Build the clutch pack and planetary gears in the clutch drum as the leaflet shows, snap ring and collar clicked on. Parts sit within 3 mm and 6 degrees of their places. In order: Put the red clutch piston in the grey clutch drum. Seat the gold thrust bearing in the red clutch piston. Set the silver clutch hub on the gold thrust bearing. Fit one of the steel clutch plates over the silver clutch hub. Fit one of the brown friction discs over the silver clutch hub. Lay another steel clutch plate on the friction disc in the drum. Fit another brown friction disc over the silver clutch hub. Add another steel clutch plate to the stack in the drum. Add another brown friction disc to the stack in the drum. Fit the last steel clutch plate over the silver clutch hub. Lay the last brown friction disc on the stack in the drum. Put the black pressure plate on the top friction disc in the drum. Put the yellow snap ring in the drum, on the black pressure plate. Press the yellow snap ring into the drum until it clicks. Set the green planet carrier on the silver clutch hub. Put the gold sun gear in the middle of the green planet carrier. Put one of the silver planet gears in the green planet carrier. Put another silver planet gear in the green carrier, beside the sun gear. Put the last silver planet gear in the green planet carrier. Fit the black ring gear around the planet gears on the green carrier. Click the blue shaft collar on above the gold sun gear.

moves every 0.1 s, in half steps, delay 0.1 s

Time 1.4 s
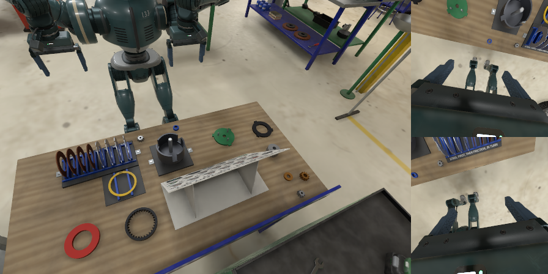C552 R389616402501600500408501461110e325561444 L493608424500600499408500460110e523567492

hold
R500494500 L500494500
R500480500e500482500 L500480500e500482500
R500464500e500464500 L500464500e500464500
R500456500e500456500 L500454500e500456500
R500458500e500458500 L500458500e500458500
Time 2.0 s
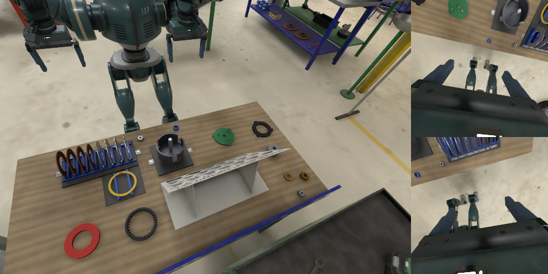C552 R389610402501600500408501461110e326557444 L493602424500600499408500460110e522563492

R500466500e499462498 L500468500e502462499
R500484500e499478498 L500484500e502478499
hold
hold
hold
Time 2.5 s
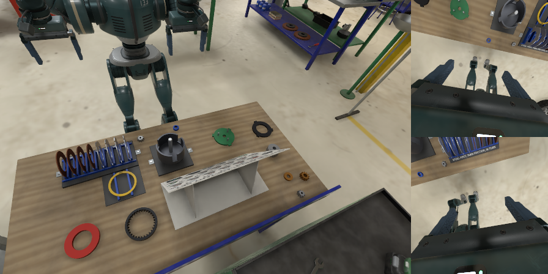C552 R389605402501600500408500461110e325550443 L493597423500600499408500460110e523556492

hold
hold
R496498499500502500500
R487498500498504501500
R477498499498508501500
R466498500499512502500e483500520
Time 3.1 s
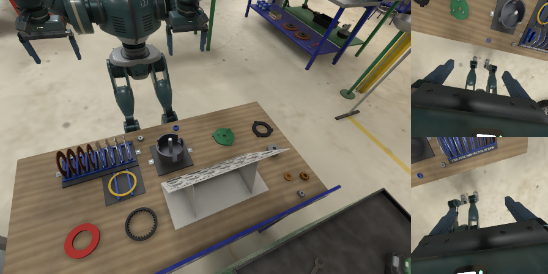C552 R387604402500600499407500463110e325550444 L493597423500600499408500460110e523556492

R459500502497516503500e478500525
R451500504497520503500e471504529
R443502505497522503500e467510531
R439504506497524503500e464514534
R438508510498526501500e461518537
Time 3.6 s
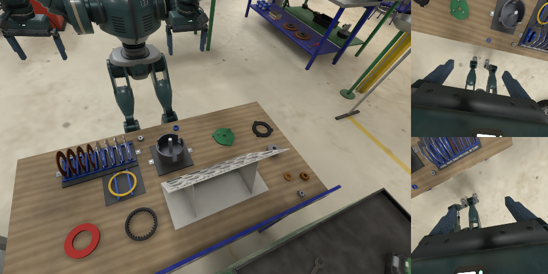C552 R374604403498600496402497480110e317552451 L493597423500600499408500460110e523556492

R438512515498526501500e459524537
R439516520500526500500e458530535
R444522521502528499500e460536533
R451528523501526498500e461542530
R459532525501524498500e464546527
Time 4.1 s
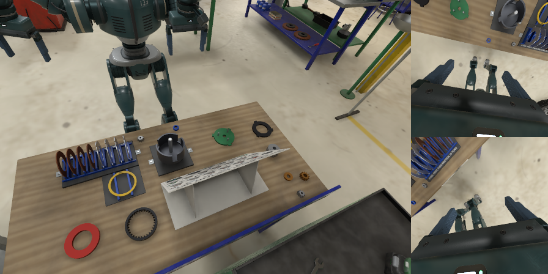C552 R357609407498600497400498506110e306560461 L493597423500600499408500460110e523556492

R468536526503522497500e469548522
R476538526505518496500e471552515
R487538525503516497500e476554509
R494540523504514499500e480554502
R502538522504510499500e484554496
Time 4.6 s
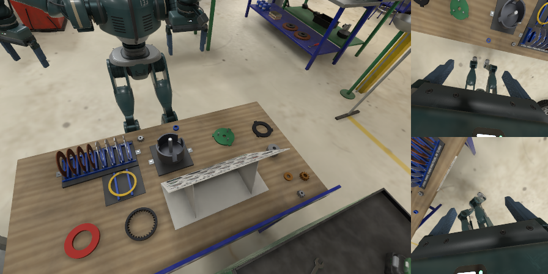C552 R350621415502600500403502525110e296577467 L493597424500600499408500460110e523556492

R510534520504506499500e487552491
R513532517504504499500e493546485
R517528516502504499500e495542485
R519524515e499536484
R520520511e502536479
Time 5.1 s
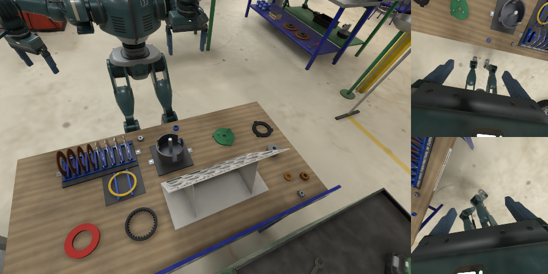C552 R354629419503600502405502530110e294587464 L493597423500600499408500460110e523556492

R519516509499500502500e502530479
R517514507e503520482
R514510506499498502500e504514484
R514508504e504512484
R511506503498498501500e503510489
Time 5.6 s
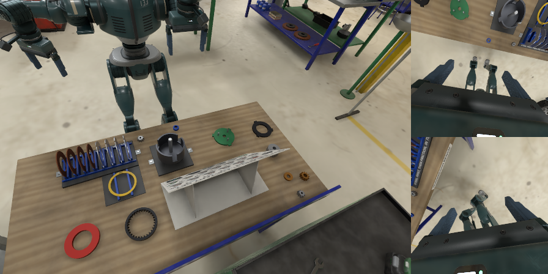C552 R358633422501600501404500529110e295594459 L493597423500600499408500460110e523556492

R507504504
hold
hold
hold
B502500500
B509500500
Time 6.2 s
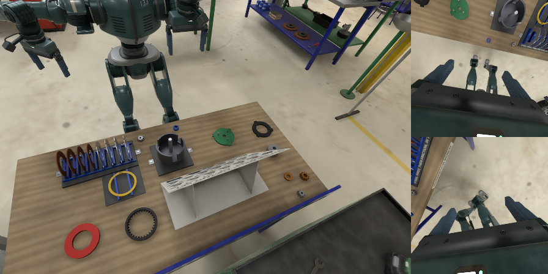C552 R360633422501600500404500528110e295595457 L493597423500600499408500460110e523556492

B520501501
R503502495501500502500 B532502501
B542502502
R501500498 B550502502
B556503502
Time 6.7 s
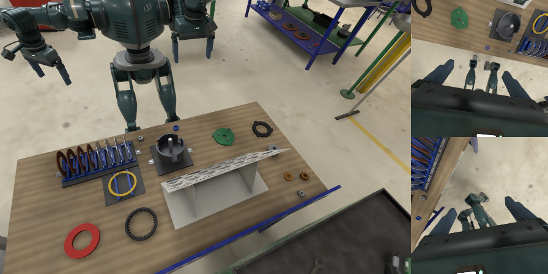C552 R367633408500600500404500528110e302596445 L501597410500600499409500459110e529556480

B561503502
B564503502
B565503502
B564504502
B562503503
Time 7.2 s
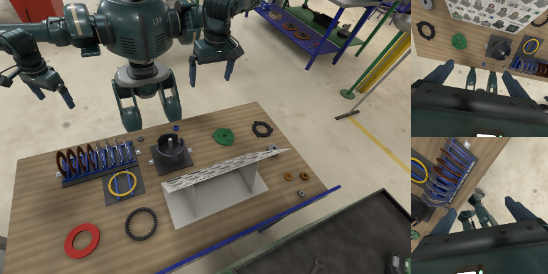C552 R383633376500600500404500527110e317596414 L517597379500600499409500459110e544556451

B557503502
B550502502
B542502501
B532502501
B522501501
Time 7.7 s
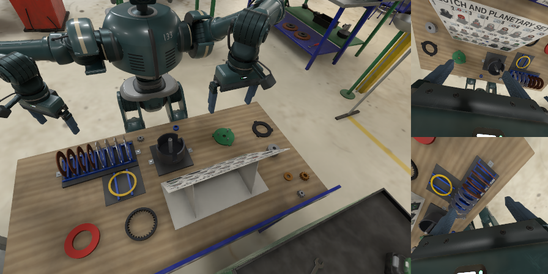C552 R397633351500600500404500527110e331596386 L531597355500600500409500458110e558556425

B511500501
hold
hold
hold
hold
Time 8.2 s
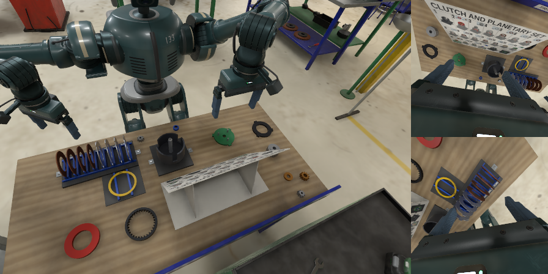C552 R399633347500600500404500526110e334596381 L532597352500600499409500458110e560556420

R501502498500500500460 L502502499
R502506493500500500460 L504506507
R506514484500498500460 L509514516500498500500
R512526465500496500460 L518526532
R516538447500496500460 L526538546500496500500
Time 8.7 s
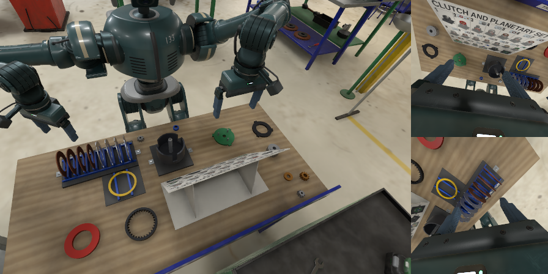C552 R400636344500600500403500525084e335596379 L534599354500600499410500457110e562556422

R520546435500496500460 L534550557500494500500
R524554428500494500460 L538556564500494500500
R525558424499494498500 L539558568502494501500e545530566
R525556422498494499500 L540558570502494501500e539530568
R525556422498494501500 L538558570500494500500
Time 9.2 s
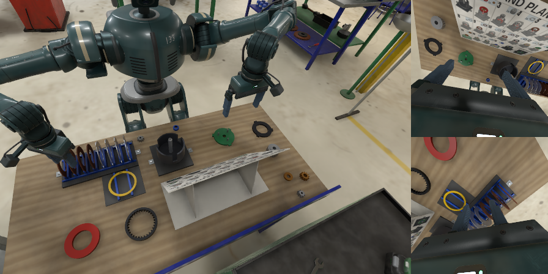C552 R406650325500600501402500521039e342603366 L544614371500600500412500452110e575563437

R525558424498494501500 L540558570500494500500
R525556422 L539558568502494499500
R525556422498496499500 L539558568502494499500
R525558422498494501500 L540558570502494499500
R525556422498494501500 L540558570502494499500
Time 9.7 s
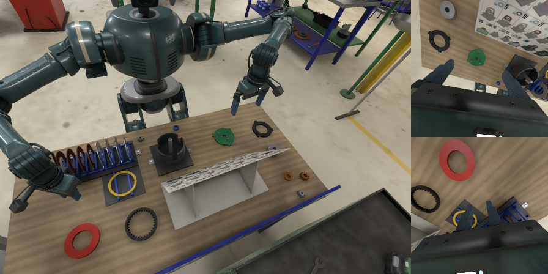C552 R412666304500600501401500516031e354613354 L555630389500600499415500447110e583576457

R525556422498494501500 L539558568502494499500
R525556422498494499500 L538556566500494500500
R522550429498494499500 L533552561501494502500
R518542440 L529544554
R512528457498498501500 L522532537502498499500
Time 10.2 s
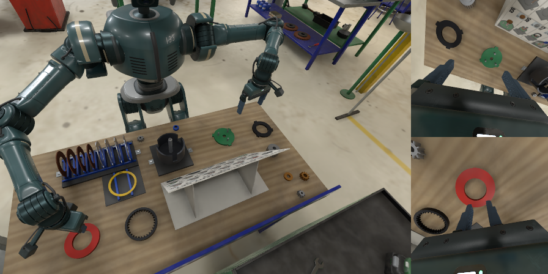C552 R418681284500600501401500511031e372621344 L565645407499600499418499443110e584593478

R508516472498498501500 L513520521
R504506486 L505508509502498499500
R501502496
hold
hold
R496504501
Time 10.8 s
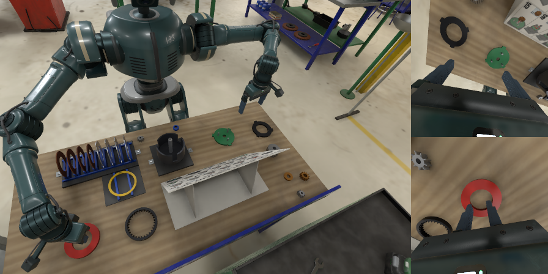C552 R420684279500600500400500510031e379623342 L567649411500600501419500442110e583598485

R492510502
R494522502
R498532501
R500534500
R499530498
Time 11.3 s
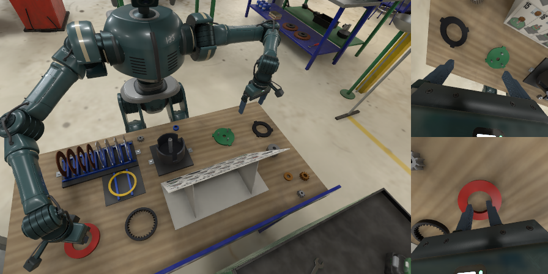C552 R418689280500600500400500510031e379624342 L567649411500600501419500442110e583598484

R500520500
R500510500
hold
R500500500499500498512
hold
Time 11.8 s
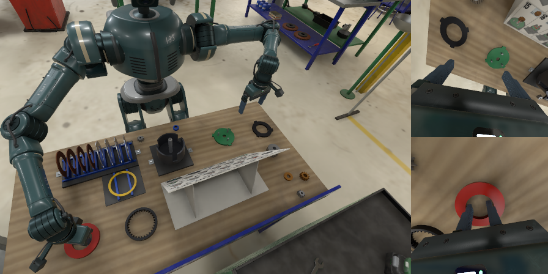C552 R418694280500600500400500510031e380626343 L567648411500600501419500442110e583597484

hold
hold
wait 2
R502490499
R503478503
R511462516
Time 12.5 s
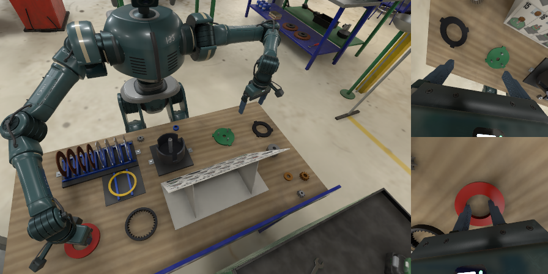C552 R419693280500600500400500510039e379626343 L567649411500600501419500442110e583598484

R522454531 L501500502
R536452550
R547456567
R553462578
R556466583
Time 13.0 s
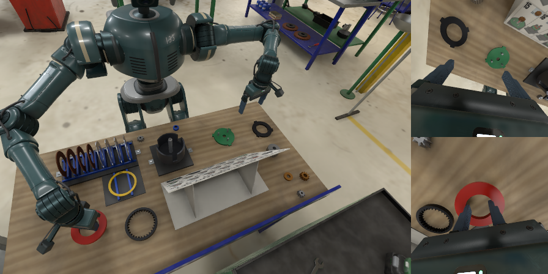C552 R426681290500600499400501510039e374623344 L568649411500600501419500442110e583598485

R559468585
R561468584
R561468584
R559468585
R559466585
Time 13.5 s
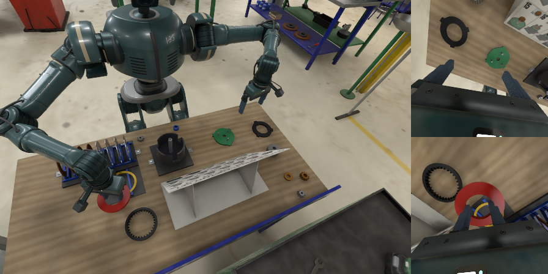C552 R444672315500600499400500510039e376623343 L568649411500600501419500442110e583598485

R558466583
R560466582
R561468584e552486478
R559468585e555470475
R558466583e566464476
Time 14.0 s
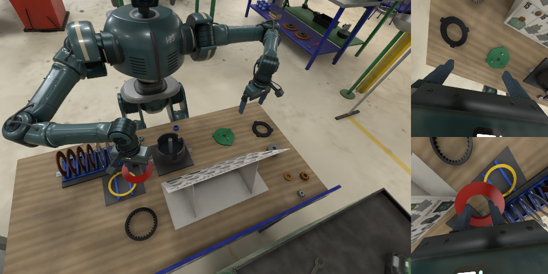C552 R461662338500600499400500510039e389621338 L568649411500600501419500442110e583598485

R558466583e573458478
R558468581e576462483
R555472580e578462489
R551480574e575462494
R541494559e565478501
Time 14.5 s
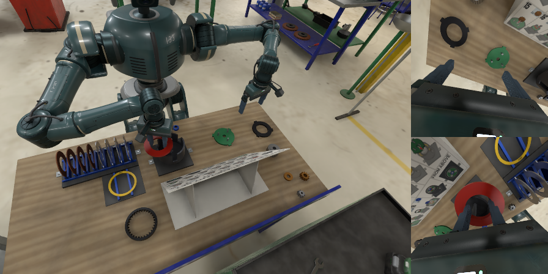C552 R475655358500600499400500510039e406612334 L568648411500600501419500442110e583598485

R529508541
R517518522502498499500
R507518508
R502510501
R500504500
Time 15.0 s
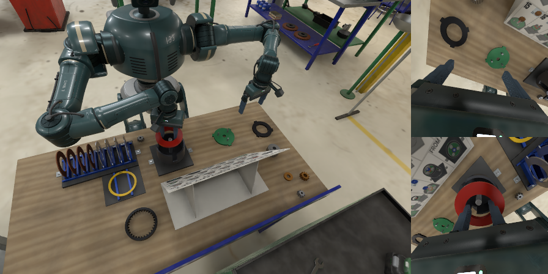C552 R483657368500600500400500509039e416611335 L568649411500600501419500442110e583598485

R500500500
hold
hold
R501504498
R503510497
R504520499
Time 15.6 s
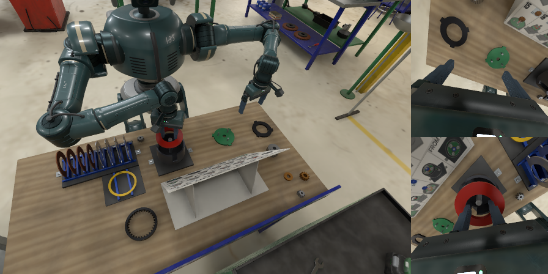C552 R483658368500600500400500509039e416611335 L568649411500600501419500442110e583598485

R502530499
R500538500
R498542501
R500542500
R501542502
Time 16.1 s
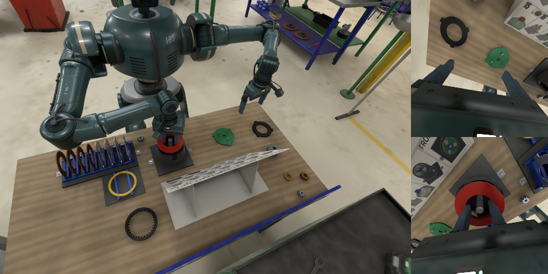C552 R483667368500600500400500509039e416616336 L568649411500600501419500442110e583598485

R500538500
R500536500
R500530500
R501526502
R500522500
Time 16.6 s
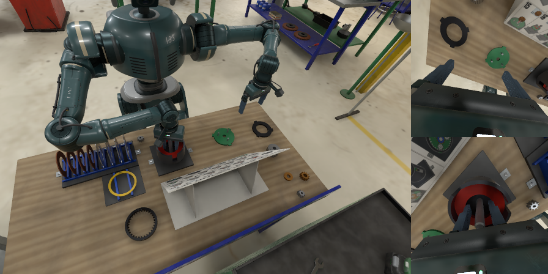C552 R483677368500600500400500509039e415621337 L568649411500600501419500442110e583598485

R500516500
R500512500
R500508500
hold
R500500500
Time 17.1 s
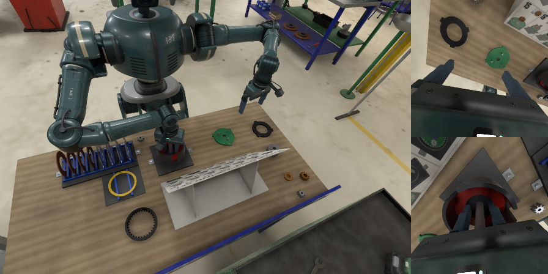C552 R483682368500600500400500509039e415623337 L568649411500600501419500442110e583598485

hold
R500498500500500500490
hold
R500496500
hold
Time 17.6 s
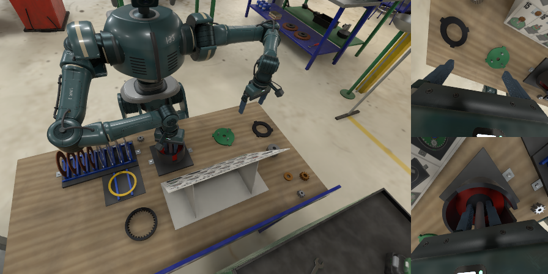C552 R483682368500600500400500509029e415623337 L568649411500600501419500442110e583598485

hold
hold
R500490500 L507506489498500499460
R500474500 L516512478497500497460
R499450498 L531522464494498495460
R499430498 L545532447492498494460
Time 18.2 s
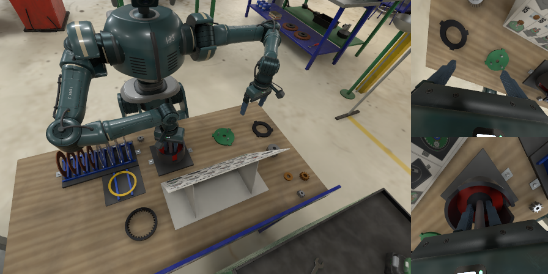C552 R483678368500600500400500509029e415620336 L570650408501600499419500442092e584596482

R499412498 L555540433489498493467
R498402499498502501500 L562544427489498491500
R485412492 L565546424488498489500
R467430487501502502500 L566546422486498489500
R443454475501506502500 L566546420486498489500
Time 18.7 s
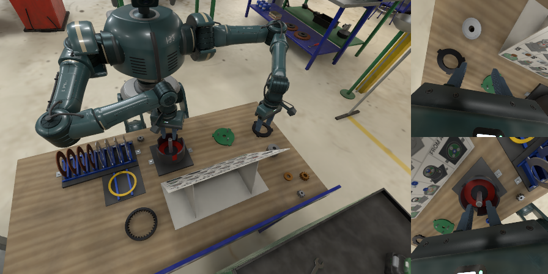C552 R482656367500600499400501510029e415610334 L584661391508599491420501440055e586593470

R424476469500506500500 L566546422486498489500
R412492464500506500500 L566546422486498489500
R405498462501506502500 L566544422487498491500
R403500460501508502500 L566544422487498491500
R401500461501508502500 L564544422486498489500
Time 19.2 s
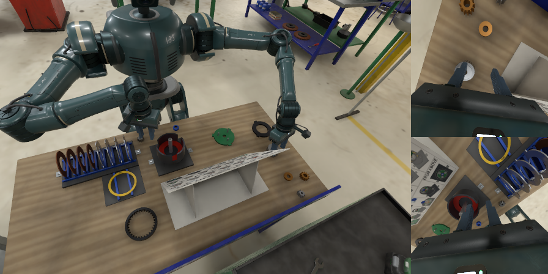C552 R461649358500600499401500515029e391607335 L602673369516597480421500438055e587594451

R401500461500506500500 L558540430488496489500
R403500460500506500500 L549534441489498491500
R403500460501506502500 L535522456
R403500460501506502500 L522514475495498497500
R403500460501506502500 L511506488
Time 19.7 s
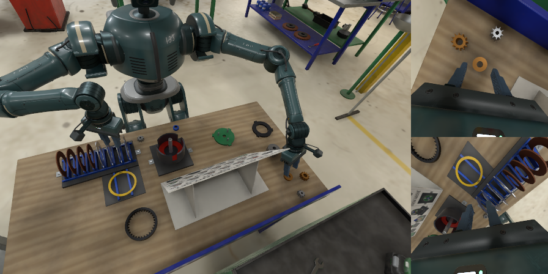C552 R433649347500600500402500521029e359605349 L616683352523593472422500437055e583602434

R404500460501508502500
R414498463
R426500470500504500500 L500500500
R449500478500504500500
R469500486
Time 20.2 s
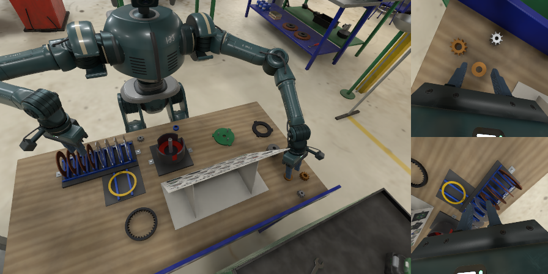C552 R408648338500600500404500527029e340601369 L618684351524593471423500436055e582603432

R486500494
hold
hold
L499504496
L496512495502502499500
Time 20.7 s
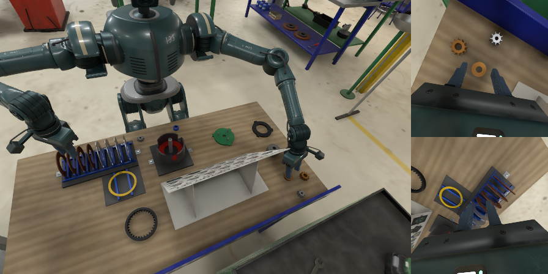C552 R404648336500600500404500528029e339600372 L618684351524593471423500436055e582603432

L497526497
L500534500
L500530500
L500520500
hold
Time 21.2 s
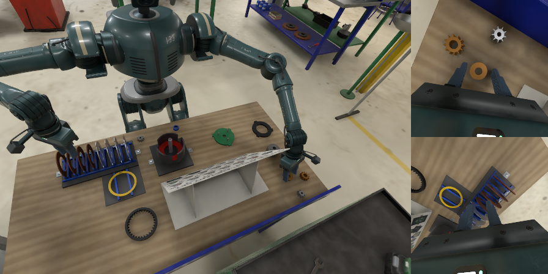C552 R404648336500600500404500528029e339600372 L617691350524593471422500437055e581607430

hold
L500500500500498500473
L500500500
hold
hold
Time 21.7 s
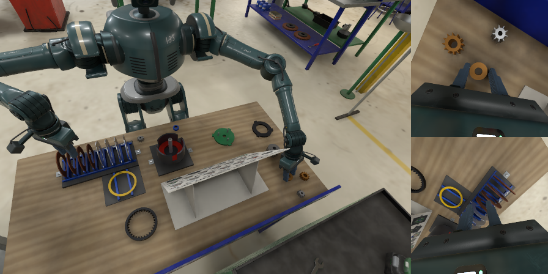C552 R404648336500600500404500528029e339600372 L617692350524593471423500436039e581608429

hold
hold
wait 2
L500488500
L500474500
L494458508e509464516
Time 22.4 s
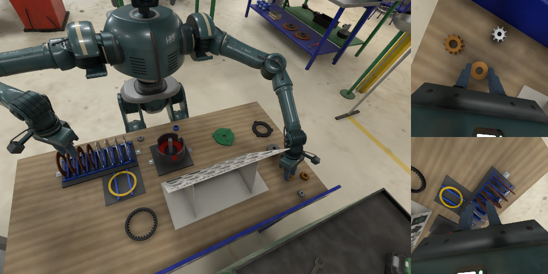C552 R404648336500600500404500528029e339600372 L617690350524593471423500436036e581607429

L485448519e514456533
L472448540
L460456560
L448468576
L437478583
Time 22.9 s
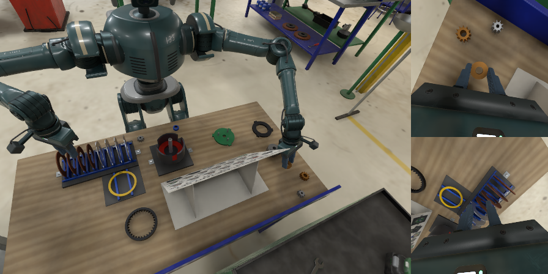C552 R404648336500600500404500528029e339600372 L610677360525593471423500436036e585597442

L434482587e508506602
L434482578
L426482560
L415482538
L407482515
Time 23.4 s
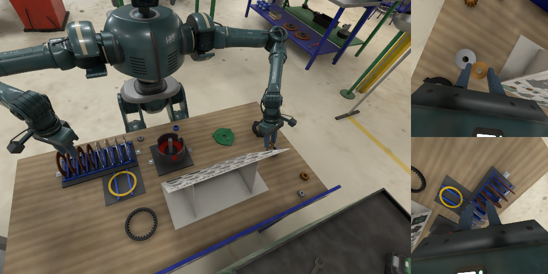C552 R404648336500600500404500528029e339600372 L591672380524593471423500436036e587597466

L398482495
L393482486
L391482485500502500500e499486435
L390482483e499480427
L392482482e494480416
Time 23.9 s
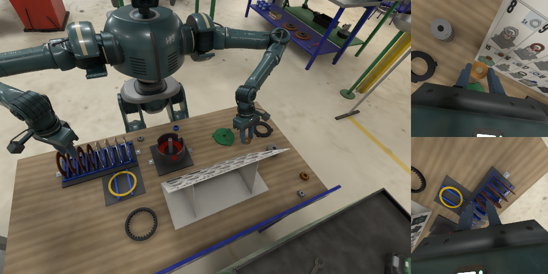C552 R404649336500600500404500528029e339600372 L562667379525593471423501437036e587595458

L393482484e484480405
L392482482
L392480482
L393480484498500501500
L393482484
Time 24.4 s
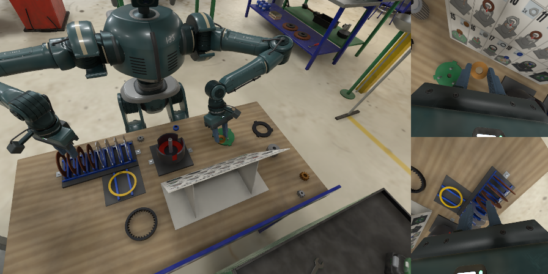C552 R404648336500600500404500528029e339600372 L533662374524593471423501437036e582590431

L392482482
L392482482e425486402
L393482484
L393480484
L397482485e408478431
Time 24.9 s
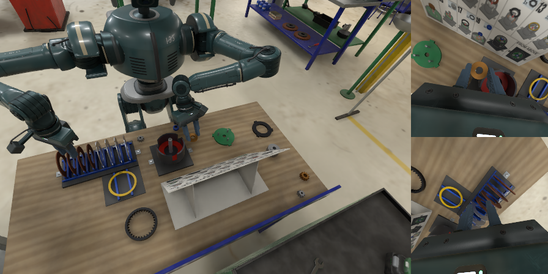C552 R404648336500600500404500528029e339600372 L503657370525592471423501437036e563587404

L410492485
L430500488
L457504494
L479506498
L491506498
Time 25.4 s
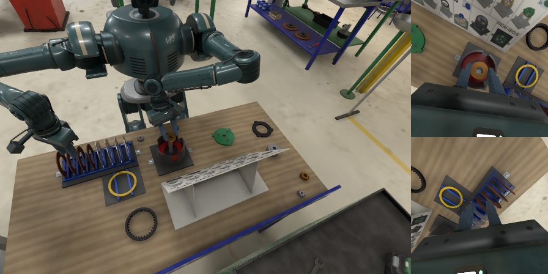C552 R404648336500600500404500528029e339600372 L484656368525592471423501437036e543586390

hold
L500500500
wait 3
L499504504
L498510507502500501500
L500522506
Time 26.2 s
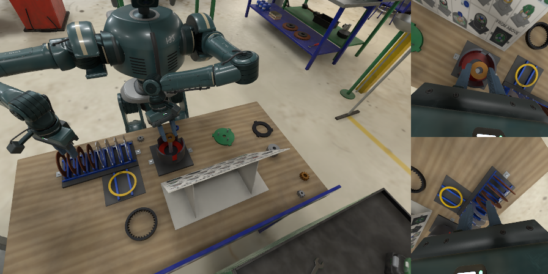C552 R404648336500600500404500528029e339600372 L483657368524593471423500437036e542586390

L501534502
L500542500
L500546500
L500546500
L500546500
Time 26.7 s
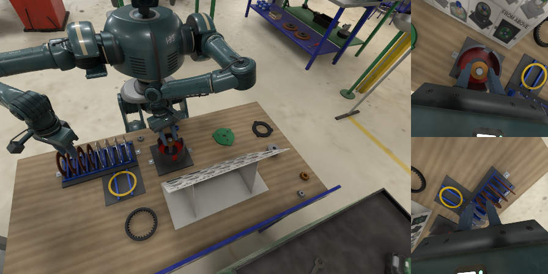C552 R404648336500600500404500528029e339600372 L483666368524593472423501437036e541592388

L500542500
L501534502
L499528502
L500524500
L499516498
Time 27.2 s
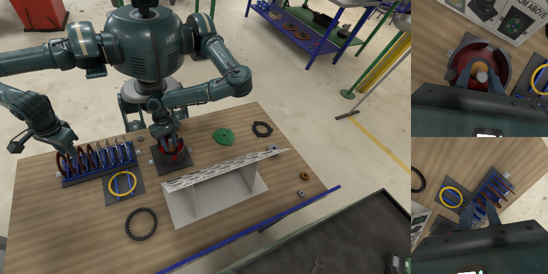C552 R404648336500600500404500528029e339600372 L483678369524593472423501437036e540599387

L500510500
L501506502
hold
L500500500
L500500500499500498512
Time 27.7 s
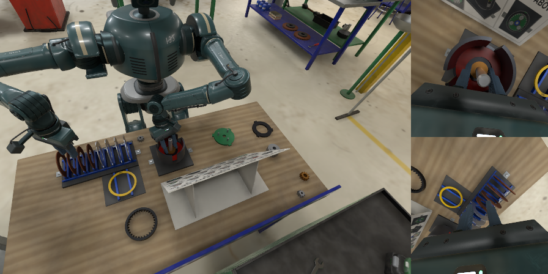C552 R404648336500600500404500528029e339600372 L483680369524593472423501437036e540600387

L500498500
L500498500500500500500
hold
hold
hold
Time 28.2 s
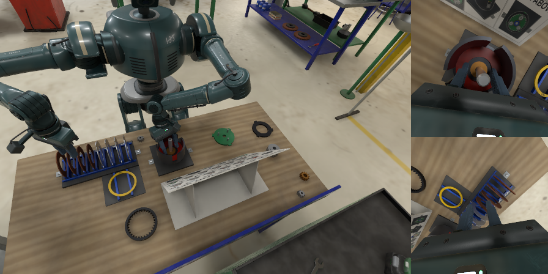C552 R404648336500600500404500528029e339600372 L483679369524593472423501437048e539600387

hold
L500488500
L499472498
L499448498
L500426500
L502408499
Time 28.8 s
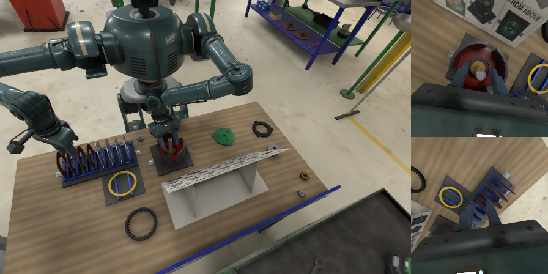C552 R404648336500600500404500528029e339600372 L483671368524593472423501437048e540596388

L506404500501500502500
L522420504503500503500
L542444506505500503534
L566476510506500505500
L588502513506498505500
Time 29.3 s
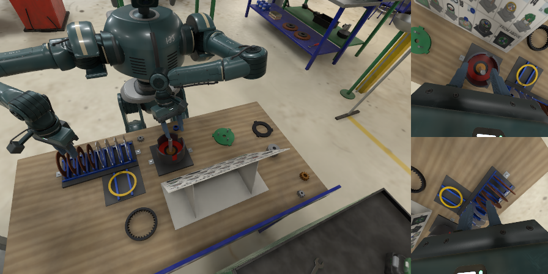C552 R404648336500600500404500528029e339600372 L490650369522594473422500437055e549584394

L601520518507498504500
L604526519508500506500
L606526518508500506500
L606526518508500506500
L605526517507500504500e558514597
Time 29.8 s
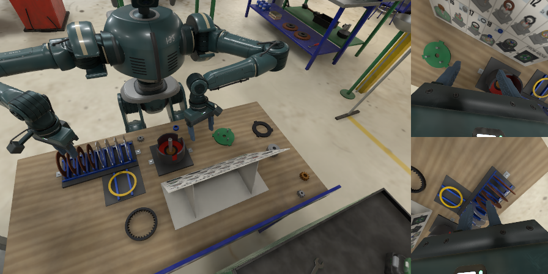C552 R404648336500600500404500528029e339600372 L518656374516597480423500437082e573588415

L605526517507500504500
L603524517506500507500
L604526519508500506500
L606526518507498504500
L606526518507498504500
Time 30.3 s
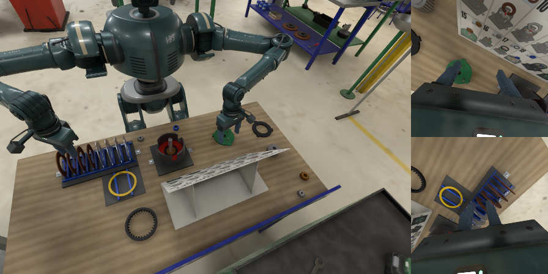C552 R404648336500600500404500528029e339600372 L547663379511599487423500437082e585593442

L606524518508500506500
L603524517506500507500
L603524517506500505500e501506539
L605526517507500504500e501504523
L605524515507500504500e500504513
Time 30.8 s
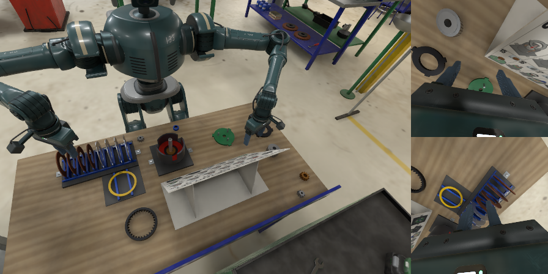C552 R404648336500600500404500528029e339600372 L579670384505600494423500436082e587597459

L601524509508500506500
L592520502506500505500
L579518497505500503500
L555512494502500501500
L532508495502500501500
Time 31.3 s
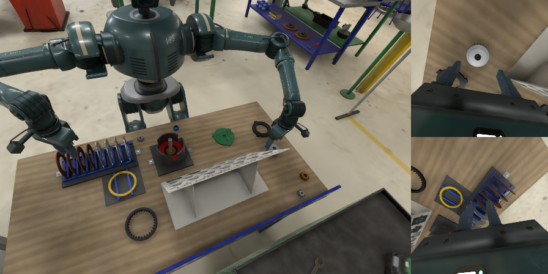C552 R404648336500600500404500528029e339600372 L600676384500600499423500436082e587599456

L515504495
hold
hold
hold
hold
L499504496
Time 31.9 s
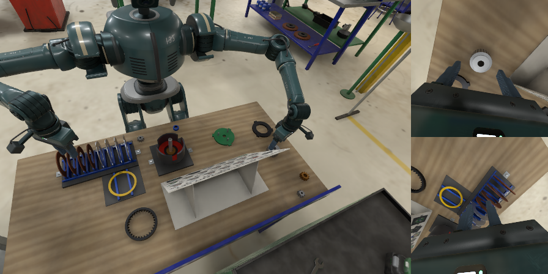C552 R404648336500600500404500528029e339600372 L603676384500600500423500436082e587599454

L500510492
L498526494
L499540498
L500542500
L500536500
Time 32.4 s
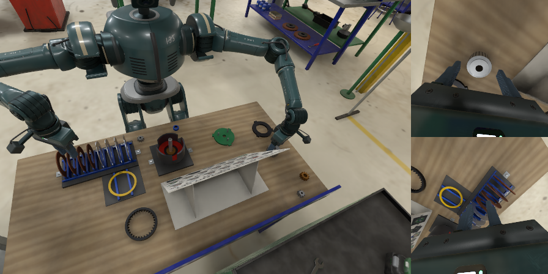C552 R404648336500600500404500528029e339600372 L603683382500600500423500436082e587601451

L500524500
L500514500
hold
hold
L500498500499500498464
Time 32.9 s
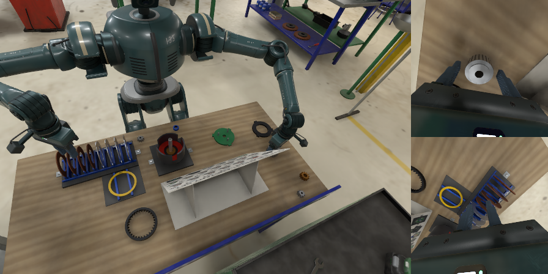C552 R404648336500600500404500528029e339600372 L603688382500600500423500436082e587604450

hold
L500500500500500500500
hold
hold
hold
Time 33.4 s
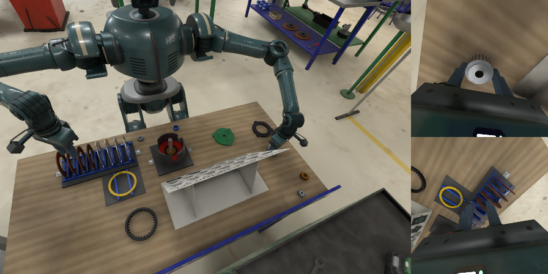C552 R404648336500600500404500528029e339600372 L603688382501600500423500436057e587603450

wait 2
L498490501
L496478499
L483460499
L463450501
L438448502e502478522
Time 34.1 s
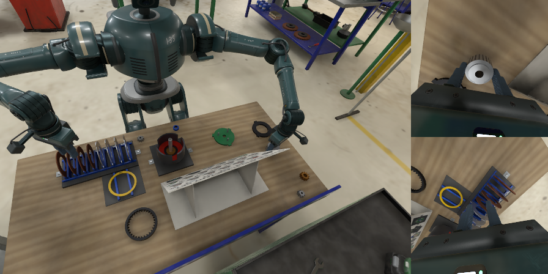C552 R404648336500600500404500528029e339600372 L600683383500600500423500436057e587602451

L420454503e499478519
L407464505e500484515
L400470507e500490506
L397470506e499490498
L397472506e499490490
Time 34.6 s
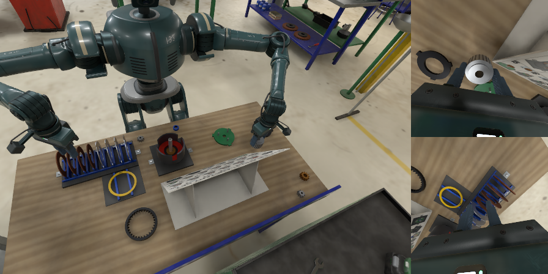C552 R404648336500600500404500528029e339600372 L577673384501600500423501436057e587598456

L399472505e499490482
L399470505e496490472
Re500502500 L397470504e495488464
L397472504e496488457
L399470497e488482439
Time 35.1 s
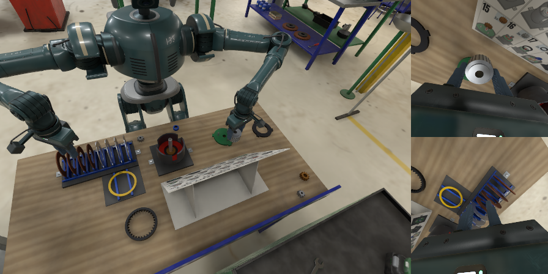C552 R404648336500600500404500528029e339601371 L549666386501600500423500436057e587595450

L401474490501500502500e483484428
L402470479e475484418
L402470473e467484410
L403472469e458478408
L402472467e450478409
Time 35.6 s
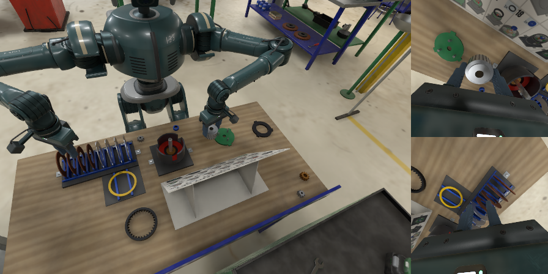C552 R404648336500600500404500528029e339600372 L521660382500600500423500436057e581591429

L402470467e445482414
L403470469e438486418
L405472468e431484424
L407474469e430482433
L421482474e436488446
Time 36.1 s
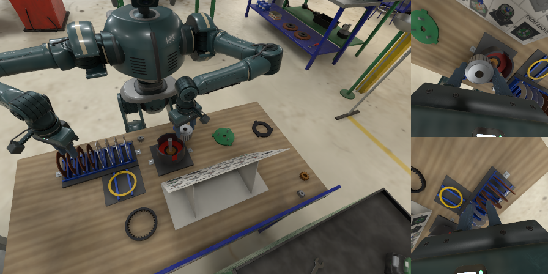C552 R404648336500600500404500528029e339600372 L495653373500600501423501436057e564586405

L437492479e451498461
L461498487e468500476
L481502493
L495500497498500501500
hold
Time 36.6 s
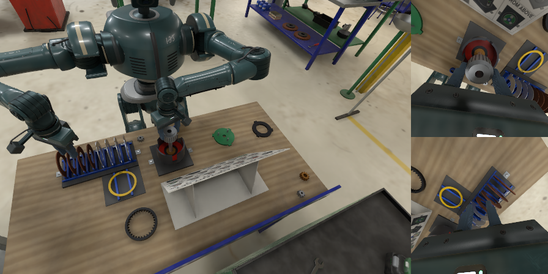C552 R404648336500600500404500528029e339600372 L483653369500600500423500436057e552585395

L500496500
hold
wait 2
L501500502
L501506502501500498500
L501518502
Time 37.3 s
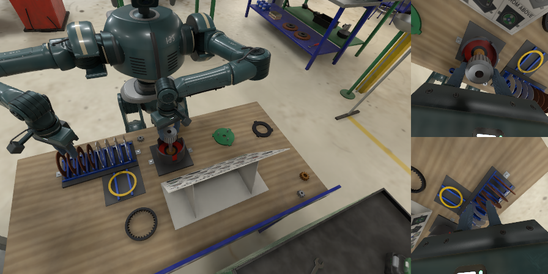C552 R404648336500600500404500528029e339600372 L483654369500600500423500436057e552586395

L500530500
L501538502
L500540500
L500540500
L501540502
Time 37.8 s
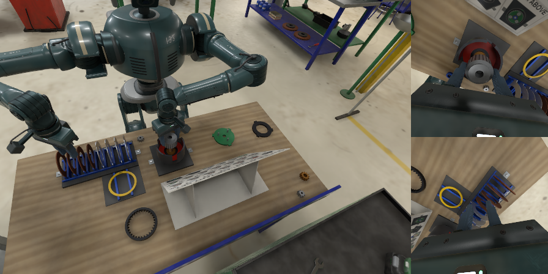C552 R404648336500600500404500528029e339600372 L483664369501600500423501436057e551590394

L499536502
L500530500
L500524500
L500518500
L501512502
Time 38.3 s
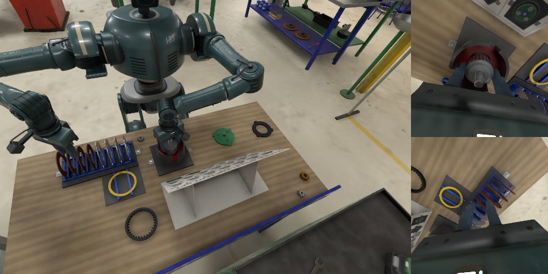C552 R404648336500600500404500528029e339600372 L483674369501600501423501436057e550597393

L500506500
L500502500
hold
hold
L500500500500500500510
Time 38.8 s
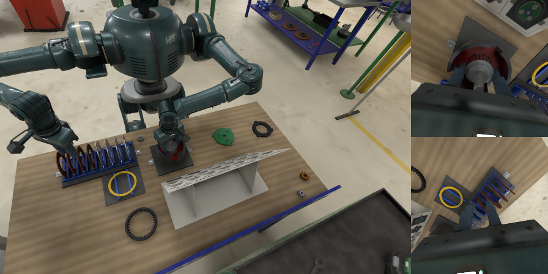C552 R404648336500600500404500528029e339600372 L483676369501600500423501436057e550598392

L500498500500500500507
hold
hold
L501500502
hold
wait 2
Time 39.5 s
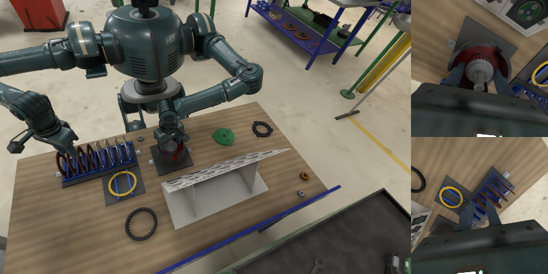C552 R404648336500600500404500528029e339600372 L483675369501600500423501436064e550598392

hold
L500488500
L500474500
L500450500
L502430499
L510422505500498500500e513450515
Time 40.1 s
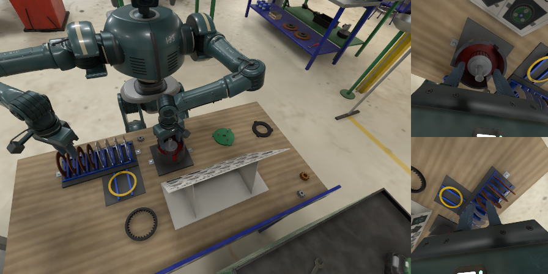C552 R404648336500600500404500528029e339600372 L483667369501600500423501436064e551595393

L524426512500494500500
L547442524500486500500
L567464534500482500500
L584482542500478500500
L591492546502474499500
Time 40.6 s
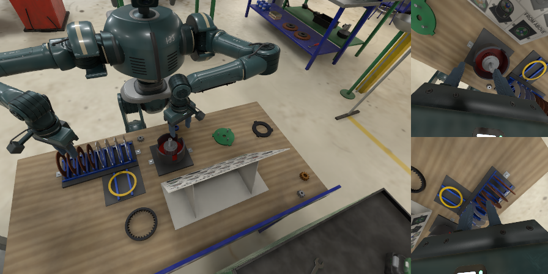C552 R404648336500600500404500528029e339600372 L495652375501600499430500428064e561584402

L596496549502474499500
L596496549500474500500e566498603
L596496549500474500500
L596496549502474499500
L595496547502474499500
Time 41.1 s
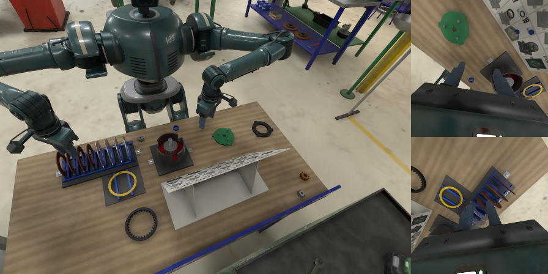C552 R404648336500600500404500528029e339600372 L521651388500600500451500413064e580585429

L595496547502474499500
L596496549502474499500
L596496549499474498500
L596496549499476498500
L593496547502476499500
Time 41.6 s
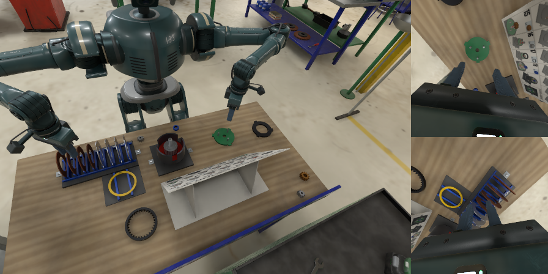C552 R404648336500600500404500528029e339600372 L547649401500600499474499404064e587592463

L585496541502476499500
L574496536501480498500
L554498526499486498500
L531498514499492498500
L514500506
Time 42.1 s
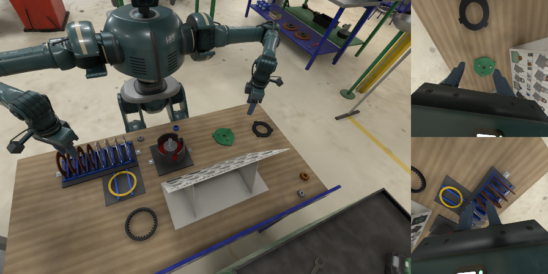C552 R404648336500600500404500528029e339600372 L566649411499600499491499400064e583598484

L504500501
hold
hold
B498500500
B490500500
B476500500
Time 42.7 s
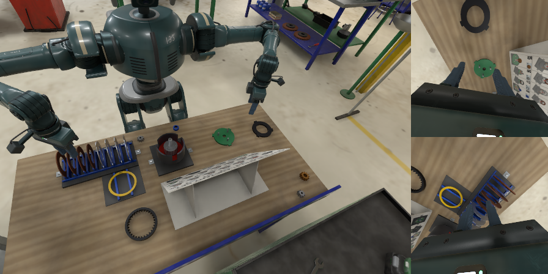C552 R404648336500600500404500528029e339600372 L568648411500600500492500400064e583599485

B461500499
B451500499
B450500499
B456500499
B469500499
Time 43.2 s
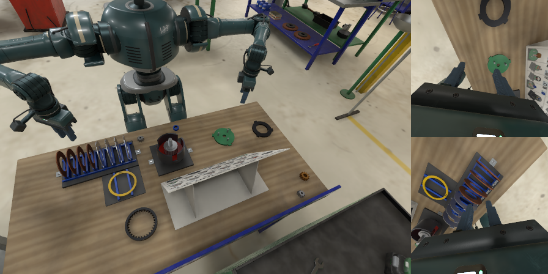C552 R394648358500600500404500528029e328600395 L557648433500600500491500400064e572599508

B485500500
hold
hold
hold
hold
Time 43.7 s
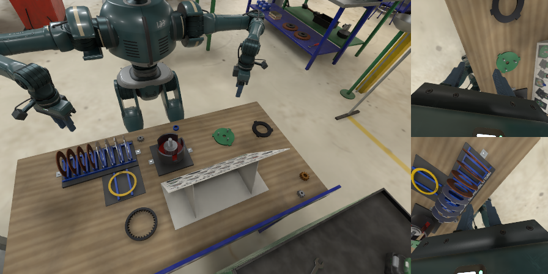C552 R392649362500600500404500528029e326600399 L555649437500600500491500400064e571599511

hold
hold
R506504500498504501540
R513506502496508499540
R528512502494516500540
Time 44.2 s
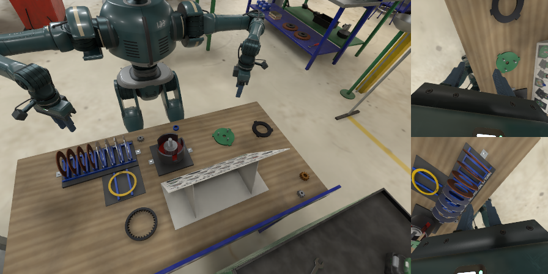C552 R392649363500600499404500529033e326600398 L555648438500600500491500400064e571599511

R541518504490522501540
R552522505487528500540
R558524506485532498540
R561526507483534499540
R561528507484534501532
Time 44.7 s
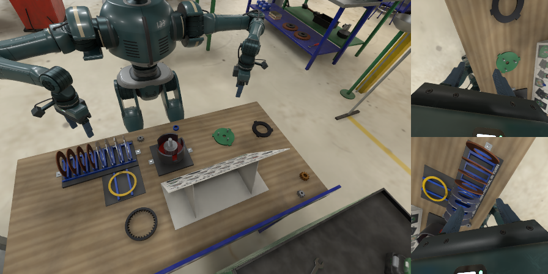C552 R404654364498599489413504549078e332603389 L555648438500600500491500400064e571599511

R558526506485534500500
R558526506485534498500
R561526507483534499500
R561524507483534499500
R558524506485534498500e582526459
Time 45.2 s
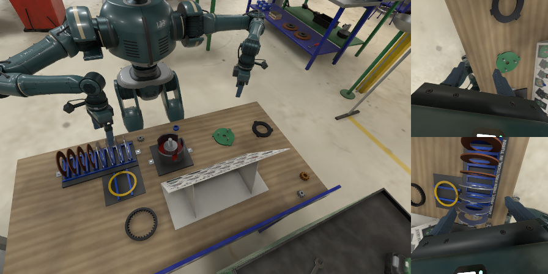C552 R420661365492597476433513573110e350612374 L555648438500600500491500400064e571599511

R557526508485534500500e587518462
R552522507485530500500e582508467
R543518506489526499500e570500477
R530514503491518498500e550496485
R518508503496510499500e531492491
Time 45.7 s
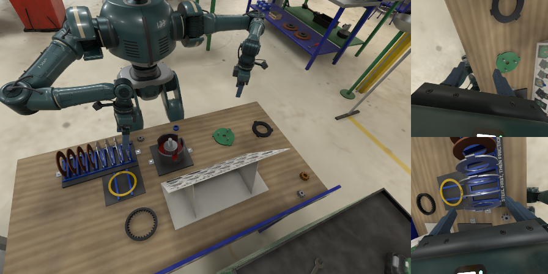C552 R435668367483593467457524587110e372617365 L555648438500600500491500400064e571599511

R509504502
R502500499500502500500
hold
R500500500
hold
R499504496500498500500
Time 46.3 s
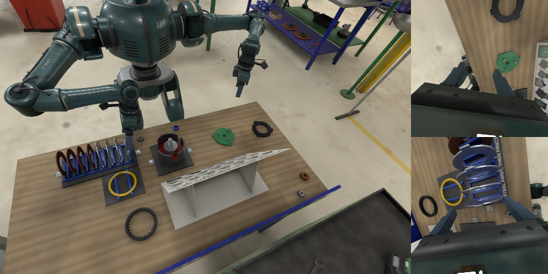C552 R438669367481592465462526589110e376616364 L555648438500600500491500400064e571599511

R496510493e496488499
R496526495e499488498
R499540498e502500499
R502542499e505514503
R500538500500500500500
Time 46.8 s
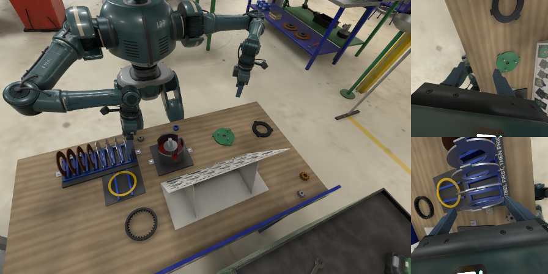C552 R437675366481592465461526589110e376615363 L555648438500600500491500400064e571599511

R500526500
R500512500
R501504502
hold
hold
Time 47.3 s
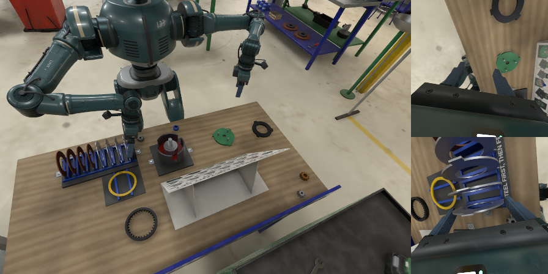C552 R437680366481592465461526589110e377617364 L555648438500600500491500400064e571598511

R500500500500500500488
hold
hold
hold
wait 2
R500490500500500500504
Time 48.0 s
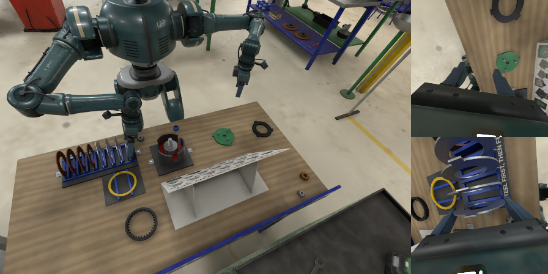C552 R437680366481592465461526588105e377618364 L555648438500600500491500400064e571598511

R500474500
R500454500499500498500
R500436500501500496500
R502428499503502489500
R504432501503504482500
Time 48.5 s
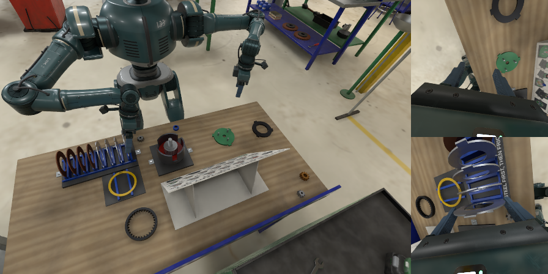C552 R437671367483592465462526589105e375613363 L555648438500600500491500400064e571598511

R511444501505506475500
R521456502508506471500
R536470502509508466500
R547480503508508464500
R553486503507506467500
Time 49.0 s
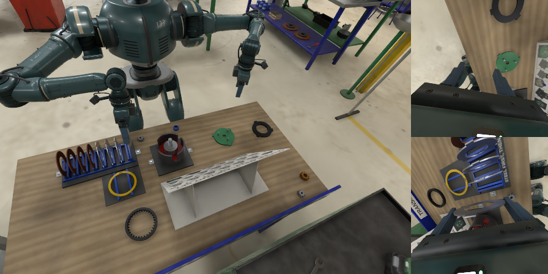C552 R443656367508596472476529592105e366609366 L555648438500600500491500400064e571598511

R557488504507506467500
R559488503508506464500
R559488503508506464500
R559486503508506464500
R559486503509506466500e502514501
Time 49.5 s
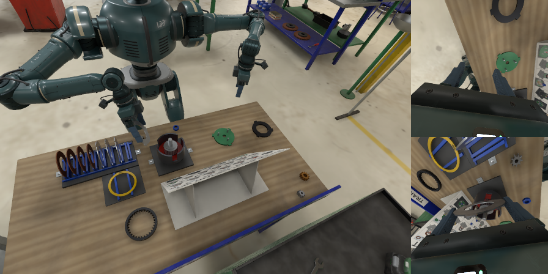C552 R458653367534591476490529595105e366612366 L555648438500600500491500400064e571598511

R559486501509508466500e504514501
R557486504509508466500
R557484502506506465500
R555486502506506465500
R549494502508506464500
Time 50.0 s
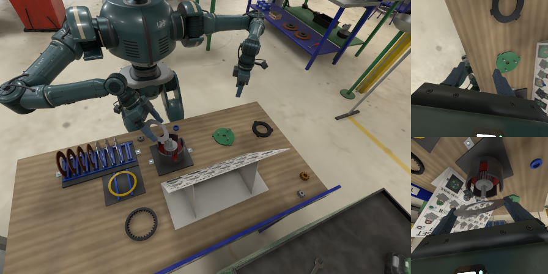C552 R474650368560577479505523597105e368618367 L555648438500600500491500400064e571599511

R540504501508508464500
R527518500508508464500
R515530502508506464500
R506538500509506466500
R504540499507508467500
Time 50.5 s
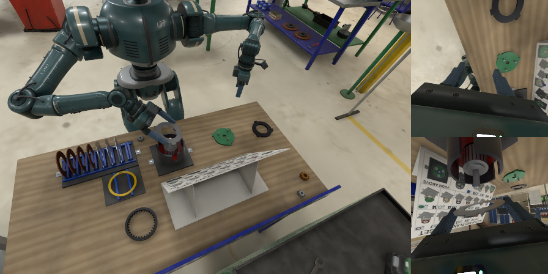C552 R484653368581554479517512598105e365631372 L555648438500600500491500400064e571599511

R504538501507506469500
R502532499507504473500e484560553
R500522500503504482500
R500514500501504489500
hold
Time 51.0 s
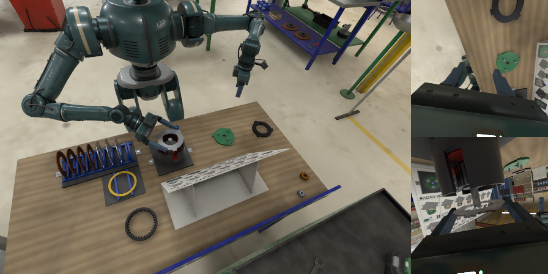C552 R484663368591533477524501597105e359646385 L555648438500600500491500400064e571599511

R500502500501500498500
hold
hold
R497504497e498504507
R496508493e497506509
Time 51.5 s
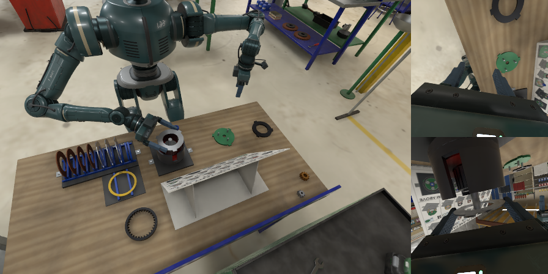C552 R484664368592531477524500597105e359648387 L555648438500600500491500400064e571599511

R498516494e498512513
R499522498e501520518
R500520500e501518518
R500510500499500498500e502512512
R500504500
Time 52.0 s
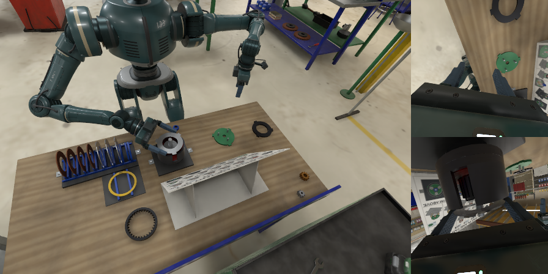C552 R484668367592531477524500597105e359651391 L555648438500600500491500400064e571599511

R500502500500500500510
hold
R500498500e502506506
hold
hold
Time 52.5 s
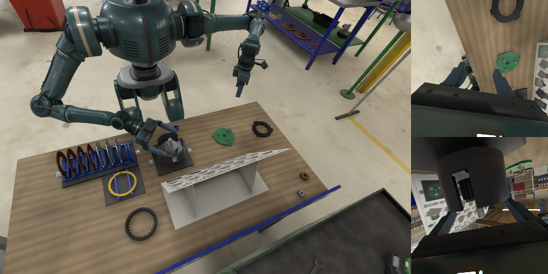C552 R484669367592531477524500597110e359652392 L555648438500600500491500400064e571599511

hold
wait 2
R500490500
R496478499501500502500
R487470498498500507500e492488494
R476468497496498514500e483476486
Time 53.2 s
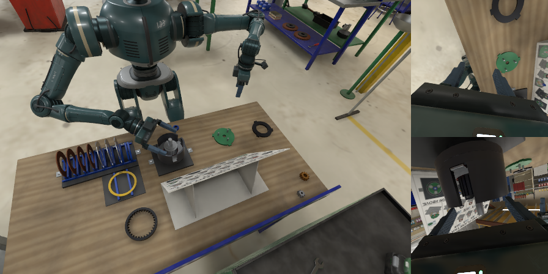C552 R483666367592531477524500597110e359652391 L555648438500600500491500400064e571599511

R459476496496494522500
R445484491493494527500
R436494488493494531500
R432500489492492536500
R431504487493492538500
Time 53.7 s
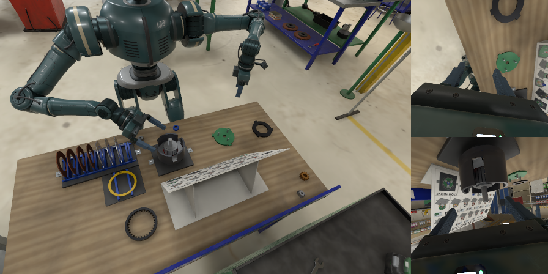C552 R469660364583552479518511598110e348634385 L555648438500600500491500400064e571599511

R431504487492492536500
R430502488492492536500
R427502486492494536500
R429500486492494536500
R429500486492492536500
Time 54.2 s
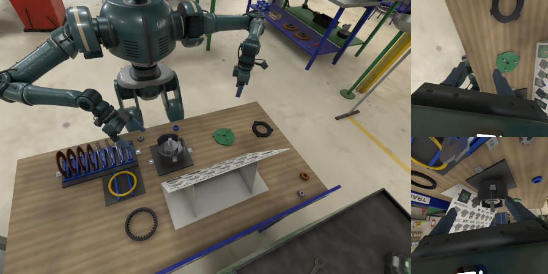C552 R451660361565573480507521597110e342623384 L555648438500600500491500400064e571599511

R429500486492492536500
R428500484490494536500
R426498484490494536500
R427498486492492536500
R426496484492492536500
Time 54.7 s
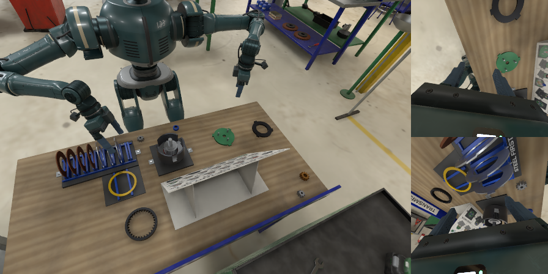C552 R431660358538589477492529595110e337615386 L555648438500600500491500400064e571599511

R426498484493494538500
R431500485493494538500
R435504486492494536500
R448516488490494536500
R462530491491494534500e518510484
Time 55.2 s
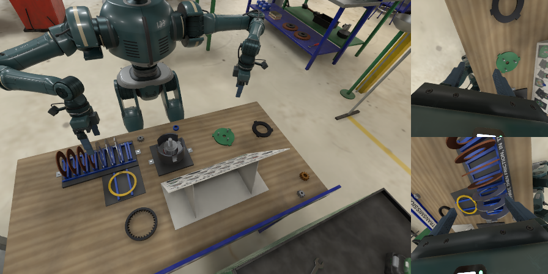C552 R412660354508596472475529592110e335611388 L555648438500600500491500400064e571599511

R477542494493494531500e525516478
R489542497493494527500e530524476
R496534499496496520500e525520480
R498522499497498511500e516512489
R500510500497500505500e507508496
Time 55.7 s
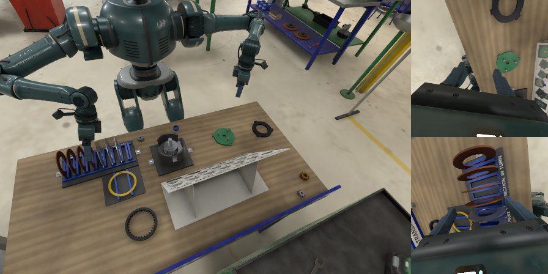C552 R406669353484593466462526589110e341616383 L555649438500600500491500400064e571599511

hold
hold
hold
hold
R501504498
R501510496
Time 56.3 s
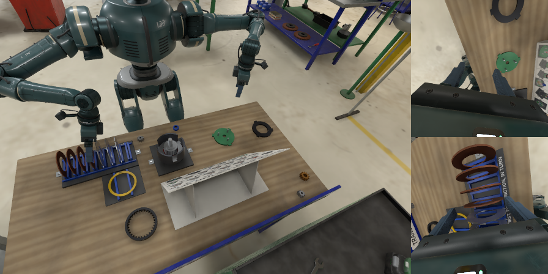C552 R406671353481592465462526589110e342617382 L555648438500600500491500400064e571598511

R501524498
R500536500
R500538500
R500532500
R500522500
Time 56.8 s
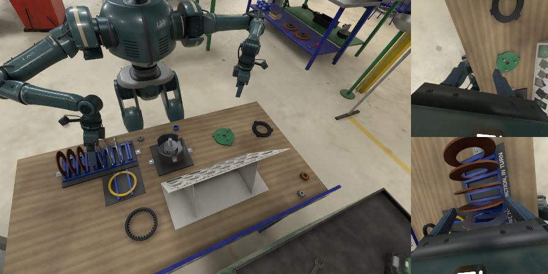C552 R406678352481592465462526589110e342620382 L555648438500600500491500400064e571598511

R502510499
hold
R500502500
R498500501500498500486
hold
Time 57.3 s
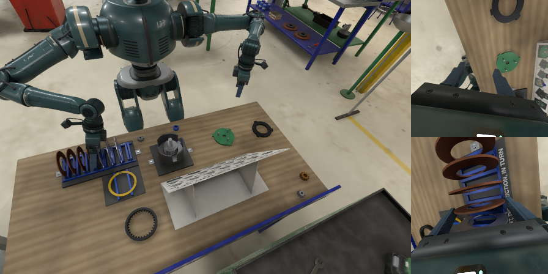C552 R406681352481592465461526588110e342620383 L555648438500600500491500400064e571598511

hold
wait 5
R502500499
hold
hold
R500488500
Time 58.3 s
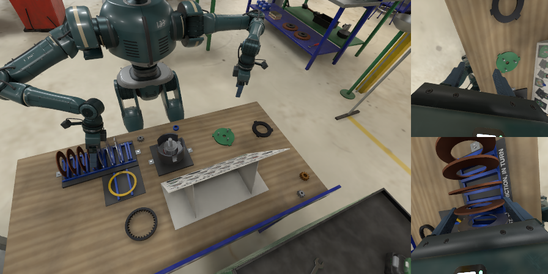C552 R406681352482592465461526588102e343620383 L555648438500600500491500400064e571598511

R500474500
R500452500502502499500
R502434499503502495500
R502420499503502489500
R502416499503504482500
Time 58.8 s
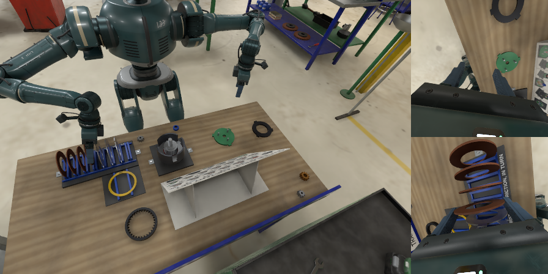C552 R406671352483592466462526589102e341617382 L555648438500600500491500400064e571598511

R505416503505506475500
R511422503508506471500
R522438504509506466500
R538456507509506466500
R556478512509506466500
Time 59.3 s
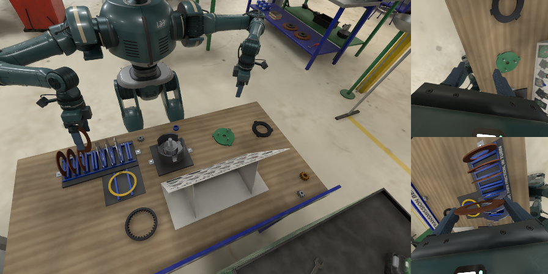C552 R409649353505596471474529592102e335607387 L555648438500600500491500400064e571598511

R571494514509508466500
R580506518509508466500
R587510518508506464500
R587510518508506464500
R587510518508506464500e522522483
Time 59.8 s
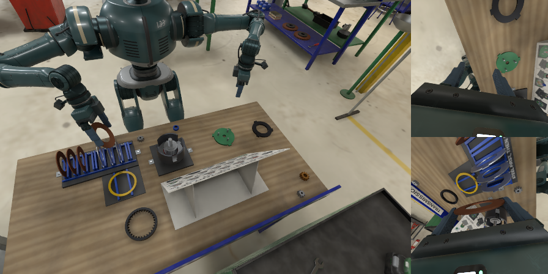C552 R429648357534591477489528595102e338611384 L555648438500600500491500400064e571598511

R585510518506506465500
R585508518506506465500
R585508520508506464500
R585508518509508466500
R584508517509508466500
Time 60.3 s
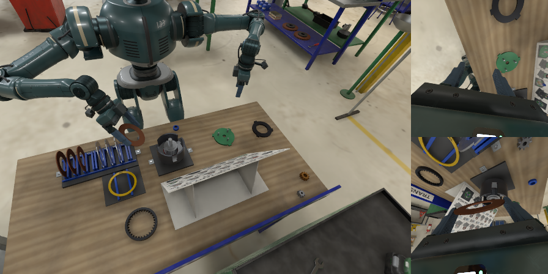C552 R455651362563575480505521598102e348622379 L555648438500600500491500400064e571599511

R584506517508506464500
R582506515508506464500
R577510514506508465500
R566520512506508465500
R553530509508506464500
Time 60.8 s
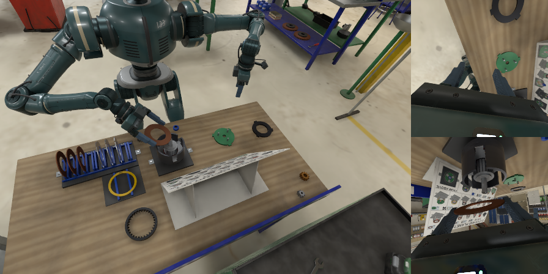C552 R475653366581555480516511598102e357636379 L555648438500600500491500400064e571599511

R533540505507506469500e506554540
R515544502505506474500
R504536501502504480500
R500524500503502489500
R499512498501502496500
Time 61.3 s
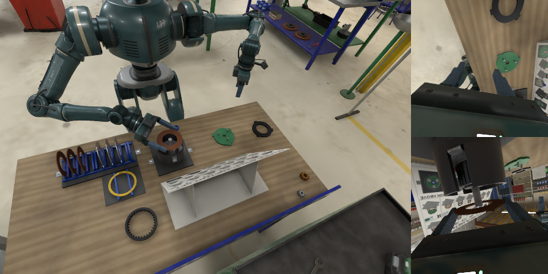C552 R484663367592532478523501597102e359650389 L555648438500600500491500400064e571598511

hold
hold
R500500500
hold
R502504499e504508505
R502508499499500502500e505514509
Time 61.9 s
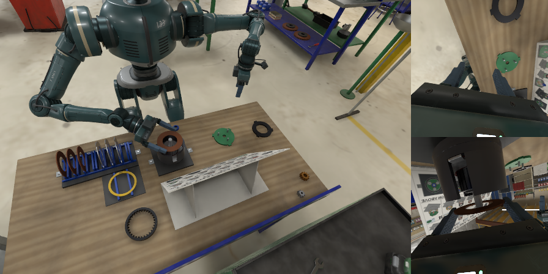C552 R484665367592531478524500597102e359652391 L555648438500600500491500400064e571599511

R502514499e503514511
R500516500e502512514
R499514498e502510512
R500510500e501508510
Re502506506
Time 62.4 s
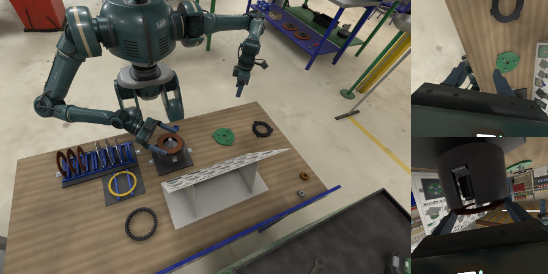C552 R484668367592532477524501597102e360654394 L555648438500600500491500400064e571599511

R500500500500500500510
hold
R500498500
hold
hold
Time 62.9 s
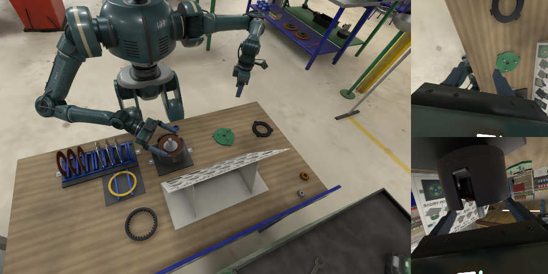C552 R484668367592532478523501597110e360655394 L555648438500600500491500400064e571599511

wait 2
R498492499 L492502494500500500506
R493484498499500502500 L482504482500498500500
R480480496497498511500 L465506467
R465480496497496518500 L450510452500496500500
R452486492495494525500 L439512441500494500500
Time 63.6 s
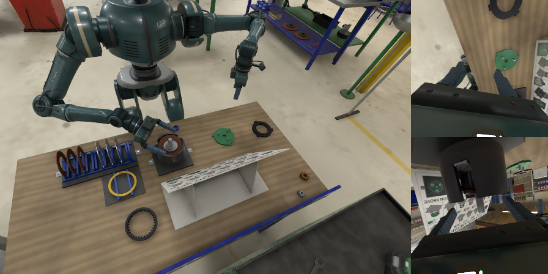C552 R482665366591535478523502597110e358652393 L551649434500600500492500400070e572597506

R440490489493494531500 L432512433500494500500
R432494489491494534500 L429512429500494500500e505478390
R430496488491492534500 L426512428498494501500e496480390
R431496487492492536500 L427512430498494501500e486484389
R431496487494494535500 L427514430498494501500e478490392
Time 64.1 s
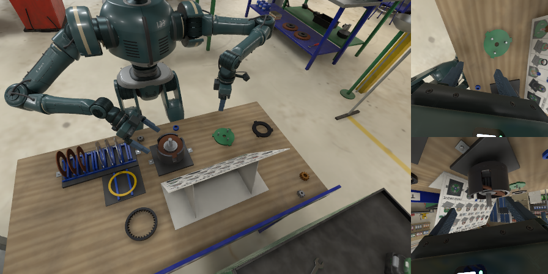C552 R465662363579557479515514598110e348635386 L532653416501600500498500400070e574592478

R430494488493494533500 L429514429500494500500e470494394
R429492486491492534500 L426512428498494501500e464496400
R429494486492492536500 L427512430498494501500
R428494484492494536500 L427512430498494501500
R428492484492494536500 L429512429500494500500
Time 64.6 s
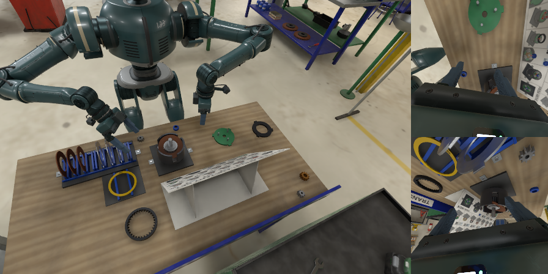C552 R446660360558579479502524597110e340622385 L512656396501600500504500400070e565590448

R429492486492492536500 L429514429500494500500
R429492486491492534500 L429514429498494501500
R426490484491494534500 L429512431498494501500
R426490484492494536500 L437510435498494501500
R428490484494494535500 L446510445498496501500
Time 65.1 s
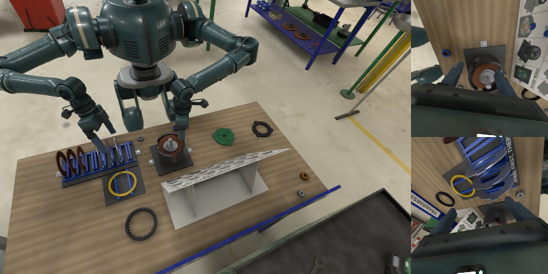C552 R425657356531592476487530595110e336614387 L492660377500600501510501401070e547593426

R431492485493494533500 L464508463498498501500
R435498486491494534500 L479504477498498501500
R449512490492494536500
R462528491491494534500 L499500496
R477538494492494529500
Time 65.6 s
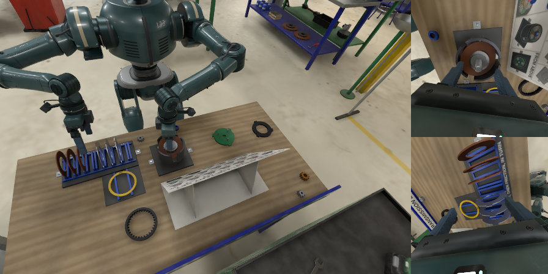C552 R407657353501596470471529591110e335611388 L482661368500600500513500401070e537596419

R489542497493496527500
R496534499496496520500
R498522499497498511500
hold
R500502500
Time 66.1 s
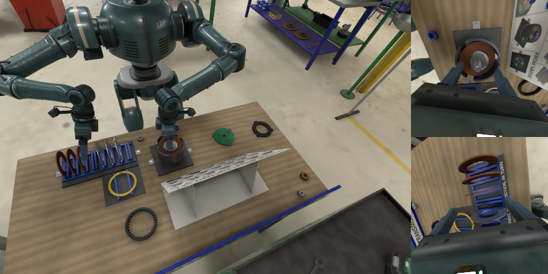C552 R404666352482592465461526589110e340617384 L482661368500600500513500401070e537596419

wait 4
L502500499
hold
hold
hold
L500504500
L500510500502500499500
L498520501
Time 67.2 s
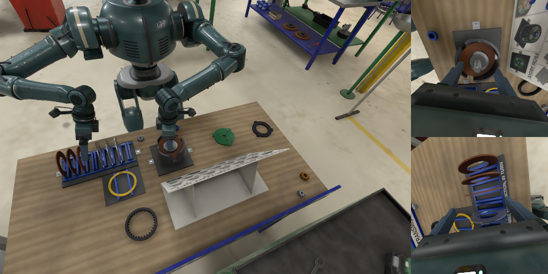C552 R404666352482592465462526589110e340617384 L483662368500600500513500401070e537596419

L498528501e498506499
L500526500
L500516500
L499512502
L499508502
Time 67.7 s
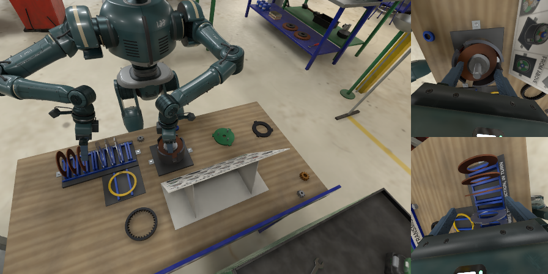C552 R404666352482592465462526589110e340617384 L483668368500600501513501401070e536598418

L499508504
L499508504
L499508504
L499506504
L499506504
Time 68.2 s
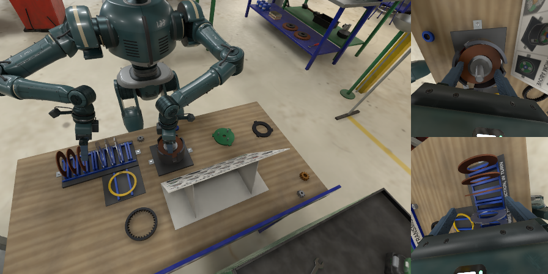C552 R404666352482592465462526589110e340617384 L482670369500600501513501401070e537599418

L501506504
L501504504
L501502502
hold
hold
L501496502
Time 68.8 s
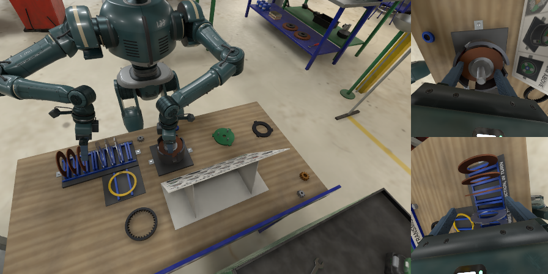C552 R404666352482592465462526589110e340617384 L482671370500600501513501401070e537599419

L501492502500498500485
L502486501499492498500
L505486503499484498500
L508490506498474501500
L511494507498468501487
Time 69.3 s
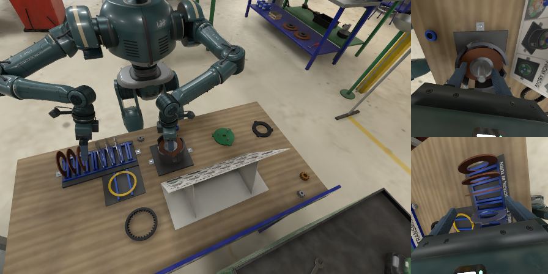C552 R404666352482592465462526589110e340617384 L483669370501600500519500402055e538598419

L511498509500468500500
L511500509500468500481
L513500509500466500500
L513498509500468500500
L511500509500468500500
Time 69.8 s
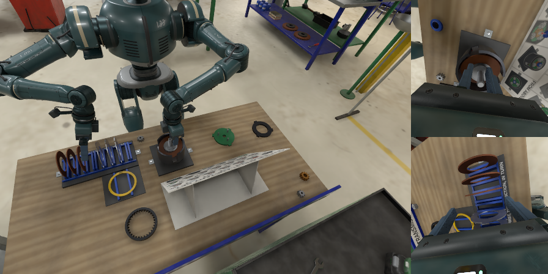C552 R404666352482592465462526589110e340617384 L486668373500600500548500413027e541597421

L511500507500470500500
L506500505500478500500
L505500503500486500500
L502500501
hold
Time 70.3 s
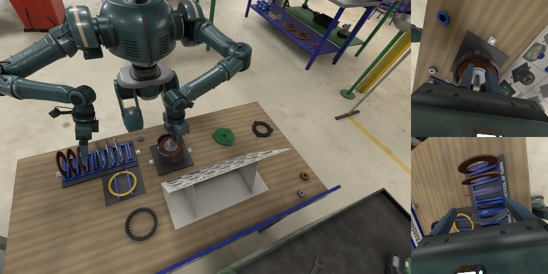C552 R404666352482592465462526589110e340617384 L488668374500600500568500426027e544597423

hold
L500504500
L500508500502498499500
L500510500
L501510502
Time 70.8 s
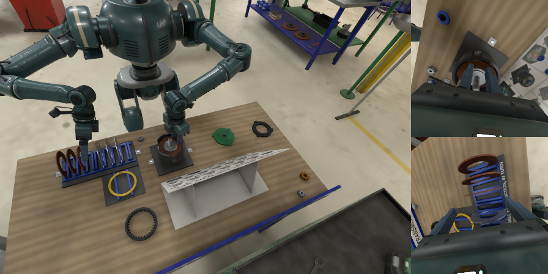C552 R404666352482592465462526589110e340617384 L489669374500600500569500427027e543597423

L502508501
L502506501
L502506501
L503506503
L501506502
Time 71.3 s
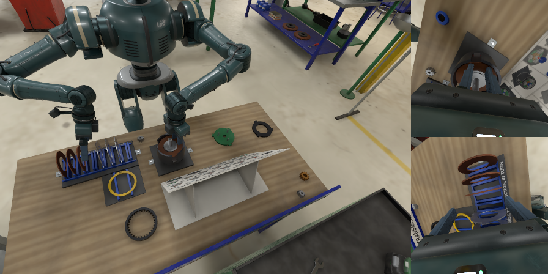C552 R404666352482592465462526589110e340617384 L489671375500600501569500427027e544598423

L501506502
L500502500
hold
hold
R505496503 L500488500
R514492504 L500474500
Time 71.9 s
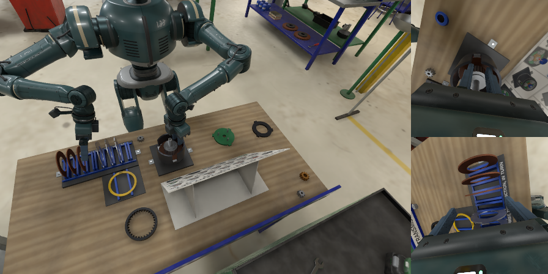C552 R404666352482592465462526589110e340617384 L489671375500600501569500427027e544599423

R531492514 L500452500
R551494522 L501434502500502500500
R570502531e570524454 L508424506500504500500
R582510536e584512446 L517426516500508500500e519456521
R575516534499498502500e579500451 L534444531500512500500
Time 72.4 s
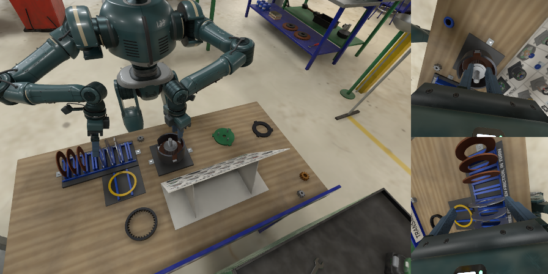C552 R417665358482592465462526589110e355622374 L490655376500600500567500426027e547589426

R559520528e566494463 L550464548500516500500
R537518518500500500500e542494479 L564484560500520500500
R519514509e520496490 L571496569500522500500
R507508504e507498496 L574500572502520499500
L576500571502520499500
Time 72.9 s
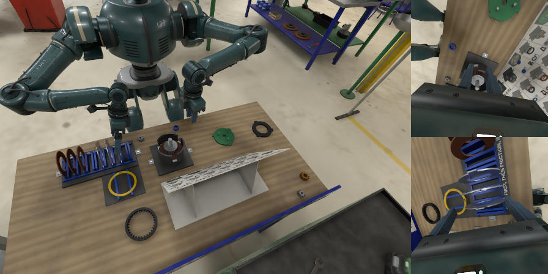C552 R429670363481592464461526588110e365621368 L504648389500600499555499416027e559586440

R500500500 L575500569502520501500
L574500572502520501500
L574500572500520500500
L576500571500520500500
L576500571502522499500e516510608
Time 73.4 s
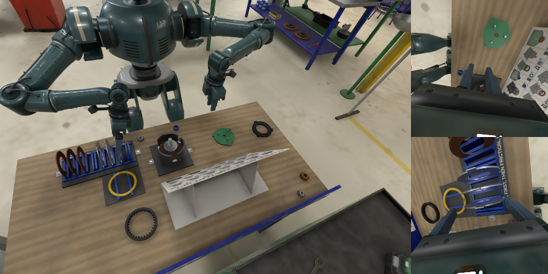C552 R429670363481592465461526588110e366621368 L525648409500600499538499407027e572590468

L573500570502522499500
L573500570500520500500
L573500570500520500500
L567500563502518499500
L556500554502516499500
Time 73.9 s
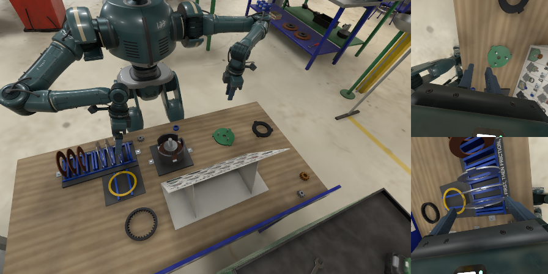C552 R429670363481592465461526588110e366621368 L545648428499600499518499402027e574596499

L541500538502510499500
L523500522500506500500
L511500509
L503500503
hold
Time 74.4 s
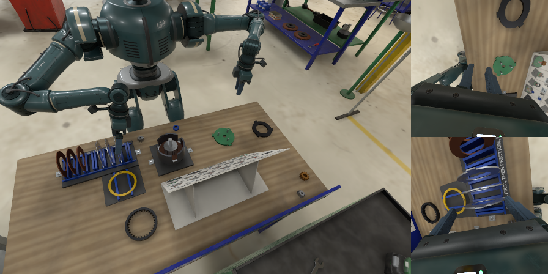C552 R429670363481592465461526588110e366621368 L555648438499600499509499400027e570599512

hold
R502504499
R504510499e505490496
R502524499e505488496
R500536500e504500501
R500540500
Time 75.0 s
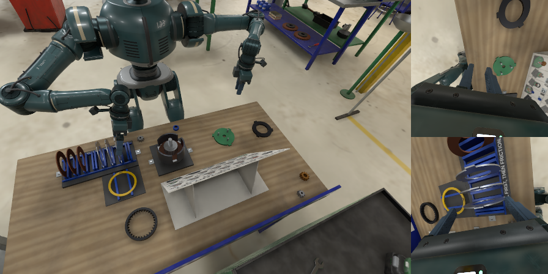C552 R429674363481592465461526588110e366620368 L555648438500600499510499400027e570599512

R500534500
R502522499500500500500
R500512500
hold
hold
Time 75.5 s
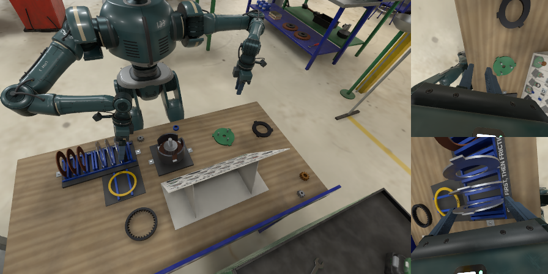C552 R429680363481592465461526588110e367622368 L555648438500600499510499400027e570599512

R500500500502500499488
hold
hold
hold
hold
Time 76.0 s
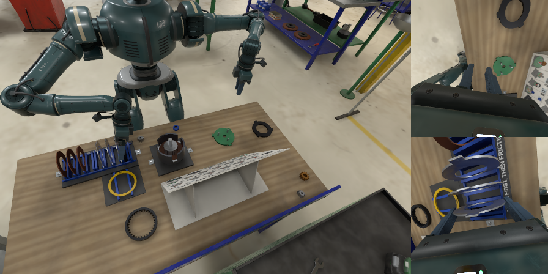C552 R429680363481592465461525589105e366622368 L555648438500600499510499400027e570599512

R500500500500500500493
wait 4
R500488500
R500474500
R500454500499500498500
R500436500501502496500
R502428501503502489500
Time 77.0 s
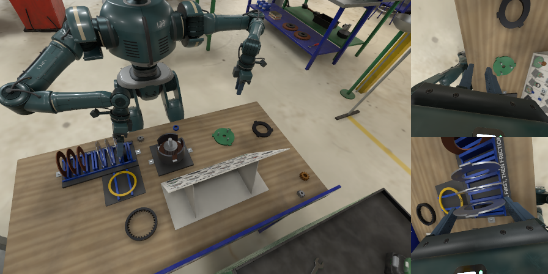C552 R429671363483592466462526589105e365618368 L555648438500600499510499400027e570599512

R506430500503504482500
R515442502505506475500
R526456505507506469500
R541472504509506466500
R554482505509508466500
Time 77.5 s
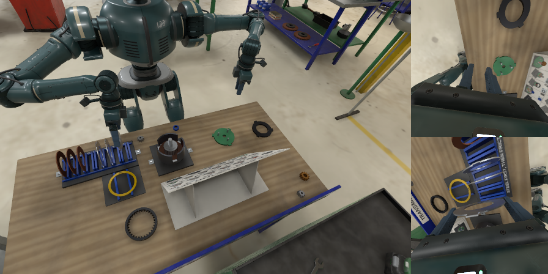C552 R434657363502595470472529592105e360614369 L555648438500600499510499400027e570599512

R560488505507508467500
R562490506507506467500
R564490506508506464500
R565490508508506464500
R565490508508506464500
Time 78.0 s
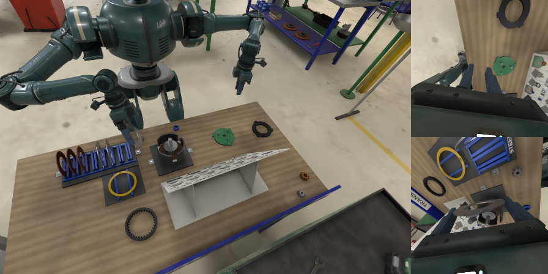C552 R451654365531592476488529595105e360617369 L555648438500600499510499400027e570599512

R564488506508506464500
R562488506509508466500e513516500
R562486506507508467500
R562486506506506465500
R562486504508506464500
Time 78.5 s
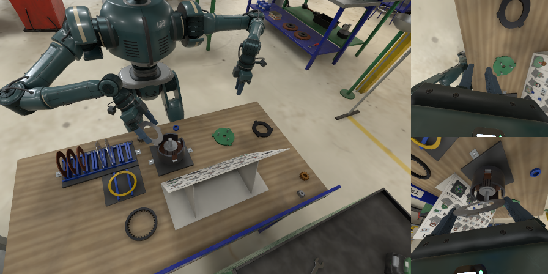C552 R470651366560577479505523597105e364624370 L555648438500600499510499400027e570599512

R556492506508506464500
R549500504508506464500
R539512503508508464500
R523526501509508466500
R513538500507506467500
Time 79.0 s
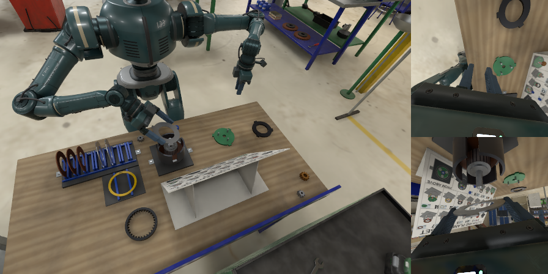C552 R482652367579557480516513598105e365633373 L555648438500600499510499400027e570599512

R506544498506506465500
R502542501507506469500
R502536499507506473500
R502524499505504482500
R500516500503502489500e497528530
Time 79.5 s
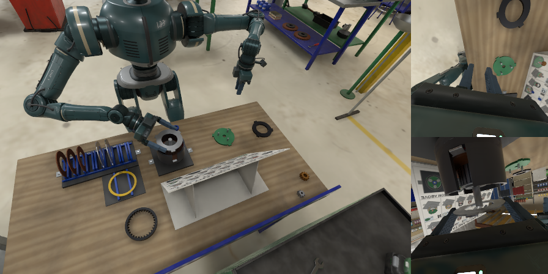C552 R483663367591534478523501597105e359647386 L555648438500600499510499400027e570599512

Re499518519
R501502502499502498500
hold
R500500500500500500500
hold
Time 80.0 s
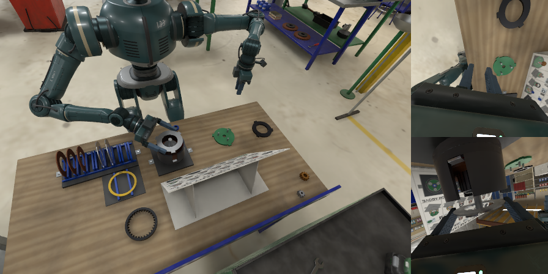C552 R484665367592531477525500597105e359651391 L555648438500600499510499400027e570599512

hold
R501502502500496500500
R502504501500494500500
R502510501499492498500
R501514502499492498500e499498498
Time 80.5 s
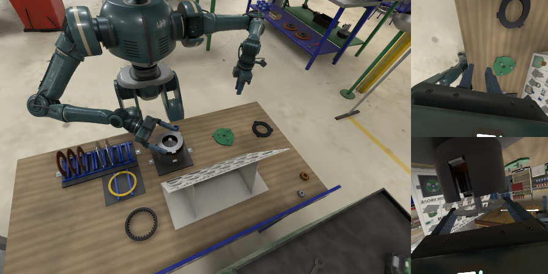C552 R484665367593531480521500598105e359649389 L555648438500600499510499400027e570599512

R500514500
R500512500
R501506502
R501504502e503510510
hold
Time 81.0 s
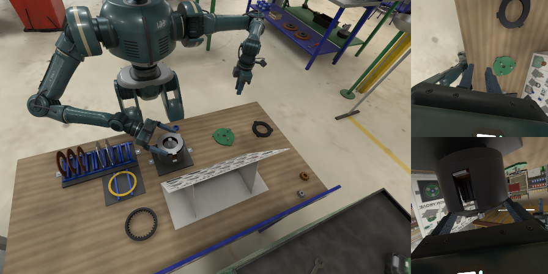C552 R484669367594530482519500598105e358650389 L555648438500600499510499400027e570599512

R500500500500500500510
hold
R500498500
hold
hold
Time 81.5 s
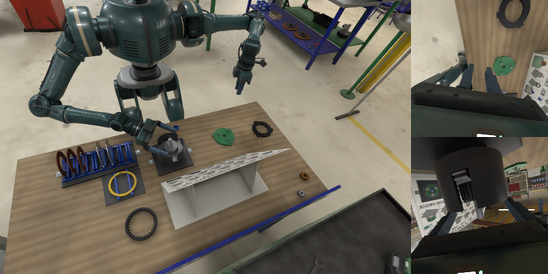C552 R484669367594530482519500598110e359651390 L555648438500600499510499400027e570599512

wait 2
R498492499499500502500
R491486498499500504500
R478482496498498509500
R465482494495498518500
R449486490493496525500
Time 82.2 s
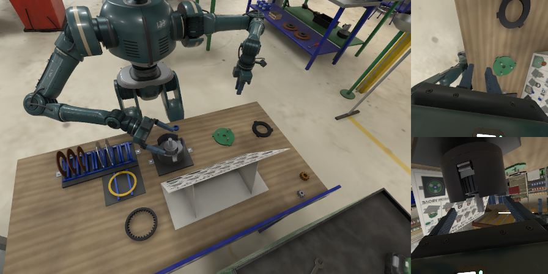C552 R480665367592535483518502598110e357648389 L555648438500600499510499400027e570599512

R435494486493494531500
R429498486491494534500
R427498486491494534500
R426498484491492534500
R426498483492492536500
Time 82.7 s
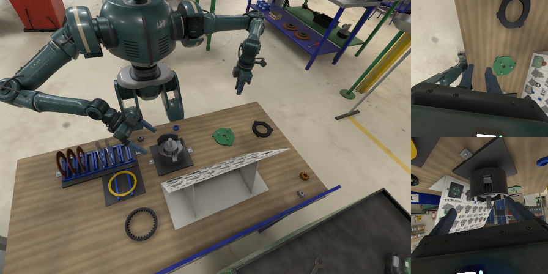C552 R462663363578560483511514598110e346630384 L555648438500600499510499400027e570599512

R424498483492494536500
R424498483489494534500
R424498483489494534500
R426498483492494536500
R425496481492494536500
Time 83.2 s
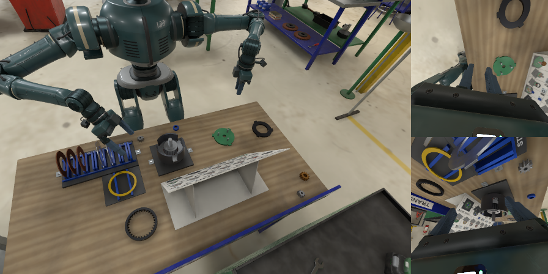C552 R441662359556581481498524597110e338617386 L555648438500600499510499400027e570599512

R423494481491494534500
R421494482491494534500
R423494481489494534500
R423494481490494536500
R424494483492496536500
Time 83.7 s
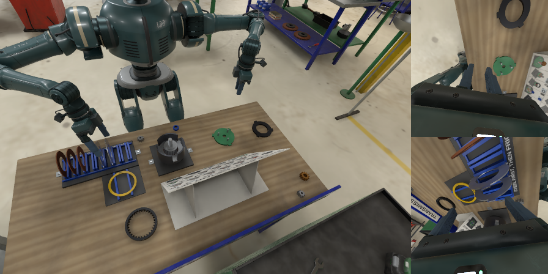C552 R419660354528593477483529594110e333610390 L555648438500600499510499400027e570599512

R426494483491496534500
R430498481489494534500
R441514484489494534500
R457528490491494534500
R473540493493496531500e520516477
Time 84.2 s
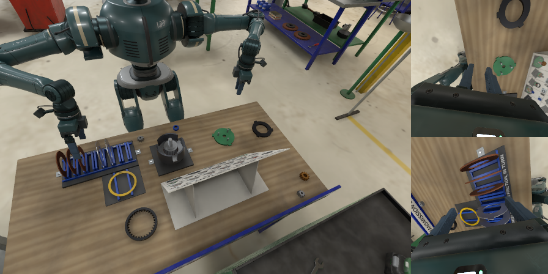C552 R401661350499595469469529591110e331607392 L555648438500600499510499400027e570599512

R486544496493496527500e524520474
R495534497493496519500e520524482
R498522501497498511500
R498510501
hold
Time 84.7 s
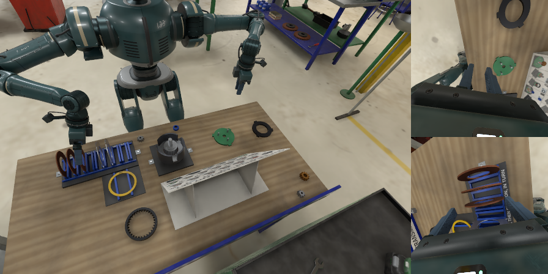C552 R398670349482592465461526588110e336613387 L555648438500600499510499400027e570599512

hold
hold
R502504499498500501500
R501510498499502502500
R499524498
R500536500
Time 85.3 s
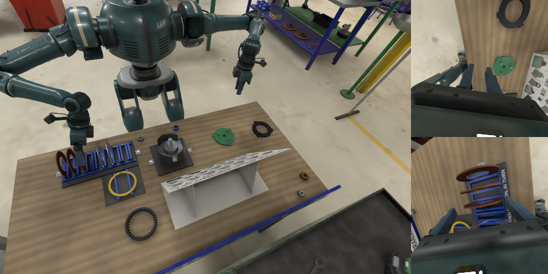C552 R398673349480592465461526589110e336614387 L555648438500600499510499400027e570599512

R501538502
R500532500
R502522499
R502512499
R500504500
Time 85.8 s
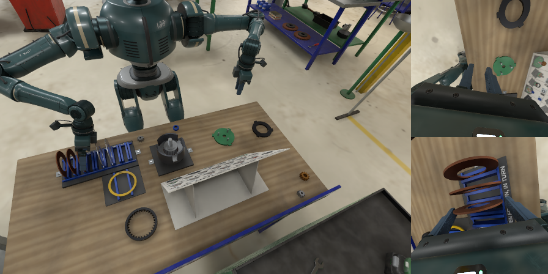C552 R398680349480591465461526589110e337616386 L555648438500600499510499400027e570599512

hold
hold
R500500500500500500486
hold
hold
hold
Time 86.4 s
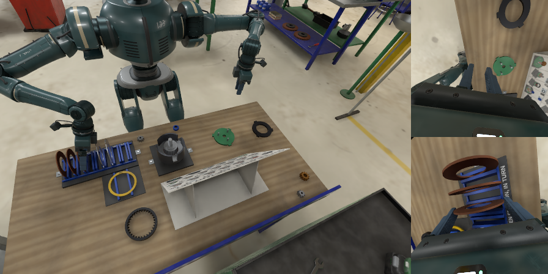C552 R398681349480591465461526588103e337617386 L555648438500600499510499400027e570599512

hold
hold
R500488500
R500474500
R500452500501500498500
R500432500501500496500
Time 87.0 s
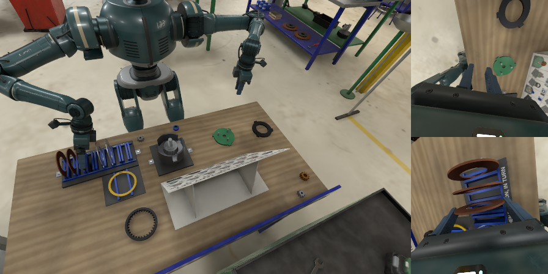C552 R398677349481592465461526589102e337616387 L555648438500600499510499400027e570599512

R502418499503502489500
R504412501505504482500
R507412502507506473500
R514420504507506469500
R527440507507506467500
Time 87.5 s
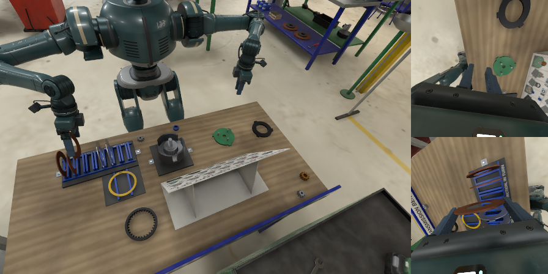C552 R399654349496595469469529591102e332607391 L555648438500600499510499400027e570599512

R545460510509506466500
R567482513509506466500
R583498519509508466500
R590508521509508466500
R592510522508506464500e520516477
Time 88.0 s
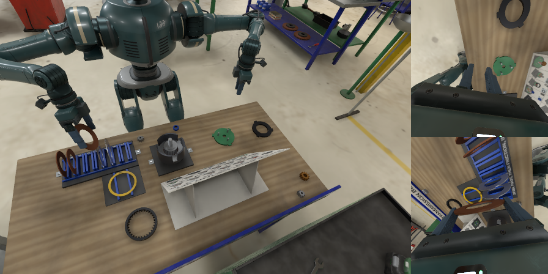C552 R416647353525594475485529594102e331606391 L555648438500600499510499400027e570599512

R592512522508506464500
R592510521506506465500
R592508521506506465500
R592508522508506464500
R590508523508506464500
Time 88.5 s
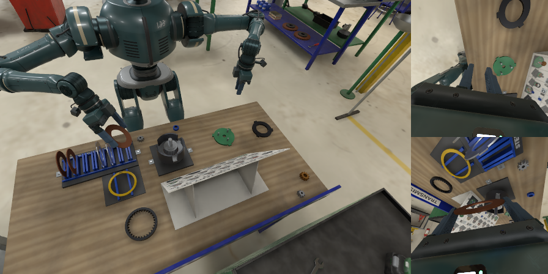C552 R442650358553582479500525597102e338612384 L555648438500600499510499400027e570599512

R590508521508506464500
R591506519508506464500
R591506519508508464500
R589508519508508464500e548558492
R585508520506506465500
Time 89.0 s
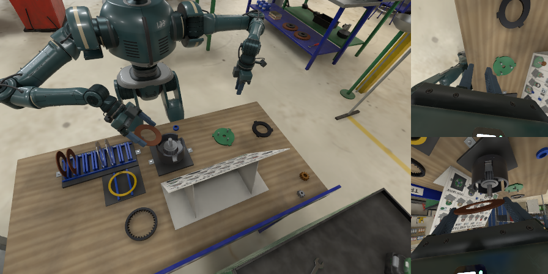C552 R467652364576562480514515598102e350626379 L555648438500600499510499400027e570599512

R574518516506506465500
R557530510509508466500
R537540506507508469500
R520544502505506474500
R506538500502504480500e497546545
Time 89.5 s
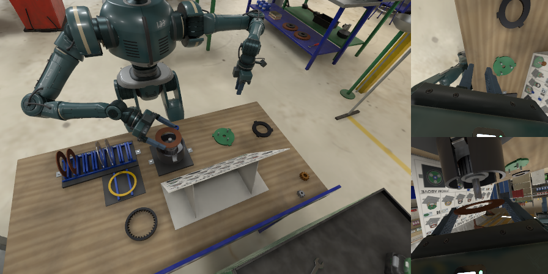C552 R483660367590537478522503597102e359644384 L555648438500600499510499400027e570599512

R502526499503502489500e498532534
R500512500
hold
hold
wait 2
R500502500499500498500
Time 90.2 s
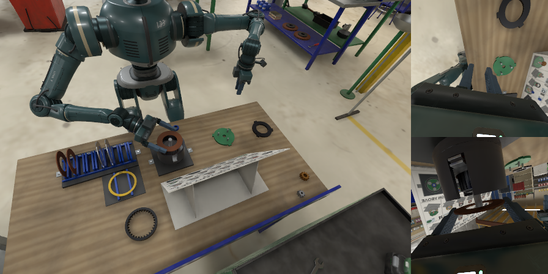C552 R484664367592531478524500597102e359651391 L555648438500600499510499400027e570599512

hold
hold
hold
R500504500501500504500
R500510500
R502514499501500502500e505514511
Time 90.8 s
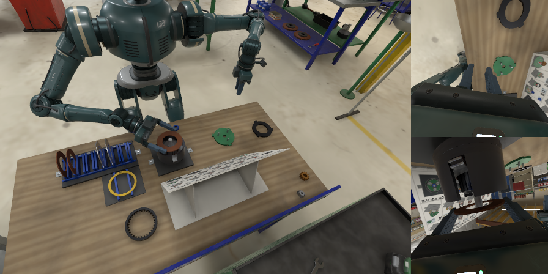C552 R483665367592531478524500597102e359651391 L555648438500600499510499400027e570599512

R500518500e505518515
R500514500e504512513
R500508500e503508510
hold
R500500500500500500510
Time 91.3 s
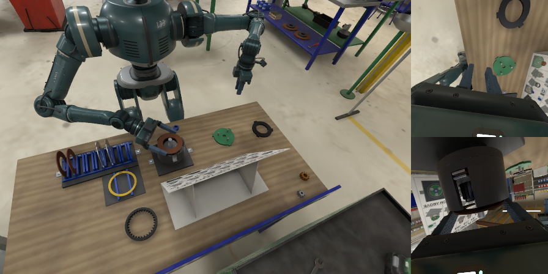C552 R484669367592532478524500597102e360654394 L555648438500600499510499400027e570599512

hold
R500498500
hold
hold
hold
R498494501501500502500 L493502492
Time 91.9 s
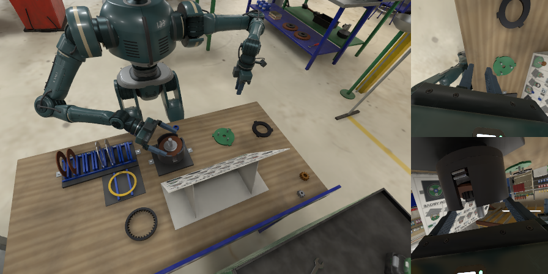C552 R484669367592532478524500597110e360655394 L555648438500600499510499400027e570599512

R492486500499500504500 L482504482500498500500
R480482496497498511500 L466508464502496499500
R469484493497496518500 L452512450500496500500
R453488491495494525500 L439516435500494500500
R443494492492494529500 L430516427500492500500e511474390
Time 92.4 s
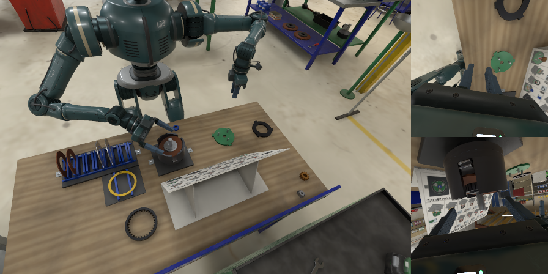C552 R480665366589539478522503597110e357650391 L548650430500600500512500401027e573597501

R438500489491494534500 L428516426500492500500e503476384
R436502488492492536500 L427516424499492498500
R434500488492492536500 L425518424498494501500
R434500488491492534500 L427518424498494501500
R433500487491494534500 L428516426500492500500
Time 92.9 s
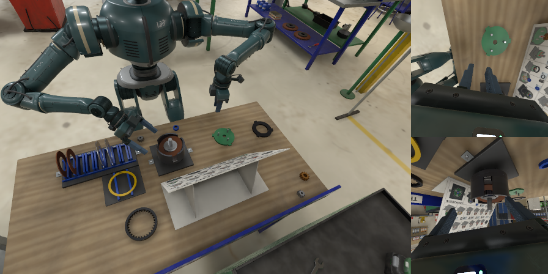C552 R461664363573566480512517598110e346630385 L526655408500600500519500402027e571592463

R433500487494494535500 L427516424498492501500e459498397
R433500487494492535500 L427518424498492501500e452498404
R433498487491492534500 L427518424498492501500
R433496487491494534500 L428516426500494500500
R431496485492494536500 L430516425500494500500
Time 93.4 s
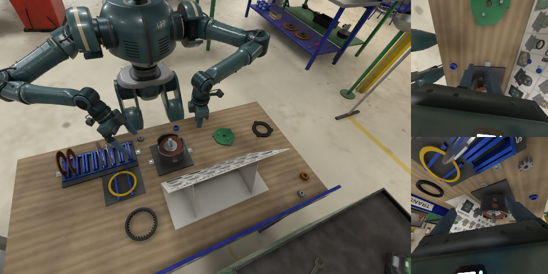C552 R444663360552583479499525597110e341622384 L508660389500600501526500403027e561593441

R431498485492494536500 L436514432498494501500
R433496485491492534500 L445514443498494501500
R433494485491492534500 L463508459
R431494485491494534500 L478504475498498501500
R431494485492494536500 L493502490
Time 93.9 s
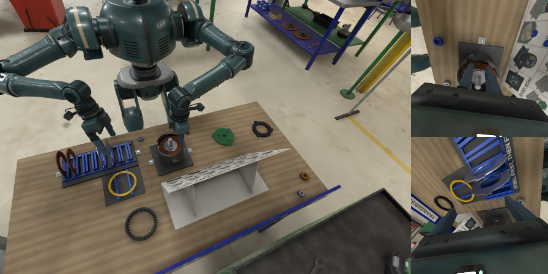C552 R423662356522594474482530594110e337615386 L491663372500600501531501405027e544596423

R433494485492494536500
R440500487491494534500 L502500499
R447508489491494534500
R460518491493494531500
R475524495493494527500 L500500500
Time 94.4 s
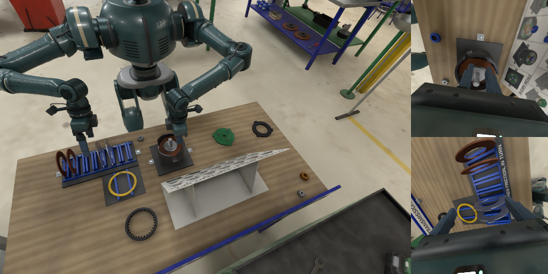C552 R407661353495595468468529590110e337614386 L490664372500600500531500405027e544596423

R489524497495496518500
R496518499497498511500
hold
hold
hold
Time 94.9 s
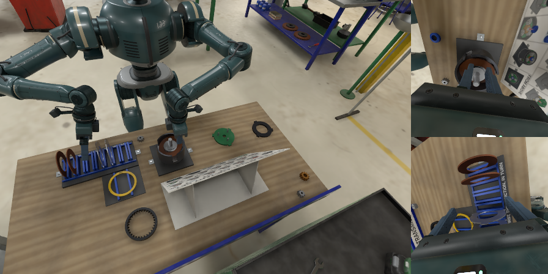C552 R404666352481592465461526588110e340617384 L490664372500600500531500405027e544596423

hold
R499500498
R501500498
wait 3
L499508498
L497516497
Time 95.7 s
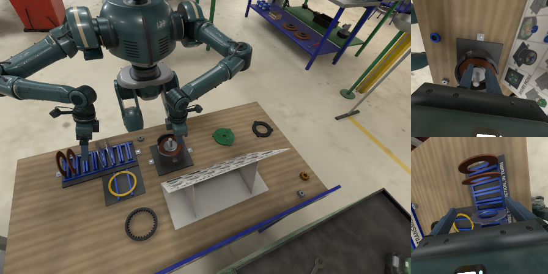C552 R404666352481592465461526588110e340617384 L490664372500600500531500405027e544596423

L498518499
L500518500499500498500
L500518500
L500514500
L502510501
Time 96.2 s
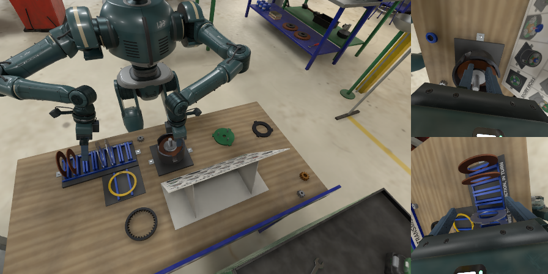C552 R404666352482592465461526588110e340617384 L490668371501600500531500405027e543599422

L504508501
L504508501
L502508501
L502506501
hold
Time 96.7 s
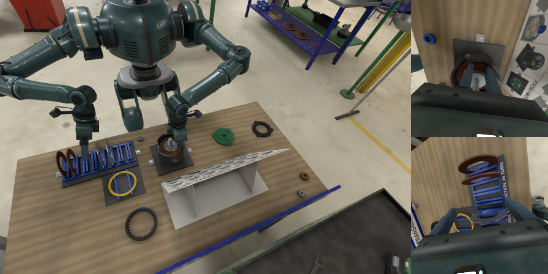C552 R404666352482592465461526588110e340617384 L491671371501600500531500405027e543600423

L502502499
L500502500
hold
hold
R502496501 L500488500
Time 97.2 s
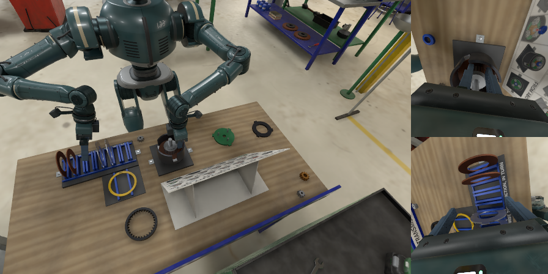C552 R404666352482592465461526588110e340617384 L491671371501600500531500405027e543600423

R507492504 L500474500
R521492508 L502454499
R536494514e532512476 L503436503
R551502522 L512432513
R558510526 L525440526500502500500
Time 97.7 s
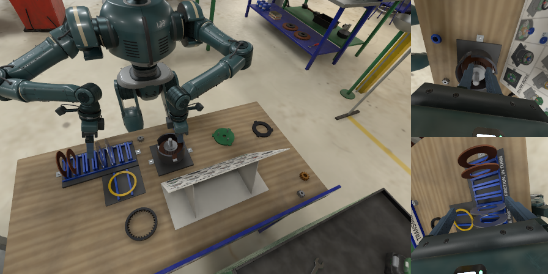C552 R410665354482592465461526588110e344619381 L492660372501600500531500405027e544595424

R553518524e552522470 L542458544501504502500
R541520519e543506475 L557476558502506501500
R527518513 L566488566502508499500
R512514507 L567494572500508500500
L570496573500506500500e557494585
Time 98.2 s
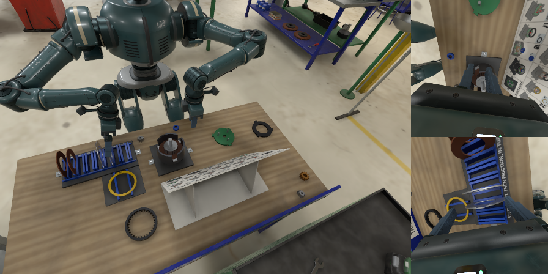C552 R421670359481592465461526588110e356624374 L506651387500600500526500404027e557590437

R502502499 L570496573502506499500e549492588
R502500499 L570496573502506499500
L569496571502508499500
L570496573502508499500
L570496573502506501500
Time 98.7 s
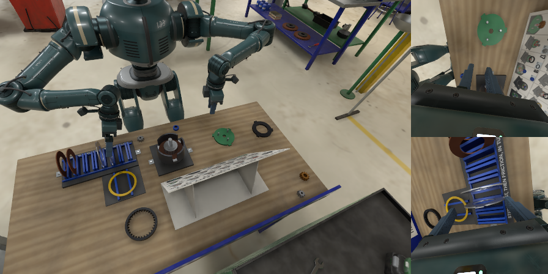C552 R421670359481592465461526588110e357624374 L525650406500600500520500402027e571590462

L570496573502506501500
L569496571500508500500
L569494571500508500500
L569494571502506499500
L561496565502506499500
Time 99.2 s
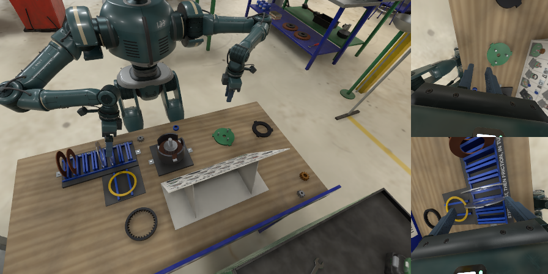C552 R421670359481592465461526588110e357624374 L544649426499600500513500401027e574595493

L552498553502506499500
L537498539
L521498523
L509500510
L503500503500500500500
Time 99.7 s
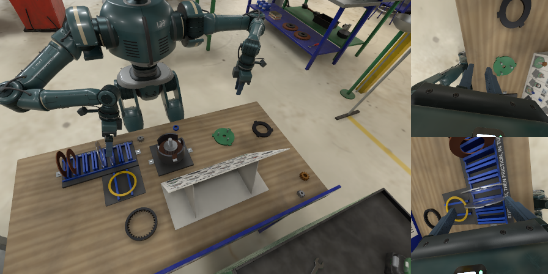C552 R421670359481592465461526588110e357624374 L555648438500600500510500401027e571599510

hold
hold
R500504500
R502510499
R502524499
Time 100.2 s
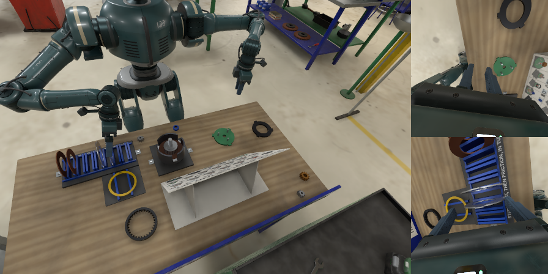C552 R421671359481592465461526588110e357624374 L555648438500600500510500401027e571599511

R500536500502500499500
R500540500
R500534500
R500522500
R500510500
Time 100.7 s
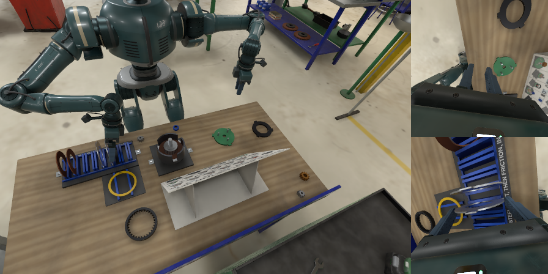C552 R421680359481592465461525589110e357627375 L555648438500600500510500401027e571599511

R500504500
hold
hold
R500500500500502500488
hold
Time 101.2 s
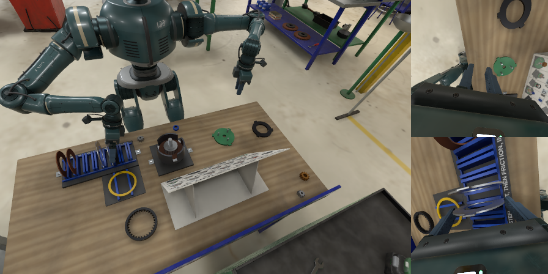C552 R421680359481592465461526589108e357628375 L555648438500600500510500401027e571599511

hold
hold
hold
R500500500500500500493
R500500500500500500504
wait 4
R500488500
R500474500
R500454500
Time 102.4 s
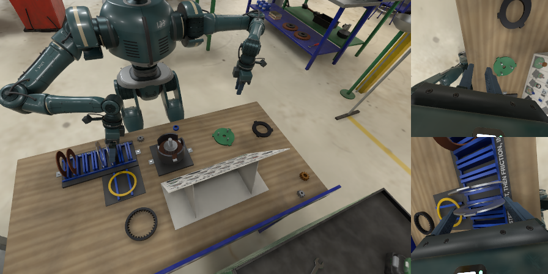C552 R421680359481592466462525589105e357628375 L555648438500600500510500401027e571599511

R500438500501500496500
R509432502503502489500
R520438502503504482500
R535456504505504475500
R548472508507506469500
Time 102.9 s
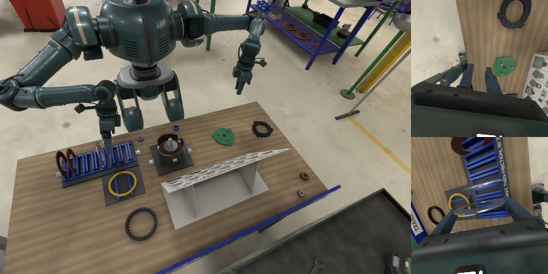C552 R424664360489594467465527590105e356622373 L555648438500600500510500401027e571599511

R559482509509506466500
R566486510509506466500
R567486509509508466500
R568486511508508464500
R566486510506506465500
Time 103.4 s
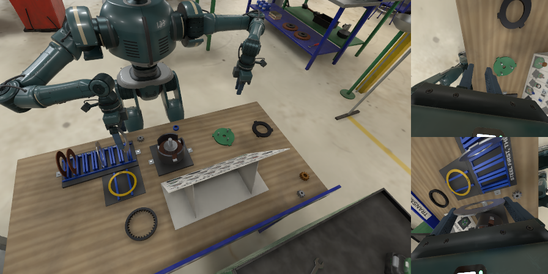C552 R442658362519595475482529594105e359625373 L555648438500600500510500401027e571599511

R566484510506506465500
R566484510509506466500
R566484510509506466500
R566482510506506465500
R566482510506506465500
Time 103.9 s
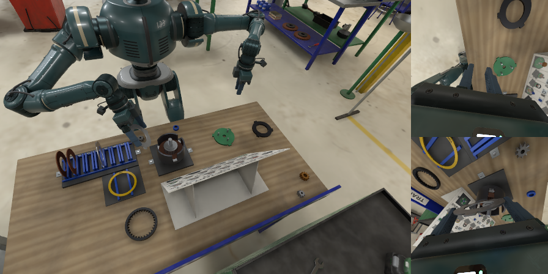C552 R458655364545587479495526596105e362629373 L555648438500600500510500401027e571599511

R565482508508506464500
R563482508508506464500
R559486509509508466500
R555492509509508466500
R543506506506506465500
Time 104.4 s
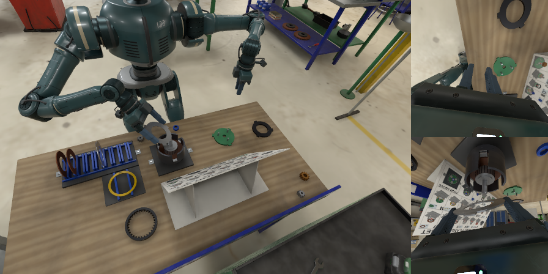C552 R476650366570569480509519598105e367638375 L555648438500600500510500401027e571599511

R528520502506506465500
R515536502508506464500e468540547 L500500500
R506546500509506466500e464538553
R502546501507506469500e470536553
R502538499505506474500
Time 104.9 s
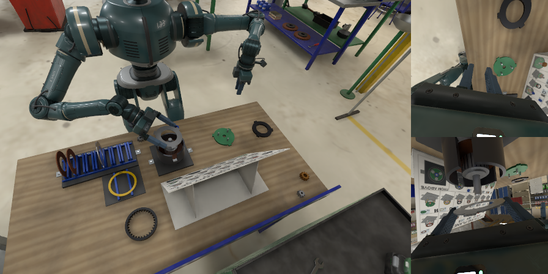C552 R483658367587544479520507598105e363649386 L555648438500600500510500401027e571599511

R500526500503504482500
R500516500503502489500
hold
hold
hold
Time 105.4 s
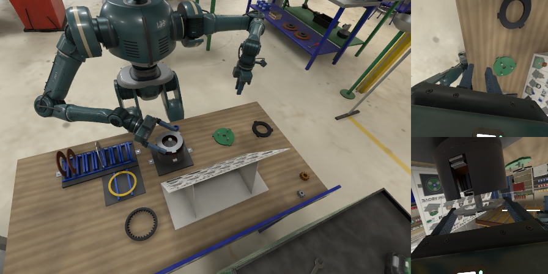C552 R483665367592531478523501597105e359654394 L555648438500600500510500401027e571599511

R502504501502500499500
R502508501
R501514502502500499500
R501518502
R500514500
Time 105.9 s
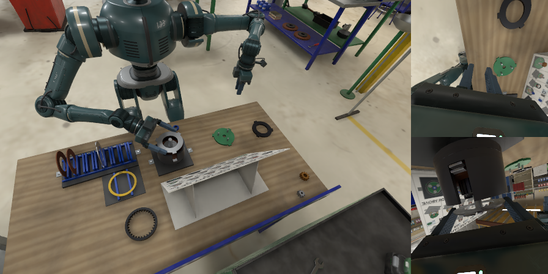C552 R484667367592531478523499597105e360655395 L555648438500600500510500401027e571599511

R500508500
R500504500
R500500500500500500510
hold
R500498500
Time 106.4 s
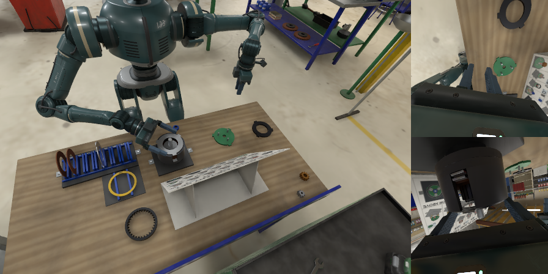C552 R484669367592531478523499597110e360656395 L555648438500600500510500401027e571599511

hold
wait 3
R498492499
R491486498499500504500
R476482497497498511500
R460482493496496516500
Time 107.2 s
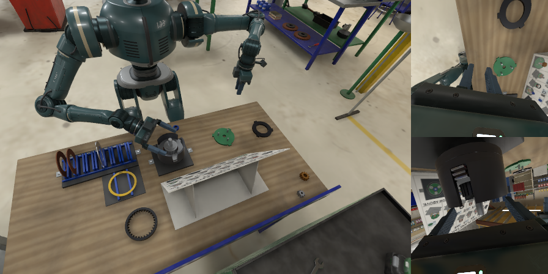C552 R483667367592533478523500597110e359655395 L555648438500600500510500401027e571599511

R444488488495494525500
R430494483493494531500
R424496483491494534500
R422500484492492536500e453420483
R420500482492492536500e457422490
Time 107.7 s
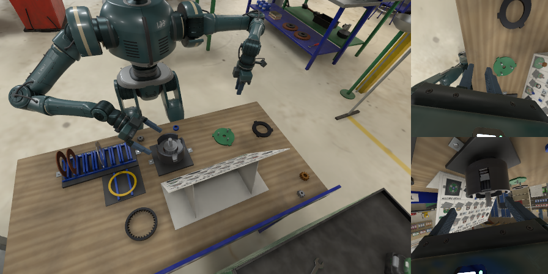C552 R467663364583552479518510598110e348638388 L555648438500600500510500401027e571599511

R419498480491492534500
R419500480491492534500
R419498480492494536500
R419496480492494536500
R419496480491492534500
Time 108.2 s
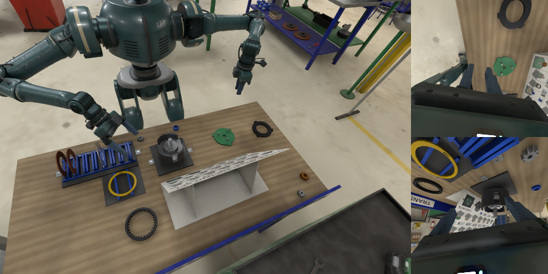C552 R444663359563575480505522597110e337620388 L555648438500600500510500401027e571599511

R419498480491492534500
R418496479492494536500
R418496479492494536500
R416494479492494536500
R416494479492494536500
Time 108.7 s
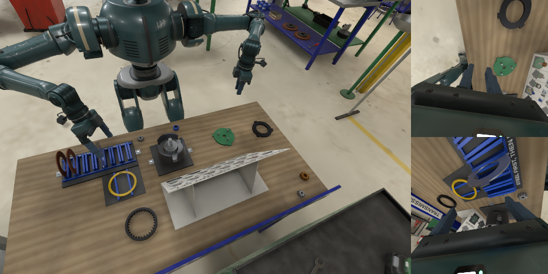C552 R421661353537590477490528595110e331610392 L555648438500600500510500401027e571599511

R418494477491494534500
R418496479491492534500
R421498480492492536500
R434510482492494536500
R450526486491494534500
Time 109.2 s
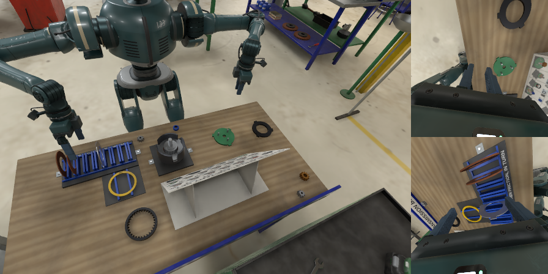C552 R399660348507596471474530592110e327604397 L555648438500600500510500401027e571599511

R469540493492494529500
R484544496493496525500
R493536498495496518500
R498524501497498511500
R500510500498500507500
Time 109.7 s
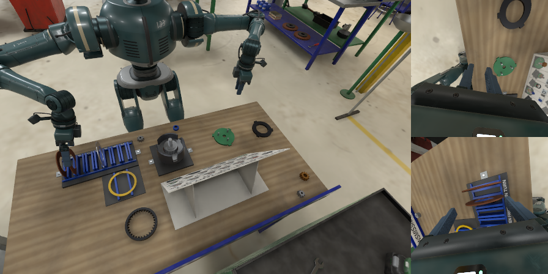C552 R390670346484592465461527588110e331611393 L555648438500600500510500401027e571599511

R500504500
hold
hold
R499504498
R499510496502500499500
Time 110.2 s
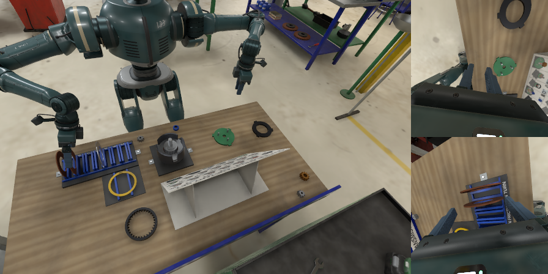C552 R390670346482592465461526588110e331611393 L555648438500600500510500401027e571599511

R499524496
R500536500
R502536499
R500532500
R500522500
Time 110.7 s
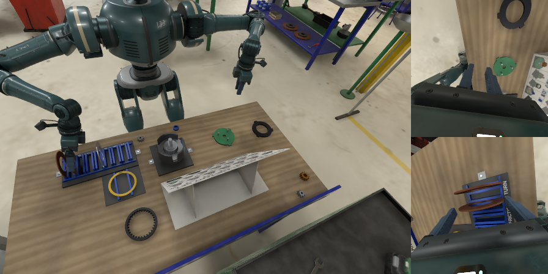C552 R390677345482592465461526589110e332614392 L555648438500600500510500401027e571599511

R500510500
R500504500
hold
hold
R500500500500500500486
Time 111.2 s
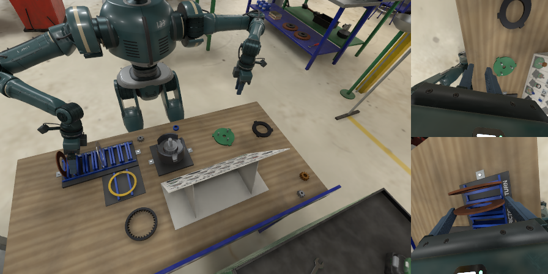C552 R390681345482592465461526588110e332615392 L555648438500600500510500401027e571599511

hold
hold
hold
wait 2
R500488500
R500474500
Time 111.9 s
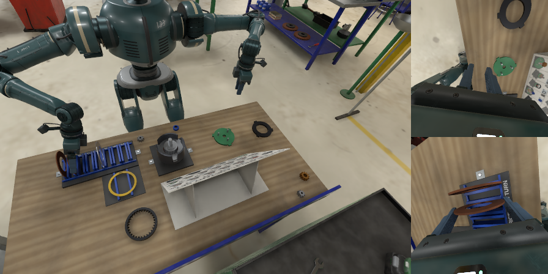C552 R390681345482592465461526588102e332615392 L555648438500600500510500401027e571599511

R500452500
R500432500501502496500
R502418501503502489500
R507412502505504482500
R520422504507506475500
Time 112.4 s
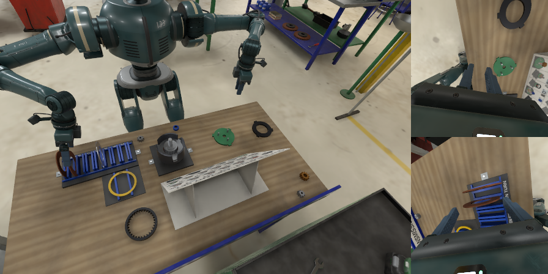C552 R391666345486593466463527589096e330609394 L555648438500600500510500401027e571599511

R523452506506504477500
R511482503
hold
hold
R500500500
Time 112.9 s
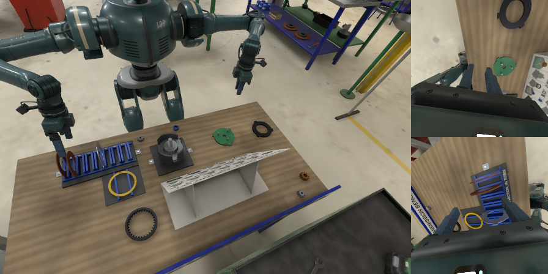C552 R394654346498595470470528591096e328604396 L555648438500600500510500401027e571599511

R499504498501500502514
R497510497499500502500
R496524493498498507500
R493540490496496514500
R492552488495496518500
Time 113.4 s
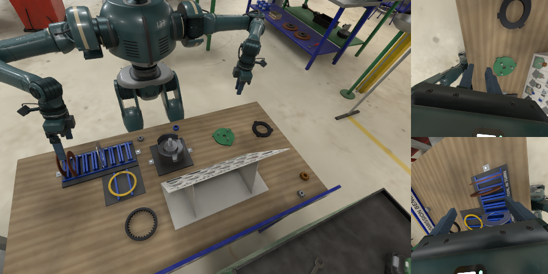C552 R393657346495595469468528591110e328606395 L555648438500600500510500401027e571599511

R492554488495498518500
R494548493496498516500
R497532497497498509500
R498518499497498505500
hold
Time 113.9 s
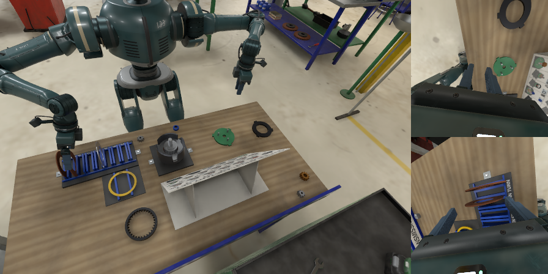C552 R392670343483592465462526589110e332613391 L555648438500600500510500401027e571599511

hold
hold
hold
R499504498501500502500
R499510498
R499522498
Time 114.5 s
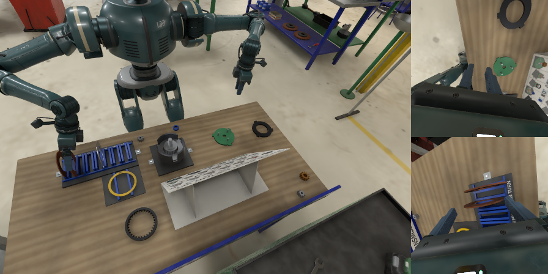C552 R391671343481592465461526588110e333614391 L555648438500600500510500401027e571599511

R500534500
R502536499
R500532500
R500522500
R500510500
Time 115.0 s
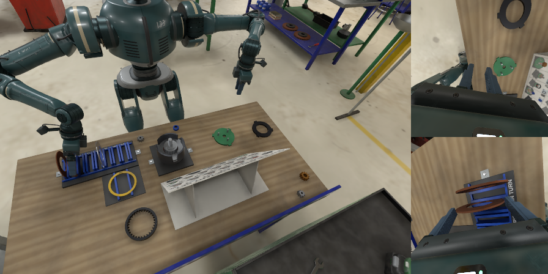C552 R391680343481592465461526588110e334616391 L555648438500600500510500401027e571599511

hold
hold
R500500500500500500486
hold
hold
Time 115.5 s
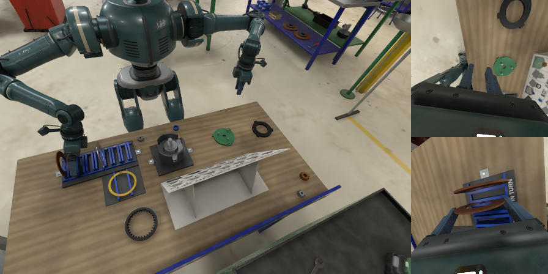C552 R391680343481592465461526588103e334617391 L555648438500600500510500401027e571599511

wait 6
R499502502
hold
hold
R500502500
R500500500
R500490500
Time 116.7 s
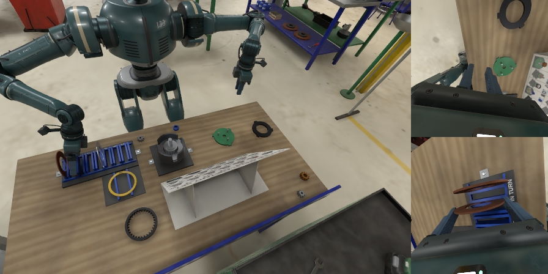C552 R391680343481592465461526588102e334617391 L555648438500600500510500401027e571599511

R500476500
R500452500499502498500
R500430500501502496500
R502416501503502489500
R507412502505504482500
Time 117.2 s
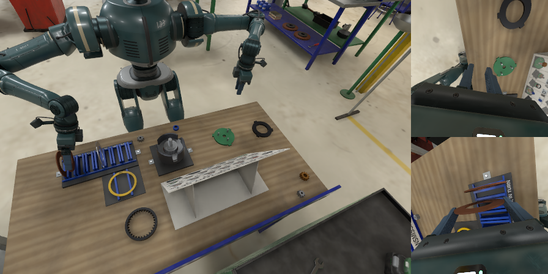C552 R391668343484592466462526589102e332613392 L555648438500600500510500401027e571599511

R516424506507506475500
R532440509507506469500
R552464514509506466500
R570482519509506466500
R586498522509506466500
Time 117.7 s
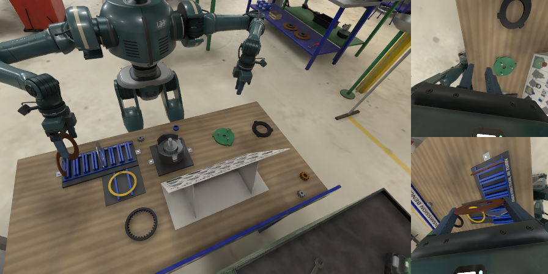C552 R401652346508596472475529592102e329606394 L555648438500600500510500401027e571599511

R591502525508508464500
R592504527508508464500
R593504526507506467500
R593504526507506467500e525528478
R592504527508506464500
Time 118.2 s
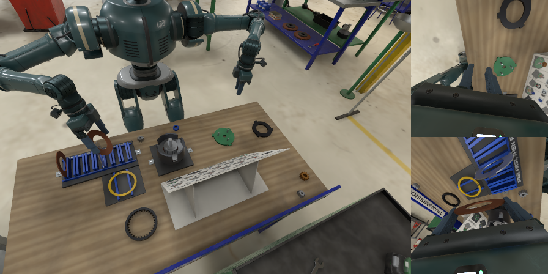C552 R426653353537590477491528596102e335614389 L555648438500600500510500401027e571599511

R591500525508506464500
R592500527508506464500
R591500525508506464500
R591500525508506464500
R591500525508508464500
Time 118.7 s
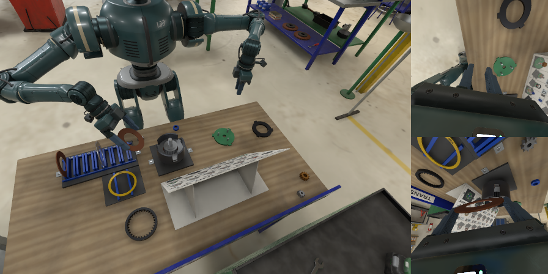C552 R452653359563575480505521598102e343624384 L555648438500600500510500401027e571599511

R591498525509508466500
R588498524509506466500
R586502522506506465500
R573512520506508465500
R557526514509508466500
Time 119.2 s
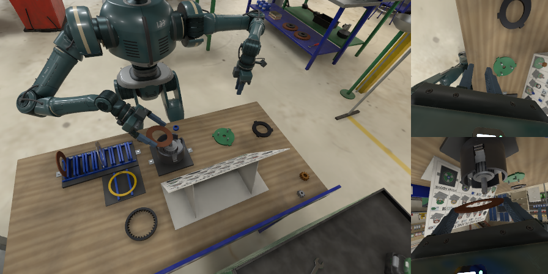C552 R476654366583552480517510598102e357642384 L555648438500600500510500401027e571599511

R538538507507506469500
R520544502505506474500
R506536500502504480500
R500524500503502489500
R500514500
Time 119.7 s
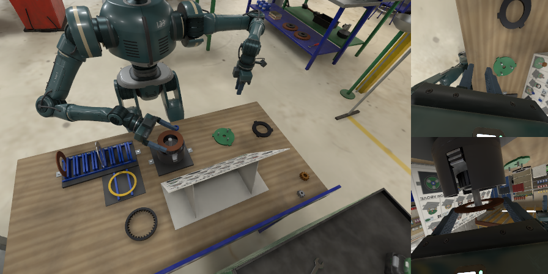C552 R483664367592531478523500597102e360656396 L555648438500600500510500401027e571599511

R500504500
R500500500500500500500
Re496496495
hold
hold
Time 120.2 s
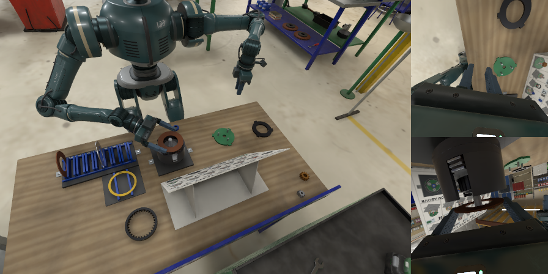C552 R483665367592531478523499597102e360656395 L555648438500600500510500401027e571599511

R498504501498500499500
R496508501497500497500
R496514499497500497500
R498518499
R500514500
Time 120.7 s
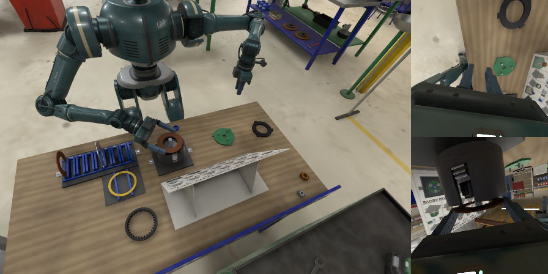C552 R483667367593529477523501597102e359656396 L555648438500600500510500401027e571599511

R501508502
hold
hold
hold
R501500498
hold
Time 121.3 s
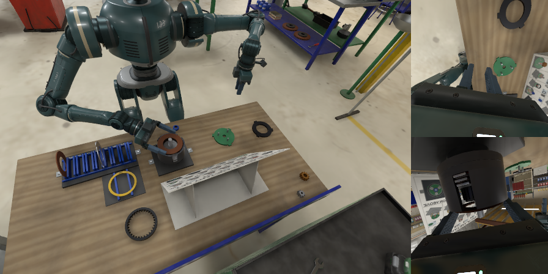C552 R483669368593529477523501597102e359656397 L555648438500600500510500401027e571599511

hold
hold
hold
R500500500500500500510
hold
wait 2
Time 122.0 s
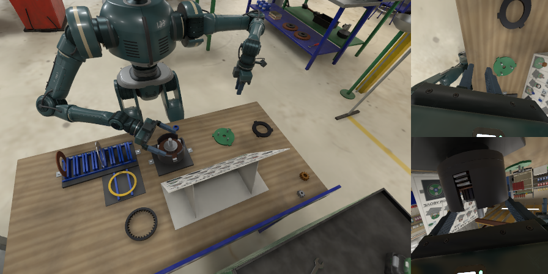C552 R483669367593529477523501597110e359656397 L555648438500600500510500401027e571599511

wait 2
R500490500
R498478501501500502500
R489472499498498507500
R480472498498498513500
R470482497496496522500
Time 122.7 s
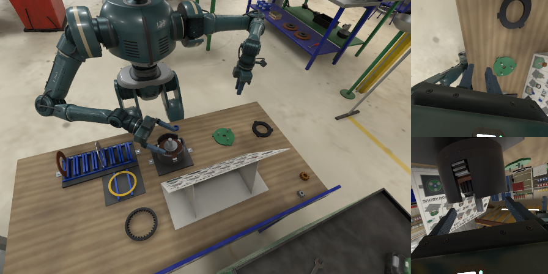C552 R481664367592532478522503597110e357653394 L555648438500600500510500401027e571599511

R461492495494494529500
R452504493491494534500
R448512493492494536500e474444470
R448514493492492536500
R445512491492492536500
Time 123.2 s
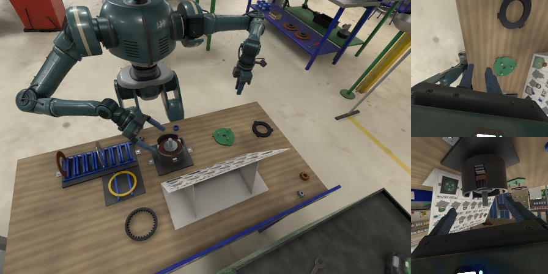C552 R471663366582554479516513598110e352642387 L555648438500600500510500401027e571599511

R445512491492494536500
R445512491492494536500
R445512491493492538500
R445510489493492538500
R445510489492494536500
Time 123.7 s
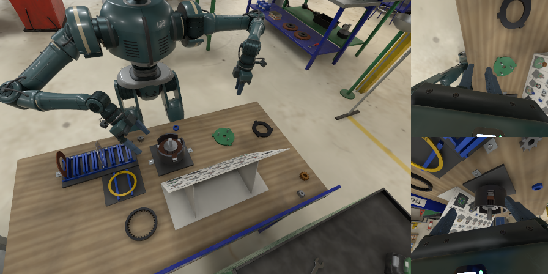C552 R455666363561577480503524597110e348631383 L555648438500600500510500401027e571599511

R443510490492494536500
R445508489492494536500
R444506488490494536500
R443508490490494536500
R443508490492494536500
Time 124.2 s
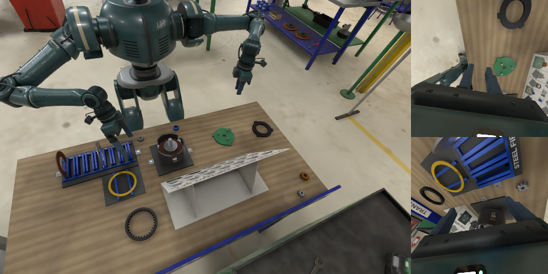C552 R440668361533591476488529595110e347626381 L555648438500600500510500401027e571599511

R442506488493494538500
R442506488493494538500
R445504489492494536500
R445504489492494536500
R449502490493494531500
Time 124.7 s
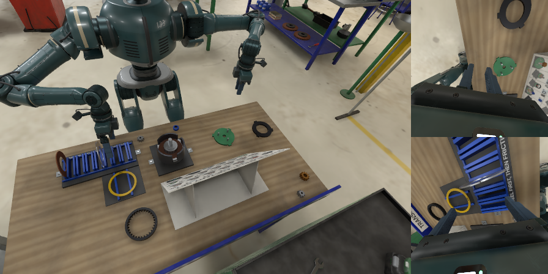C552 R424670358502595470472529591110e348624379 L555648438500600500510500401027e571599511

R457502490493494527500
R469502495496496520500
R482502497497498511500
R493500498497500505500
R498500499499500502500
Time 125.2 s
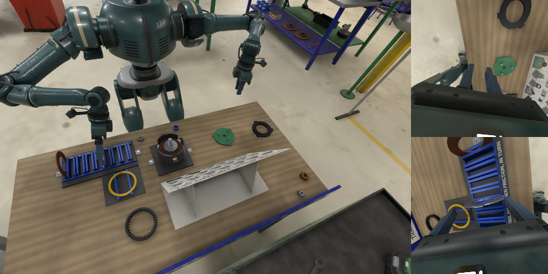C552 R414670356483592465461526588110e348623379 L555648438500600500510500401027e571599511

R500500500
hold
hold
R502504499
R502510499502502501500
R502524499
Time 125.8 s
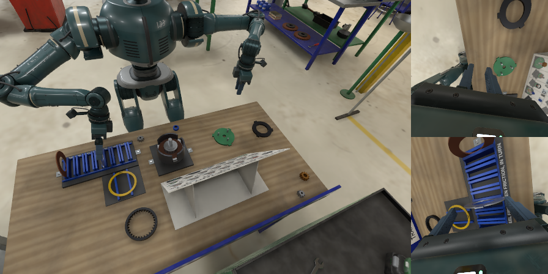C552 R414671356481592465461525589110e349623378 L555648438500600500510500401027e571599511

R502536499
R500538500
R500532500
R500522500
R501512502
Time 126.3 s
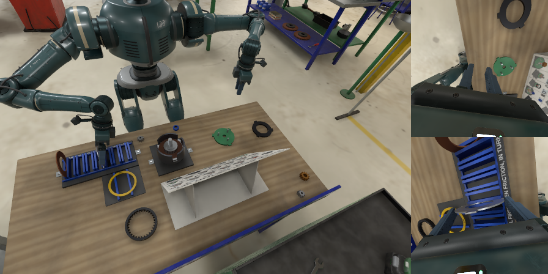C552 R414679356480592466462525589110e349626379 L555648438500600500510500401027e571599511

hold
hold
R499500498500500500488
hold
hold
hold
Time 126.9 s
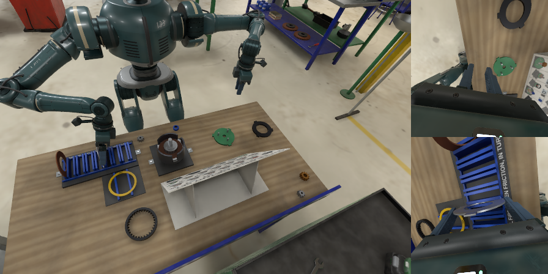C552 R413680356480592466462525589105e350626379 L555648438500600500510500401027e571599511

hold
R500500500500500500493
R500500500500500500504
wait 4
R500488500
R500474500
R500454500499500498500
R502436501501500496500
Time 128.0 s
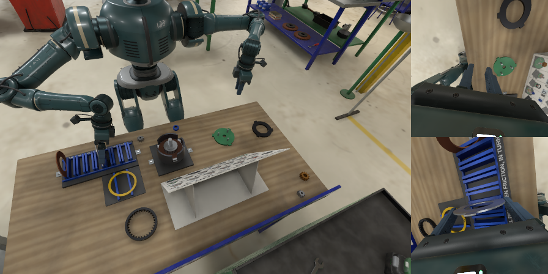C552 R413677356481592466462525589105e349626379 L555648438500600500510500401027e571599511

R511432503503502489500
R522440504503504482500
R540456507505506475500
R555472511507506469500
R566482512509506466500
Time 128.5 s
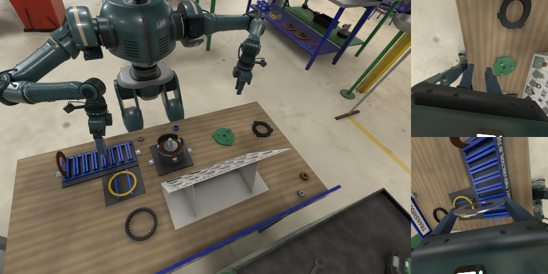C552 R420661357496595469469528591105e349621378 L555648438500600500510500401027e571599511

R570486512509506466500
R573488514509506466500
R573488514506506465500
R573486514506506465500e515512495
R571484514508506464500
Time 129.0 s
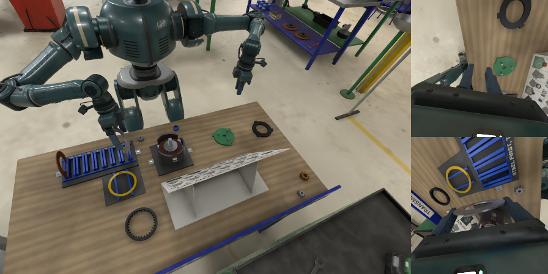C552 R440658360525594475484529594105e353625376 L555648438500600500510500401027e571599511

R570484512508508464500
R570484512508508464500
R572482512509506466500
R571482514507506467500
R570482512506506465500
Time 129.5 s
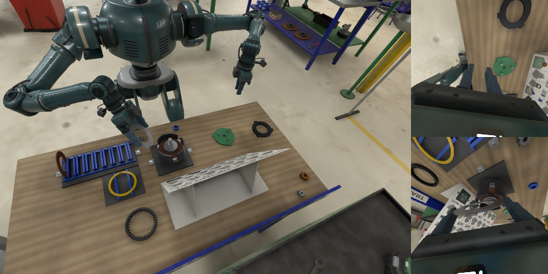C552 R460653364553582480500524597105e359630375 L555648438500600500510500401027e571599511

R570482512508506464500
R568484511508508464500
R564488510506508465500
R553500509506506465500
R538516507508506464500
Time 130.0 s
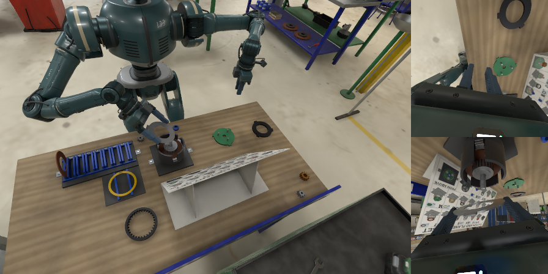C552 R479650367576562480513516598105e366640377 L555648438500600500510500401027e571599511

R521534502508506464500
R511546501509506466500
R504548499507506469500
R502544499505506474500e478530546
R501532502503504482500e488520531
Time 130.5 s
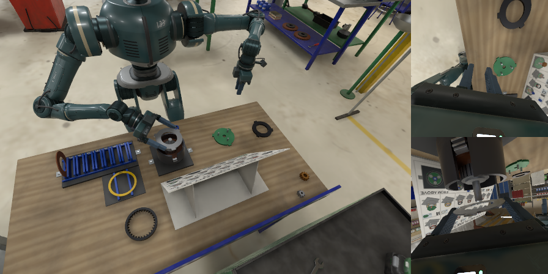C552 R483662367591536478523503597105e360654393 L555648438500600500510500401027e571599511

R501518502503502489500e493512519
Re498504509
R500502500
R500500500
hold
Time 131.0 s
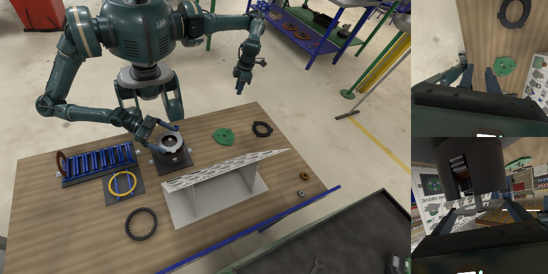C552 R483665367592531477524501597105e360655395 L555648438500600500510500401027e571599511

hold
R502502501
R504508501502500499500
R504516501
R502518499
R500514500
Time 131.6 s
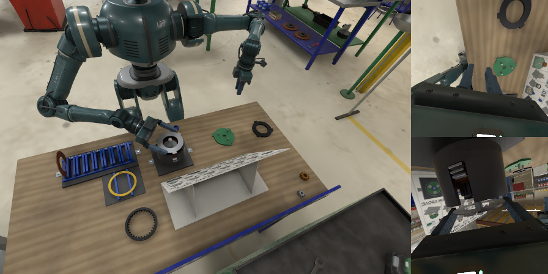C552 R484667367592531478523500597105e360656396 L555648438500600500510500401027e571599511

R500508500
hold
R500500500500500500510
hold
hold
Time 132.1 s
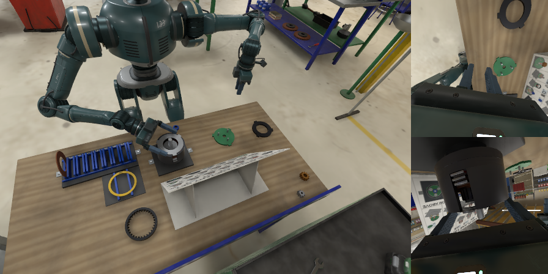C552 R484669367592531478523500597110e360656396 L555648438500600500510500401027e571599511

hold
hold
hold
R498490501
R498478499501500502500
R487472498498498507500
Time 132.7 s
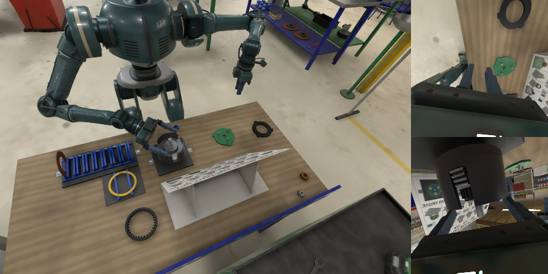C552 R484667367592532478524500597110e360656396 L555648438500600500510500401027e571599511

R474472495498496513500
R455480490496496522500e464444463
R439494485494494529500
R428506482491492532500
R423512481491492534500
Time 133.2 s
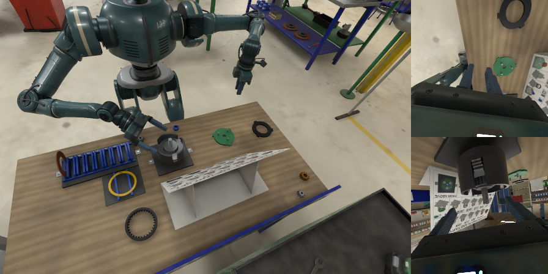C552 R470663364584550480518509598110e350641388 L555648438500600500510500401027e571599511

R421512482492494536500
R421514482492494536500
R421514482492492536500
R419512480492492536500
R418510479492492536500
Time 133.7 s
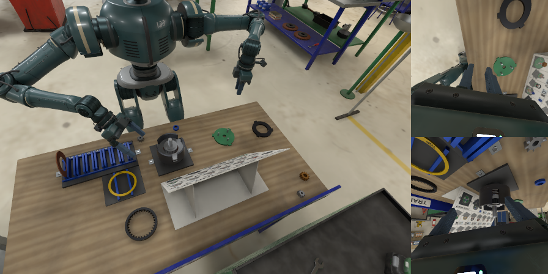C552 R450665359567572480508520598110e341627387 L555648438500600500510500401027e571599511

R418512479492492536500
R418512479490494536500
R418510479491494538500
R418508479492492536500
R418508479492492536500
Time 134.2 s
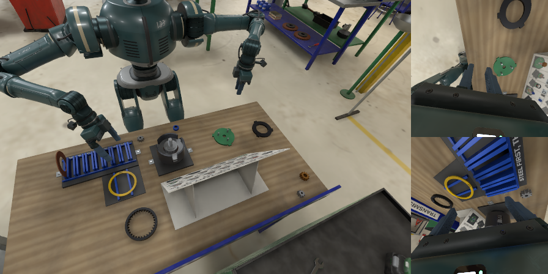C552 R427668354540589478492528596110e335617390 L555648438500600500510500401027e571599511

R418508479492494536500
R418508477492494536500
R418508477492494536500
R418506479490494536500
R418504479490492536500
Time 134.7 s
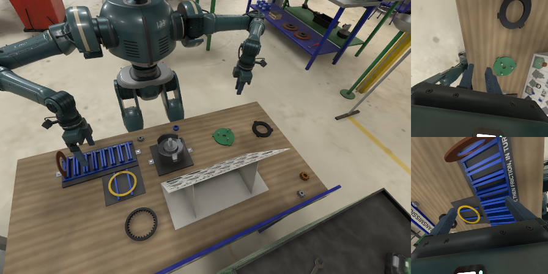C552 R402670347508596472475529592110e330610394 L555648438500600500510500401027e571599511

R418504479492492536500
R425504481493494531500
R437504483493496527500
R457502488496498520500
R475500493497498511500
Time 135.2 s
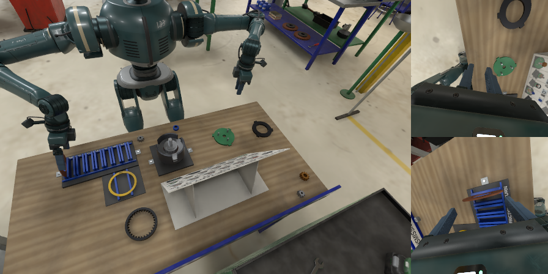C552 R385671343485593466463526589110e328607396 L555648438500600500510500401027e571599511

R489500497497498505500
R498500499499500502500
hold
hold
R499504498
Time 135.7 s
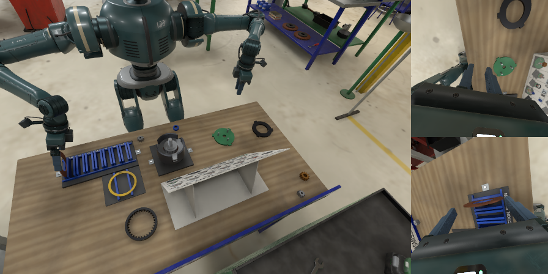C552 R382671342481592465461526588110e328607397 L555648438500600500510500401027e571599511

R500510494
R501522496
R499534498
R500538500
R502532499
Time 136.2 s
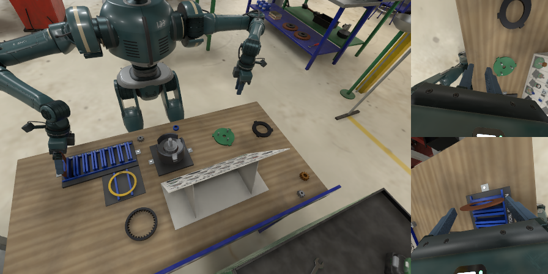C552 R382676342481592465461525589110e328609396 L555648438500600500510500401027e571599511

R500520500
R500510500
R500504500
hold
R500500500500500500486
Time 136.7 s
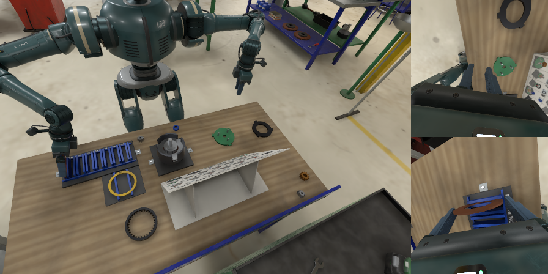C552 R382680342481592465461526588110e329611395 L555648438500600500510500401027e571599511

hold
hold
hold
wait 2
R500490500
R500474500
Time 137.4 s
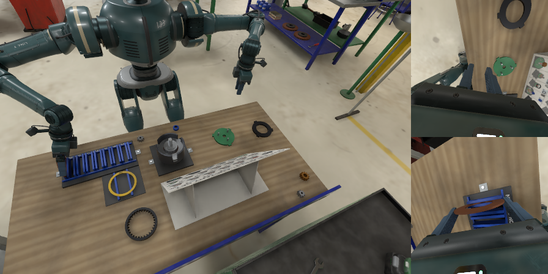C552 R382680342481592465461526588102e329611395 L555648438500600500510500401027e571599511

R500450500499500498500
R502432499501502496500
R507424502503502489500
R518424505505504482500
R539442511507506473500
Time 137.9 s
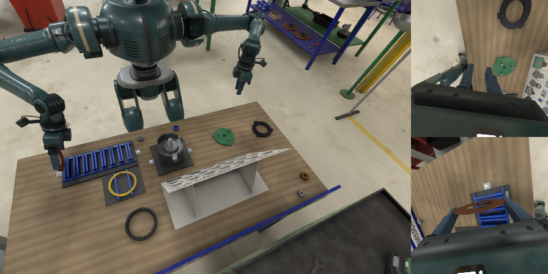C552 R383666342485593466463527589102e327605397 L555648438500600500510500401027e571599511

R557464516507506469500
R575482519507506467500
R590494523509506466500
R597498525509506466500
R596498528508508464500e520518475
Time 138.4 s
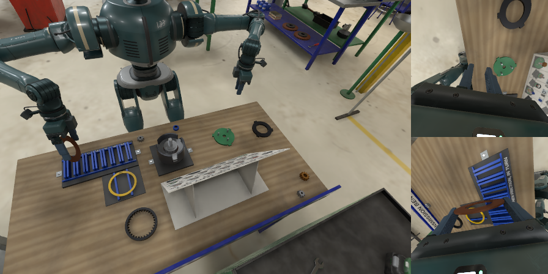C552 R401657346511595472477530593102e328605396 L555648438500600500510500401027e571599511

R594500528508508464500
R595498526508506464500
R595496526508506464500
R593496524508506464500
R593496524507506467500
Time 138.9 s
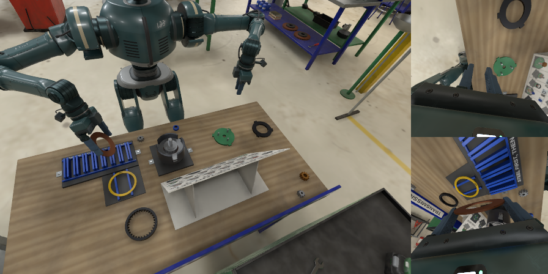C552 R430656354543588478495527596102e336614388 L555648438500600500510500401027e571599511

R593494526507506467500
R593494526508506464500
R593492524508506464500
R593492524508508464500
R593492524508508464500
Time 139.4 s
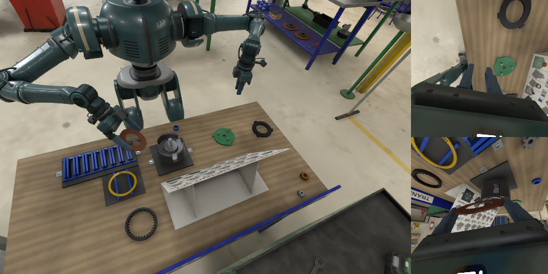C552 R453655360566573480507521598102e344625383 L555648438500600500510500401027e571599511

R590492523508506464500
R588496522507506467500
R575508519507508467500
R561520515508508464500
R538534509507506469500
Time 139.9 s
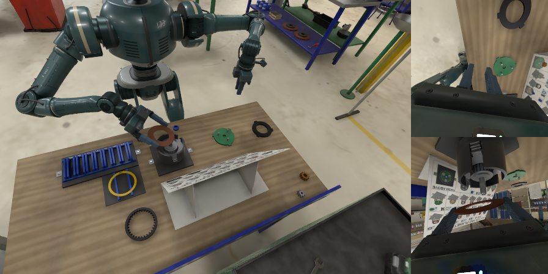C552 R478655366584550479519509598102e358643384 L555648438500600500510500401027e571599511

R520542502505504474500
R508538500502504480500e493524533
R502526499503504489500e496514520
Re497506509
R500504500
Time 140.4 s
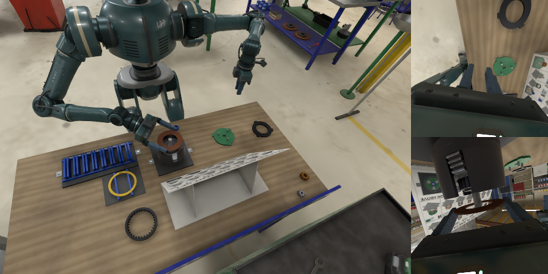C552 R484664367592531477524500597102e359653393 L555648438500600500510500401027e571599511

hold
hold
R500504500
R502508499
R502514499
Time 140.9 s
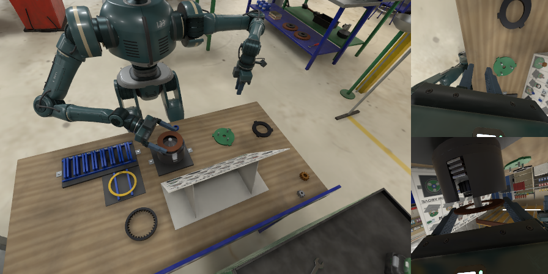C552 R484666367592531477524500597102e359654394 L555648438500600500510500401027e571599511

R500518500e503510510
R500514500e502512512
R500508500e503510510
Re502504506
hold
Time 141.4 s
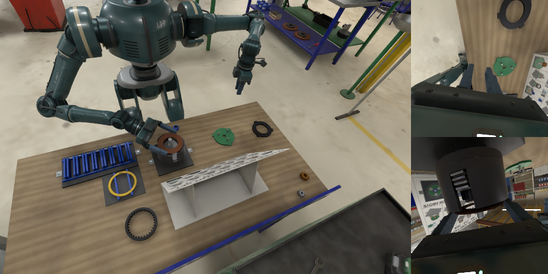C552 R484669367592531477524500597102e360656396 L555648438500600500510500401027e571599511

hold
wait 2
R498500499
hold
R500500500
hold
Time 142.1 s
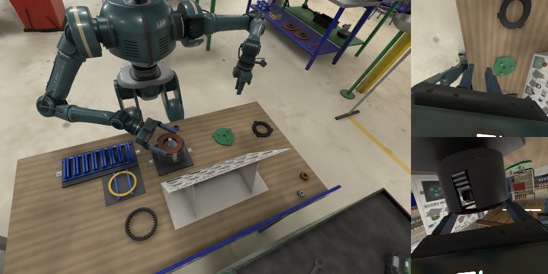C552 R484669367592531477524500597102e360656396 L555648438500600500510500401027e571599511

hold
R500500500501500502510
hold
hold
hold
hold
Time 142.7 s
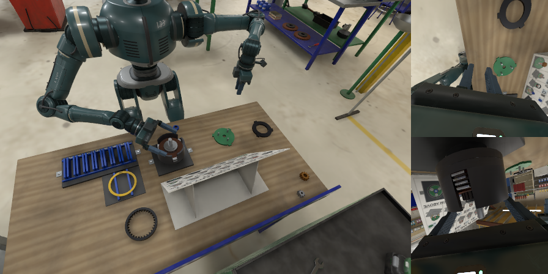C552 R484669367592532477524500597110e360656396 L555648438500600500510500401027e571599511

hold
R496492499498498501500 L508506498500500500540
R490484501499498502500 L519516494500502500540
R477478501499496511500 L536532487500502500540
R460476497499492517500 L551544481500504500540
R441480499497488526500 L563556475500504500540
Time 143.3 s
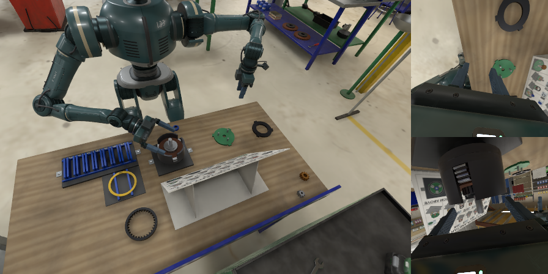C552 R481666367591535479522501597110e358652393 L559652436500600500509500400051e571599510

R427486499497486532500 L572562470499504498540
R418488497498484534500 L576566469499506498540
R415490496498484534500 L576566469499506498532
R415490496496484535500 L575566471499506498500
R415490496496484535500 L575564471498506499500
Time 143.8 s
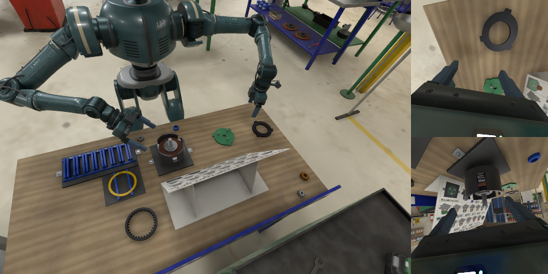C552 R461661366580559488509508599110e343629386 L579669428500600501505501400096e573600501

R413488497496484535500 L569558473498504499500
R413488495496484537500 L558550476500504500500
R413488495498482536500 L540536482
R413488495498484534500 L524520489499502498500
R410486493496484535500 L511508495
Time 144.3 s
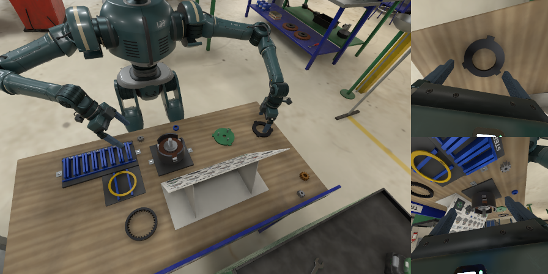C552 R437657366558582497490511599110e334614390 L595683421499600501500501400110e575604489

R410484493496484537500
R412484493498484536500 L500500500
R412484491498484534500
R410484492496484535500
R412484491496484537500
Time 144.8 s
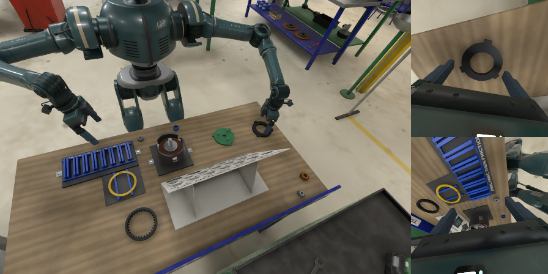C552 R410652364526596501471507595110e328604396 L597685421500600500500500400110e575604488

R420486491497486532500
R433486491498488528500
R452490493498492520500
R472494496498496513500
R485498498
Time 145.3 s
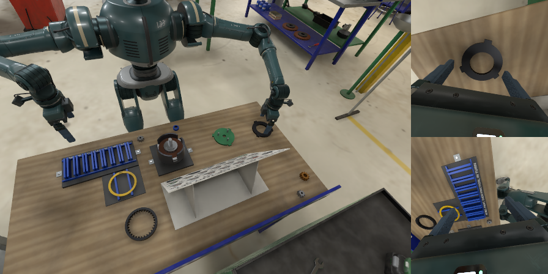C552 R393649363503600501460501592110e326601398 L597685421500600500500500400110e575604488

R496500499
hold
hold
L501504498
L500508494e501496489
L500518494498500501500
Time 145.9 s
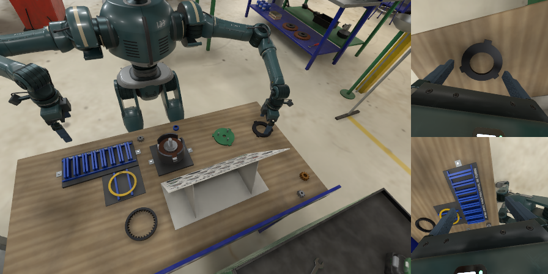C552 R391648363500600500460500591110e326601399 L597685420500600500500500400110e575604487

L500524494
L499528498
L499526498
L500520500
L500512500
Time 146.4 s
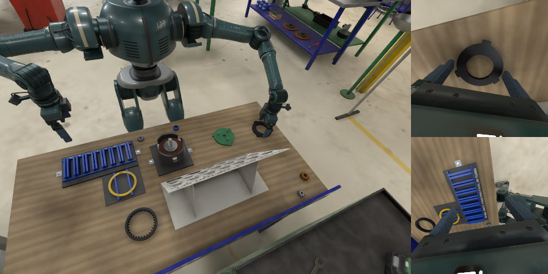C552 R392648363500600500460500592110e326601399 L597691419500600500500500400110e575605484

hold
hold
L502500499500500500485
hold
L500500500
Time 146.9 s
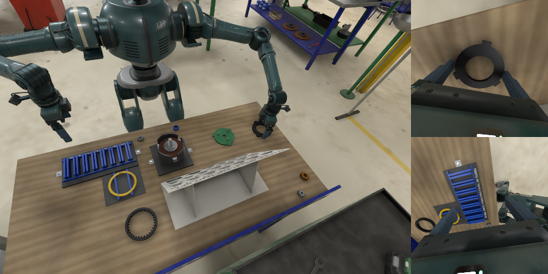C552 R392648363500600500460500591110e326601399 L597693419500600499500499400106e575606484

hold
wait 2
L496492499500502500500
L488482495500506500500
L470470484500510500500
L449460476500516500500
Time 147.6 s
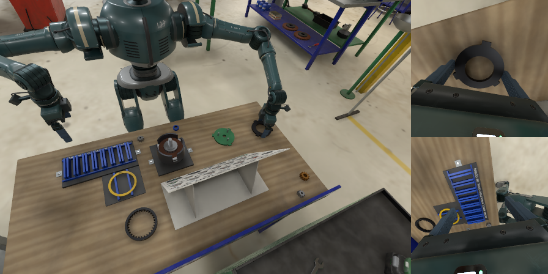C552 R392648363500600500460500591110e326601399 L595690418500600500497500400106e575606484

L427458465500522500500
L411462460500524500500
L403464456501524502500
L403466456501524502500e498486459
L403466456500524500500
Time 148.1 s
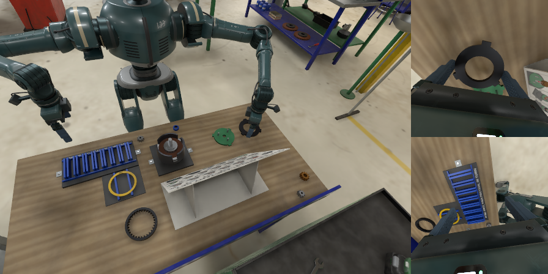C552 R392648363500600500460500592110e326601399 L573680408500600500476500403106e575603481

L403466456500524500500
L403466456501526502500
L401464456501526502500
L401464456500524500500e480486435
L403466456498524501500e476482428
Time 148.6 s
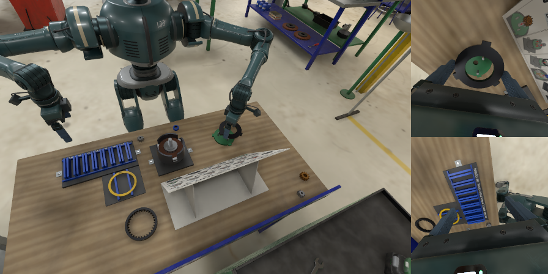C552 R392648363500600500460500591110e326601399 L546671397500600500454500411106e573600467

L403466456498524501500
L404466458500524500500
L403464456501524502500
L403466456501524502500
L403466456500526500500
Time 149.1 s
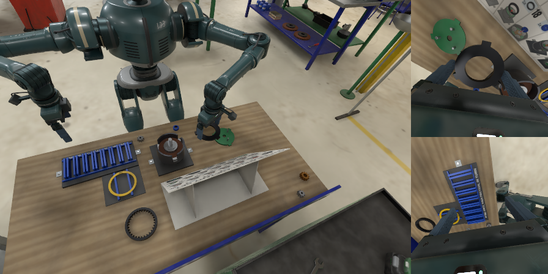C552 R392648363500600500460500592110e326602399 L519663385500600501435500424106e564596446

L403464456498526501500
L403464456498524501500e435480430
L404468458500524500500
L413482461500524500500
L428500467498524501500
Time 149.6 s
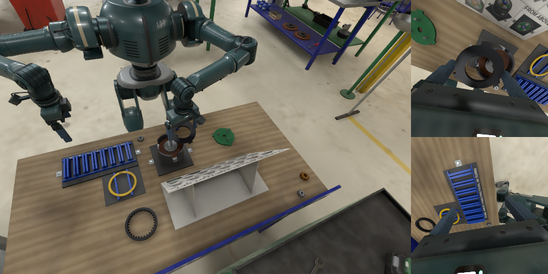C552 R392648363500600500460500591110e326601399 L492654373500600501418501442106e548592427

L449522478498522501500
L469538488500518500500
L488538495500514500500
L498526499
L502512501500504500500
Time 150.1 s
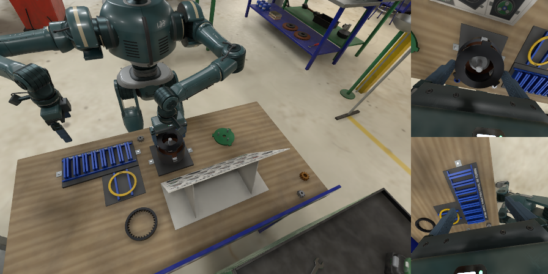C552 R392648363500600500460500591110e326601399 L482662369501600500410501457106e537596419

hold
L500498500
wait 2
L500498500
L500500500
L498504501499500502500
L498512501
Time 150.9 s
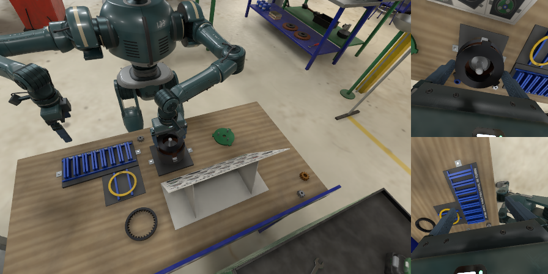C552 R392648363500600500460500592110e326601399 L482663369500600500409500458106e537597419

L501522502
L501524502
L500516500
L500506500
L500500500
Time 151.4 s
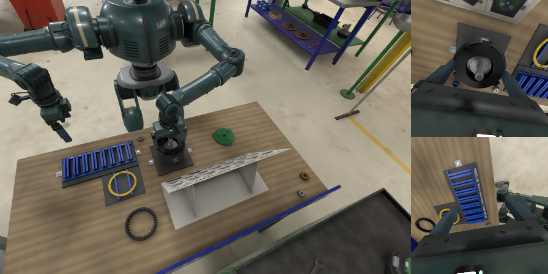C552 R392648363500600500460500592110e326601399 L482669369499600500409499458106e537600419

L500500500499500498510
L500498500
hold
hold
hold
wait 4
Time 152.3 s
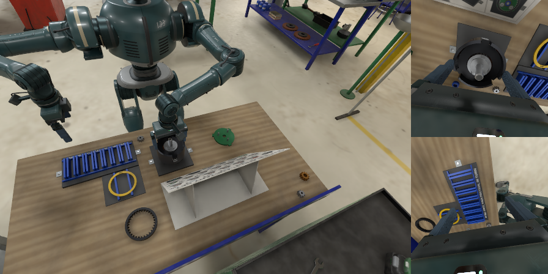C552 R392648363500600500460500591110e326601399 L482668369500600500409500458110e537600419

hold
L499500502
hold
L500500500
hold
R502500499 L500498500
R507506496 L500488500
R516512489 L501476502
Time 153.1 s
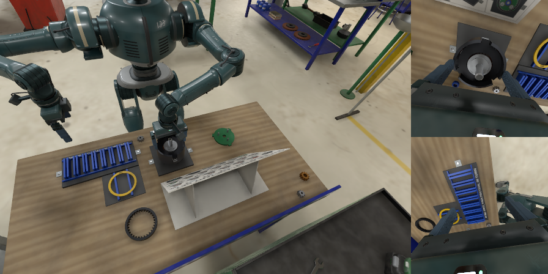C552 R392648363500600500460500592110e327602398 L482668369500600500409500458110e537600419

R531524478 L506460507501498502500
R548536467 L514448512
R561546459 L529452527500496500500
R568550455e560550442 L544462543
R572552453 L561474557500496500500
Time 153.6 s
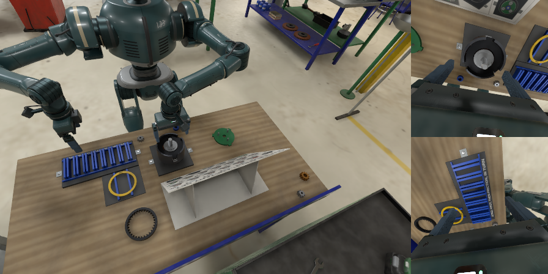C552 R402656356500600501460499592110e335611388 L486658372500600499410500457110e542595422

R573552451498498499500 L572486566500494500500
R573554451 L573494570502494499500e568488574
R573554451 L574494572502494499500
R571554452 L573492570502494499500
R571552452 L575494569502496499500
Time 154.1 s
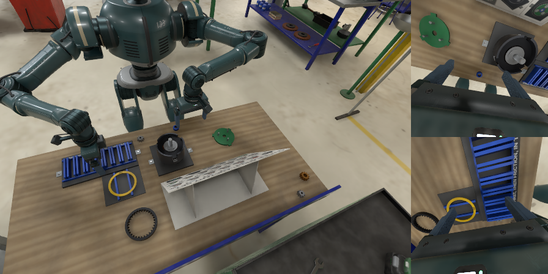C552 R421672342500600501459499591110e354624375 L504653390500600499412499452110e560591441

R564548456 L576494571502496499500
R554540463 L576494571502494501500
R538528474 L575492569502494501500
R524516482 L573492570502494499500
R510506491 L574492572e517506612
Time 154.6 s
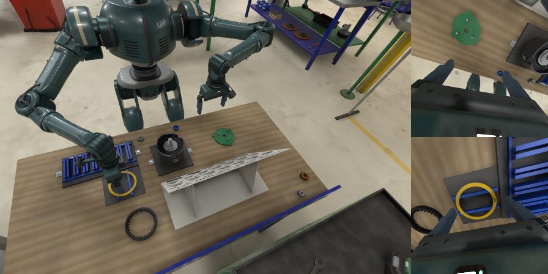C552 R437684332500600501459499591110e372630369 L525651409499600500415499448110e573593468

L573492570500496500500e506506611
R500500500 L573492570500494500500
L573494570502494499500
L566494562502496499500
L555494552502496499500
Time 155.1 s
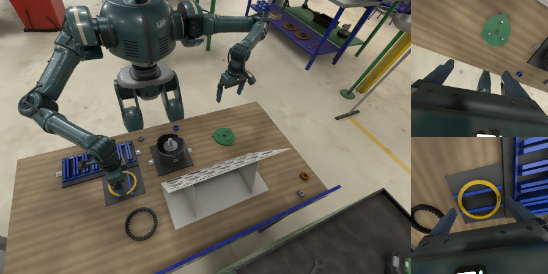C552 R438684331500600500459500591110e374630369 L546649429499600499417499444110e574596499

L540496536
L523498522
L511498509500498500500
L503500503
L500500500
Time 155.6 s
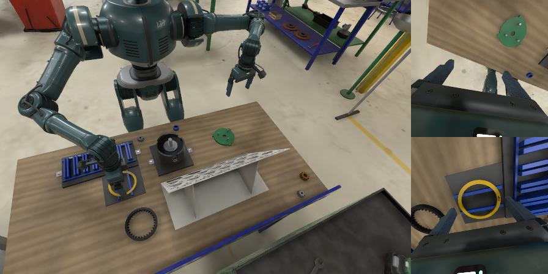C552 R438684331500600500459500591110e374630369 L555648438499600500418499442110e570599511

hold
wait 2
R500504500
R502508499498502501500
R502520499
R501530502
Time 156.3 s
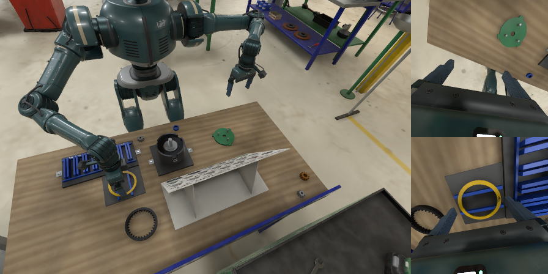C552 R438686331500600499460501591110e374631369 L555648438499600500419499442110e570599511

R501526502
R500514500
R499506498
hold
hold
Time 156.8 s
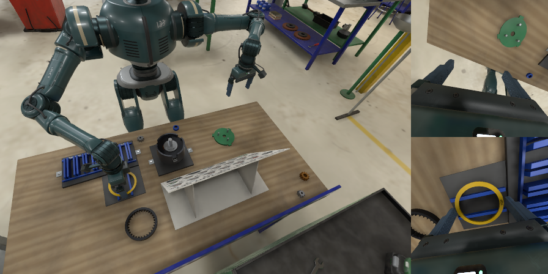C552 R438691331500600500460500592110e374632370 L555648438499600500419499442110e570599511

R500500500500500500490
hold
hold
hold
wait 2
R500490500
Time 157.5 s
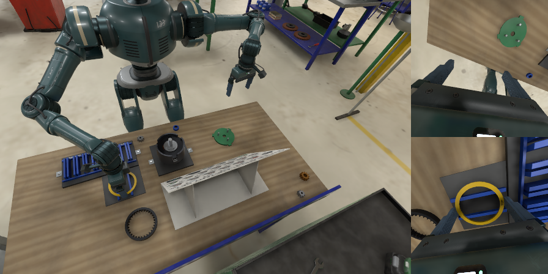C552 R438691331500600500460500592106e374632370 L555648438499600500419499442110e570599511

R501476502
R506456505
R512444511
R526440524
R542442535
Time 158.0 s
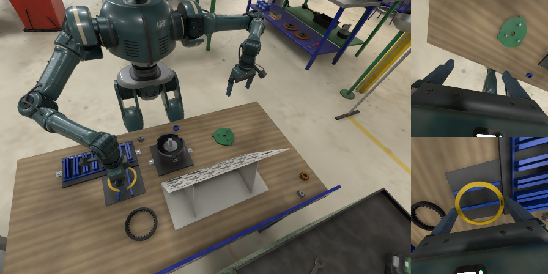C552 R441679333500600499460501592106e375629368 L555648438499600500419499442110e570599511

R556450548
R565456556
R568460559
R568460559502500499500e554480486
R568462559e553462482
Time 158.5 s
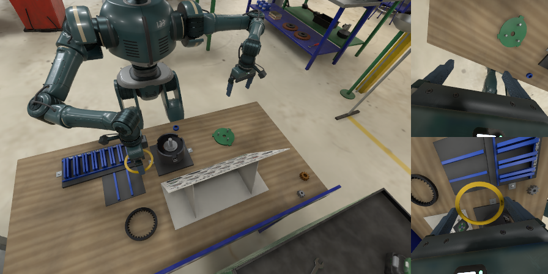C552 R457668347500600500460500592106e384627366 L555648438499600500419499442110e571599511

R568462559e558458485
R568460559e561454488
R565464558e563462494
R559480551
R548500542
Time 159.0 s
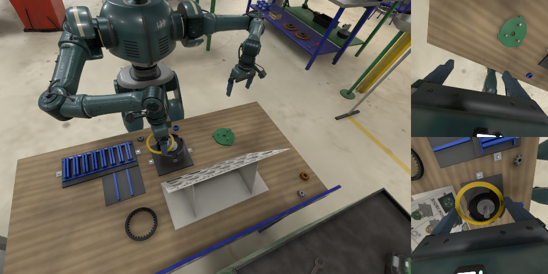C552 R476657363500600500460500592106e400617362 L555648438499600500419499442110e571599511

R531524526
R517540514
R508538506
R502526501
R500514500
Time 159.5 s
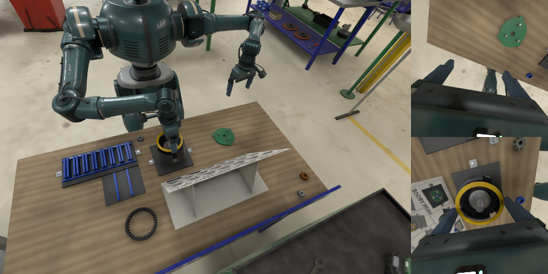C552 R482665368500600500460500592106e408619364 L555648438499600500419499442110e571599511

hold
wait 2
R501502502
R502508501
R502514501
R502516499
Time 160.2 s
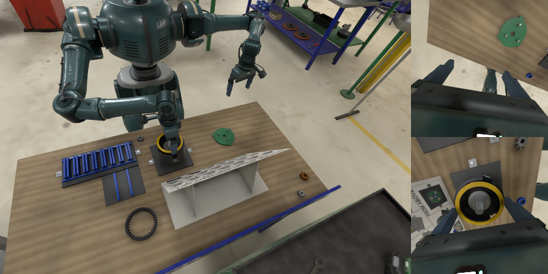C552 R482667368500600500460500592106e408621364 L555648438499600500419499442110e570599511

R500512500
R500508500
hold
R500502500500500500510
R500498500
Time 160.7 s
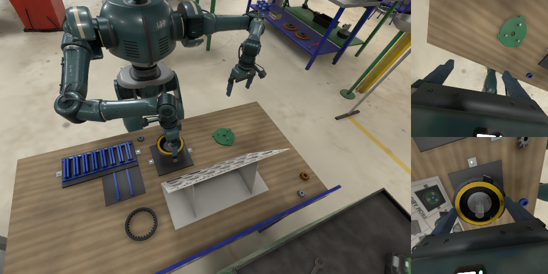C552 R482670368500600500460500592106e408622365 L555648438499600500419499442110e570599511

hold
hold
hold
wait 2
R500498500498500501472
hold
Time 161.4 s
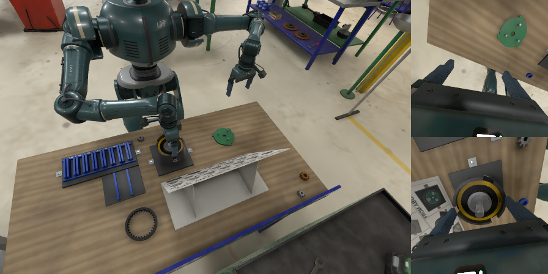C552 R482669368500600500460500592110e408622365 L555648438499600500419499442110e570599511

R500498500
R500500500
R500504500
R500512500
R500520500
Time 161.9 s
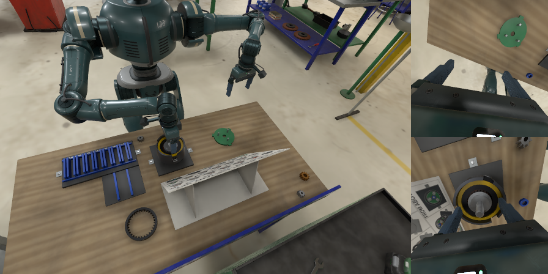C552 R482669368500600499460501592082e408622365 L555648438499600500419499442110e570599511

R500522500
R500520500
R500518500
R500520500
R500524500
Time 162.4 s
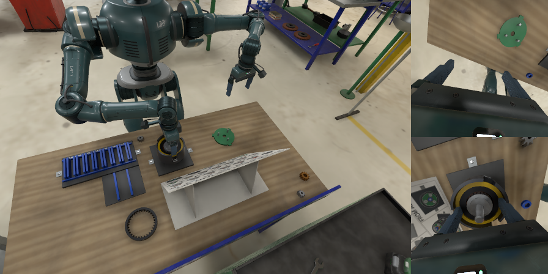C552 R482673368500600499460501592082e408623365 L555648438499600500419499442110e570599511

hold
R500520500
R500508500500500500500
R500492500
R500480500
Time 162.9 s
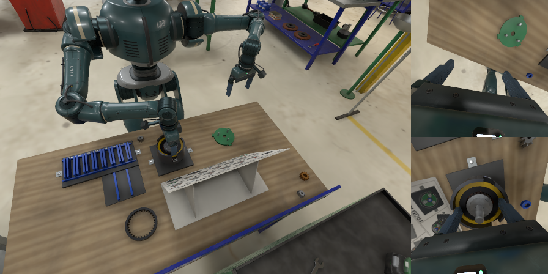C552 R482673368500600500460500592082e408623365 L555649438499600500419499442110e570599511

R500472500
R500480500
hold
hold
hold
R496492499 L498508492500500500474
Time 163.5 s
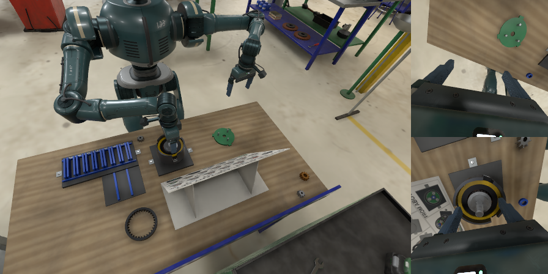C552 R482669368500600500460500592082e408621365 L555648438499600500419499442110e571599511

R487484500 L493518483500502500500
R468476499 L488534468501504498500
R444472496 L482548453499506498500
R421474494 L475560438500508500500
R404476493 L473566431500508500500e513498412
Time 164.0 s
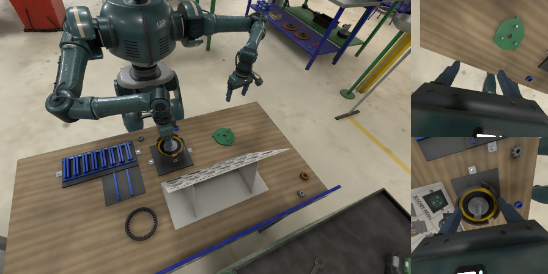C552 R473663367500600499460501592082e397619363 L552657429500600500417500445084e574598499

R394480494 L472570429499508498500e509500405
R391482493 L473570431498508499500e503510407
R391484493 L475564437498508501500e498512417
R391482493 L480554446500506500500e493514429
R392482495 L486536460
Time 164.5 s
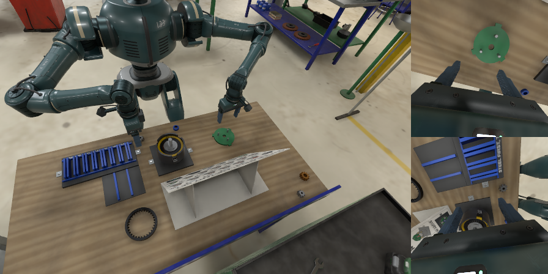C552 R447658366501600499460501592082e373616365 L545674412500600501413500451084e575600478

R392482495 L491522478498502501500
R392482495 L495510491
R391482493
R391482493
R394484494
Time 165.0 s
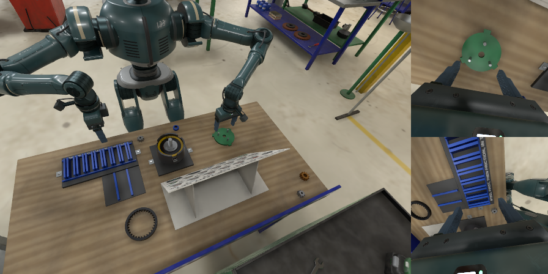C552 R417653364501600499460501592082e344609378 L543680406500600500412500452084e574602471

R406484493501500502500
R419486495
R443490496
R466494498
R485498498
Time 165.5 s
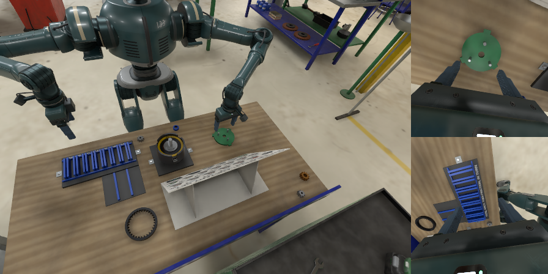C552 R393649363501600499460501591082e327601397 L543680406500600500412500452084e574602471

hold
hold
hold
L501504496
L502510493
L501526496499502498500
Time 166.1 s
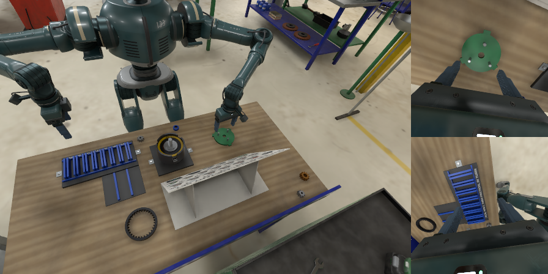C552 R391648363500600499460501592082e326600399 L543680406500600500412500452084e574602471

L500540500
L501542502500500500500
L500536500
L500524500
L500512500
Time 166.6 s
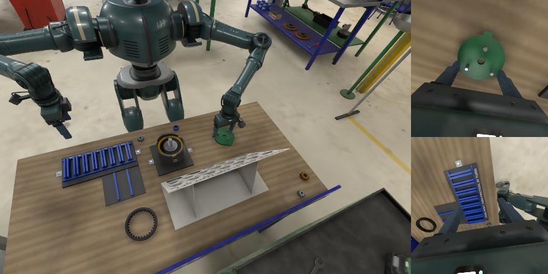C552 R391648363500600499460501592082e326600399 L543690405500600500412500453084e573606468

hold
hold
L500500500500500500468
hold
hold
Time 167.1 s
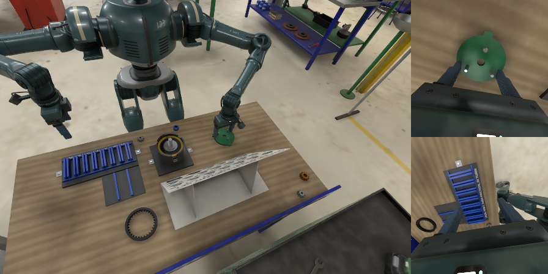C552 R391648363500600499460501592082e326600399 L543691405500600500412500453074e573606468

hold
hold
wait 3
L500490500
L500476500
L499452498
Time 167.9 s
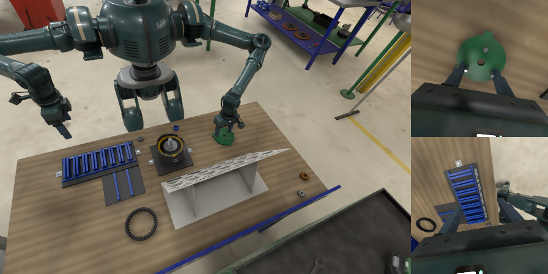C552 R392648363500600499460501592082e326600399 L543690406500600500412500453062e573606468

L494434495500502500500
L480426489
L465430481500502500500
L445442469e491476457
L430456461e481476437
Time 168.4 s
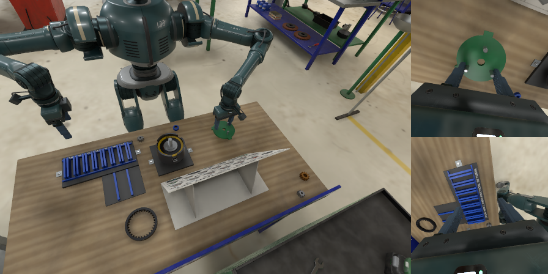C552 R391648363500600499460501592082e326600399 L539674403500600500411500454062e573601468

L420464457500502500500
L418466456
L417464454498502501500
L417466454498502501500
L418466456
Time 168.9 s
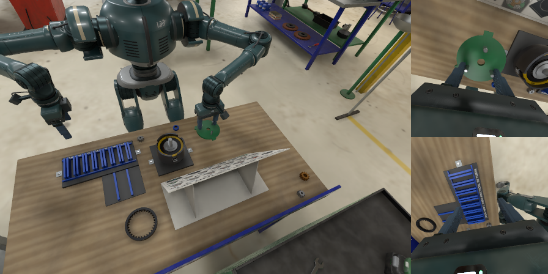C552 R391648363500600499460501592082e326600399 L518663392500600500411500455062e566596448

L418466456500502500500
L417464454e443478434
L417466454498502501500
L420472457
L426478462498502501500
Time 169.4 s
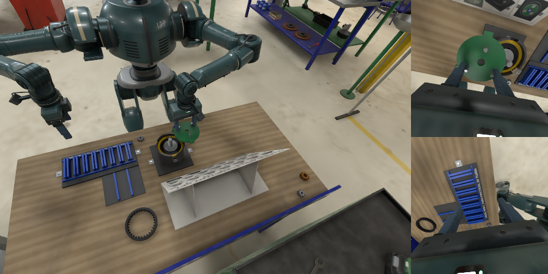C552 R391648363500600499460501592082e326600399 L495654380501600500410501457062e550592429

L443494469
L460510479500502500500
L480518487
L493518496
L498510501
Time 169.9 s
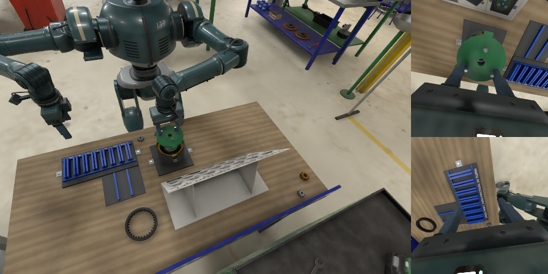C552 R391648363500600499460501592082e326600399 L481654372501600500409501458062e538592420

hold
hold
L501502502
L503508503500502500500
L503522503
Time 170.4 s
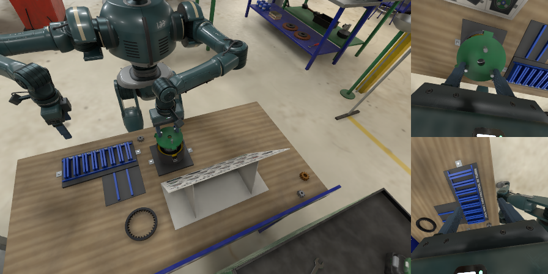C552 R391648363500600499460501592082e326600399 L481656372500600500409500458062e538593420

L500534500
L500538500
L500538500
L500532500
L498524501
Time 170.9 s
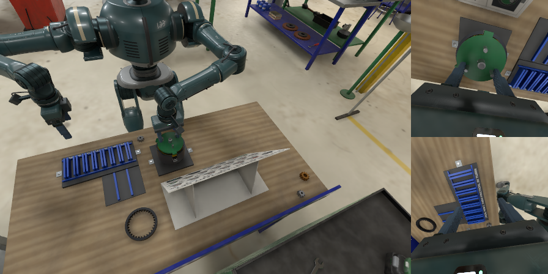C552 R391648363500600499460501592082e326600399 L481665373500600500409500459062e538598419

L500512500
L500504500
hold
L500500500500500500512
hold
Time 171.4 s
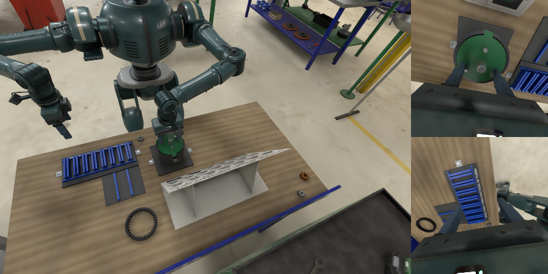C552 R391648363500600499460501592082e326600399 L481668373500600500409500459062e538600419

hold
hold
hold
L500498500
hold
L500500500
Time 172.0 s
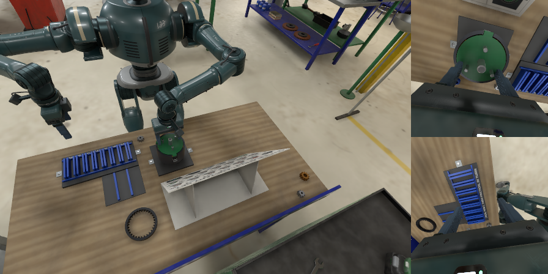C552 R391648363500600499460501592082e326600399 L481668373500600500409500459074e538600419

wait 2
L500492500
L500480500
L500464500
L500450500
L500444500
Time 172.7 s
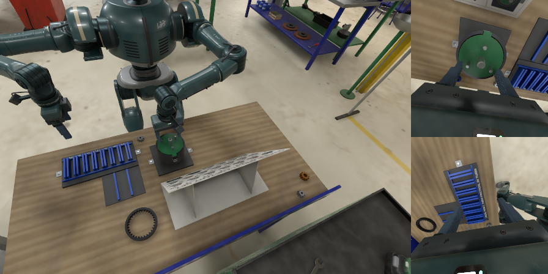C552 R391648363500600499460501592082e326600399 L481662373500600500409500459074e538598419

L500446500
L500460500
L500476500
L500490500
hold
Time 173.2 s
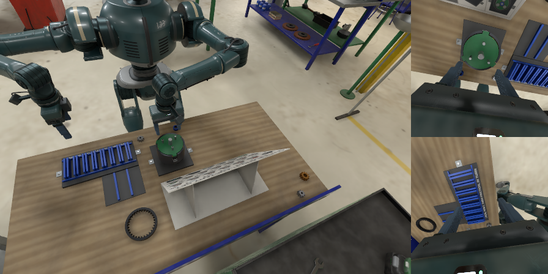C552 R391648363500600499460501592082e326600399 L481651373500600500409500459074e539592420

hold
B500501498
B499504494
B499509488
B499514481
B498519474
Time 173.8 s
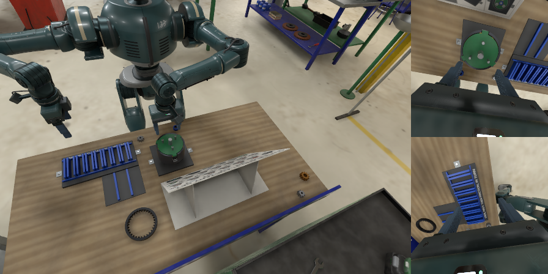C552 R391648365500600499461501592082e326600402 L480651373500600500408501461074e539592419

B497523469
B497526464
B498529459
B498532455
B497534452
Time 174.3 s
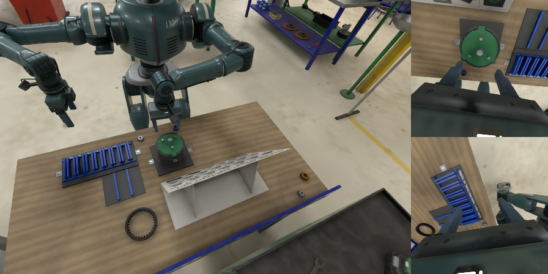C552 R389648380500600499475501597082e331600429 L479651375500600500403501474074e544592412

B497535450
B497536449
B497537449
B497537449
B497536450
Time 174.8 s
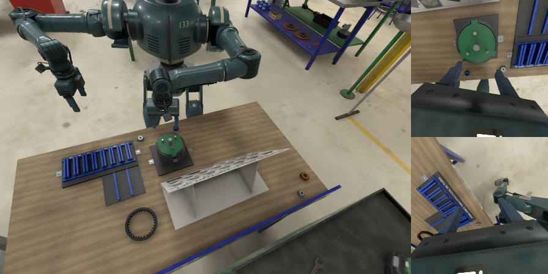C552 R390648398500600499492501600082e340600454 L477651378501600500400501491074e548592404

B497534452
R500500500502500499500 B497532455
B498529459
B498526464
B498522469
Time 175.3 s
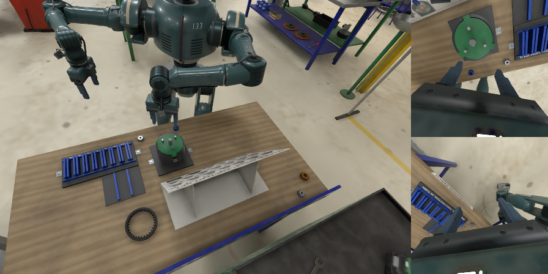C552 R394648417500600500510500599082e354600480 L476651381500600500400500509074e550592394

B498518474
B498514480
B499509487
B500505493
hold
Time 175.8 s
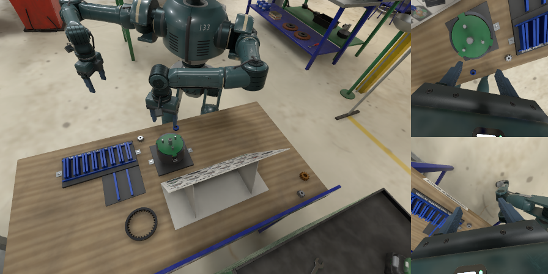C552 R397648426500600500519500598082e364600492 L476651383500600500402500518074e551592389

hold
hold
L502500499500500500488
L511502501500498500500
L526504503500496500500
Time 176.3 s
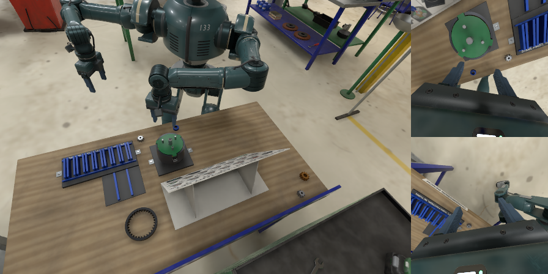C552 R397648426500600500519500598082e364600493 L476651383500600500402500519063e551592388

L549510502500492500500
L570514502500488500500
L587516503500484500500
L599518504500482500500
L604518504500480500500
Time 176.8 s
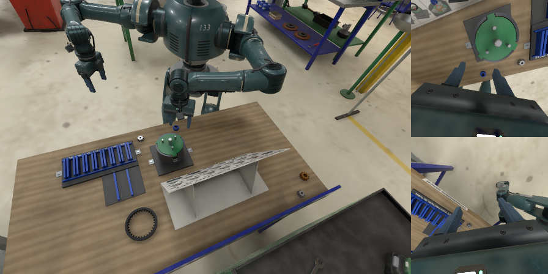C552 R397648426500600500519500598082e364600493 L494655383500600500400500508062e566593389

L604518504502480499500
L604518504502482499500
L604520504501482498500e593502545
L604520504499480498500
L603518503499480498500
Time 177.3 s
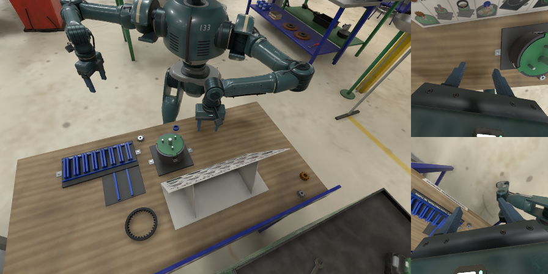C552 R397648426500600500519500598082e364600493 L523660384500600500401500489062e593595399

L604518504502482499500
L604518504500482500500
L602520505500482500500
L603520503499482498500
L603518503501482498500
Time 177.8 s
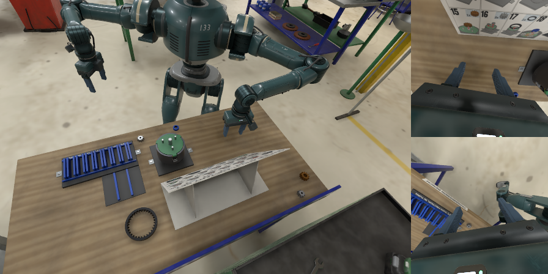C552 R397648426500600500519500598082e364600493 L551665385499600500404499472062e615598418

L604518504501480498500
L604518504500480500500
L603518503500482500500
L602518499499482498500
L600518491499480498500
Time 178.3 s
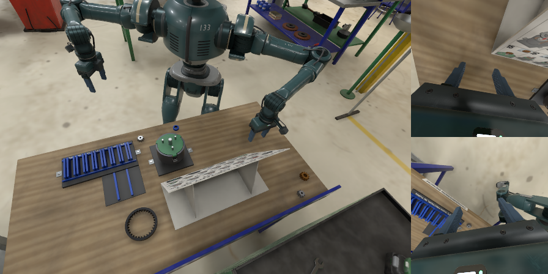C552 R397648426500600500519500598082e364600493 L580670386500600500411500455062e627601440

L596520480500480500500
L592520464500482500500
L586518451499482498500
L583518442499482498500
L582518438500480500500
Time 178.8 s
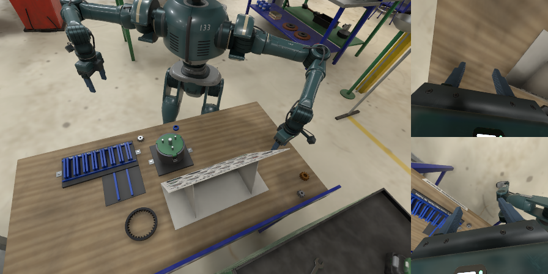C552 R397648426500600500519500598082e364600493 L605675377500600500420500439062e629601446

L582518438500480500500
L582518438499482498500e482500447
L582518438499482498500e475498438
L575516442498484499500
L561514453498486499500
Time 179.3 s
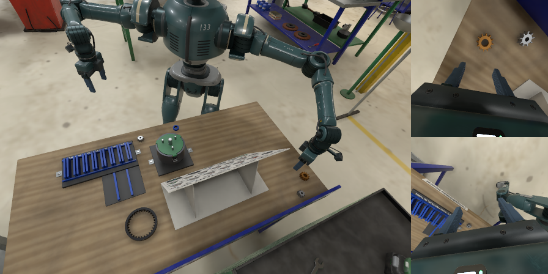C552 R397648426500600500519500598082e364600493 L628681360499600501433500426062e624602432

L542510466499490498500
L525504478499494498500
L509502489
hold
L500500500
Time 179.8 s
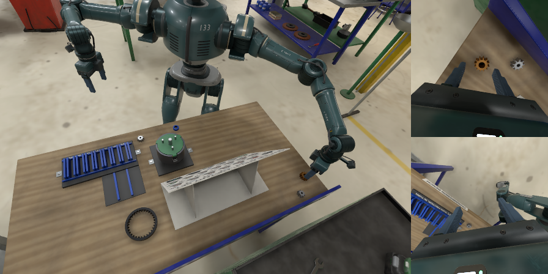C552 R397648426500600500519500598082e364600493 L636683353500600500438500422062e619604423

hold
L499500498
L499504496
L496510495
L496518495
L498526494
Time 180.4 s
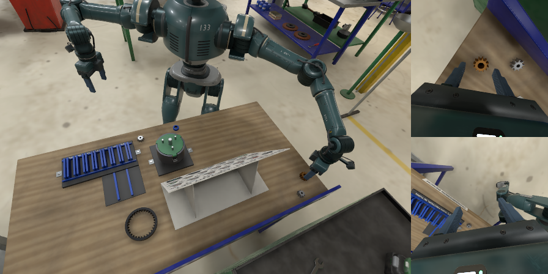C552 R397648426500600500519500598082e364600493 L636684353500600500438500422062e618605422

L499534496
L499536498
L500528500
L500518500
hold
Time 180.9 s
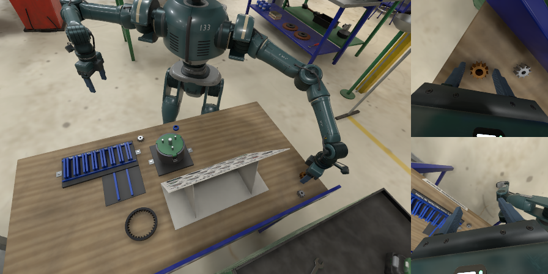C552 R397648426500600500519500598082e364600493 L635692352500600500438500422062e615609419

hold
L500500500500498500468
hold
hold
hold
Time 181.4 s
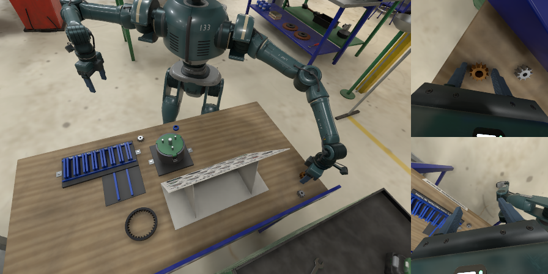C552 R397648426500600500519500598082e364600493 L636693352500600500438500421051e615609418

hold
hold
hold
hold
L497492503500502500500
L490484509
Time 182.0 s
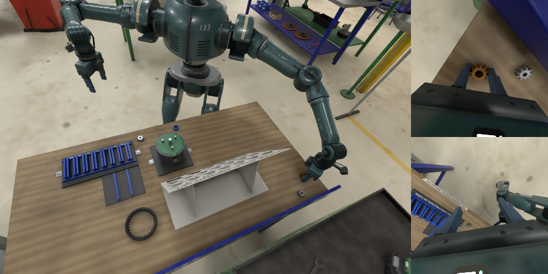C552 R397648426500600500519500598082e364600493 L635693352500600500438500421040e615609418

L475476522500504500500
L456472534500506500500
L439472547500506500500
L425474558501508502500
L418476562501508502500
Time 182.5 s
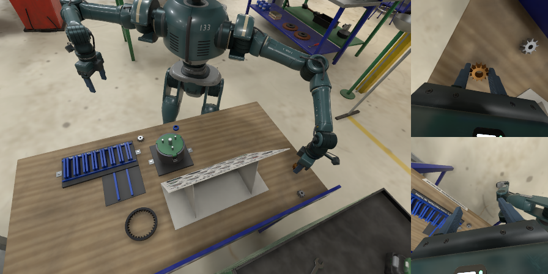C552 R397648426500600500519500598082e364600493 L624686361501600500434500425040e623604429

L416478563501508502500
L416478563502508501500
L416478563502508501500
L415478559501508502500
L413480551501508502500
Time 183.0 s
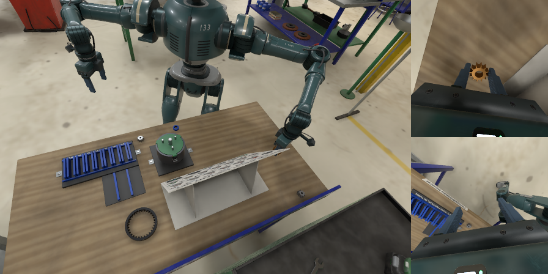C552 R397648426500600500519500598082e364600493 L599679380500600499428500431040e629602445

L408480534502508501500
L404478514502510499500
L401478496500510500500e482496439
L398478487501508502500e473492425
L396478481501508502500e465492417
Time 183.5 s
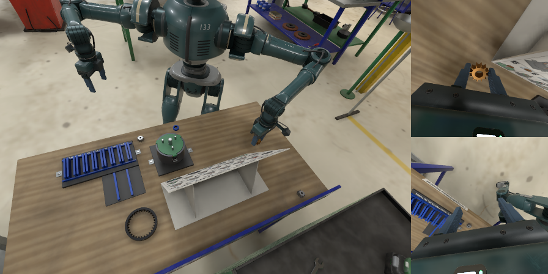C552 R397648426500600500519500598082e364600493 L576674384500600500423500436040e627601439

L396478481500508500500e456492417
L397478483500508500500e448490417
L396478481500508500500e440488418
L396480481501508502500e435492423
L397478483499508502500e429490429
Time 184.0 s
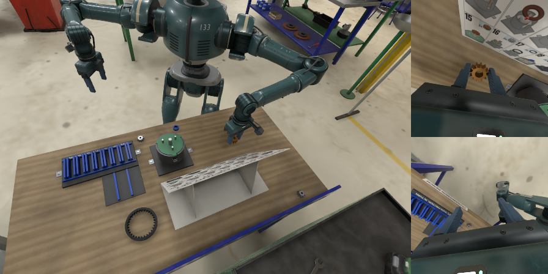C552 R397648426500600500519500598082e364600493 L547668379501600500418501442040e614599416

L397478483498508501500
L399478482500508500500
L399478482501510502500
L396478481501510502500
L396478481498508501500
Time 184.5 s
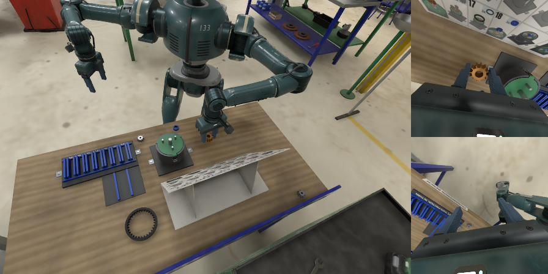C552 R397648426500600500519500598082e364601493 L519662374500600501414500449040e592596398

L397478483498508501500
L399478482498508501500e404490472
L401480484500508500500e404486481
L414488486501508502500
L434498488499506502500
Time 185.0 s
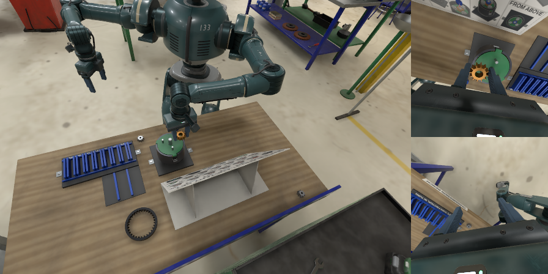C552 R397648426500600500519500598082e364600493 L491657370501600500410501456040e565594389

L458504492498504501500
L480506496
L493504498
hold
hold
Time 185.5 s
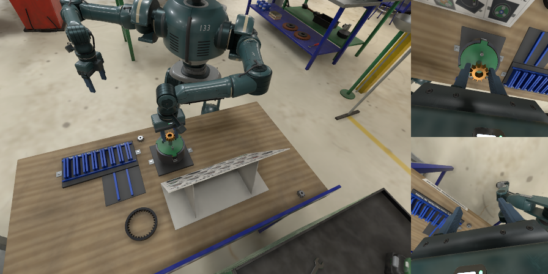C552 R397648426500600500519500598082e364601493 L483657368500600500409500458040e555595388

L499504502501500502500
L499508504
L501518502501500502500
L500528500
L502532499
L500532500
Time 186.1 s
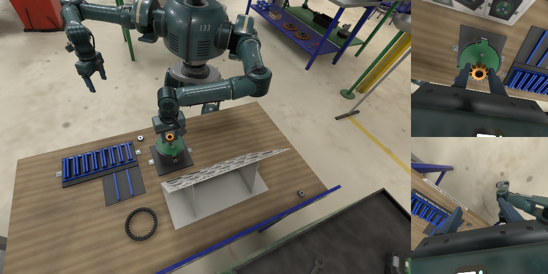C552 R397648426500600500519500598082e364601493 L483661369499600500409499458040e555597388

L501526502
L500518500
L500510500
L500506500
hold
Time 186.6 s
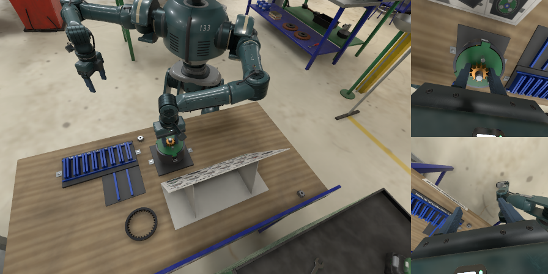C552 R397648426500600500519500598082e364601493 L483668368499600500409499458040e555600388

L500500500500500500510
L500498500500500500508
hold
hold
hold
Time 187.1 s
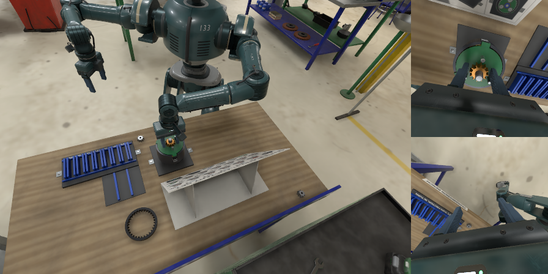C552 R397648426500600500519500598082e364601493 L483668368499600500409499458048e555600388

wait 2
L500488500
L500472500
L502450499
L506434500
L522434504498500499500
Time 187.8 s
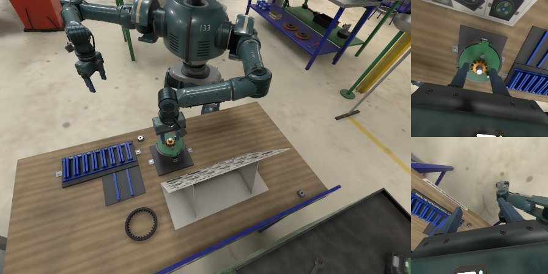C552 R397648426500600500519500598082e364601493 L483660368499600500409499458048e556597388

L543448506495500497504
L570474510495500497500
L590498515495500497500
L601514516495500497500
L605520517494500495500
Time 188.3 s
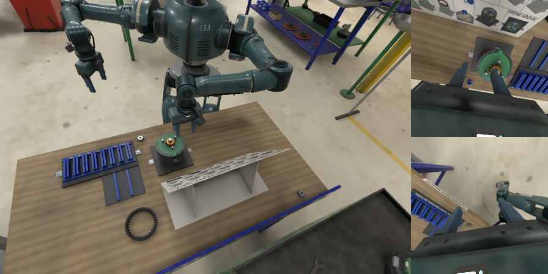C552 R397648426500600500519500598082e364601493 L500652371501600495409499459052e570591390

L607522516494500495500e594500536
L610522517495500497500
L608520518495500497500
L608520518494500495500
L607522516494502495500
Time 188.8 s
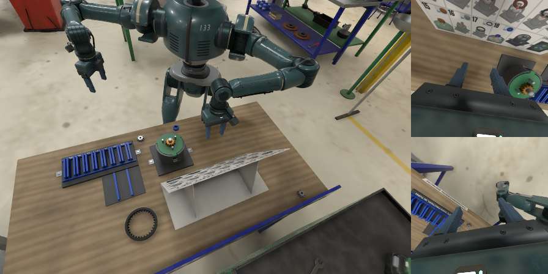C552 R397648426500600500519500598082e364601493 L530657376503599489409498459052e597593402

L607522516496500495500
L608520518496500495500
L608520518494500495500
L608520518493500498500
L608522518495500497500
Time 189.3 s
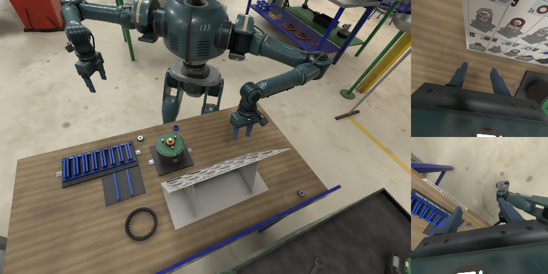C552 R397648426500600500519500598082e364601493 L560663380507598483409499459052e619598423

L607522516494500495500
L604520513494500495500
L601520501494500495500
L593520483494500495500
L581522457493500496500
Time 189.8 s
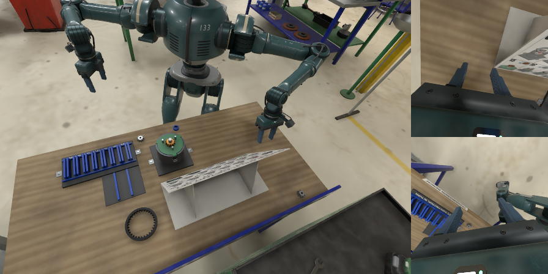C552 R397648426500600500519500598082e364601493 L589669382509597478409500459052e630601450

L570520433493500498500
L563520418495500497500
L558520409494500495500
L557520406493500496500
L557520406493500496500e481496437
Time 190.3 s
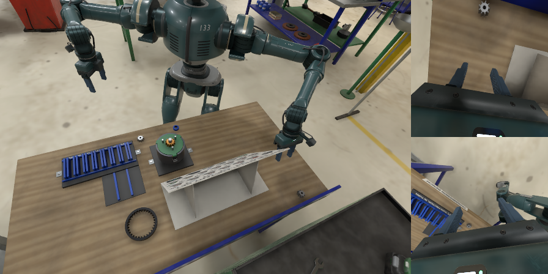C552 R397648426500600500519500598082e364601493 L607675362512595473408500460052e629601445

L557520406493500496500e476494432
L555518406493500498500e471496429
L550516416493500498500
L541512427493500496500
L529510450
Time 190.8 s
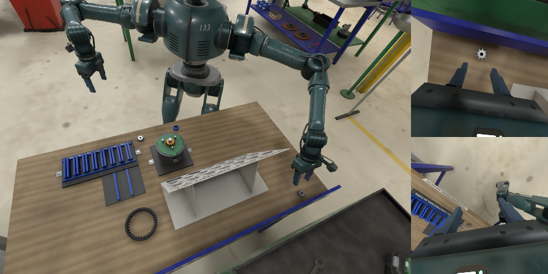C552 R397648426500600500519500598082e364600493 L622680338514593467408500460052e621601427

L516506468498500499500
L506502484
hold
hold
hold
L499504496
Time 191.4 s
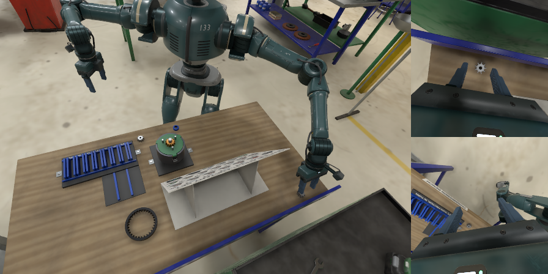C552 R397648426500600500519500598082e364600493 L626681332515593466408500460052e617603421

L496510495
L496518493
L498524492498500501500
L498532494
L499536498
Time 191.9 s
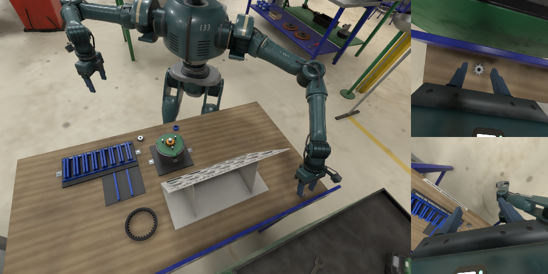C552 R397648426500600500519500598082e364600493 L625685330515593465408500460052e616605418

L500530500
L500518500
L498506501
hold
L501500502
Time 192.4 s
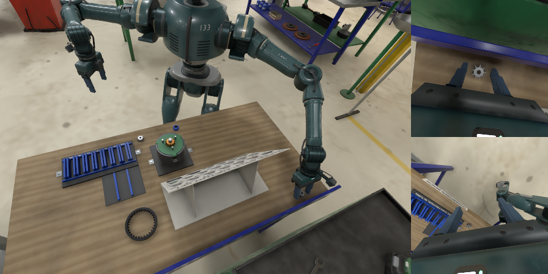C552 R397648426500600500519500598082e364600493 L625691330515592465408500460052e614608417

L502502499500500500469
hold
L500500500
hold
hold
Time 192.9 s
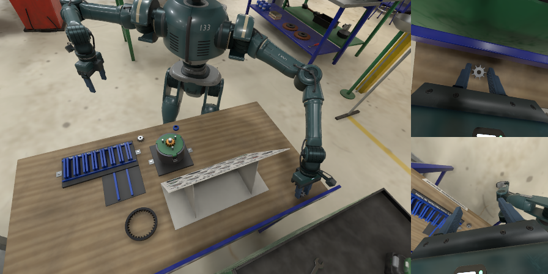C552 R397648426500600500519500598082e364600493 L625692330515592465408500460032e614608417

hold
hold
hold
L497492505
L493484512
L482476530
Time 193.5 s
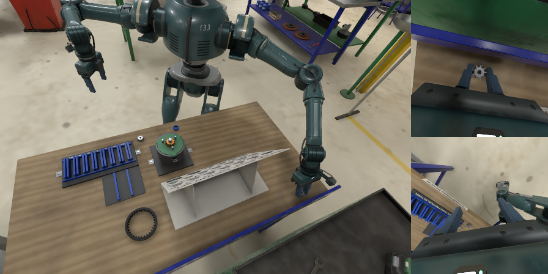C552 R397648426500600500519500598082e364600493 L625690331515592465408500460030e614607417

L470472547
L460474568
L450476584
L443478590
L443480590502500501500
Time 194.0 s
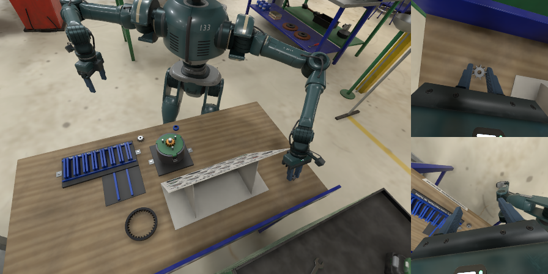C552 R397648426500600500519500598082e364600493 L614683348515592465408500460030e624602432

L444480592
L442482593
L442482591
L440482587
L435480568
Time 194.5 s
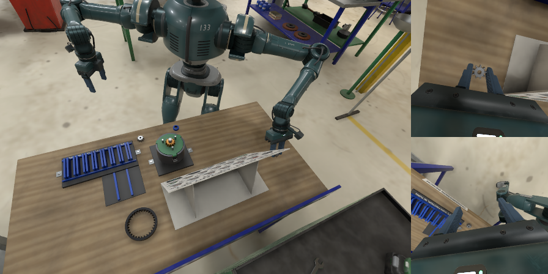C552 R397648426500600500519500598082e364600493 L599678373515592465408500460030e630602450

L424480546
L411482518
L403482496
L397482483e465492389
L393482478500498500500e452488383
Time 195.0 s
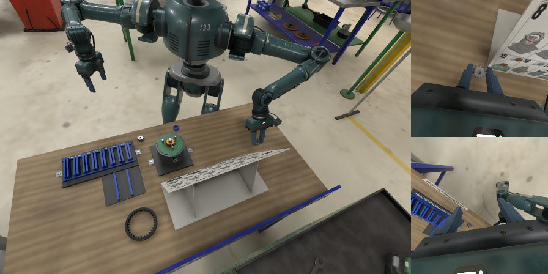C552 R397648426500600500519500598082e364600493 L575673380515593466408500460030e628602443

L393480476e439488387
L394480475e429488394
L394478475e425486403
L395480477e413490411
L395480477e412490422
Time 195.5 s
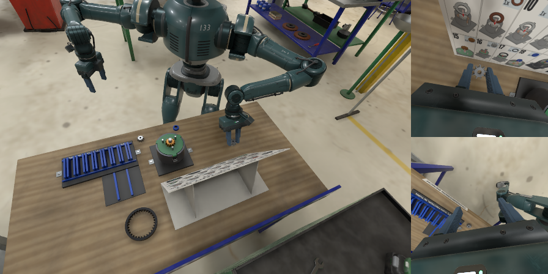C552 R397648426500600500519500598082e364600493 L546667374516593466409500459030e611598413

L394480475e404488431
L393480476
L393480476
L395480477
L395480477
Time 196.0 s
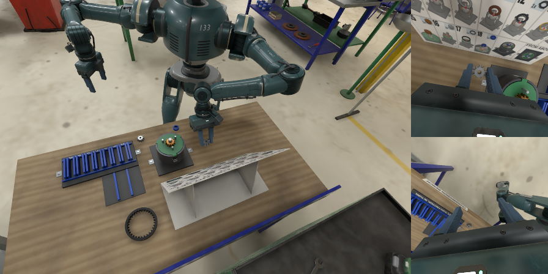C552 R397648426500600500519500598082e364600493 L517662368516593466409501459030e584596394

L395480477
L399482478
L413490480
L431498485
L457504490
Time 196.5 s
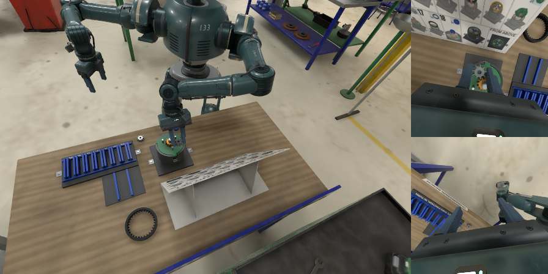C552 R397648426500600500519500598082e364600493 L489658362516593466409501459030e554596388

L479508494
L493506498
hold
hold
L500500500500502500500
L500504500501506502500
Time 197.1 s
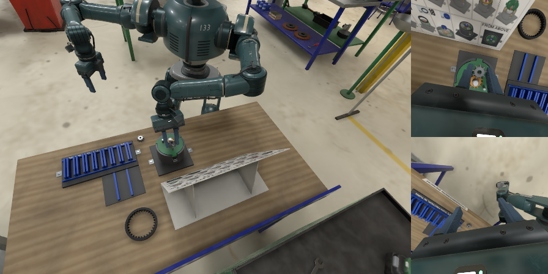C552 R397648426500600500519500598082e364600493 L486659361515593466409500459030e551596388

L502508499501508502500
L502512499501508502500
L500520500500506500500
L500526500
L501526502
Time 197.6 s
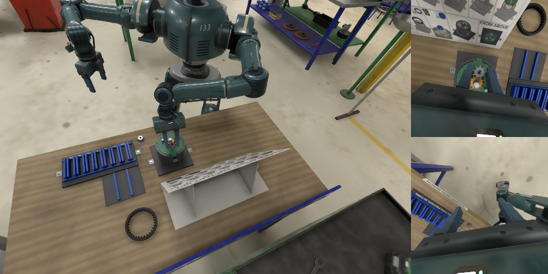C552 R397648426500600500519500598082e364600493 L486662361512593466406499465030e553598388

L501522502
L500514500
L500506500
L500502500
L500502500500500500510
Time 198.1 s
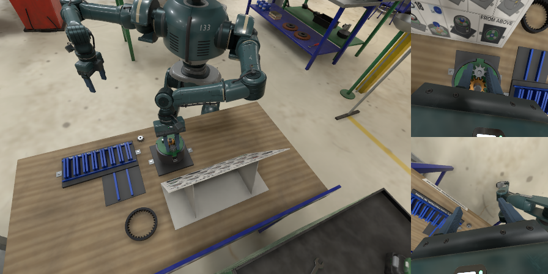C552 R397648426500600500519500598082e364600493 L486667361512593465406499465030e552600388

L500500500500500500508
L500498500
hold
L500498500
hold
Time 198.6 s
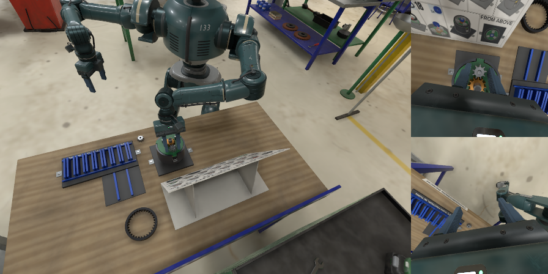C552 R397648426500600500519500598082e364600493 L486667361512593465406499465038e552600388

hold
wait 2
R507504496500500500465 L500488500
R517512489 L501476502
R532524476500498500500 L509460503502500501500
R547536463 L523452508
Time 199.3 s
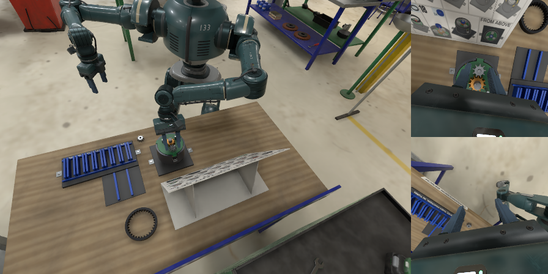C552 R400650424500600500519500598064e364601491 L486663361512593466406499465038e553599388

R561544453500496500500 L546456515505500503500
R567550446 L568466524507500504500
R571550443498496501500 L586480530511500503500
R573552445498496501500 L596490536513500502500
R571552445499496498500 L599494537511500503500
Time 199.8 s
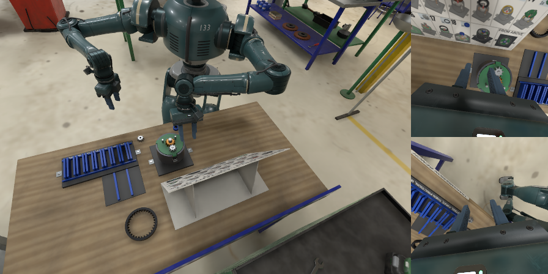C552 R417663410500600500516500599047e367613468 L503653367509596472406499465038e570594390

R571552443499496498500 L601494537511500503500
R571552443498496501500 L601494537514500504500
R569550446498496501500e552532428 L601494539514500504500
R564544449 L601492539513498502500
R554538457498498501500 L599492537513498502500
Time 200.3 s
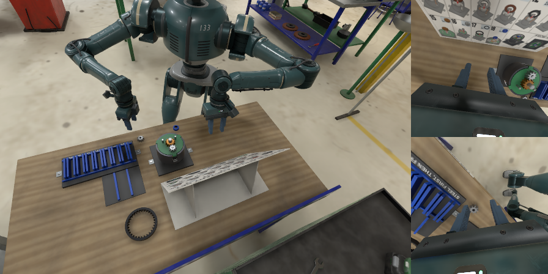C552 R436678395500600501512499599047e379624446 L531652377505598482406499465038e599594402

R537528470 L599494537512500505500
R522516483499498498500 L601494537512500505500
R510506493 L601492537513500502500
L596492536513500502500
L588494534511500503500
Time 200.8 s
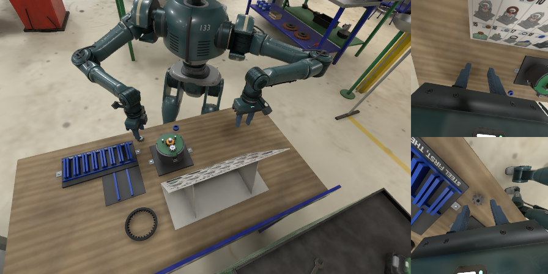C552 R444683389500600501511499599047e387628438 L558649387502600494406499465038e621597426

L576494530509500502500
L554496519506500500500
L533498511504500501500
L514500506
L504500501
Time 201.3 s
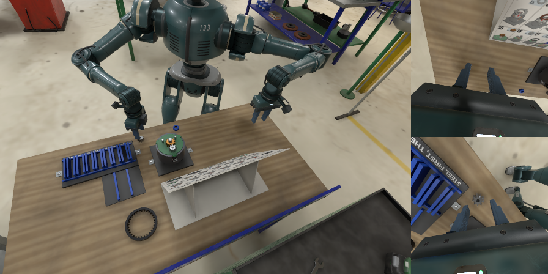C552 R444683389500600500511500599047e387628438 L574648393499600500406499465038e629599444

hold
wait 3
R497504497
R493510496498500501500
R495524497
R500536500
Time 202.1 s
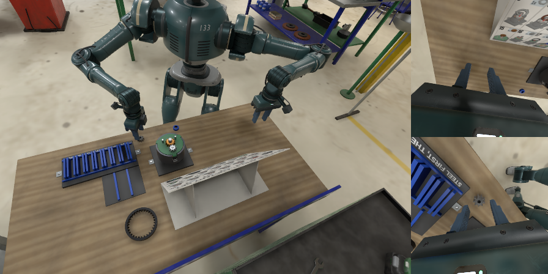C552 R443684388500600500511500599047e387629438 L574648393500600500406500465038e629599445

R500538500
R500534500
R500522500
R500512500
hold
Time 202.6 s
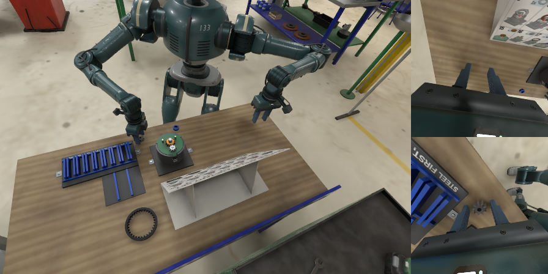C552 R443693388500600500511500599047e388632439 L574648393500600500406500465038e629599445

hold
R502500499500500500474
hold
R500500500
hold
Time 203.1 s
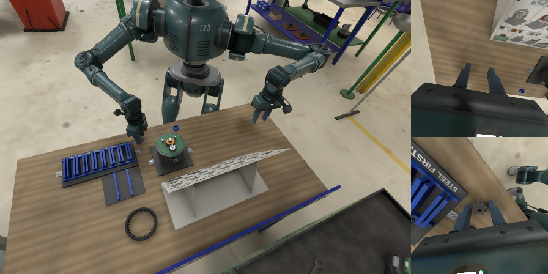C552 R443694388500600500511500599035e388632439 L574648393500600500406500465038e629599445

hold
hold
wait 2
R500490500
R500476500
R500452500
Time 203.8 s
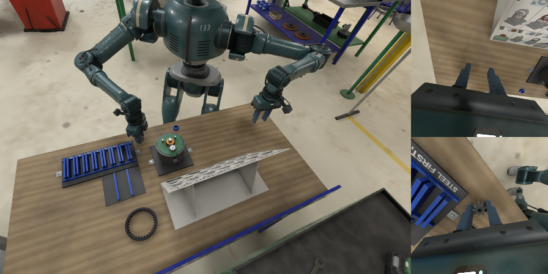C552 R443693388500600500511500599030e388632439 L574648393500600500406500465038e629599445

R500434500
R503422497
R512418492
R530428483
R548442471
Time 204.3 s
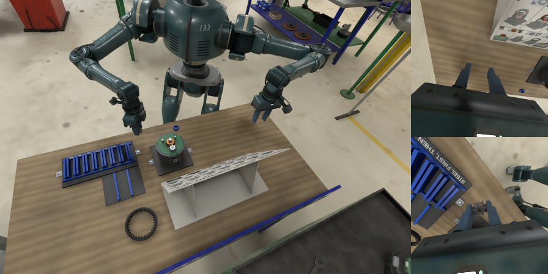C552 R444675387500600499511501599030e387625436 L574648393500600500406500465038e629599445

R563456460
R574464455500502500500
R579470451
R577474452500500500500
R565482460
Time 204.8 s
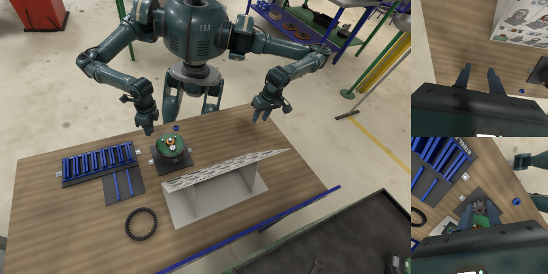C552 R462662377500600500512500599030e403620421 L574648393500600500406500465038e629599445

R550490471
R532500480
R516506489
R505504496
hold
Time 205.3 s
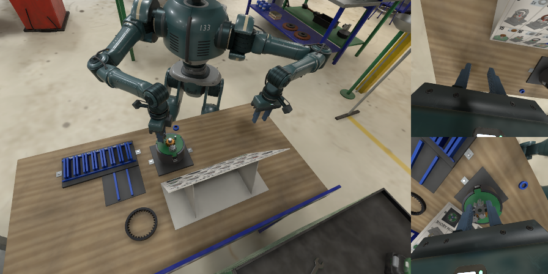C552 R474660369500600500512500599030e416618415 L574648393500600500406500465038e629599445

R500500500
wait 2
R499504502
R497508505500498500500
R499518504
R500526500
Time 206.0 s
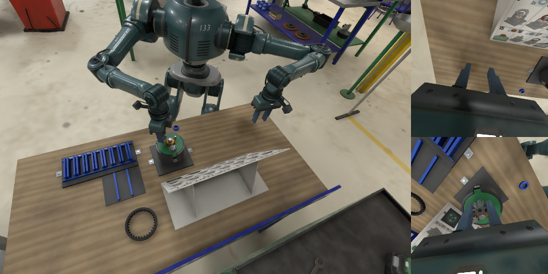C552 R474662370500600500511500599030e415618415 L574648393500600500406500465038e629599445

R500528500
R500532500
R500522500
R500508500
hold
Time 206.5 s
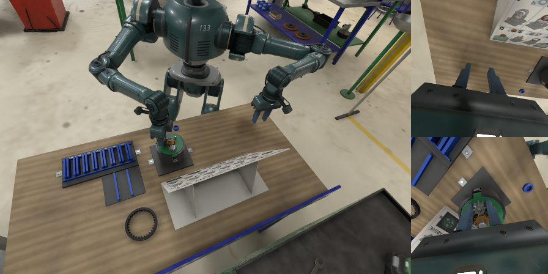C552 R474668370500600500511500599030e415621416 L574648393500600500406500465038e629599445

R500500500500500500510
R500498500500500500508
hold
R500498500
hold
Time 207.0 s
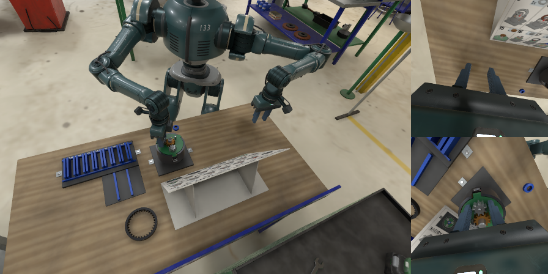C552 R474668370500600500511500599038e415621416 L574648393500600500406500465038e629599445

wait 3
R500492500
R500482500
R500464500
R500450500
R498444501
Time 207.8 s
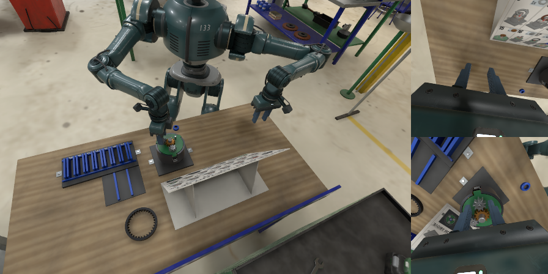C552 R474663370500600500511500599038e415619416 L574648393500600500406500465038e629599445

R500448500
R500462500e498466494
R500476500e498468494
hold
R500498500
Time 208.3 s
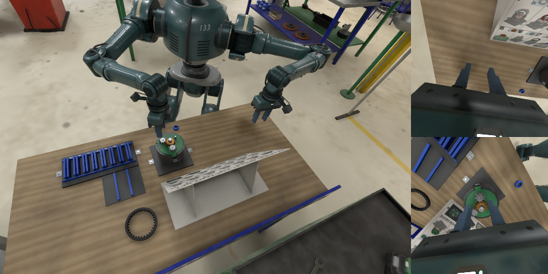C552 R474652370500600500511500599038e415611414 L574648393500600500406500465038e629599445

hold
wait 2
B500498502
B500496506
B500493511
B500490516
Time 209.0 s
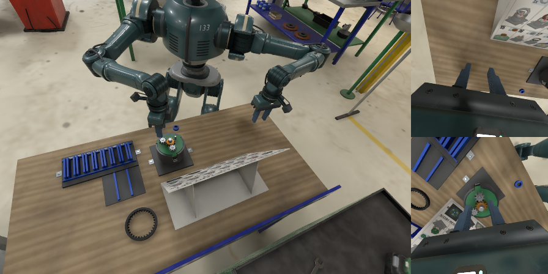C552 R474652370500600500509500600038e414611413 L574648394500600500407500464038e628599446

B500487521
B501484525
B501481528
B500479532
B500477537
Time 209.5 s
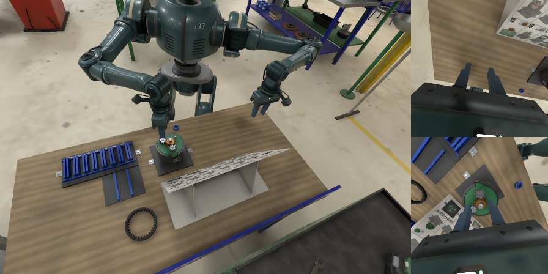C552 R476652369500600500500500600038e413611408 L574648402500600500410500456038e624599458

B501474541
B501472543
B501470546
B502468549
B502466552
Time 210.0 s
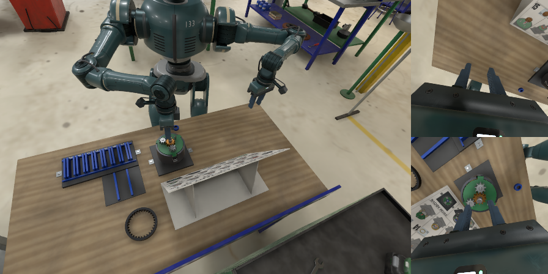C552 R481652368500600500484500599038e413611397 L572648418500600500419499441038e613599479

B502465554
B501464556
B502463558
B502462559
B502462560
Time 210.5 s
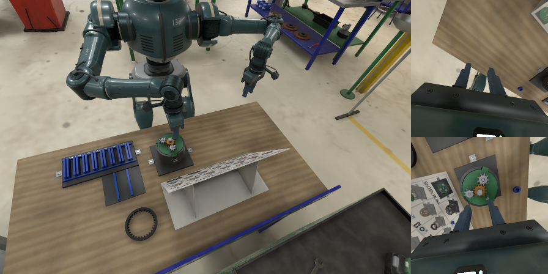C552 R488652369500600500463500593038e414611382 L565648436500600499433499425038e592599505

B502461560
B502461561
B502461561
B502461560
B502462559
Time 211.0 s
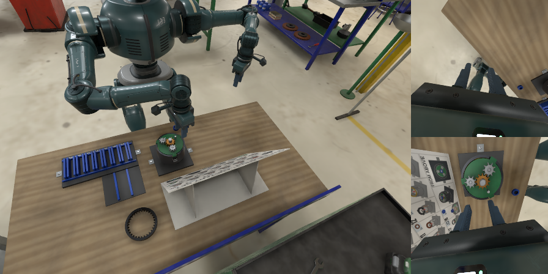C552 R494652371500600500443500582038e420611366 L554648454500600499452499412038e565599527

B502463558
B502464556
B502465554
B501466552
B501468550
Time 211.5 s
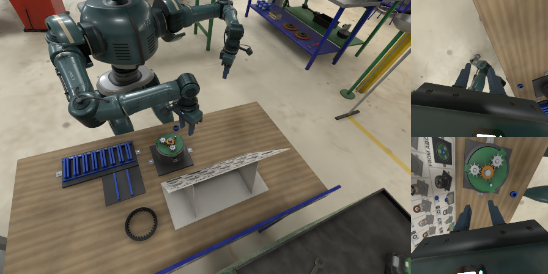C552 R500652373500600500426500568038e428611353 L540648468500600499472500404038e534599542

B501470547
B501472544
B501474541
B501476537
B501478533
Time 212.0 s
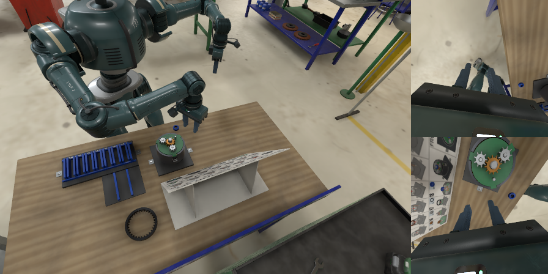C552 R503652377500600500416500554038e437611344 L527648477500600500489500401038e508599549

B500481529
B500484525
B500487521
B500490517
B500492512
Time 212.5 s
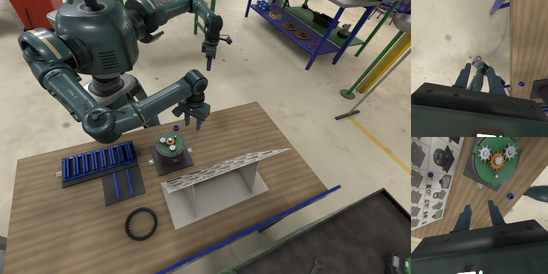C552 R505652379500600500411500545038e443611340 L519648481500600500499500400038e491599550

B500495507
hold
hold
hold
hold
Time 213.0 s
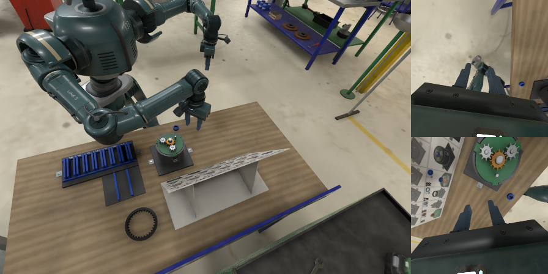C552 R506652379500600500410500544038e444611339 L518648482500600500501500400038e488599551

hold
R491502492500498500514
R480504483498498501500
R465510467498496501500
R450514452496494501500
R435518438496492501500
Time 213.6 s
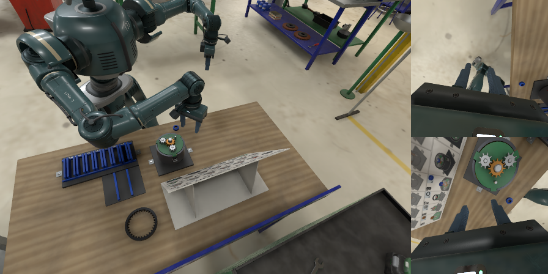C552 R501653375500600499409500542052e440612335 L518648482500600500501500400038e488599550

R427520432496490501500
R424522429494490502500
R424522429494490502500
R424522429495490504500
R426522426495490504500
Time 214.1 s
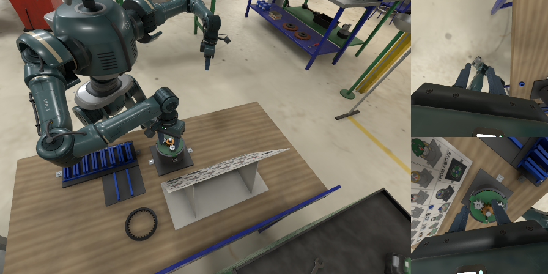C552 R482658357500600495406502534052e419614320 L518648481500600499501499400038e488599551

R430522425494490502500
R433522424494490502500
R444520419494490502500
R455520411494490502500
R465522404494490502500
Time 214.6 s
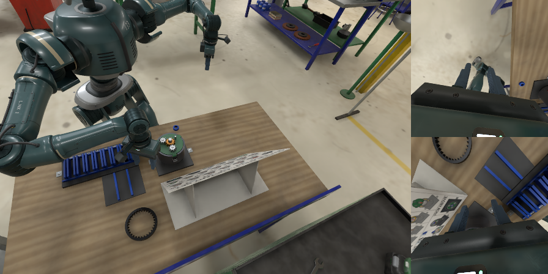C552 R463664336499599489403502524052e394613312 L518648481500600500501500400038e488599551

R470522400494490502500
R474522399494490502500
R476520399494490502500
R476520399494490502500
R474522399494490502500
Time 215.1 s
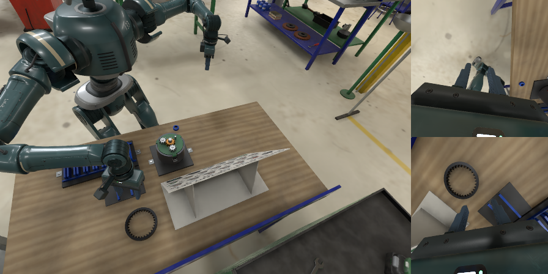C552 R454671305499599484401501514052e379611312 L518648481500600500501500400038e488599551

R474522399494490500500
R476520399494490500500
R476520399494490500500
R476522399494490502500
R476522399494490502500
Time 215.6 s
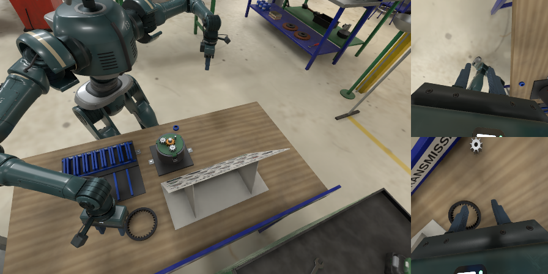C552 R446677277500598479400501504052e376612312 L518648481500600500501500400038e488599551

R476520401494490500500
R479518410494490500500
R483516424494492500500
R488510447496494499500
R495506468
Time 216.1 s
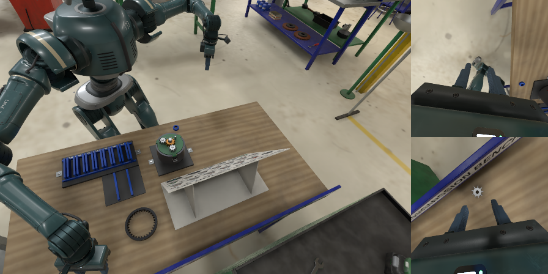C552 R440682255501597475400500496052e380614312 L518648481500600500501500400038e488599551

R500502485
R501500498
hold
hold
R503504497
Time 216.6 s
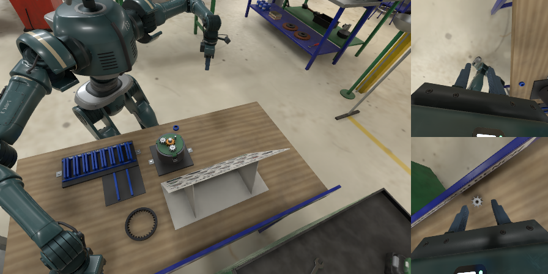C552 R439682251502597474400500495052e382614312 L518648481500600500501500400038e488599551

R507508494
R509516495499498502500
R509524495
R506534498500500500500
R502538499
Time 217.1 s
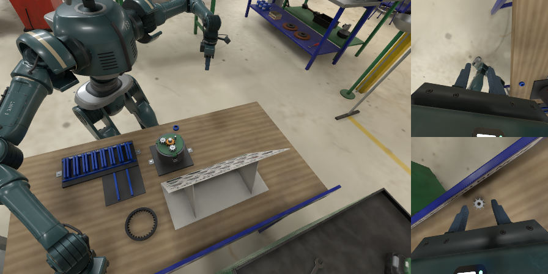C552 R441687249501597474400499494052e386617312 L518648481500600500501500400038e488599550

R500528500
R500516500
R500508500
hold
R500500500
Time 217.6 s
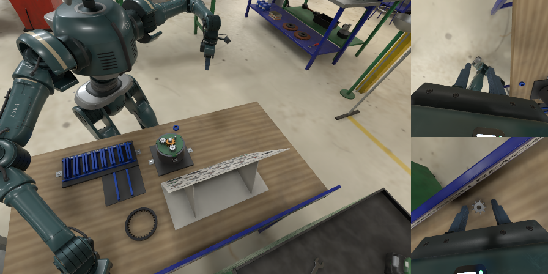C552 R441692249501597474400499494052e387619313 L518648481500600500501500400038e488599550

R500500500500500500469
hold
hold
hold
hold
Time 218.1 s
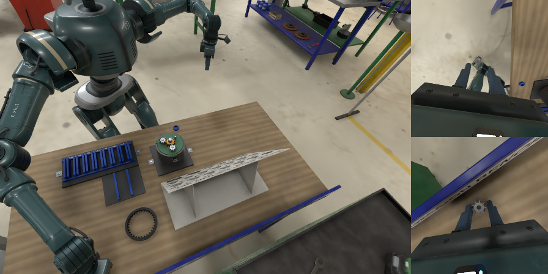C552 R441692249501597474400499494031e387619313 L518648481500600500501500400038e488599550

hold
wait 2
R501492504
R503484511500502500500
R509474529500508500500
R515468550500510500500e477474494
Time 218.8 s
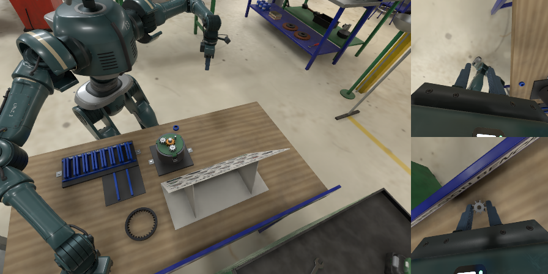C552 R441690251501597474400499496030e386618313 L518648481500600500501500400038e488599550

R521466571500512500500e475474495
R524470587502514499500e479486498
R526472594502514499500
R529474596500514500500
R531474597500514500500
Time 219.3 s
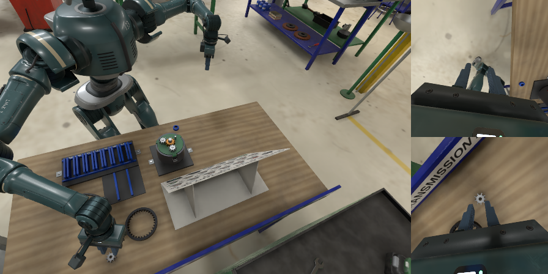C552 R448682273498596474400500508021e380613312 L518648481500600500501500400038e488600550

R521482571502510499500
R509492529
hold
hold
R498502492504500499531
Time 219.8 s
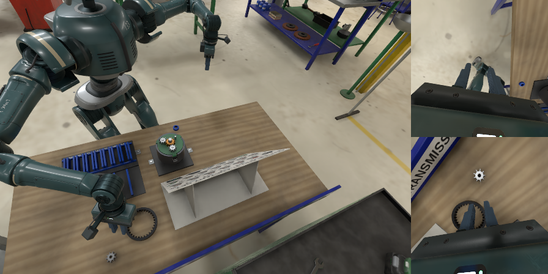C552 R452678284497597474401500514021e381613312 L518648481500600500501500400038e488600550

R494506481508500498500
R487512464516502499500
R483516451523502499500
R483516444524502497500
R483514444524502495500
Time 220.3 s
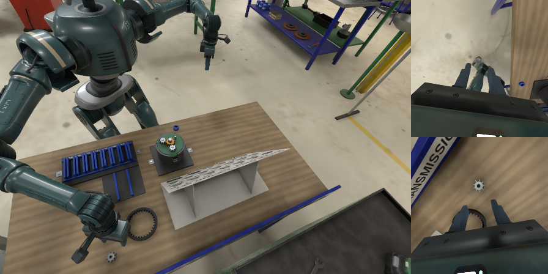C552 R449681276498599488401500515052e382613312 L518648481500600500501500400038e488600551

R485510458518500497500
R493506475510500499500
R497502489504500501500
hold
hold
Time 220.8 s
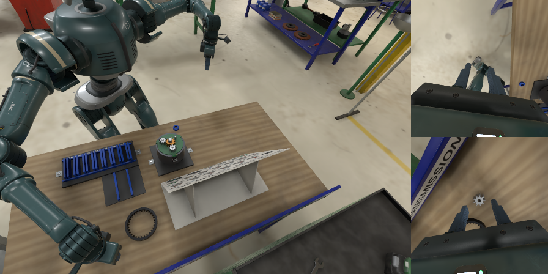C552 R446683268500600500401500515052e387615312 L518648481500600500501500400038e488600551

R500504500
R500510500
R500524500
R500536500
R500538500
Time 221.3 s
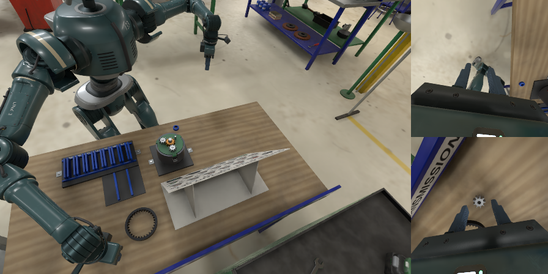C552 R446687268500600500401500515052e388616312 L518648481500600500501500400038e488600550

R501534502499500498500
R500522500
R500510500
hold
hold
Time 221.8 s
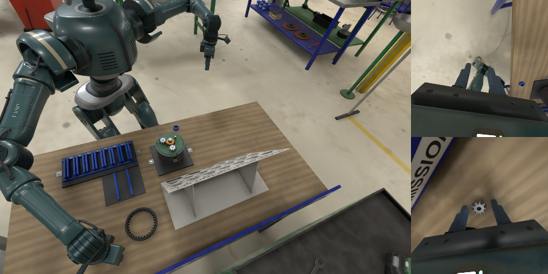C552 R446693268500600500401500515052e389619313 L518648481500600500501500400038e488600550

R500500500500500500469
hold
hold
hold
hold
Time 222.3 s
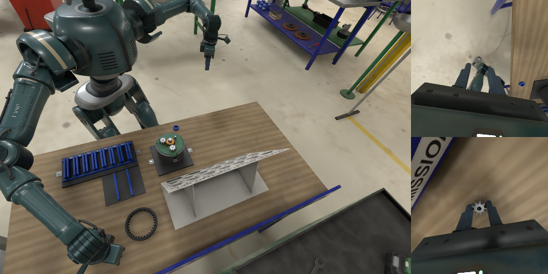C552 R446693268500600500401500515031e389619313 L518648481500600500501500400038e488600550

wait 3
R500490500
R501478504500502500500
R506462519500506500500
R511454538500508500500
R519456563500510500500
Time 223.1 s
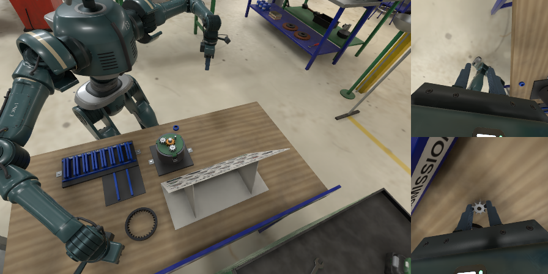C552 R447688270500600500402501517030e387617312 L518648481500600500501500400038e488600550

R525460584500512500500
R529466596501512502500
R530470602502512501500
R533472603502512499500
R532470601502510499500
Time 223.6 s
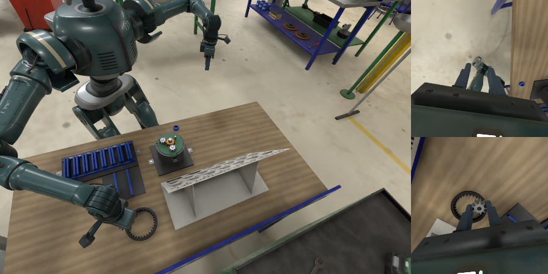C552 R454678292500600499404500527030e382614312 L518648481500600500501500400038e488600550

R532470601502510499500
R537470602502512499500e535498500
R539472601501512502500e546498501
R538470599501512502500
R540470599502512499500
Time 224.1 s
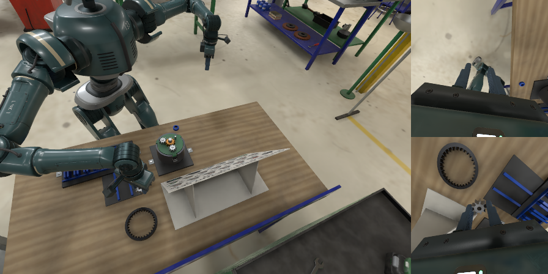C552 R464670320500600499407500538030e390614312 L518648481500600500501500400038e488600550

R539470597502510499500
R539472597500510500500
R540472599500512500500
R540472599500512500500
R539472597500512500500
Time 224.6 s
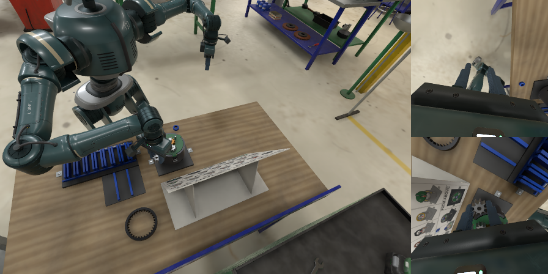C552 R475662347499600500412500547030e408615315 L518648481500600500501500400038e488600550

R539474595502512499500
R537482587502512499500
R529498571500510500500
R519512551500508500500
R511520528
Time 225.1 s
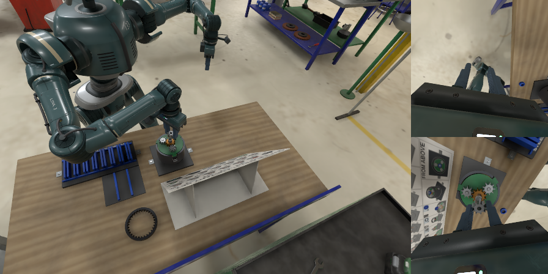C552 R485657372499600500418499557030e428615325 L518648482500600500501500400038e488600550

R505520511501504498500
hold
R500504500500500500500
hold
hold
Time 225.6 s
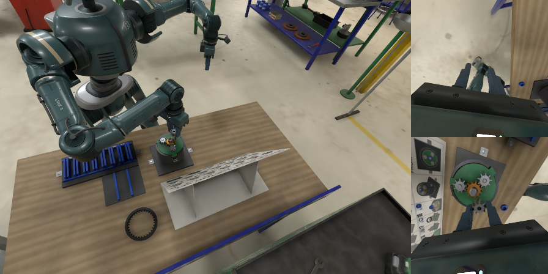C552 R487661375500600500420500559030e431617327 L518648481500600500501500400038e488600550

R502502499
R506504498
R505508496
R505512496499500502500
R504520499
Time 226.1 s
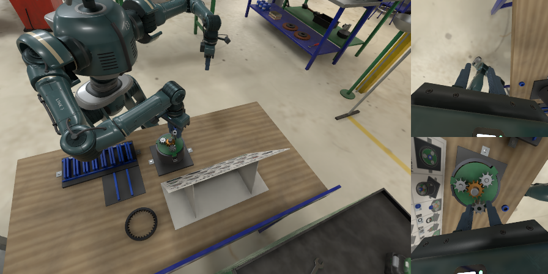C552 R488662375499600500419499559030e431617328 L518648481500600500501500400038e488600550

R502524501
R500524500
R500522500
R500514500
R500506500
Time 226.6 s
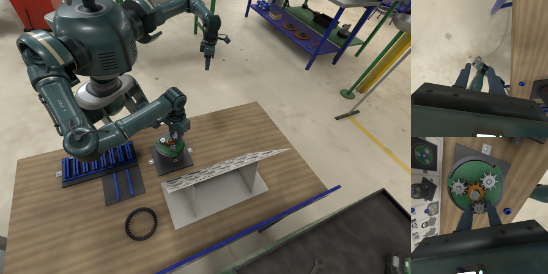C552 R488668375498600499419499559030e431620329 L518648481500600500501500400038e488600550

R500502500
R500502500500500500510
R500500500500502500508
hold
hold
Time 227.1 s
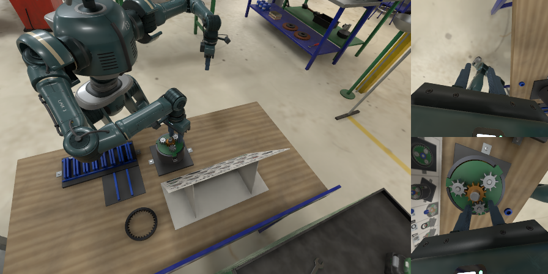C552 R488669375499600499420499560038e431620329 L518648481500600500501500400038e488600550

R500498500
hold
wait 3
R500490500
R500476500500498500500
R497456497
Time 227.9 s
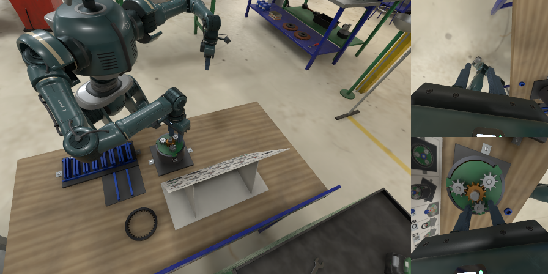C552 R488668375499600499420499560038e431620329 L518648481500600500501500400038e488600550

R493444492500494500500
R485452477500488500500
R472470462500484500497
R458494444500480500500
R446518433500478500500
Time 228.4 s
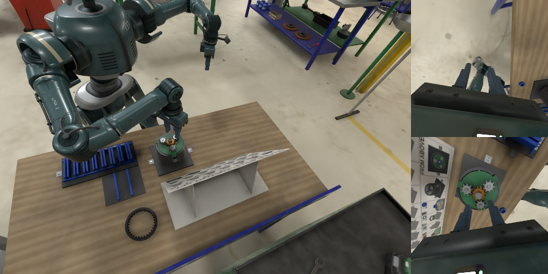C552 R485656370499600499415500553035e427614325 L518648482500600500501500400038e488600550

R442530425500476500500
R444534423500476500500
R445534422501476502500
R451534421501476502500
R460534416500476500500
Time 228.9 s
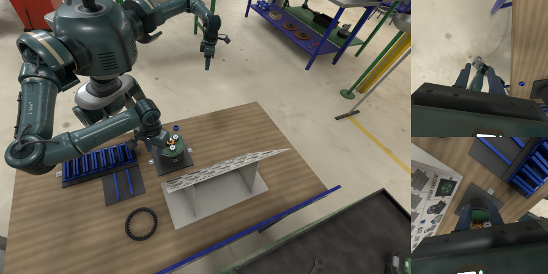C552 R470663350500600500405500532035e404615314 L518648481500600500501500400038e488600551

R467534412500476500500
R472532408500474500500
R476532407500474500500
R478534406500476500500
R480534406500476500500
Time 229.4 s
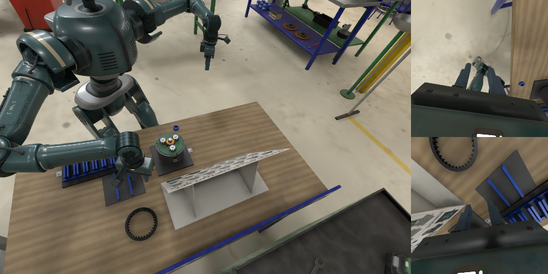C552 R460673325500600500400500509035e387614312 L518648481500600500501500400038e488600551

R478534406500476500500
R479532408499476498500
R481530416499478498500
R485524427498480501500e502498499
R489516449498486501500e502496499
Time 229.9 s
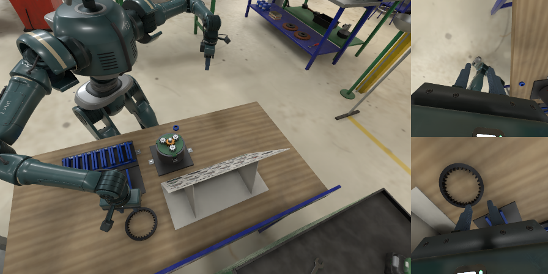C552 R454682300500600501401501487035e381615312 L518648481500600500501500400038e488600551

R493510471500492500500
R496506487
hold
hold
hold
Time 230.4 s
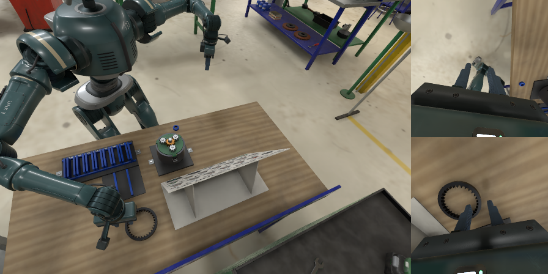C552 R452684292500600501402500480035e382615312 L518648481500600500501500400038e488600550

R503504497498500499500
R504512493
R503530495
R501542498
R500538500
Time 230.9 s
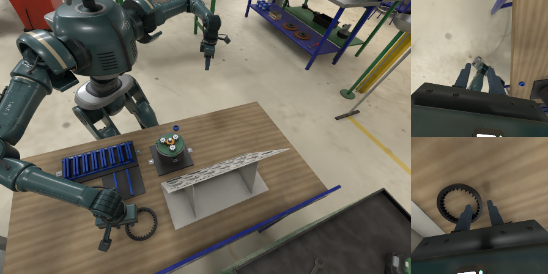C552 R453689291500600500402500480035e382616312 L518648481500600500501500400038e488600550

R500524500
R500510500
hold
hold
R500500500500500500465
hold
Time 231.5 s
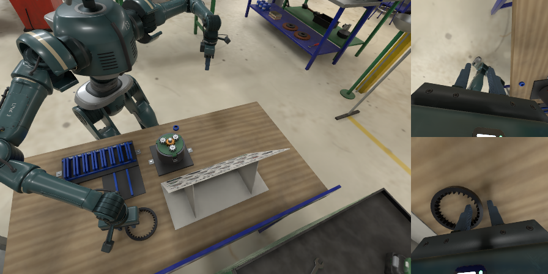C552 R453693291500600500402500480035e384618313 L518648481500600500501500400038e488600550

hold
hold
hold
hold
hold
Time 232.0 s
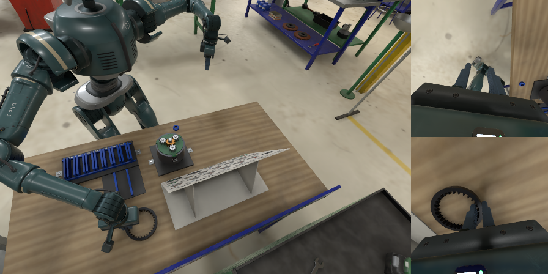C552 R453693291500600500402500480013e384618313 L518648481500600500501500400038e488600550

hold
R500488500500498500500
R498474501500496500500
R498454509500490500500
R494438523499486498500
R488434543499482498500
R481440562500480500500
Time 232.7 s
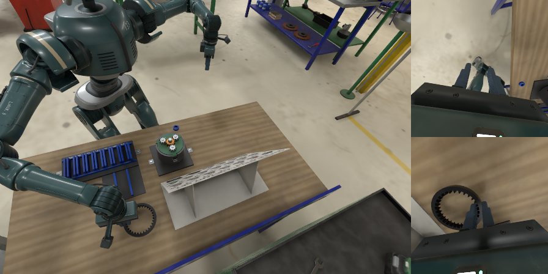C552 R452685294500600499404500473013e381615312 L518648481500600500501500400038e488600550

R477452582500480500500
R474460593502480499500
R477462597502480499500
R484462594502478499500
R502462591502478499500
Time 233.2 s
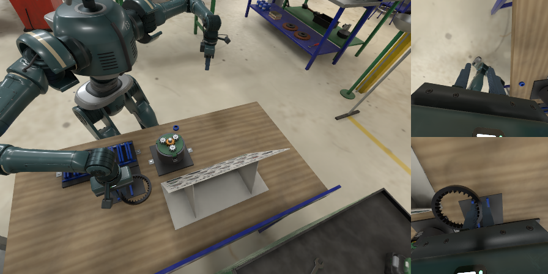C552 R446671318500600499412500453013e371609312 L518648481500600500501500400038e488600550

R523462585502480499500
R547462580502480499500e571502493
R564462573502478499500
R571462571500478500500
R573464570500480500500
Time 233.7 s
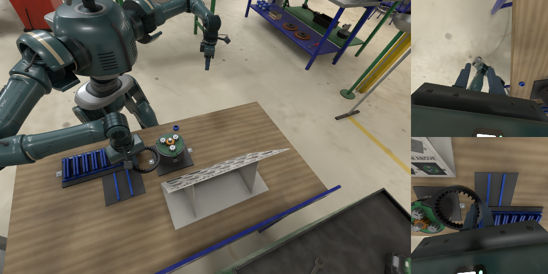C552 R455662338500600499422499437013e385610311 L518648481500600500501500400038e488600550

R570468567501480498500
R565474564501478498500
R553490551502480499500
R536506537502484499500
R520516519501490498500
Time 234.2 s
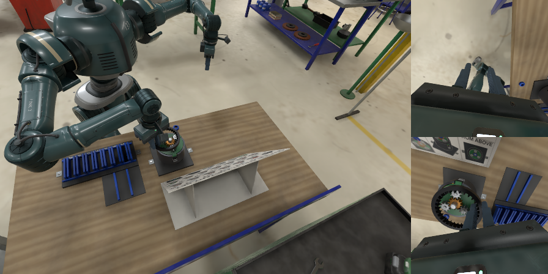C552 R473655356499600499436499423013e411611316 L518648481500600500501500400038e488600550

R508518506499494498500
R501510502
R501502502502498499500
R500498500
hold
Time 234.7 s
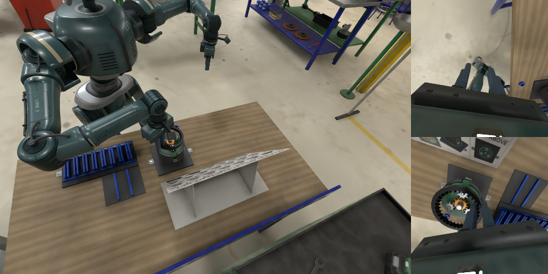C552 R476659358500600499440499420013e414613317 L518648481500600500501500400038e488600550

hold
R502502501503498497500
R504508501503496495500
R504520501503496495500
R502530501
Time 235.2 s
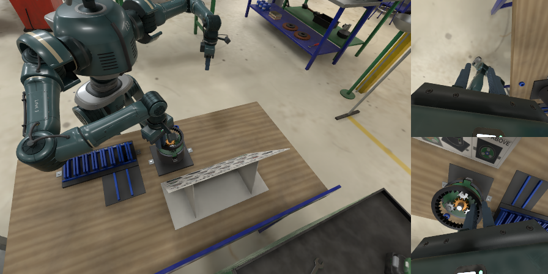C552 R476660358502600500442501418013e413614317 L518648481500600500501500400038e488600550

R500532500
R500528500
R500516500
R500508500
hold
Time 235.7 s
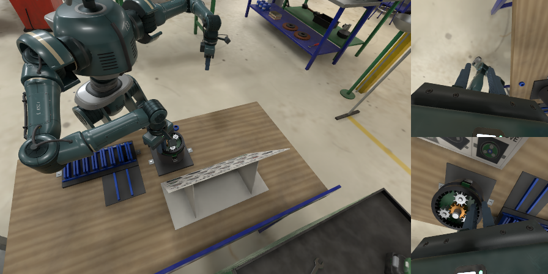C552 R476668358502600501443502418013e412617317 L518648481500600500501500400038e488600550

R500500500500500500510
hold
R499498502
hold
R500500500
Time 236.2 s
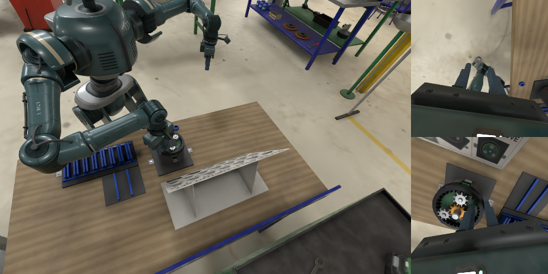C552 R476668358502600501443502418023e412617317 L518648481500600500501500400038e488600550

hold
hold
R500490500
R500476500
R500462508
R502456522
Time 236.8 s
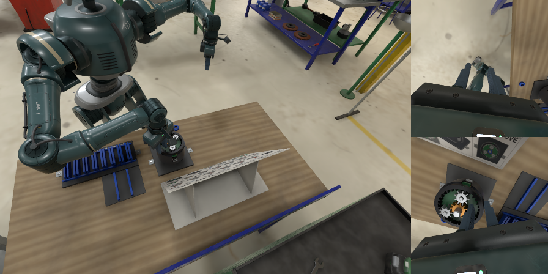C552 R476664358502600501442502418023e413615317 L518648481500600500501500400038e488600550

R507462544
R511476564499502502529
R514490581
R515500593
R515506600
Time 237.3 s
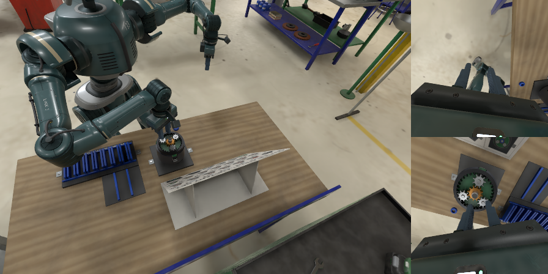C552 R479657372501600500442501419032e423613322 L518648481500600500501500400038e488600550

R515506598
R515506598
R515510593500502500500
R514522581
R511538564
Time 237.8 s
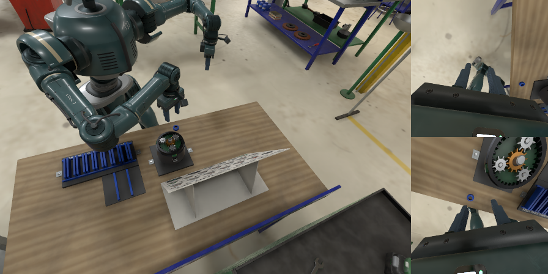C552 R483659399501600500441500419052e442615337 L518648481500600500501500400038e488600550

R506560540502500501500
R504576522
R500580508
R499574502
R500552500500502500500
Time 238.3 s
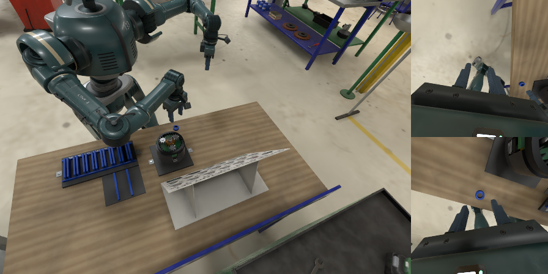C552 R485676409500600500441500419052e446624345 L518648481500600500501500400038e488600550

R502532499
R500514500
hold
hold
hold
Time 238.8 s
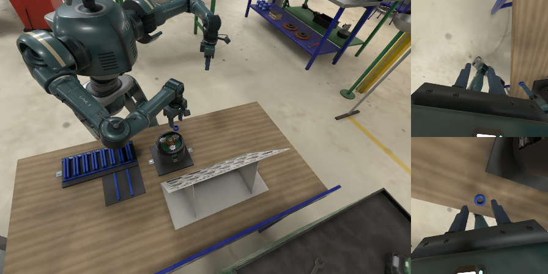C552 R485684409500600500440500420052e445627346 L518648481500600500501500400038e488600550

R500504500500498500500
R498510501
R498522501
R500532500
R500534500
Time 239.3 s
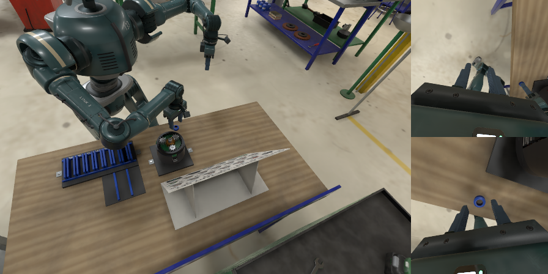C552 R485688409500600500441500419052e444628346 L518648481500600500501500400038e488600550

R500530500
R500518500
R500510500
hold
hold
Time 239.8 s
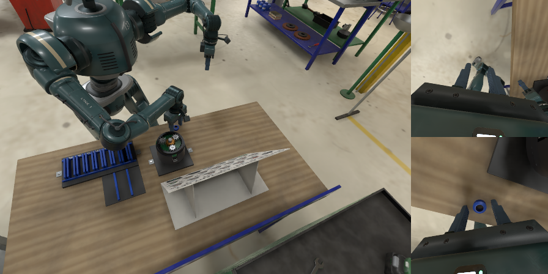C552 R485694409500600500441500419052e443631347 L518648481500600500501500400038e488600550

R500500500500500500466
hold
hold
hold
hold
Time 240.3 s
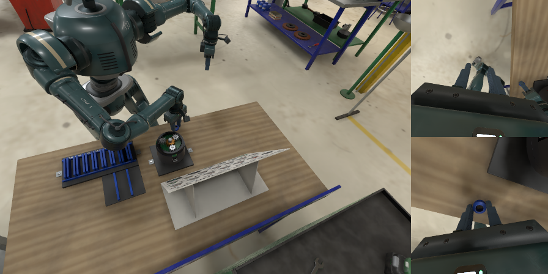C552 R485694409500600500441500419029e443631347 L518648481500600500501500400038e488600550

hold
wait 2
R500490500
R500476500
R500454500
R500434500
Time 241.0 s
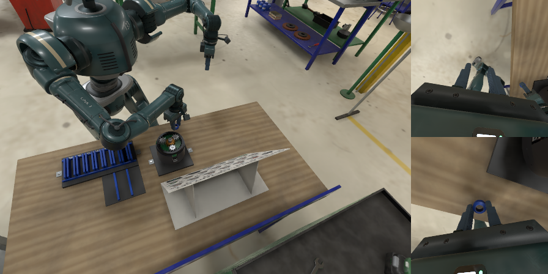C552 R485690409500600500441500419029e444630347 L518648481500600500501500400038e488600550

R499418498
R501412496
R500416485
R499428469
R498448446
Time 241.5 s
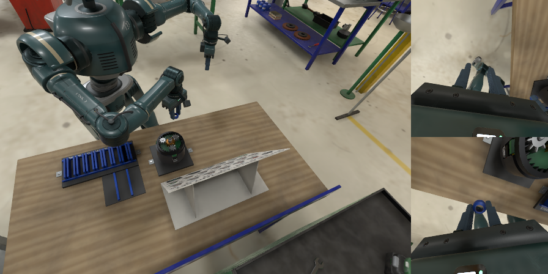C552 R485668407500600500441500419029e446620344 L518648482500600500501500400038e488600550

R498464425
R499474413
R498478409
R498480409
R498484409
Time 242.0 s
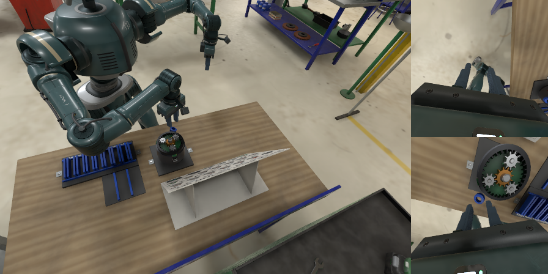C552 R484658385500600501441501419027e436613331 L518648481500600500501500400038e488600550

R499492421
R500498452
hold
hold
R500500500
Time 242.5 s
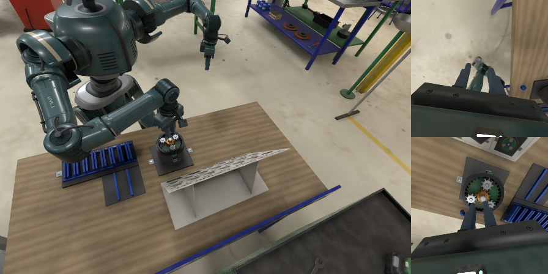C552 R484657371500600501441501419018e426611323 L518648481500600500501500400038e488600551

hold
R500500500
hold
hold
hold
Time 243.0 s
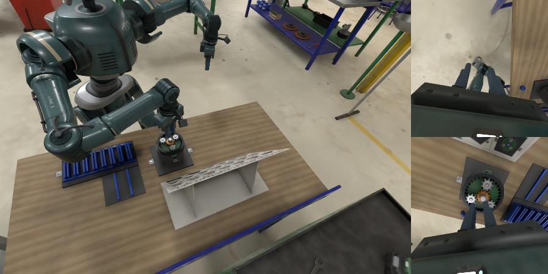C552 R484657371500600501441500419018e426611323 L518648481500600500501500400038e488600550

R499500504500496500530
R499502511501492498500
R498504520501484496500
R497504526501476496500
R496504535500470494500
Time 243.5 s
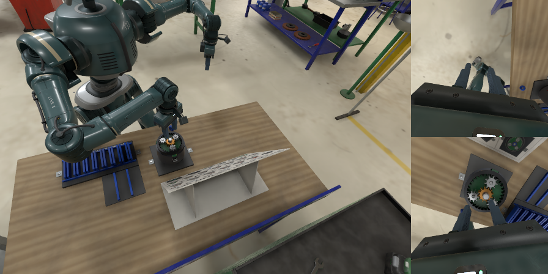C552 R483657374502600501449502414045e427612324 L518648481500600500501500400038e488600550

R495506539502466493500
R495506539502466493500
R495506539502466493500
R496506541502464493500
R495506539502464491500
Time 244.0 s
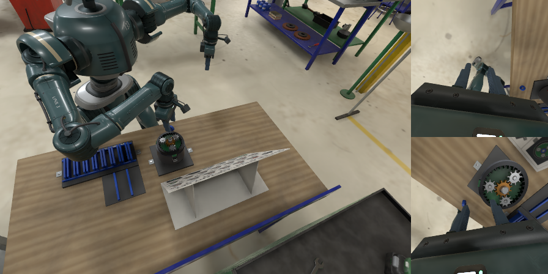C552 R482659385508600504479506402048e429613326 L518648481500600500501500400038e488600550

R495506539502466491500
R495506539502466493500
R496506541502464493500
R496506541502464493500
R494506542502466491500
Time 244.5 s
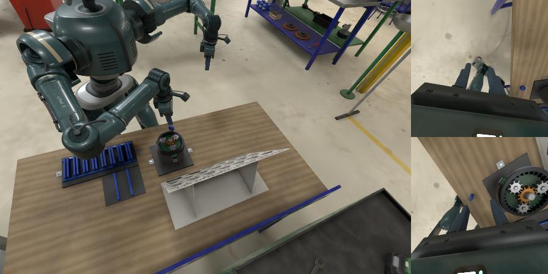C552 R481661396513599509513507401048e433615328 L518648481500600500501500400038e488600550

R493508540502466491500
R496512535502466493500
R498516528502466493500
R497524518502464491500
R499532511502464491500
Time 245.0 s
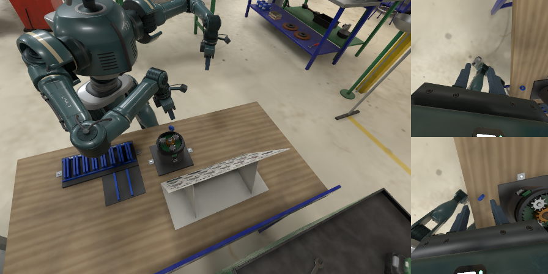C552 R480665406517597516549506413048e435618331 L518648481500600500501500400038e488600550

R499536504502466493500
R501538502500466494500
R501538502500466492500
R501538502502466491500
R499536502502468493500
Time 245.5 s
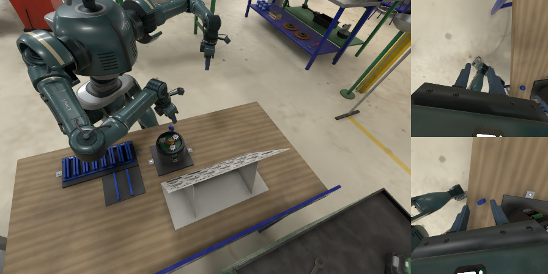C552 R480674407517596522573502431048e432621330 L518648481500600500501500400038e488600550

R499530502503474495500e505470494
R499522502501482498500e519432494
R500512500499488498500e523428499
R499506498e513456500
hold
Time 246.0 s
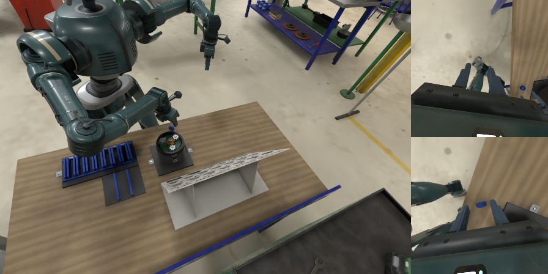C552 R480681407517595526584500446048e434612329 L518649482500600500501500400038e488600550

hold
hold
R502504499
R501510498e502496501
R500526500e503506503
R500538500e501518504
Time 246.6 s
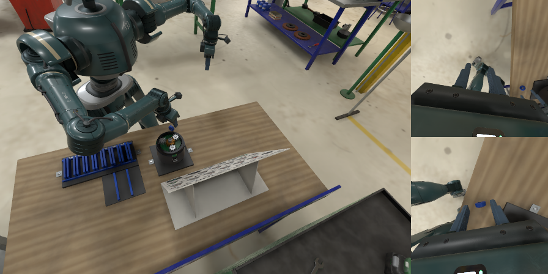C552 R480682406517595526584500446048e435610329 L518648481500600500501500400038e488600550

R500542500e502522506
R500538500502500499500e502516506
R500526500
R500512500
R500504500
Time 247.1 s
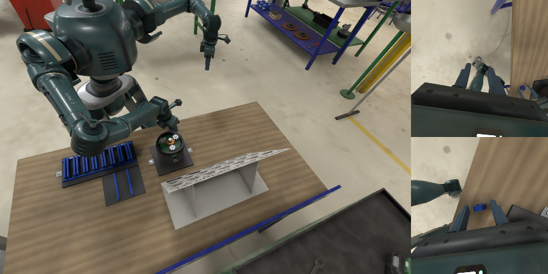C552 R480691406517595527584500446048e435614331 L518648481500600500501500400038e488600550

hold
R500500500500500500470
hold
hold
hold
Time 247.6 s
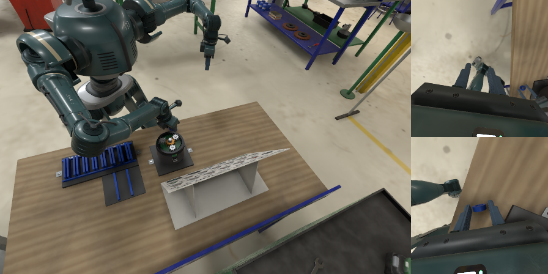C552 R480692406517595526584500446033e435615331 L518648481500600500501500400038e488600550

hold
hold
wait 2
R500494500498502501500
R500490500499504502500
R500488500495506506500
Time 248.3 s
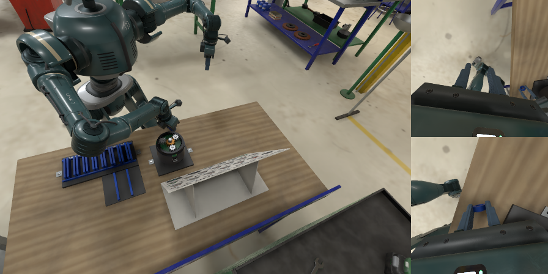C552 R480691406517595526584500446027e436614331 L518648481500600500501500400038e488600550

R502488499493510511500
R501492498491516517500
R499496498490520522500
R499498498488522522500
R501500496486522523500
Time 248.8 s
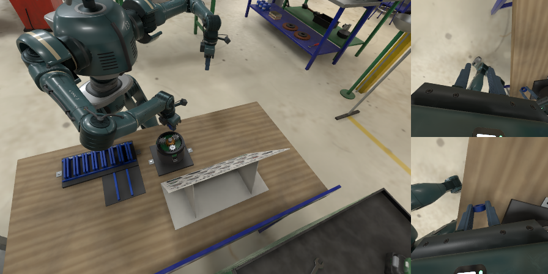C552 R480689406504599516573508432027e442612336 L518648481500600500501500400038e488600550

R501500496486524523500
R499500498487524525500
R499498498487522525500
R499498498486522523500
R499498498488524522500
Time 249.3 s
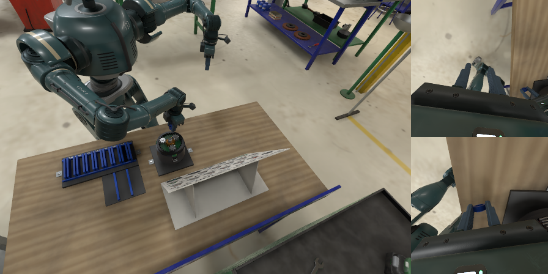C552 R480689406483598505554513417027e448611345 L518648481500600500501500400038e488600550

R498500501488524522500
R498502501487524525500
R500502500487524525500
R500502500486524523500
R500502500486522523500
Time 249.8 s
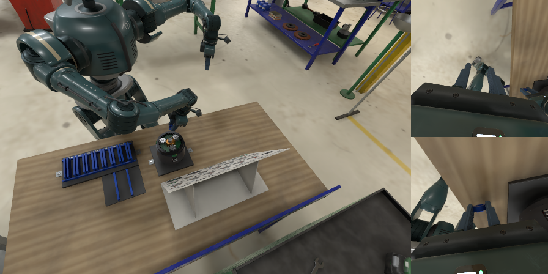C552 R480689406463593500532513406027e452613352 L518648481500600500501500400038e488600550

R500502500488522522500
R498500501488524522500
R498500501487524525500
R501502502487522525500
R501504502487520520500
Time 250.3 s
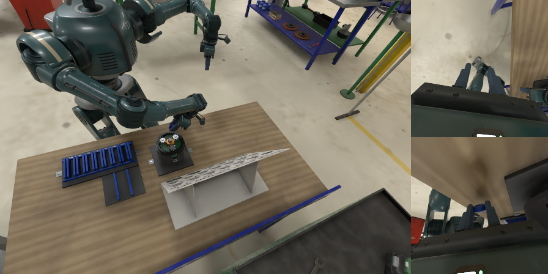C552 R479689406442582500508506400027e456617361 L518648481500600500501500400038e488600550

R501506502491518517500
R501510502493512512500
R501512502495506506500
R500512500
R500508500500500500521
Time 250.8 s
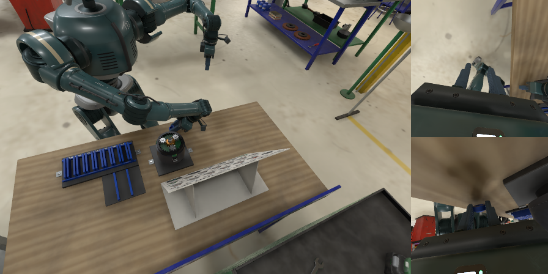C552 R479691406433574502496499400027e457622368 L518648481500600500501500400038e488600550

R500504500
hold
hold
hold
hold
R500490500
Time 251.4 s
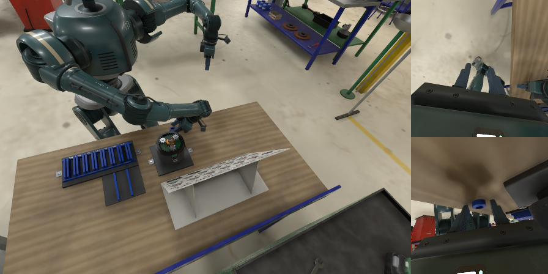C552 R479692406433574502496499400048e457622369 L518648481500600500501500400038e488600550

R500480500499502498500
R500472500498504492500
R500470500498506486500
R502478499496510478500
R502490499495514470504
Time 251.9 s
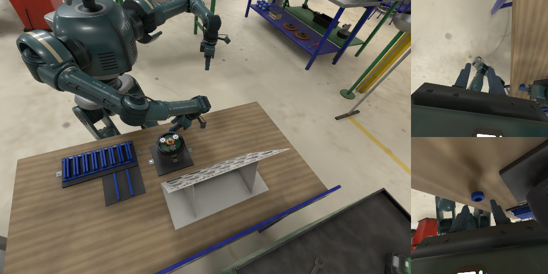C552 R479687406438578503493499400048e457618363 L518648481500600500501500400038e488600550

R501494502495514468500
R501496502494514466500e485466457
R502498501494516466500
R502498499494516466500
R502498499494514466500
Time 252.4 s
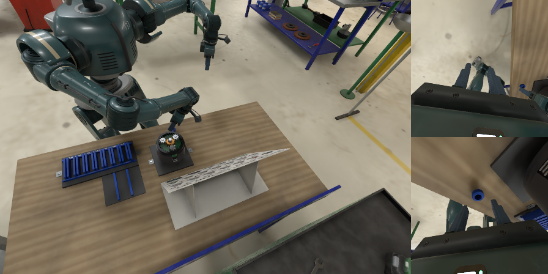C552 R480685407465594504479497402052e453609351 L518648481500600500501500400038e488600551

R502498499494514466500
R502498499495514470500
R502498499496512474500
R501498498497508482500
R500498500498504488500
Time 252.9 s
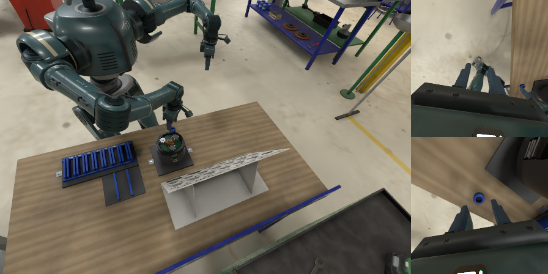C552 R481685406496600501465500406052e449602344 L518648481500600500501500400038e488600550

R500500500
hold
hold
hold
R502504499498500501500
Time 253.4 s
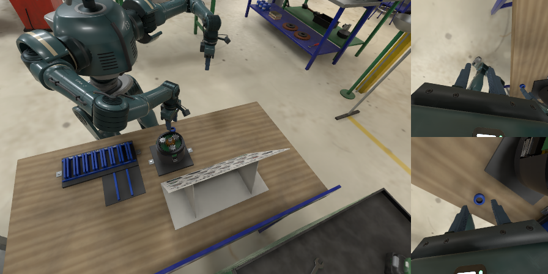C552 R481684406500600501464501407052e449602344 L518648481500600500501500400038e488600550

R506510498
R504528499
R500542500e504516507
R500536500
R500522500
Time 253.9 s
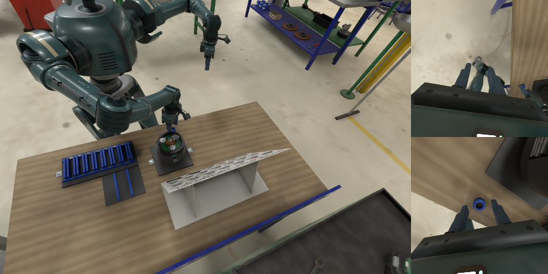C552 R481691406500600500464500407052e450605345 L518648481500600500501500400038e488600550

R500510500
hold
hold
R500500500500500500466
hold
hold
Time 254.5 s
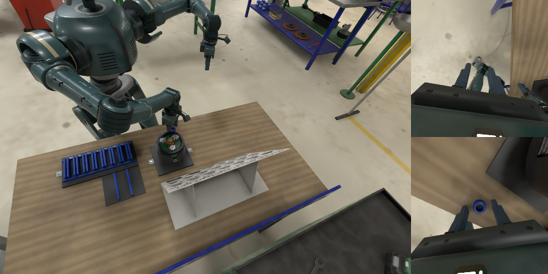C552 R481693406500600500464500407048e450606346 L518648481500600500501500400038e488600550

hold
hold
hold
hold
hold
R500488500
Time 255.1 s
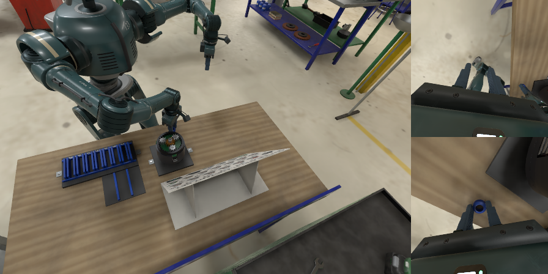C552 R481693406500600500464500407029e450606346 L518648481500600500501500400038e488600550

R500474500
R502450499
R499428498
R501410496
R502404491
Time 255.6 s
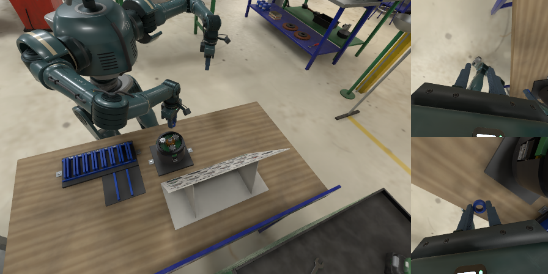C552 R481680406500600500464500407029e449600344 L518648481500600500501500400038e488600550

R502414472
R502432451498500501500
R503452428
R507466410
R508474400
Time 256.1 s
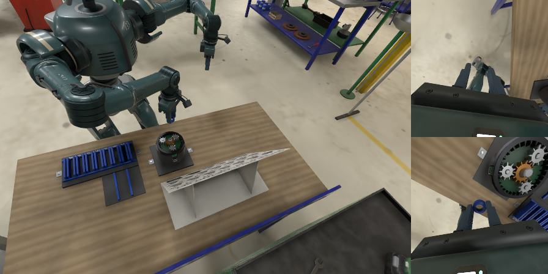C552 R482661393500600500464500407029e441589336 L518648482500600500501500400038e488600550

R507480398500502500500
R505488413
R505496432e463496475
R504504457
R503506476
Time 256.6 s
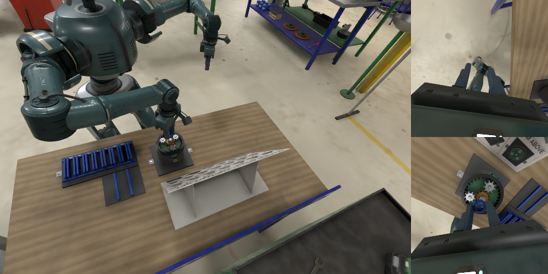C552 R483657370500600500463500407029e427587324 L518648481500600500501500400038e488600551

R502506491
hold
hold
hold
R501502502
R501506502502500499500
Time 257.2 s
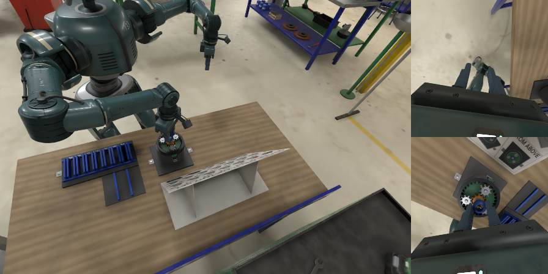C552 R484658368500600500463500407029e426588323 L518648481500600500501500400038e488600550

R501518502
R500526500
R500522500
R502512499
R500510500
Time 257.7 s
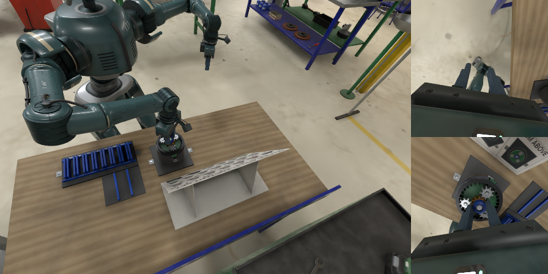C552 R484663368500600501463501407029e426590323 L518648481500600500501500400038e488600550

R500512500
R500516500
R500522500
R500524500
R498526501
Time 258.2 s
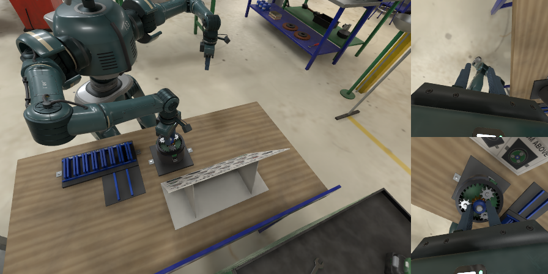C552 R484664368501600500463500407029e426591323 L517648482500600499501499400038e488600550

R500524500
R498520501
R498510501
R498500501
R498494501
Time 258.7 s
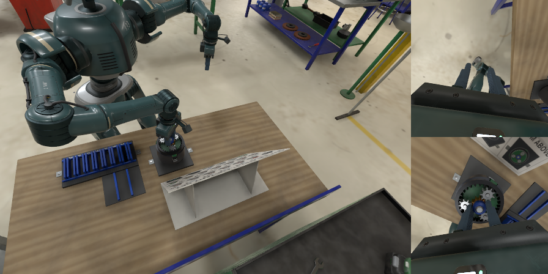C552 R484665368501600500463500407029e426592323 L518648482500600500501500400038e488600550

R500488500
hold
hold
hold
R500494500500500500510
R500498500
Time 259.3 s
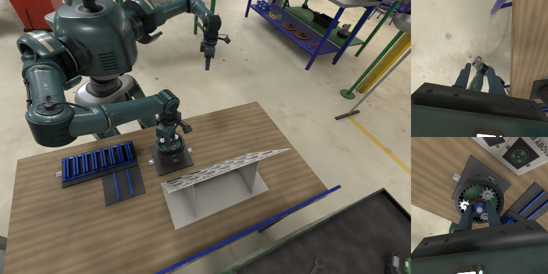C552 R484665368500600501463501407029e426592323 L518648481500600500501500400038e488600550

R500502500
hold
R500494500
R500482500500500500540
R500460500500500500540
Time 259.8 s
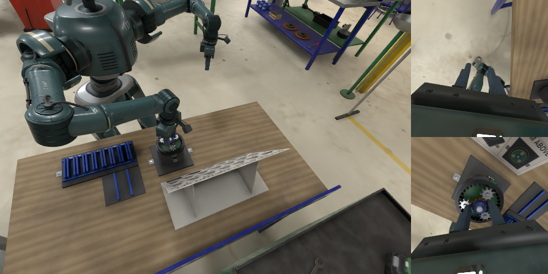C552 R484664368500600501463501407039e426591323 L518648481500600500501500400038e488600550

R499444498500500500540
R491434492498500501540e482462497
R482432482498500501540e473460493
R471438471500500500536
R459450462
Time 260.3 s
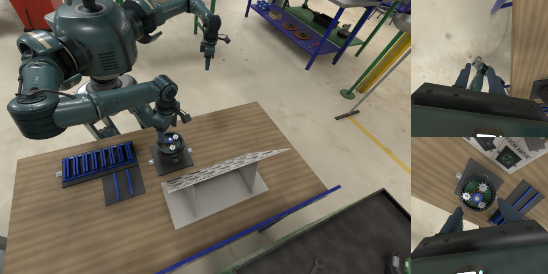C552 R482648366500600500463500407083e422583322 L518648482500600500501500400038e488600550

R456460457
R461468461
R473478473
R482486482
hold
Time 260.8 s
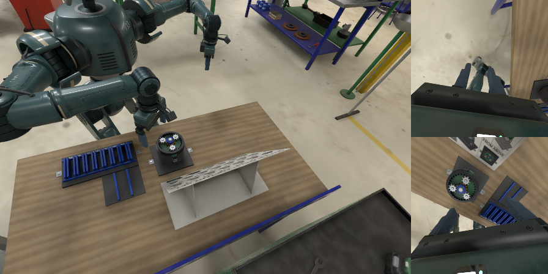C552 R472638356501600501463501407110e408581317 L518648481500600500501500400038e488600550

hold
R500500500
hold
hold
hold
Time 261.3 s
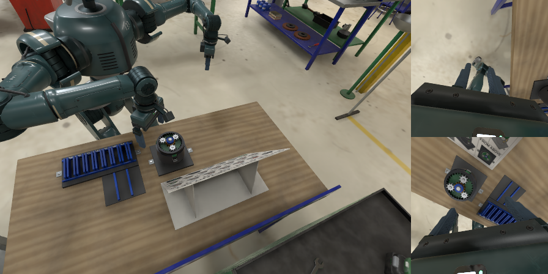C552 R471637355500600501463501407110e407581316 L518648481500600500501500400038e488600550

hold
hold
hold
hold
hold
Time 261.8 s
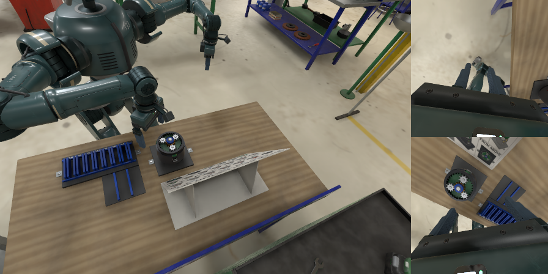C552 R471637355500600500463501407110e407581316 L518648481500600500501500400038e488600550

done
